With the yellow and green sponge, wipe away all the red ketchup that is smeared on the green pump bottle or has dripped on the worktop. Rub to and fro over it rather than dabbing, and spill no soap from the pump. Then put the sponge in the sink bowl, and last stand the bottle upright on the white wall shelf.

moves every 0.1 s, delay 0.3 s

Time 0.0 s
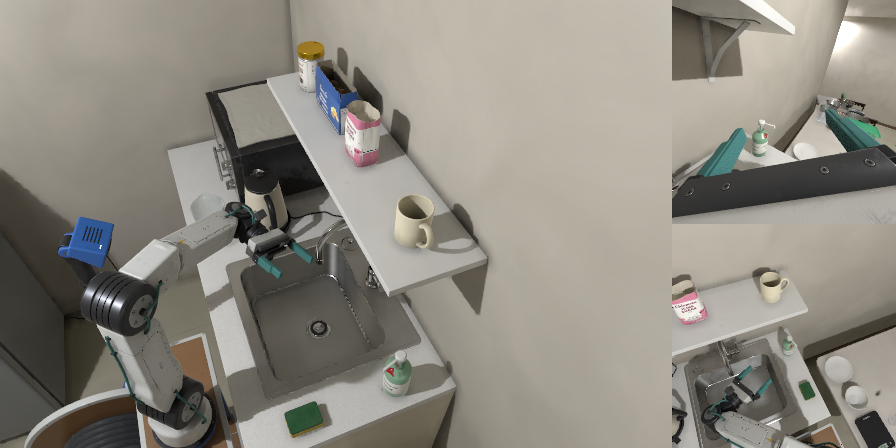C547 R473745444575507434441461429110

hold
R504505498502500500500
R511512495504500501500
R518521491506500503500
R525530487509500503500
R529535485511500503500
R531537485512500504500
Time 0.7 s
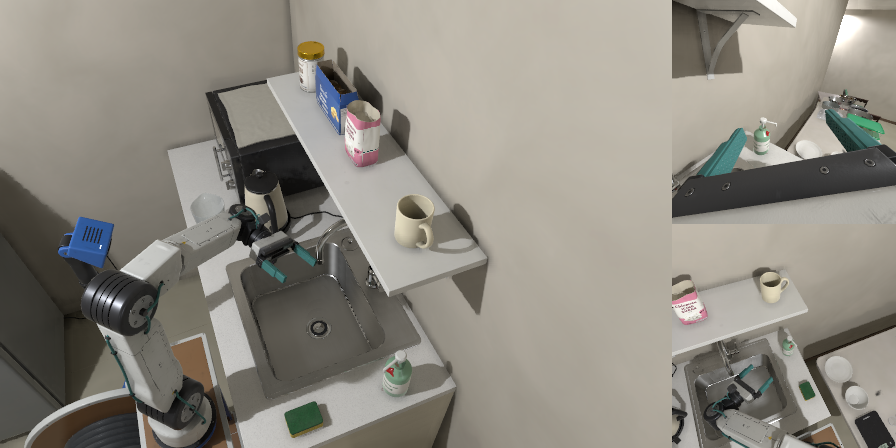C547 R478750441575512434442464427110

R532538484513500504500
R533539484513500504500
R532539484513500504500
R532539485512499504500
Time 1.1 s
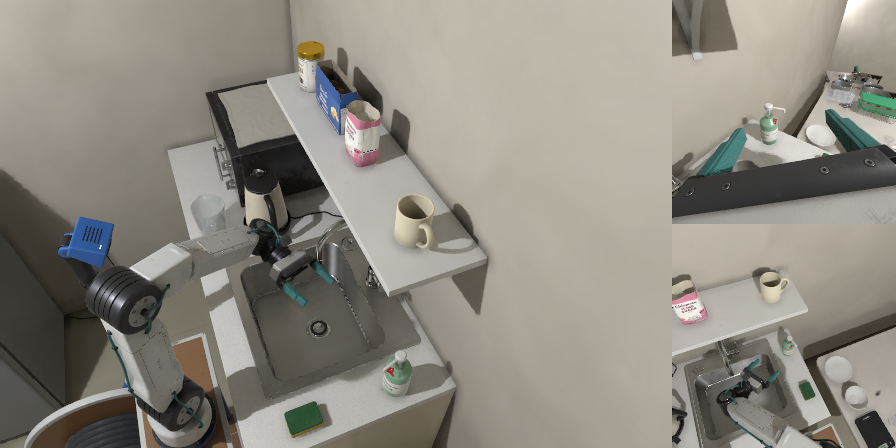C547 R492766434573527438443475422110

R532539485512499504500
R533538485513500504500
R533538485513500504500
R532538485512499504500
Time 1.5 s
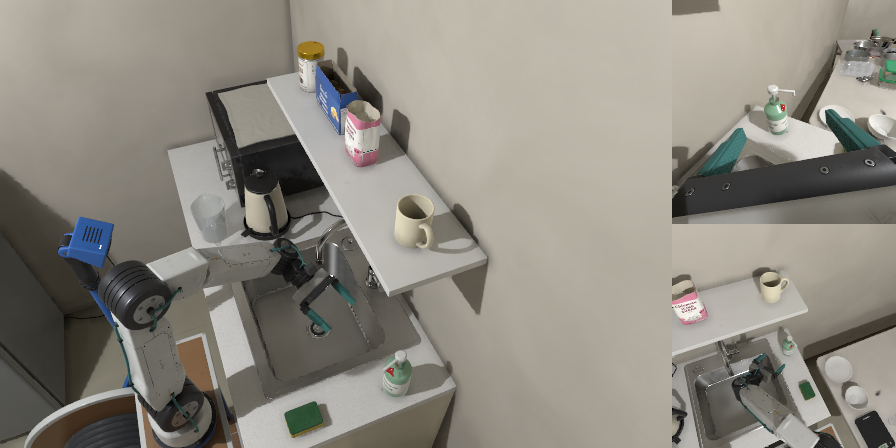C547 R506784427571542444444487418110

R530534485510499504500
R528528485506500502500
R523522487503500501500
R517516490
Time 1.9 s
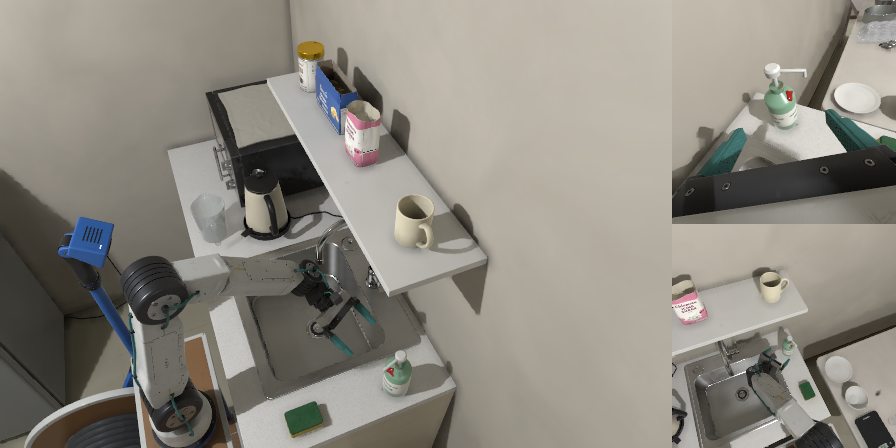C547 R520800420568556453444498417110

R510508493
R504503498
hold
hold
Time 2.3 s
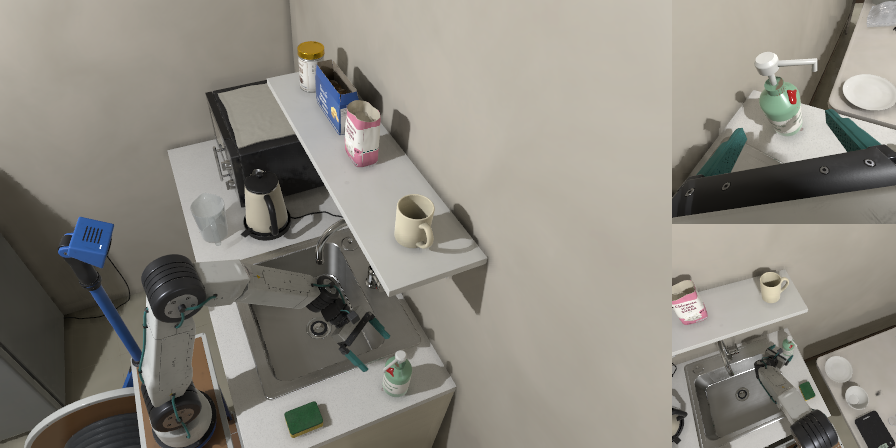C547 R528807415568557454444500417110

R501500499
R507505496
R513510492
R517514489
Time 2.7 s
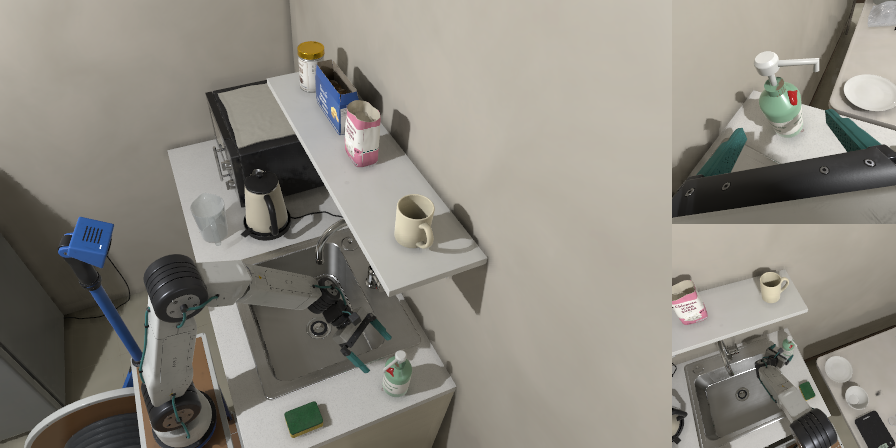C547 R528808415568557454444500417110

R518515488
R519515488
R519515488
R516513490
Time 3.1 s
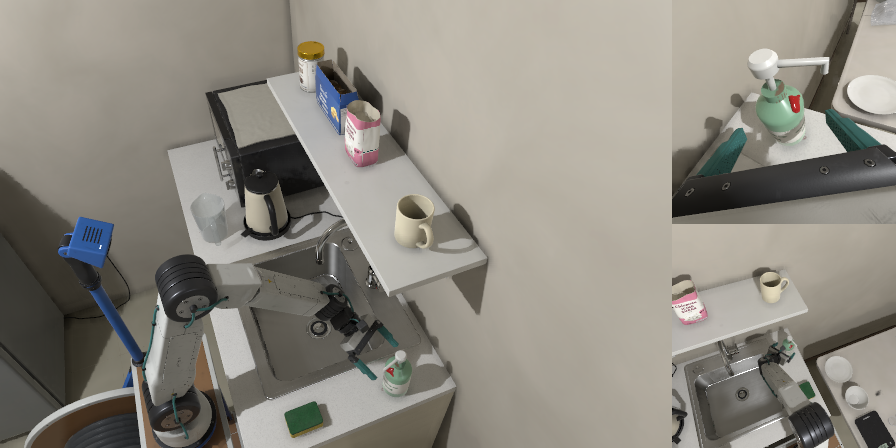C547 R535813411568557454444500417110

R513511492
R507506495
hold
R500499500
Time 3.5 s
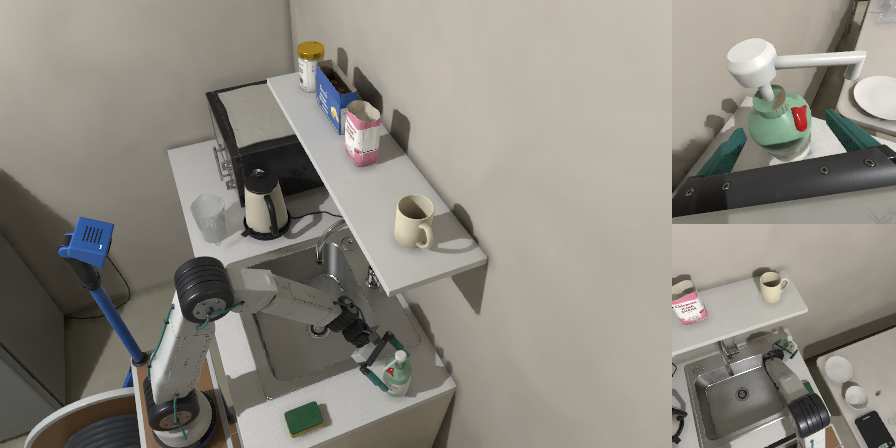C547 R542819406568558454444500417110

R500500500500500500460
R500500500500500500460
R500500500500500500460
hold
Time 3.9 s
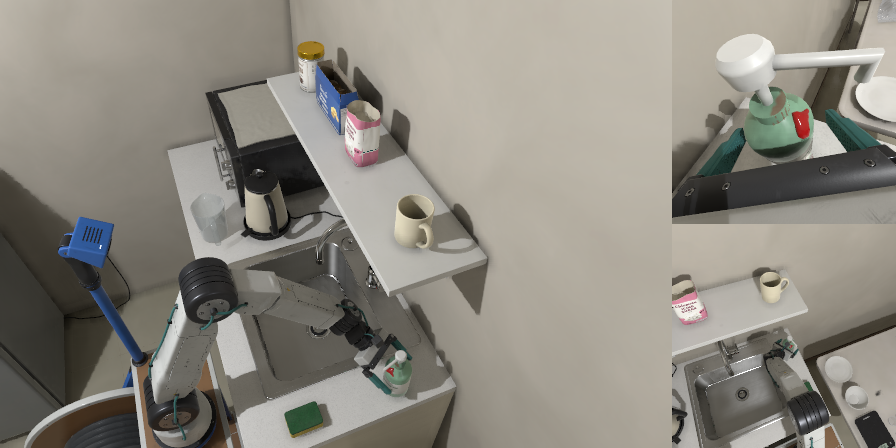C547 R543820406568557454444500417110

R500500500500500500474
hold
hold
hold
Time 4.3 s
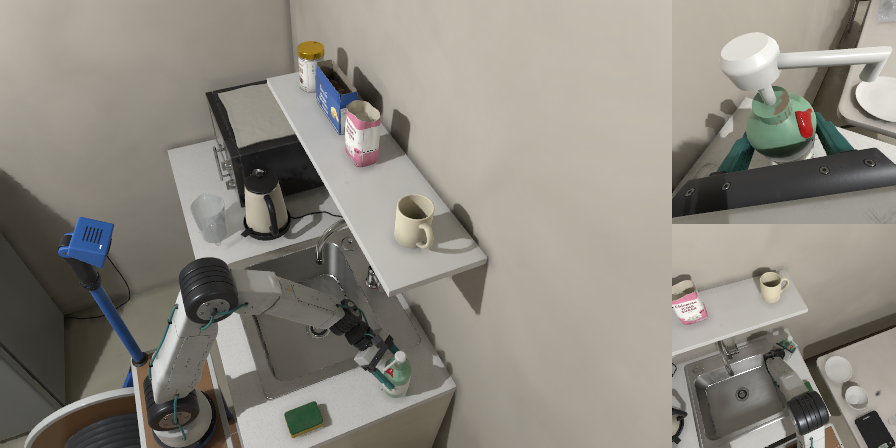C547 R543820406568557454444500417075

hold
hold
hold
hold
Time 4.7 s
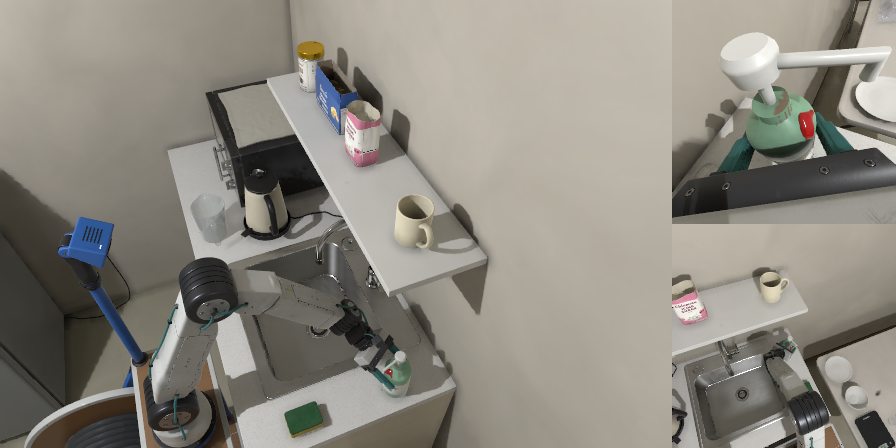C547 R543820406568557454444500417075

R500490500
R500481501500499500500
R502478502500495499500
R504482503500490499500
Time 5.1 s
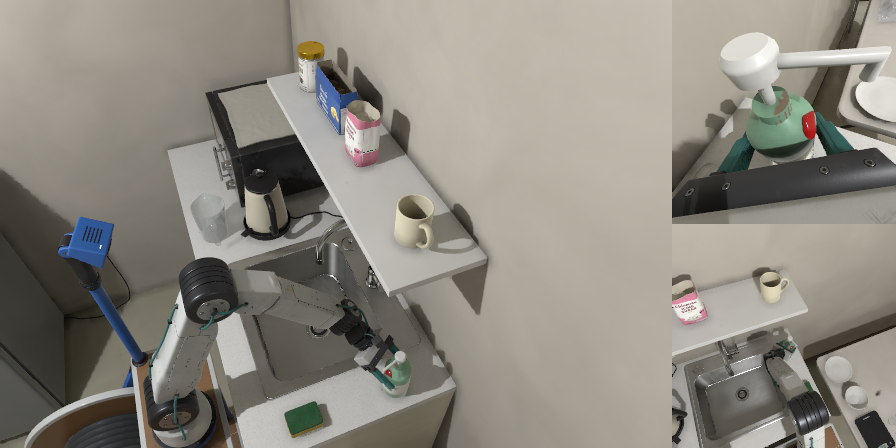C547 R543819406568558454444499417075

R506487503500487499500
R507492504500484499500
R508496504500483498500
R507498505500483498500
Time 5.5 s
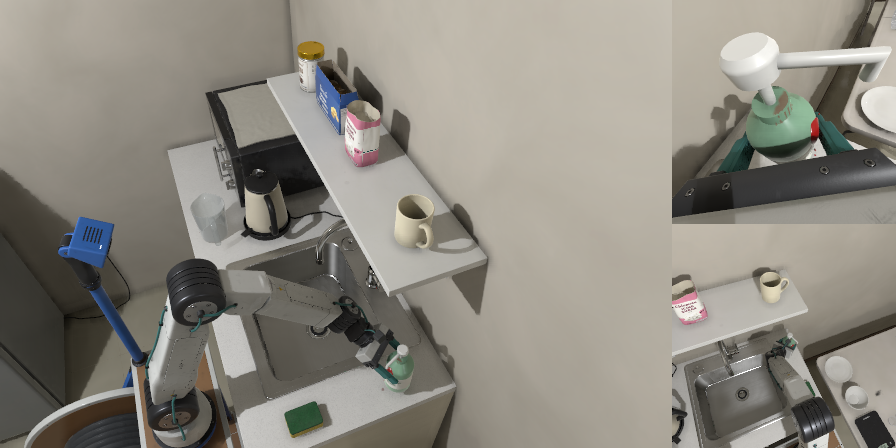C547 R545811407574557464456500410075

R507501505500484498500
R505502504500486498500
R505503503500487499500
R505504503500488500500
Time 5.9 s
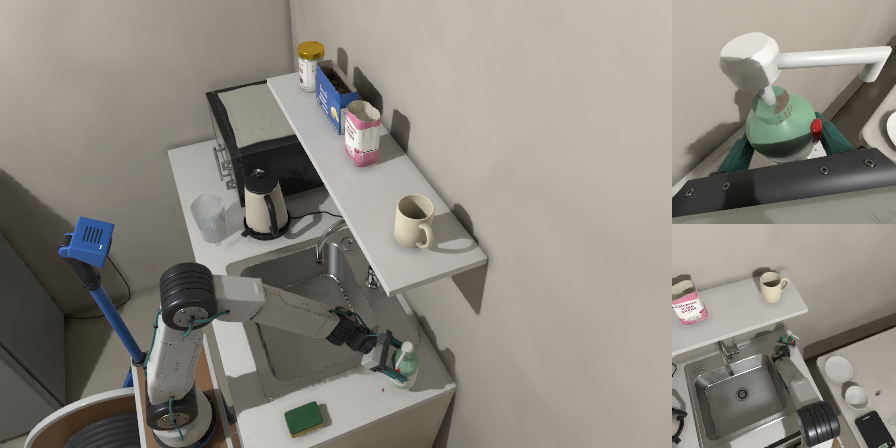C547 R549811409582555484480501402075

R504505503500489501500
R503505503499490502500
R502507502499492502500
R502510501499495501500
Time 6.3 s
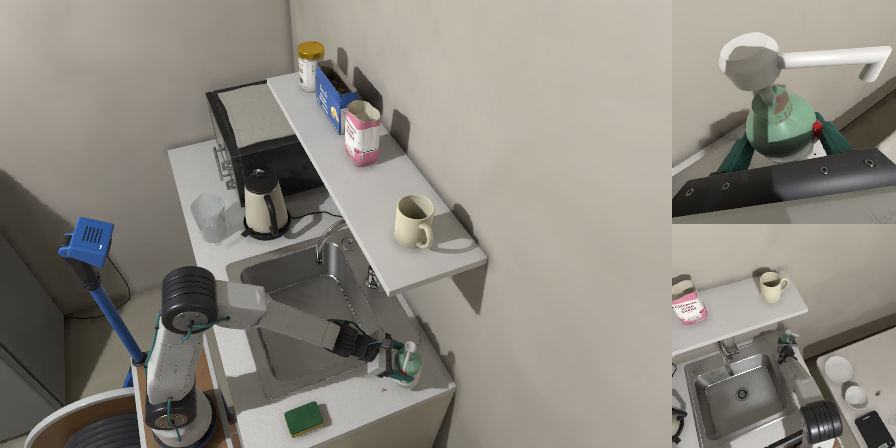C547 R551813411583555500499501400075

R501511501
R500511501500499500536
R499507500
hold
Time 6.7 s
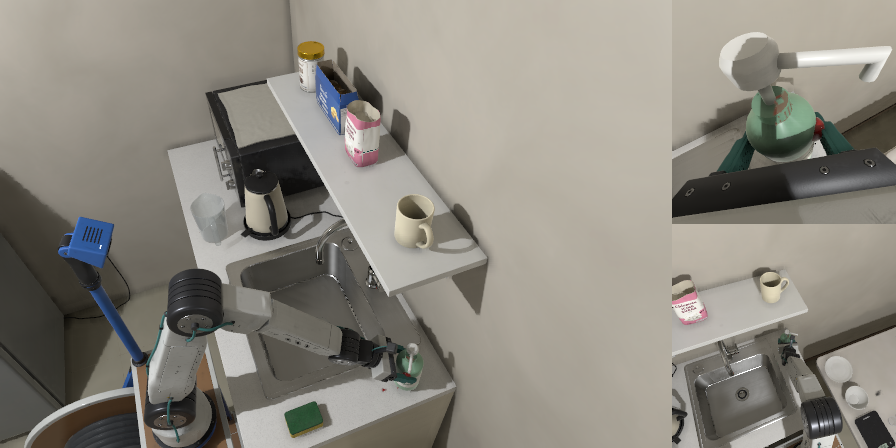C547 R552818411582557505507500400075

R499500500
hold
hold
R500500500
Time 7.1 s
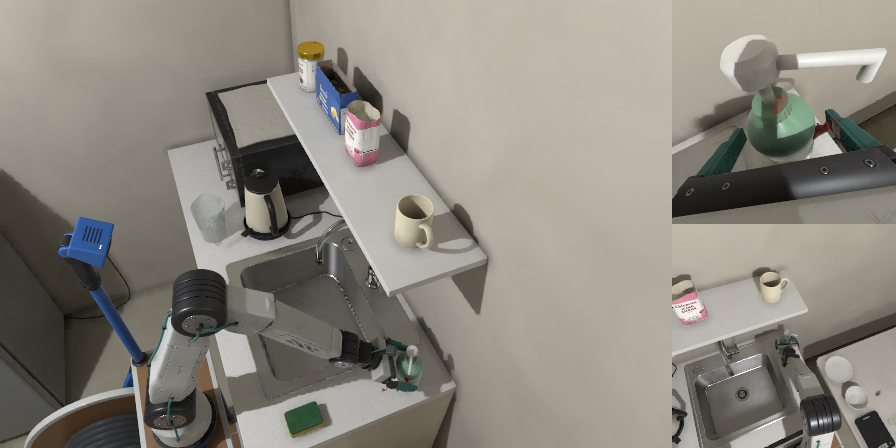C547 R552819411582557506508500400110

hold
hold
hold
hold
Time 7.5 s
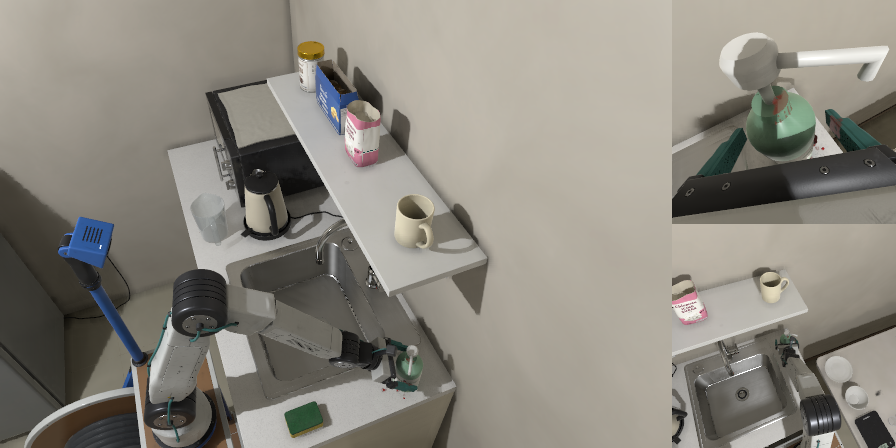C547 R552820411582557506508500400110

hold
hold
hold
hold
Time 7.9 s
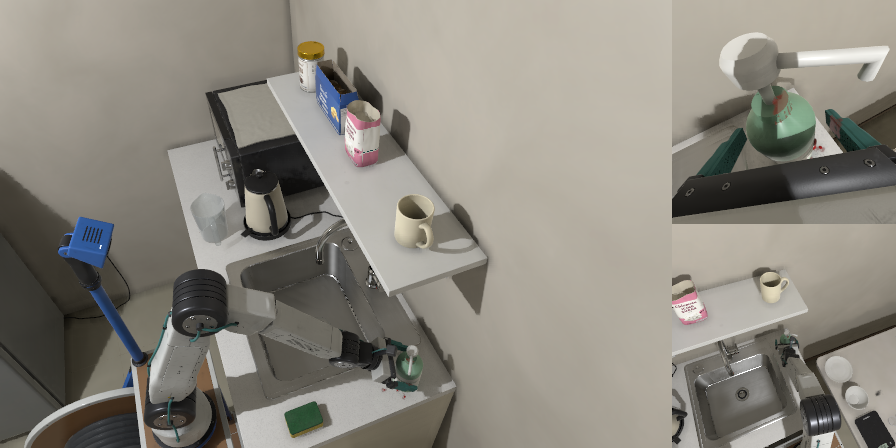C547 R552820411582557506508500400110

hold
hold
hold
hold
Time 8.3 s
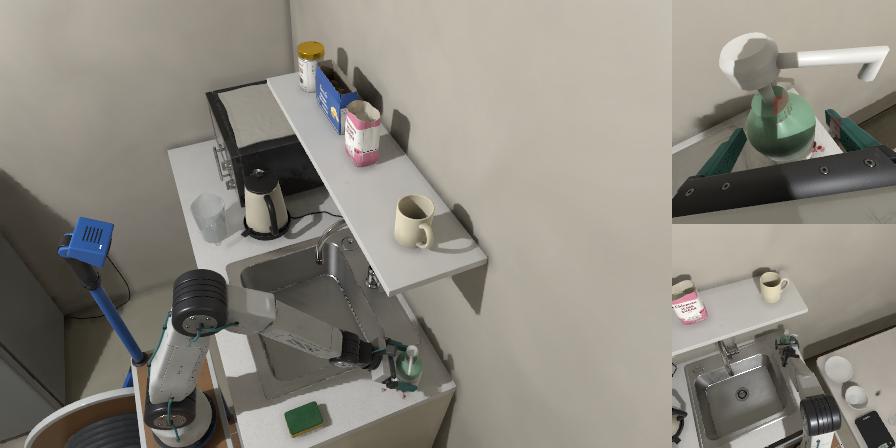C547 R552820411582557506508500400110

hold
hold
hold
hold
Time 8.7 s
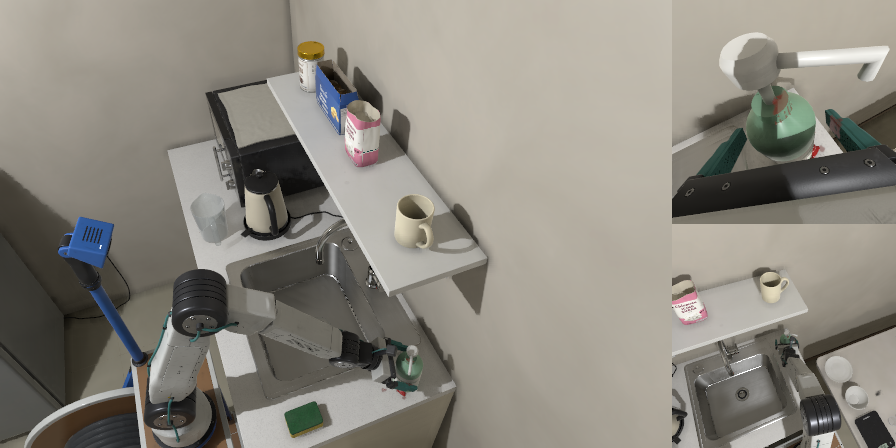C547 R552820411582557506508500400110

hold
hold
hold
hold
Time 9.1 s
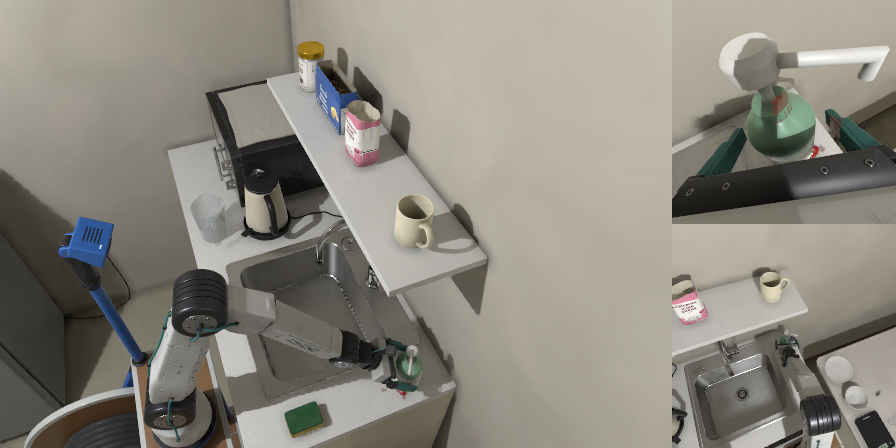C547 R552820411582557506508500400110

hold
hold
hold
R491494499
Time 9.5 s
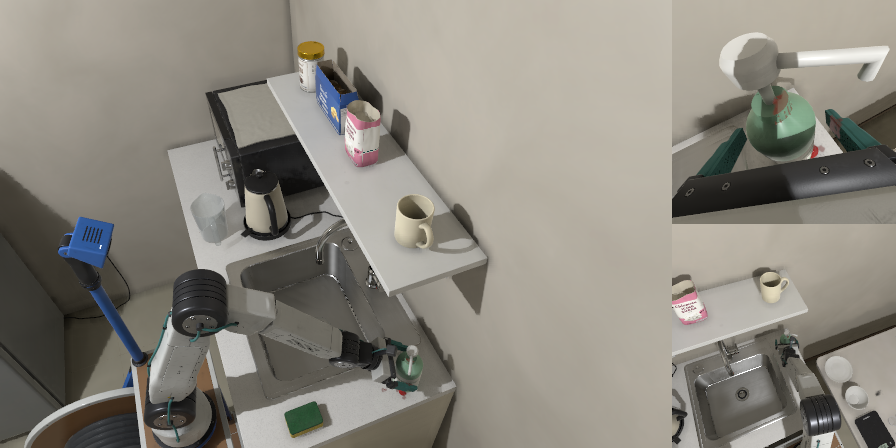C547 R552820411582557506508500400110

R481487498
R472480497
R468478496499499501500
R468481493496496503500
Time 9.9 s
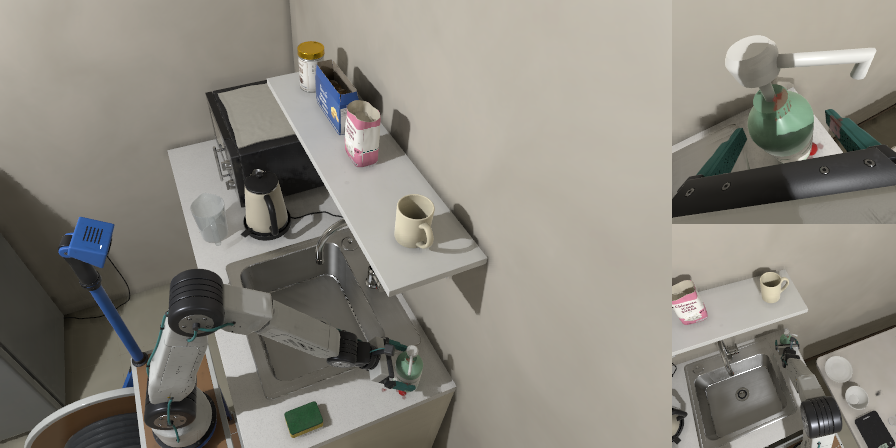C547 R547817411582557506508500400110

R472488490493493505500
R478495486490491507500
R483500484489489508500
R485503485489488508500
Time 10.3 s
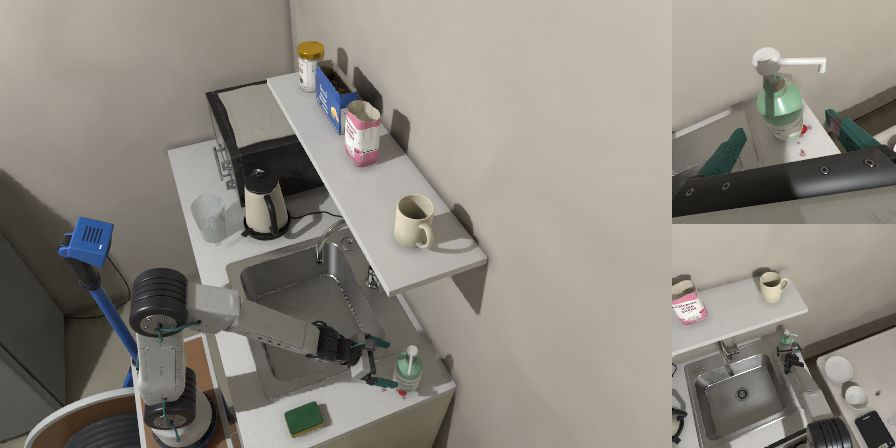C547 R535809409580560507512496401110

R485502484489487508500
R485502484490486508500
R485502484491486508500
R485502484491486508500
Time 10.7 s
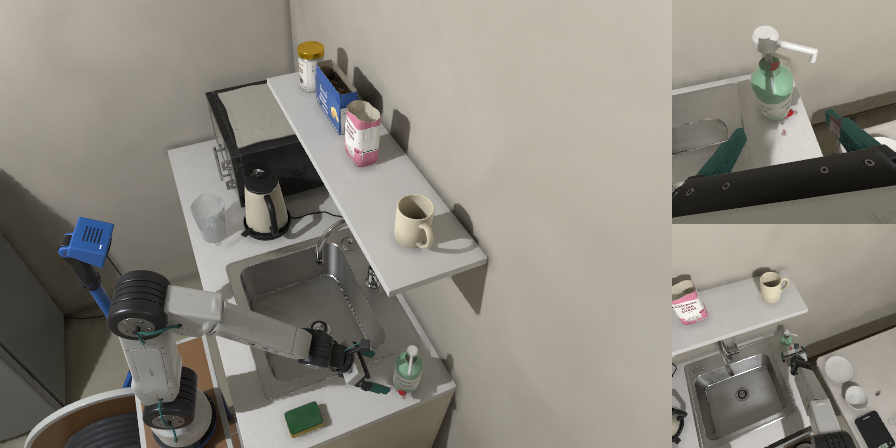C547 R527809402571570509530482406110

R485502484492486508500
R485502484493485508500
R484502484493485508500
R484501484494485507500
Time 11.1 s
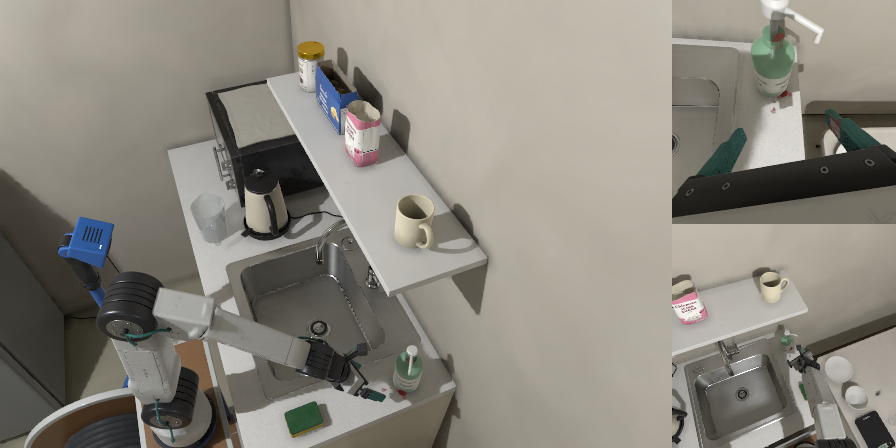C547 R520810395558581514554475420110

R484501484495484507500
R484501485496484508500
R484501485496484508500
R484501484497483507500
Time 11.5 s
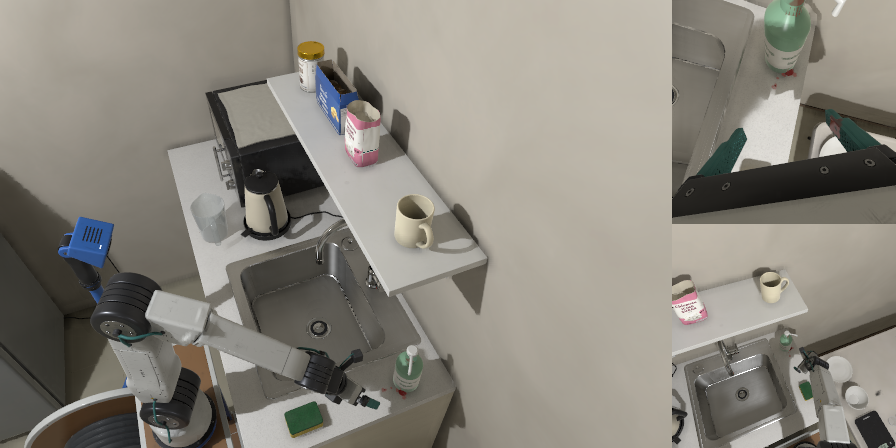C547 R512810388544588519575475438110

R484501484499483507500
R484501485500483507500
R483501485501483507500
R483501485502483507500
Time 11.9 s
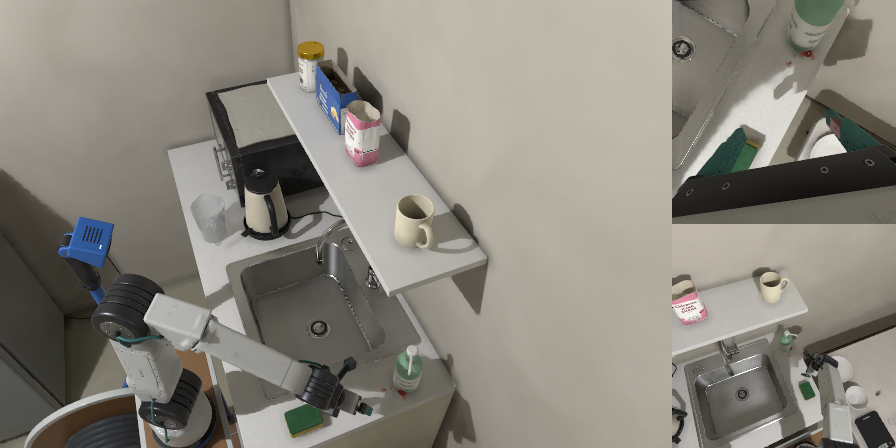C547 R505811381529593525590482461110

R484500486503483506500
R484500486505483506500
R484500486506483506500
R484500486506484505500
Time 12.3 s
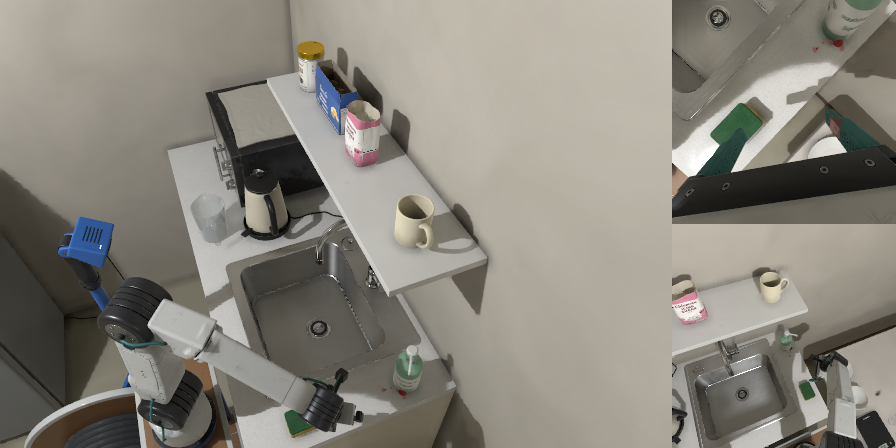C547 R498811374512594533599492486110

R484499486507484504500
R484499486509485504500
R485500487510485504500
R485500488511486503500
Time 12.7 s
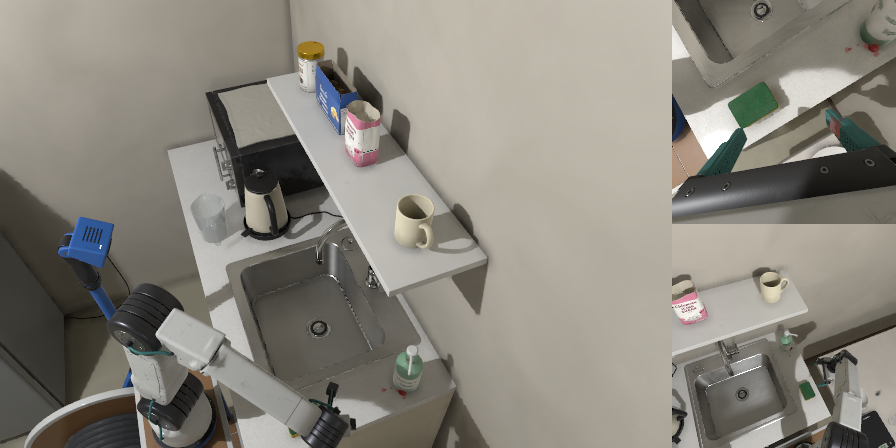C547 R490811368496590543599499511110

R485503491511487503500
R487514500508491502500
R489524509504495501500
R492524512502498501500
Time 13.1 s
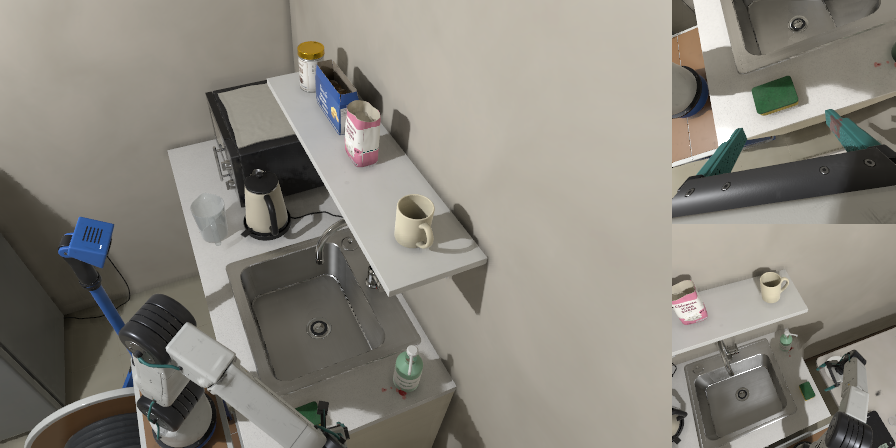C547 R484811363481581555595500532110

R495518510
R498510506
hold
R500500500
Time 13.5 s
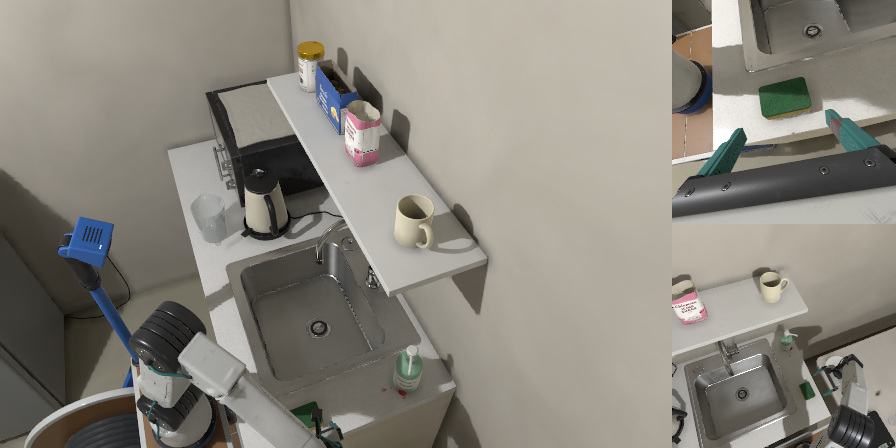C547 R480821367478578558593500536110

hold
hold
hold
hold
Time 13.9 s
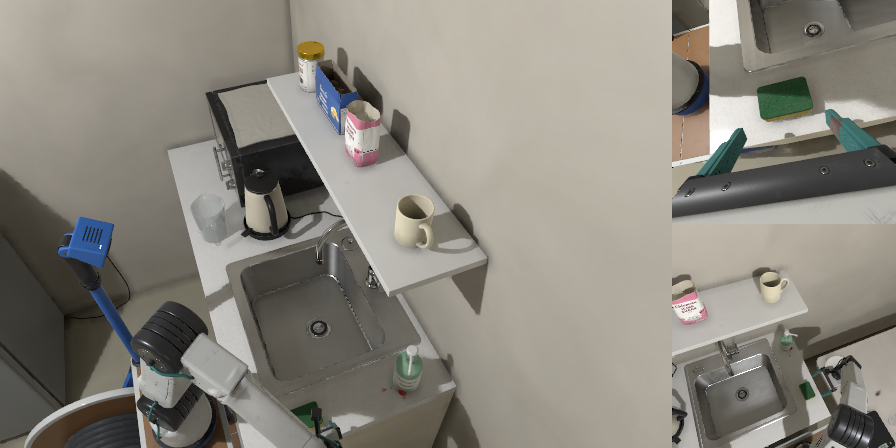C547 R480821368478579558593500536110

hold
R500506505500499500500
R499512509
R498515511500499500500
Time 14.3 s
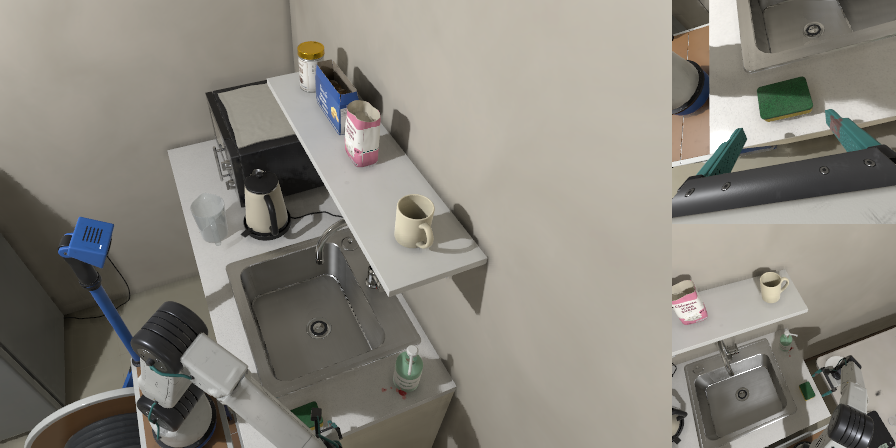C547 R480821368478579558593500536110

R497516512
R497516513
R496516511
R496514509
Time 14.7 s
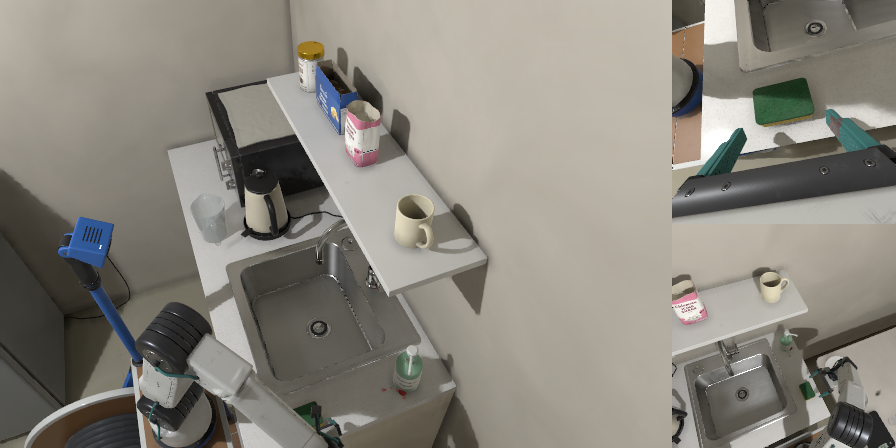C547 R479828372477579557593500538110

R496510508
R497505505
hold
R500500500
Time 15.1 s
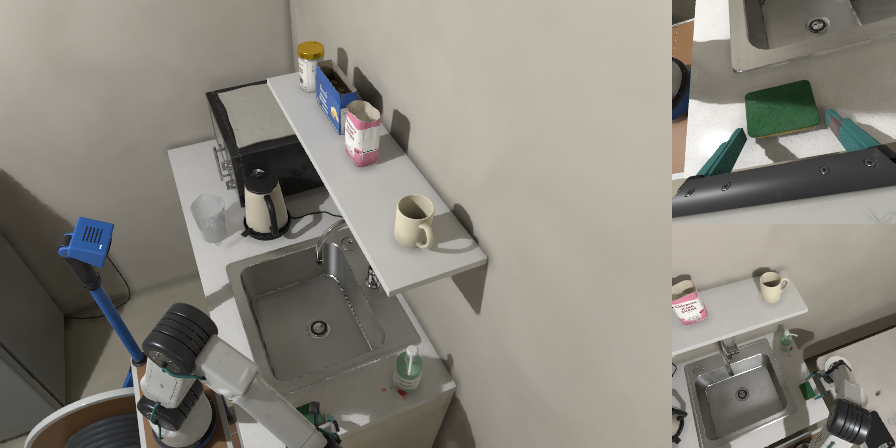C547 R478834377477579557593500537110

R500500500500500500462
hold
hold
hold
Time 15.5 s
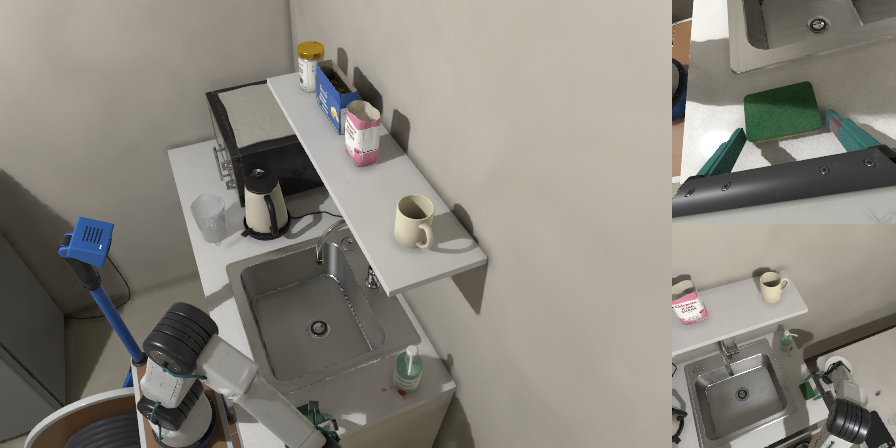C547 R477834377477579557593500537110

hold
hold
hold
hold
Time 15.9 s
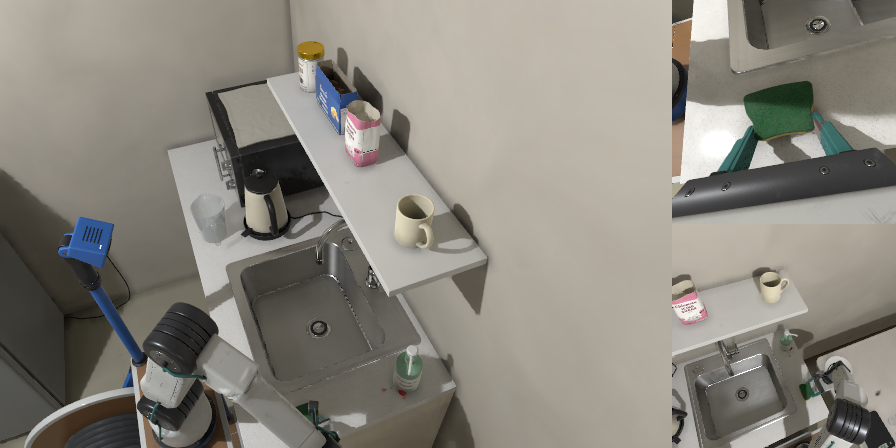C547 R477834377477579557593500537073

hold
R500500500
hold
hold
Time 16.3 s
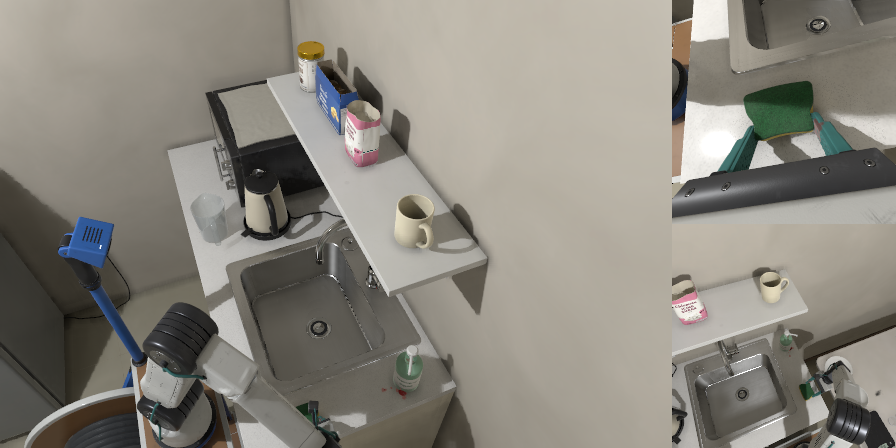C547 R477834377477579557593500537073

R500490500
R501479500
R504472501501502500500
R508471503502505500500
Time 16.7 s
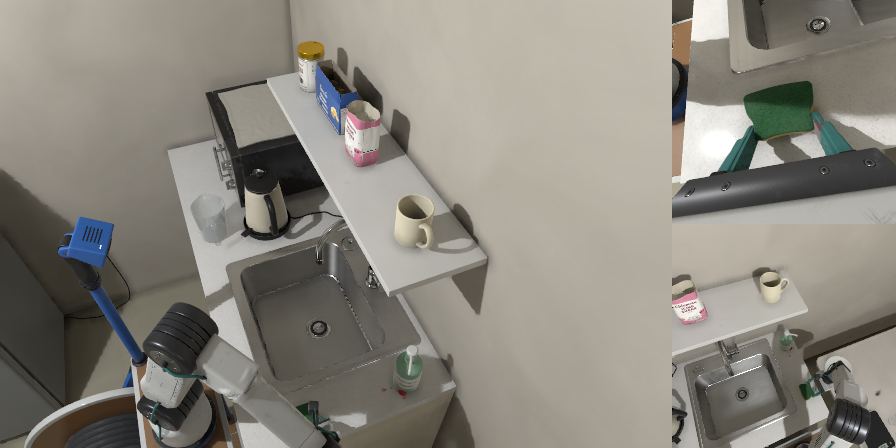C547 R477832377477579557593500537073

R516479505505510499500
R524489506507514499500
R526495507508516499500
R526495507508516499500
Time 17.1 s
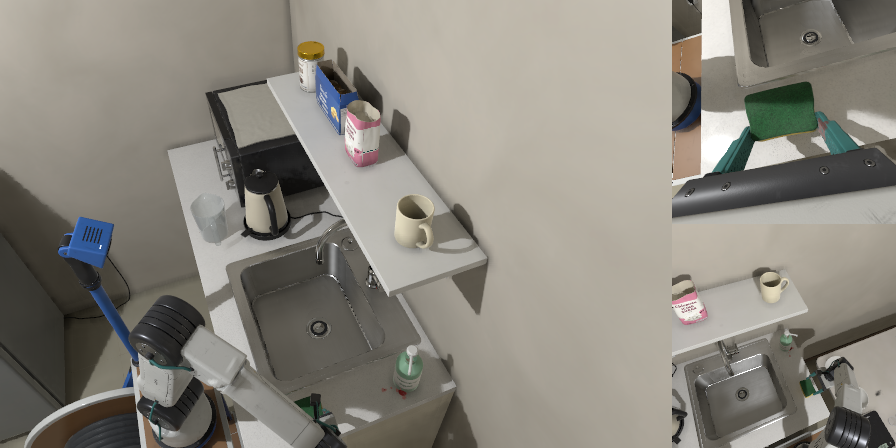C547 R481821378483577562596498529086

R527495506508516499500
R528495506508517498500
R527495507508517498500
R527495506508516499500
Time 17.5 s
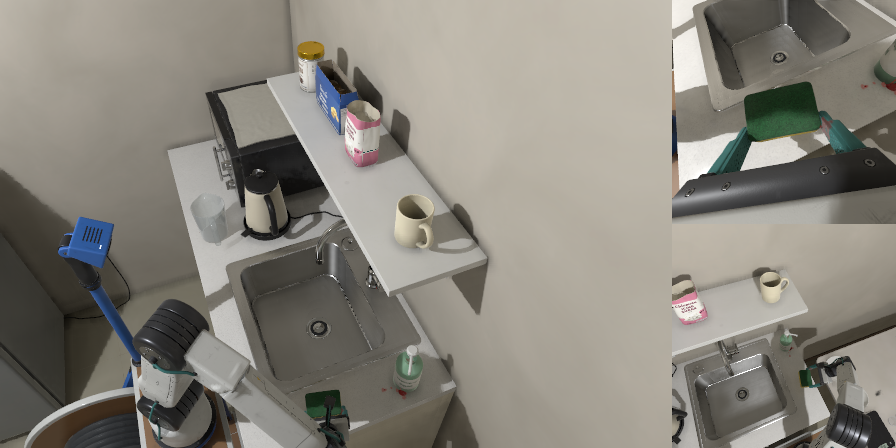C547 R493819381500569573600495505092

R527495506508516499500
R527495506507516498500
R527495505507516498500
R527495505508517499500
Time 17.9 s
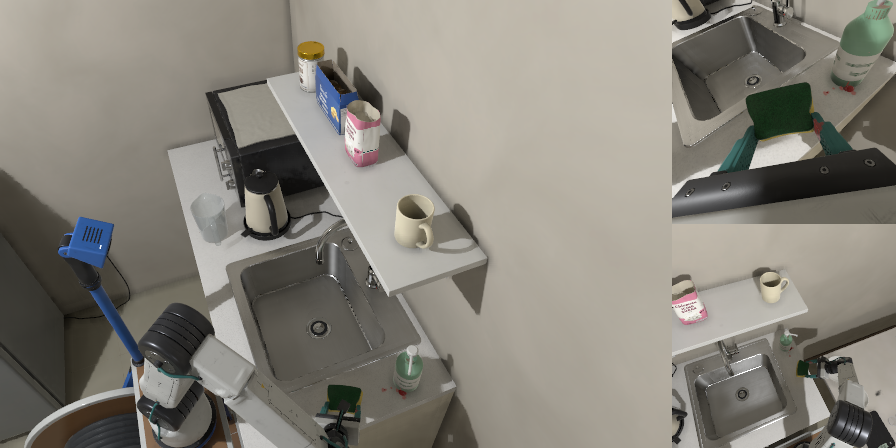C547 R506817384520559578598494480073

R527495505508517498500
R526495505508516498500
R525496504507515499500
R522496503506514499500
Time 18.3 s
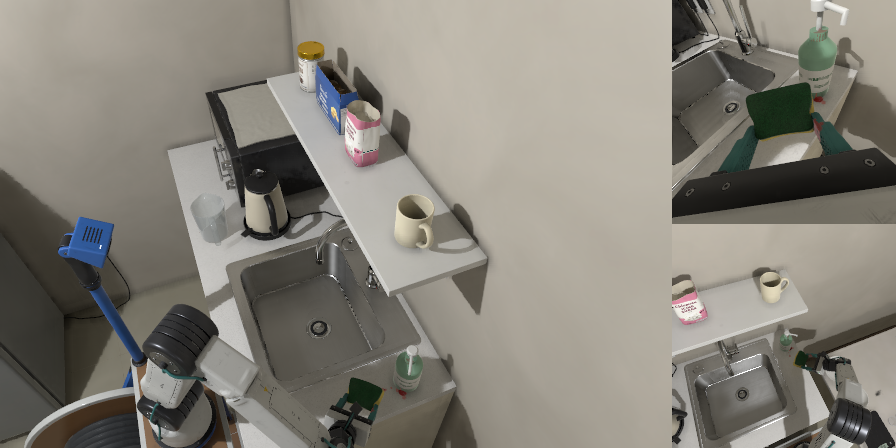C547 R518815386541550577589496455073

R516496502505511499500
R511498502503508499500
R506499501502504499500
hold
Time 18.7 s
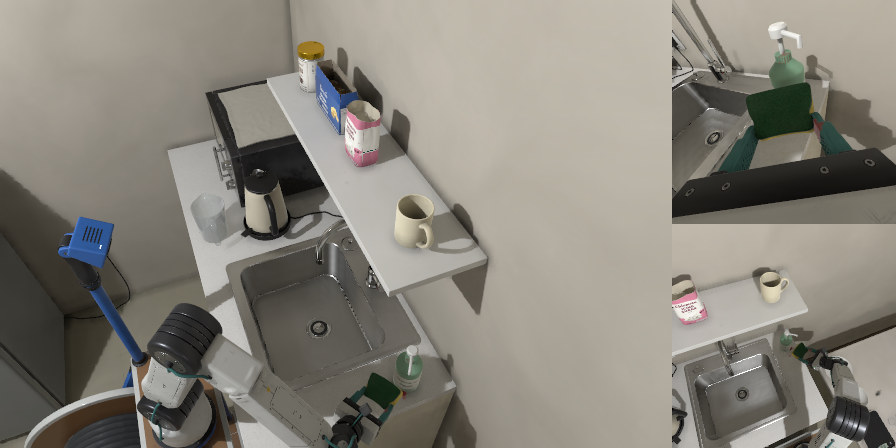C547 R527813387556542571579500438073

hold
hold
hold
hold
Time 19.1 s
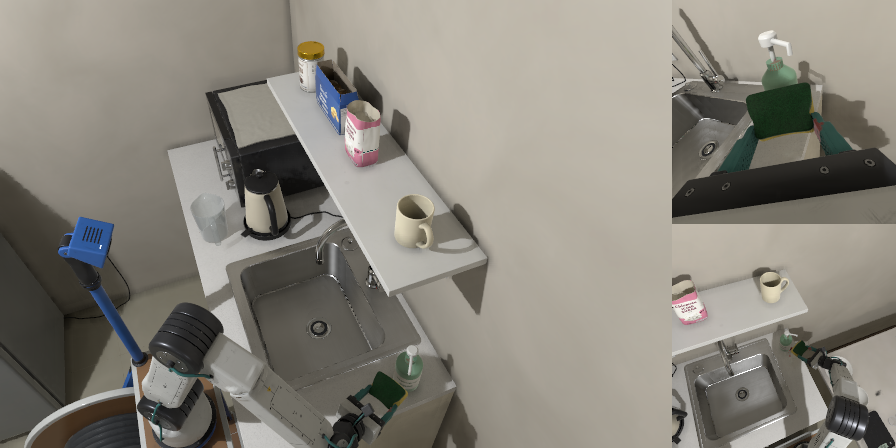C547 R529813388559540570576500435073

hold
R500496508500502500496
R500492517501504499492
R500490523502504498500
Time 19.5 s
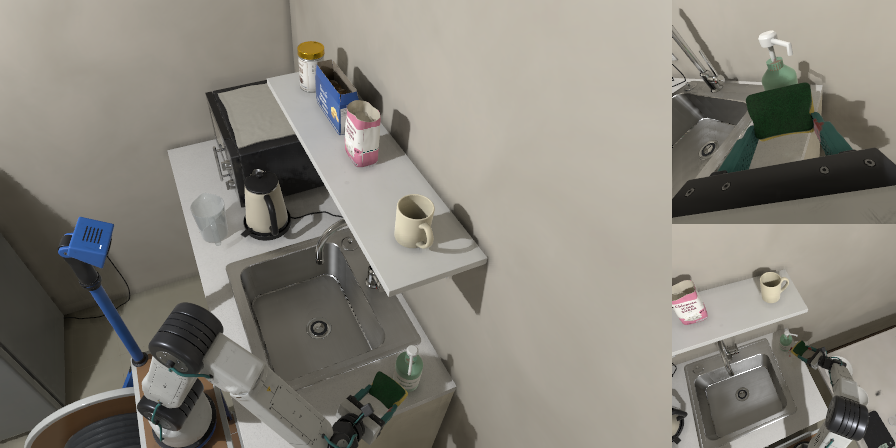C547 R529813388559540570576500435073

R500490523502505498490
R499490521502505498500
R499492516501503498497
R500496509501501499500
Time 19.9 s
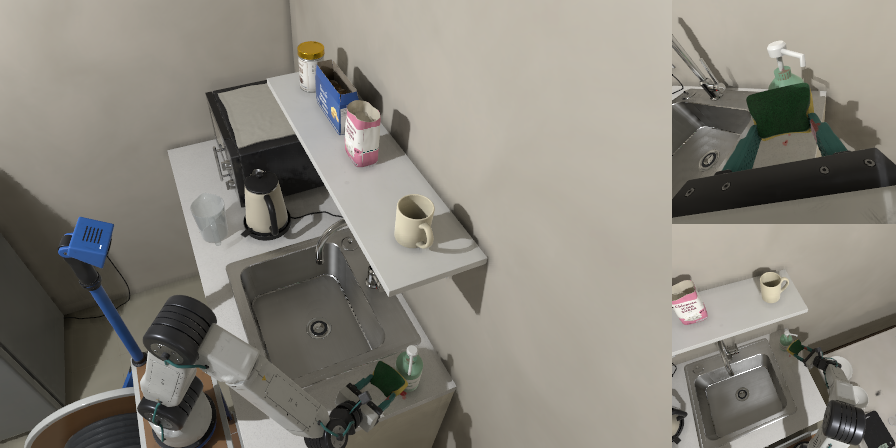C547 R529809396564538566572500430064

hold
hold
hold
hold
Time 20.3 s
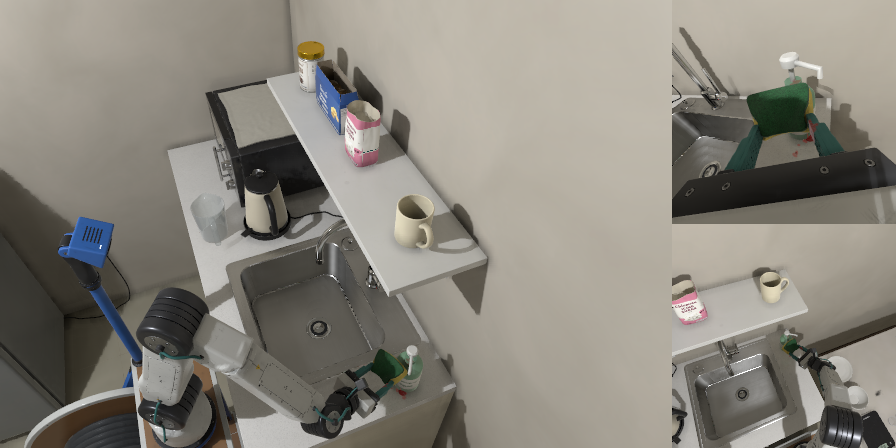C547 R529807401567536565570500428062

hold
hold
hold
hold
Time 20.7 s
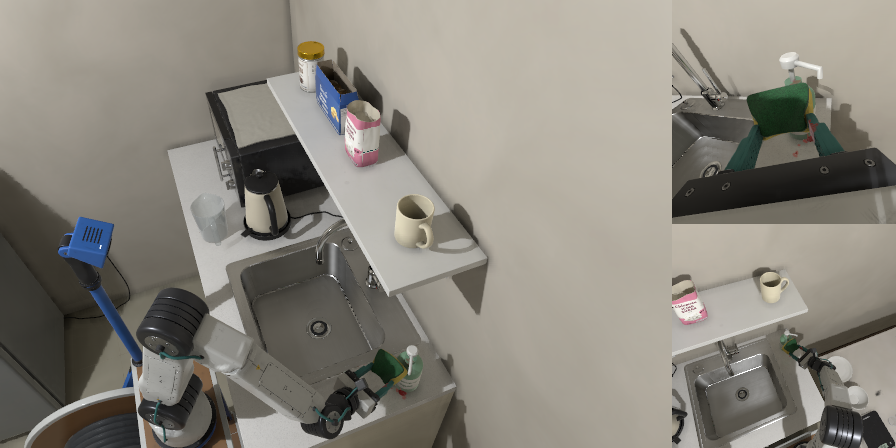C547 R529807401567536565570500428062

R505499503
R510499506
R511499509
R507499511
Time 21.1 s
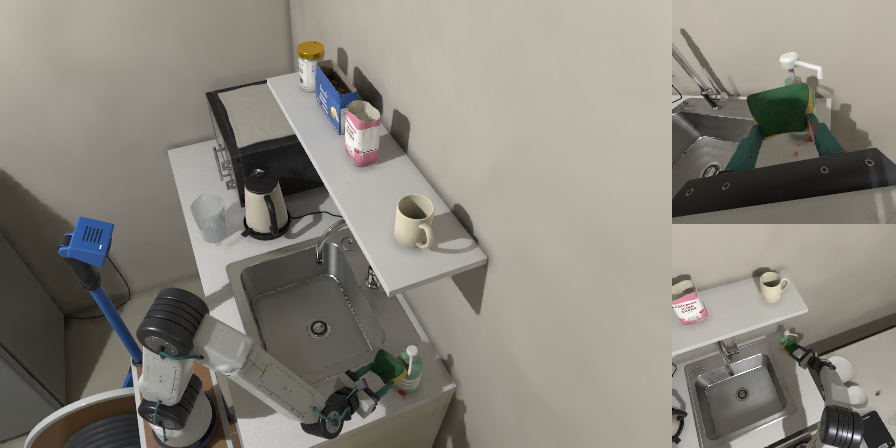C547 R529807401567536565570500428062

R501499510499501501500
R498498507498501502500
R500498502497500502500
R504498496497500503500
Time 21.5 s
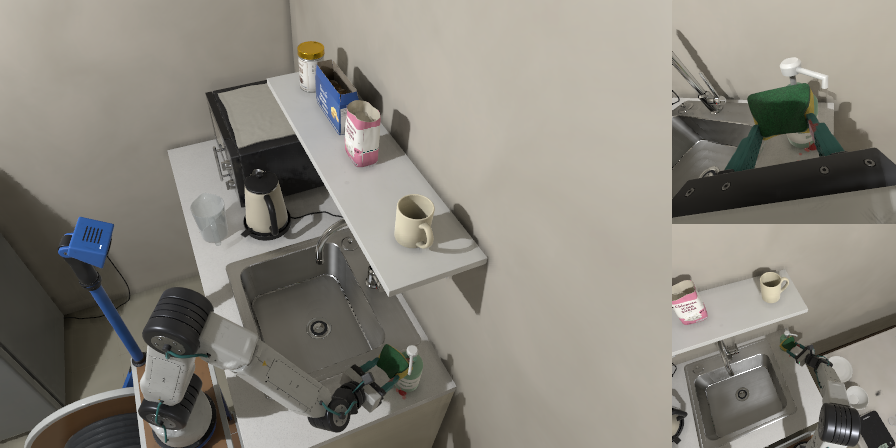C547 R533806405567537565569500428062

R504495494497500503500
R503492494497500504500
R499491498496499504500
R496492502496500504500
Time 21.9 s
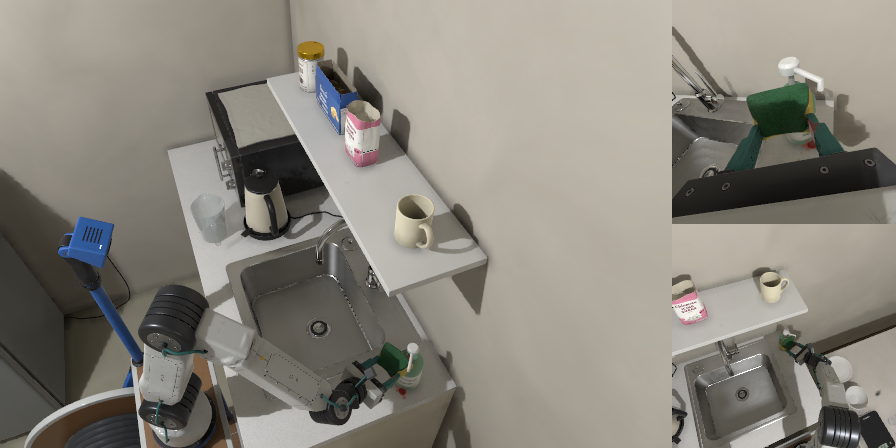C547 R534805405566542563569499428062

R496495507
R499499508499500501500
R504500505499500501500
R507500501499500501500
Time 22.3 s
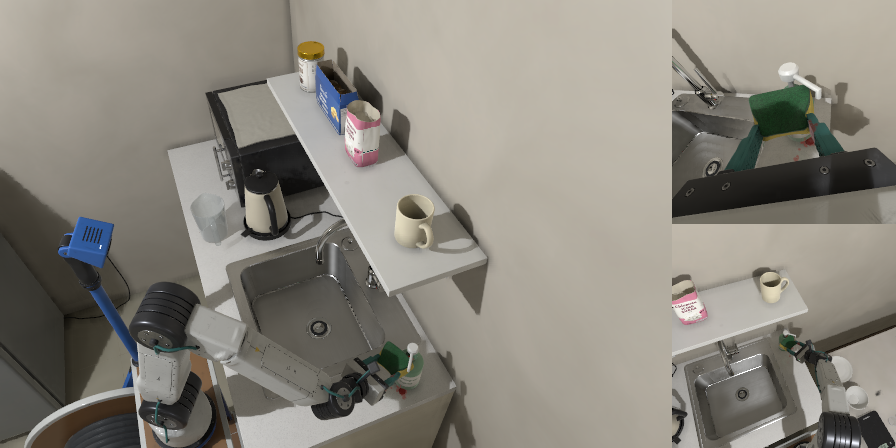C547 R533802405563548561569500428061

R508502497499500501500
R506502496
R501501499499500501500
R496501504
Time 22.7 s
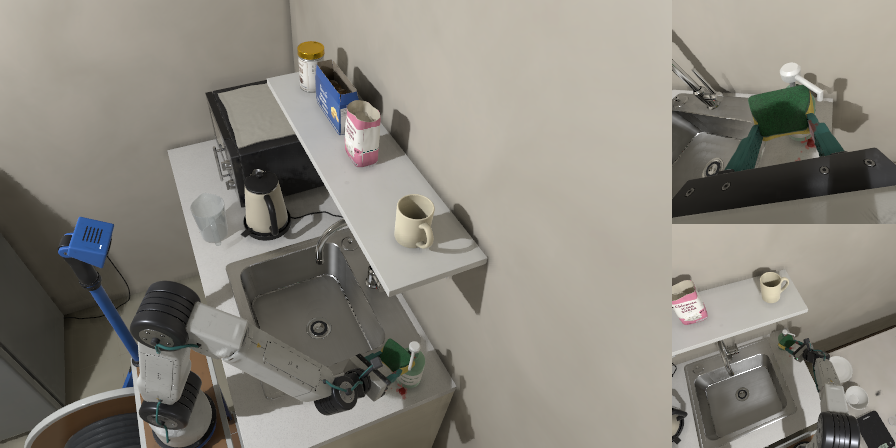C547 R535802406562550560569500428062

R494500506498500502500
R494499504496500504500
R498498500495500505500
R503498496495500505500
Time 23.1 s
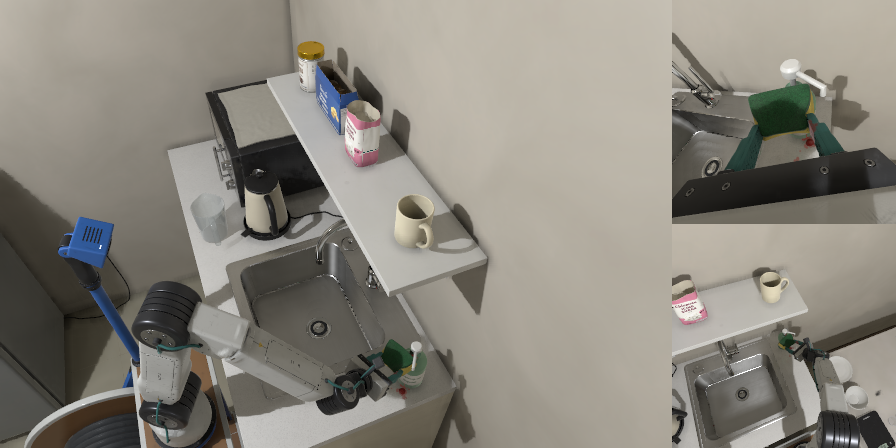C547 R535803407561553559569500428061

R505498494497500503500
R505498495498500502500
R501499499
R496499503499500501500
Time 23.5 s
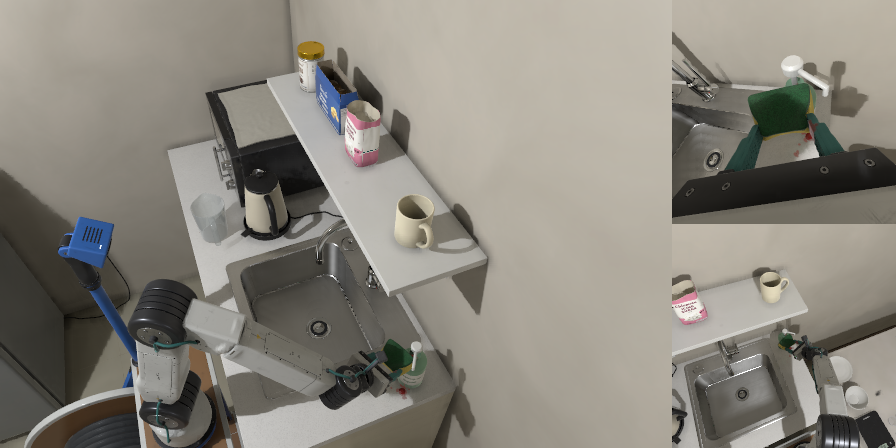C547 R535802406558560555569500428061

R494499505499500501500
R495499505499500501500
R499500501499500501500
R502500497
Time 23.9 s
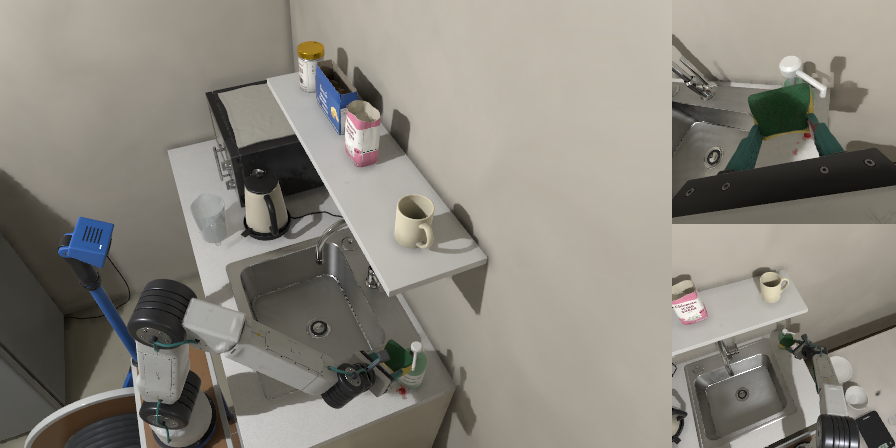C547 R534801406556562554569500428061

R501502495504499496500
R497503495510499490500
R497507497513500487500
R499509499512501487500
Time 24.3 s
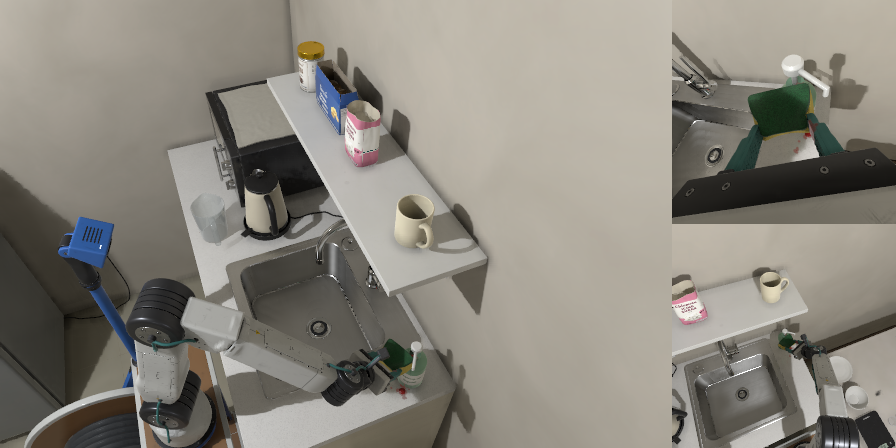C547 R534802406557561555570500428061

R500507499507501492500
hold
hold
hold
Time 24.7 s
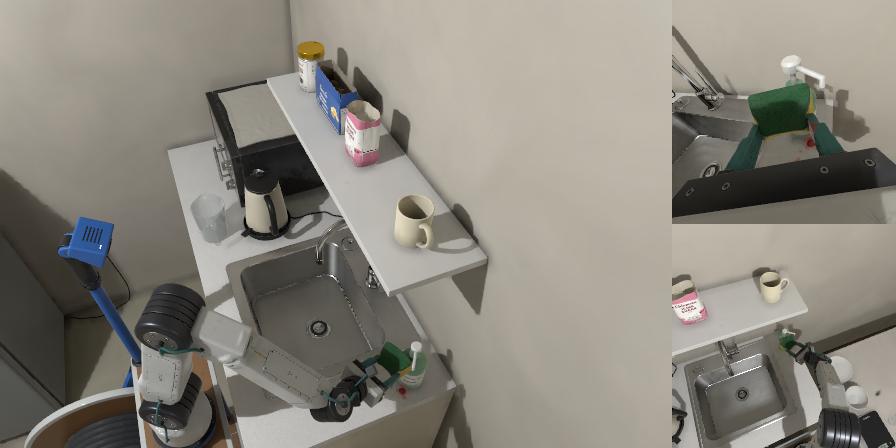C547 R533805405566541563569499428061

R502501502502506499500
R503502504503512497500
R504503502503514496500
R506503497502514496500
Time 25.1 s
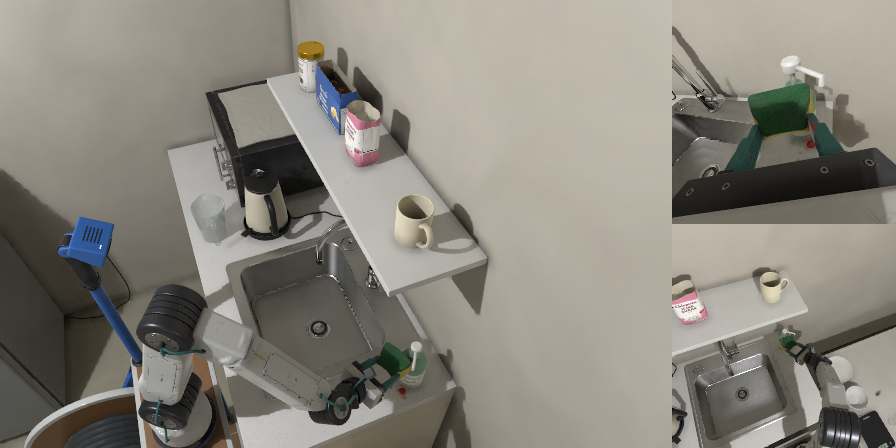C547 R534805405569539561567500425061

R507504492502514497500
R507503490502513497500
R504502495501503497500
R500501503501492499500
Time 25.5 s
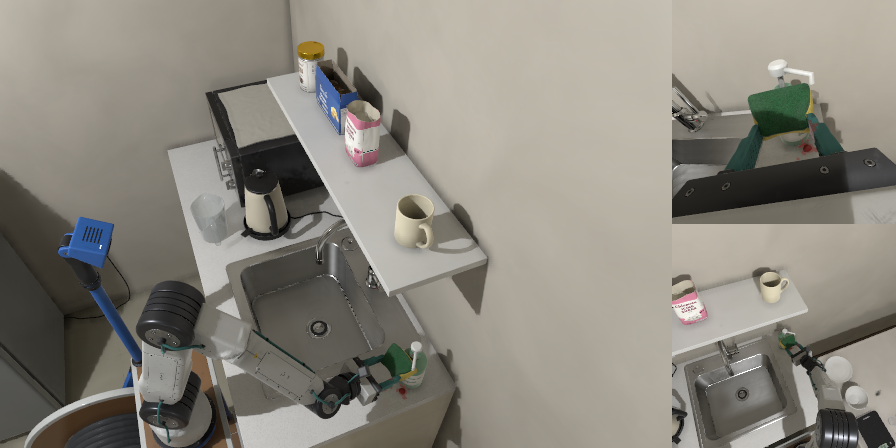C547 R536806404582533546549500413061

R497500505501487500500
R497499504500486500500
R503500497500486500500
R510500489500486500500
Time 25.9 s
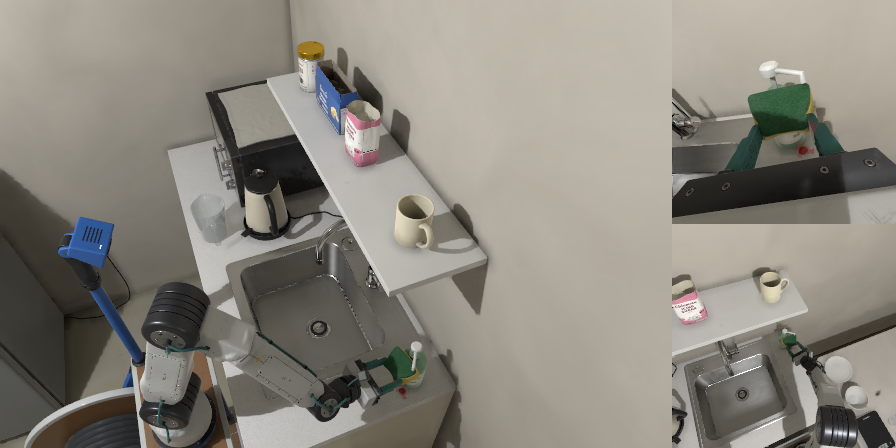C547 R537807404580531552554500416061

R513500485500486500500
R513500487500486499500
R506501494500487500500
R498501501500487500500
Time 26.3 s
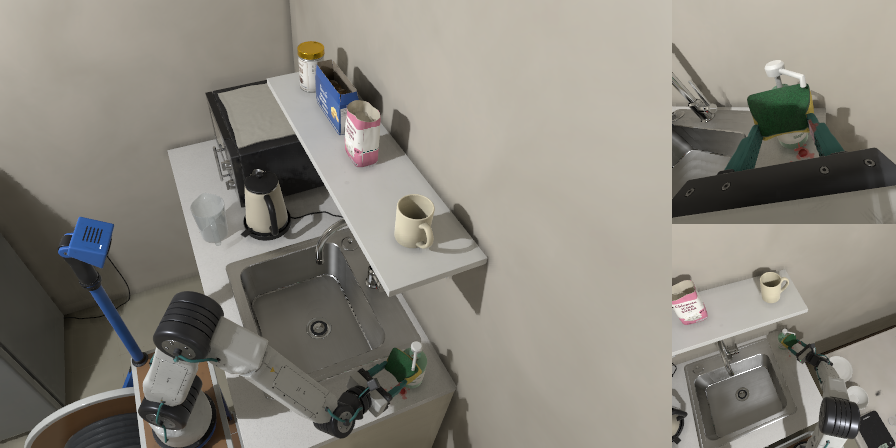C547 R540807400567531567571500429061

R495500504501486500500
R496500502501486500500
R504500498500487500500
R513499494500487499500
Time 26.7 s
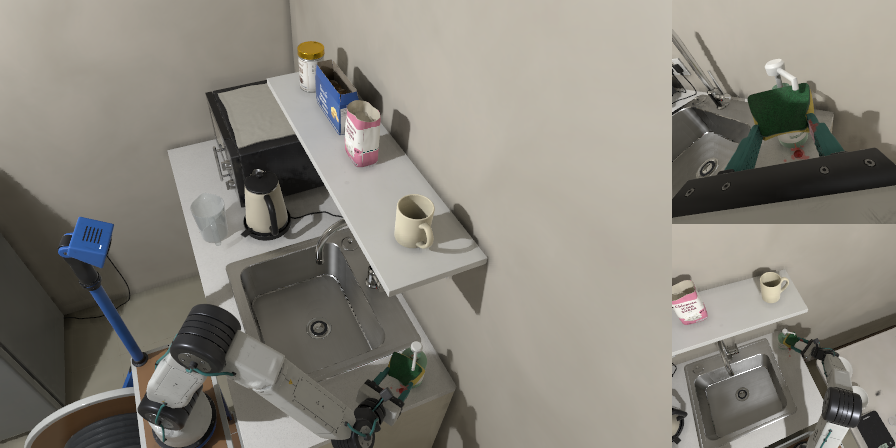C547 R540807400552530580584500446061

R518500493501486500500
R518500494500486500500
R509501497500487500500
R498500500501487500500
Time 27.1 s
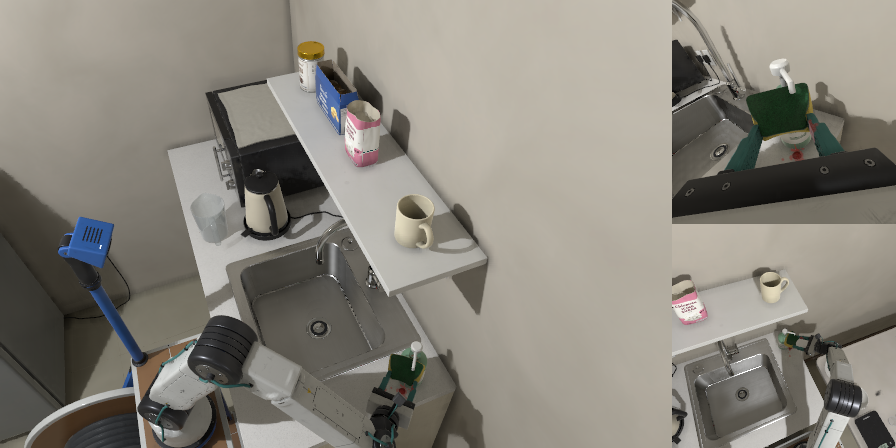C547 R545807397534530589593500464062

R493500501501487500500
R495500501500486500500
R505500500500486500500
R515500500501487500500
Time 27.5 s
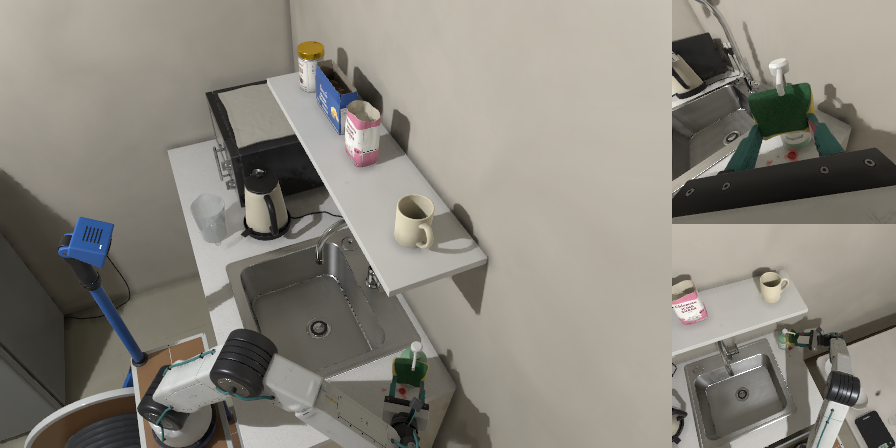C547 R546807397515530594599500484061

R520500501501487500500
R518500502500487500500
R506502501501492500500
R492503499503498500500
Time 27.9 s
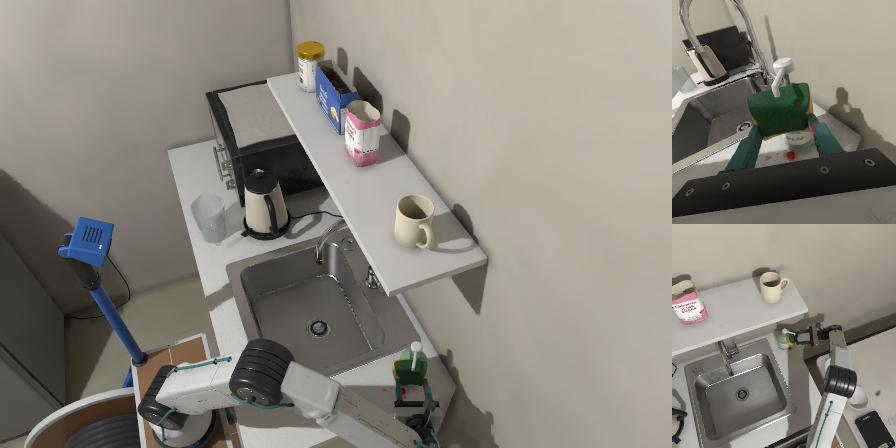C547 R551807397495529596600500505062

R486503498504500500500
R488504499504501500500
R495502500502506500500
R502501500501510500500
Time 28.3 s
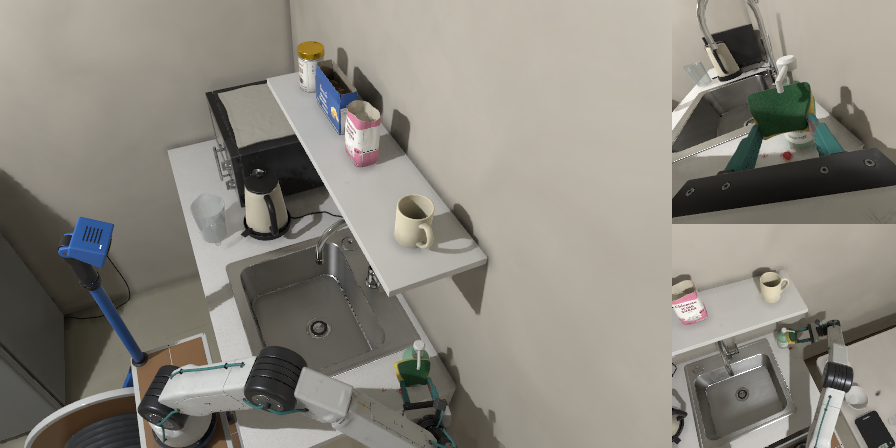C547 R550809397488526596599500512061

R503500500500507500500
hold
hold
hold
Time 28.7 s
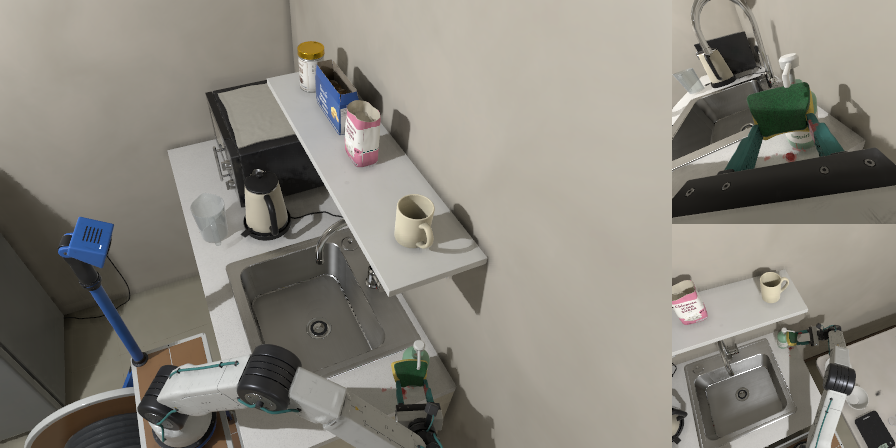C547 R549810396497524597600500503061

R503500500500506500500
R504500500500512500500
R495500500500514500500
R485500502500514500500
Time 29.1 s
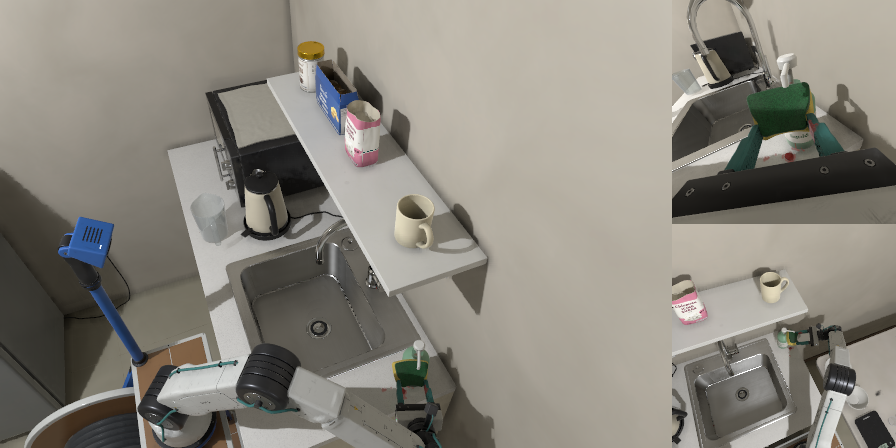C547 R550809397502524597600500498061

R481500503500514500500
R482500504500514500500
R491500502499513500500
R501500500499513500500
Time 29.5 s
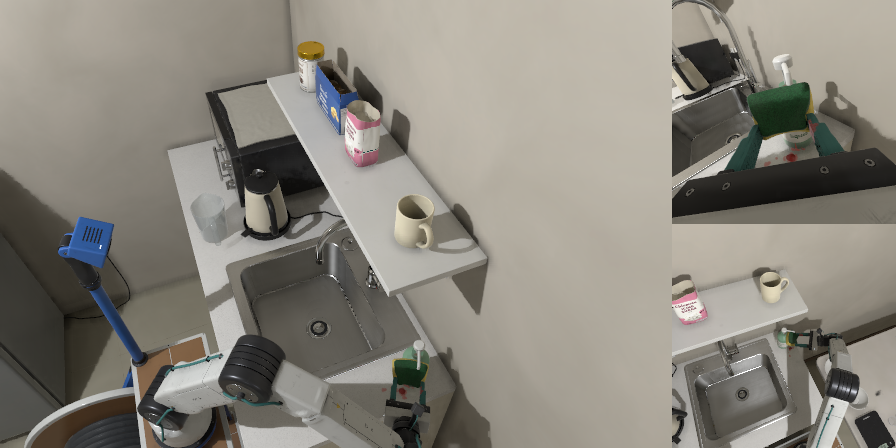C547 R545810397522524595597500477061

R506500498500513500500
R504500498500513500500
R496500502500514500500
R487499508500514500500
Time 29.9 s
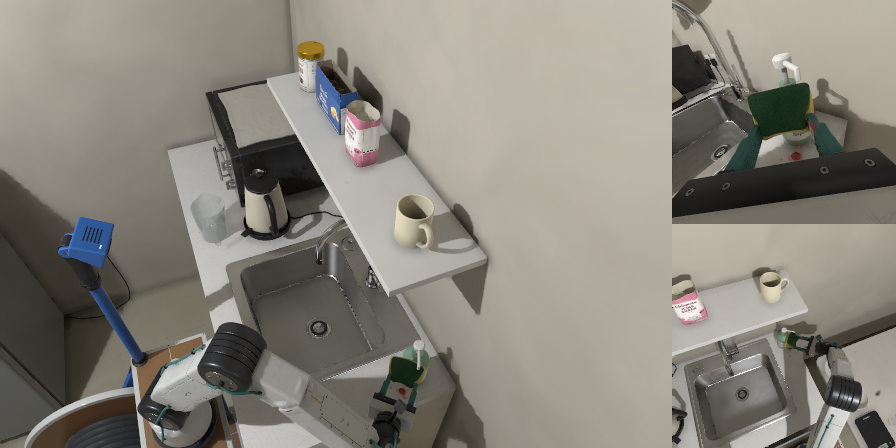C547 R544810398541524588591499458061

R483500511500514500500
R485501511500513500500
R493500505500513500500
R501500499500513500500
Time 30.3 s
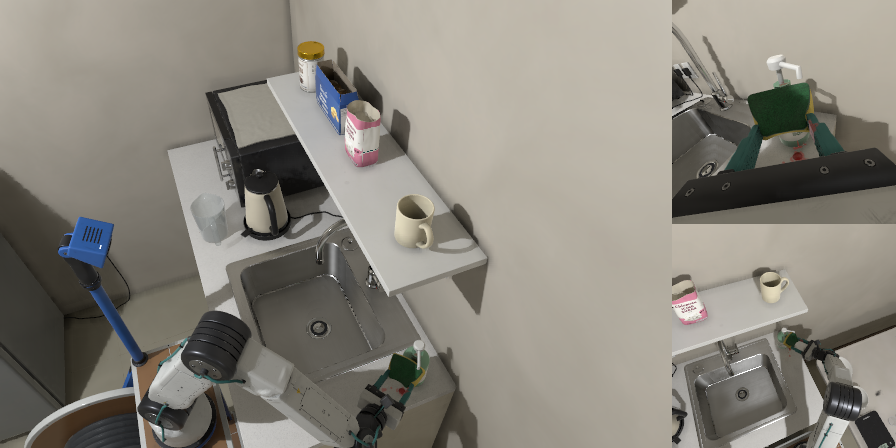C547 R540810400559524577580500439061

R504500496500514500500
R503500496500514500500
R497499504500513500500
R492500513500513500500
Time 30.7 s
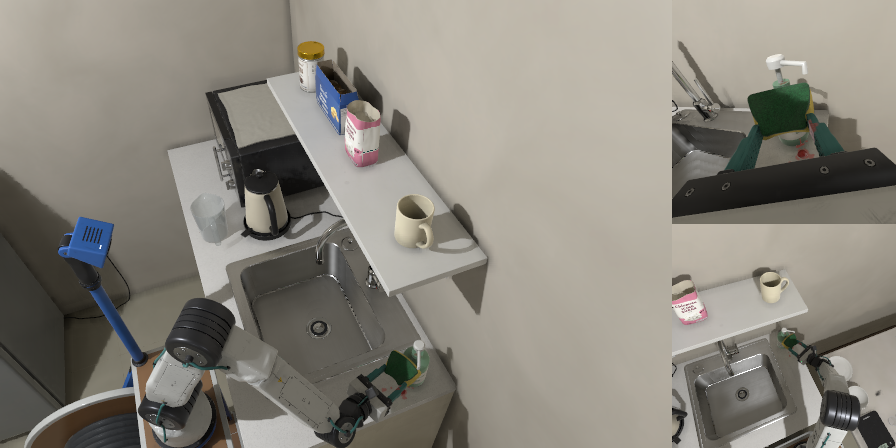C547 R539810401574524563565500424061

R490500517500514500500
R490501514500512501500
R492501498499501501500
R495501482499490501500
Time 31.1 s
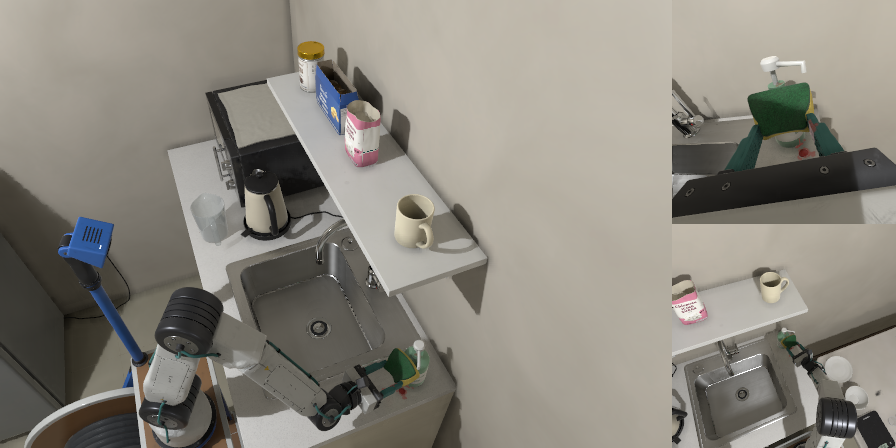C547 R536810405585524547548500412061

R497502481498488503500
R497503488497490504500
R497503489495490505500
R497505487494488506500
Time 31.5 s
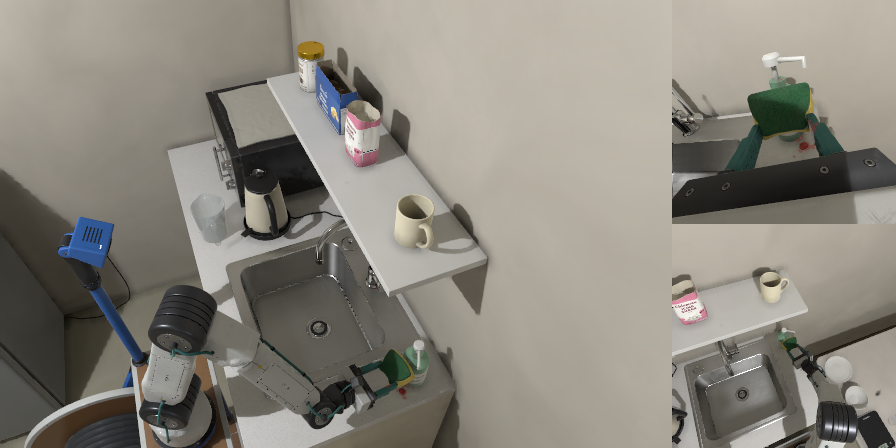C547 R534810402582526551553500415061

R496505486494487506500
R496505485494487507500
R496504486494488507500
R496504487495489506500
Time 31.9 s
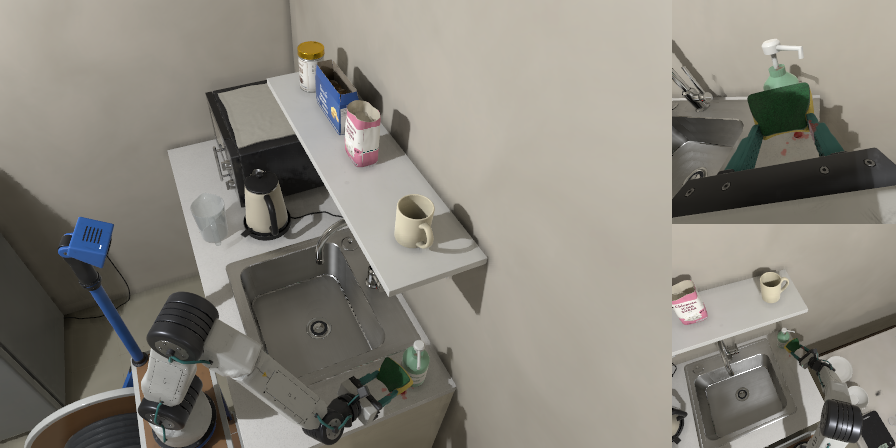C547 R532813396568538563568498427061

R497503490496492504500
R498503493497494503500
hold
hold
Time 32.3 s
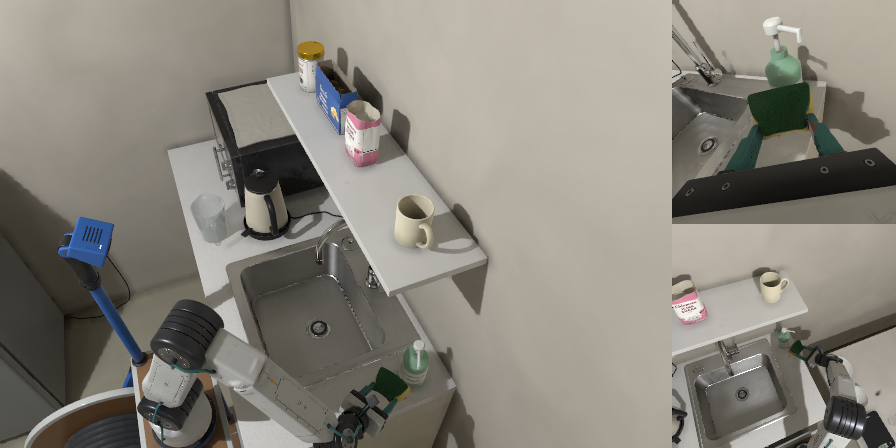C547 R530814390554548569579500439061

hold
hold
hold
R506496504501498499500
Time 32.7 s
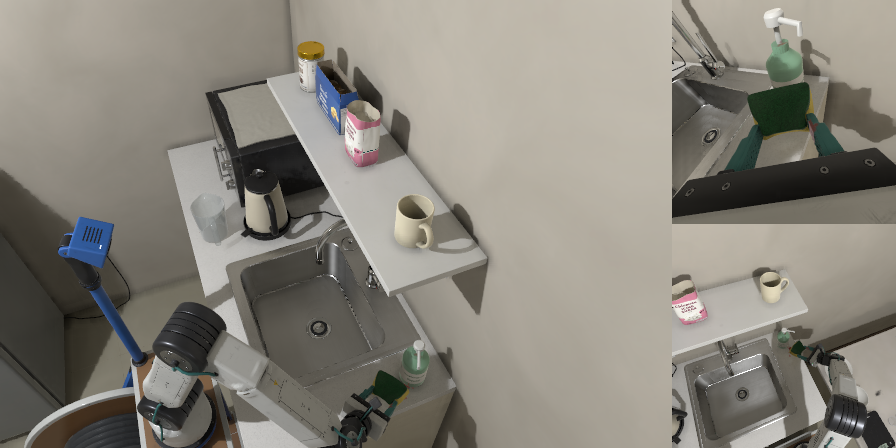C547 R530815389551550570581500441061

R512491509503496497500
R517488514505495496500
R520485516506494496500
R519486515506495496500
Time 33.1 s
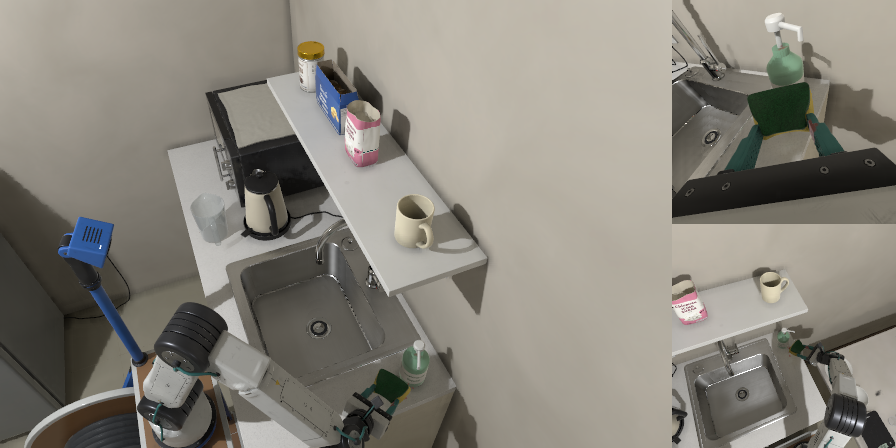C547 R533813391550547573583499444061

R516488512505496497500
R512491510
R509495509499499500500
R506496509498500501500
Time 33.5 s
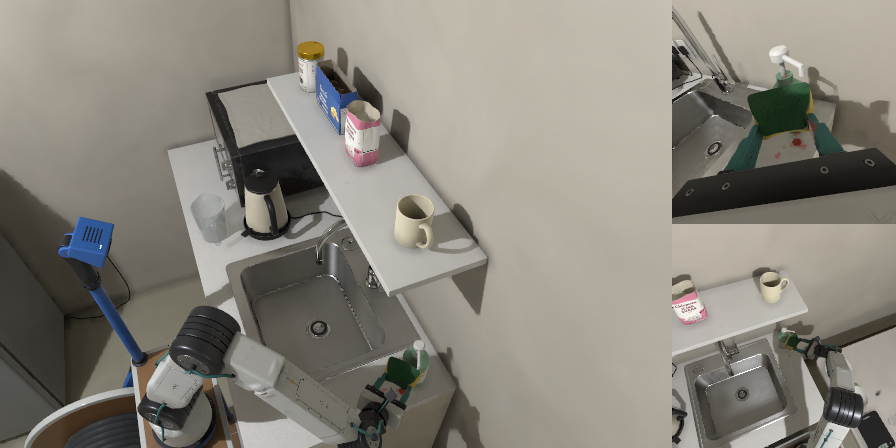C547 R541807397546539580587499450061

R502497509498500501500
R498497509498500501500
R497497507497500501500
R501497504497500502500
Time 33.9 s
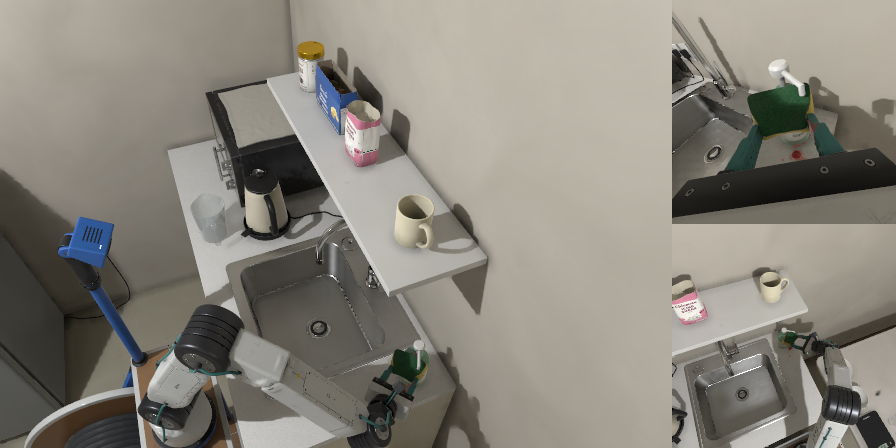C547 R544805401545541579587499451062

R506497501497500502500
R508498499498499501500
R508499498498498501500
R503500500498498501500
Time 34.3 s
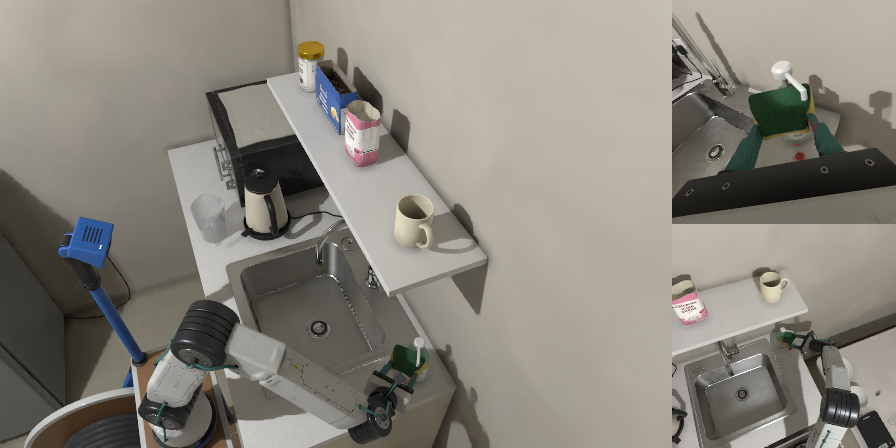C547 R544804403544545577587499451062

R497500503498498501500
R495500504498497501500
R496500503499496501500
R500500500499496501500
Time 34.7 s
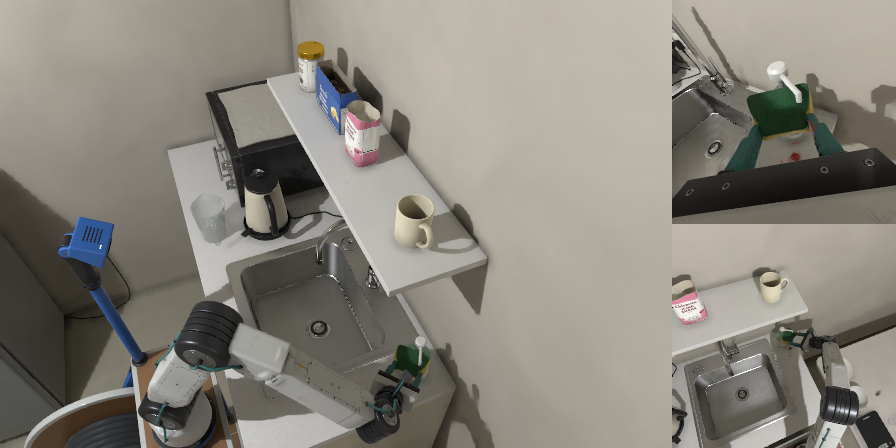C547 R546804403541548577589499454062

R506500496498496501500
R509500495498496501500
R508499496499496500500
R503499499499496500500
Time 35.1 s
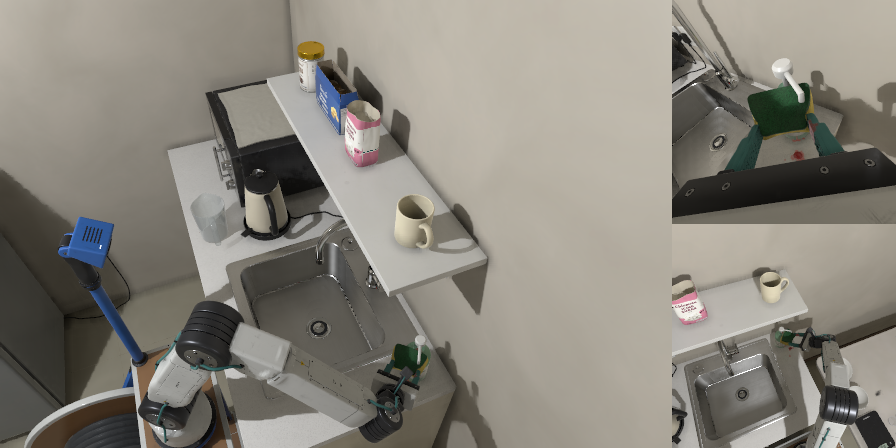C547 R546804403536551578591499459061

R497500501498496501500
R495499502498496501500
R495499501498496500500
R500499500498496500500
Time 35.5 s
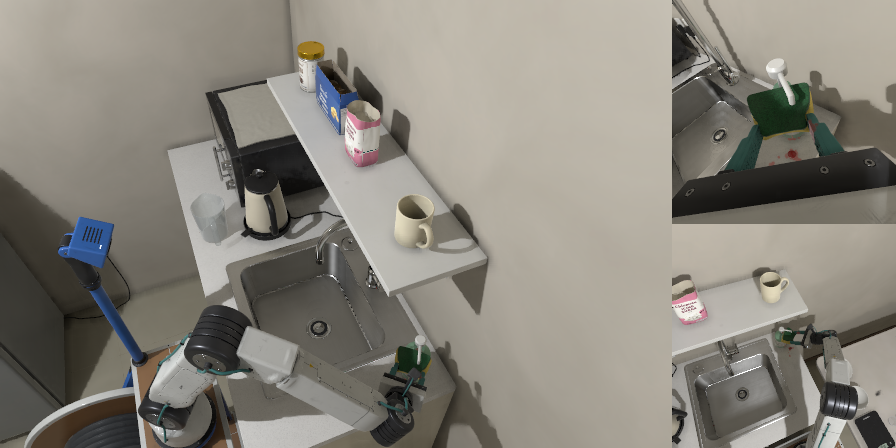C547 R547804402530553579594500465061

R506499498498495501500
R510500496498495501500
R509500496498495501500
R503499499498496501500
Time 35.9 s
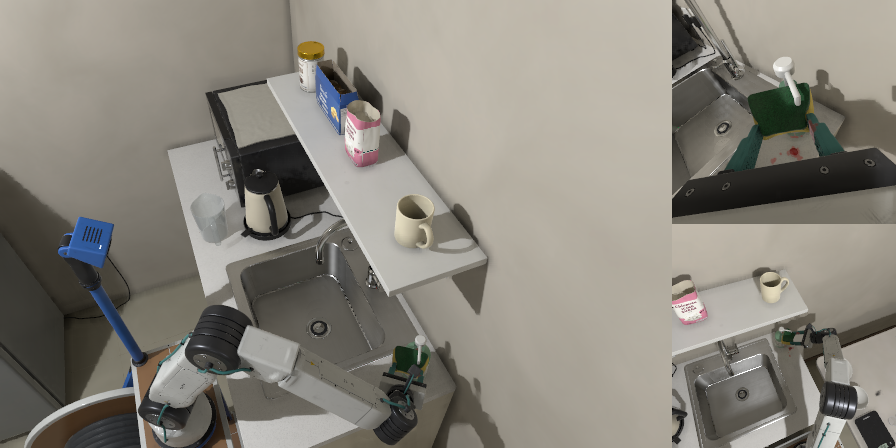C547 R547803402524556579596499471061

R497499500499497500500
R495500497506499498500
R495503492513503497500
R494506489512505497500
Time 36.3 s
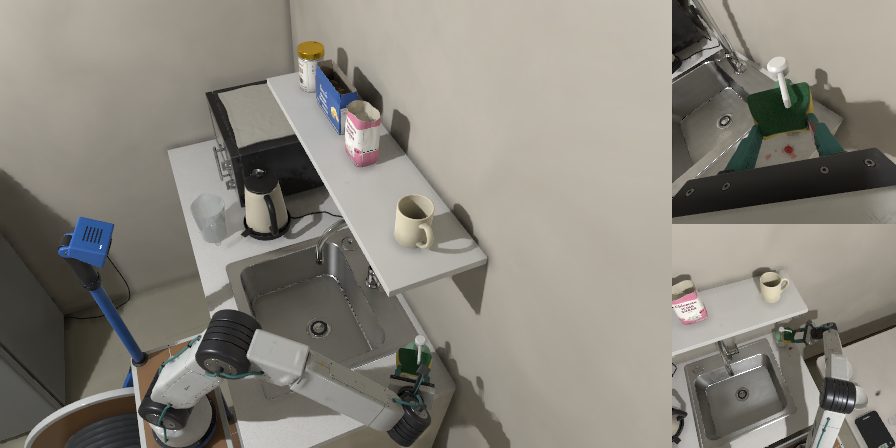C547 R549803401519558579597499477061

R492508487508506497500
R488512485505507498500
R486513483503509499500
R485514485499509501500
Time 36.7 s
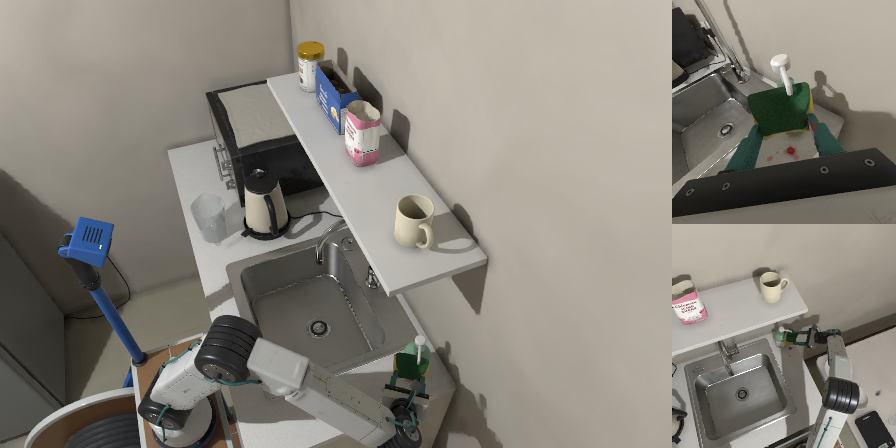C547 R546805397526544586596499471061

R484514488496509502500
R487510491496507502500
R490507493497505502500
R495504496498503501500
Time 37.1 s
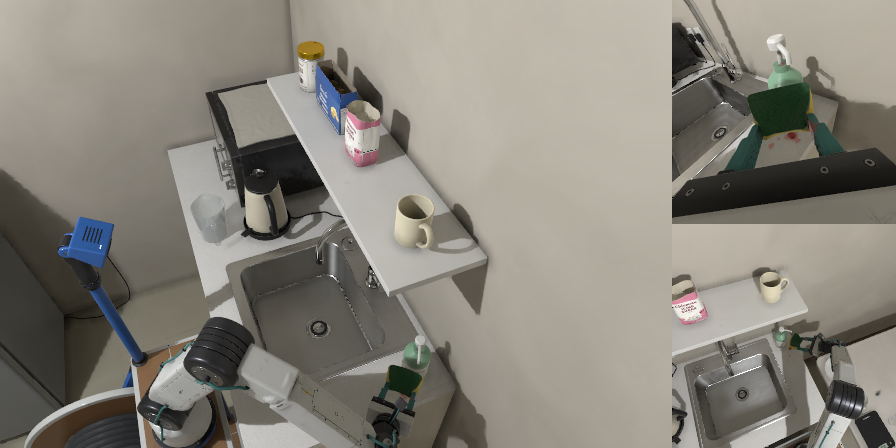C547 R539812391538544581591499458061

hold
hold
hold
hold
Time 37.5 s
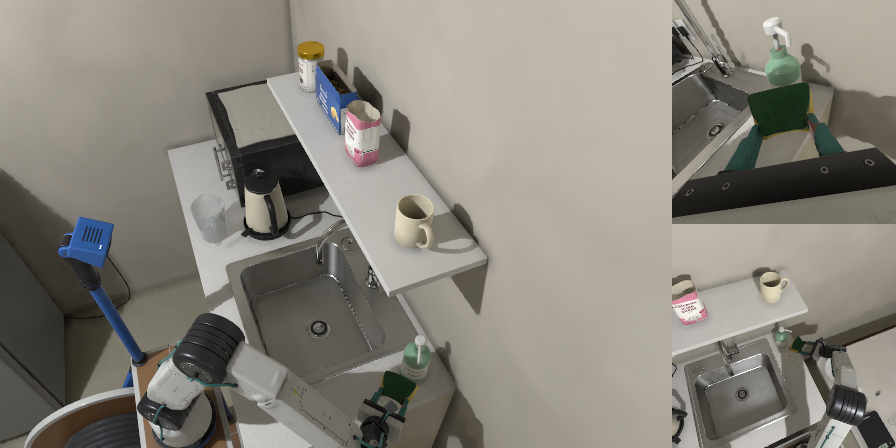C547 R537814389541547578589499454061

hold
hold
hold
R500504503497499501500
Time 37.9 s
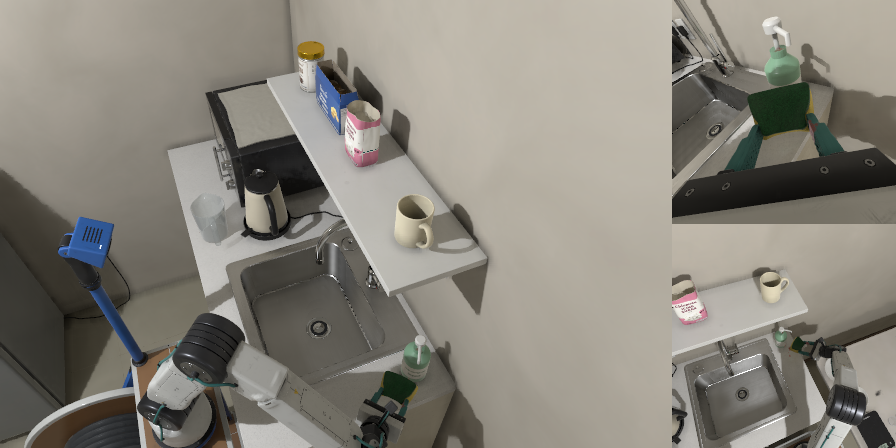C547 R537814389541547578589499454061

R501509507494498503500
R501514511491496504500
R501518512488495505500
R502520514486495506500
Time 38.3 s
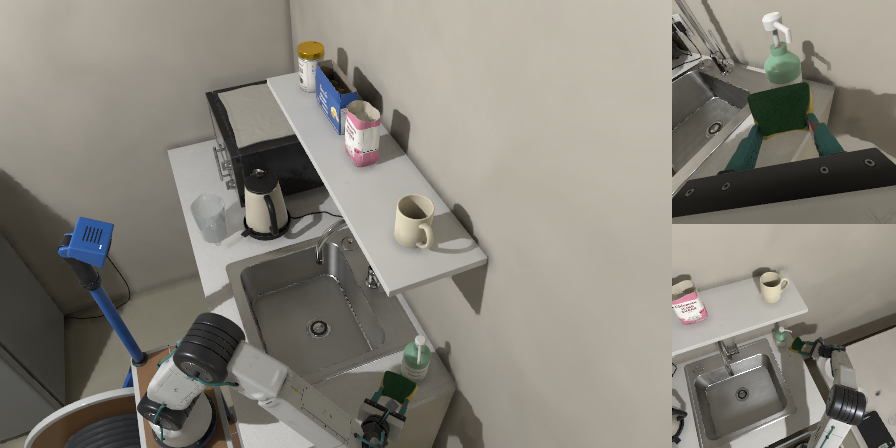C547 R537815390539551577589499455061

R502521514486495507500
R501522511487496506500
R502523508488497504500
R501523506491499504500
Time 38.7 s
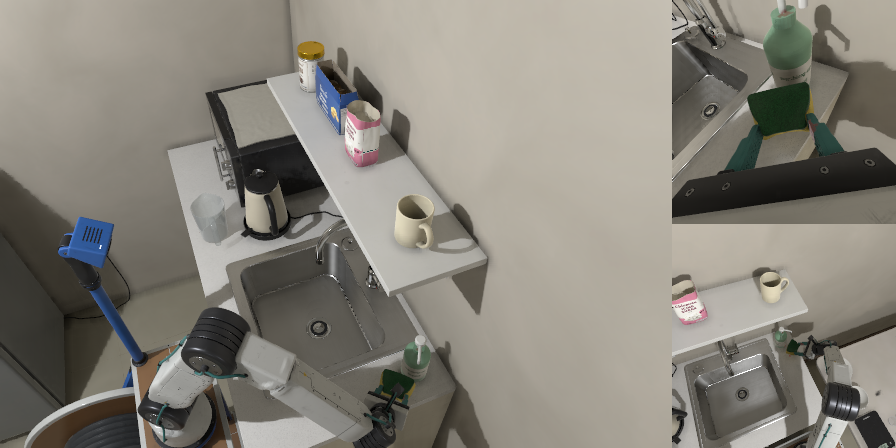C547 R538824396527568568593500463061

R499521505493500503500
R491511505496500501500
R484504507
R497502504
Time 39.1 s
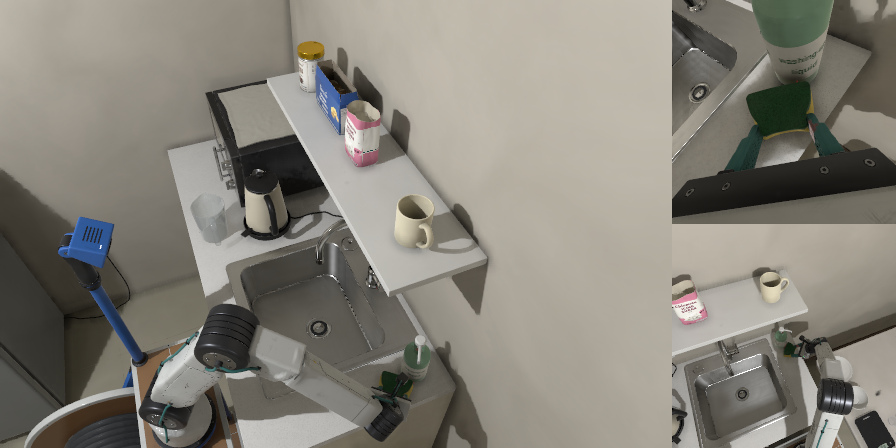C547 R538834399521579558594500465062

R514502498
R522502492
R520500490
R503501494
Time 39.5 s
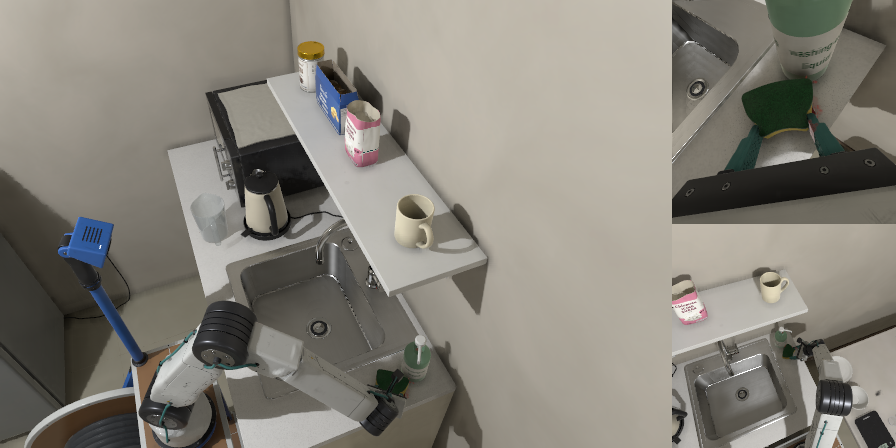C547 R538835400521580557594500465062

R485500501
R477500508
R480500511
R497501506
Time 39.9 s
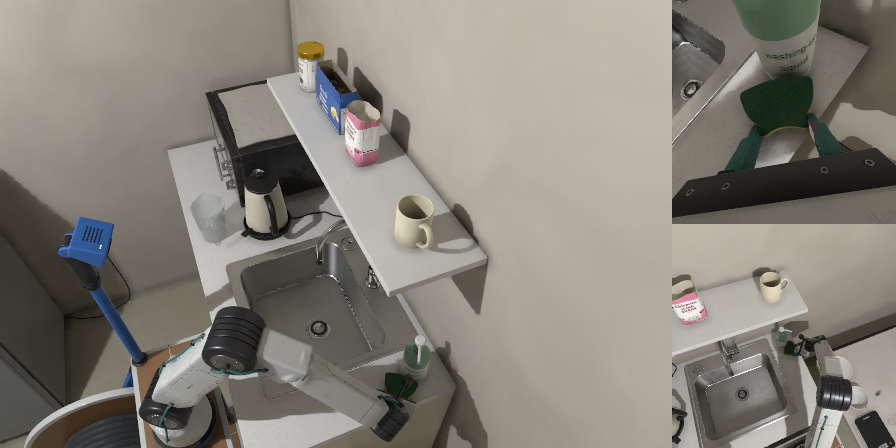C547 R539835398521579557594500465062

R514501499
R522501492
R520500489
R503501494
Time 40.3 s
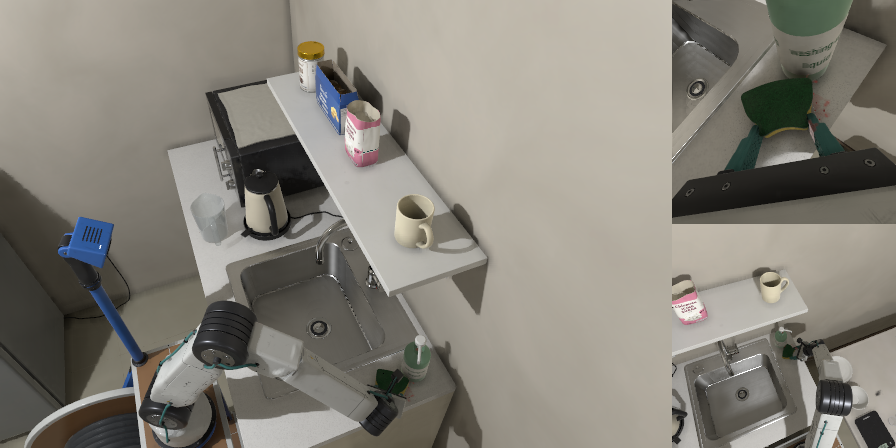C547 R538835400521580557594500465062

R485500502
R478500508
R480500510
R498501505
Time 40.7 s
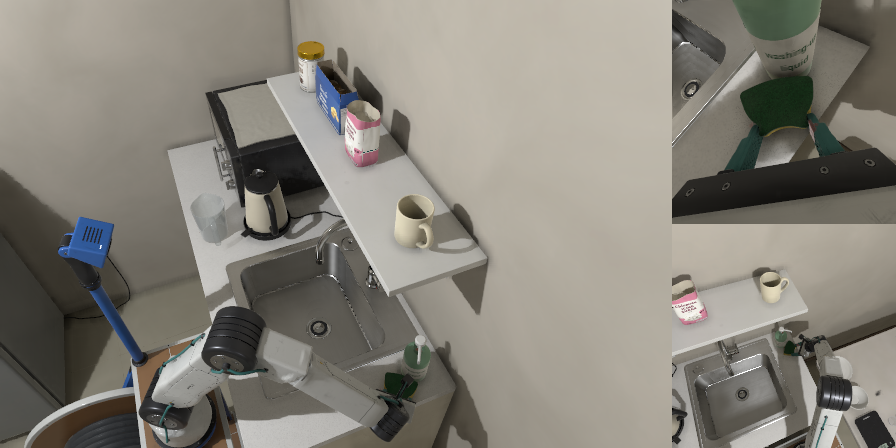C547 R539835398521579557594500465062

R515501499
R522501493
R520500489
R503501493
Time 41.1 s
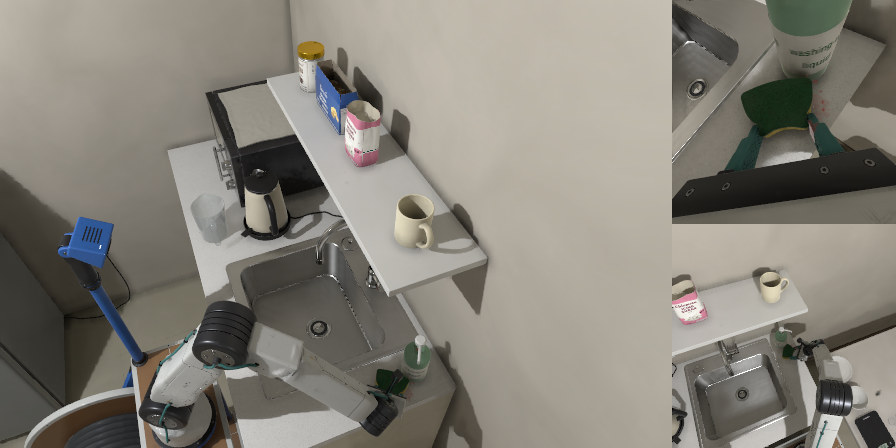C547 R537835400521580557594500465062

R487500500
R487500502499500500500
hold
hold
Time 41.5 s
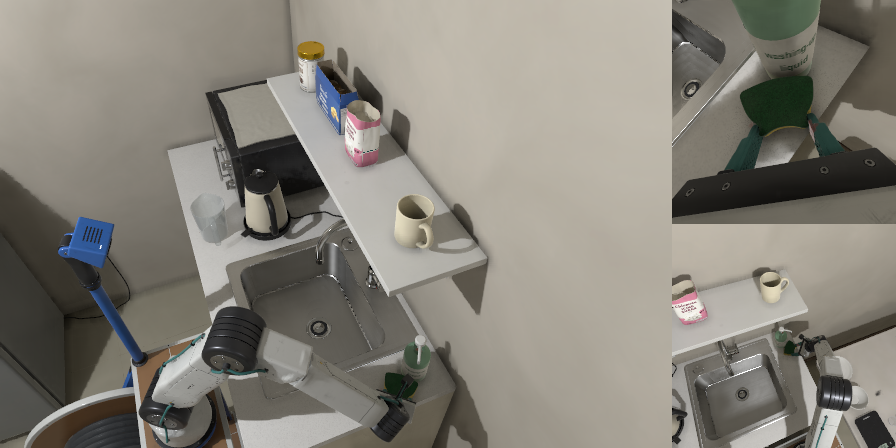C547 R540835398521579557594500465062

hold
hold
hold
hold
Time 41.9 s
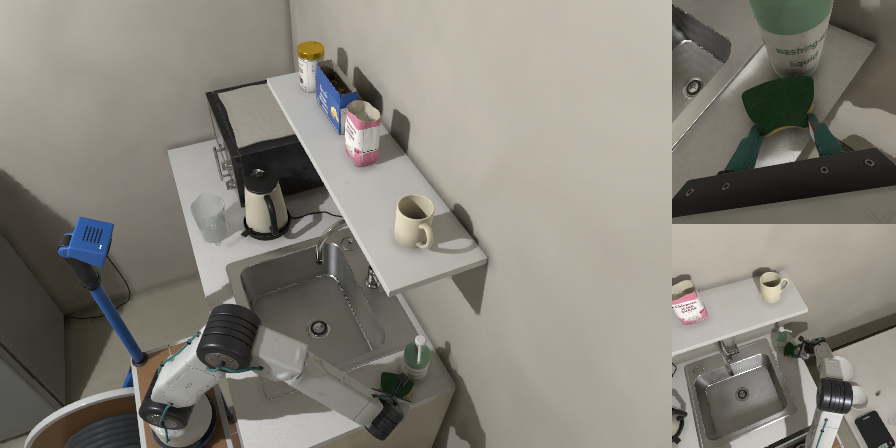C547 R538835398521580556594500465062

R505500496
R511500492
R515501490
R516501489
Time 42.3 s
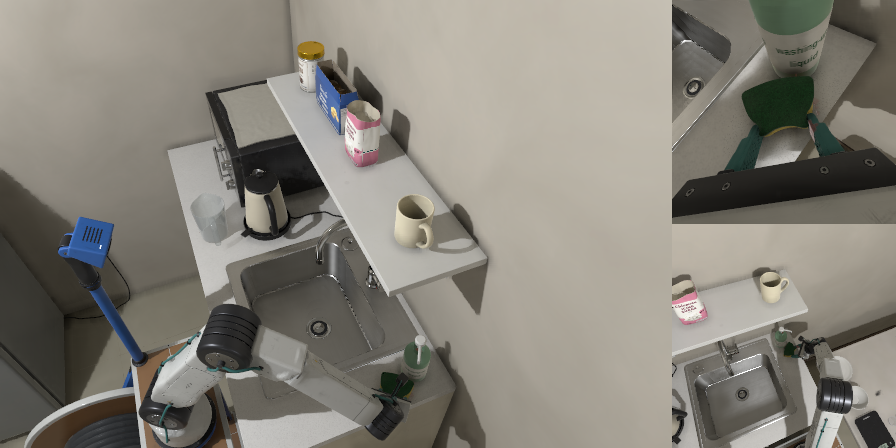C547 R539835397521580556594500465062

R516501489
R516500490
R518500498
R518501506
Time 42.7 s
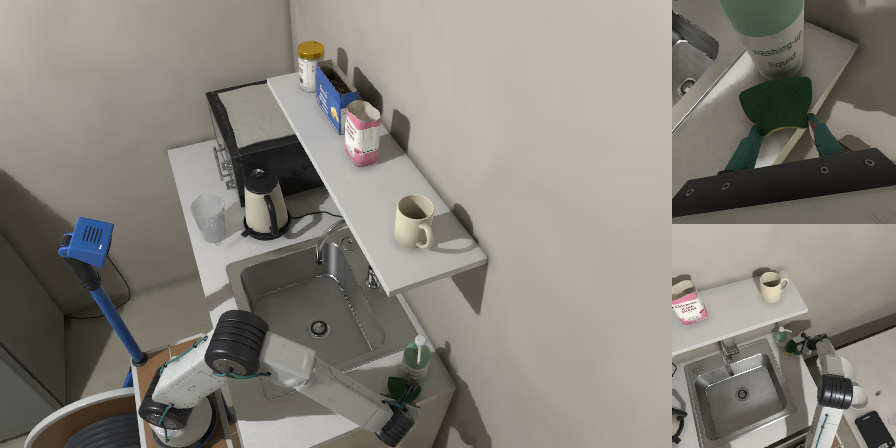C547 R546835393521580556594500466062

R506500503
R491500494
R484500490
R486501491
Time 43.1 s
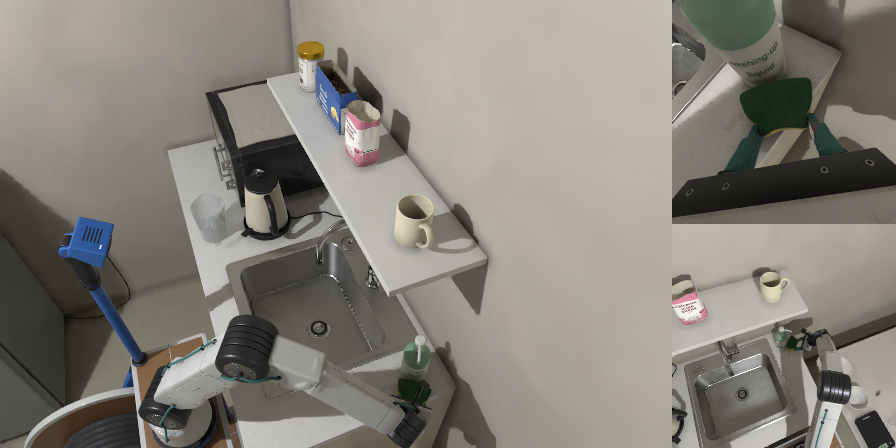C547 R551835393520580556594500466062

R498500498
R510501506
R516501510
R515500509
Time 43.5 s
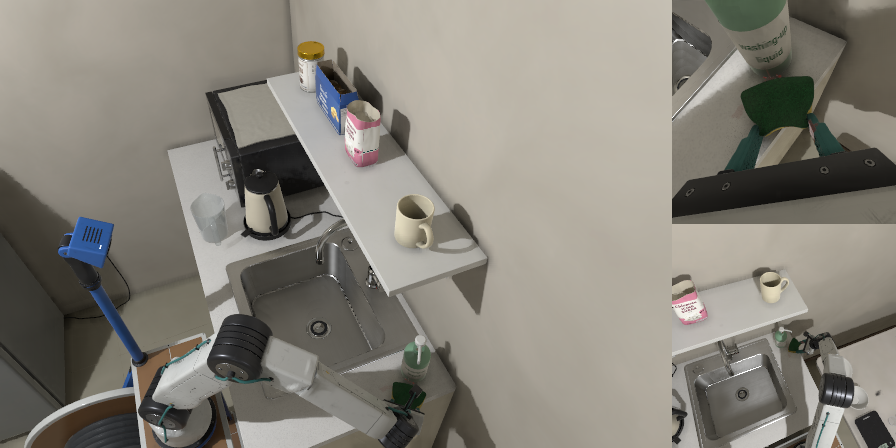C547 R547835390521580556594500465062

R503500502
R490501494
R484500491
R486500492
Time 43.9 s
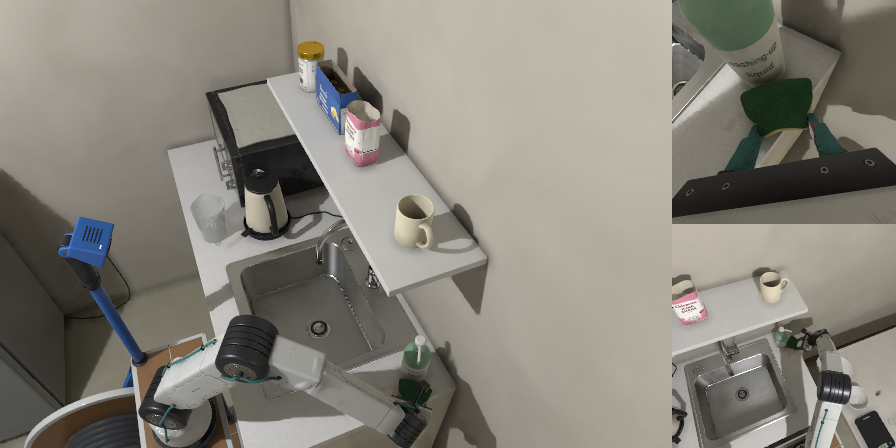C547 R551835393521580556594500465062

R498500499
R509501506
R507501510500502500500
R500500510500504500500
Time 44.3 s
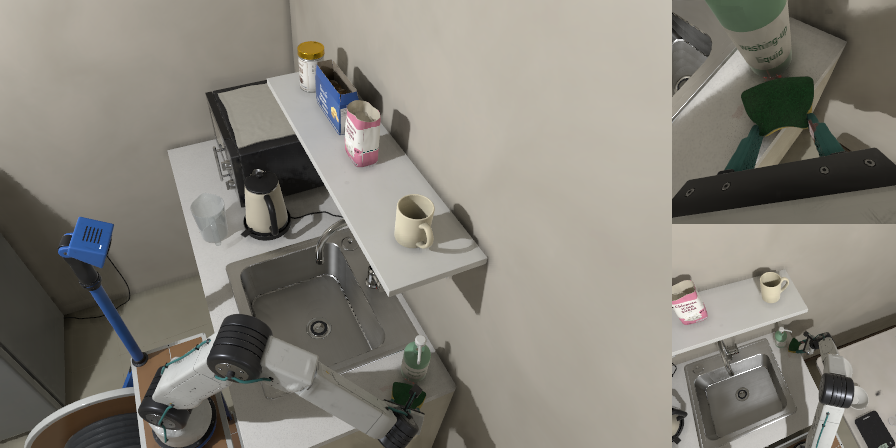C547 R547835390521580556594500465062

R497500511500504500500
R496501511500504500500
R490501512500503500500
R486501513
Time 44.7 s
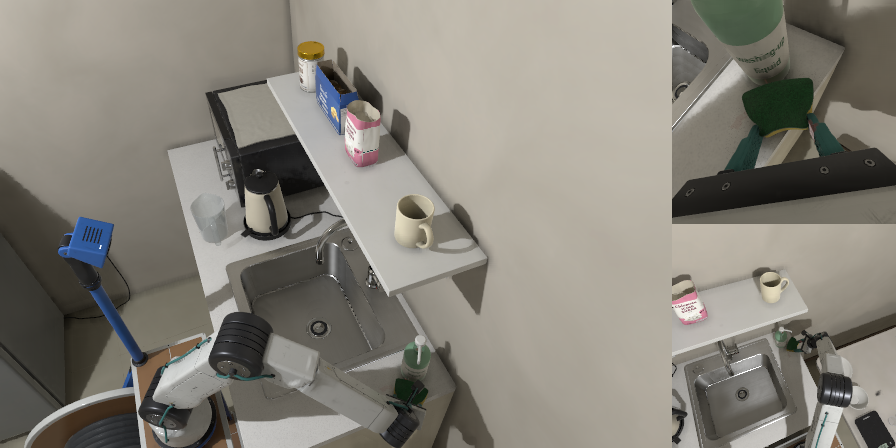C547 R548835394524580555592500461062

R490500509
hold
R499501501
hold
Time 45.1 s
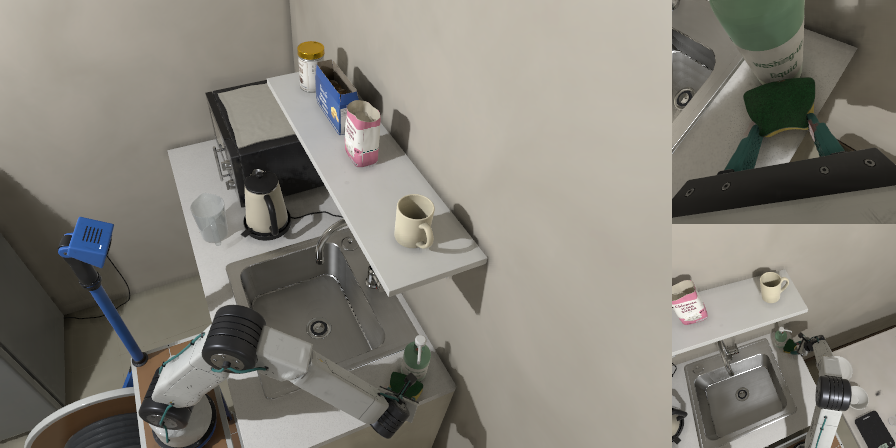C547 R544835399525580555591500458062

hold
R505501499
R510501498
R512501496
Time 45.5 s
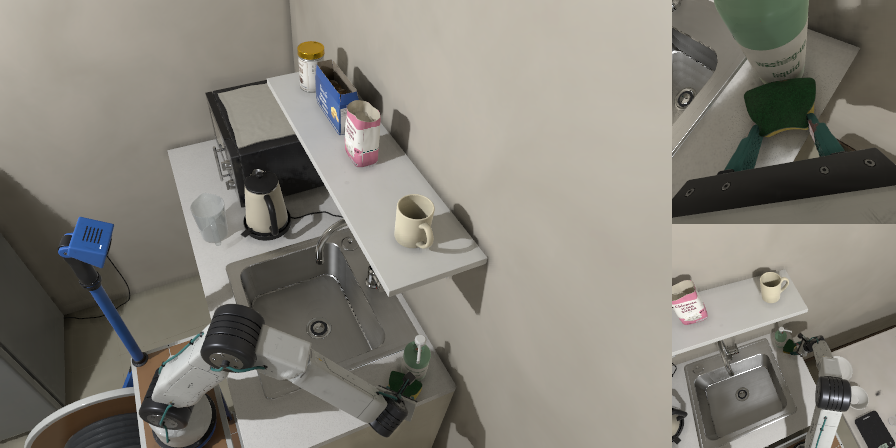C547 R543835399525580555591500458062

R510501496
R503501499
R494500503
R490500505
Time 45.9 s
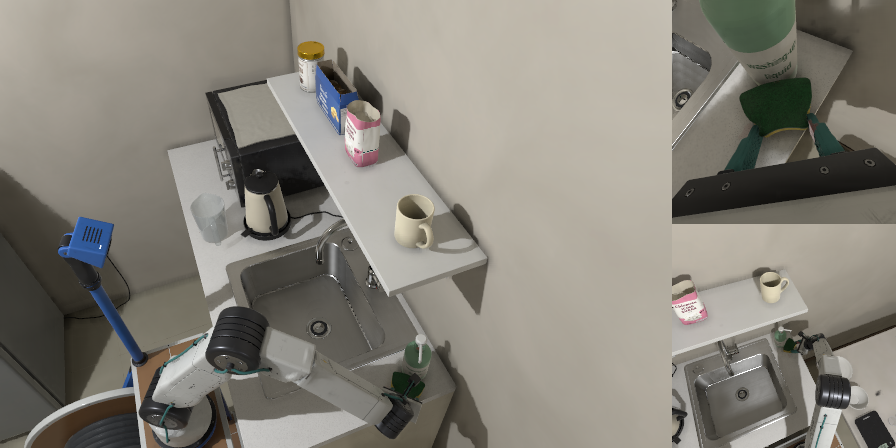C547 R548835397525580555591500459062

R490500505
R498501502
R506501497
R511501495
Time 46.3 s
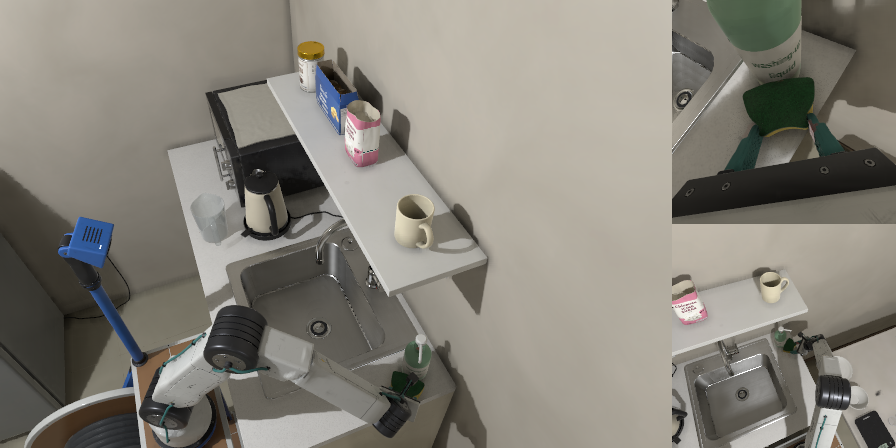C547 R544835399525580555591500458062

R511499494
R505492491
R498485489501500499500
R495481491506501497500
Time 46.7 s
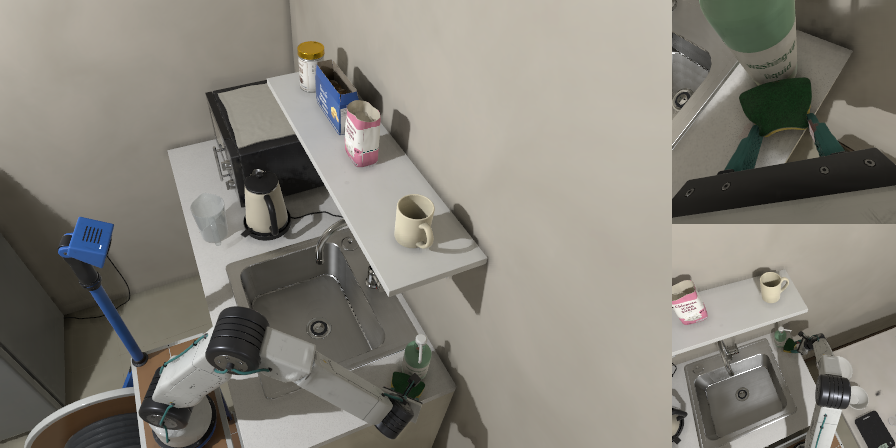C547 R548835397525580555591500459062

R495482496510501495500
R495484499513501494500
R495484500515501493500
R496484500515501493500
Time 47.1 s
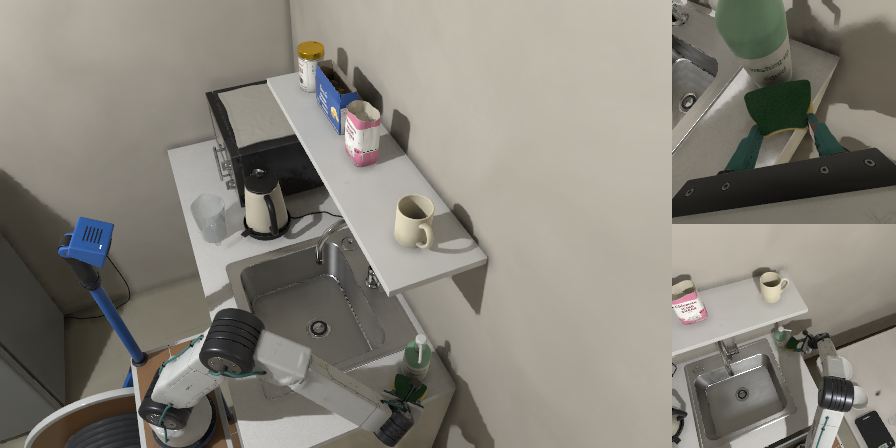C547 R546828394529574561591499458062

R496483500515501492500
R495484500515501492500
R495484499515501493500
R496485499514501493500
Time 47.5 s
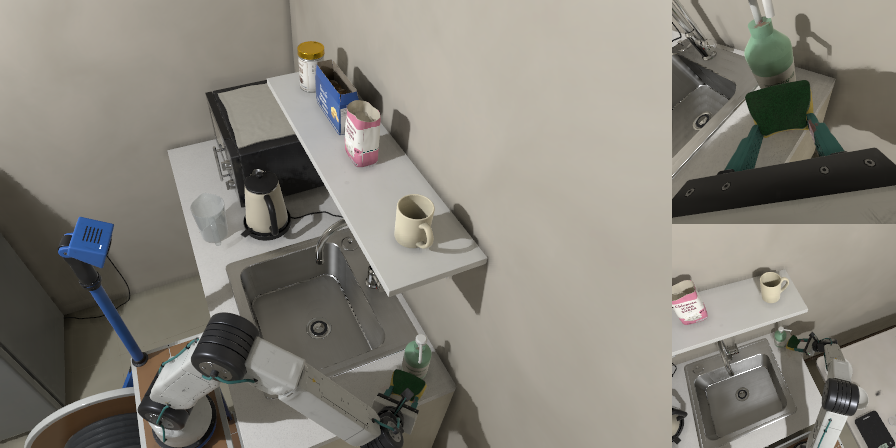C547 R544820394537555575590499456061

R497486499512501494500
R497490499509501496500
R498493500507501497500
R499496500504500498500
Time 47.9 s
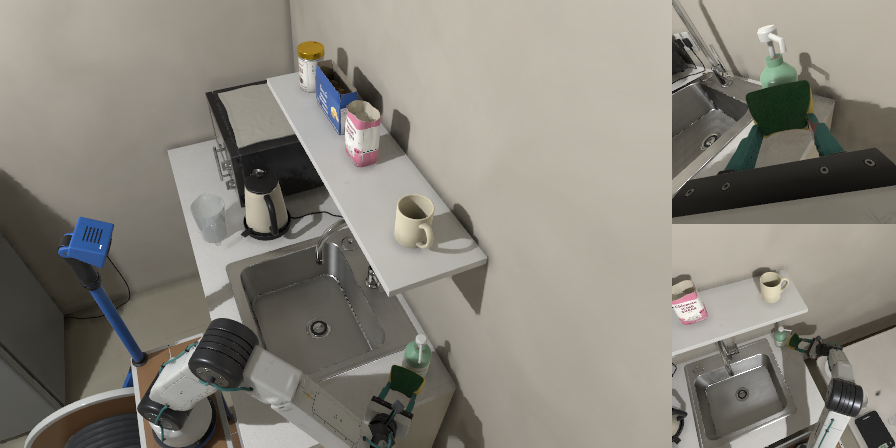C547 R542814393543534583589499454061

hold
hold
hold
hold
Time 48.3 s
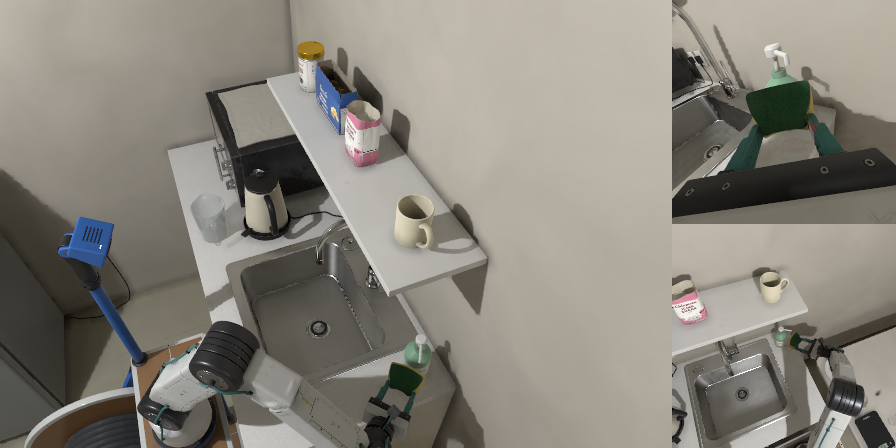C547 R542812393545528585589499454061

hold
hold
hold
hold
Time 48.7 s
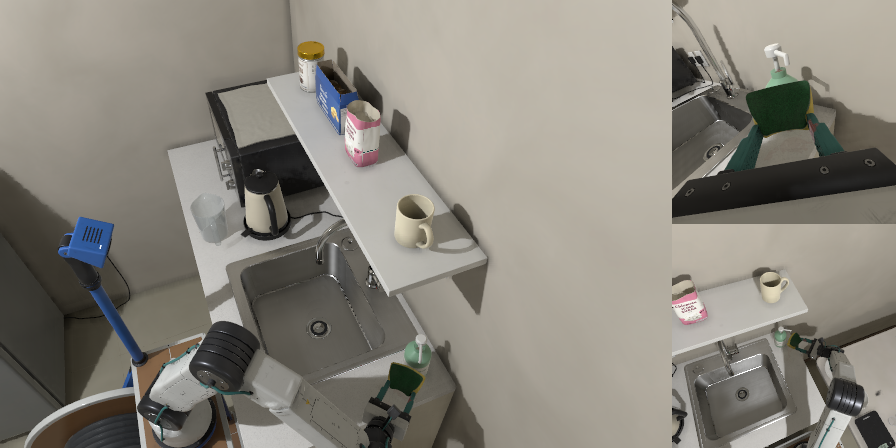C547 R542812393545528585589499454061

hold
hold
hold
hold
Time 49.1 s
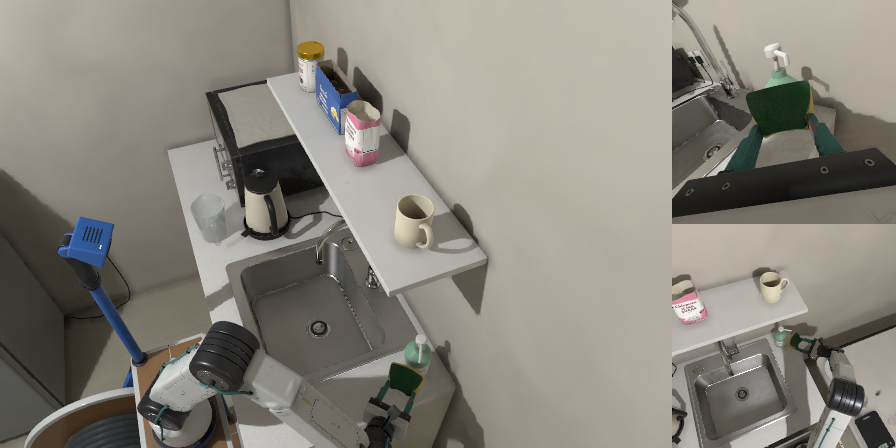C547 R542812393545528585589499454061

hold
hold
hold
hold
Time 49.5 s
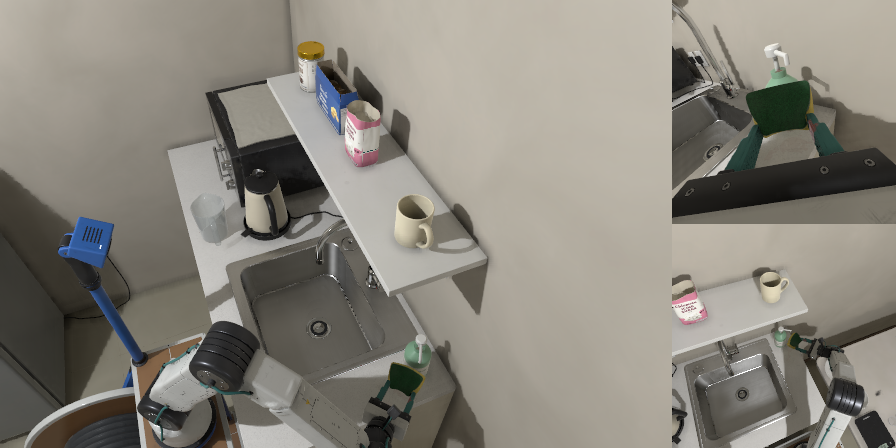C547 R542812393545528585589499454061

hold
hold
hold
hold
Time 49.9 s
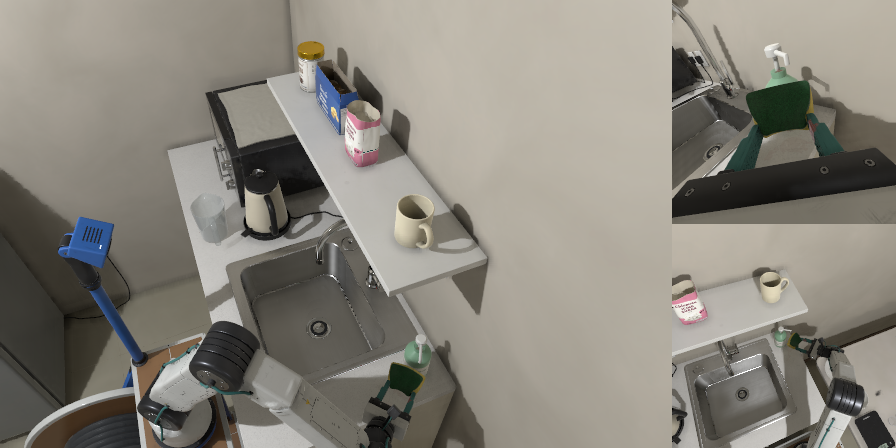C547 R542812393545528585589499454061

hold
hold
hold
hold
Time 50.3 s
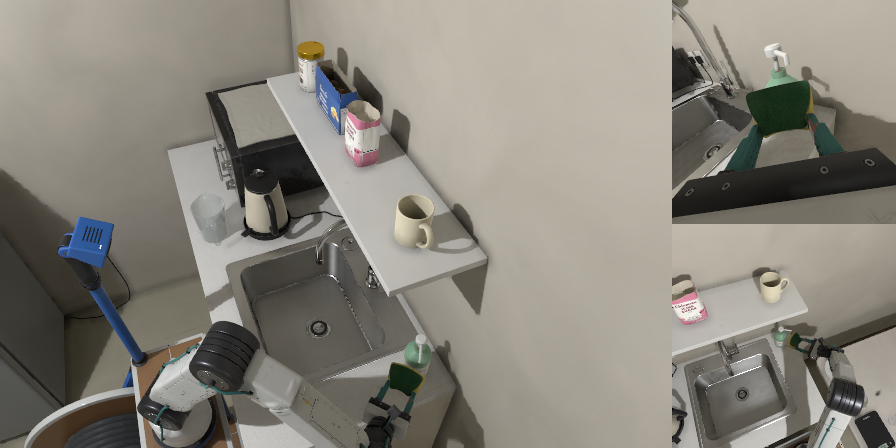C547 R542812393545528585589499454061

hold
hold
hold
hold
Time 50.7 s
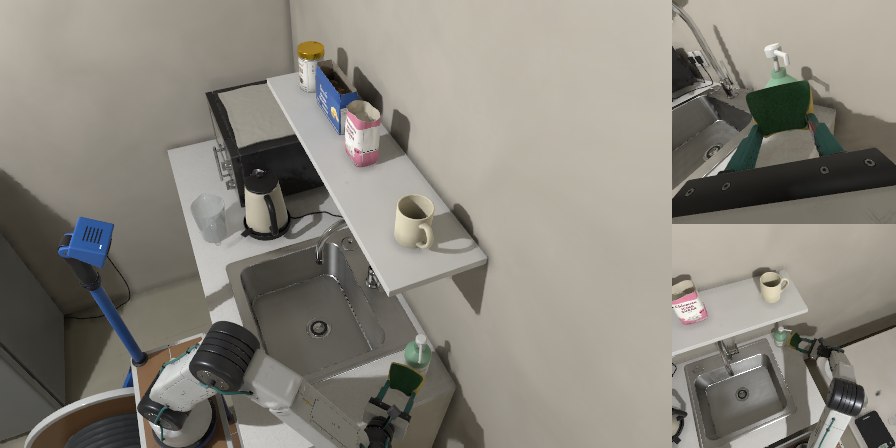C547 R542812393545528585589499454061

hold
hold
hold
hold
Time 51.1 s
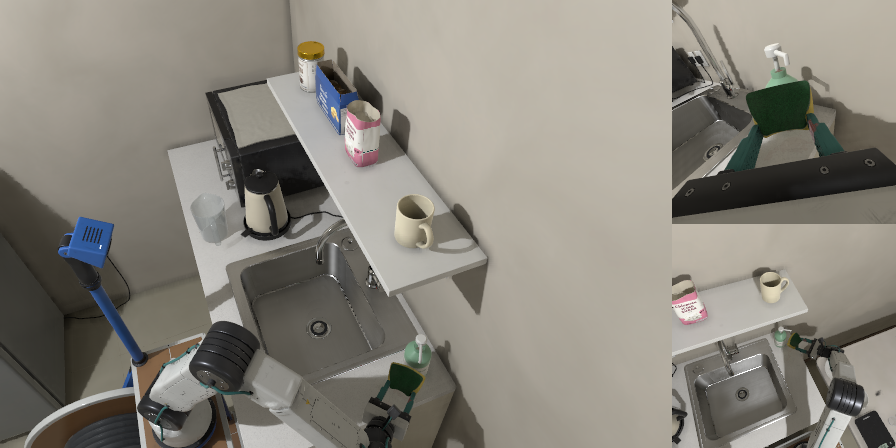C547 R542812393545528585589499454061

hold
hold
hold
hold
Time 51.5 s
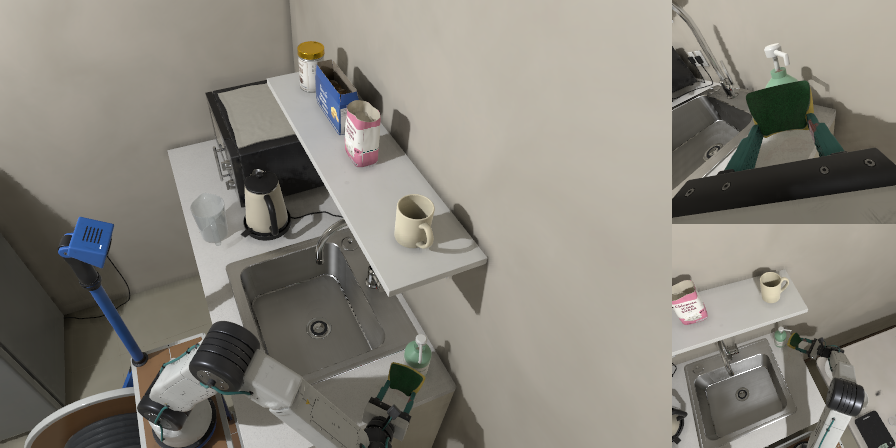C547 R542812393545528585589499454061

hold
hold
hold
R497498506500503500500
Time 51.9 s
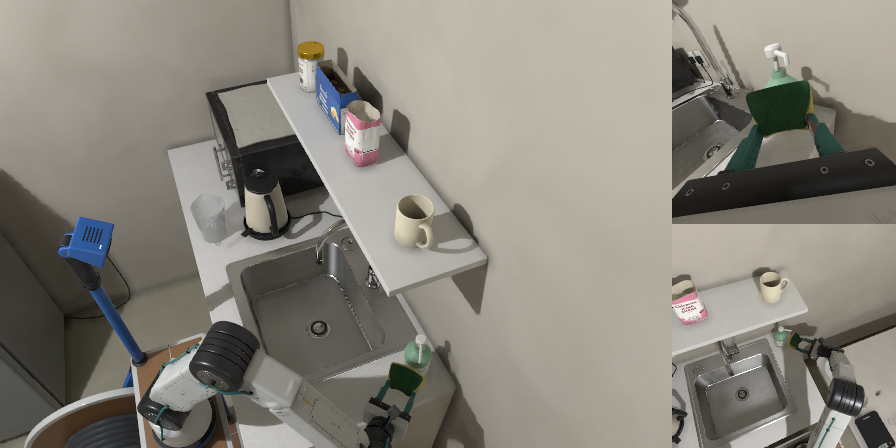C547 R542812393545528585589499454061

R494496512500505500500
R491494518500507500500
R490493520500509500500
R490493519500509500500
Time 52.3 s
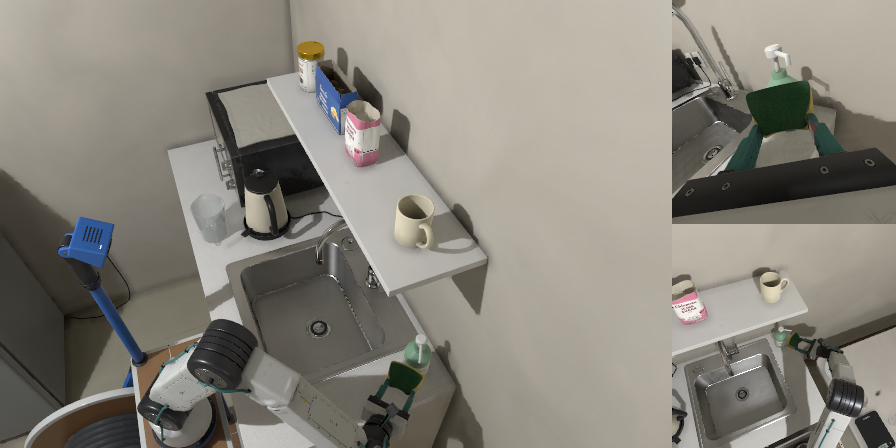C547 R541811395547528584587499451061

R493495516500507500500
R498495512
R503493509499501501500
R505493507
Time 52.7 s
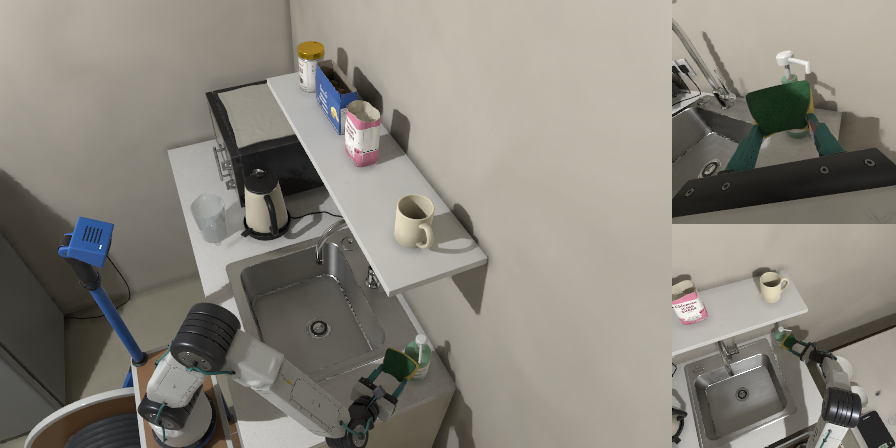C547 R537808404558527577580499440061

R505492507499500501500
R505492506498500501500
R504492505497500502500
R503495504496500503500
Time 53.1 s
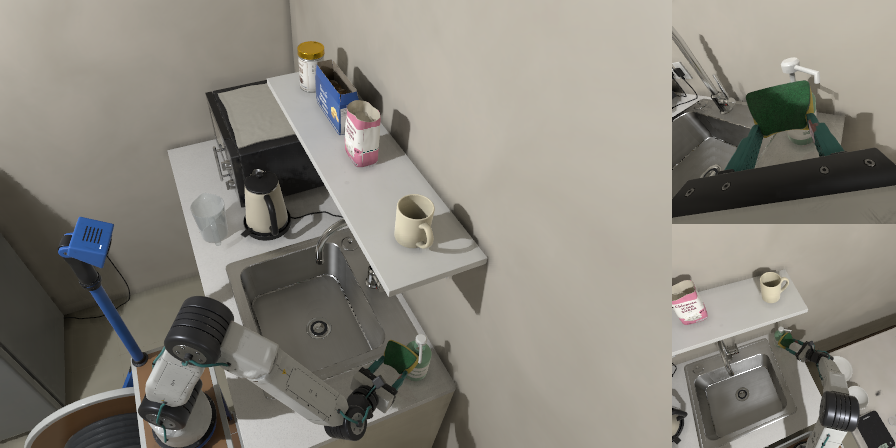C547 R539805408558529576579499439061

R502498503496500503500
R504498501496500504500
R506498499495500504500
R502499500496500502500
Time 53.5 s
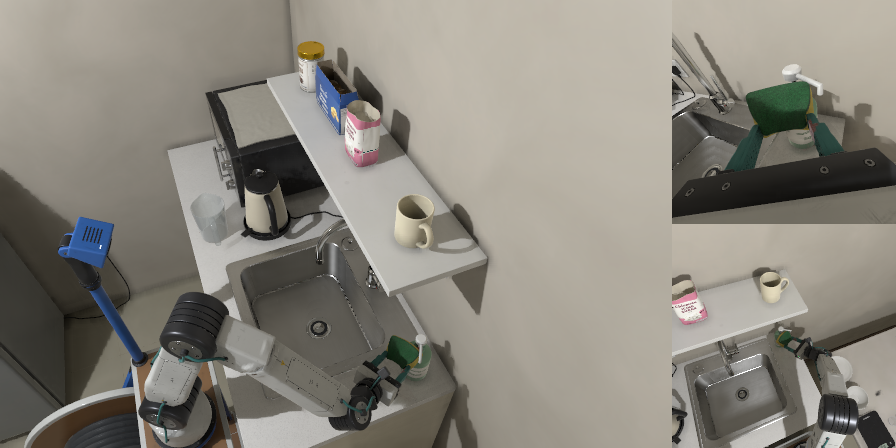C547 R540803409557535574579499439061

R498500503498499501500
R495500504498499501500
R496500503498499502500
R499499500498499502500
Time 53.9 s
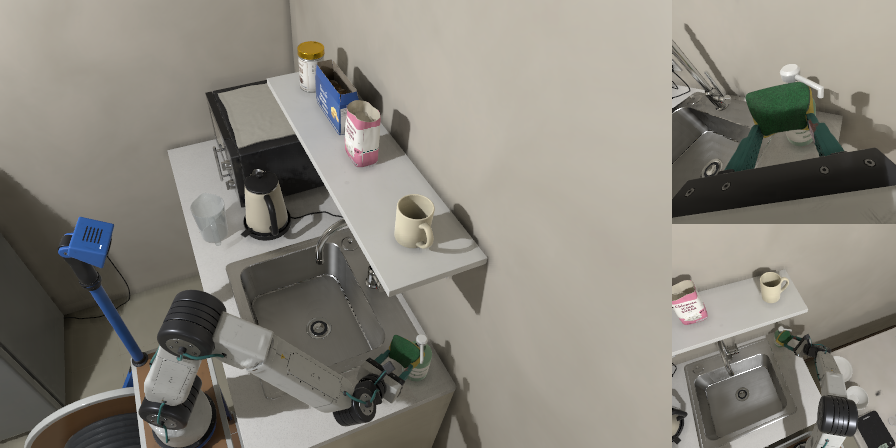C547 R541803410555542572580499440061

R504500497498499501500
R506500496498499501500
R505500497498499502500
R500498499497499503500
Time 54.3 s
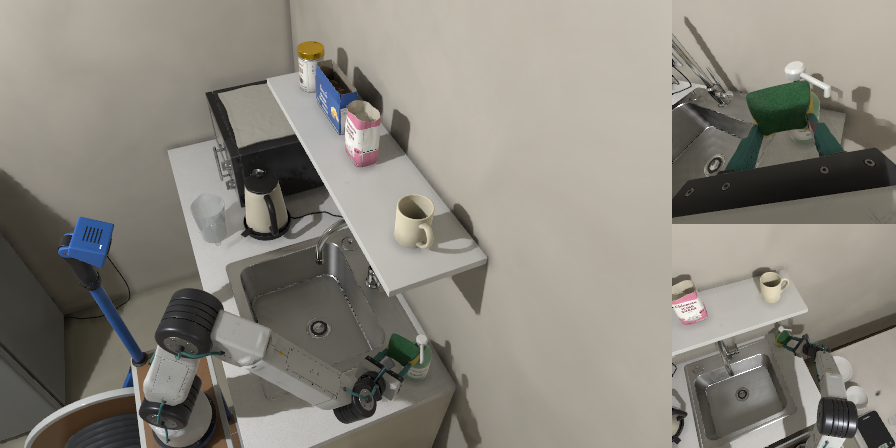C547 R541803410553545572581499441061

R496497502495500504500
R494496504494501504500
R494497504494502504500
R498498500495501504500
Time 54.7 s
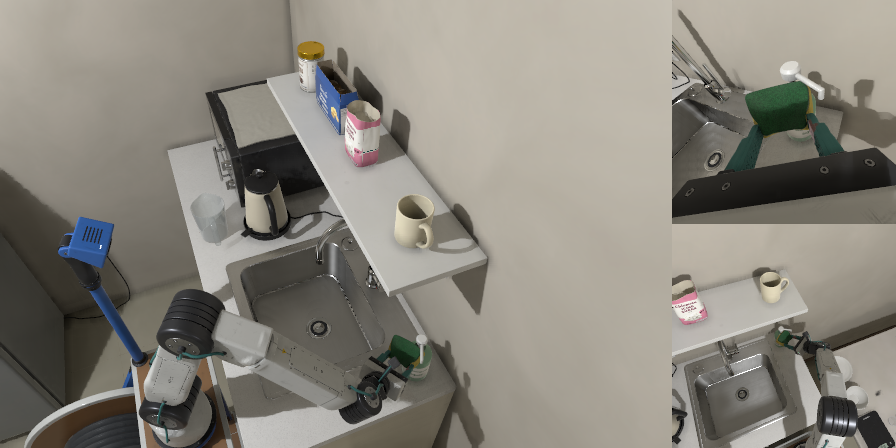C547 R541802410550551570581500442061

R503498497497501503500
R505498496497501502500
R504499497
R501499500498500501500
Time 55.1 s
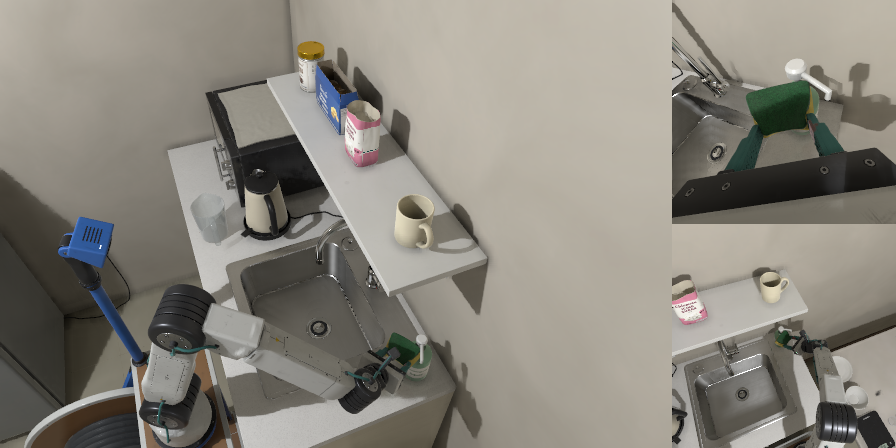C547 R541801410548559565580500440061

R497499502497501502500
R495498504
R495499504
R497501499505500497500
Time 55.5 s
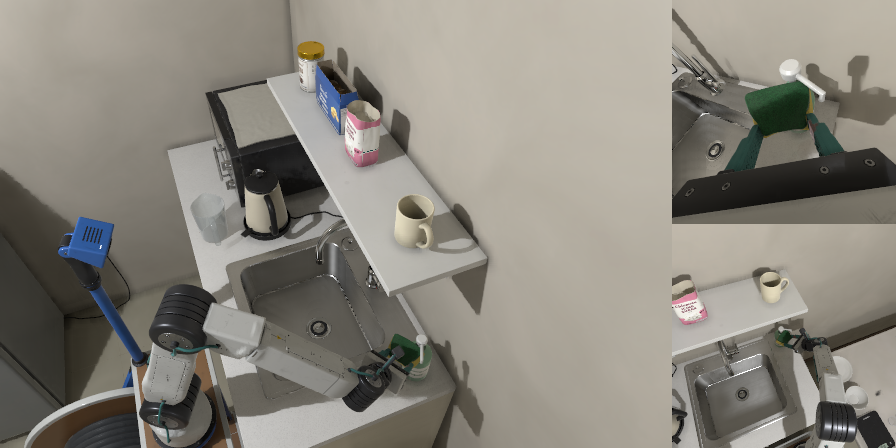C547 R541801410547563562580500440061

R499503494511500492500
R497507489513500490500
R493511487512500490500
R494512484507498494500
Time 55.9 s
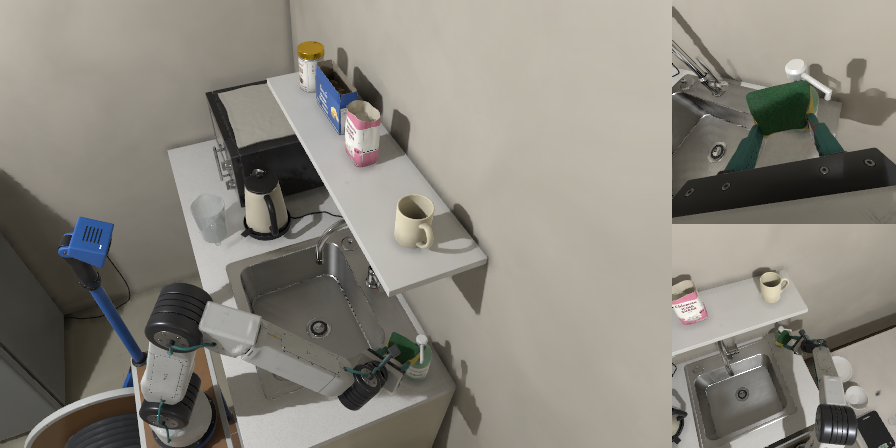C547 R540801409551555566579500439061

R498514481502495499500
R500516478500493500500
R499518476499492501500
R499514480499493501500
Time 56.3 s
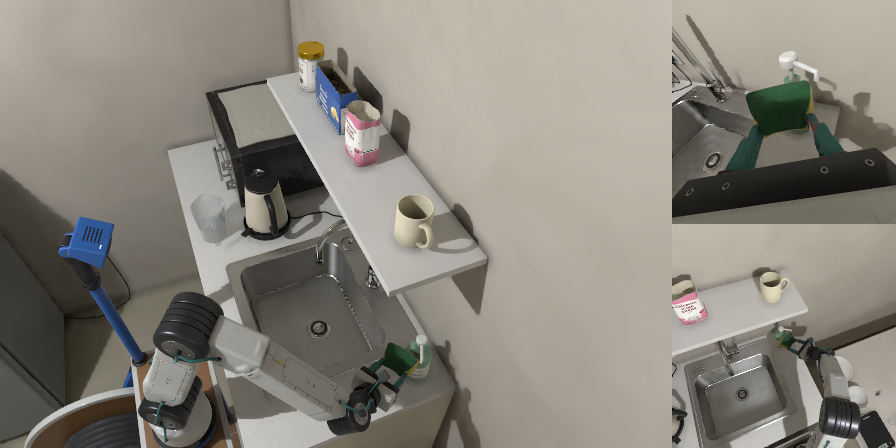C547 R537806402553543574581499442061

R499510485499495500500
R500505492500498500500
hold
hold
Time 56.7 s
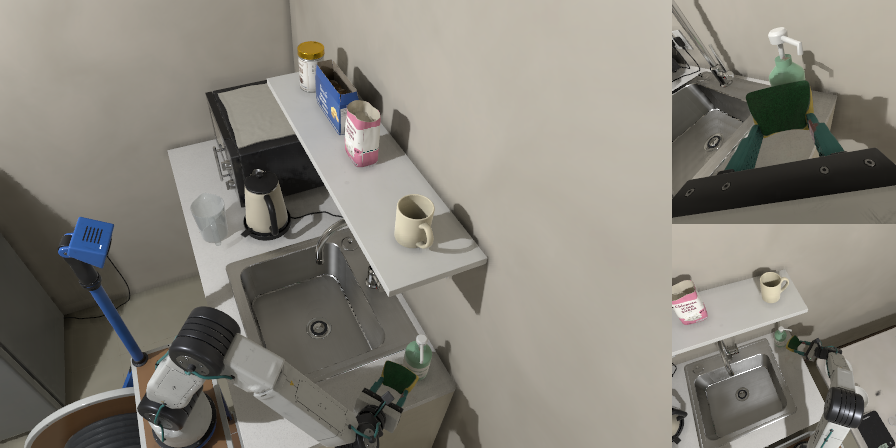C547 R537813393545544578587499451061

hold
hold
hold
hold
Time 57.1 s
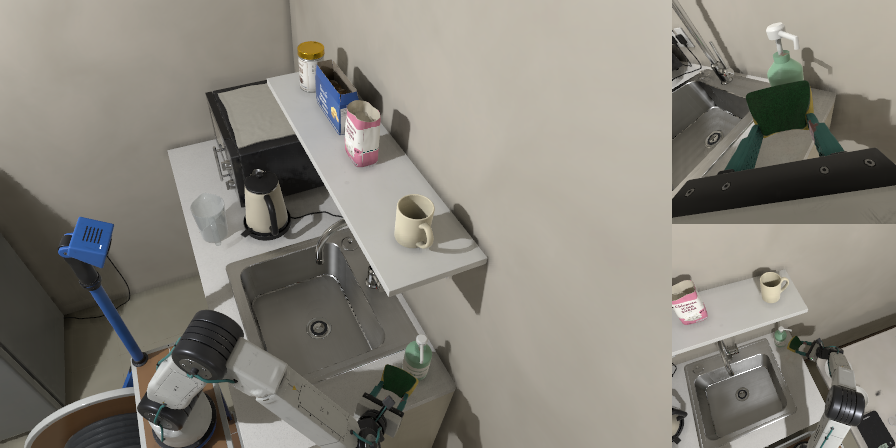C547 R537813393545544578587499451061

hold
hold
hold
hold
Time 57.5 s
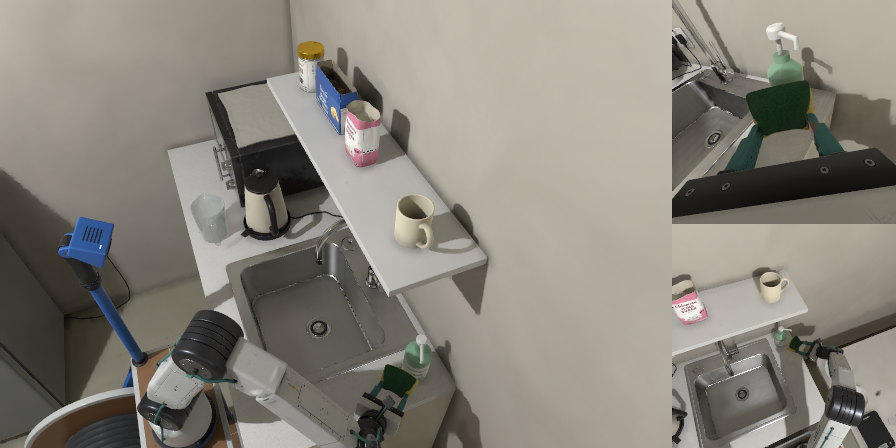C547 R537813393545544578587499451061

hold
hold
hold
hold
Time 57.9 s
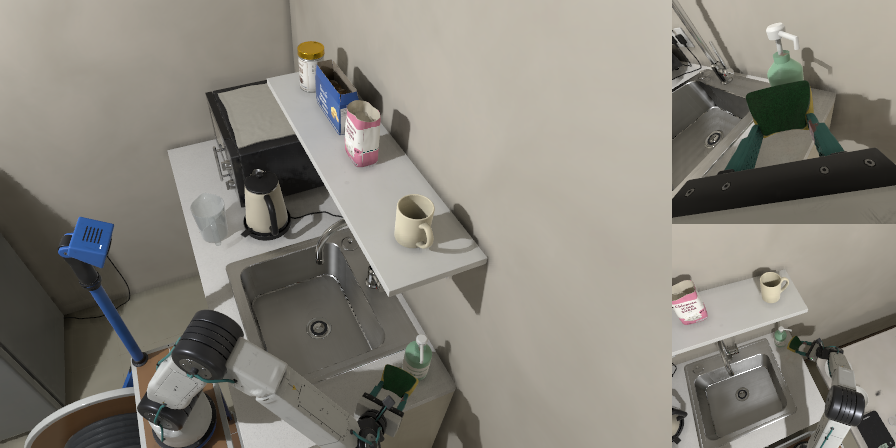C547 R537813393545544578587499451061

hold
hold
hold
hold
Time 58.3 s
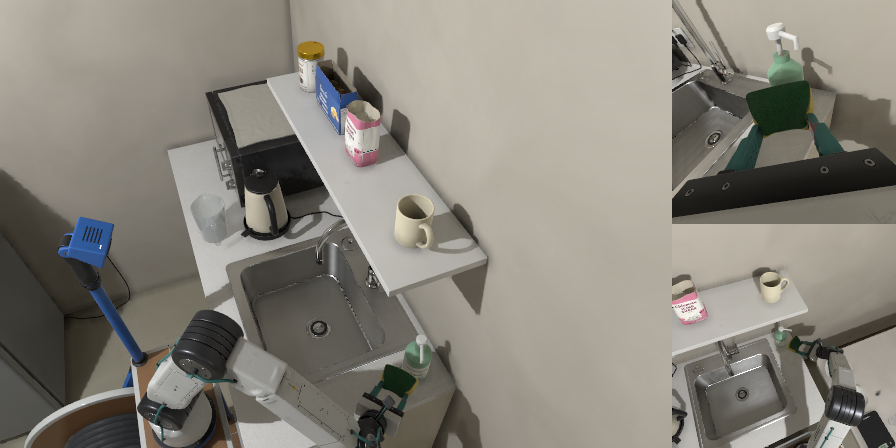C547 R537813393545544578587499451061

hold
hold
hold
hold
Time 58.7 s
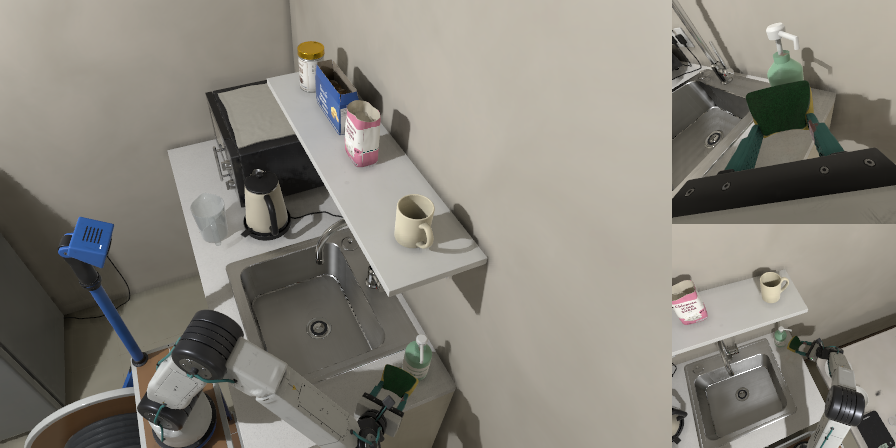C547 R537813393545544578587499451061

hold
hold
hold
hold
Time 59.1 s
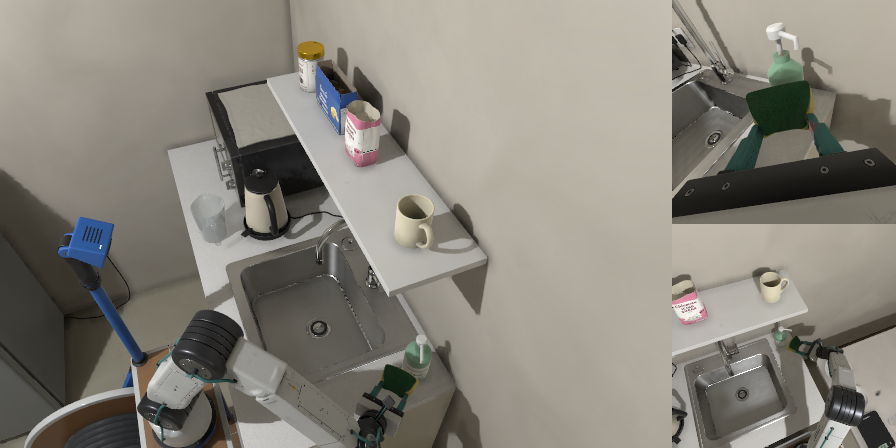C547 R537813393545544578587499451061

hold
R504499501502497499500
R510498503504494498500
R515498504505491498500
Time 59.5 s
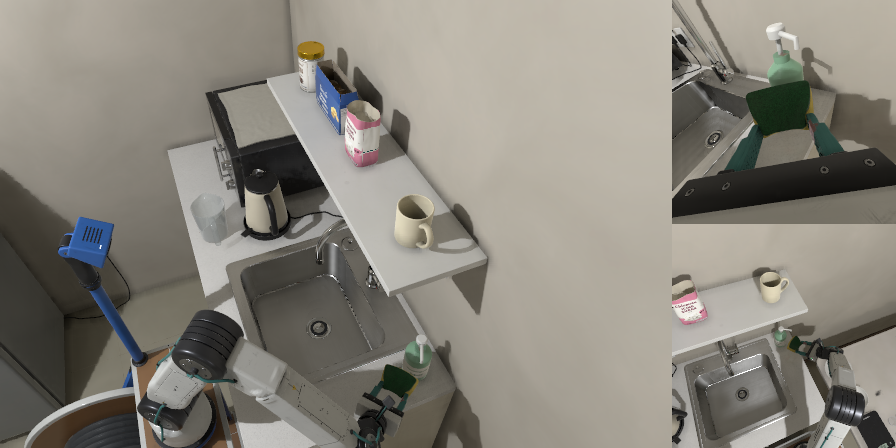C547 R537813393545544578587499451061

R518496504507488498500
R521496504509487497500
R521497504509487497500
R517497503507489497500
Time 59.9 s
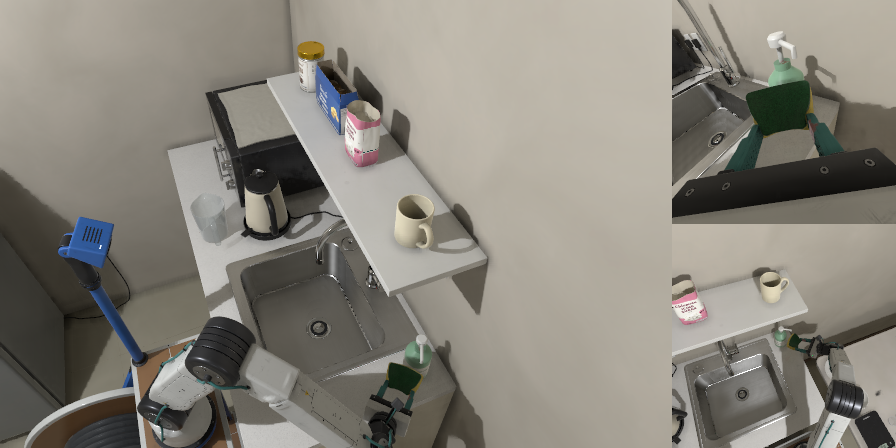C547 R543812394535536587593500463061

R513497503505491498500
R510494505504493498500
R508493508503494499500
R506491510501493500500
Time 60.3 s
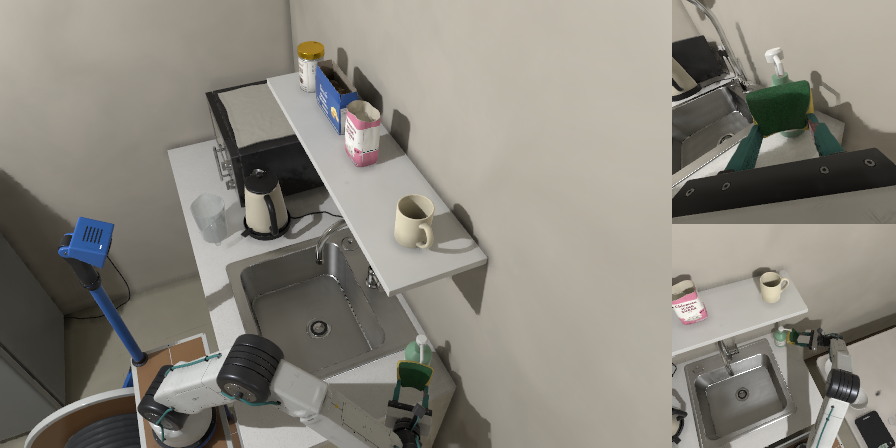C547 R551810396520526595598499479061

R506492511501493500500
R505492509500495500500
R504493506498496500500
R502493505495496500500
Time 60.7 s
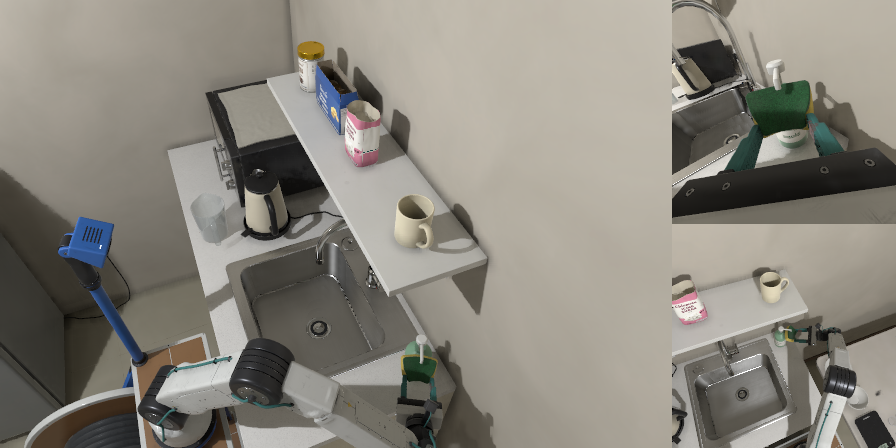C547 R554807400510523597599499490061

R502496504493497500500
R505495504493498500500
R506496503493498500500
R502498502493498500500
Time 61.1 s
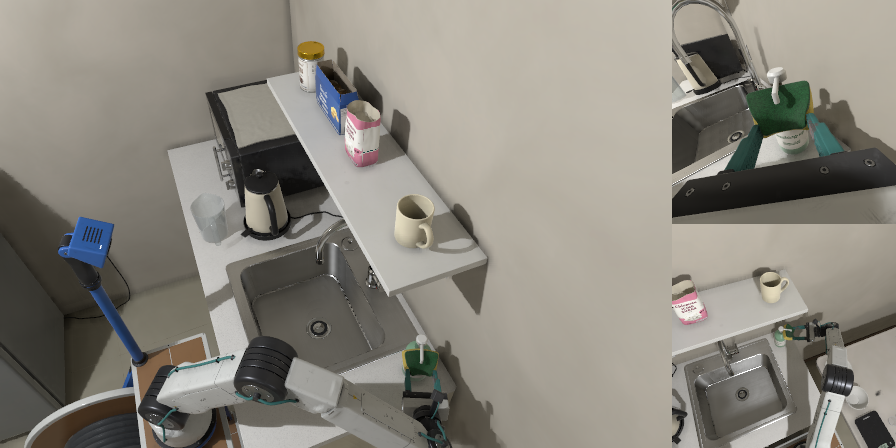C547 R556804402505529595600499496061

R497499501494498500500
R495499501494498501500
R496498501494498500500
R500498501496498500500
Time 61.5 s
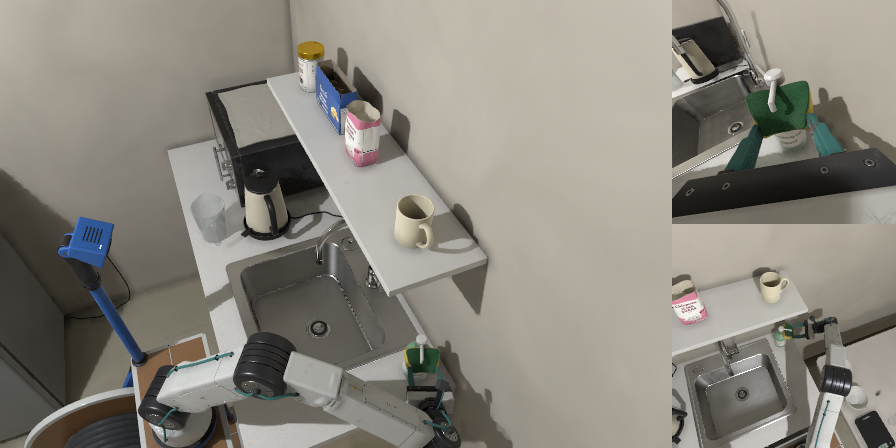C547 R556803403501539592600499499061

R505500501498498500500
R508501501498497500500
R507499501498497500500
R502500500499498500500
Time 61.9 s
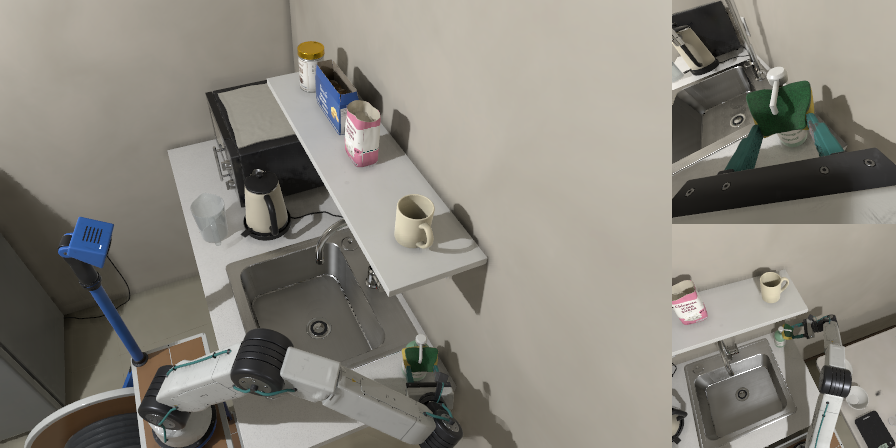C547 R557803403499545589600499502061

R497500500499498500500
R495499500498498500500
R495499500498498500500
R496500500
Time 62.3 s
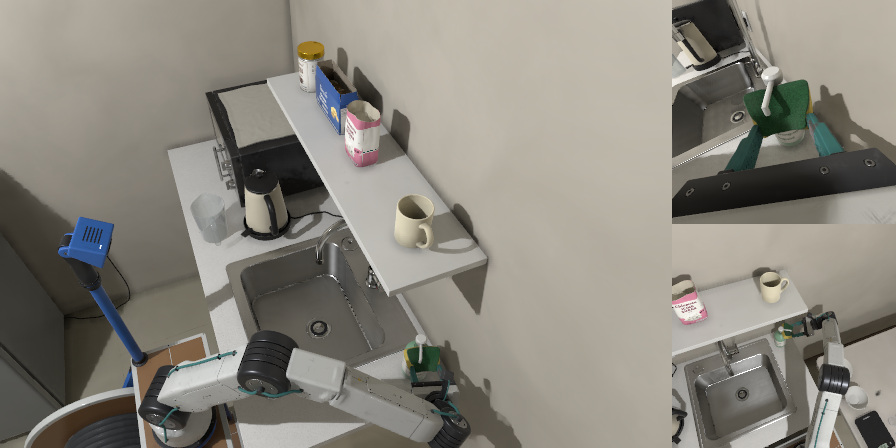C547 R558803403495547588600499506061

R498500500
hold
hold
R503500500499500500500
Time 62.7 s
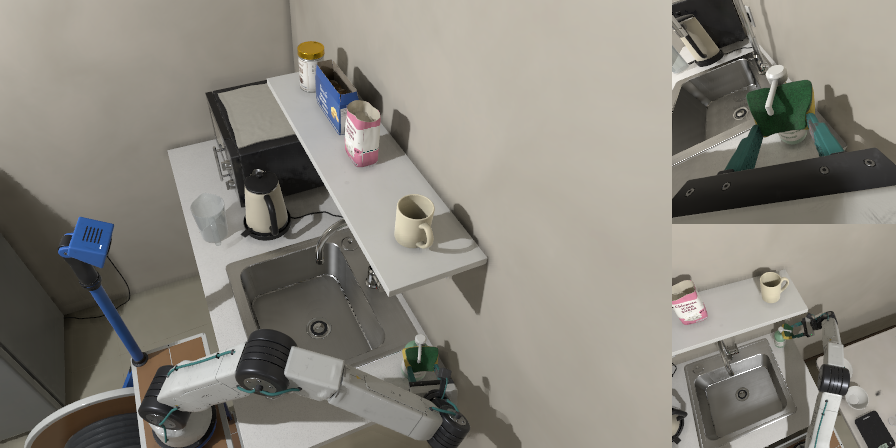C547 R556803403493549587600500508061

R506499500498500500500
R506499501498500500500
R505499501498500499500
R501499500498500499500
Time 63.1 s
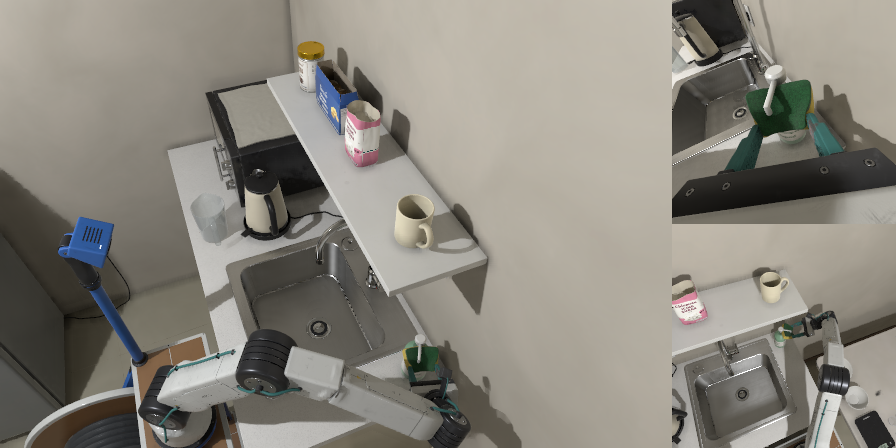C547 R558803403493550586600500508061

R496499499498500500500
R494499500498500500500
R494500499
R498501498506501500500
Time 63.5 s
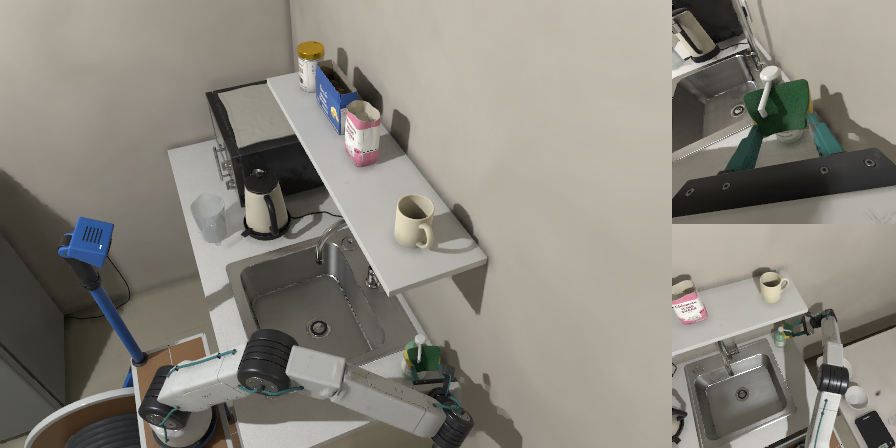C547 R558802403494552585600499508061

R503503496514502501500
R503507493518502501500
R500509491518502501500
R497512489513504501500
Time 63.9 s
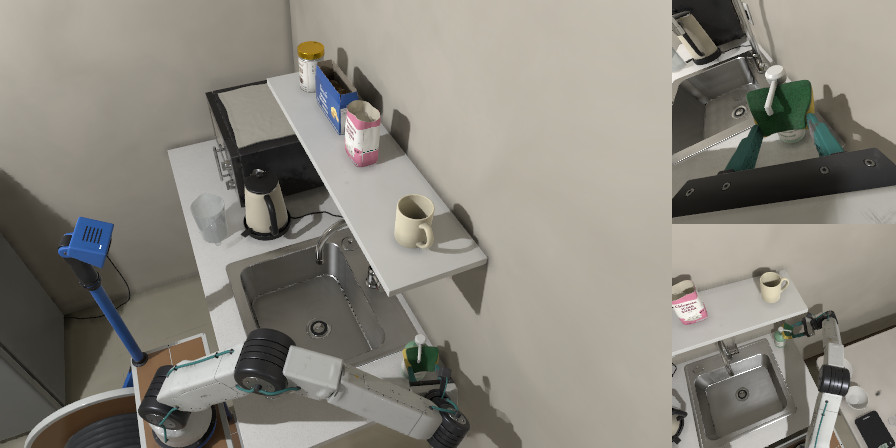C547 R557803402495545589600499506061

R495515487508506500500
R491511486502508500500
R488506484497509501500
R482502482494511501500
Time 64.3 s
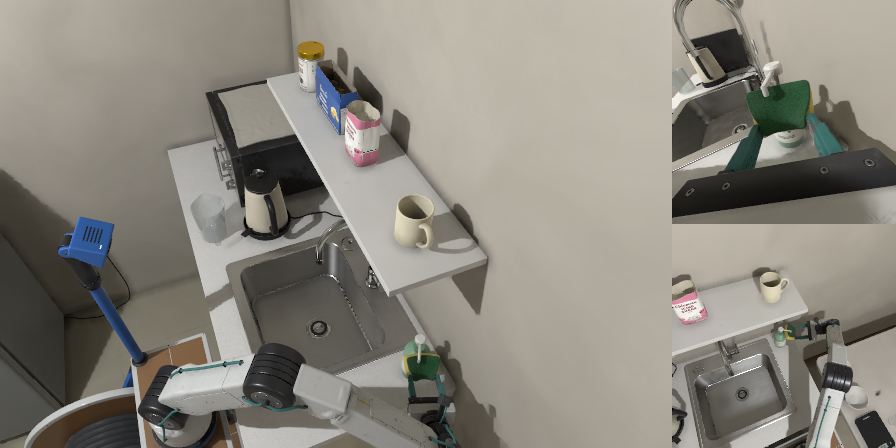C547 R556808398500526597600499500061

R477503482492514501500
R470500490492515502500
R465500501492515503500
R461498512492515503500
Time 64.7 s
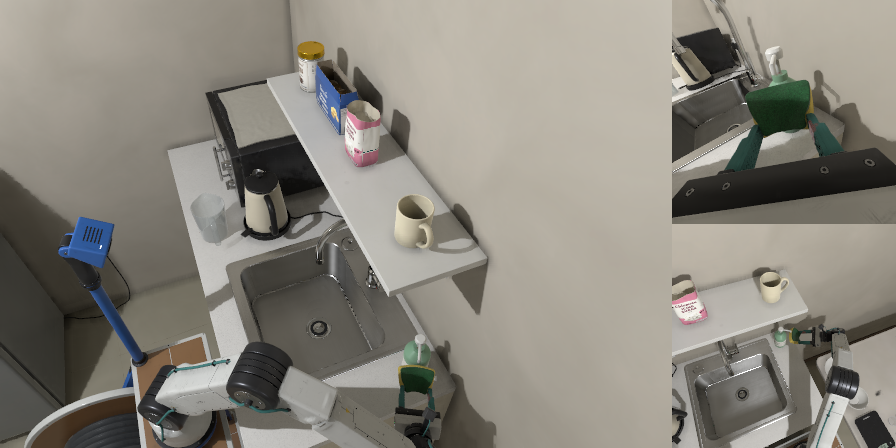C547 R549810390517533593598499482061

R459496519492514503500
R459496521493512503500
R460497520493512503500
R462497520493512504500
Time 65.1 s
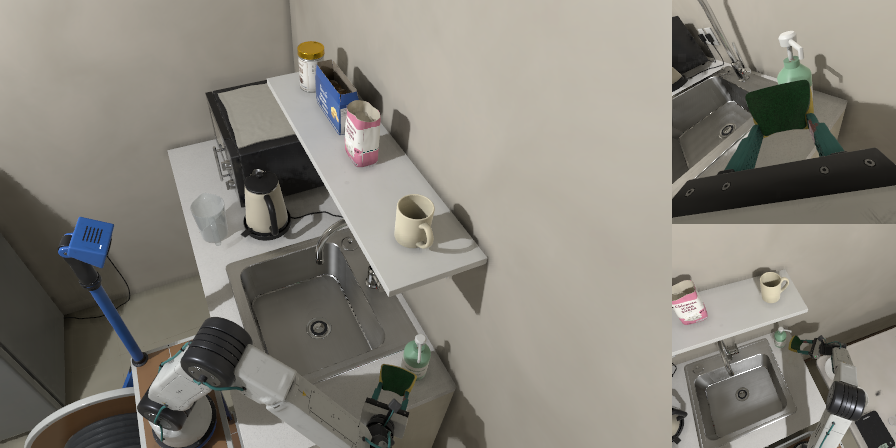C547 R532810394536544583592500460061

R464496518494511503500
R472497514496509502500
R480497510497506502500
R490499505
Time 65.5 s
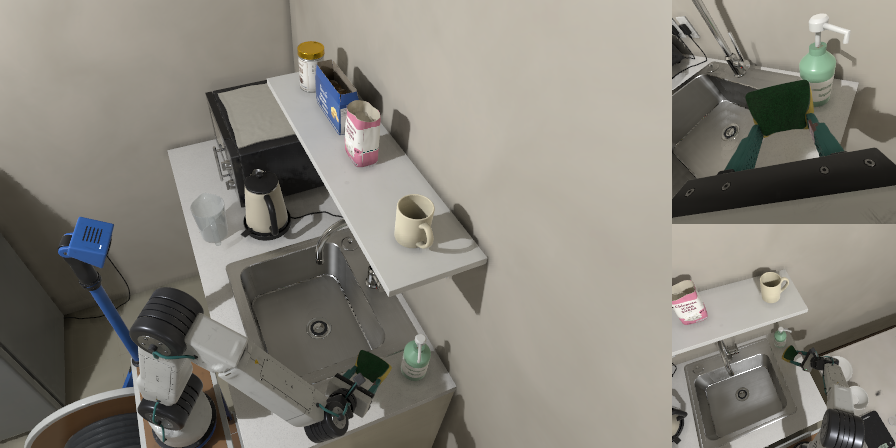C547 R515808403548553570583500444061

hold
R500501500500500500500
R500500500
hold
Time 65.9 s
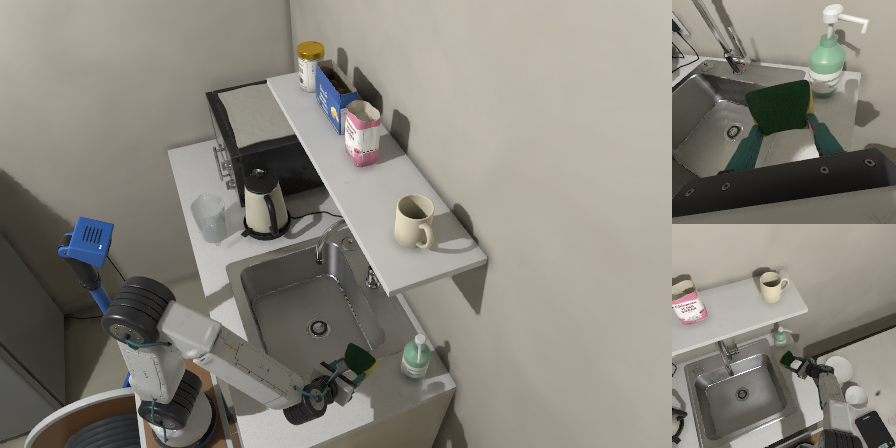C547 R510808406550556566580500440061

hold
hold
hold
hold
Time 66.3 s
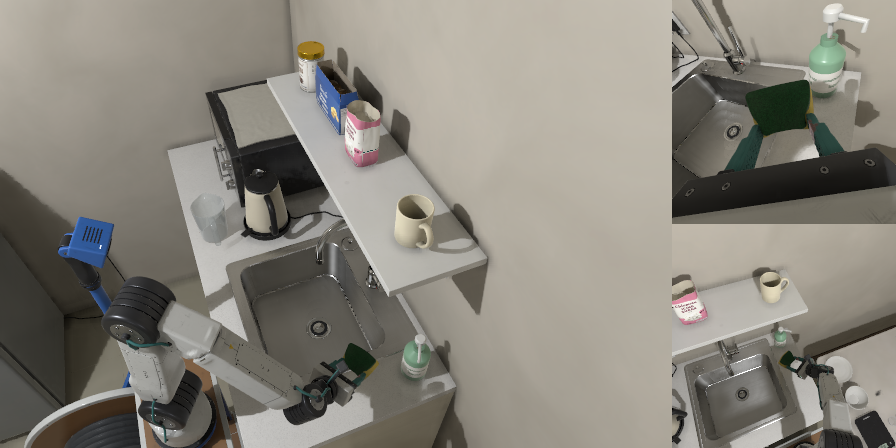C547 R510808406551556566580499439061

hold
hold
hold
hold
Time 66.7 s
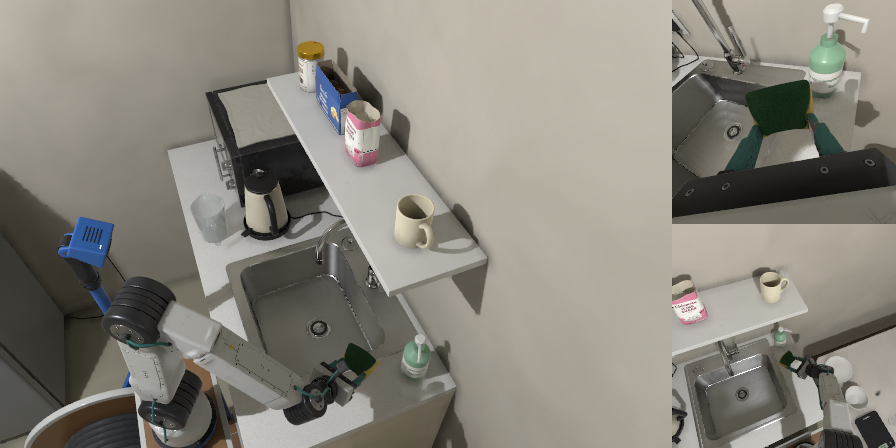C547 R510808406551556566580499439061

hold
hold
hold
hold
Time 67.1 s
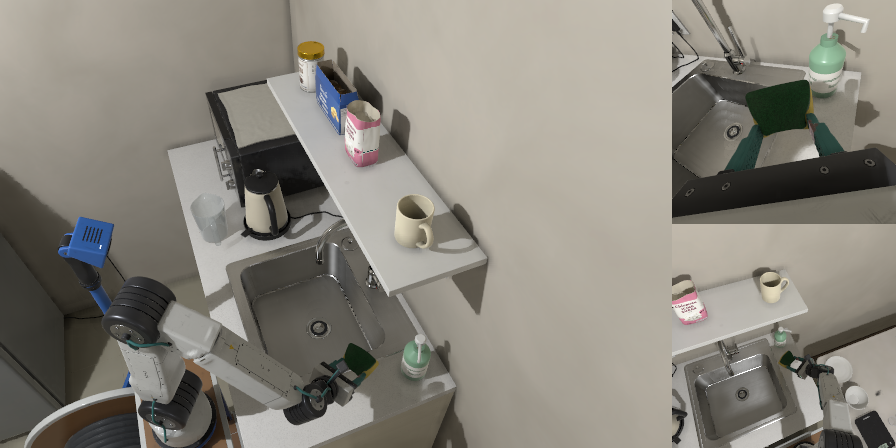C547 R510808406551556566580499439061

hold
hold
hold
hold
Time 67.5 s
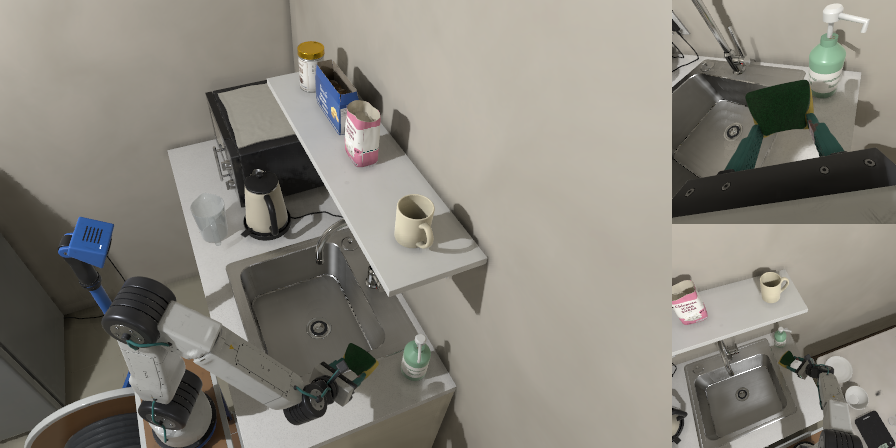C547 R510808406551556566580499439061

hold
hold
hold
hold
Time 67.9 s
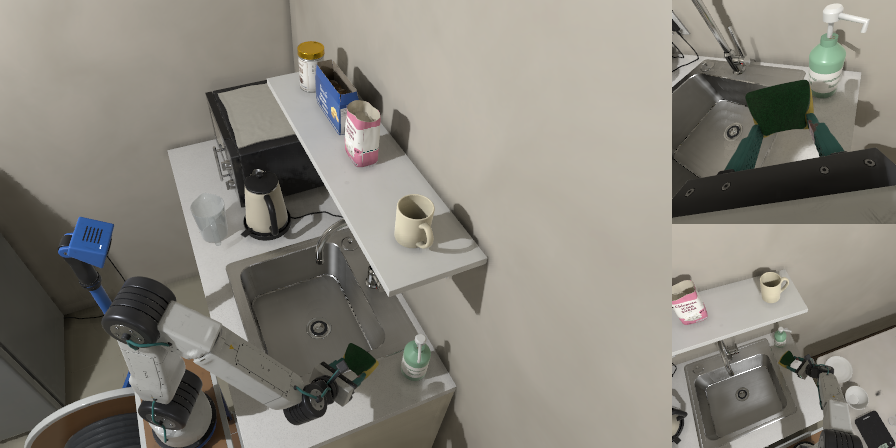C547 R510808406551556566580499439061

hold
hold
hold
hold
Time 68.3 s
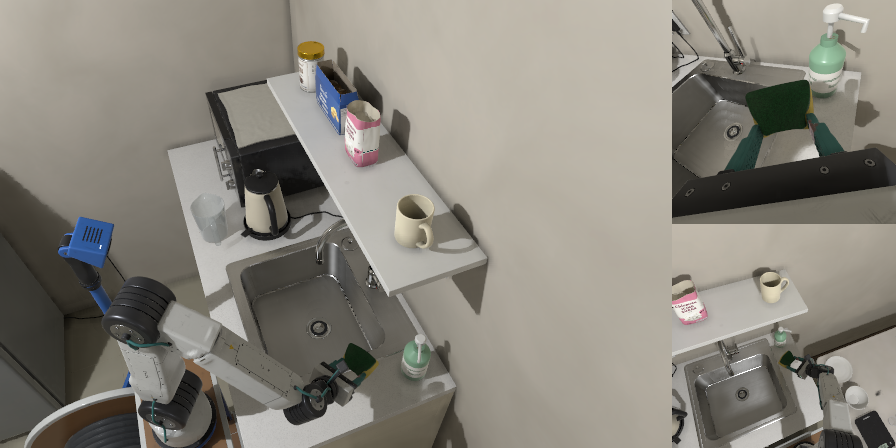C547 R510808406551556566580499439061

hold
hold
hold
hold
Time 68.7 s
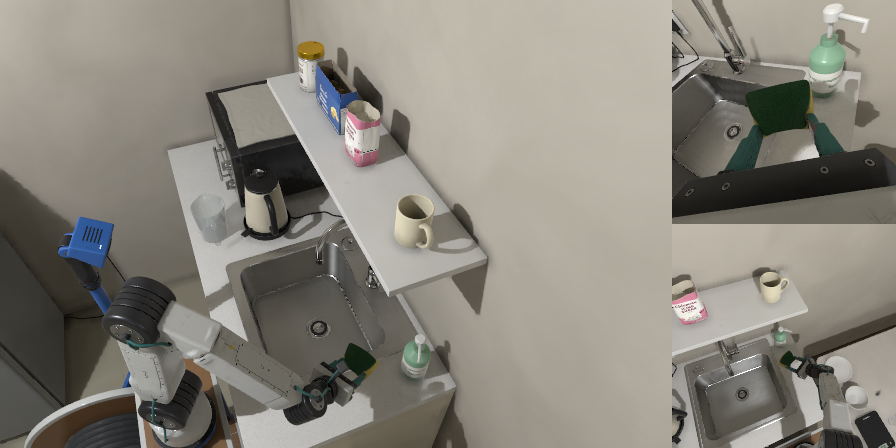C547 R510808406551556566580499439061

hold
hold
hold
hold
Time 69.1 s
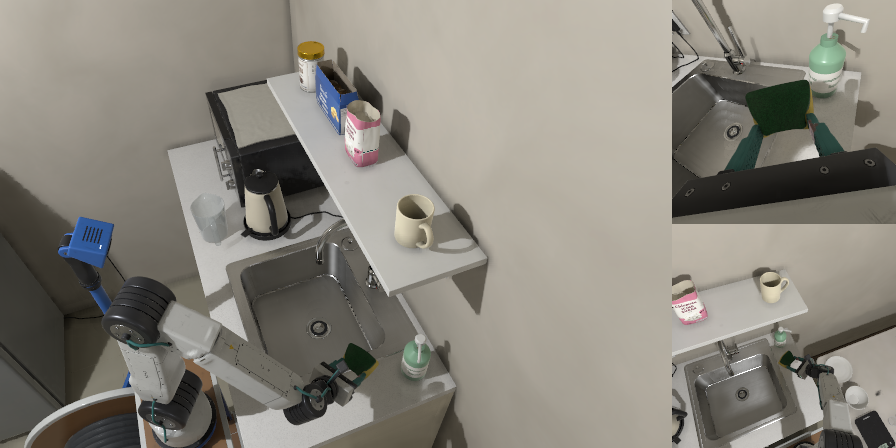C547 R510808406551556566580499439061

hold
hold
hold
hold
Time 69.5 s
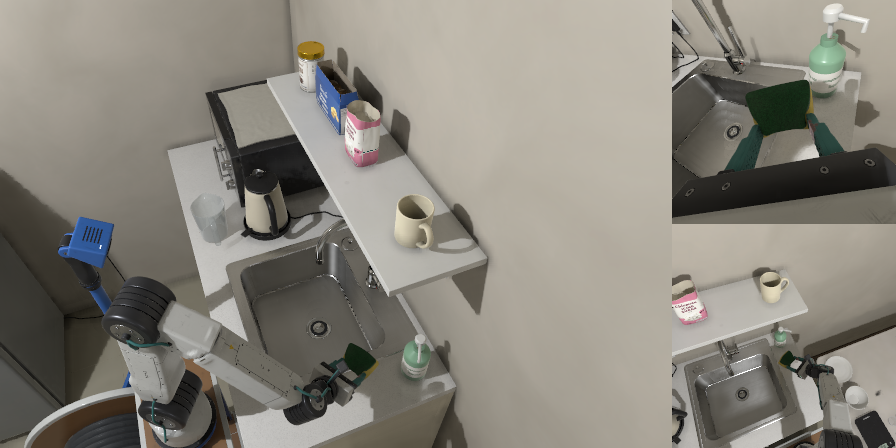C547 R510808406551556566580499439061

hold
hold
hold
hold
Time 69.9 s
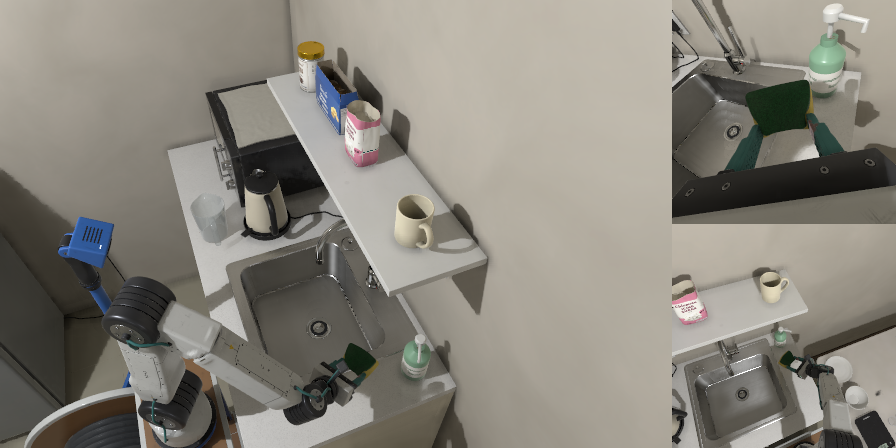C547 R510808406551556566580499439061

hold
hold
hold
hold
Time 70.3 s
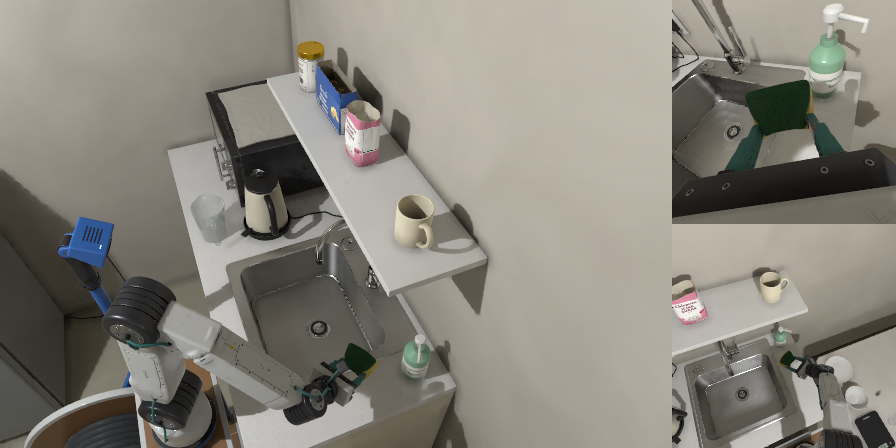C547 R510808406551556566580499439061

hold
hold
hold
R507500496499498501500
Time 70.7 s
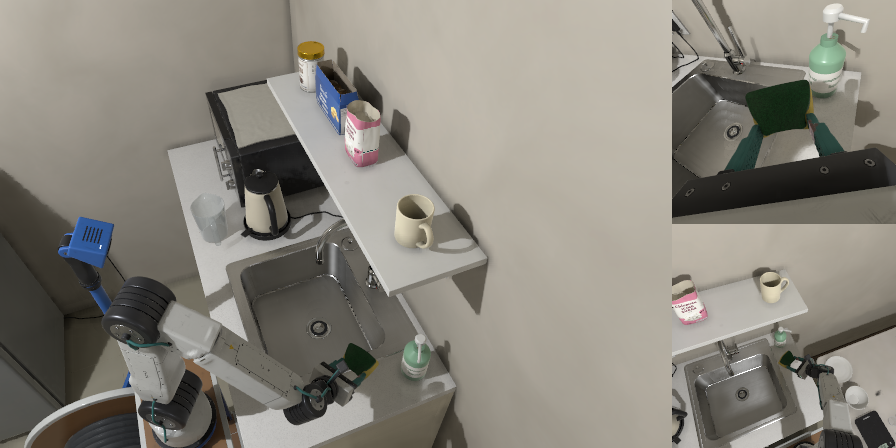C547 R510808406551556566580499439061

R515501491498496502500
R522502486496494502500
R527502483495493502500
R532503480495492503500
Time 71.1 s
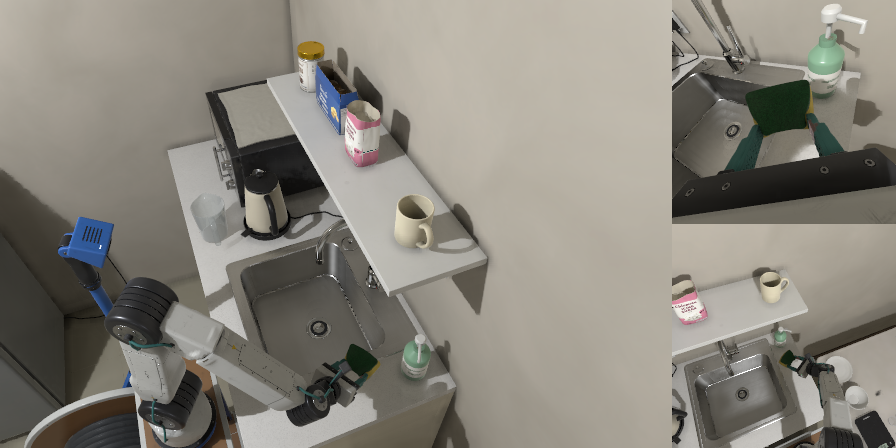C547 R513808404548557567581500442061

R534503480495491503500
R534503483495491503500
R534503488494491503500
R533502495495491503500
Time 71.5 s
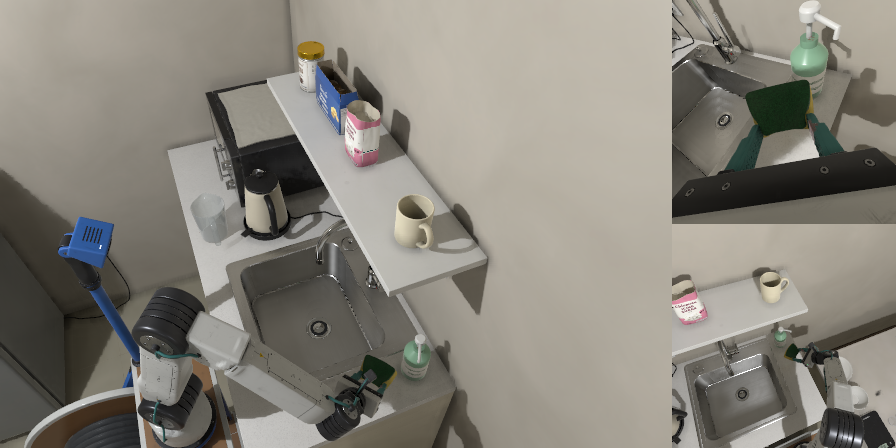C547 R526809395537564567588499453061

R531501501496492502500
R527501504496493501500
R523501505496494501500
R519501506496495501500
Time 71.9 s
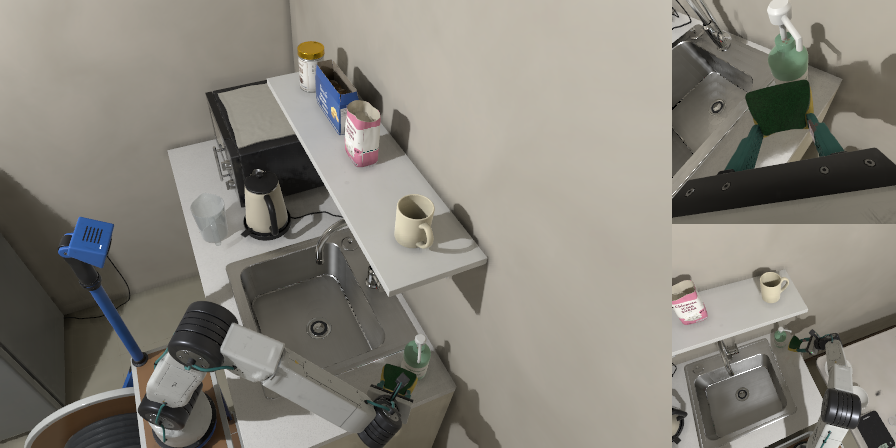C547 R541810392524571566594500465061

R515501507496495501500
R508501508496495501500
R502502510496495500500
R494504508498498500500
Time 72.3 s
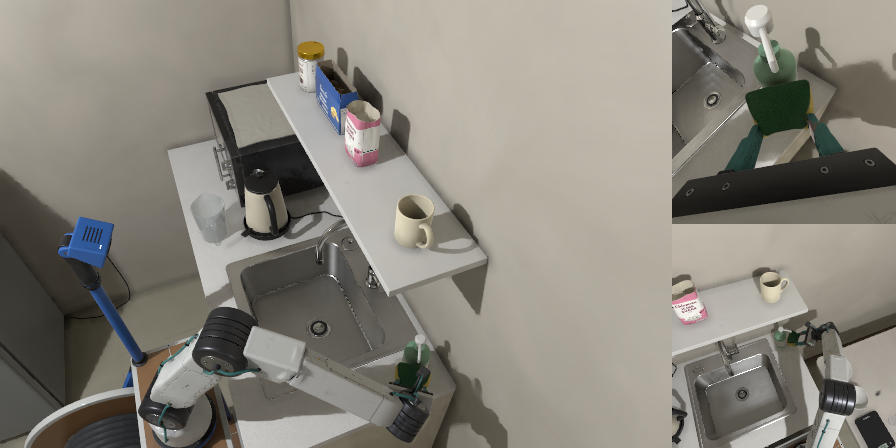C547 R549811395518575564596500473061

R490508505499502500500
R495510502500504500500
R504511499500504500500
R509511497500504500500
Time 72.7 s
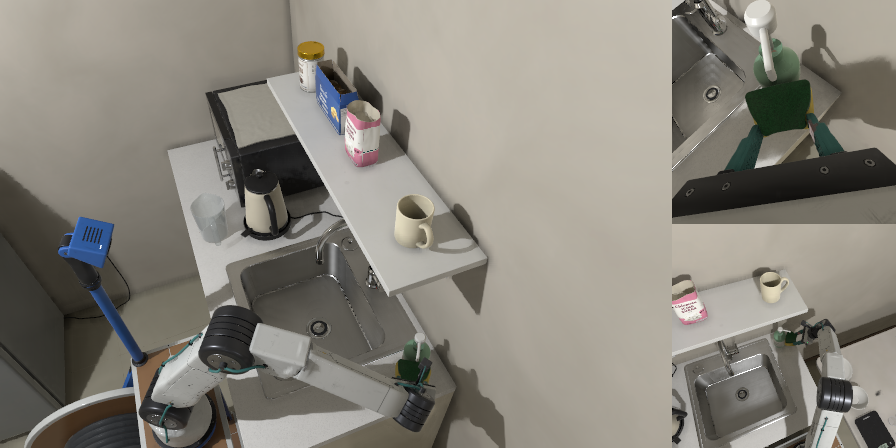C547 R548813398515578561597500476061

R507510498500503500500
R499510500499503500500
R490510503499504500500
R486510506500504500500
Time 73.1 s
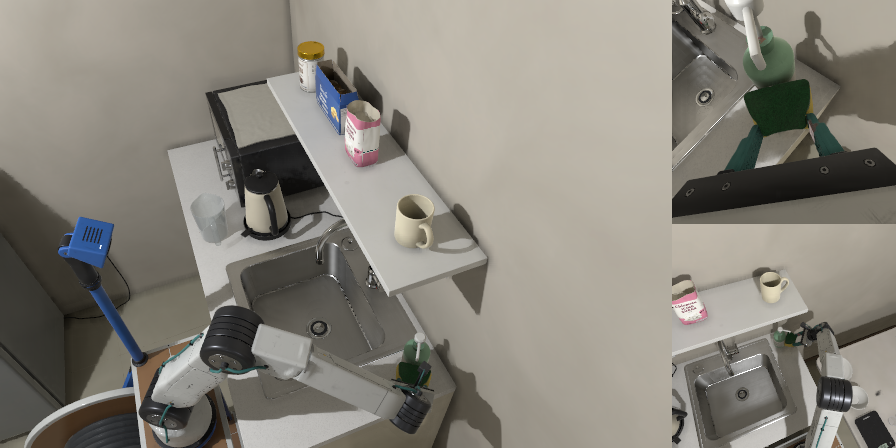C547 R551818397518578560596500471061

R487510505500504500500
R495511502500504500500
R504510499500504500500
R508510497499503501500
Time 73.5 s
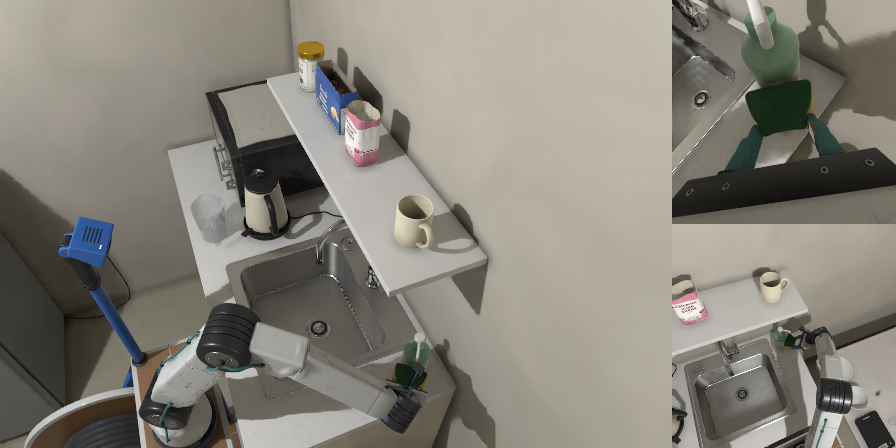C547 R546822399522578558594500465061

R508510497499503500500
R499511500500504500500
R490509502501504500500
R489502496502502499500
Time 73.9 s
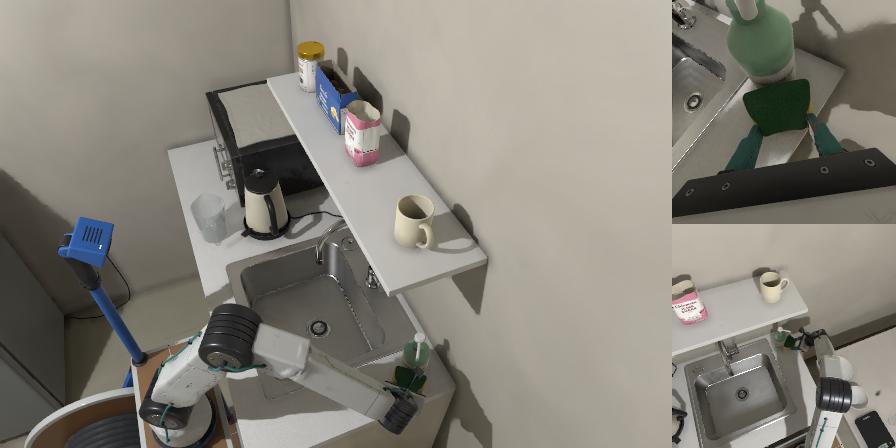C547 R548827398524579557592500460061

R492498489504501498500
R495497491503500498500
hold
hold
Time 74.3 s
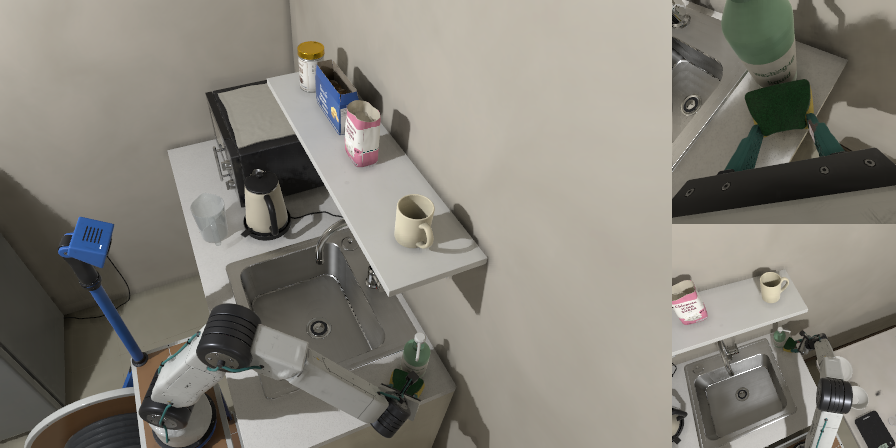C547 R544829396528576558590500457061

hold
hold
R494491497501500500500
R488482494
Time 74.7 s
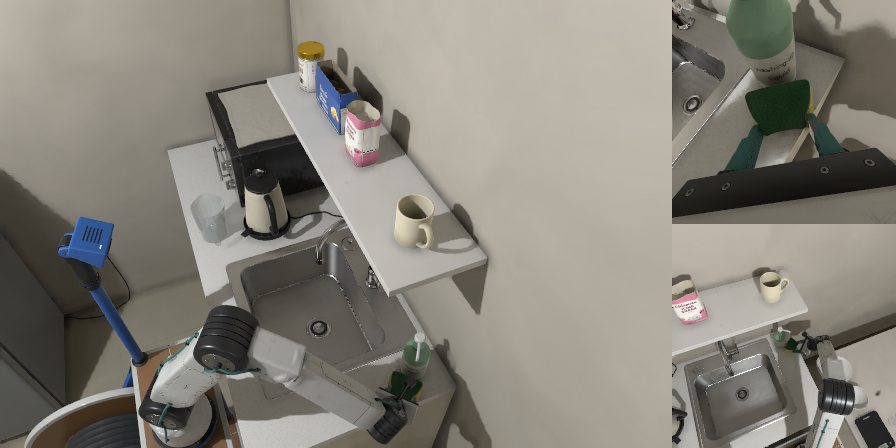C547 R544828396528576559590500457061

R482474492500501500500
R477471493500503500500
R476474500502508499500
R478484510503513498500
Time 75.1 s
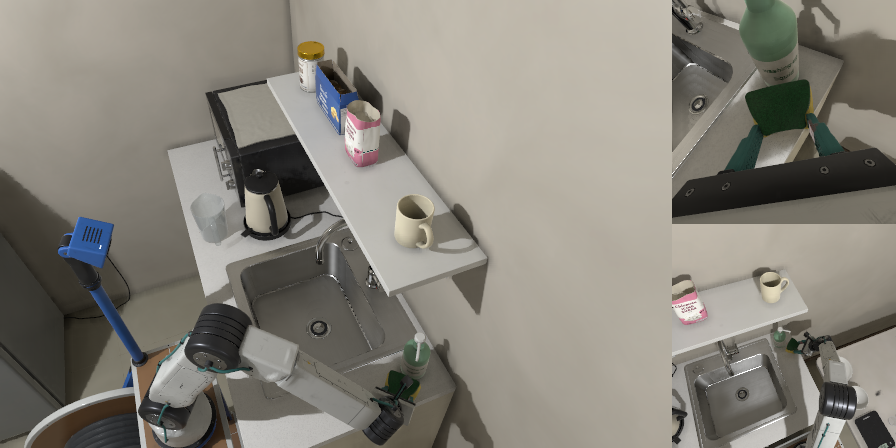C547 R539822394529575559590500457061

R481493517503515498500
R483497520502516498500
R483500522502517498500
R481501522502518498500
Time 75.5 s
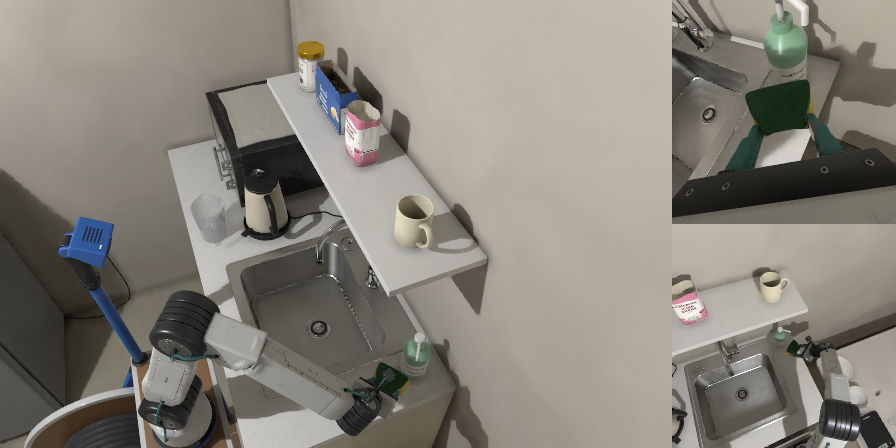C547 R529814397541572556581499442061

R480501523502518499500
R479501525501518499500
R477502527501518500500
R475502528501517501500
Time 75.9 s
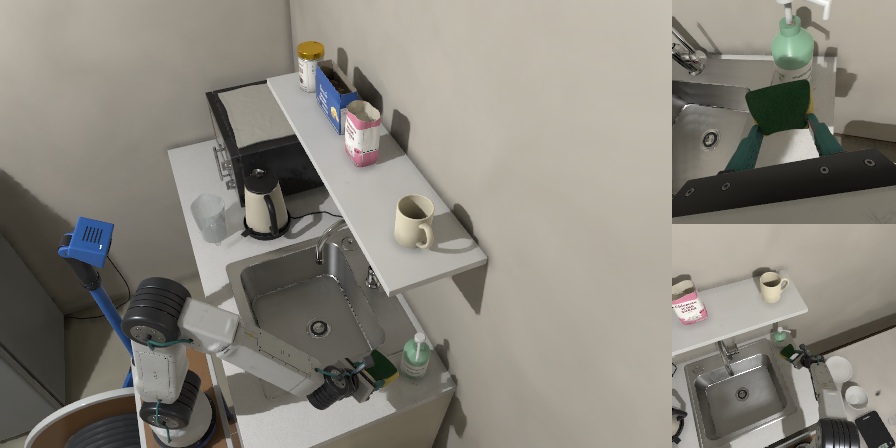C547 R521814407556570545562500422061

R473502529500517503500
R471503531500517504500
R470503533500517504500
R470504533500517503500
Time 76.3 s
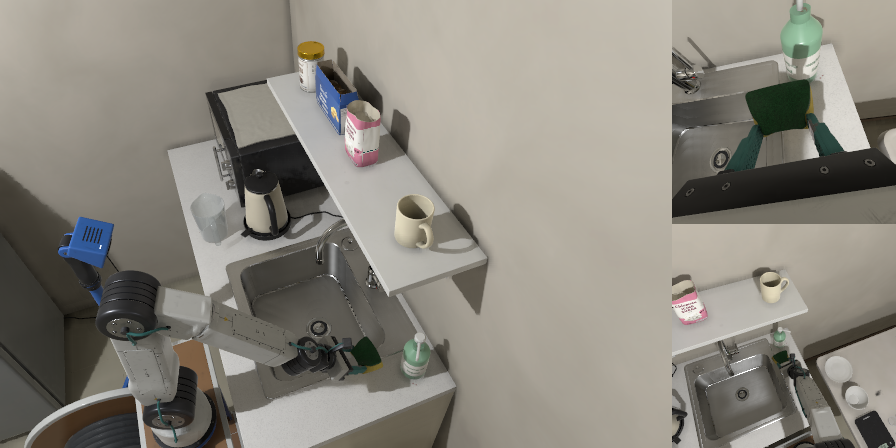C547 R511815420565570528539501408061

R471506533499517503500
R472511532499516504500
R477520528498513504500
R484528524496510503500
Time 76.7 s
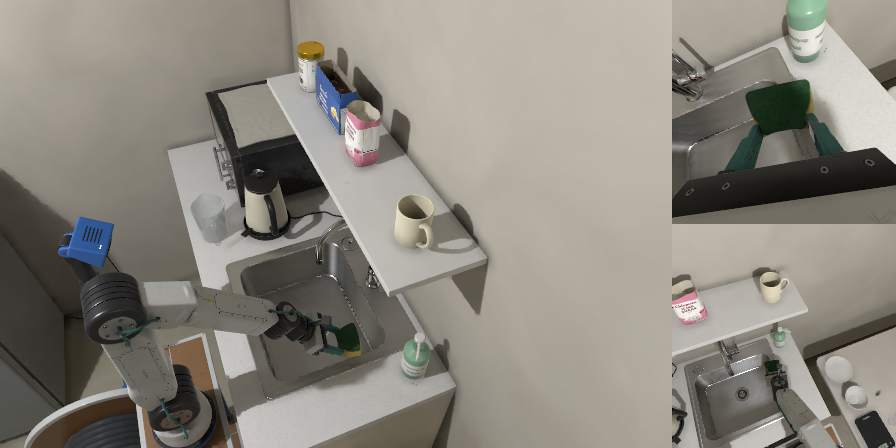C547 R498816434567574510513502401061

R491539520496507503500
R496546516496505502500
R501549513
R503550511
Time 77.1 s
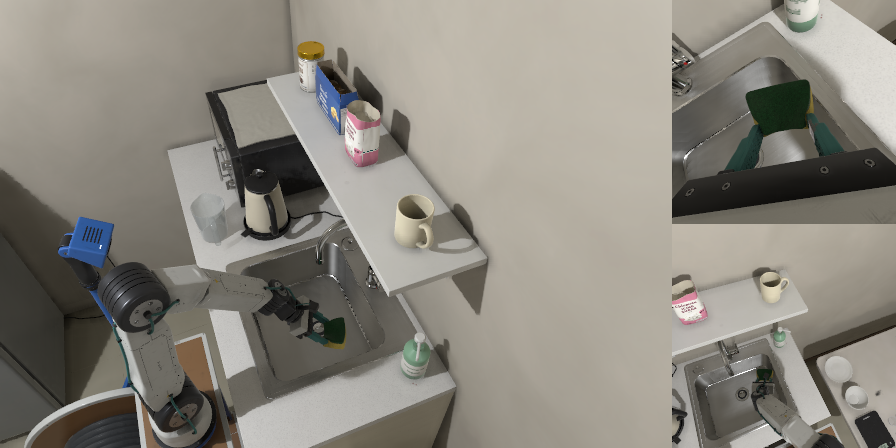C547 R490829445564577495496497400061

R504550510501499500500
R504549510502499501500
R503545509503500501500
R503539507504500501500
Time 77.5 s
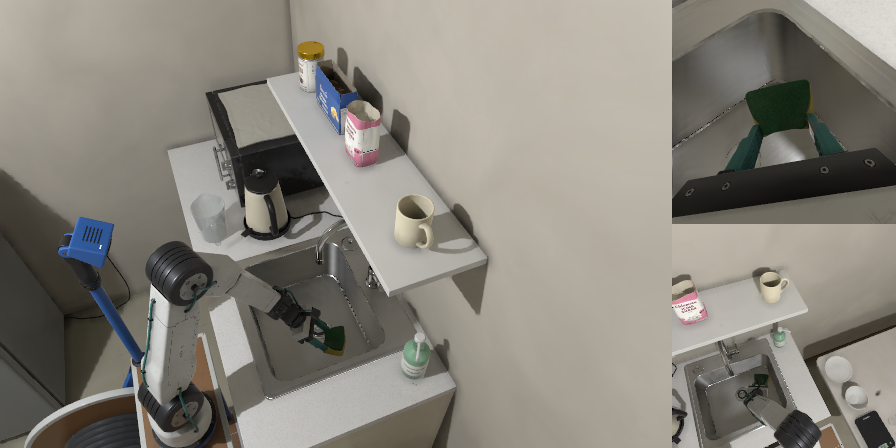C547 R491851451563577492494495400061

R503531505
R502524503502500501500
R502520502
R502516501500500500540
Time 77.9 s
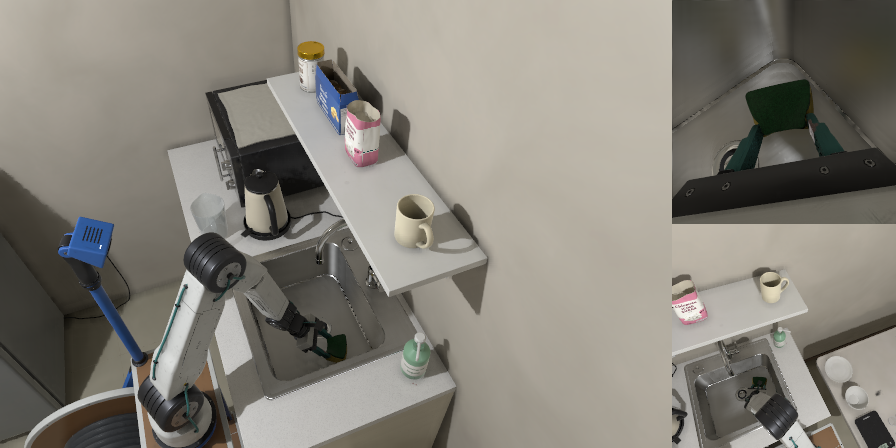C547 R493869454562578496494499400061

R501509501500500500540
R500503500500500500540
R500500500500500500540
R500500500500499500534
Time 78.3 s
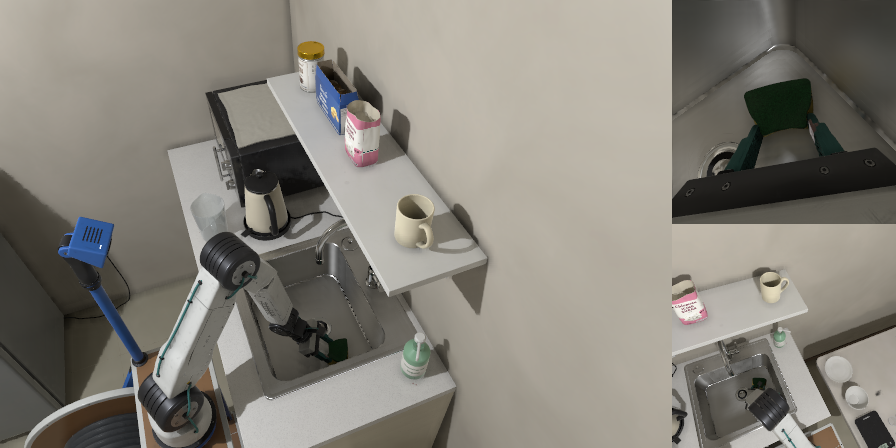C547 R493875455562579496494500400062

hold
hold
hold
R499490499
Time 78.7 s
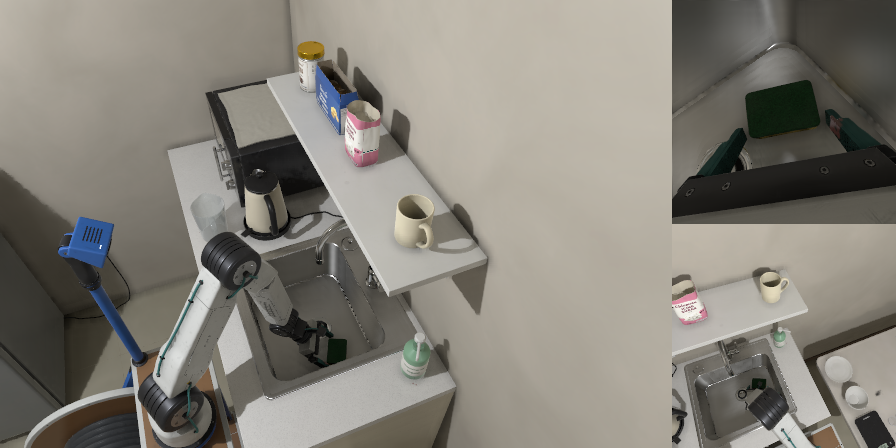C547 R493876454562579497495500400110

R498478499
R496467499
R495459498
R495453497
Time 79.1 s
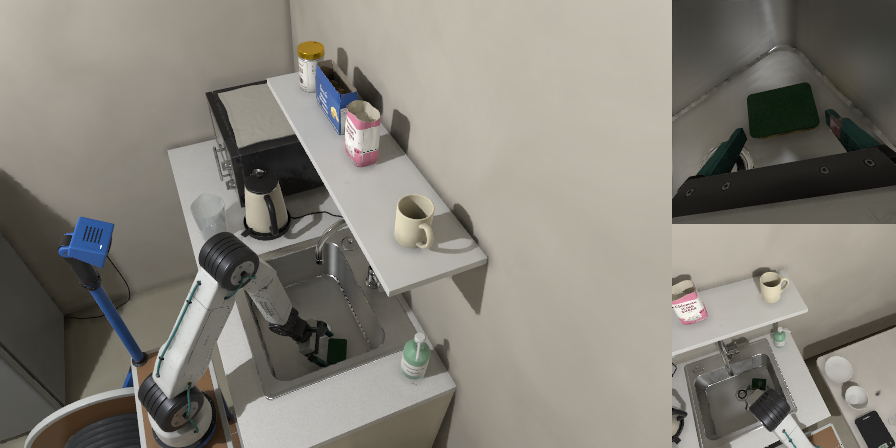C547 R493872454562579497495500400110

R495451498
R495450498
R495450497
R498450496
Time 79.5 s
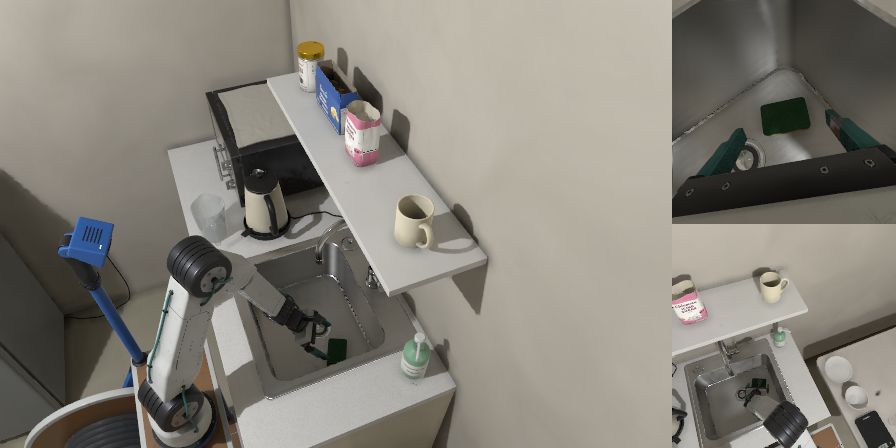C547 R491851453562579497495500400110

R503451494500500499500
R512455487500500497500
R521460481500499496500
R529469477500498494500
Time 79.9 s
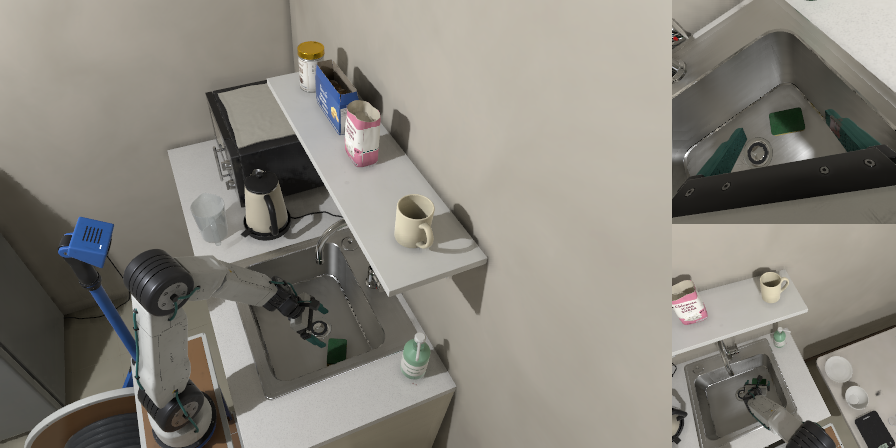C547 R490829451562578497495500400110

R536476474500498493500
R540481472499498492500
R540483471499498492500
R540485471500498492500
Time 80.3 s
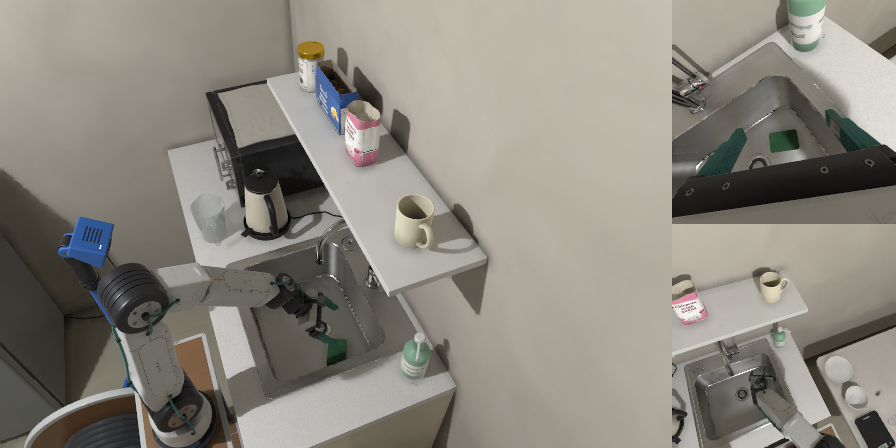C547 R502814442568573499498501400110

R541485471500498492500
R541484472500498492500
R540486474500498492500
R537495481500499494500
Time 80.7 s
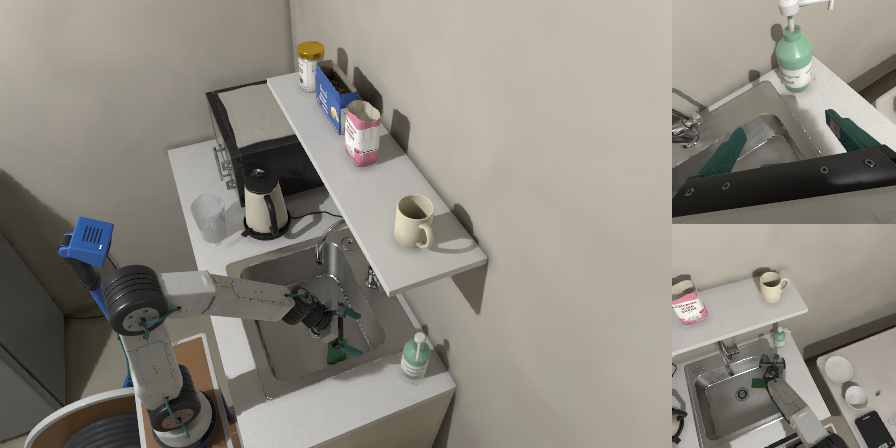C547 R520807429576565501501500400110

R533506489500500496500
R526510496
R518510500
R509506500
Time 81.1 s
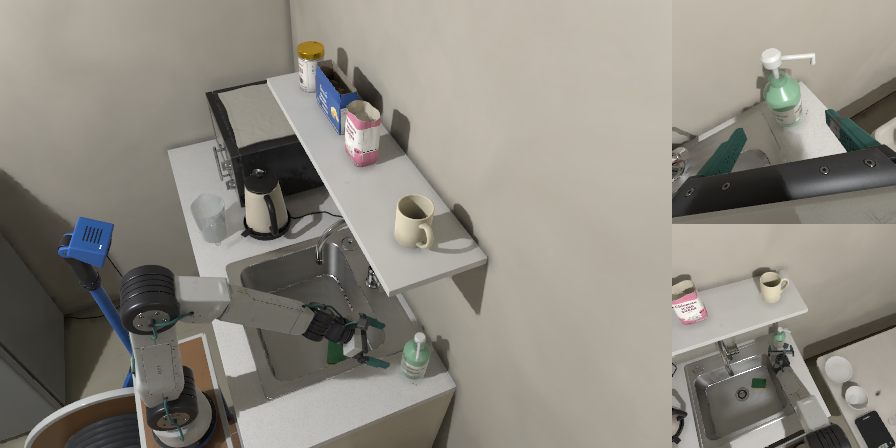C547 R536805420581558503503500400110

R503502500
hold
hold
hold
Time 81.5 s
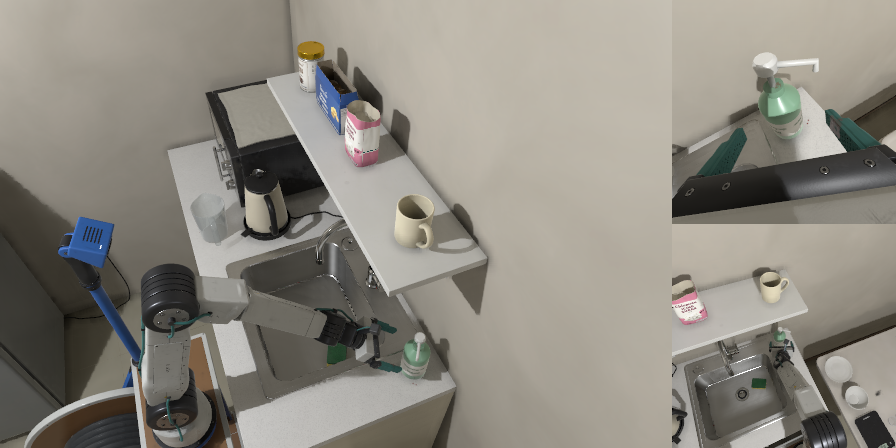C547 R541808419582557502503500400110

hold
hold
hold
hold
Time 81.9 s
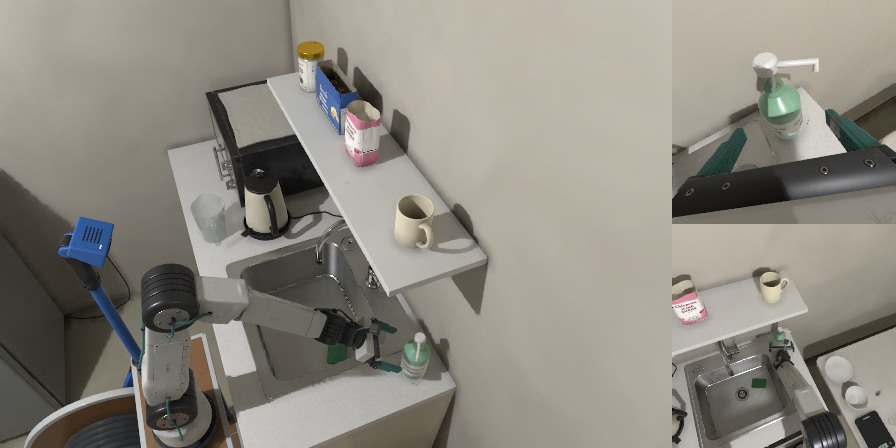C547 R541808419582557502503500400110

hold
hold
hold
hold
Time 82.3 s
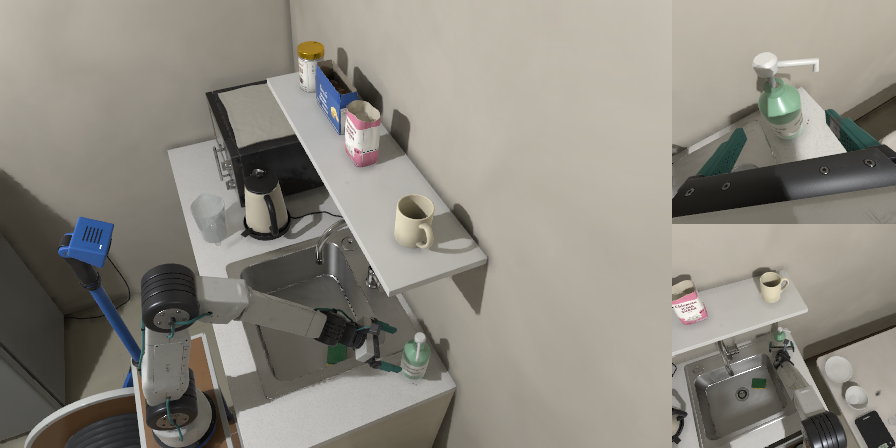C547 R541808419582557502503500400110

hold
hold
hold
hold
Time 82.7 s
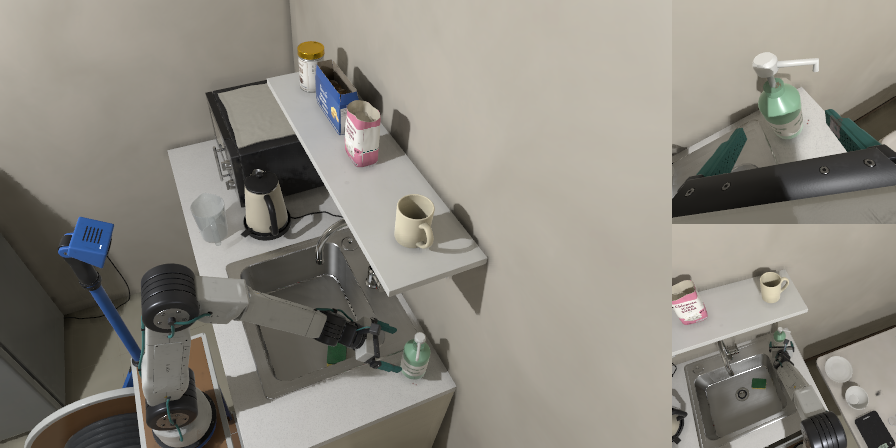C547 R541808419582557502503500400110

hold
hold
hold
hold
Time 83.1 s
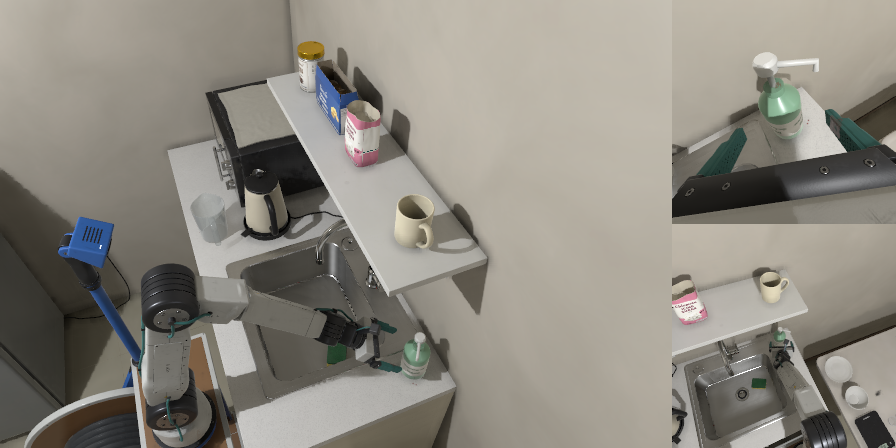C547 R541808419582557502503500400110

hold
hold
hold
hold
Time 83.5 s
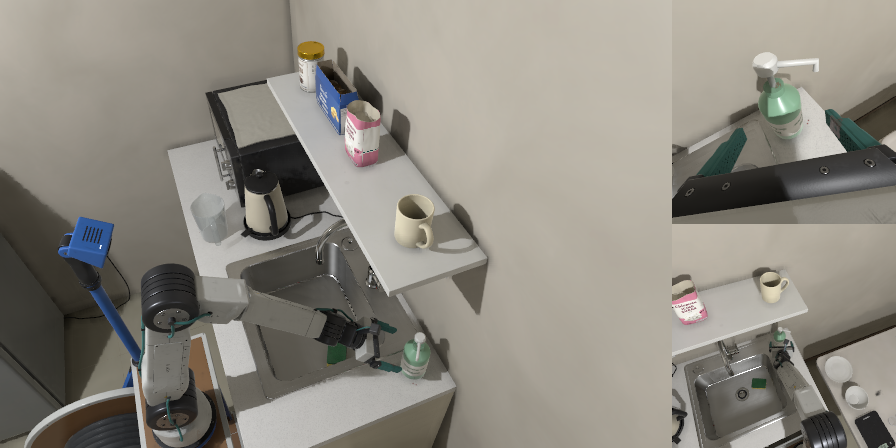C547 R541808419582557502503500400110

hold
hold
hold
hold
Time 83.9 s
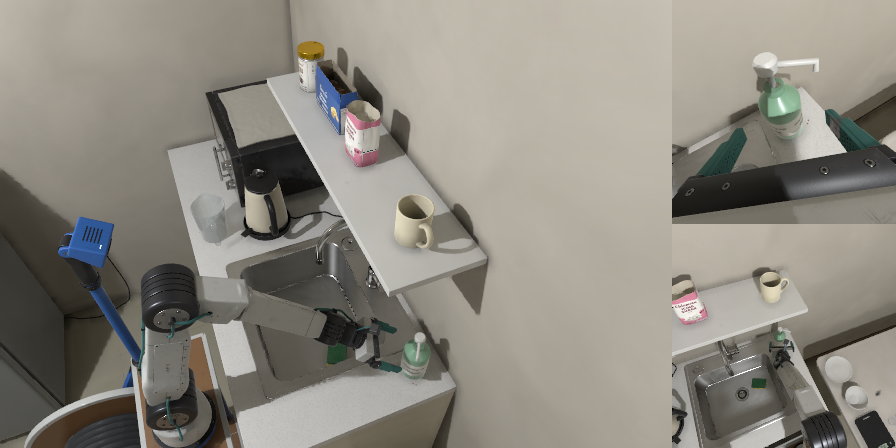C547 R541808419582557502503500400110

hold
hold
hold
hold
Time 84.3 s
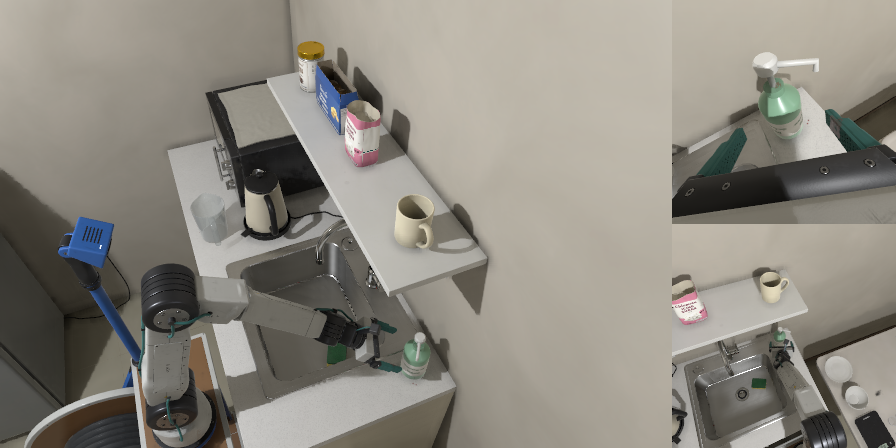C547 R541808419582557502503500400110

hold
hold
hold
hold
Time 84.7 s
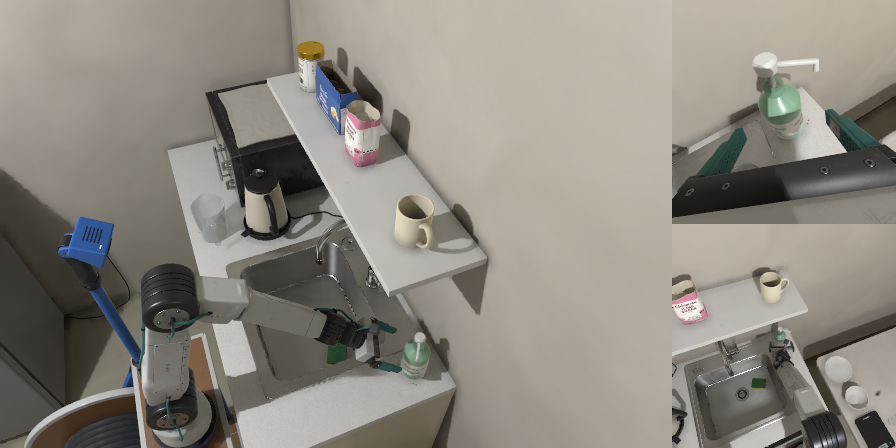C547 R541808419582557502503500400110

hold
R491495502
R482490505
R473491510500500502500
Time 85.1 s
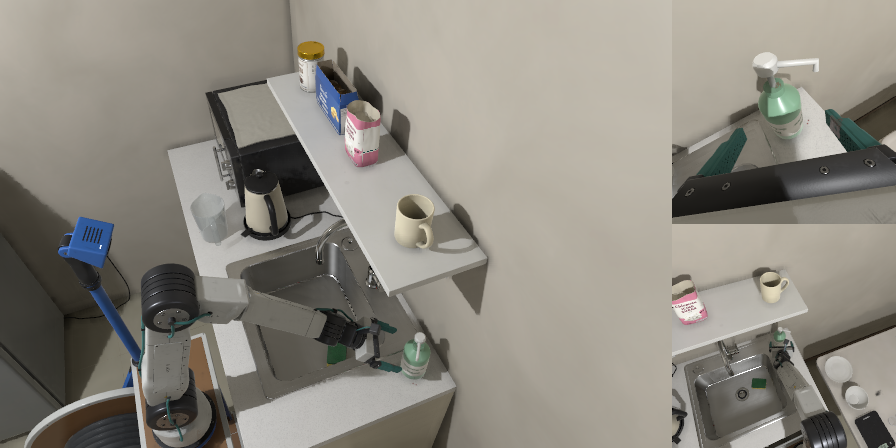C547 R541808419582557502503500400110

R466499515500501504500
R462507520500502505500
R460515524500502507500
R459518526500502508500
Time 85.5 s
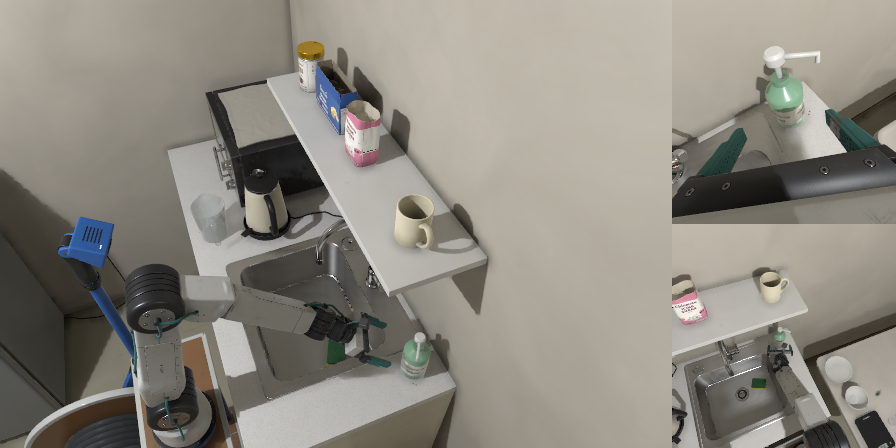C547 R530805424580559502502500400110

R460519526500502508500
R460520525500502508500
R459520526500502508500
R461522525500502508500
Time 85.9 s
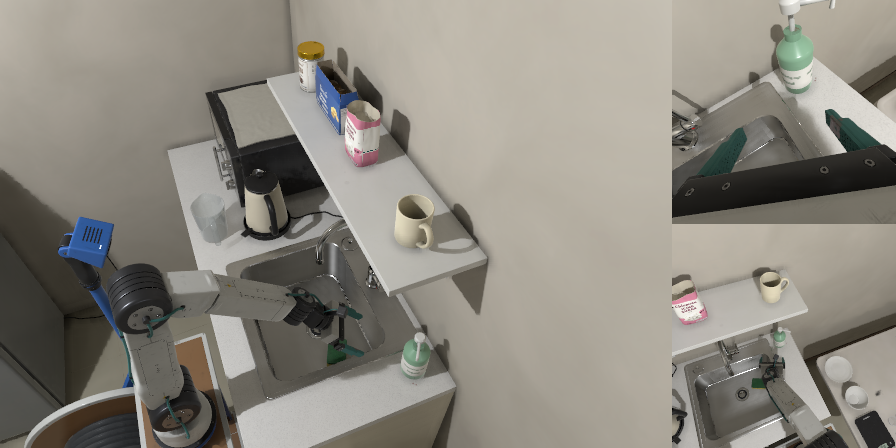C547 R512812435574568499499500400110

R464526524500501508500
R471531521500501506500
R478535517500501504500
R485539513501501503500
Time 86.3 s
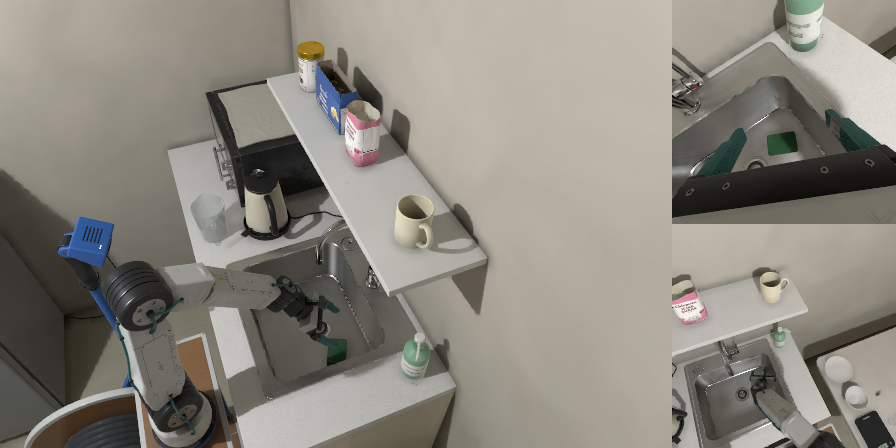C547 R495822446565576497496500400110

R491540509
R496541506500500501500
R498541505
R499540505
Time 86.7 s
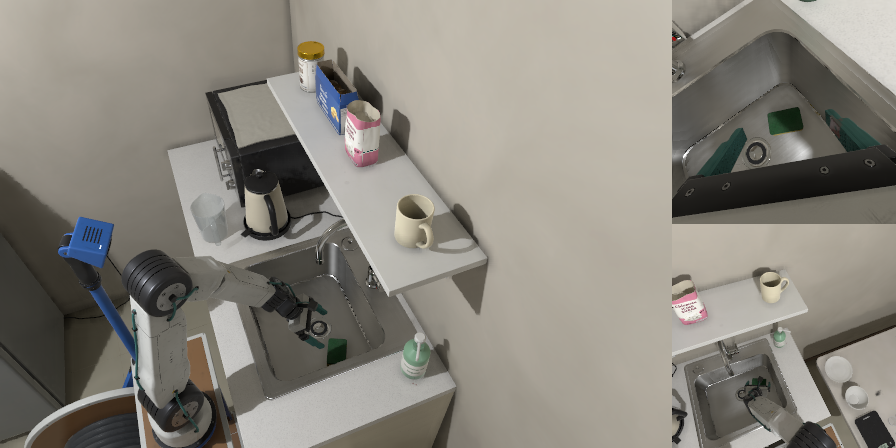C547 R488839452562578496494500400110

R499538505
R499530504
R499521502
R499510501
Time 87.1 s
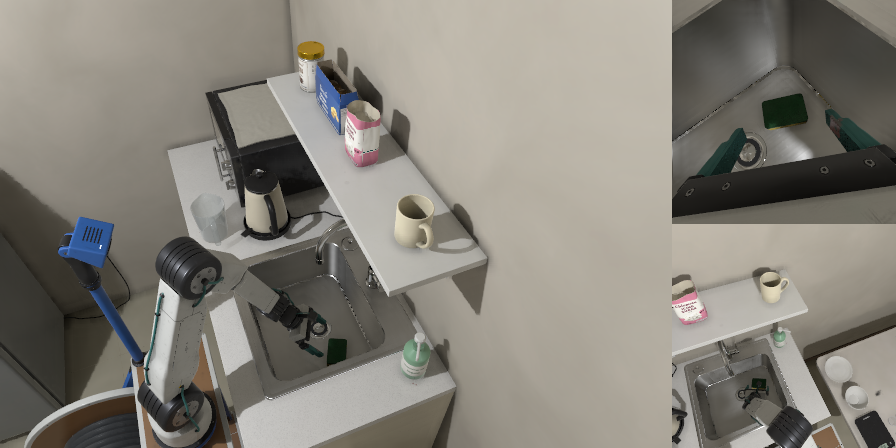C547 R487857454562579496494500400110

hold
hold
hold
hold
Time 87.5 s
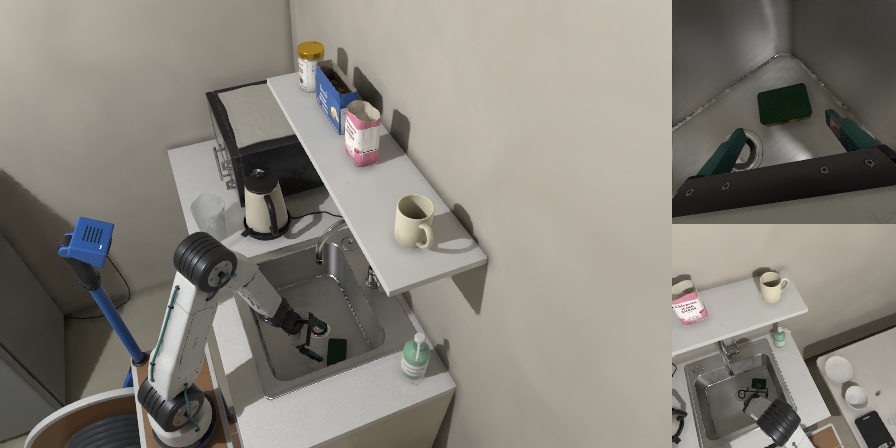C547 R487862455562579496494500400110

hold
hold
hold
hold
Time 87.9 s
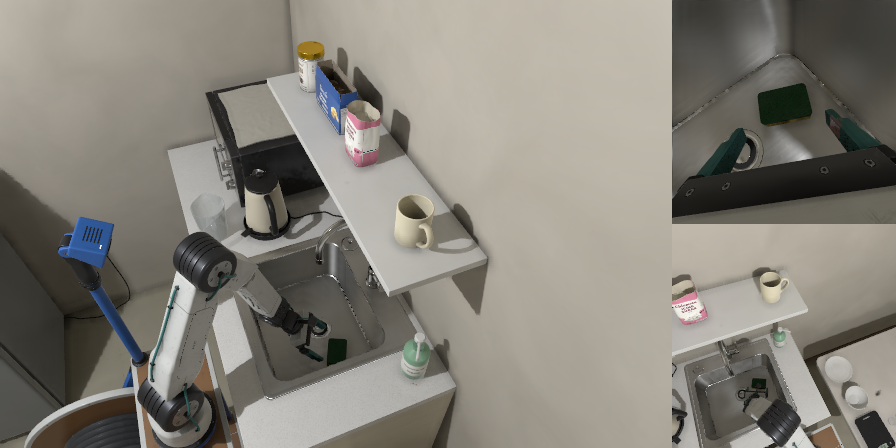C547 R487862455562579496494500400110

hold
hold
hold
hold
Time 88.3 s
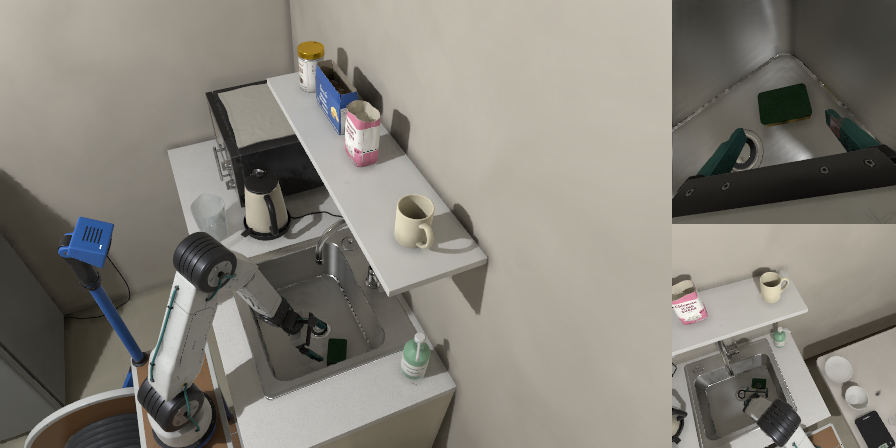C547 R487862455562579496494500400110

hold
R502507499
R505515499
R507519499
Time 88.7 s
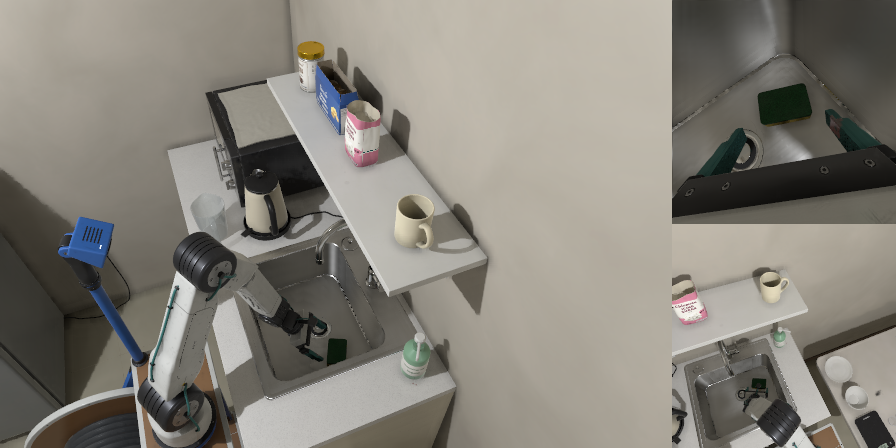C547 R487862455562579496494500400110

R508520498
R510519498
R511517499
R510514500
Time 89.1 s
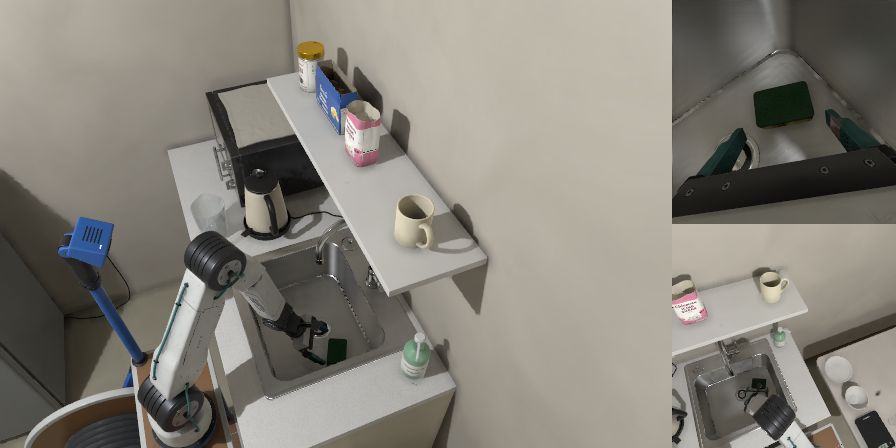C547 R490870454562579496494500400110

R508511499
R505506499
hold
hold
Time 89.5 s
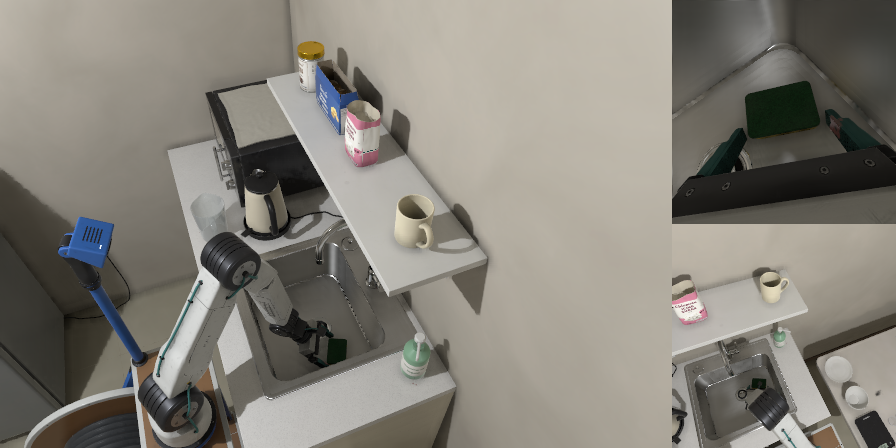C547 R494876454562579496494500400110

R499500500500499500460
R500500500500499500460
R500500500500500500460
R500500500500500500460
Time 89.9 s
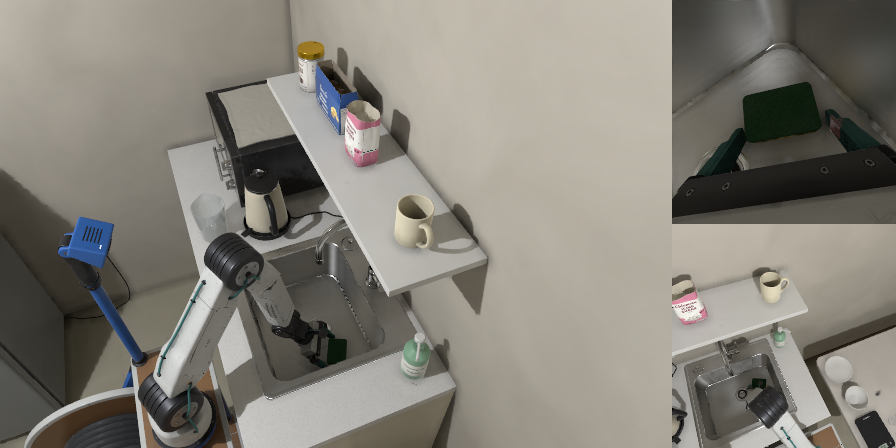C547 R494877454562579497495500400110

R500500500500500500490
R500500500500500500495
hold
hold
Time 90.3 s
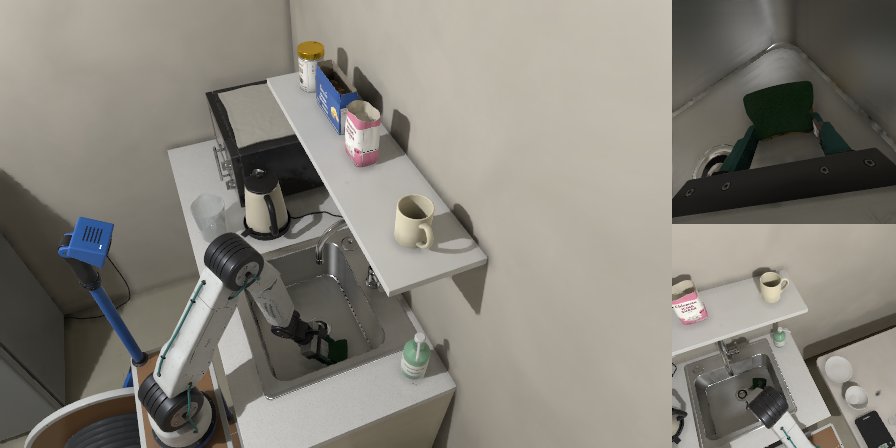C547 R494877454562579497495500400070

hold
hold
hold
hold
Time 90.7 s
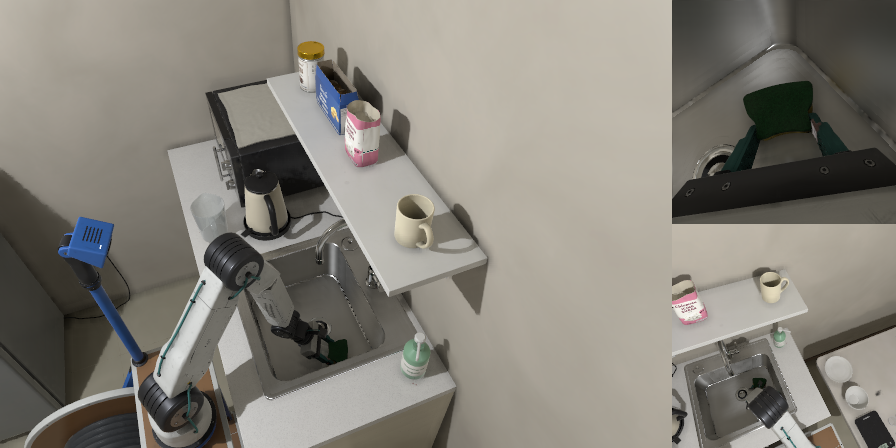C547 R494877454562579497495500400067

hold
hold
R500490499499500500500
R500478498498500499500
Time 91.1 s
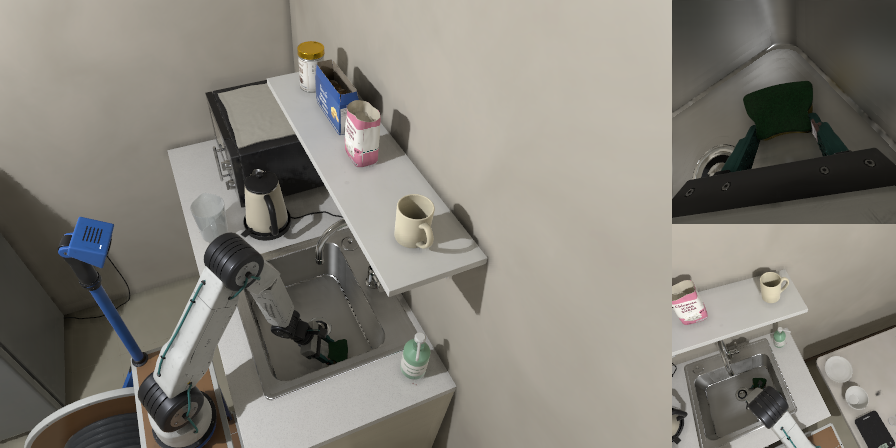C547 R494877454562579497495500400067

R500466497497500499500
R500458496497501499500
R499452495497501499500
R499450495
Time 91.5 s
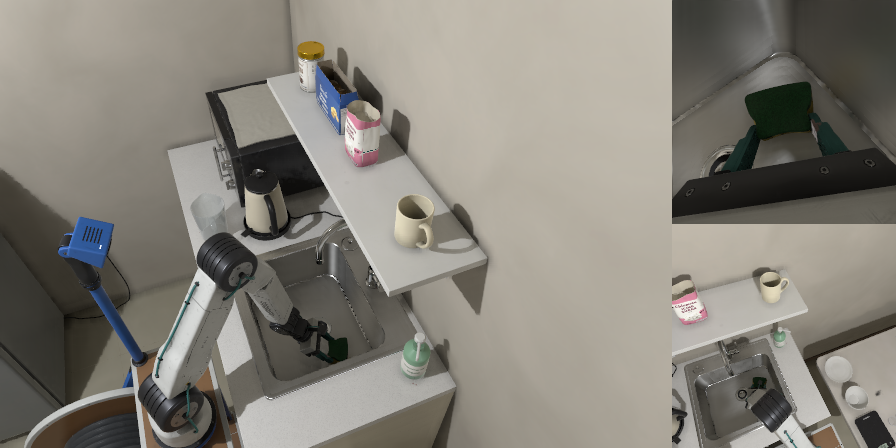C547 R495868453563578495495497400067

R499449496
R500450495501500501500
R502451494503499501500
R505453491504496500500
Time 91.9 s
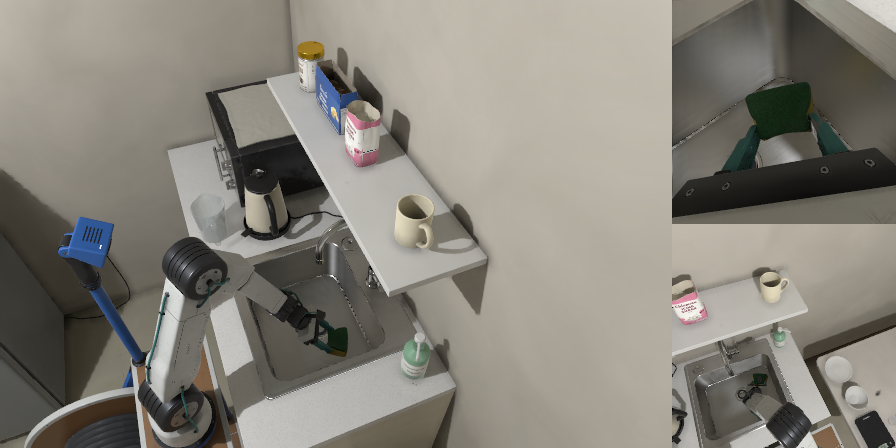C547 R494846451563577492494495400067

R511462485504491498500
R517473479504488498500
R522483474503485498500
R525490471502483497500
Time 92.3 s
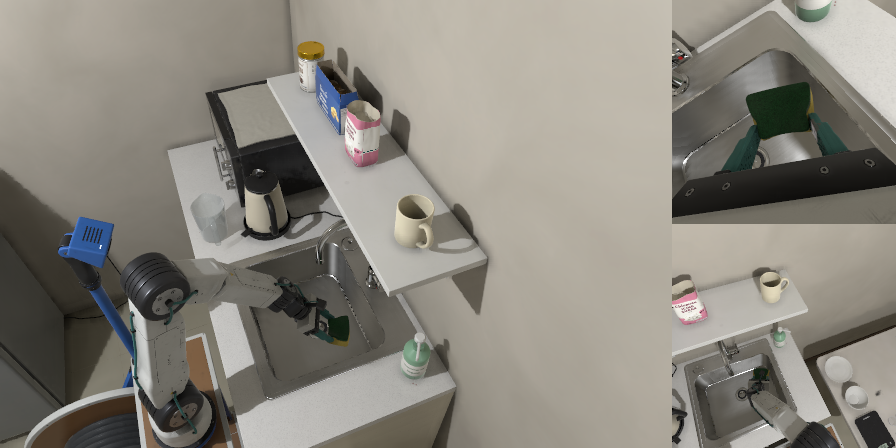C547 R496826447564577501502500400067

R526494470501483498500
R525495470500483498500
R524495470500483497500
R524494471501483496500
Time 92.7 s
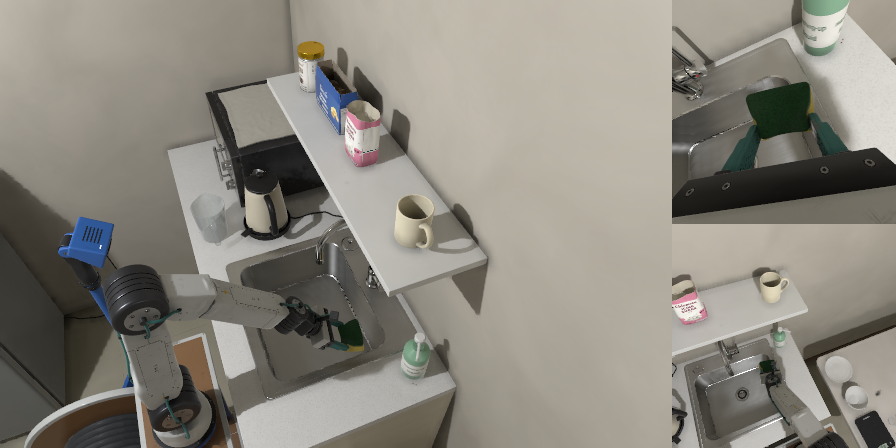C547 R507821434563575520526503404067

R524493472501483496500
R522495473500483498500
R521495474499483499500
R520496476498483499500
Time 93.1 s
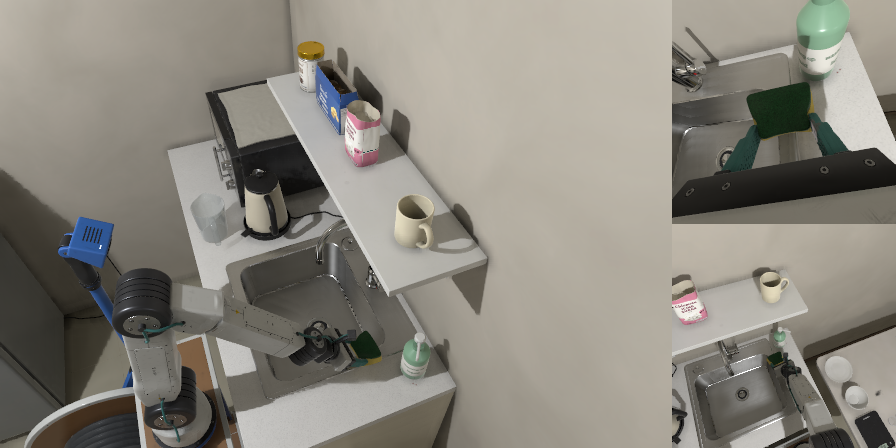C547 R517819421559572537551502414067

R518497477498483500500
R517498478498483501500
R518499479498483501500
R519501481497483501500
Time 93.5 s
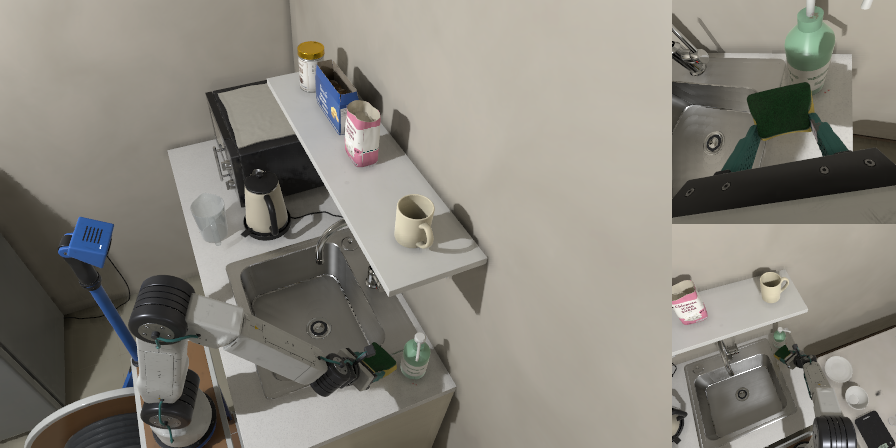C547 R526817410548572550572500431067

R521505482497483502500
R524508484497483502500
R527511486497484502500
R529513489497483502500
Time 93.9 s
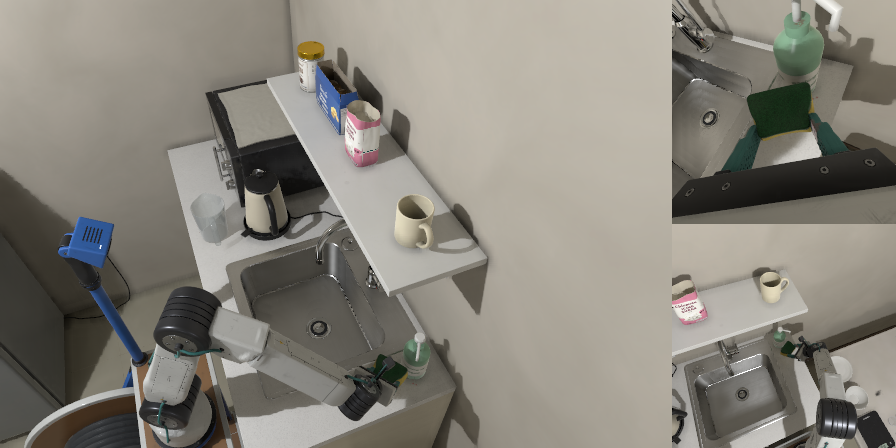C547 R534817401532575558588500452067

R531515490497483501500
R531517491497484500500
R523519496498489500500
R513520501499494500500
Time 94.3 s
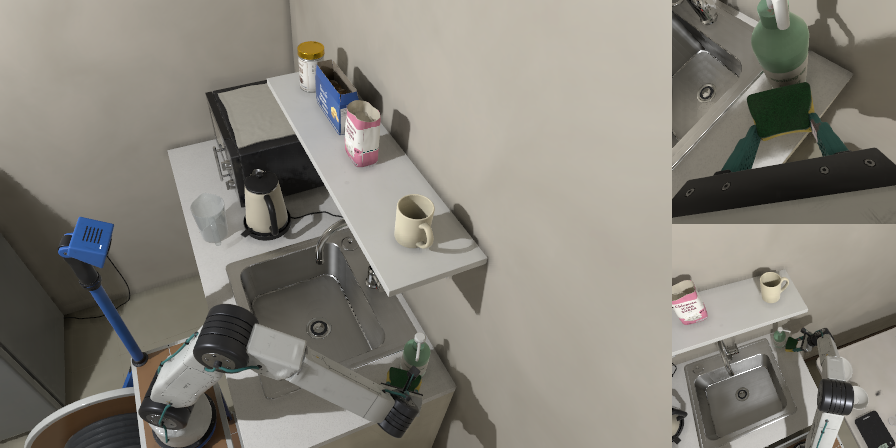C547 R547823396514579560597500477067

R505512502500497499500
hold
hold
hold
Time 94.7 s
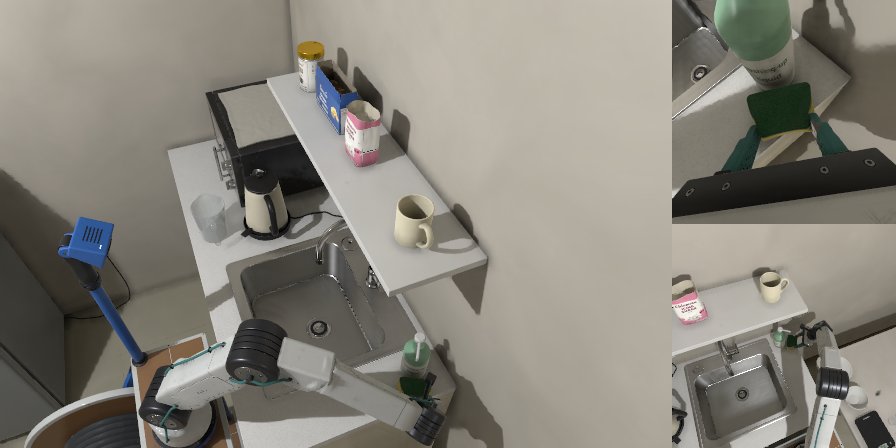C547 R554831395506580560599500489067

R501508503
R502516506
R507513505
R510504502
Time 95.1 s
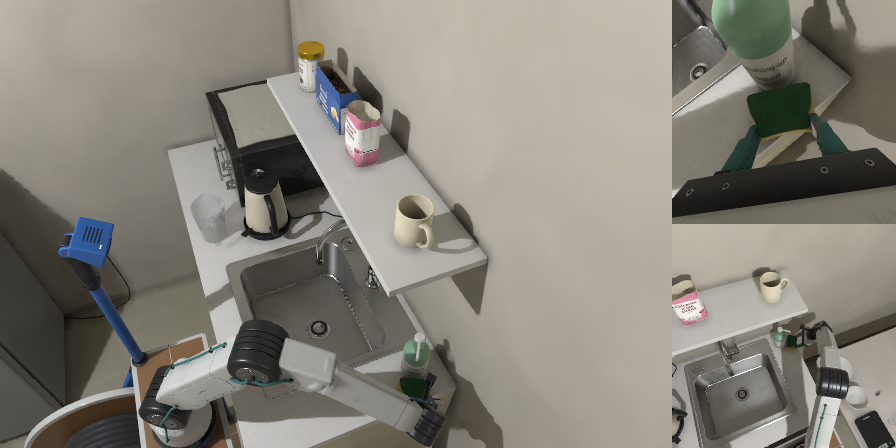C547 R554832395507580560599500489067

R502502501
R491500501
R486500502
R487501502
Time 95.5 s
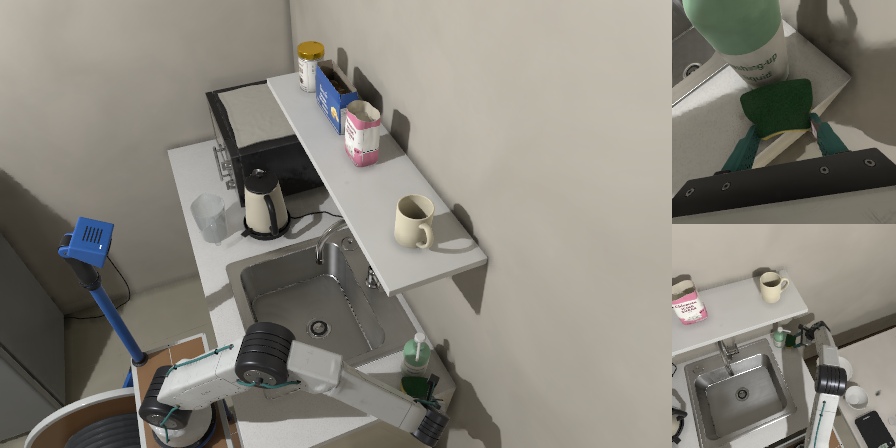C547 R556835396507580560599500489067

R497500499
R508501497
R514501498
R513500500
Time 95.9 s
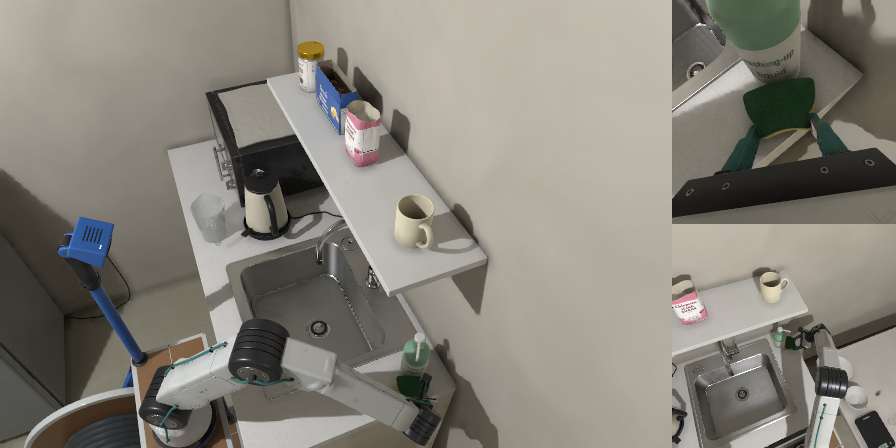C547 R552835397507580560599499489067

R503501502
R492500502
R486500502
R487501502
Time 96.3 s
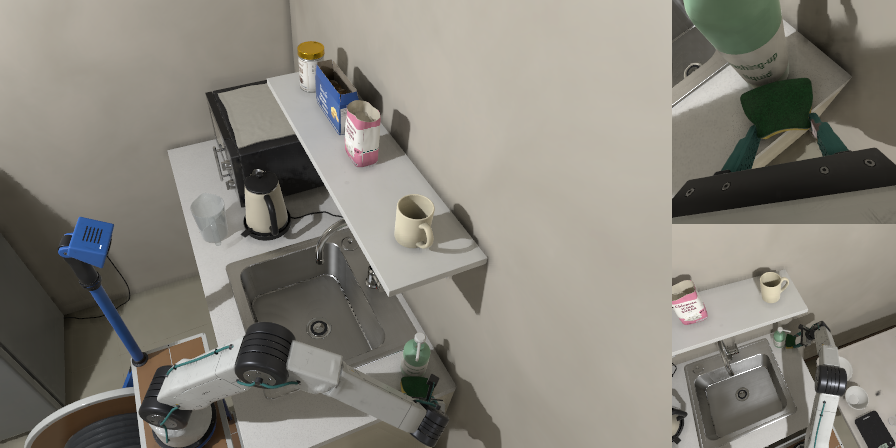C547 R556835396507580560599500489067

R497500499
R507499496
R507491491
R501480489500501500500
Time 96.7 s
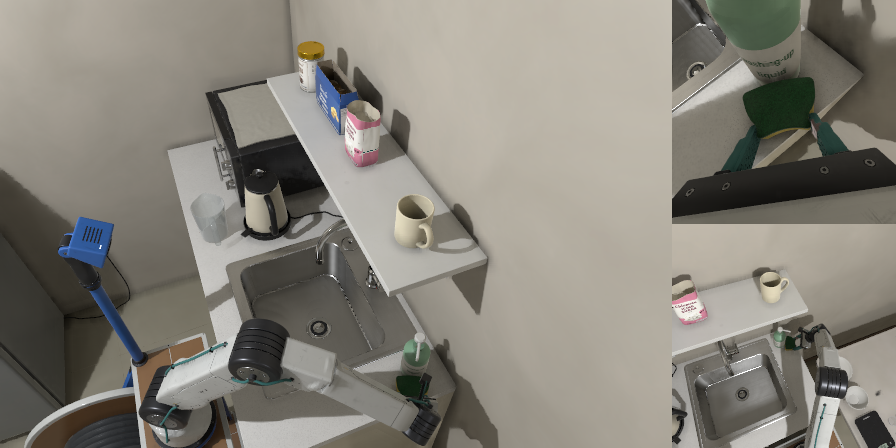C547 R552835397507580560599499489067

R489474492502504499500
R478476498504507499500
R469479505505511498500
R463482512506514497500
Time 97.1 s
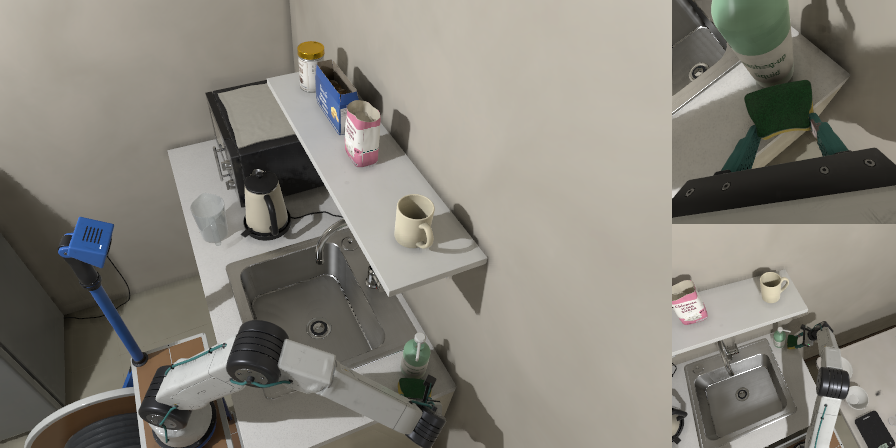C547 R552828393509579561599499486067

R460483514507514497500
R460484513508514498500
R461484513508515497500
R460484513507515497500
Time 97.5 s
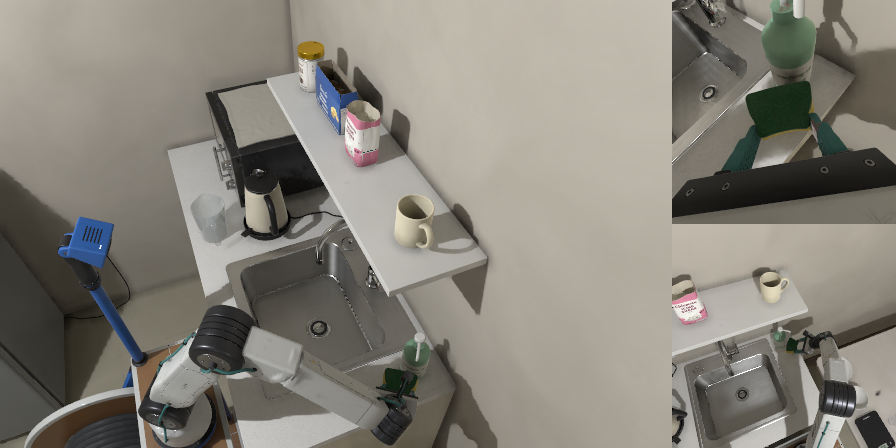C547 R536819398524572565594497467067

R462485512507513498500
R466486511507512498500
R474490509505509498500
R482493506503506499500
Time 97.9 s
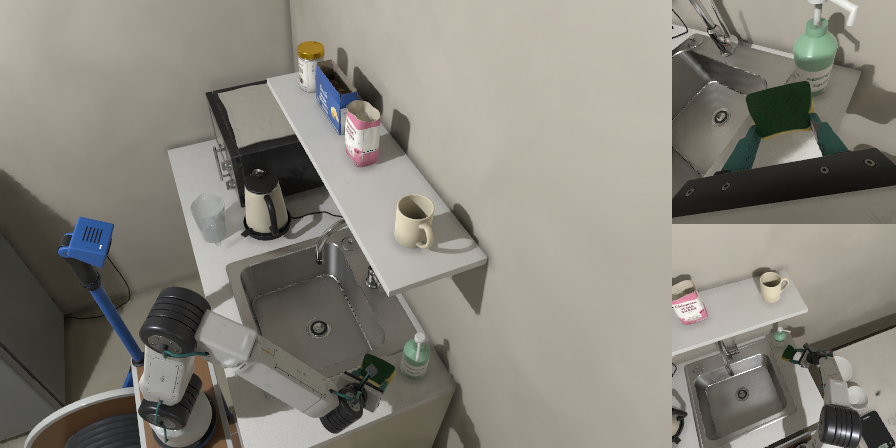C547 R519812403542563565585499447067

R491496503502503500500
hold
hold
R497501505500503501500
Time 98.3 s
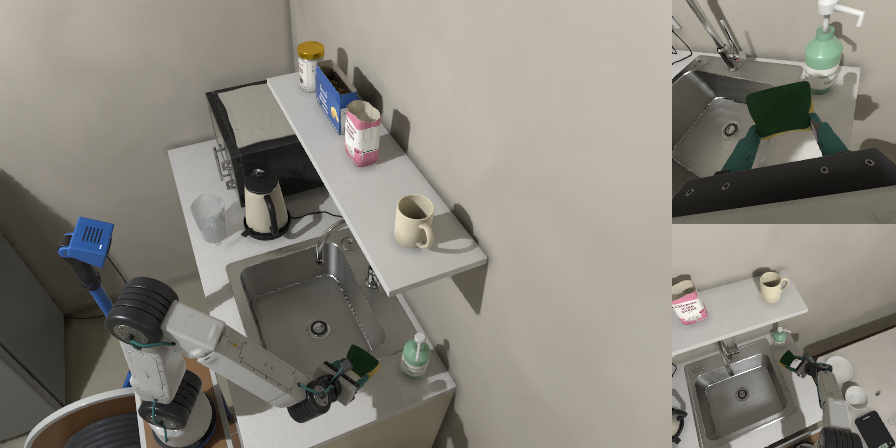C547 R511809406550559563579500438067

R494502511499507502500
R491503516498511503500
R490504519498514504500
R487504522498516504500
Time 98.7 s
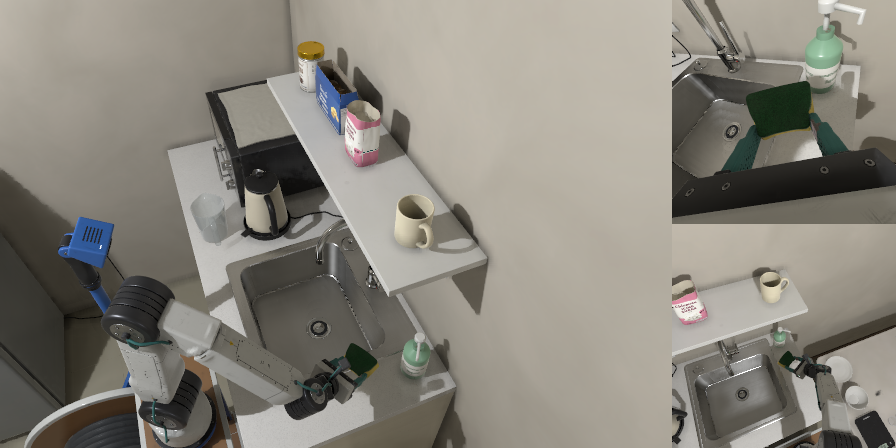C547 R509810409552560561575501434067

R486505523498517504500
R486505524498517505500
R486505523498517505500
R486504522498516504500
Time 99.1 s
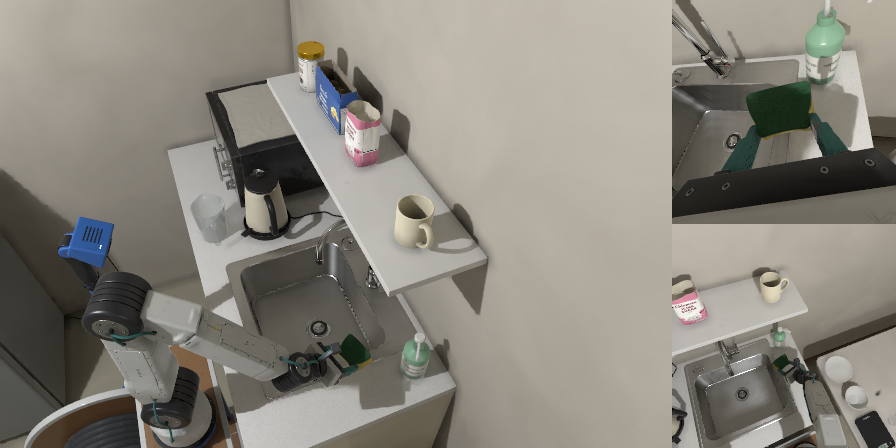C547 R504812418561565545557503418067

R486505522498516504500
R485505523498516505500
R484505524498517505500
R485509524498517505500
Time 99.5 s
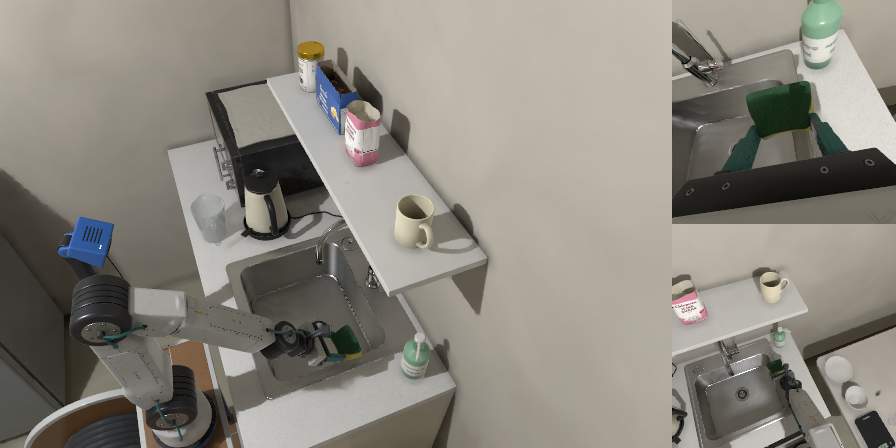C547 R498814428566571526534503406067

R486513524497516505500
R489521523498514505500
R491529522499511504500
R496539519499508502500
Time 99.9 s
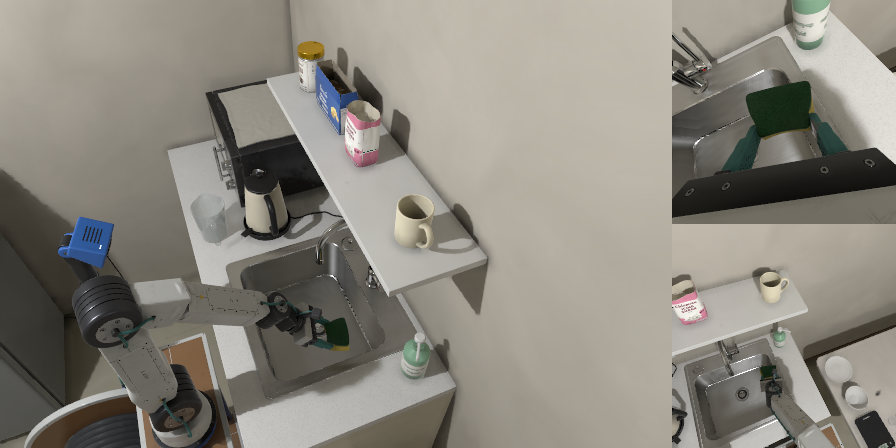C547 R492817439564576507509502400067

R499546515499505501500
R502549512
R503550511
R504550510
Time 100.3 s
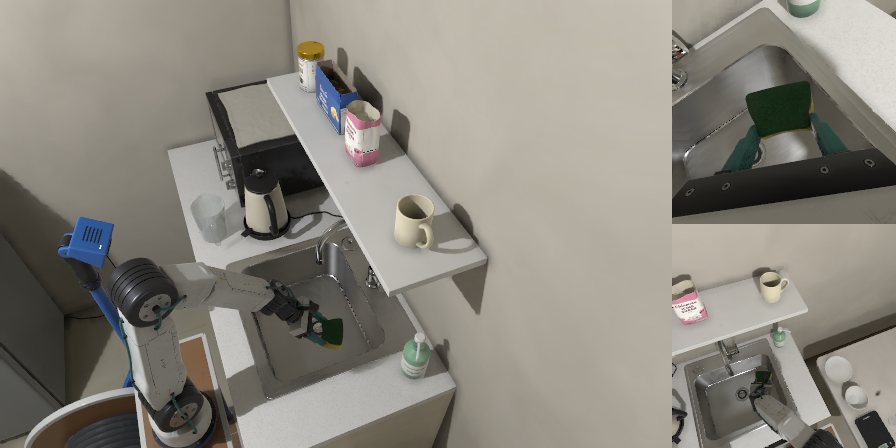C547 R490834447562579497495500400067

R504549509
R503545509
R503539508
R503532505
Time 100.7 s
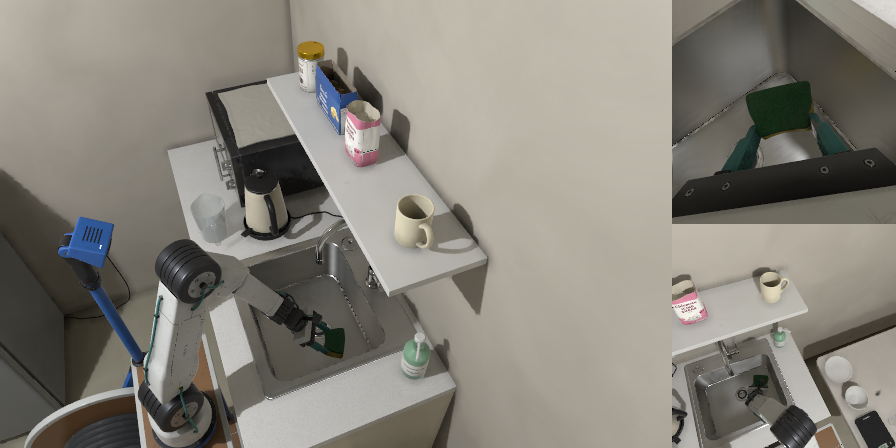C547 R491856452562579497495500400067

R502525502
R502520501
R502517501500501500540
R501510501500501500540
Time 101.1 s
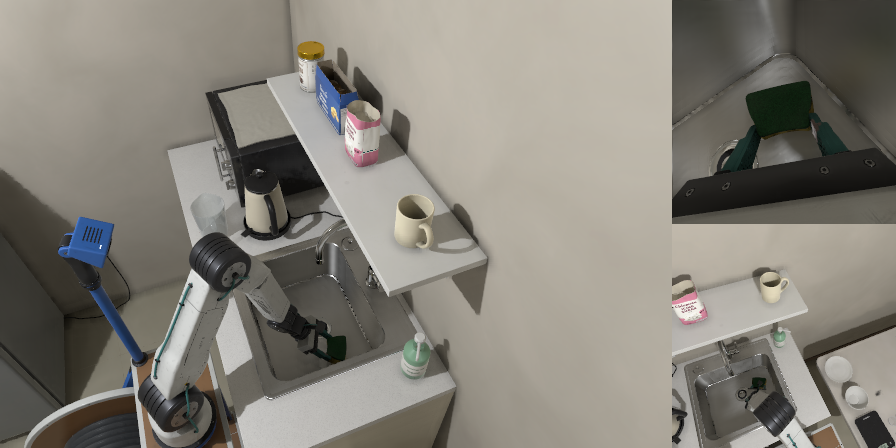C547 R493871454562579497495500400067

R500503500500500500540
R500500500500499500540
R500500500500500500510
hold
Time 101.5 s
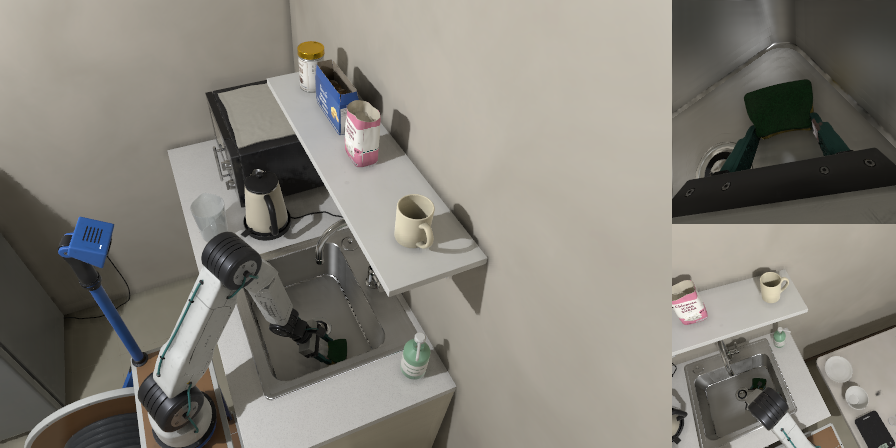C547 R493876454562579496494500400100

hold
hold
R499489499
R498478499
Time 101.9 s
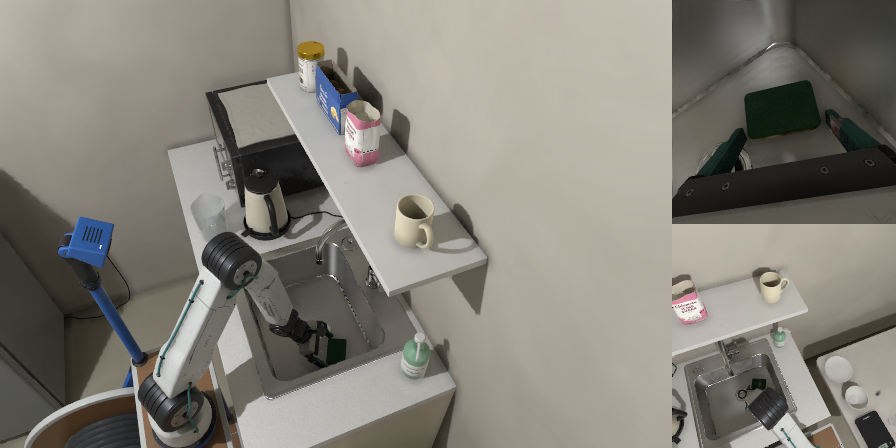C547 R493876454562579496494500400110

R497467499
R496460498
R495453497
R495451498
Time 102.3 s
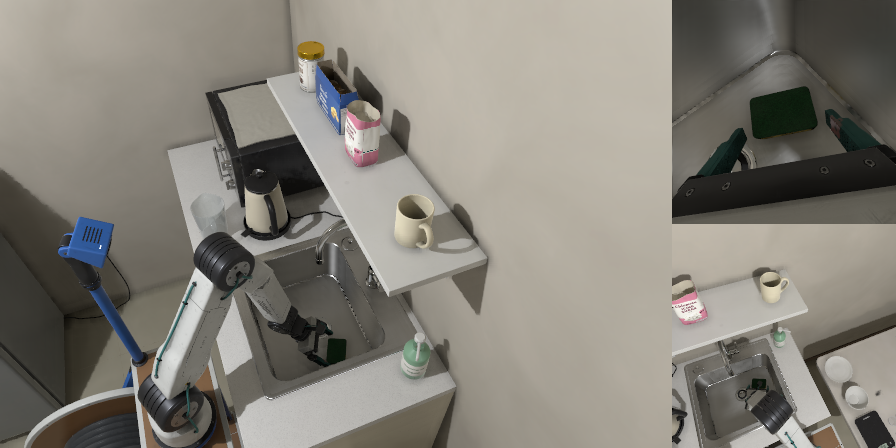C547 R492867454562579496494500400110

R495450498
R495450498
R497450496
R502451493500499499500
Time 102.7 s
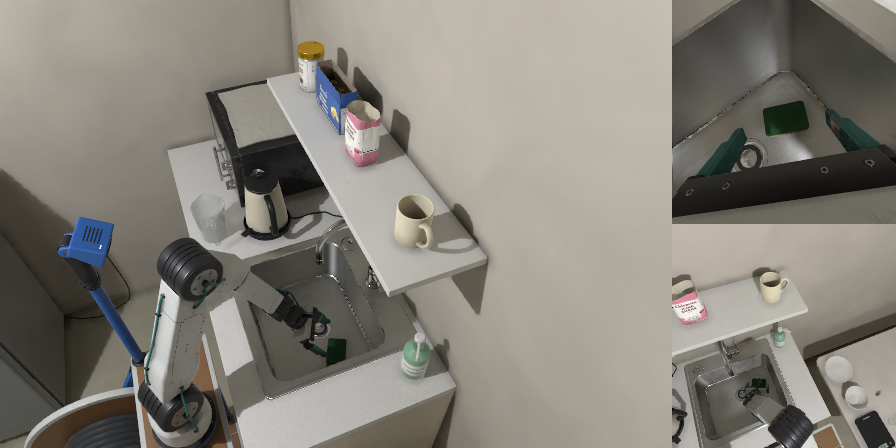C547 R490846453562579496494500400110

R511455488500499497500
R520460483500499496500
R530468478500498494500
R536475474500498493500
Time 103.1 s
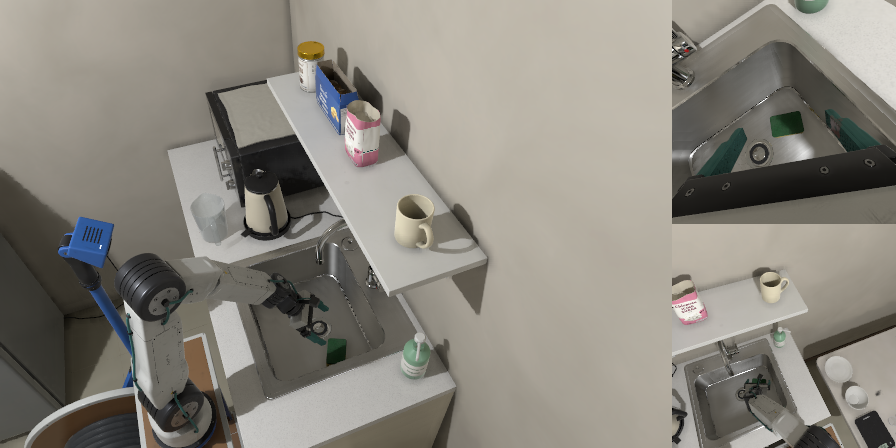C547 R491824450563577497495500400110

R539481473499498492500
R541483473499498492500
R541484472500498492500
R541484472500498492500
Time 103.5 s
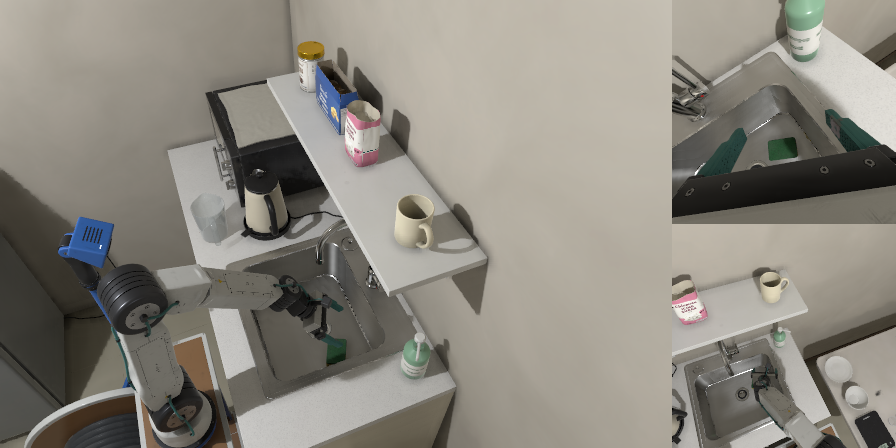C547 R506812439571571499498500400110

R541485472500498492500
R540487474500498492500
R537495481500499494500
R533505489500500496500
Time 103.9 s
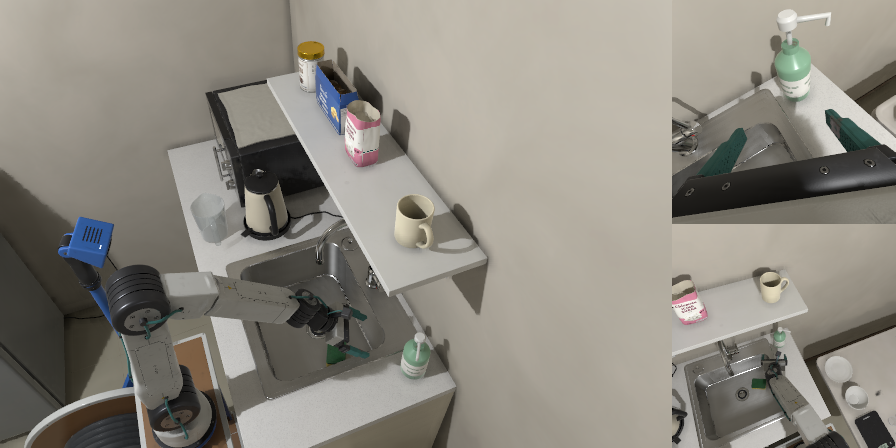C547 R524805426578562502502500400110

R526511496
R518510500
R509506501
hold
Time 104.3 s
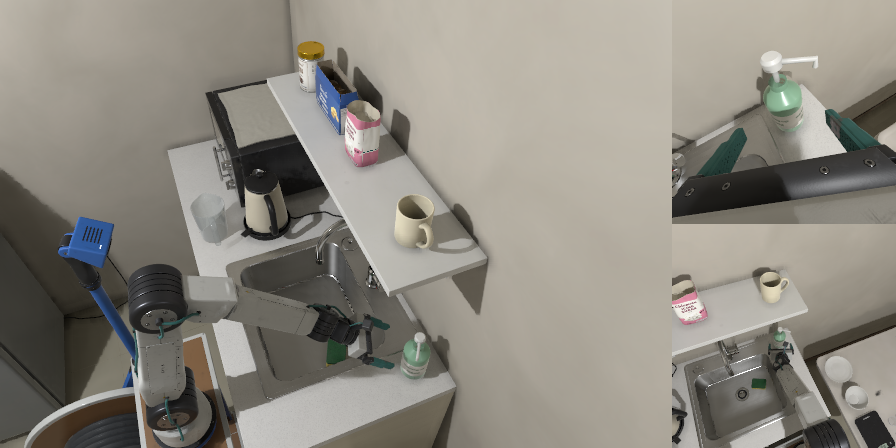C547 R539806420582558503503500400110

hold
R507506500
R515511500
R520514500
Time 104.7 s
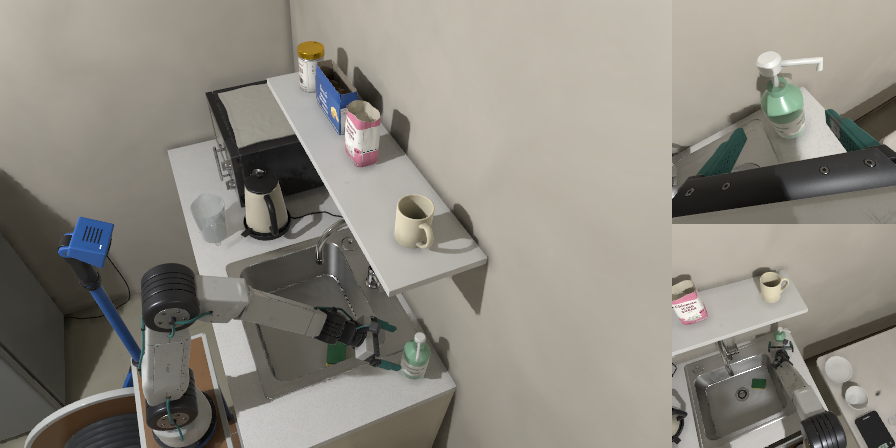C547 R541808421582557502503500400110

R521514501
R521516501
R521514500
R519512500
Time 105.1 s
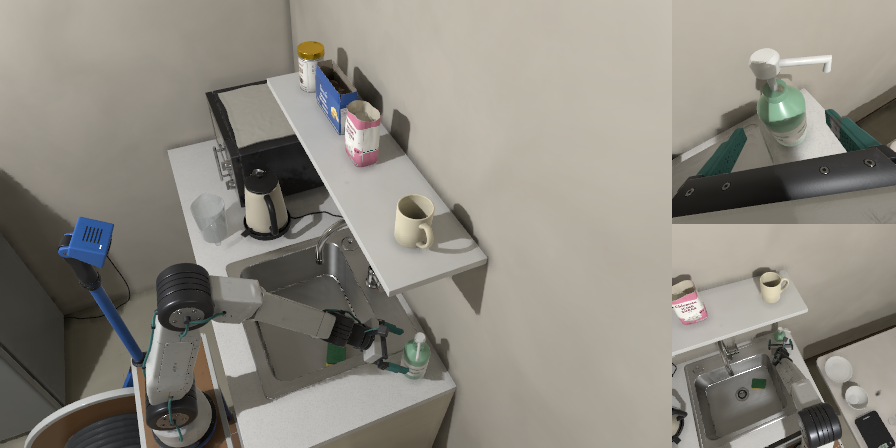C547 R549814421582558502503500400110

R515510500
R508505500
R502502500
hold
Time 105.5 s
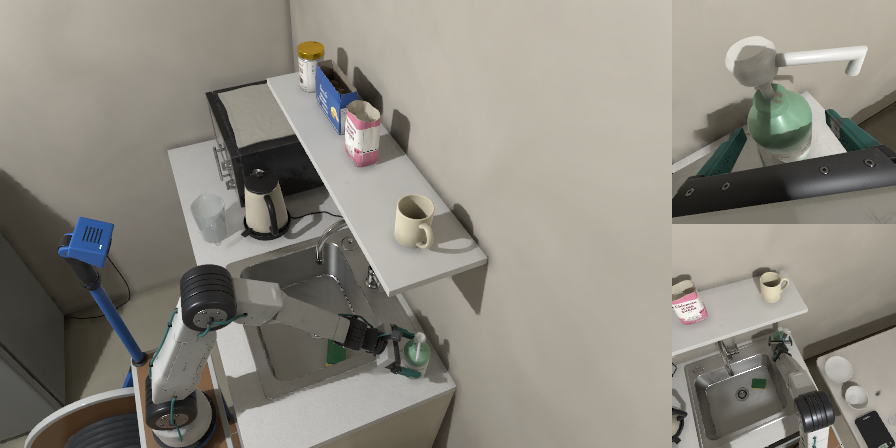C547 R557819421582557502503500400110

R500500500500500500460
R500500500500500500460
R500500500500500500460
R500499500500500500460
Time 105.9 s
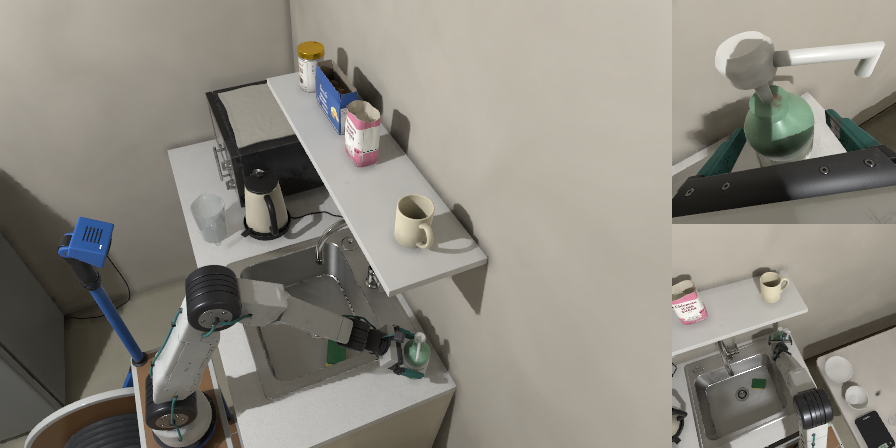C547 R558820421582557502503500400110

R500499500500500500486
hold
hold
hold
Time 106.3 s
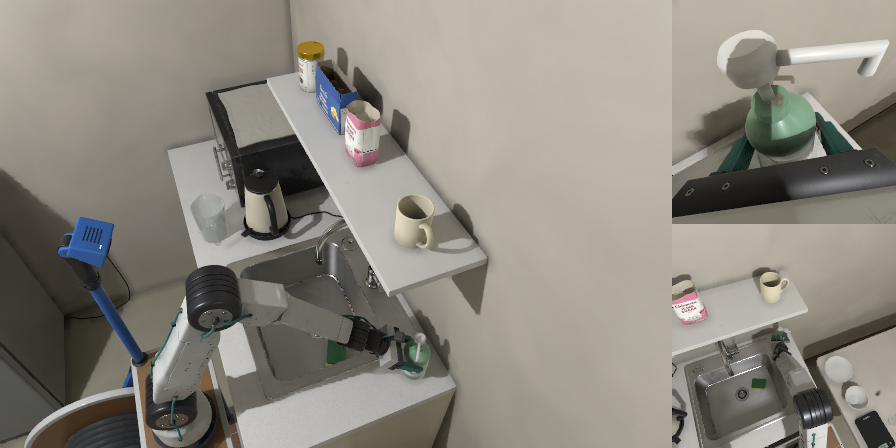C547 R558820421582557503503500400074

hold
hold
hold
hold
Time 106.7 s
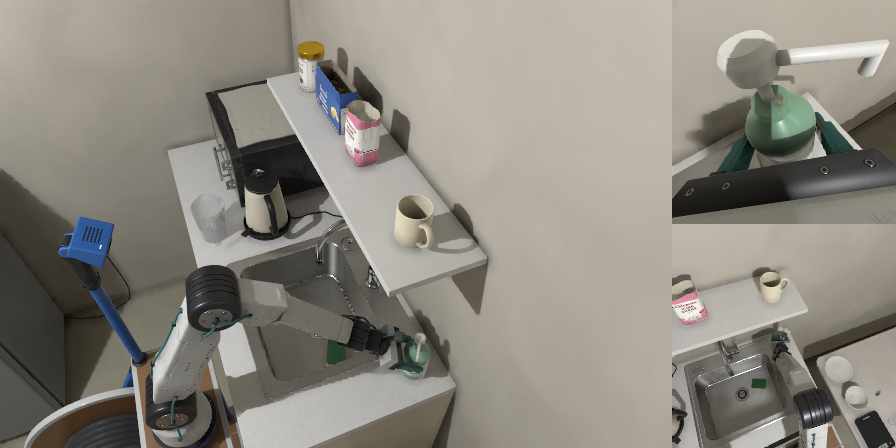C547 R558820421582557502503500400074

hold
R499498500
hold
hold
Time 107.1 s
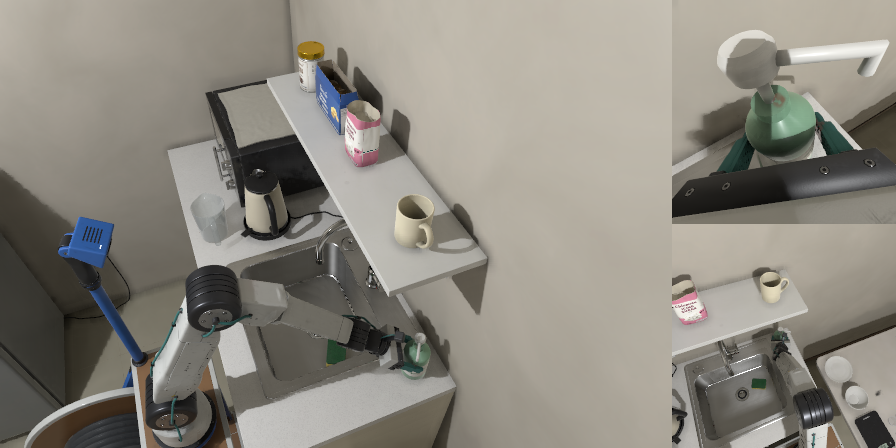C547 R558820421582557502503500400074

hold
R497489499
R494478497
R488468496499500499500
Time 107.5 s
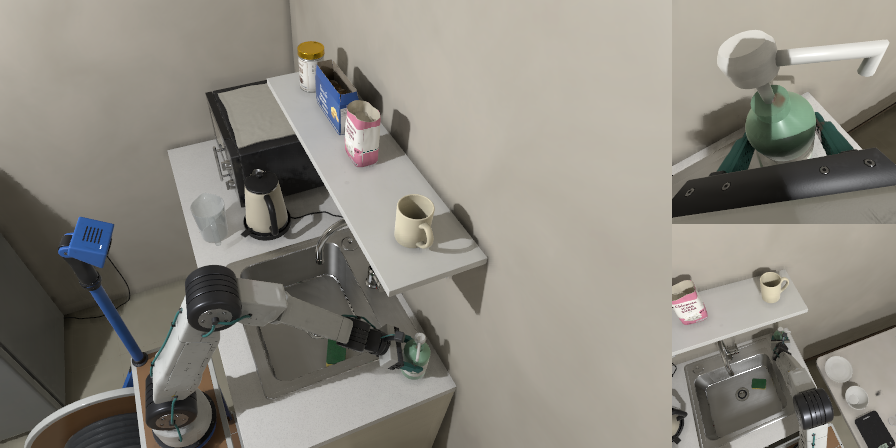C547 R558820421582558502503500400074

R483463496
R474460495498501499500
R468462494496502498500
R463463494496502498500
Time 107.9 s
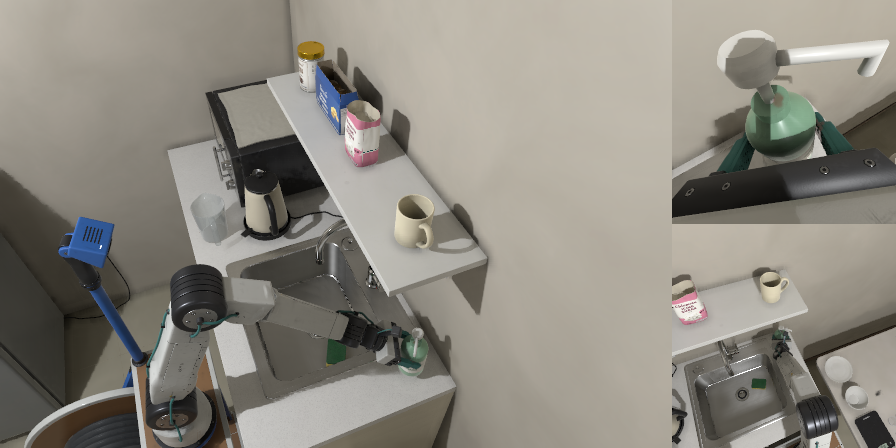C547 R553807419582557502503499400074

R463464495496502499500
R462464495
R462465495498501500500
R462464495
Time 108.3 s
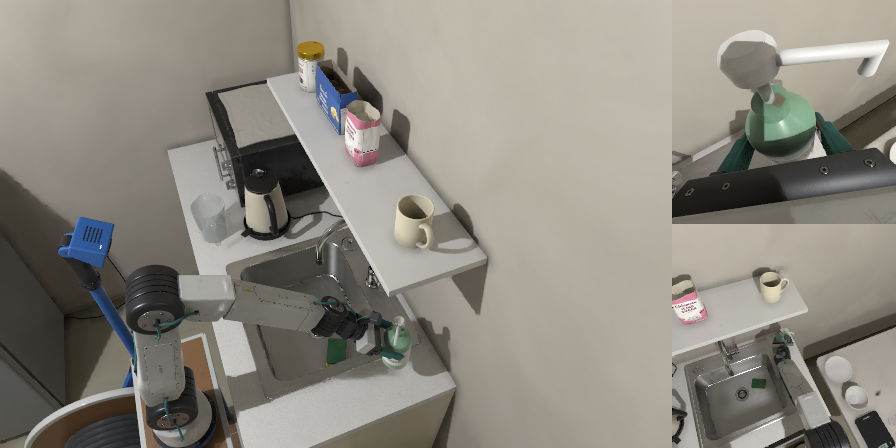C547 R538791417583555496500493400074

R463465496500499501500
R463463498
R465461500501498501500
R467460502501497501500
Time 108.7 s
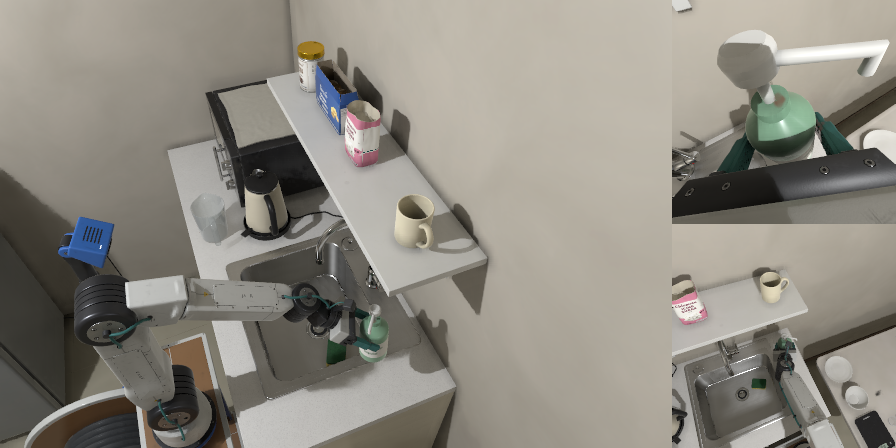C547 R521776415583556495500492400074

R468458505502496500500
R471457508502495499500
R473456510502495500500
R476455512502495500500
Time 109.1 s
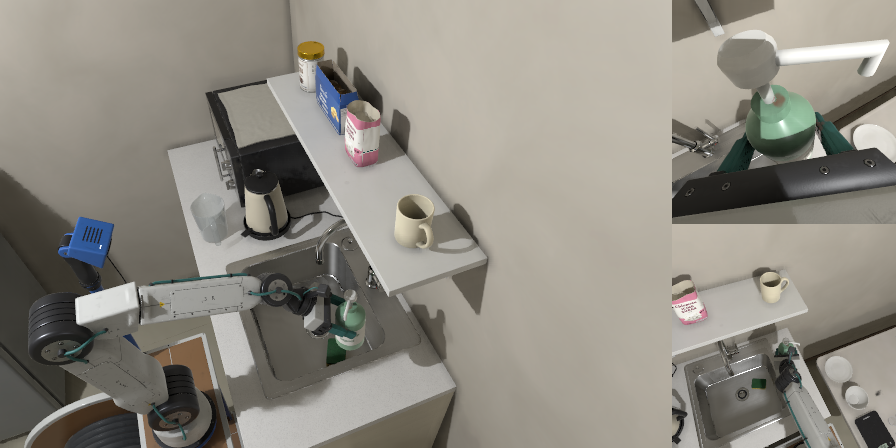C547 R506759416582557500504494400074

R478453514501495500500
R481453517501495500500
R484453519501495500500
R487453521500496499500
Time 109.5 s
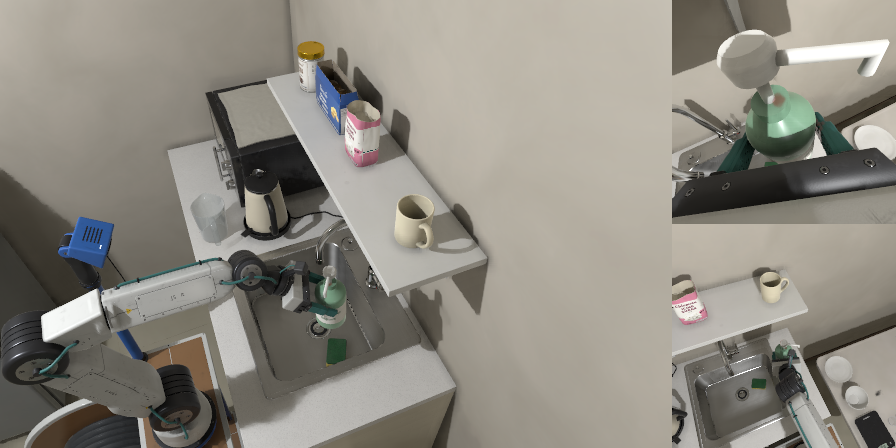C547 R495740421582557507512496401074

R489453522
R490453523500498500500
R491453524
R492454524
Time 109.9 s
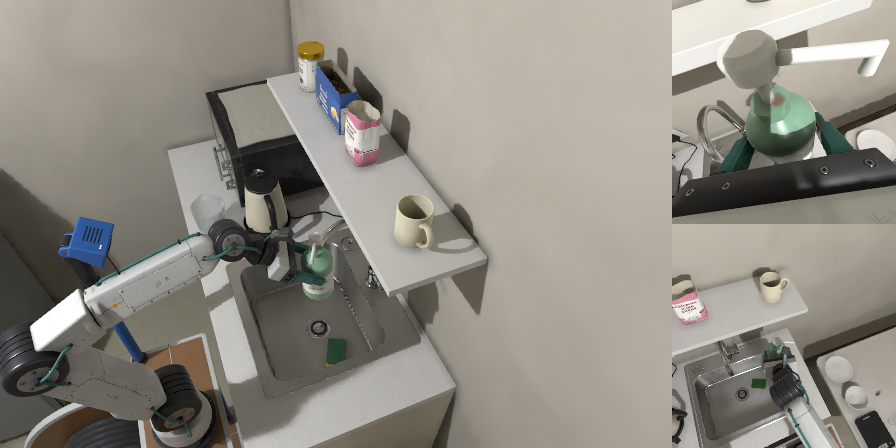C547 R488719430581557512517496402074

R492454524
R492453524
R492454523501500500500
R492457521502501500500
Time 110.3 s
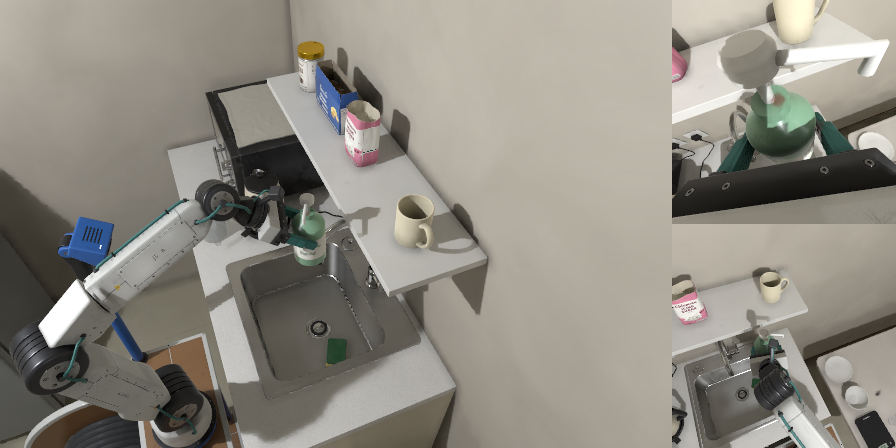C547 R484699440581558513519496402074

R493462519503501499500
R495471515502501499500
R496480510
R498489506501500500500
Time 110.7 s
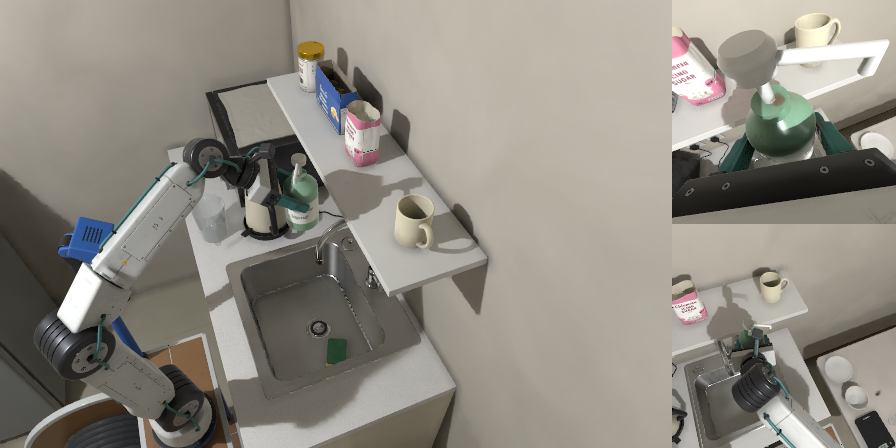C547 R480681450580558514518499402074

hold
hold
hold
hold
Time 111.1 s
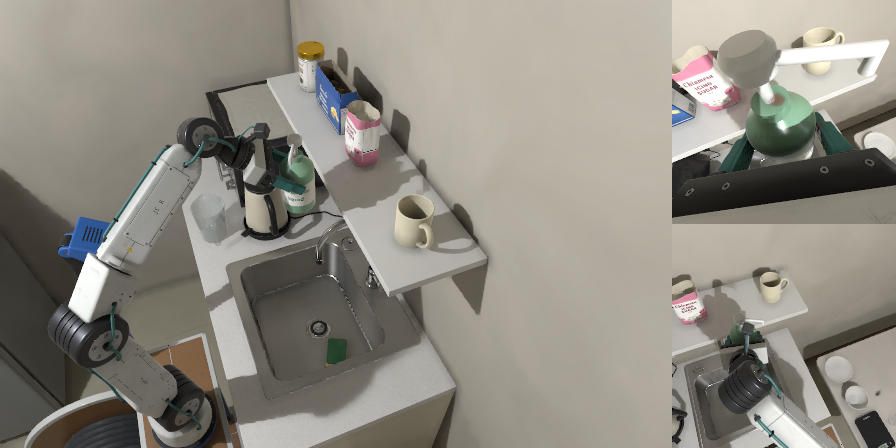C547 R480676453580558514517500402074

R500498500500500499500
R500499499
hold
hold
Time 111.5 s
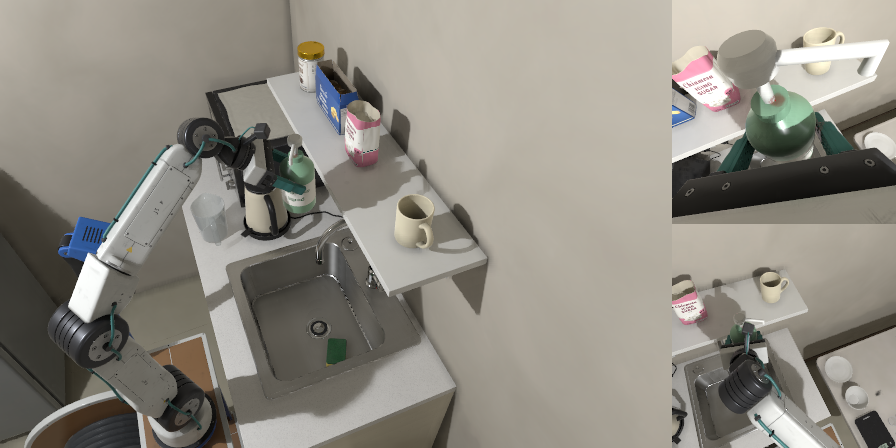C547 R480676453581558514517500402074

hold
hold
hold
hold
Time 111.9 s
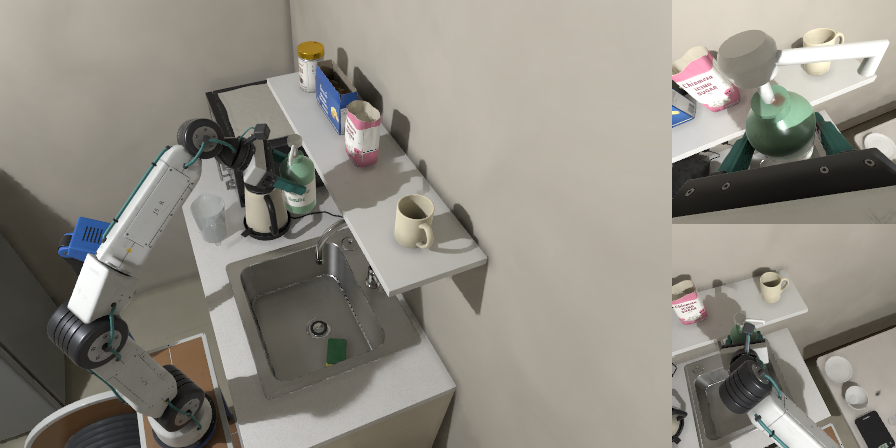C547 R480676453581557514517500402074

hold
hold
hold
R510499503
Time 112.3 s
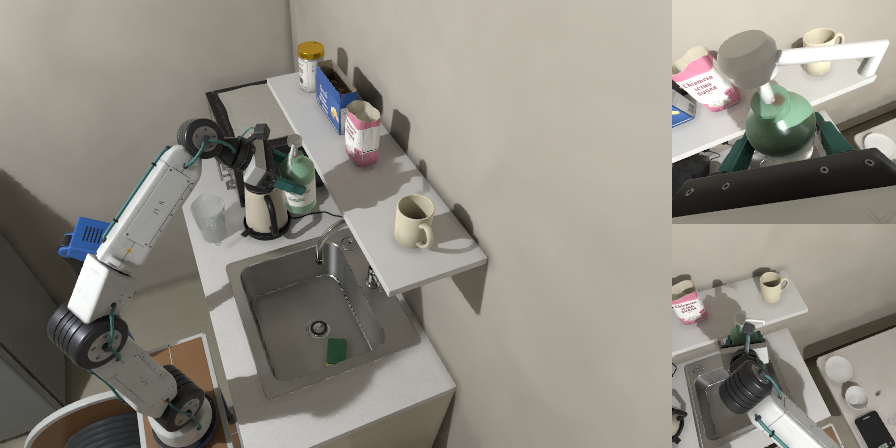C547 R480676453581557514517500402074

R521499506
R533501510
R540500511
R547501513
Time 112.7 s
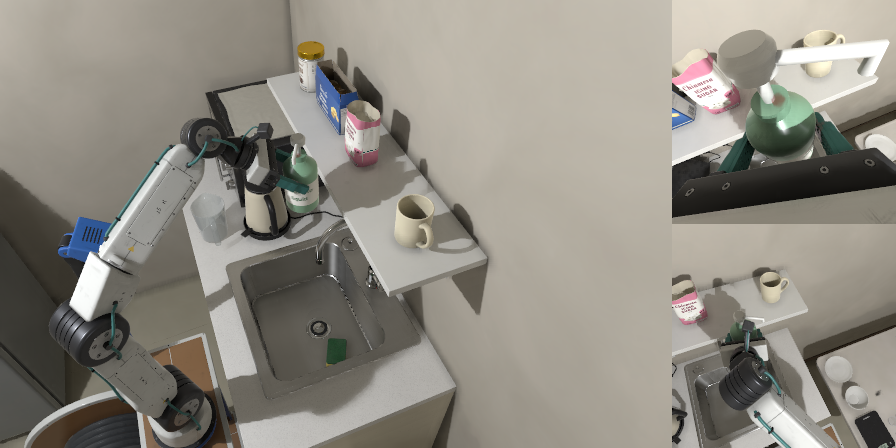C547 R484676454580558514517500402074

R549500513
R549501513
R546501512
R537502510
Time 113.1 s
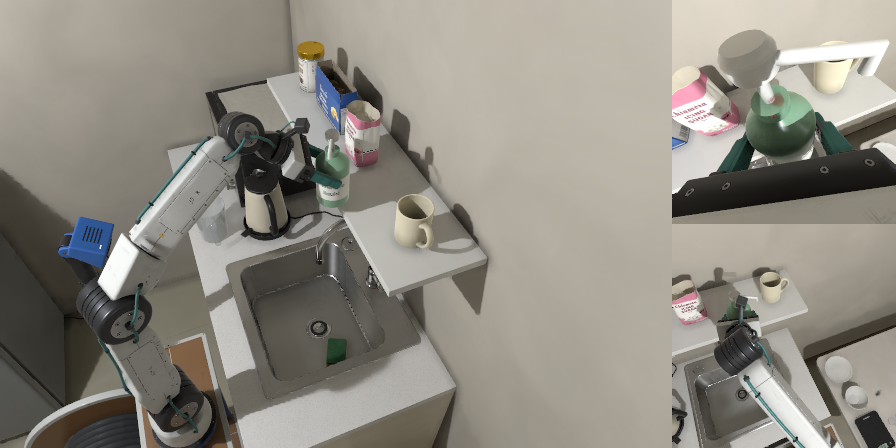C547 R504677459580558514517500402074

R527504507
R515507504
R507511502
R501512500
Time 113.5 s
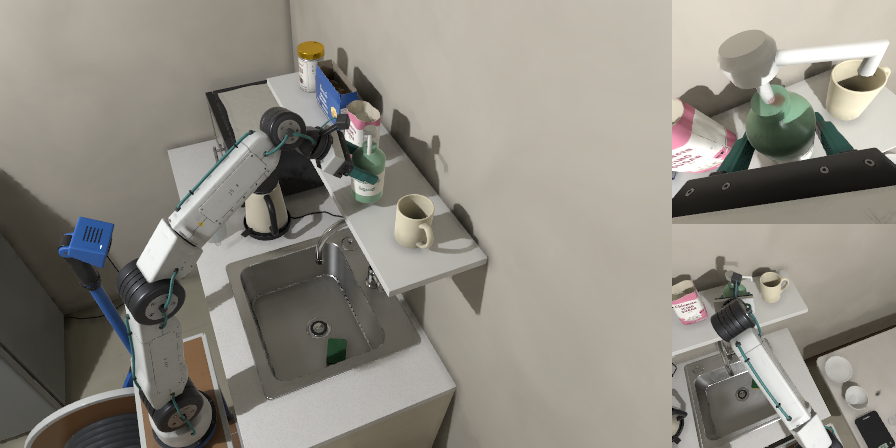C547 R521678463581558514517500402074

R499513500500500500536
R499508500
hold
hold
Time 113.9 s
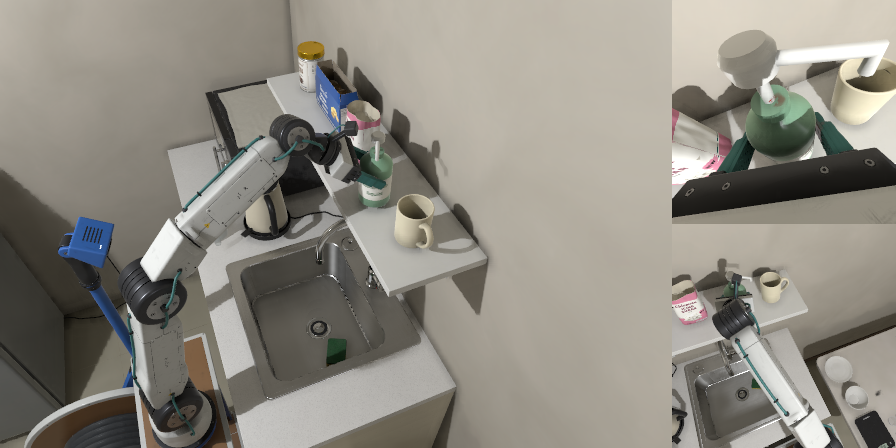C547 R523684464581557514517500402074

hold
hold
hold
hold
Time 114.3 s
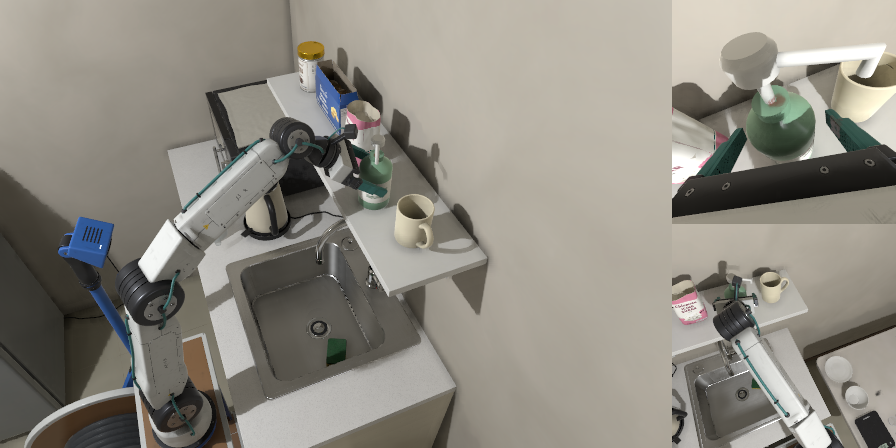C547 R523684464581557514517500402110

R490499498
R480497496
R473494494
R471495495
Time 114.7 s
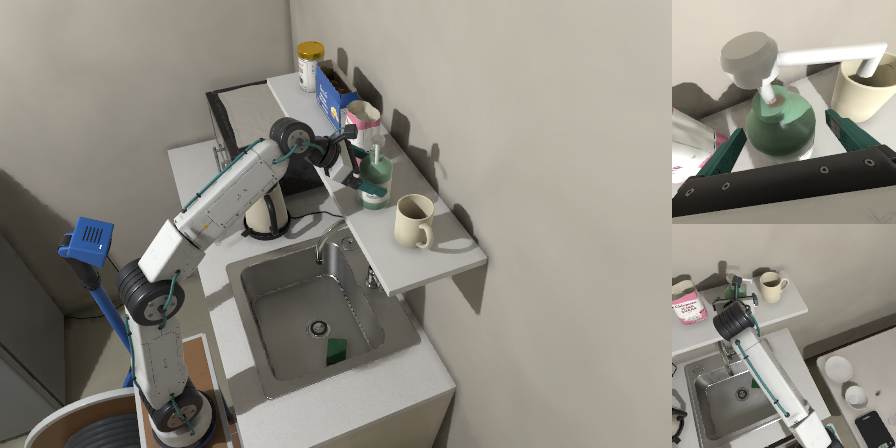C547 R523685464581557514517500401110

R465493494
R461492493
R456490492
R454489491
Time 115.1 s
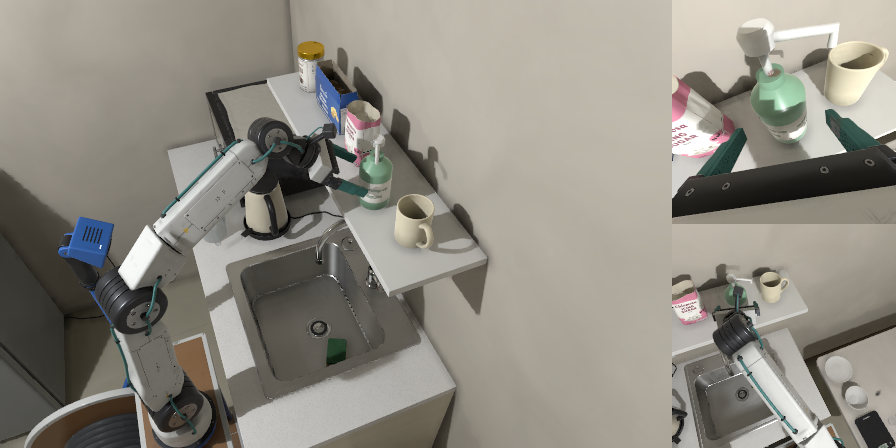C547 R508682461581557514517500402110

R456490492
R461491493
R470493494
R479495496
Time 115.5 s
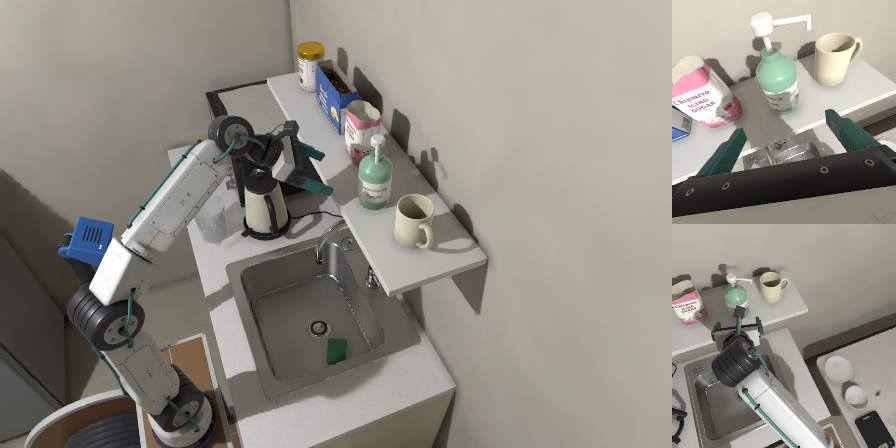C547 R489677458581557514517500401110

R490498498
hold
R500500500
hold
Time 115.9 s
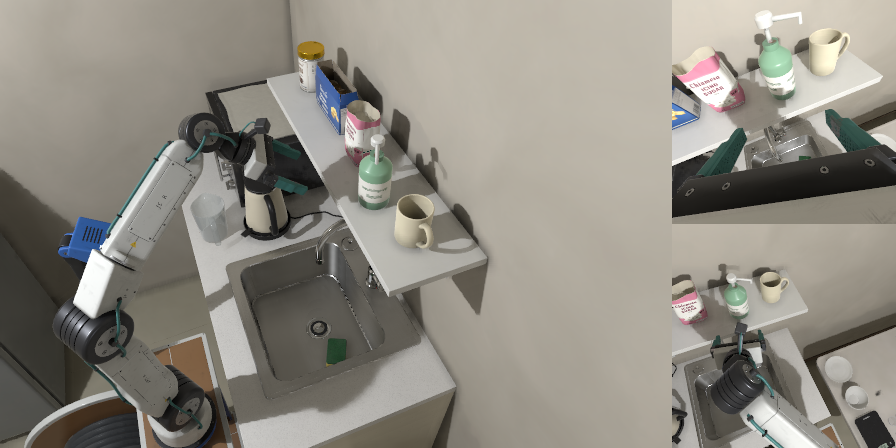C547 R479675456581557514517500402110

hold
hold
hold
hold
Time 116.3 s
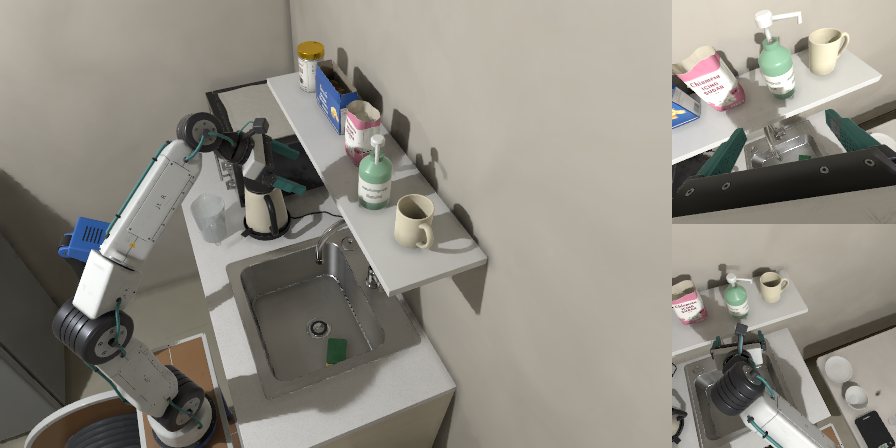C547 R479675456581557514517500402110

hold
hold
hold
hold
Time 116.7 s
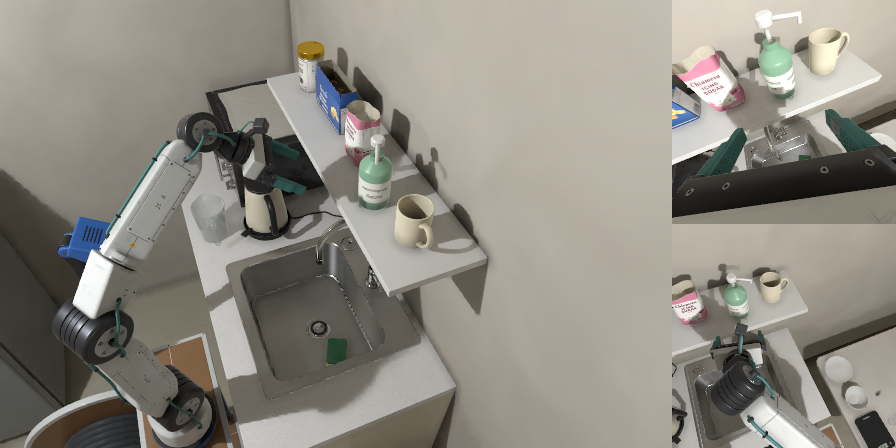C547 R479675456581557514517500402110

hold
hold
hold
hold
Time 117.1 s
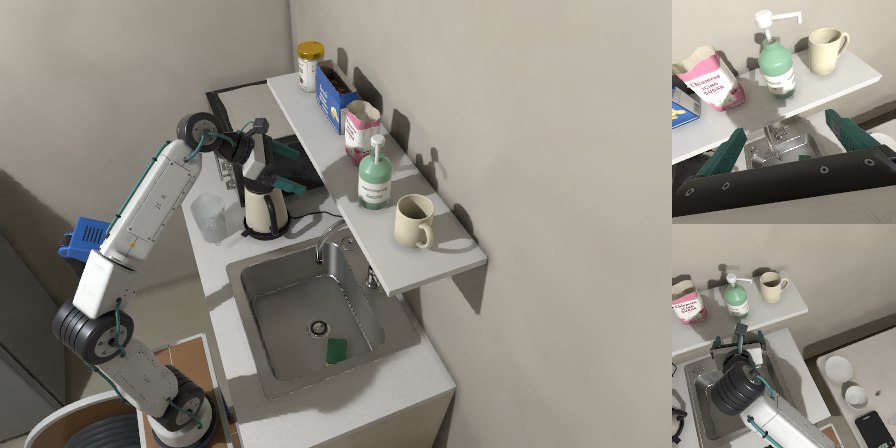C547 R479675456581557514517500402110

hold
hold
hold
hold
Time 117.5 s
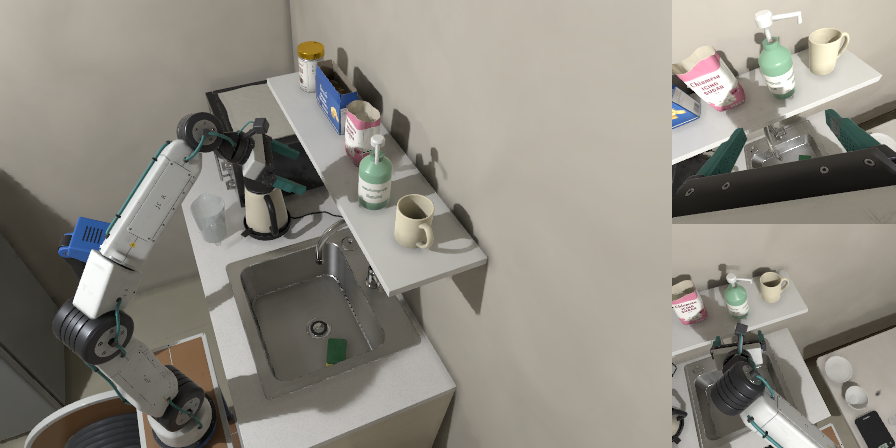C547 R479675456581557514517500402110

hold
hold
hold
hold
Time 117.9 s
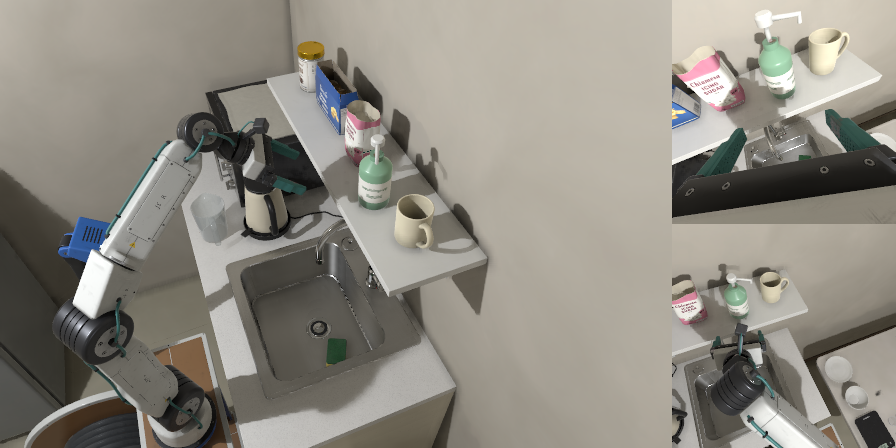C547 R479675456581557514517500402110

done
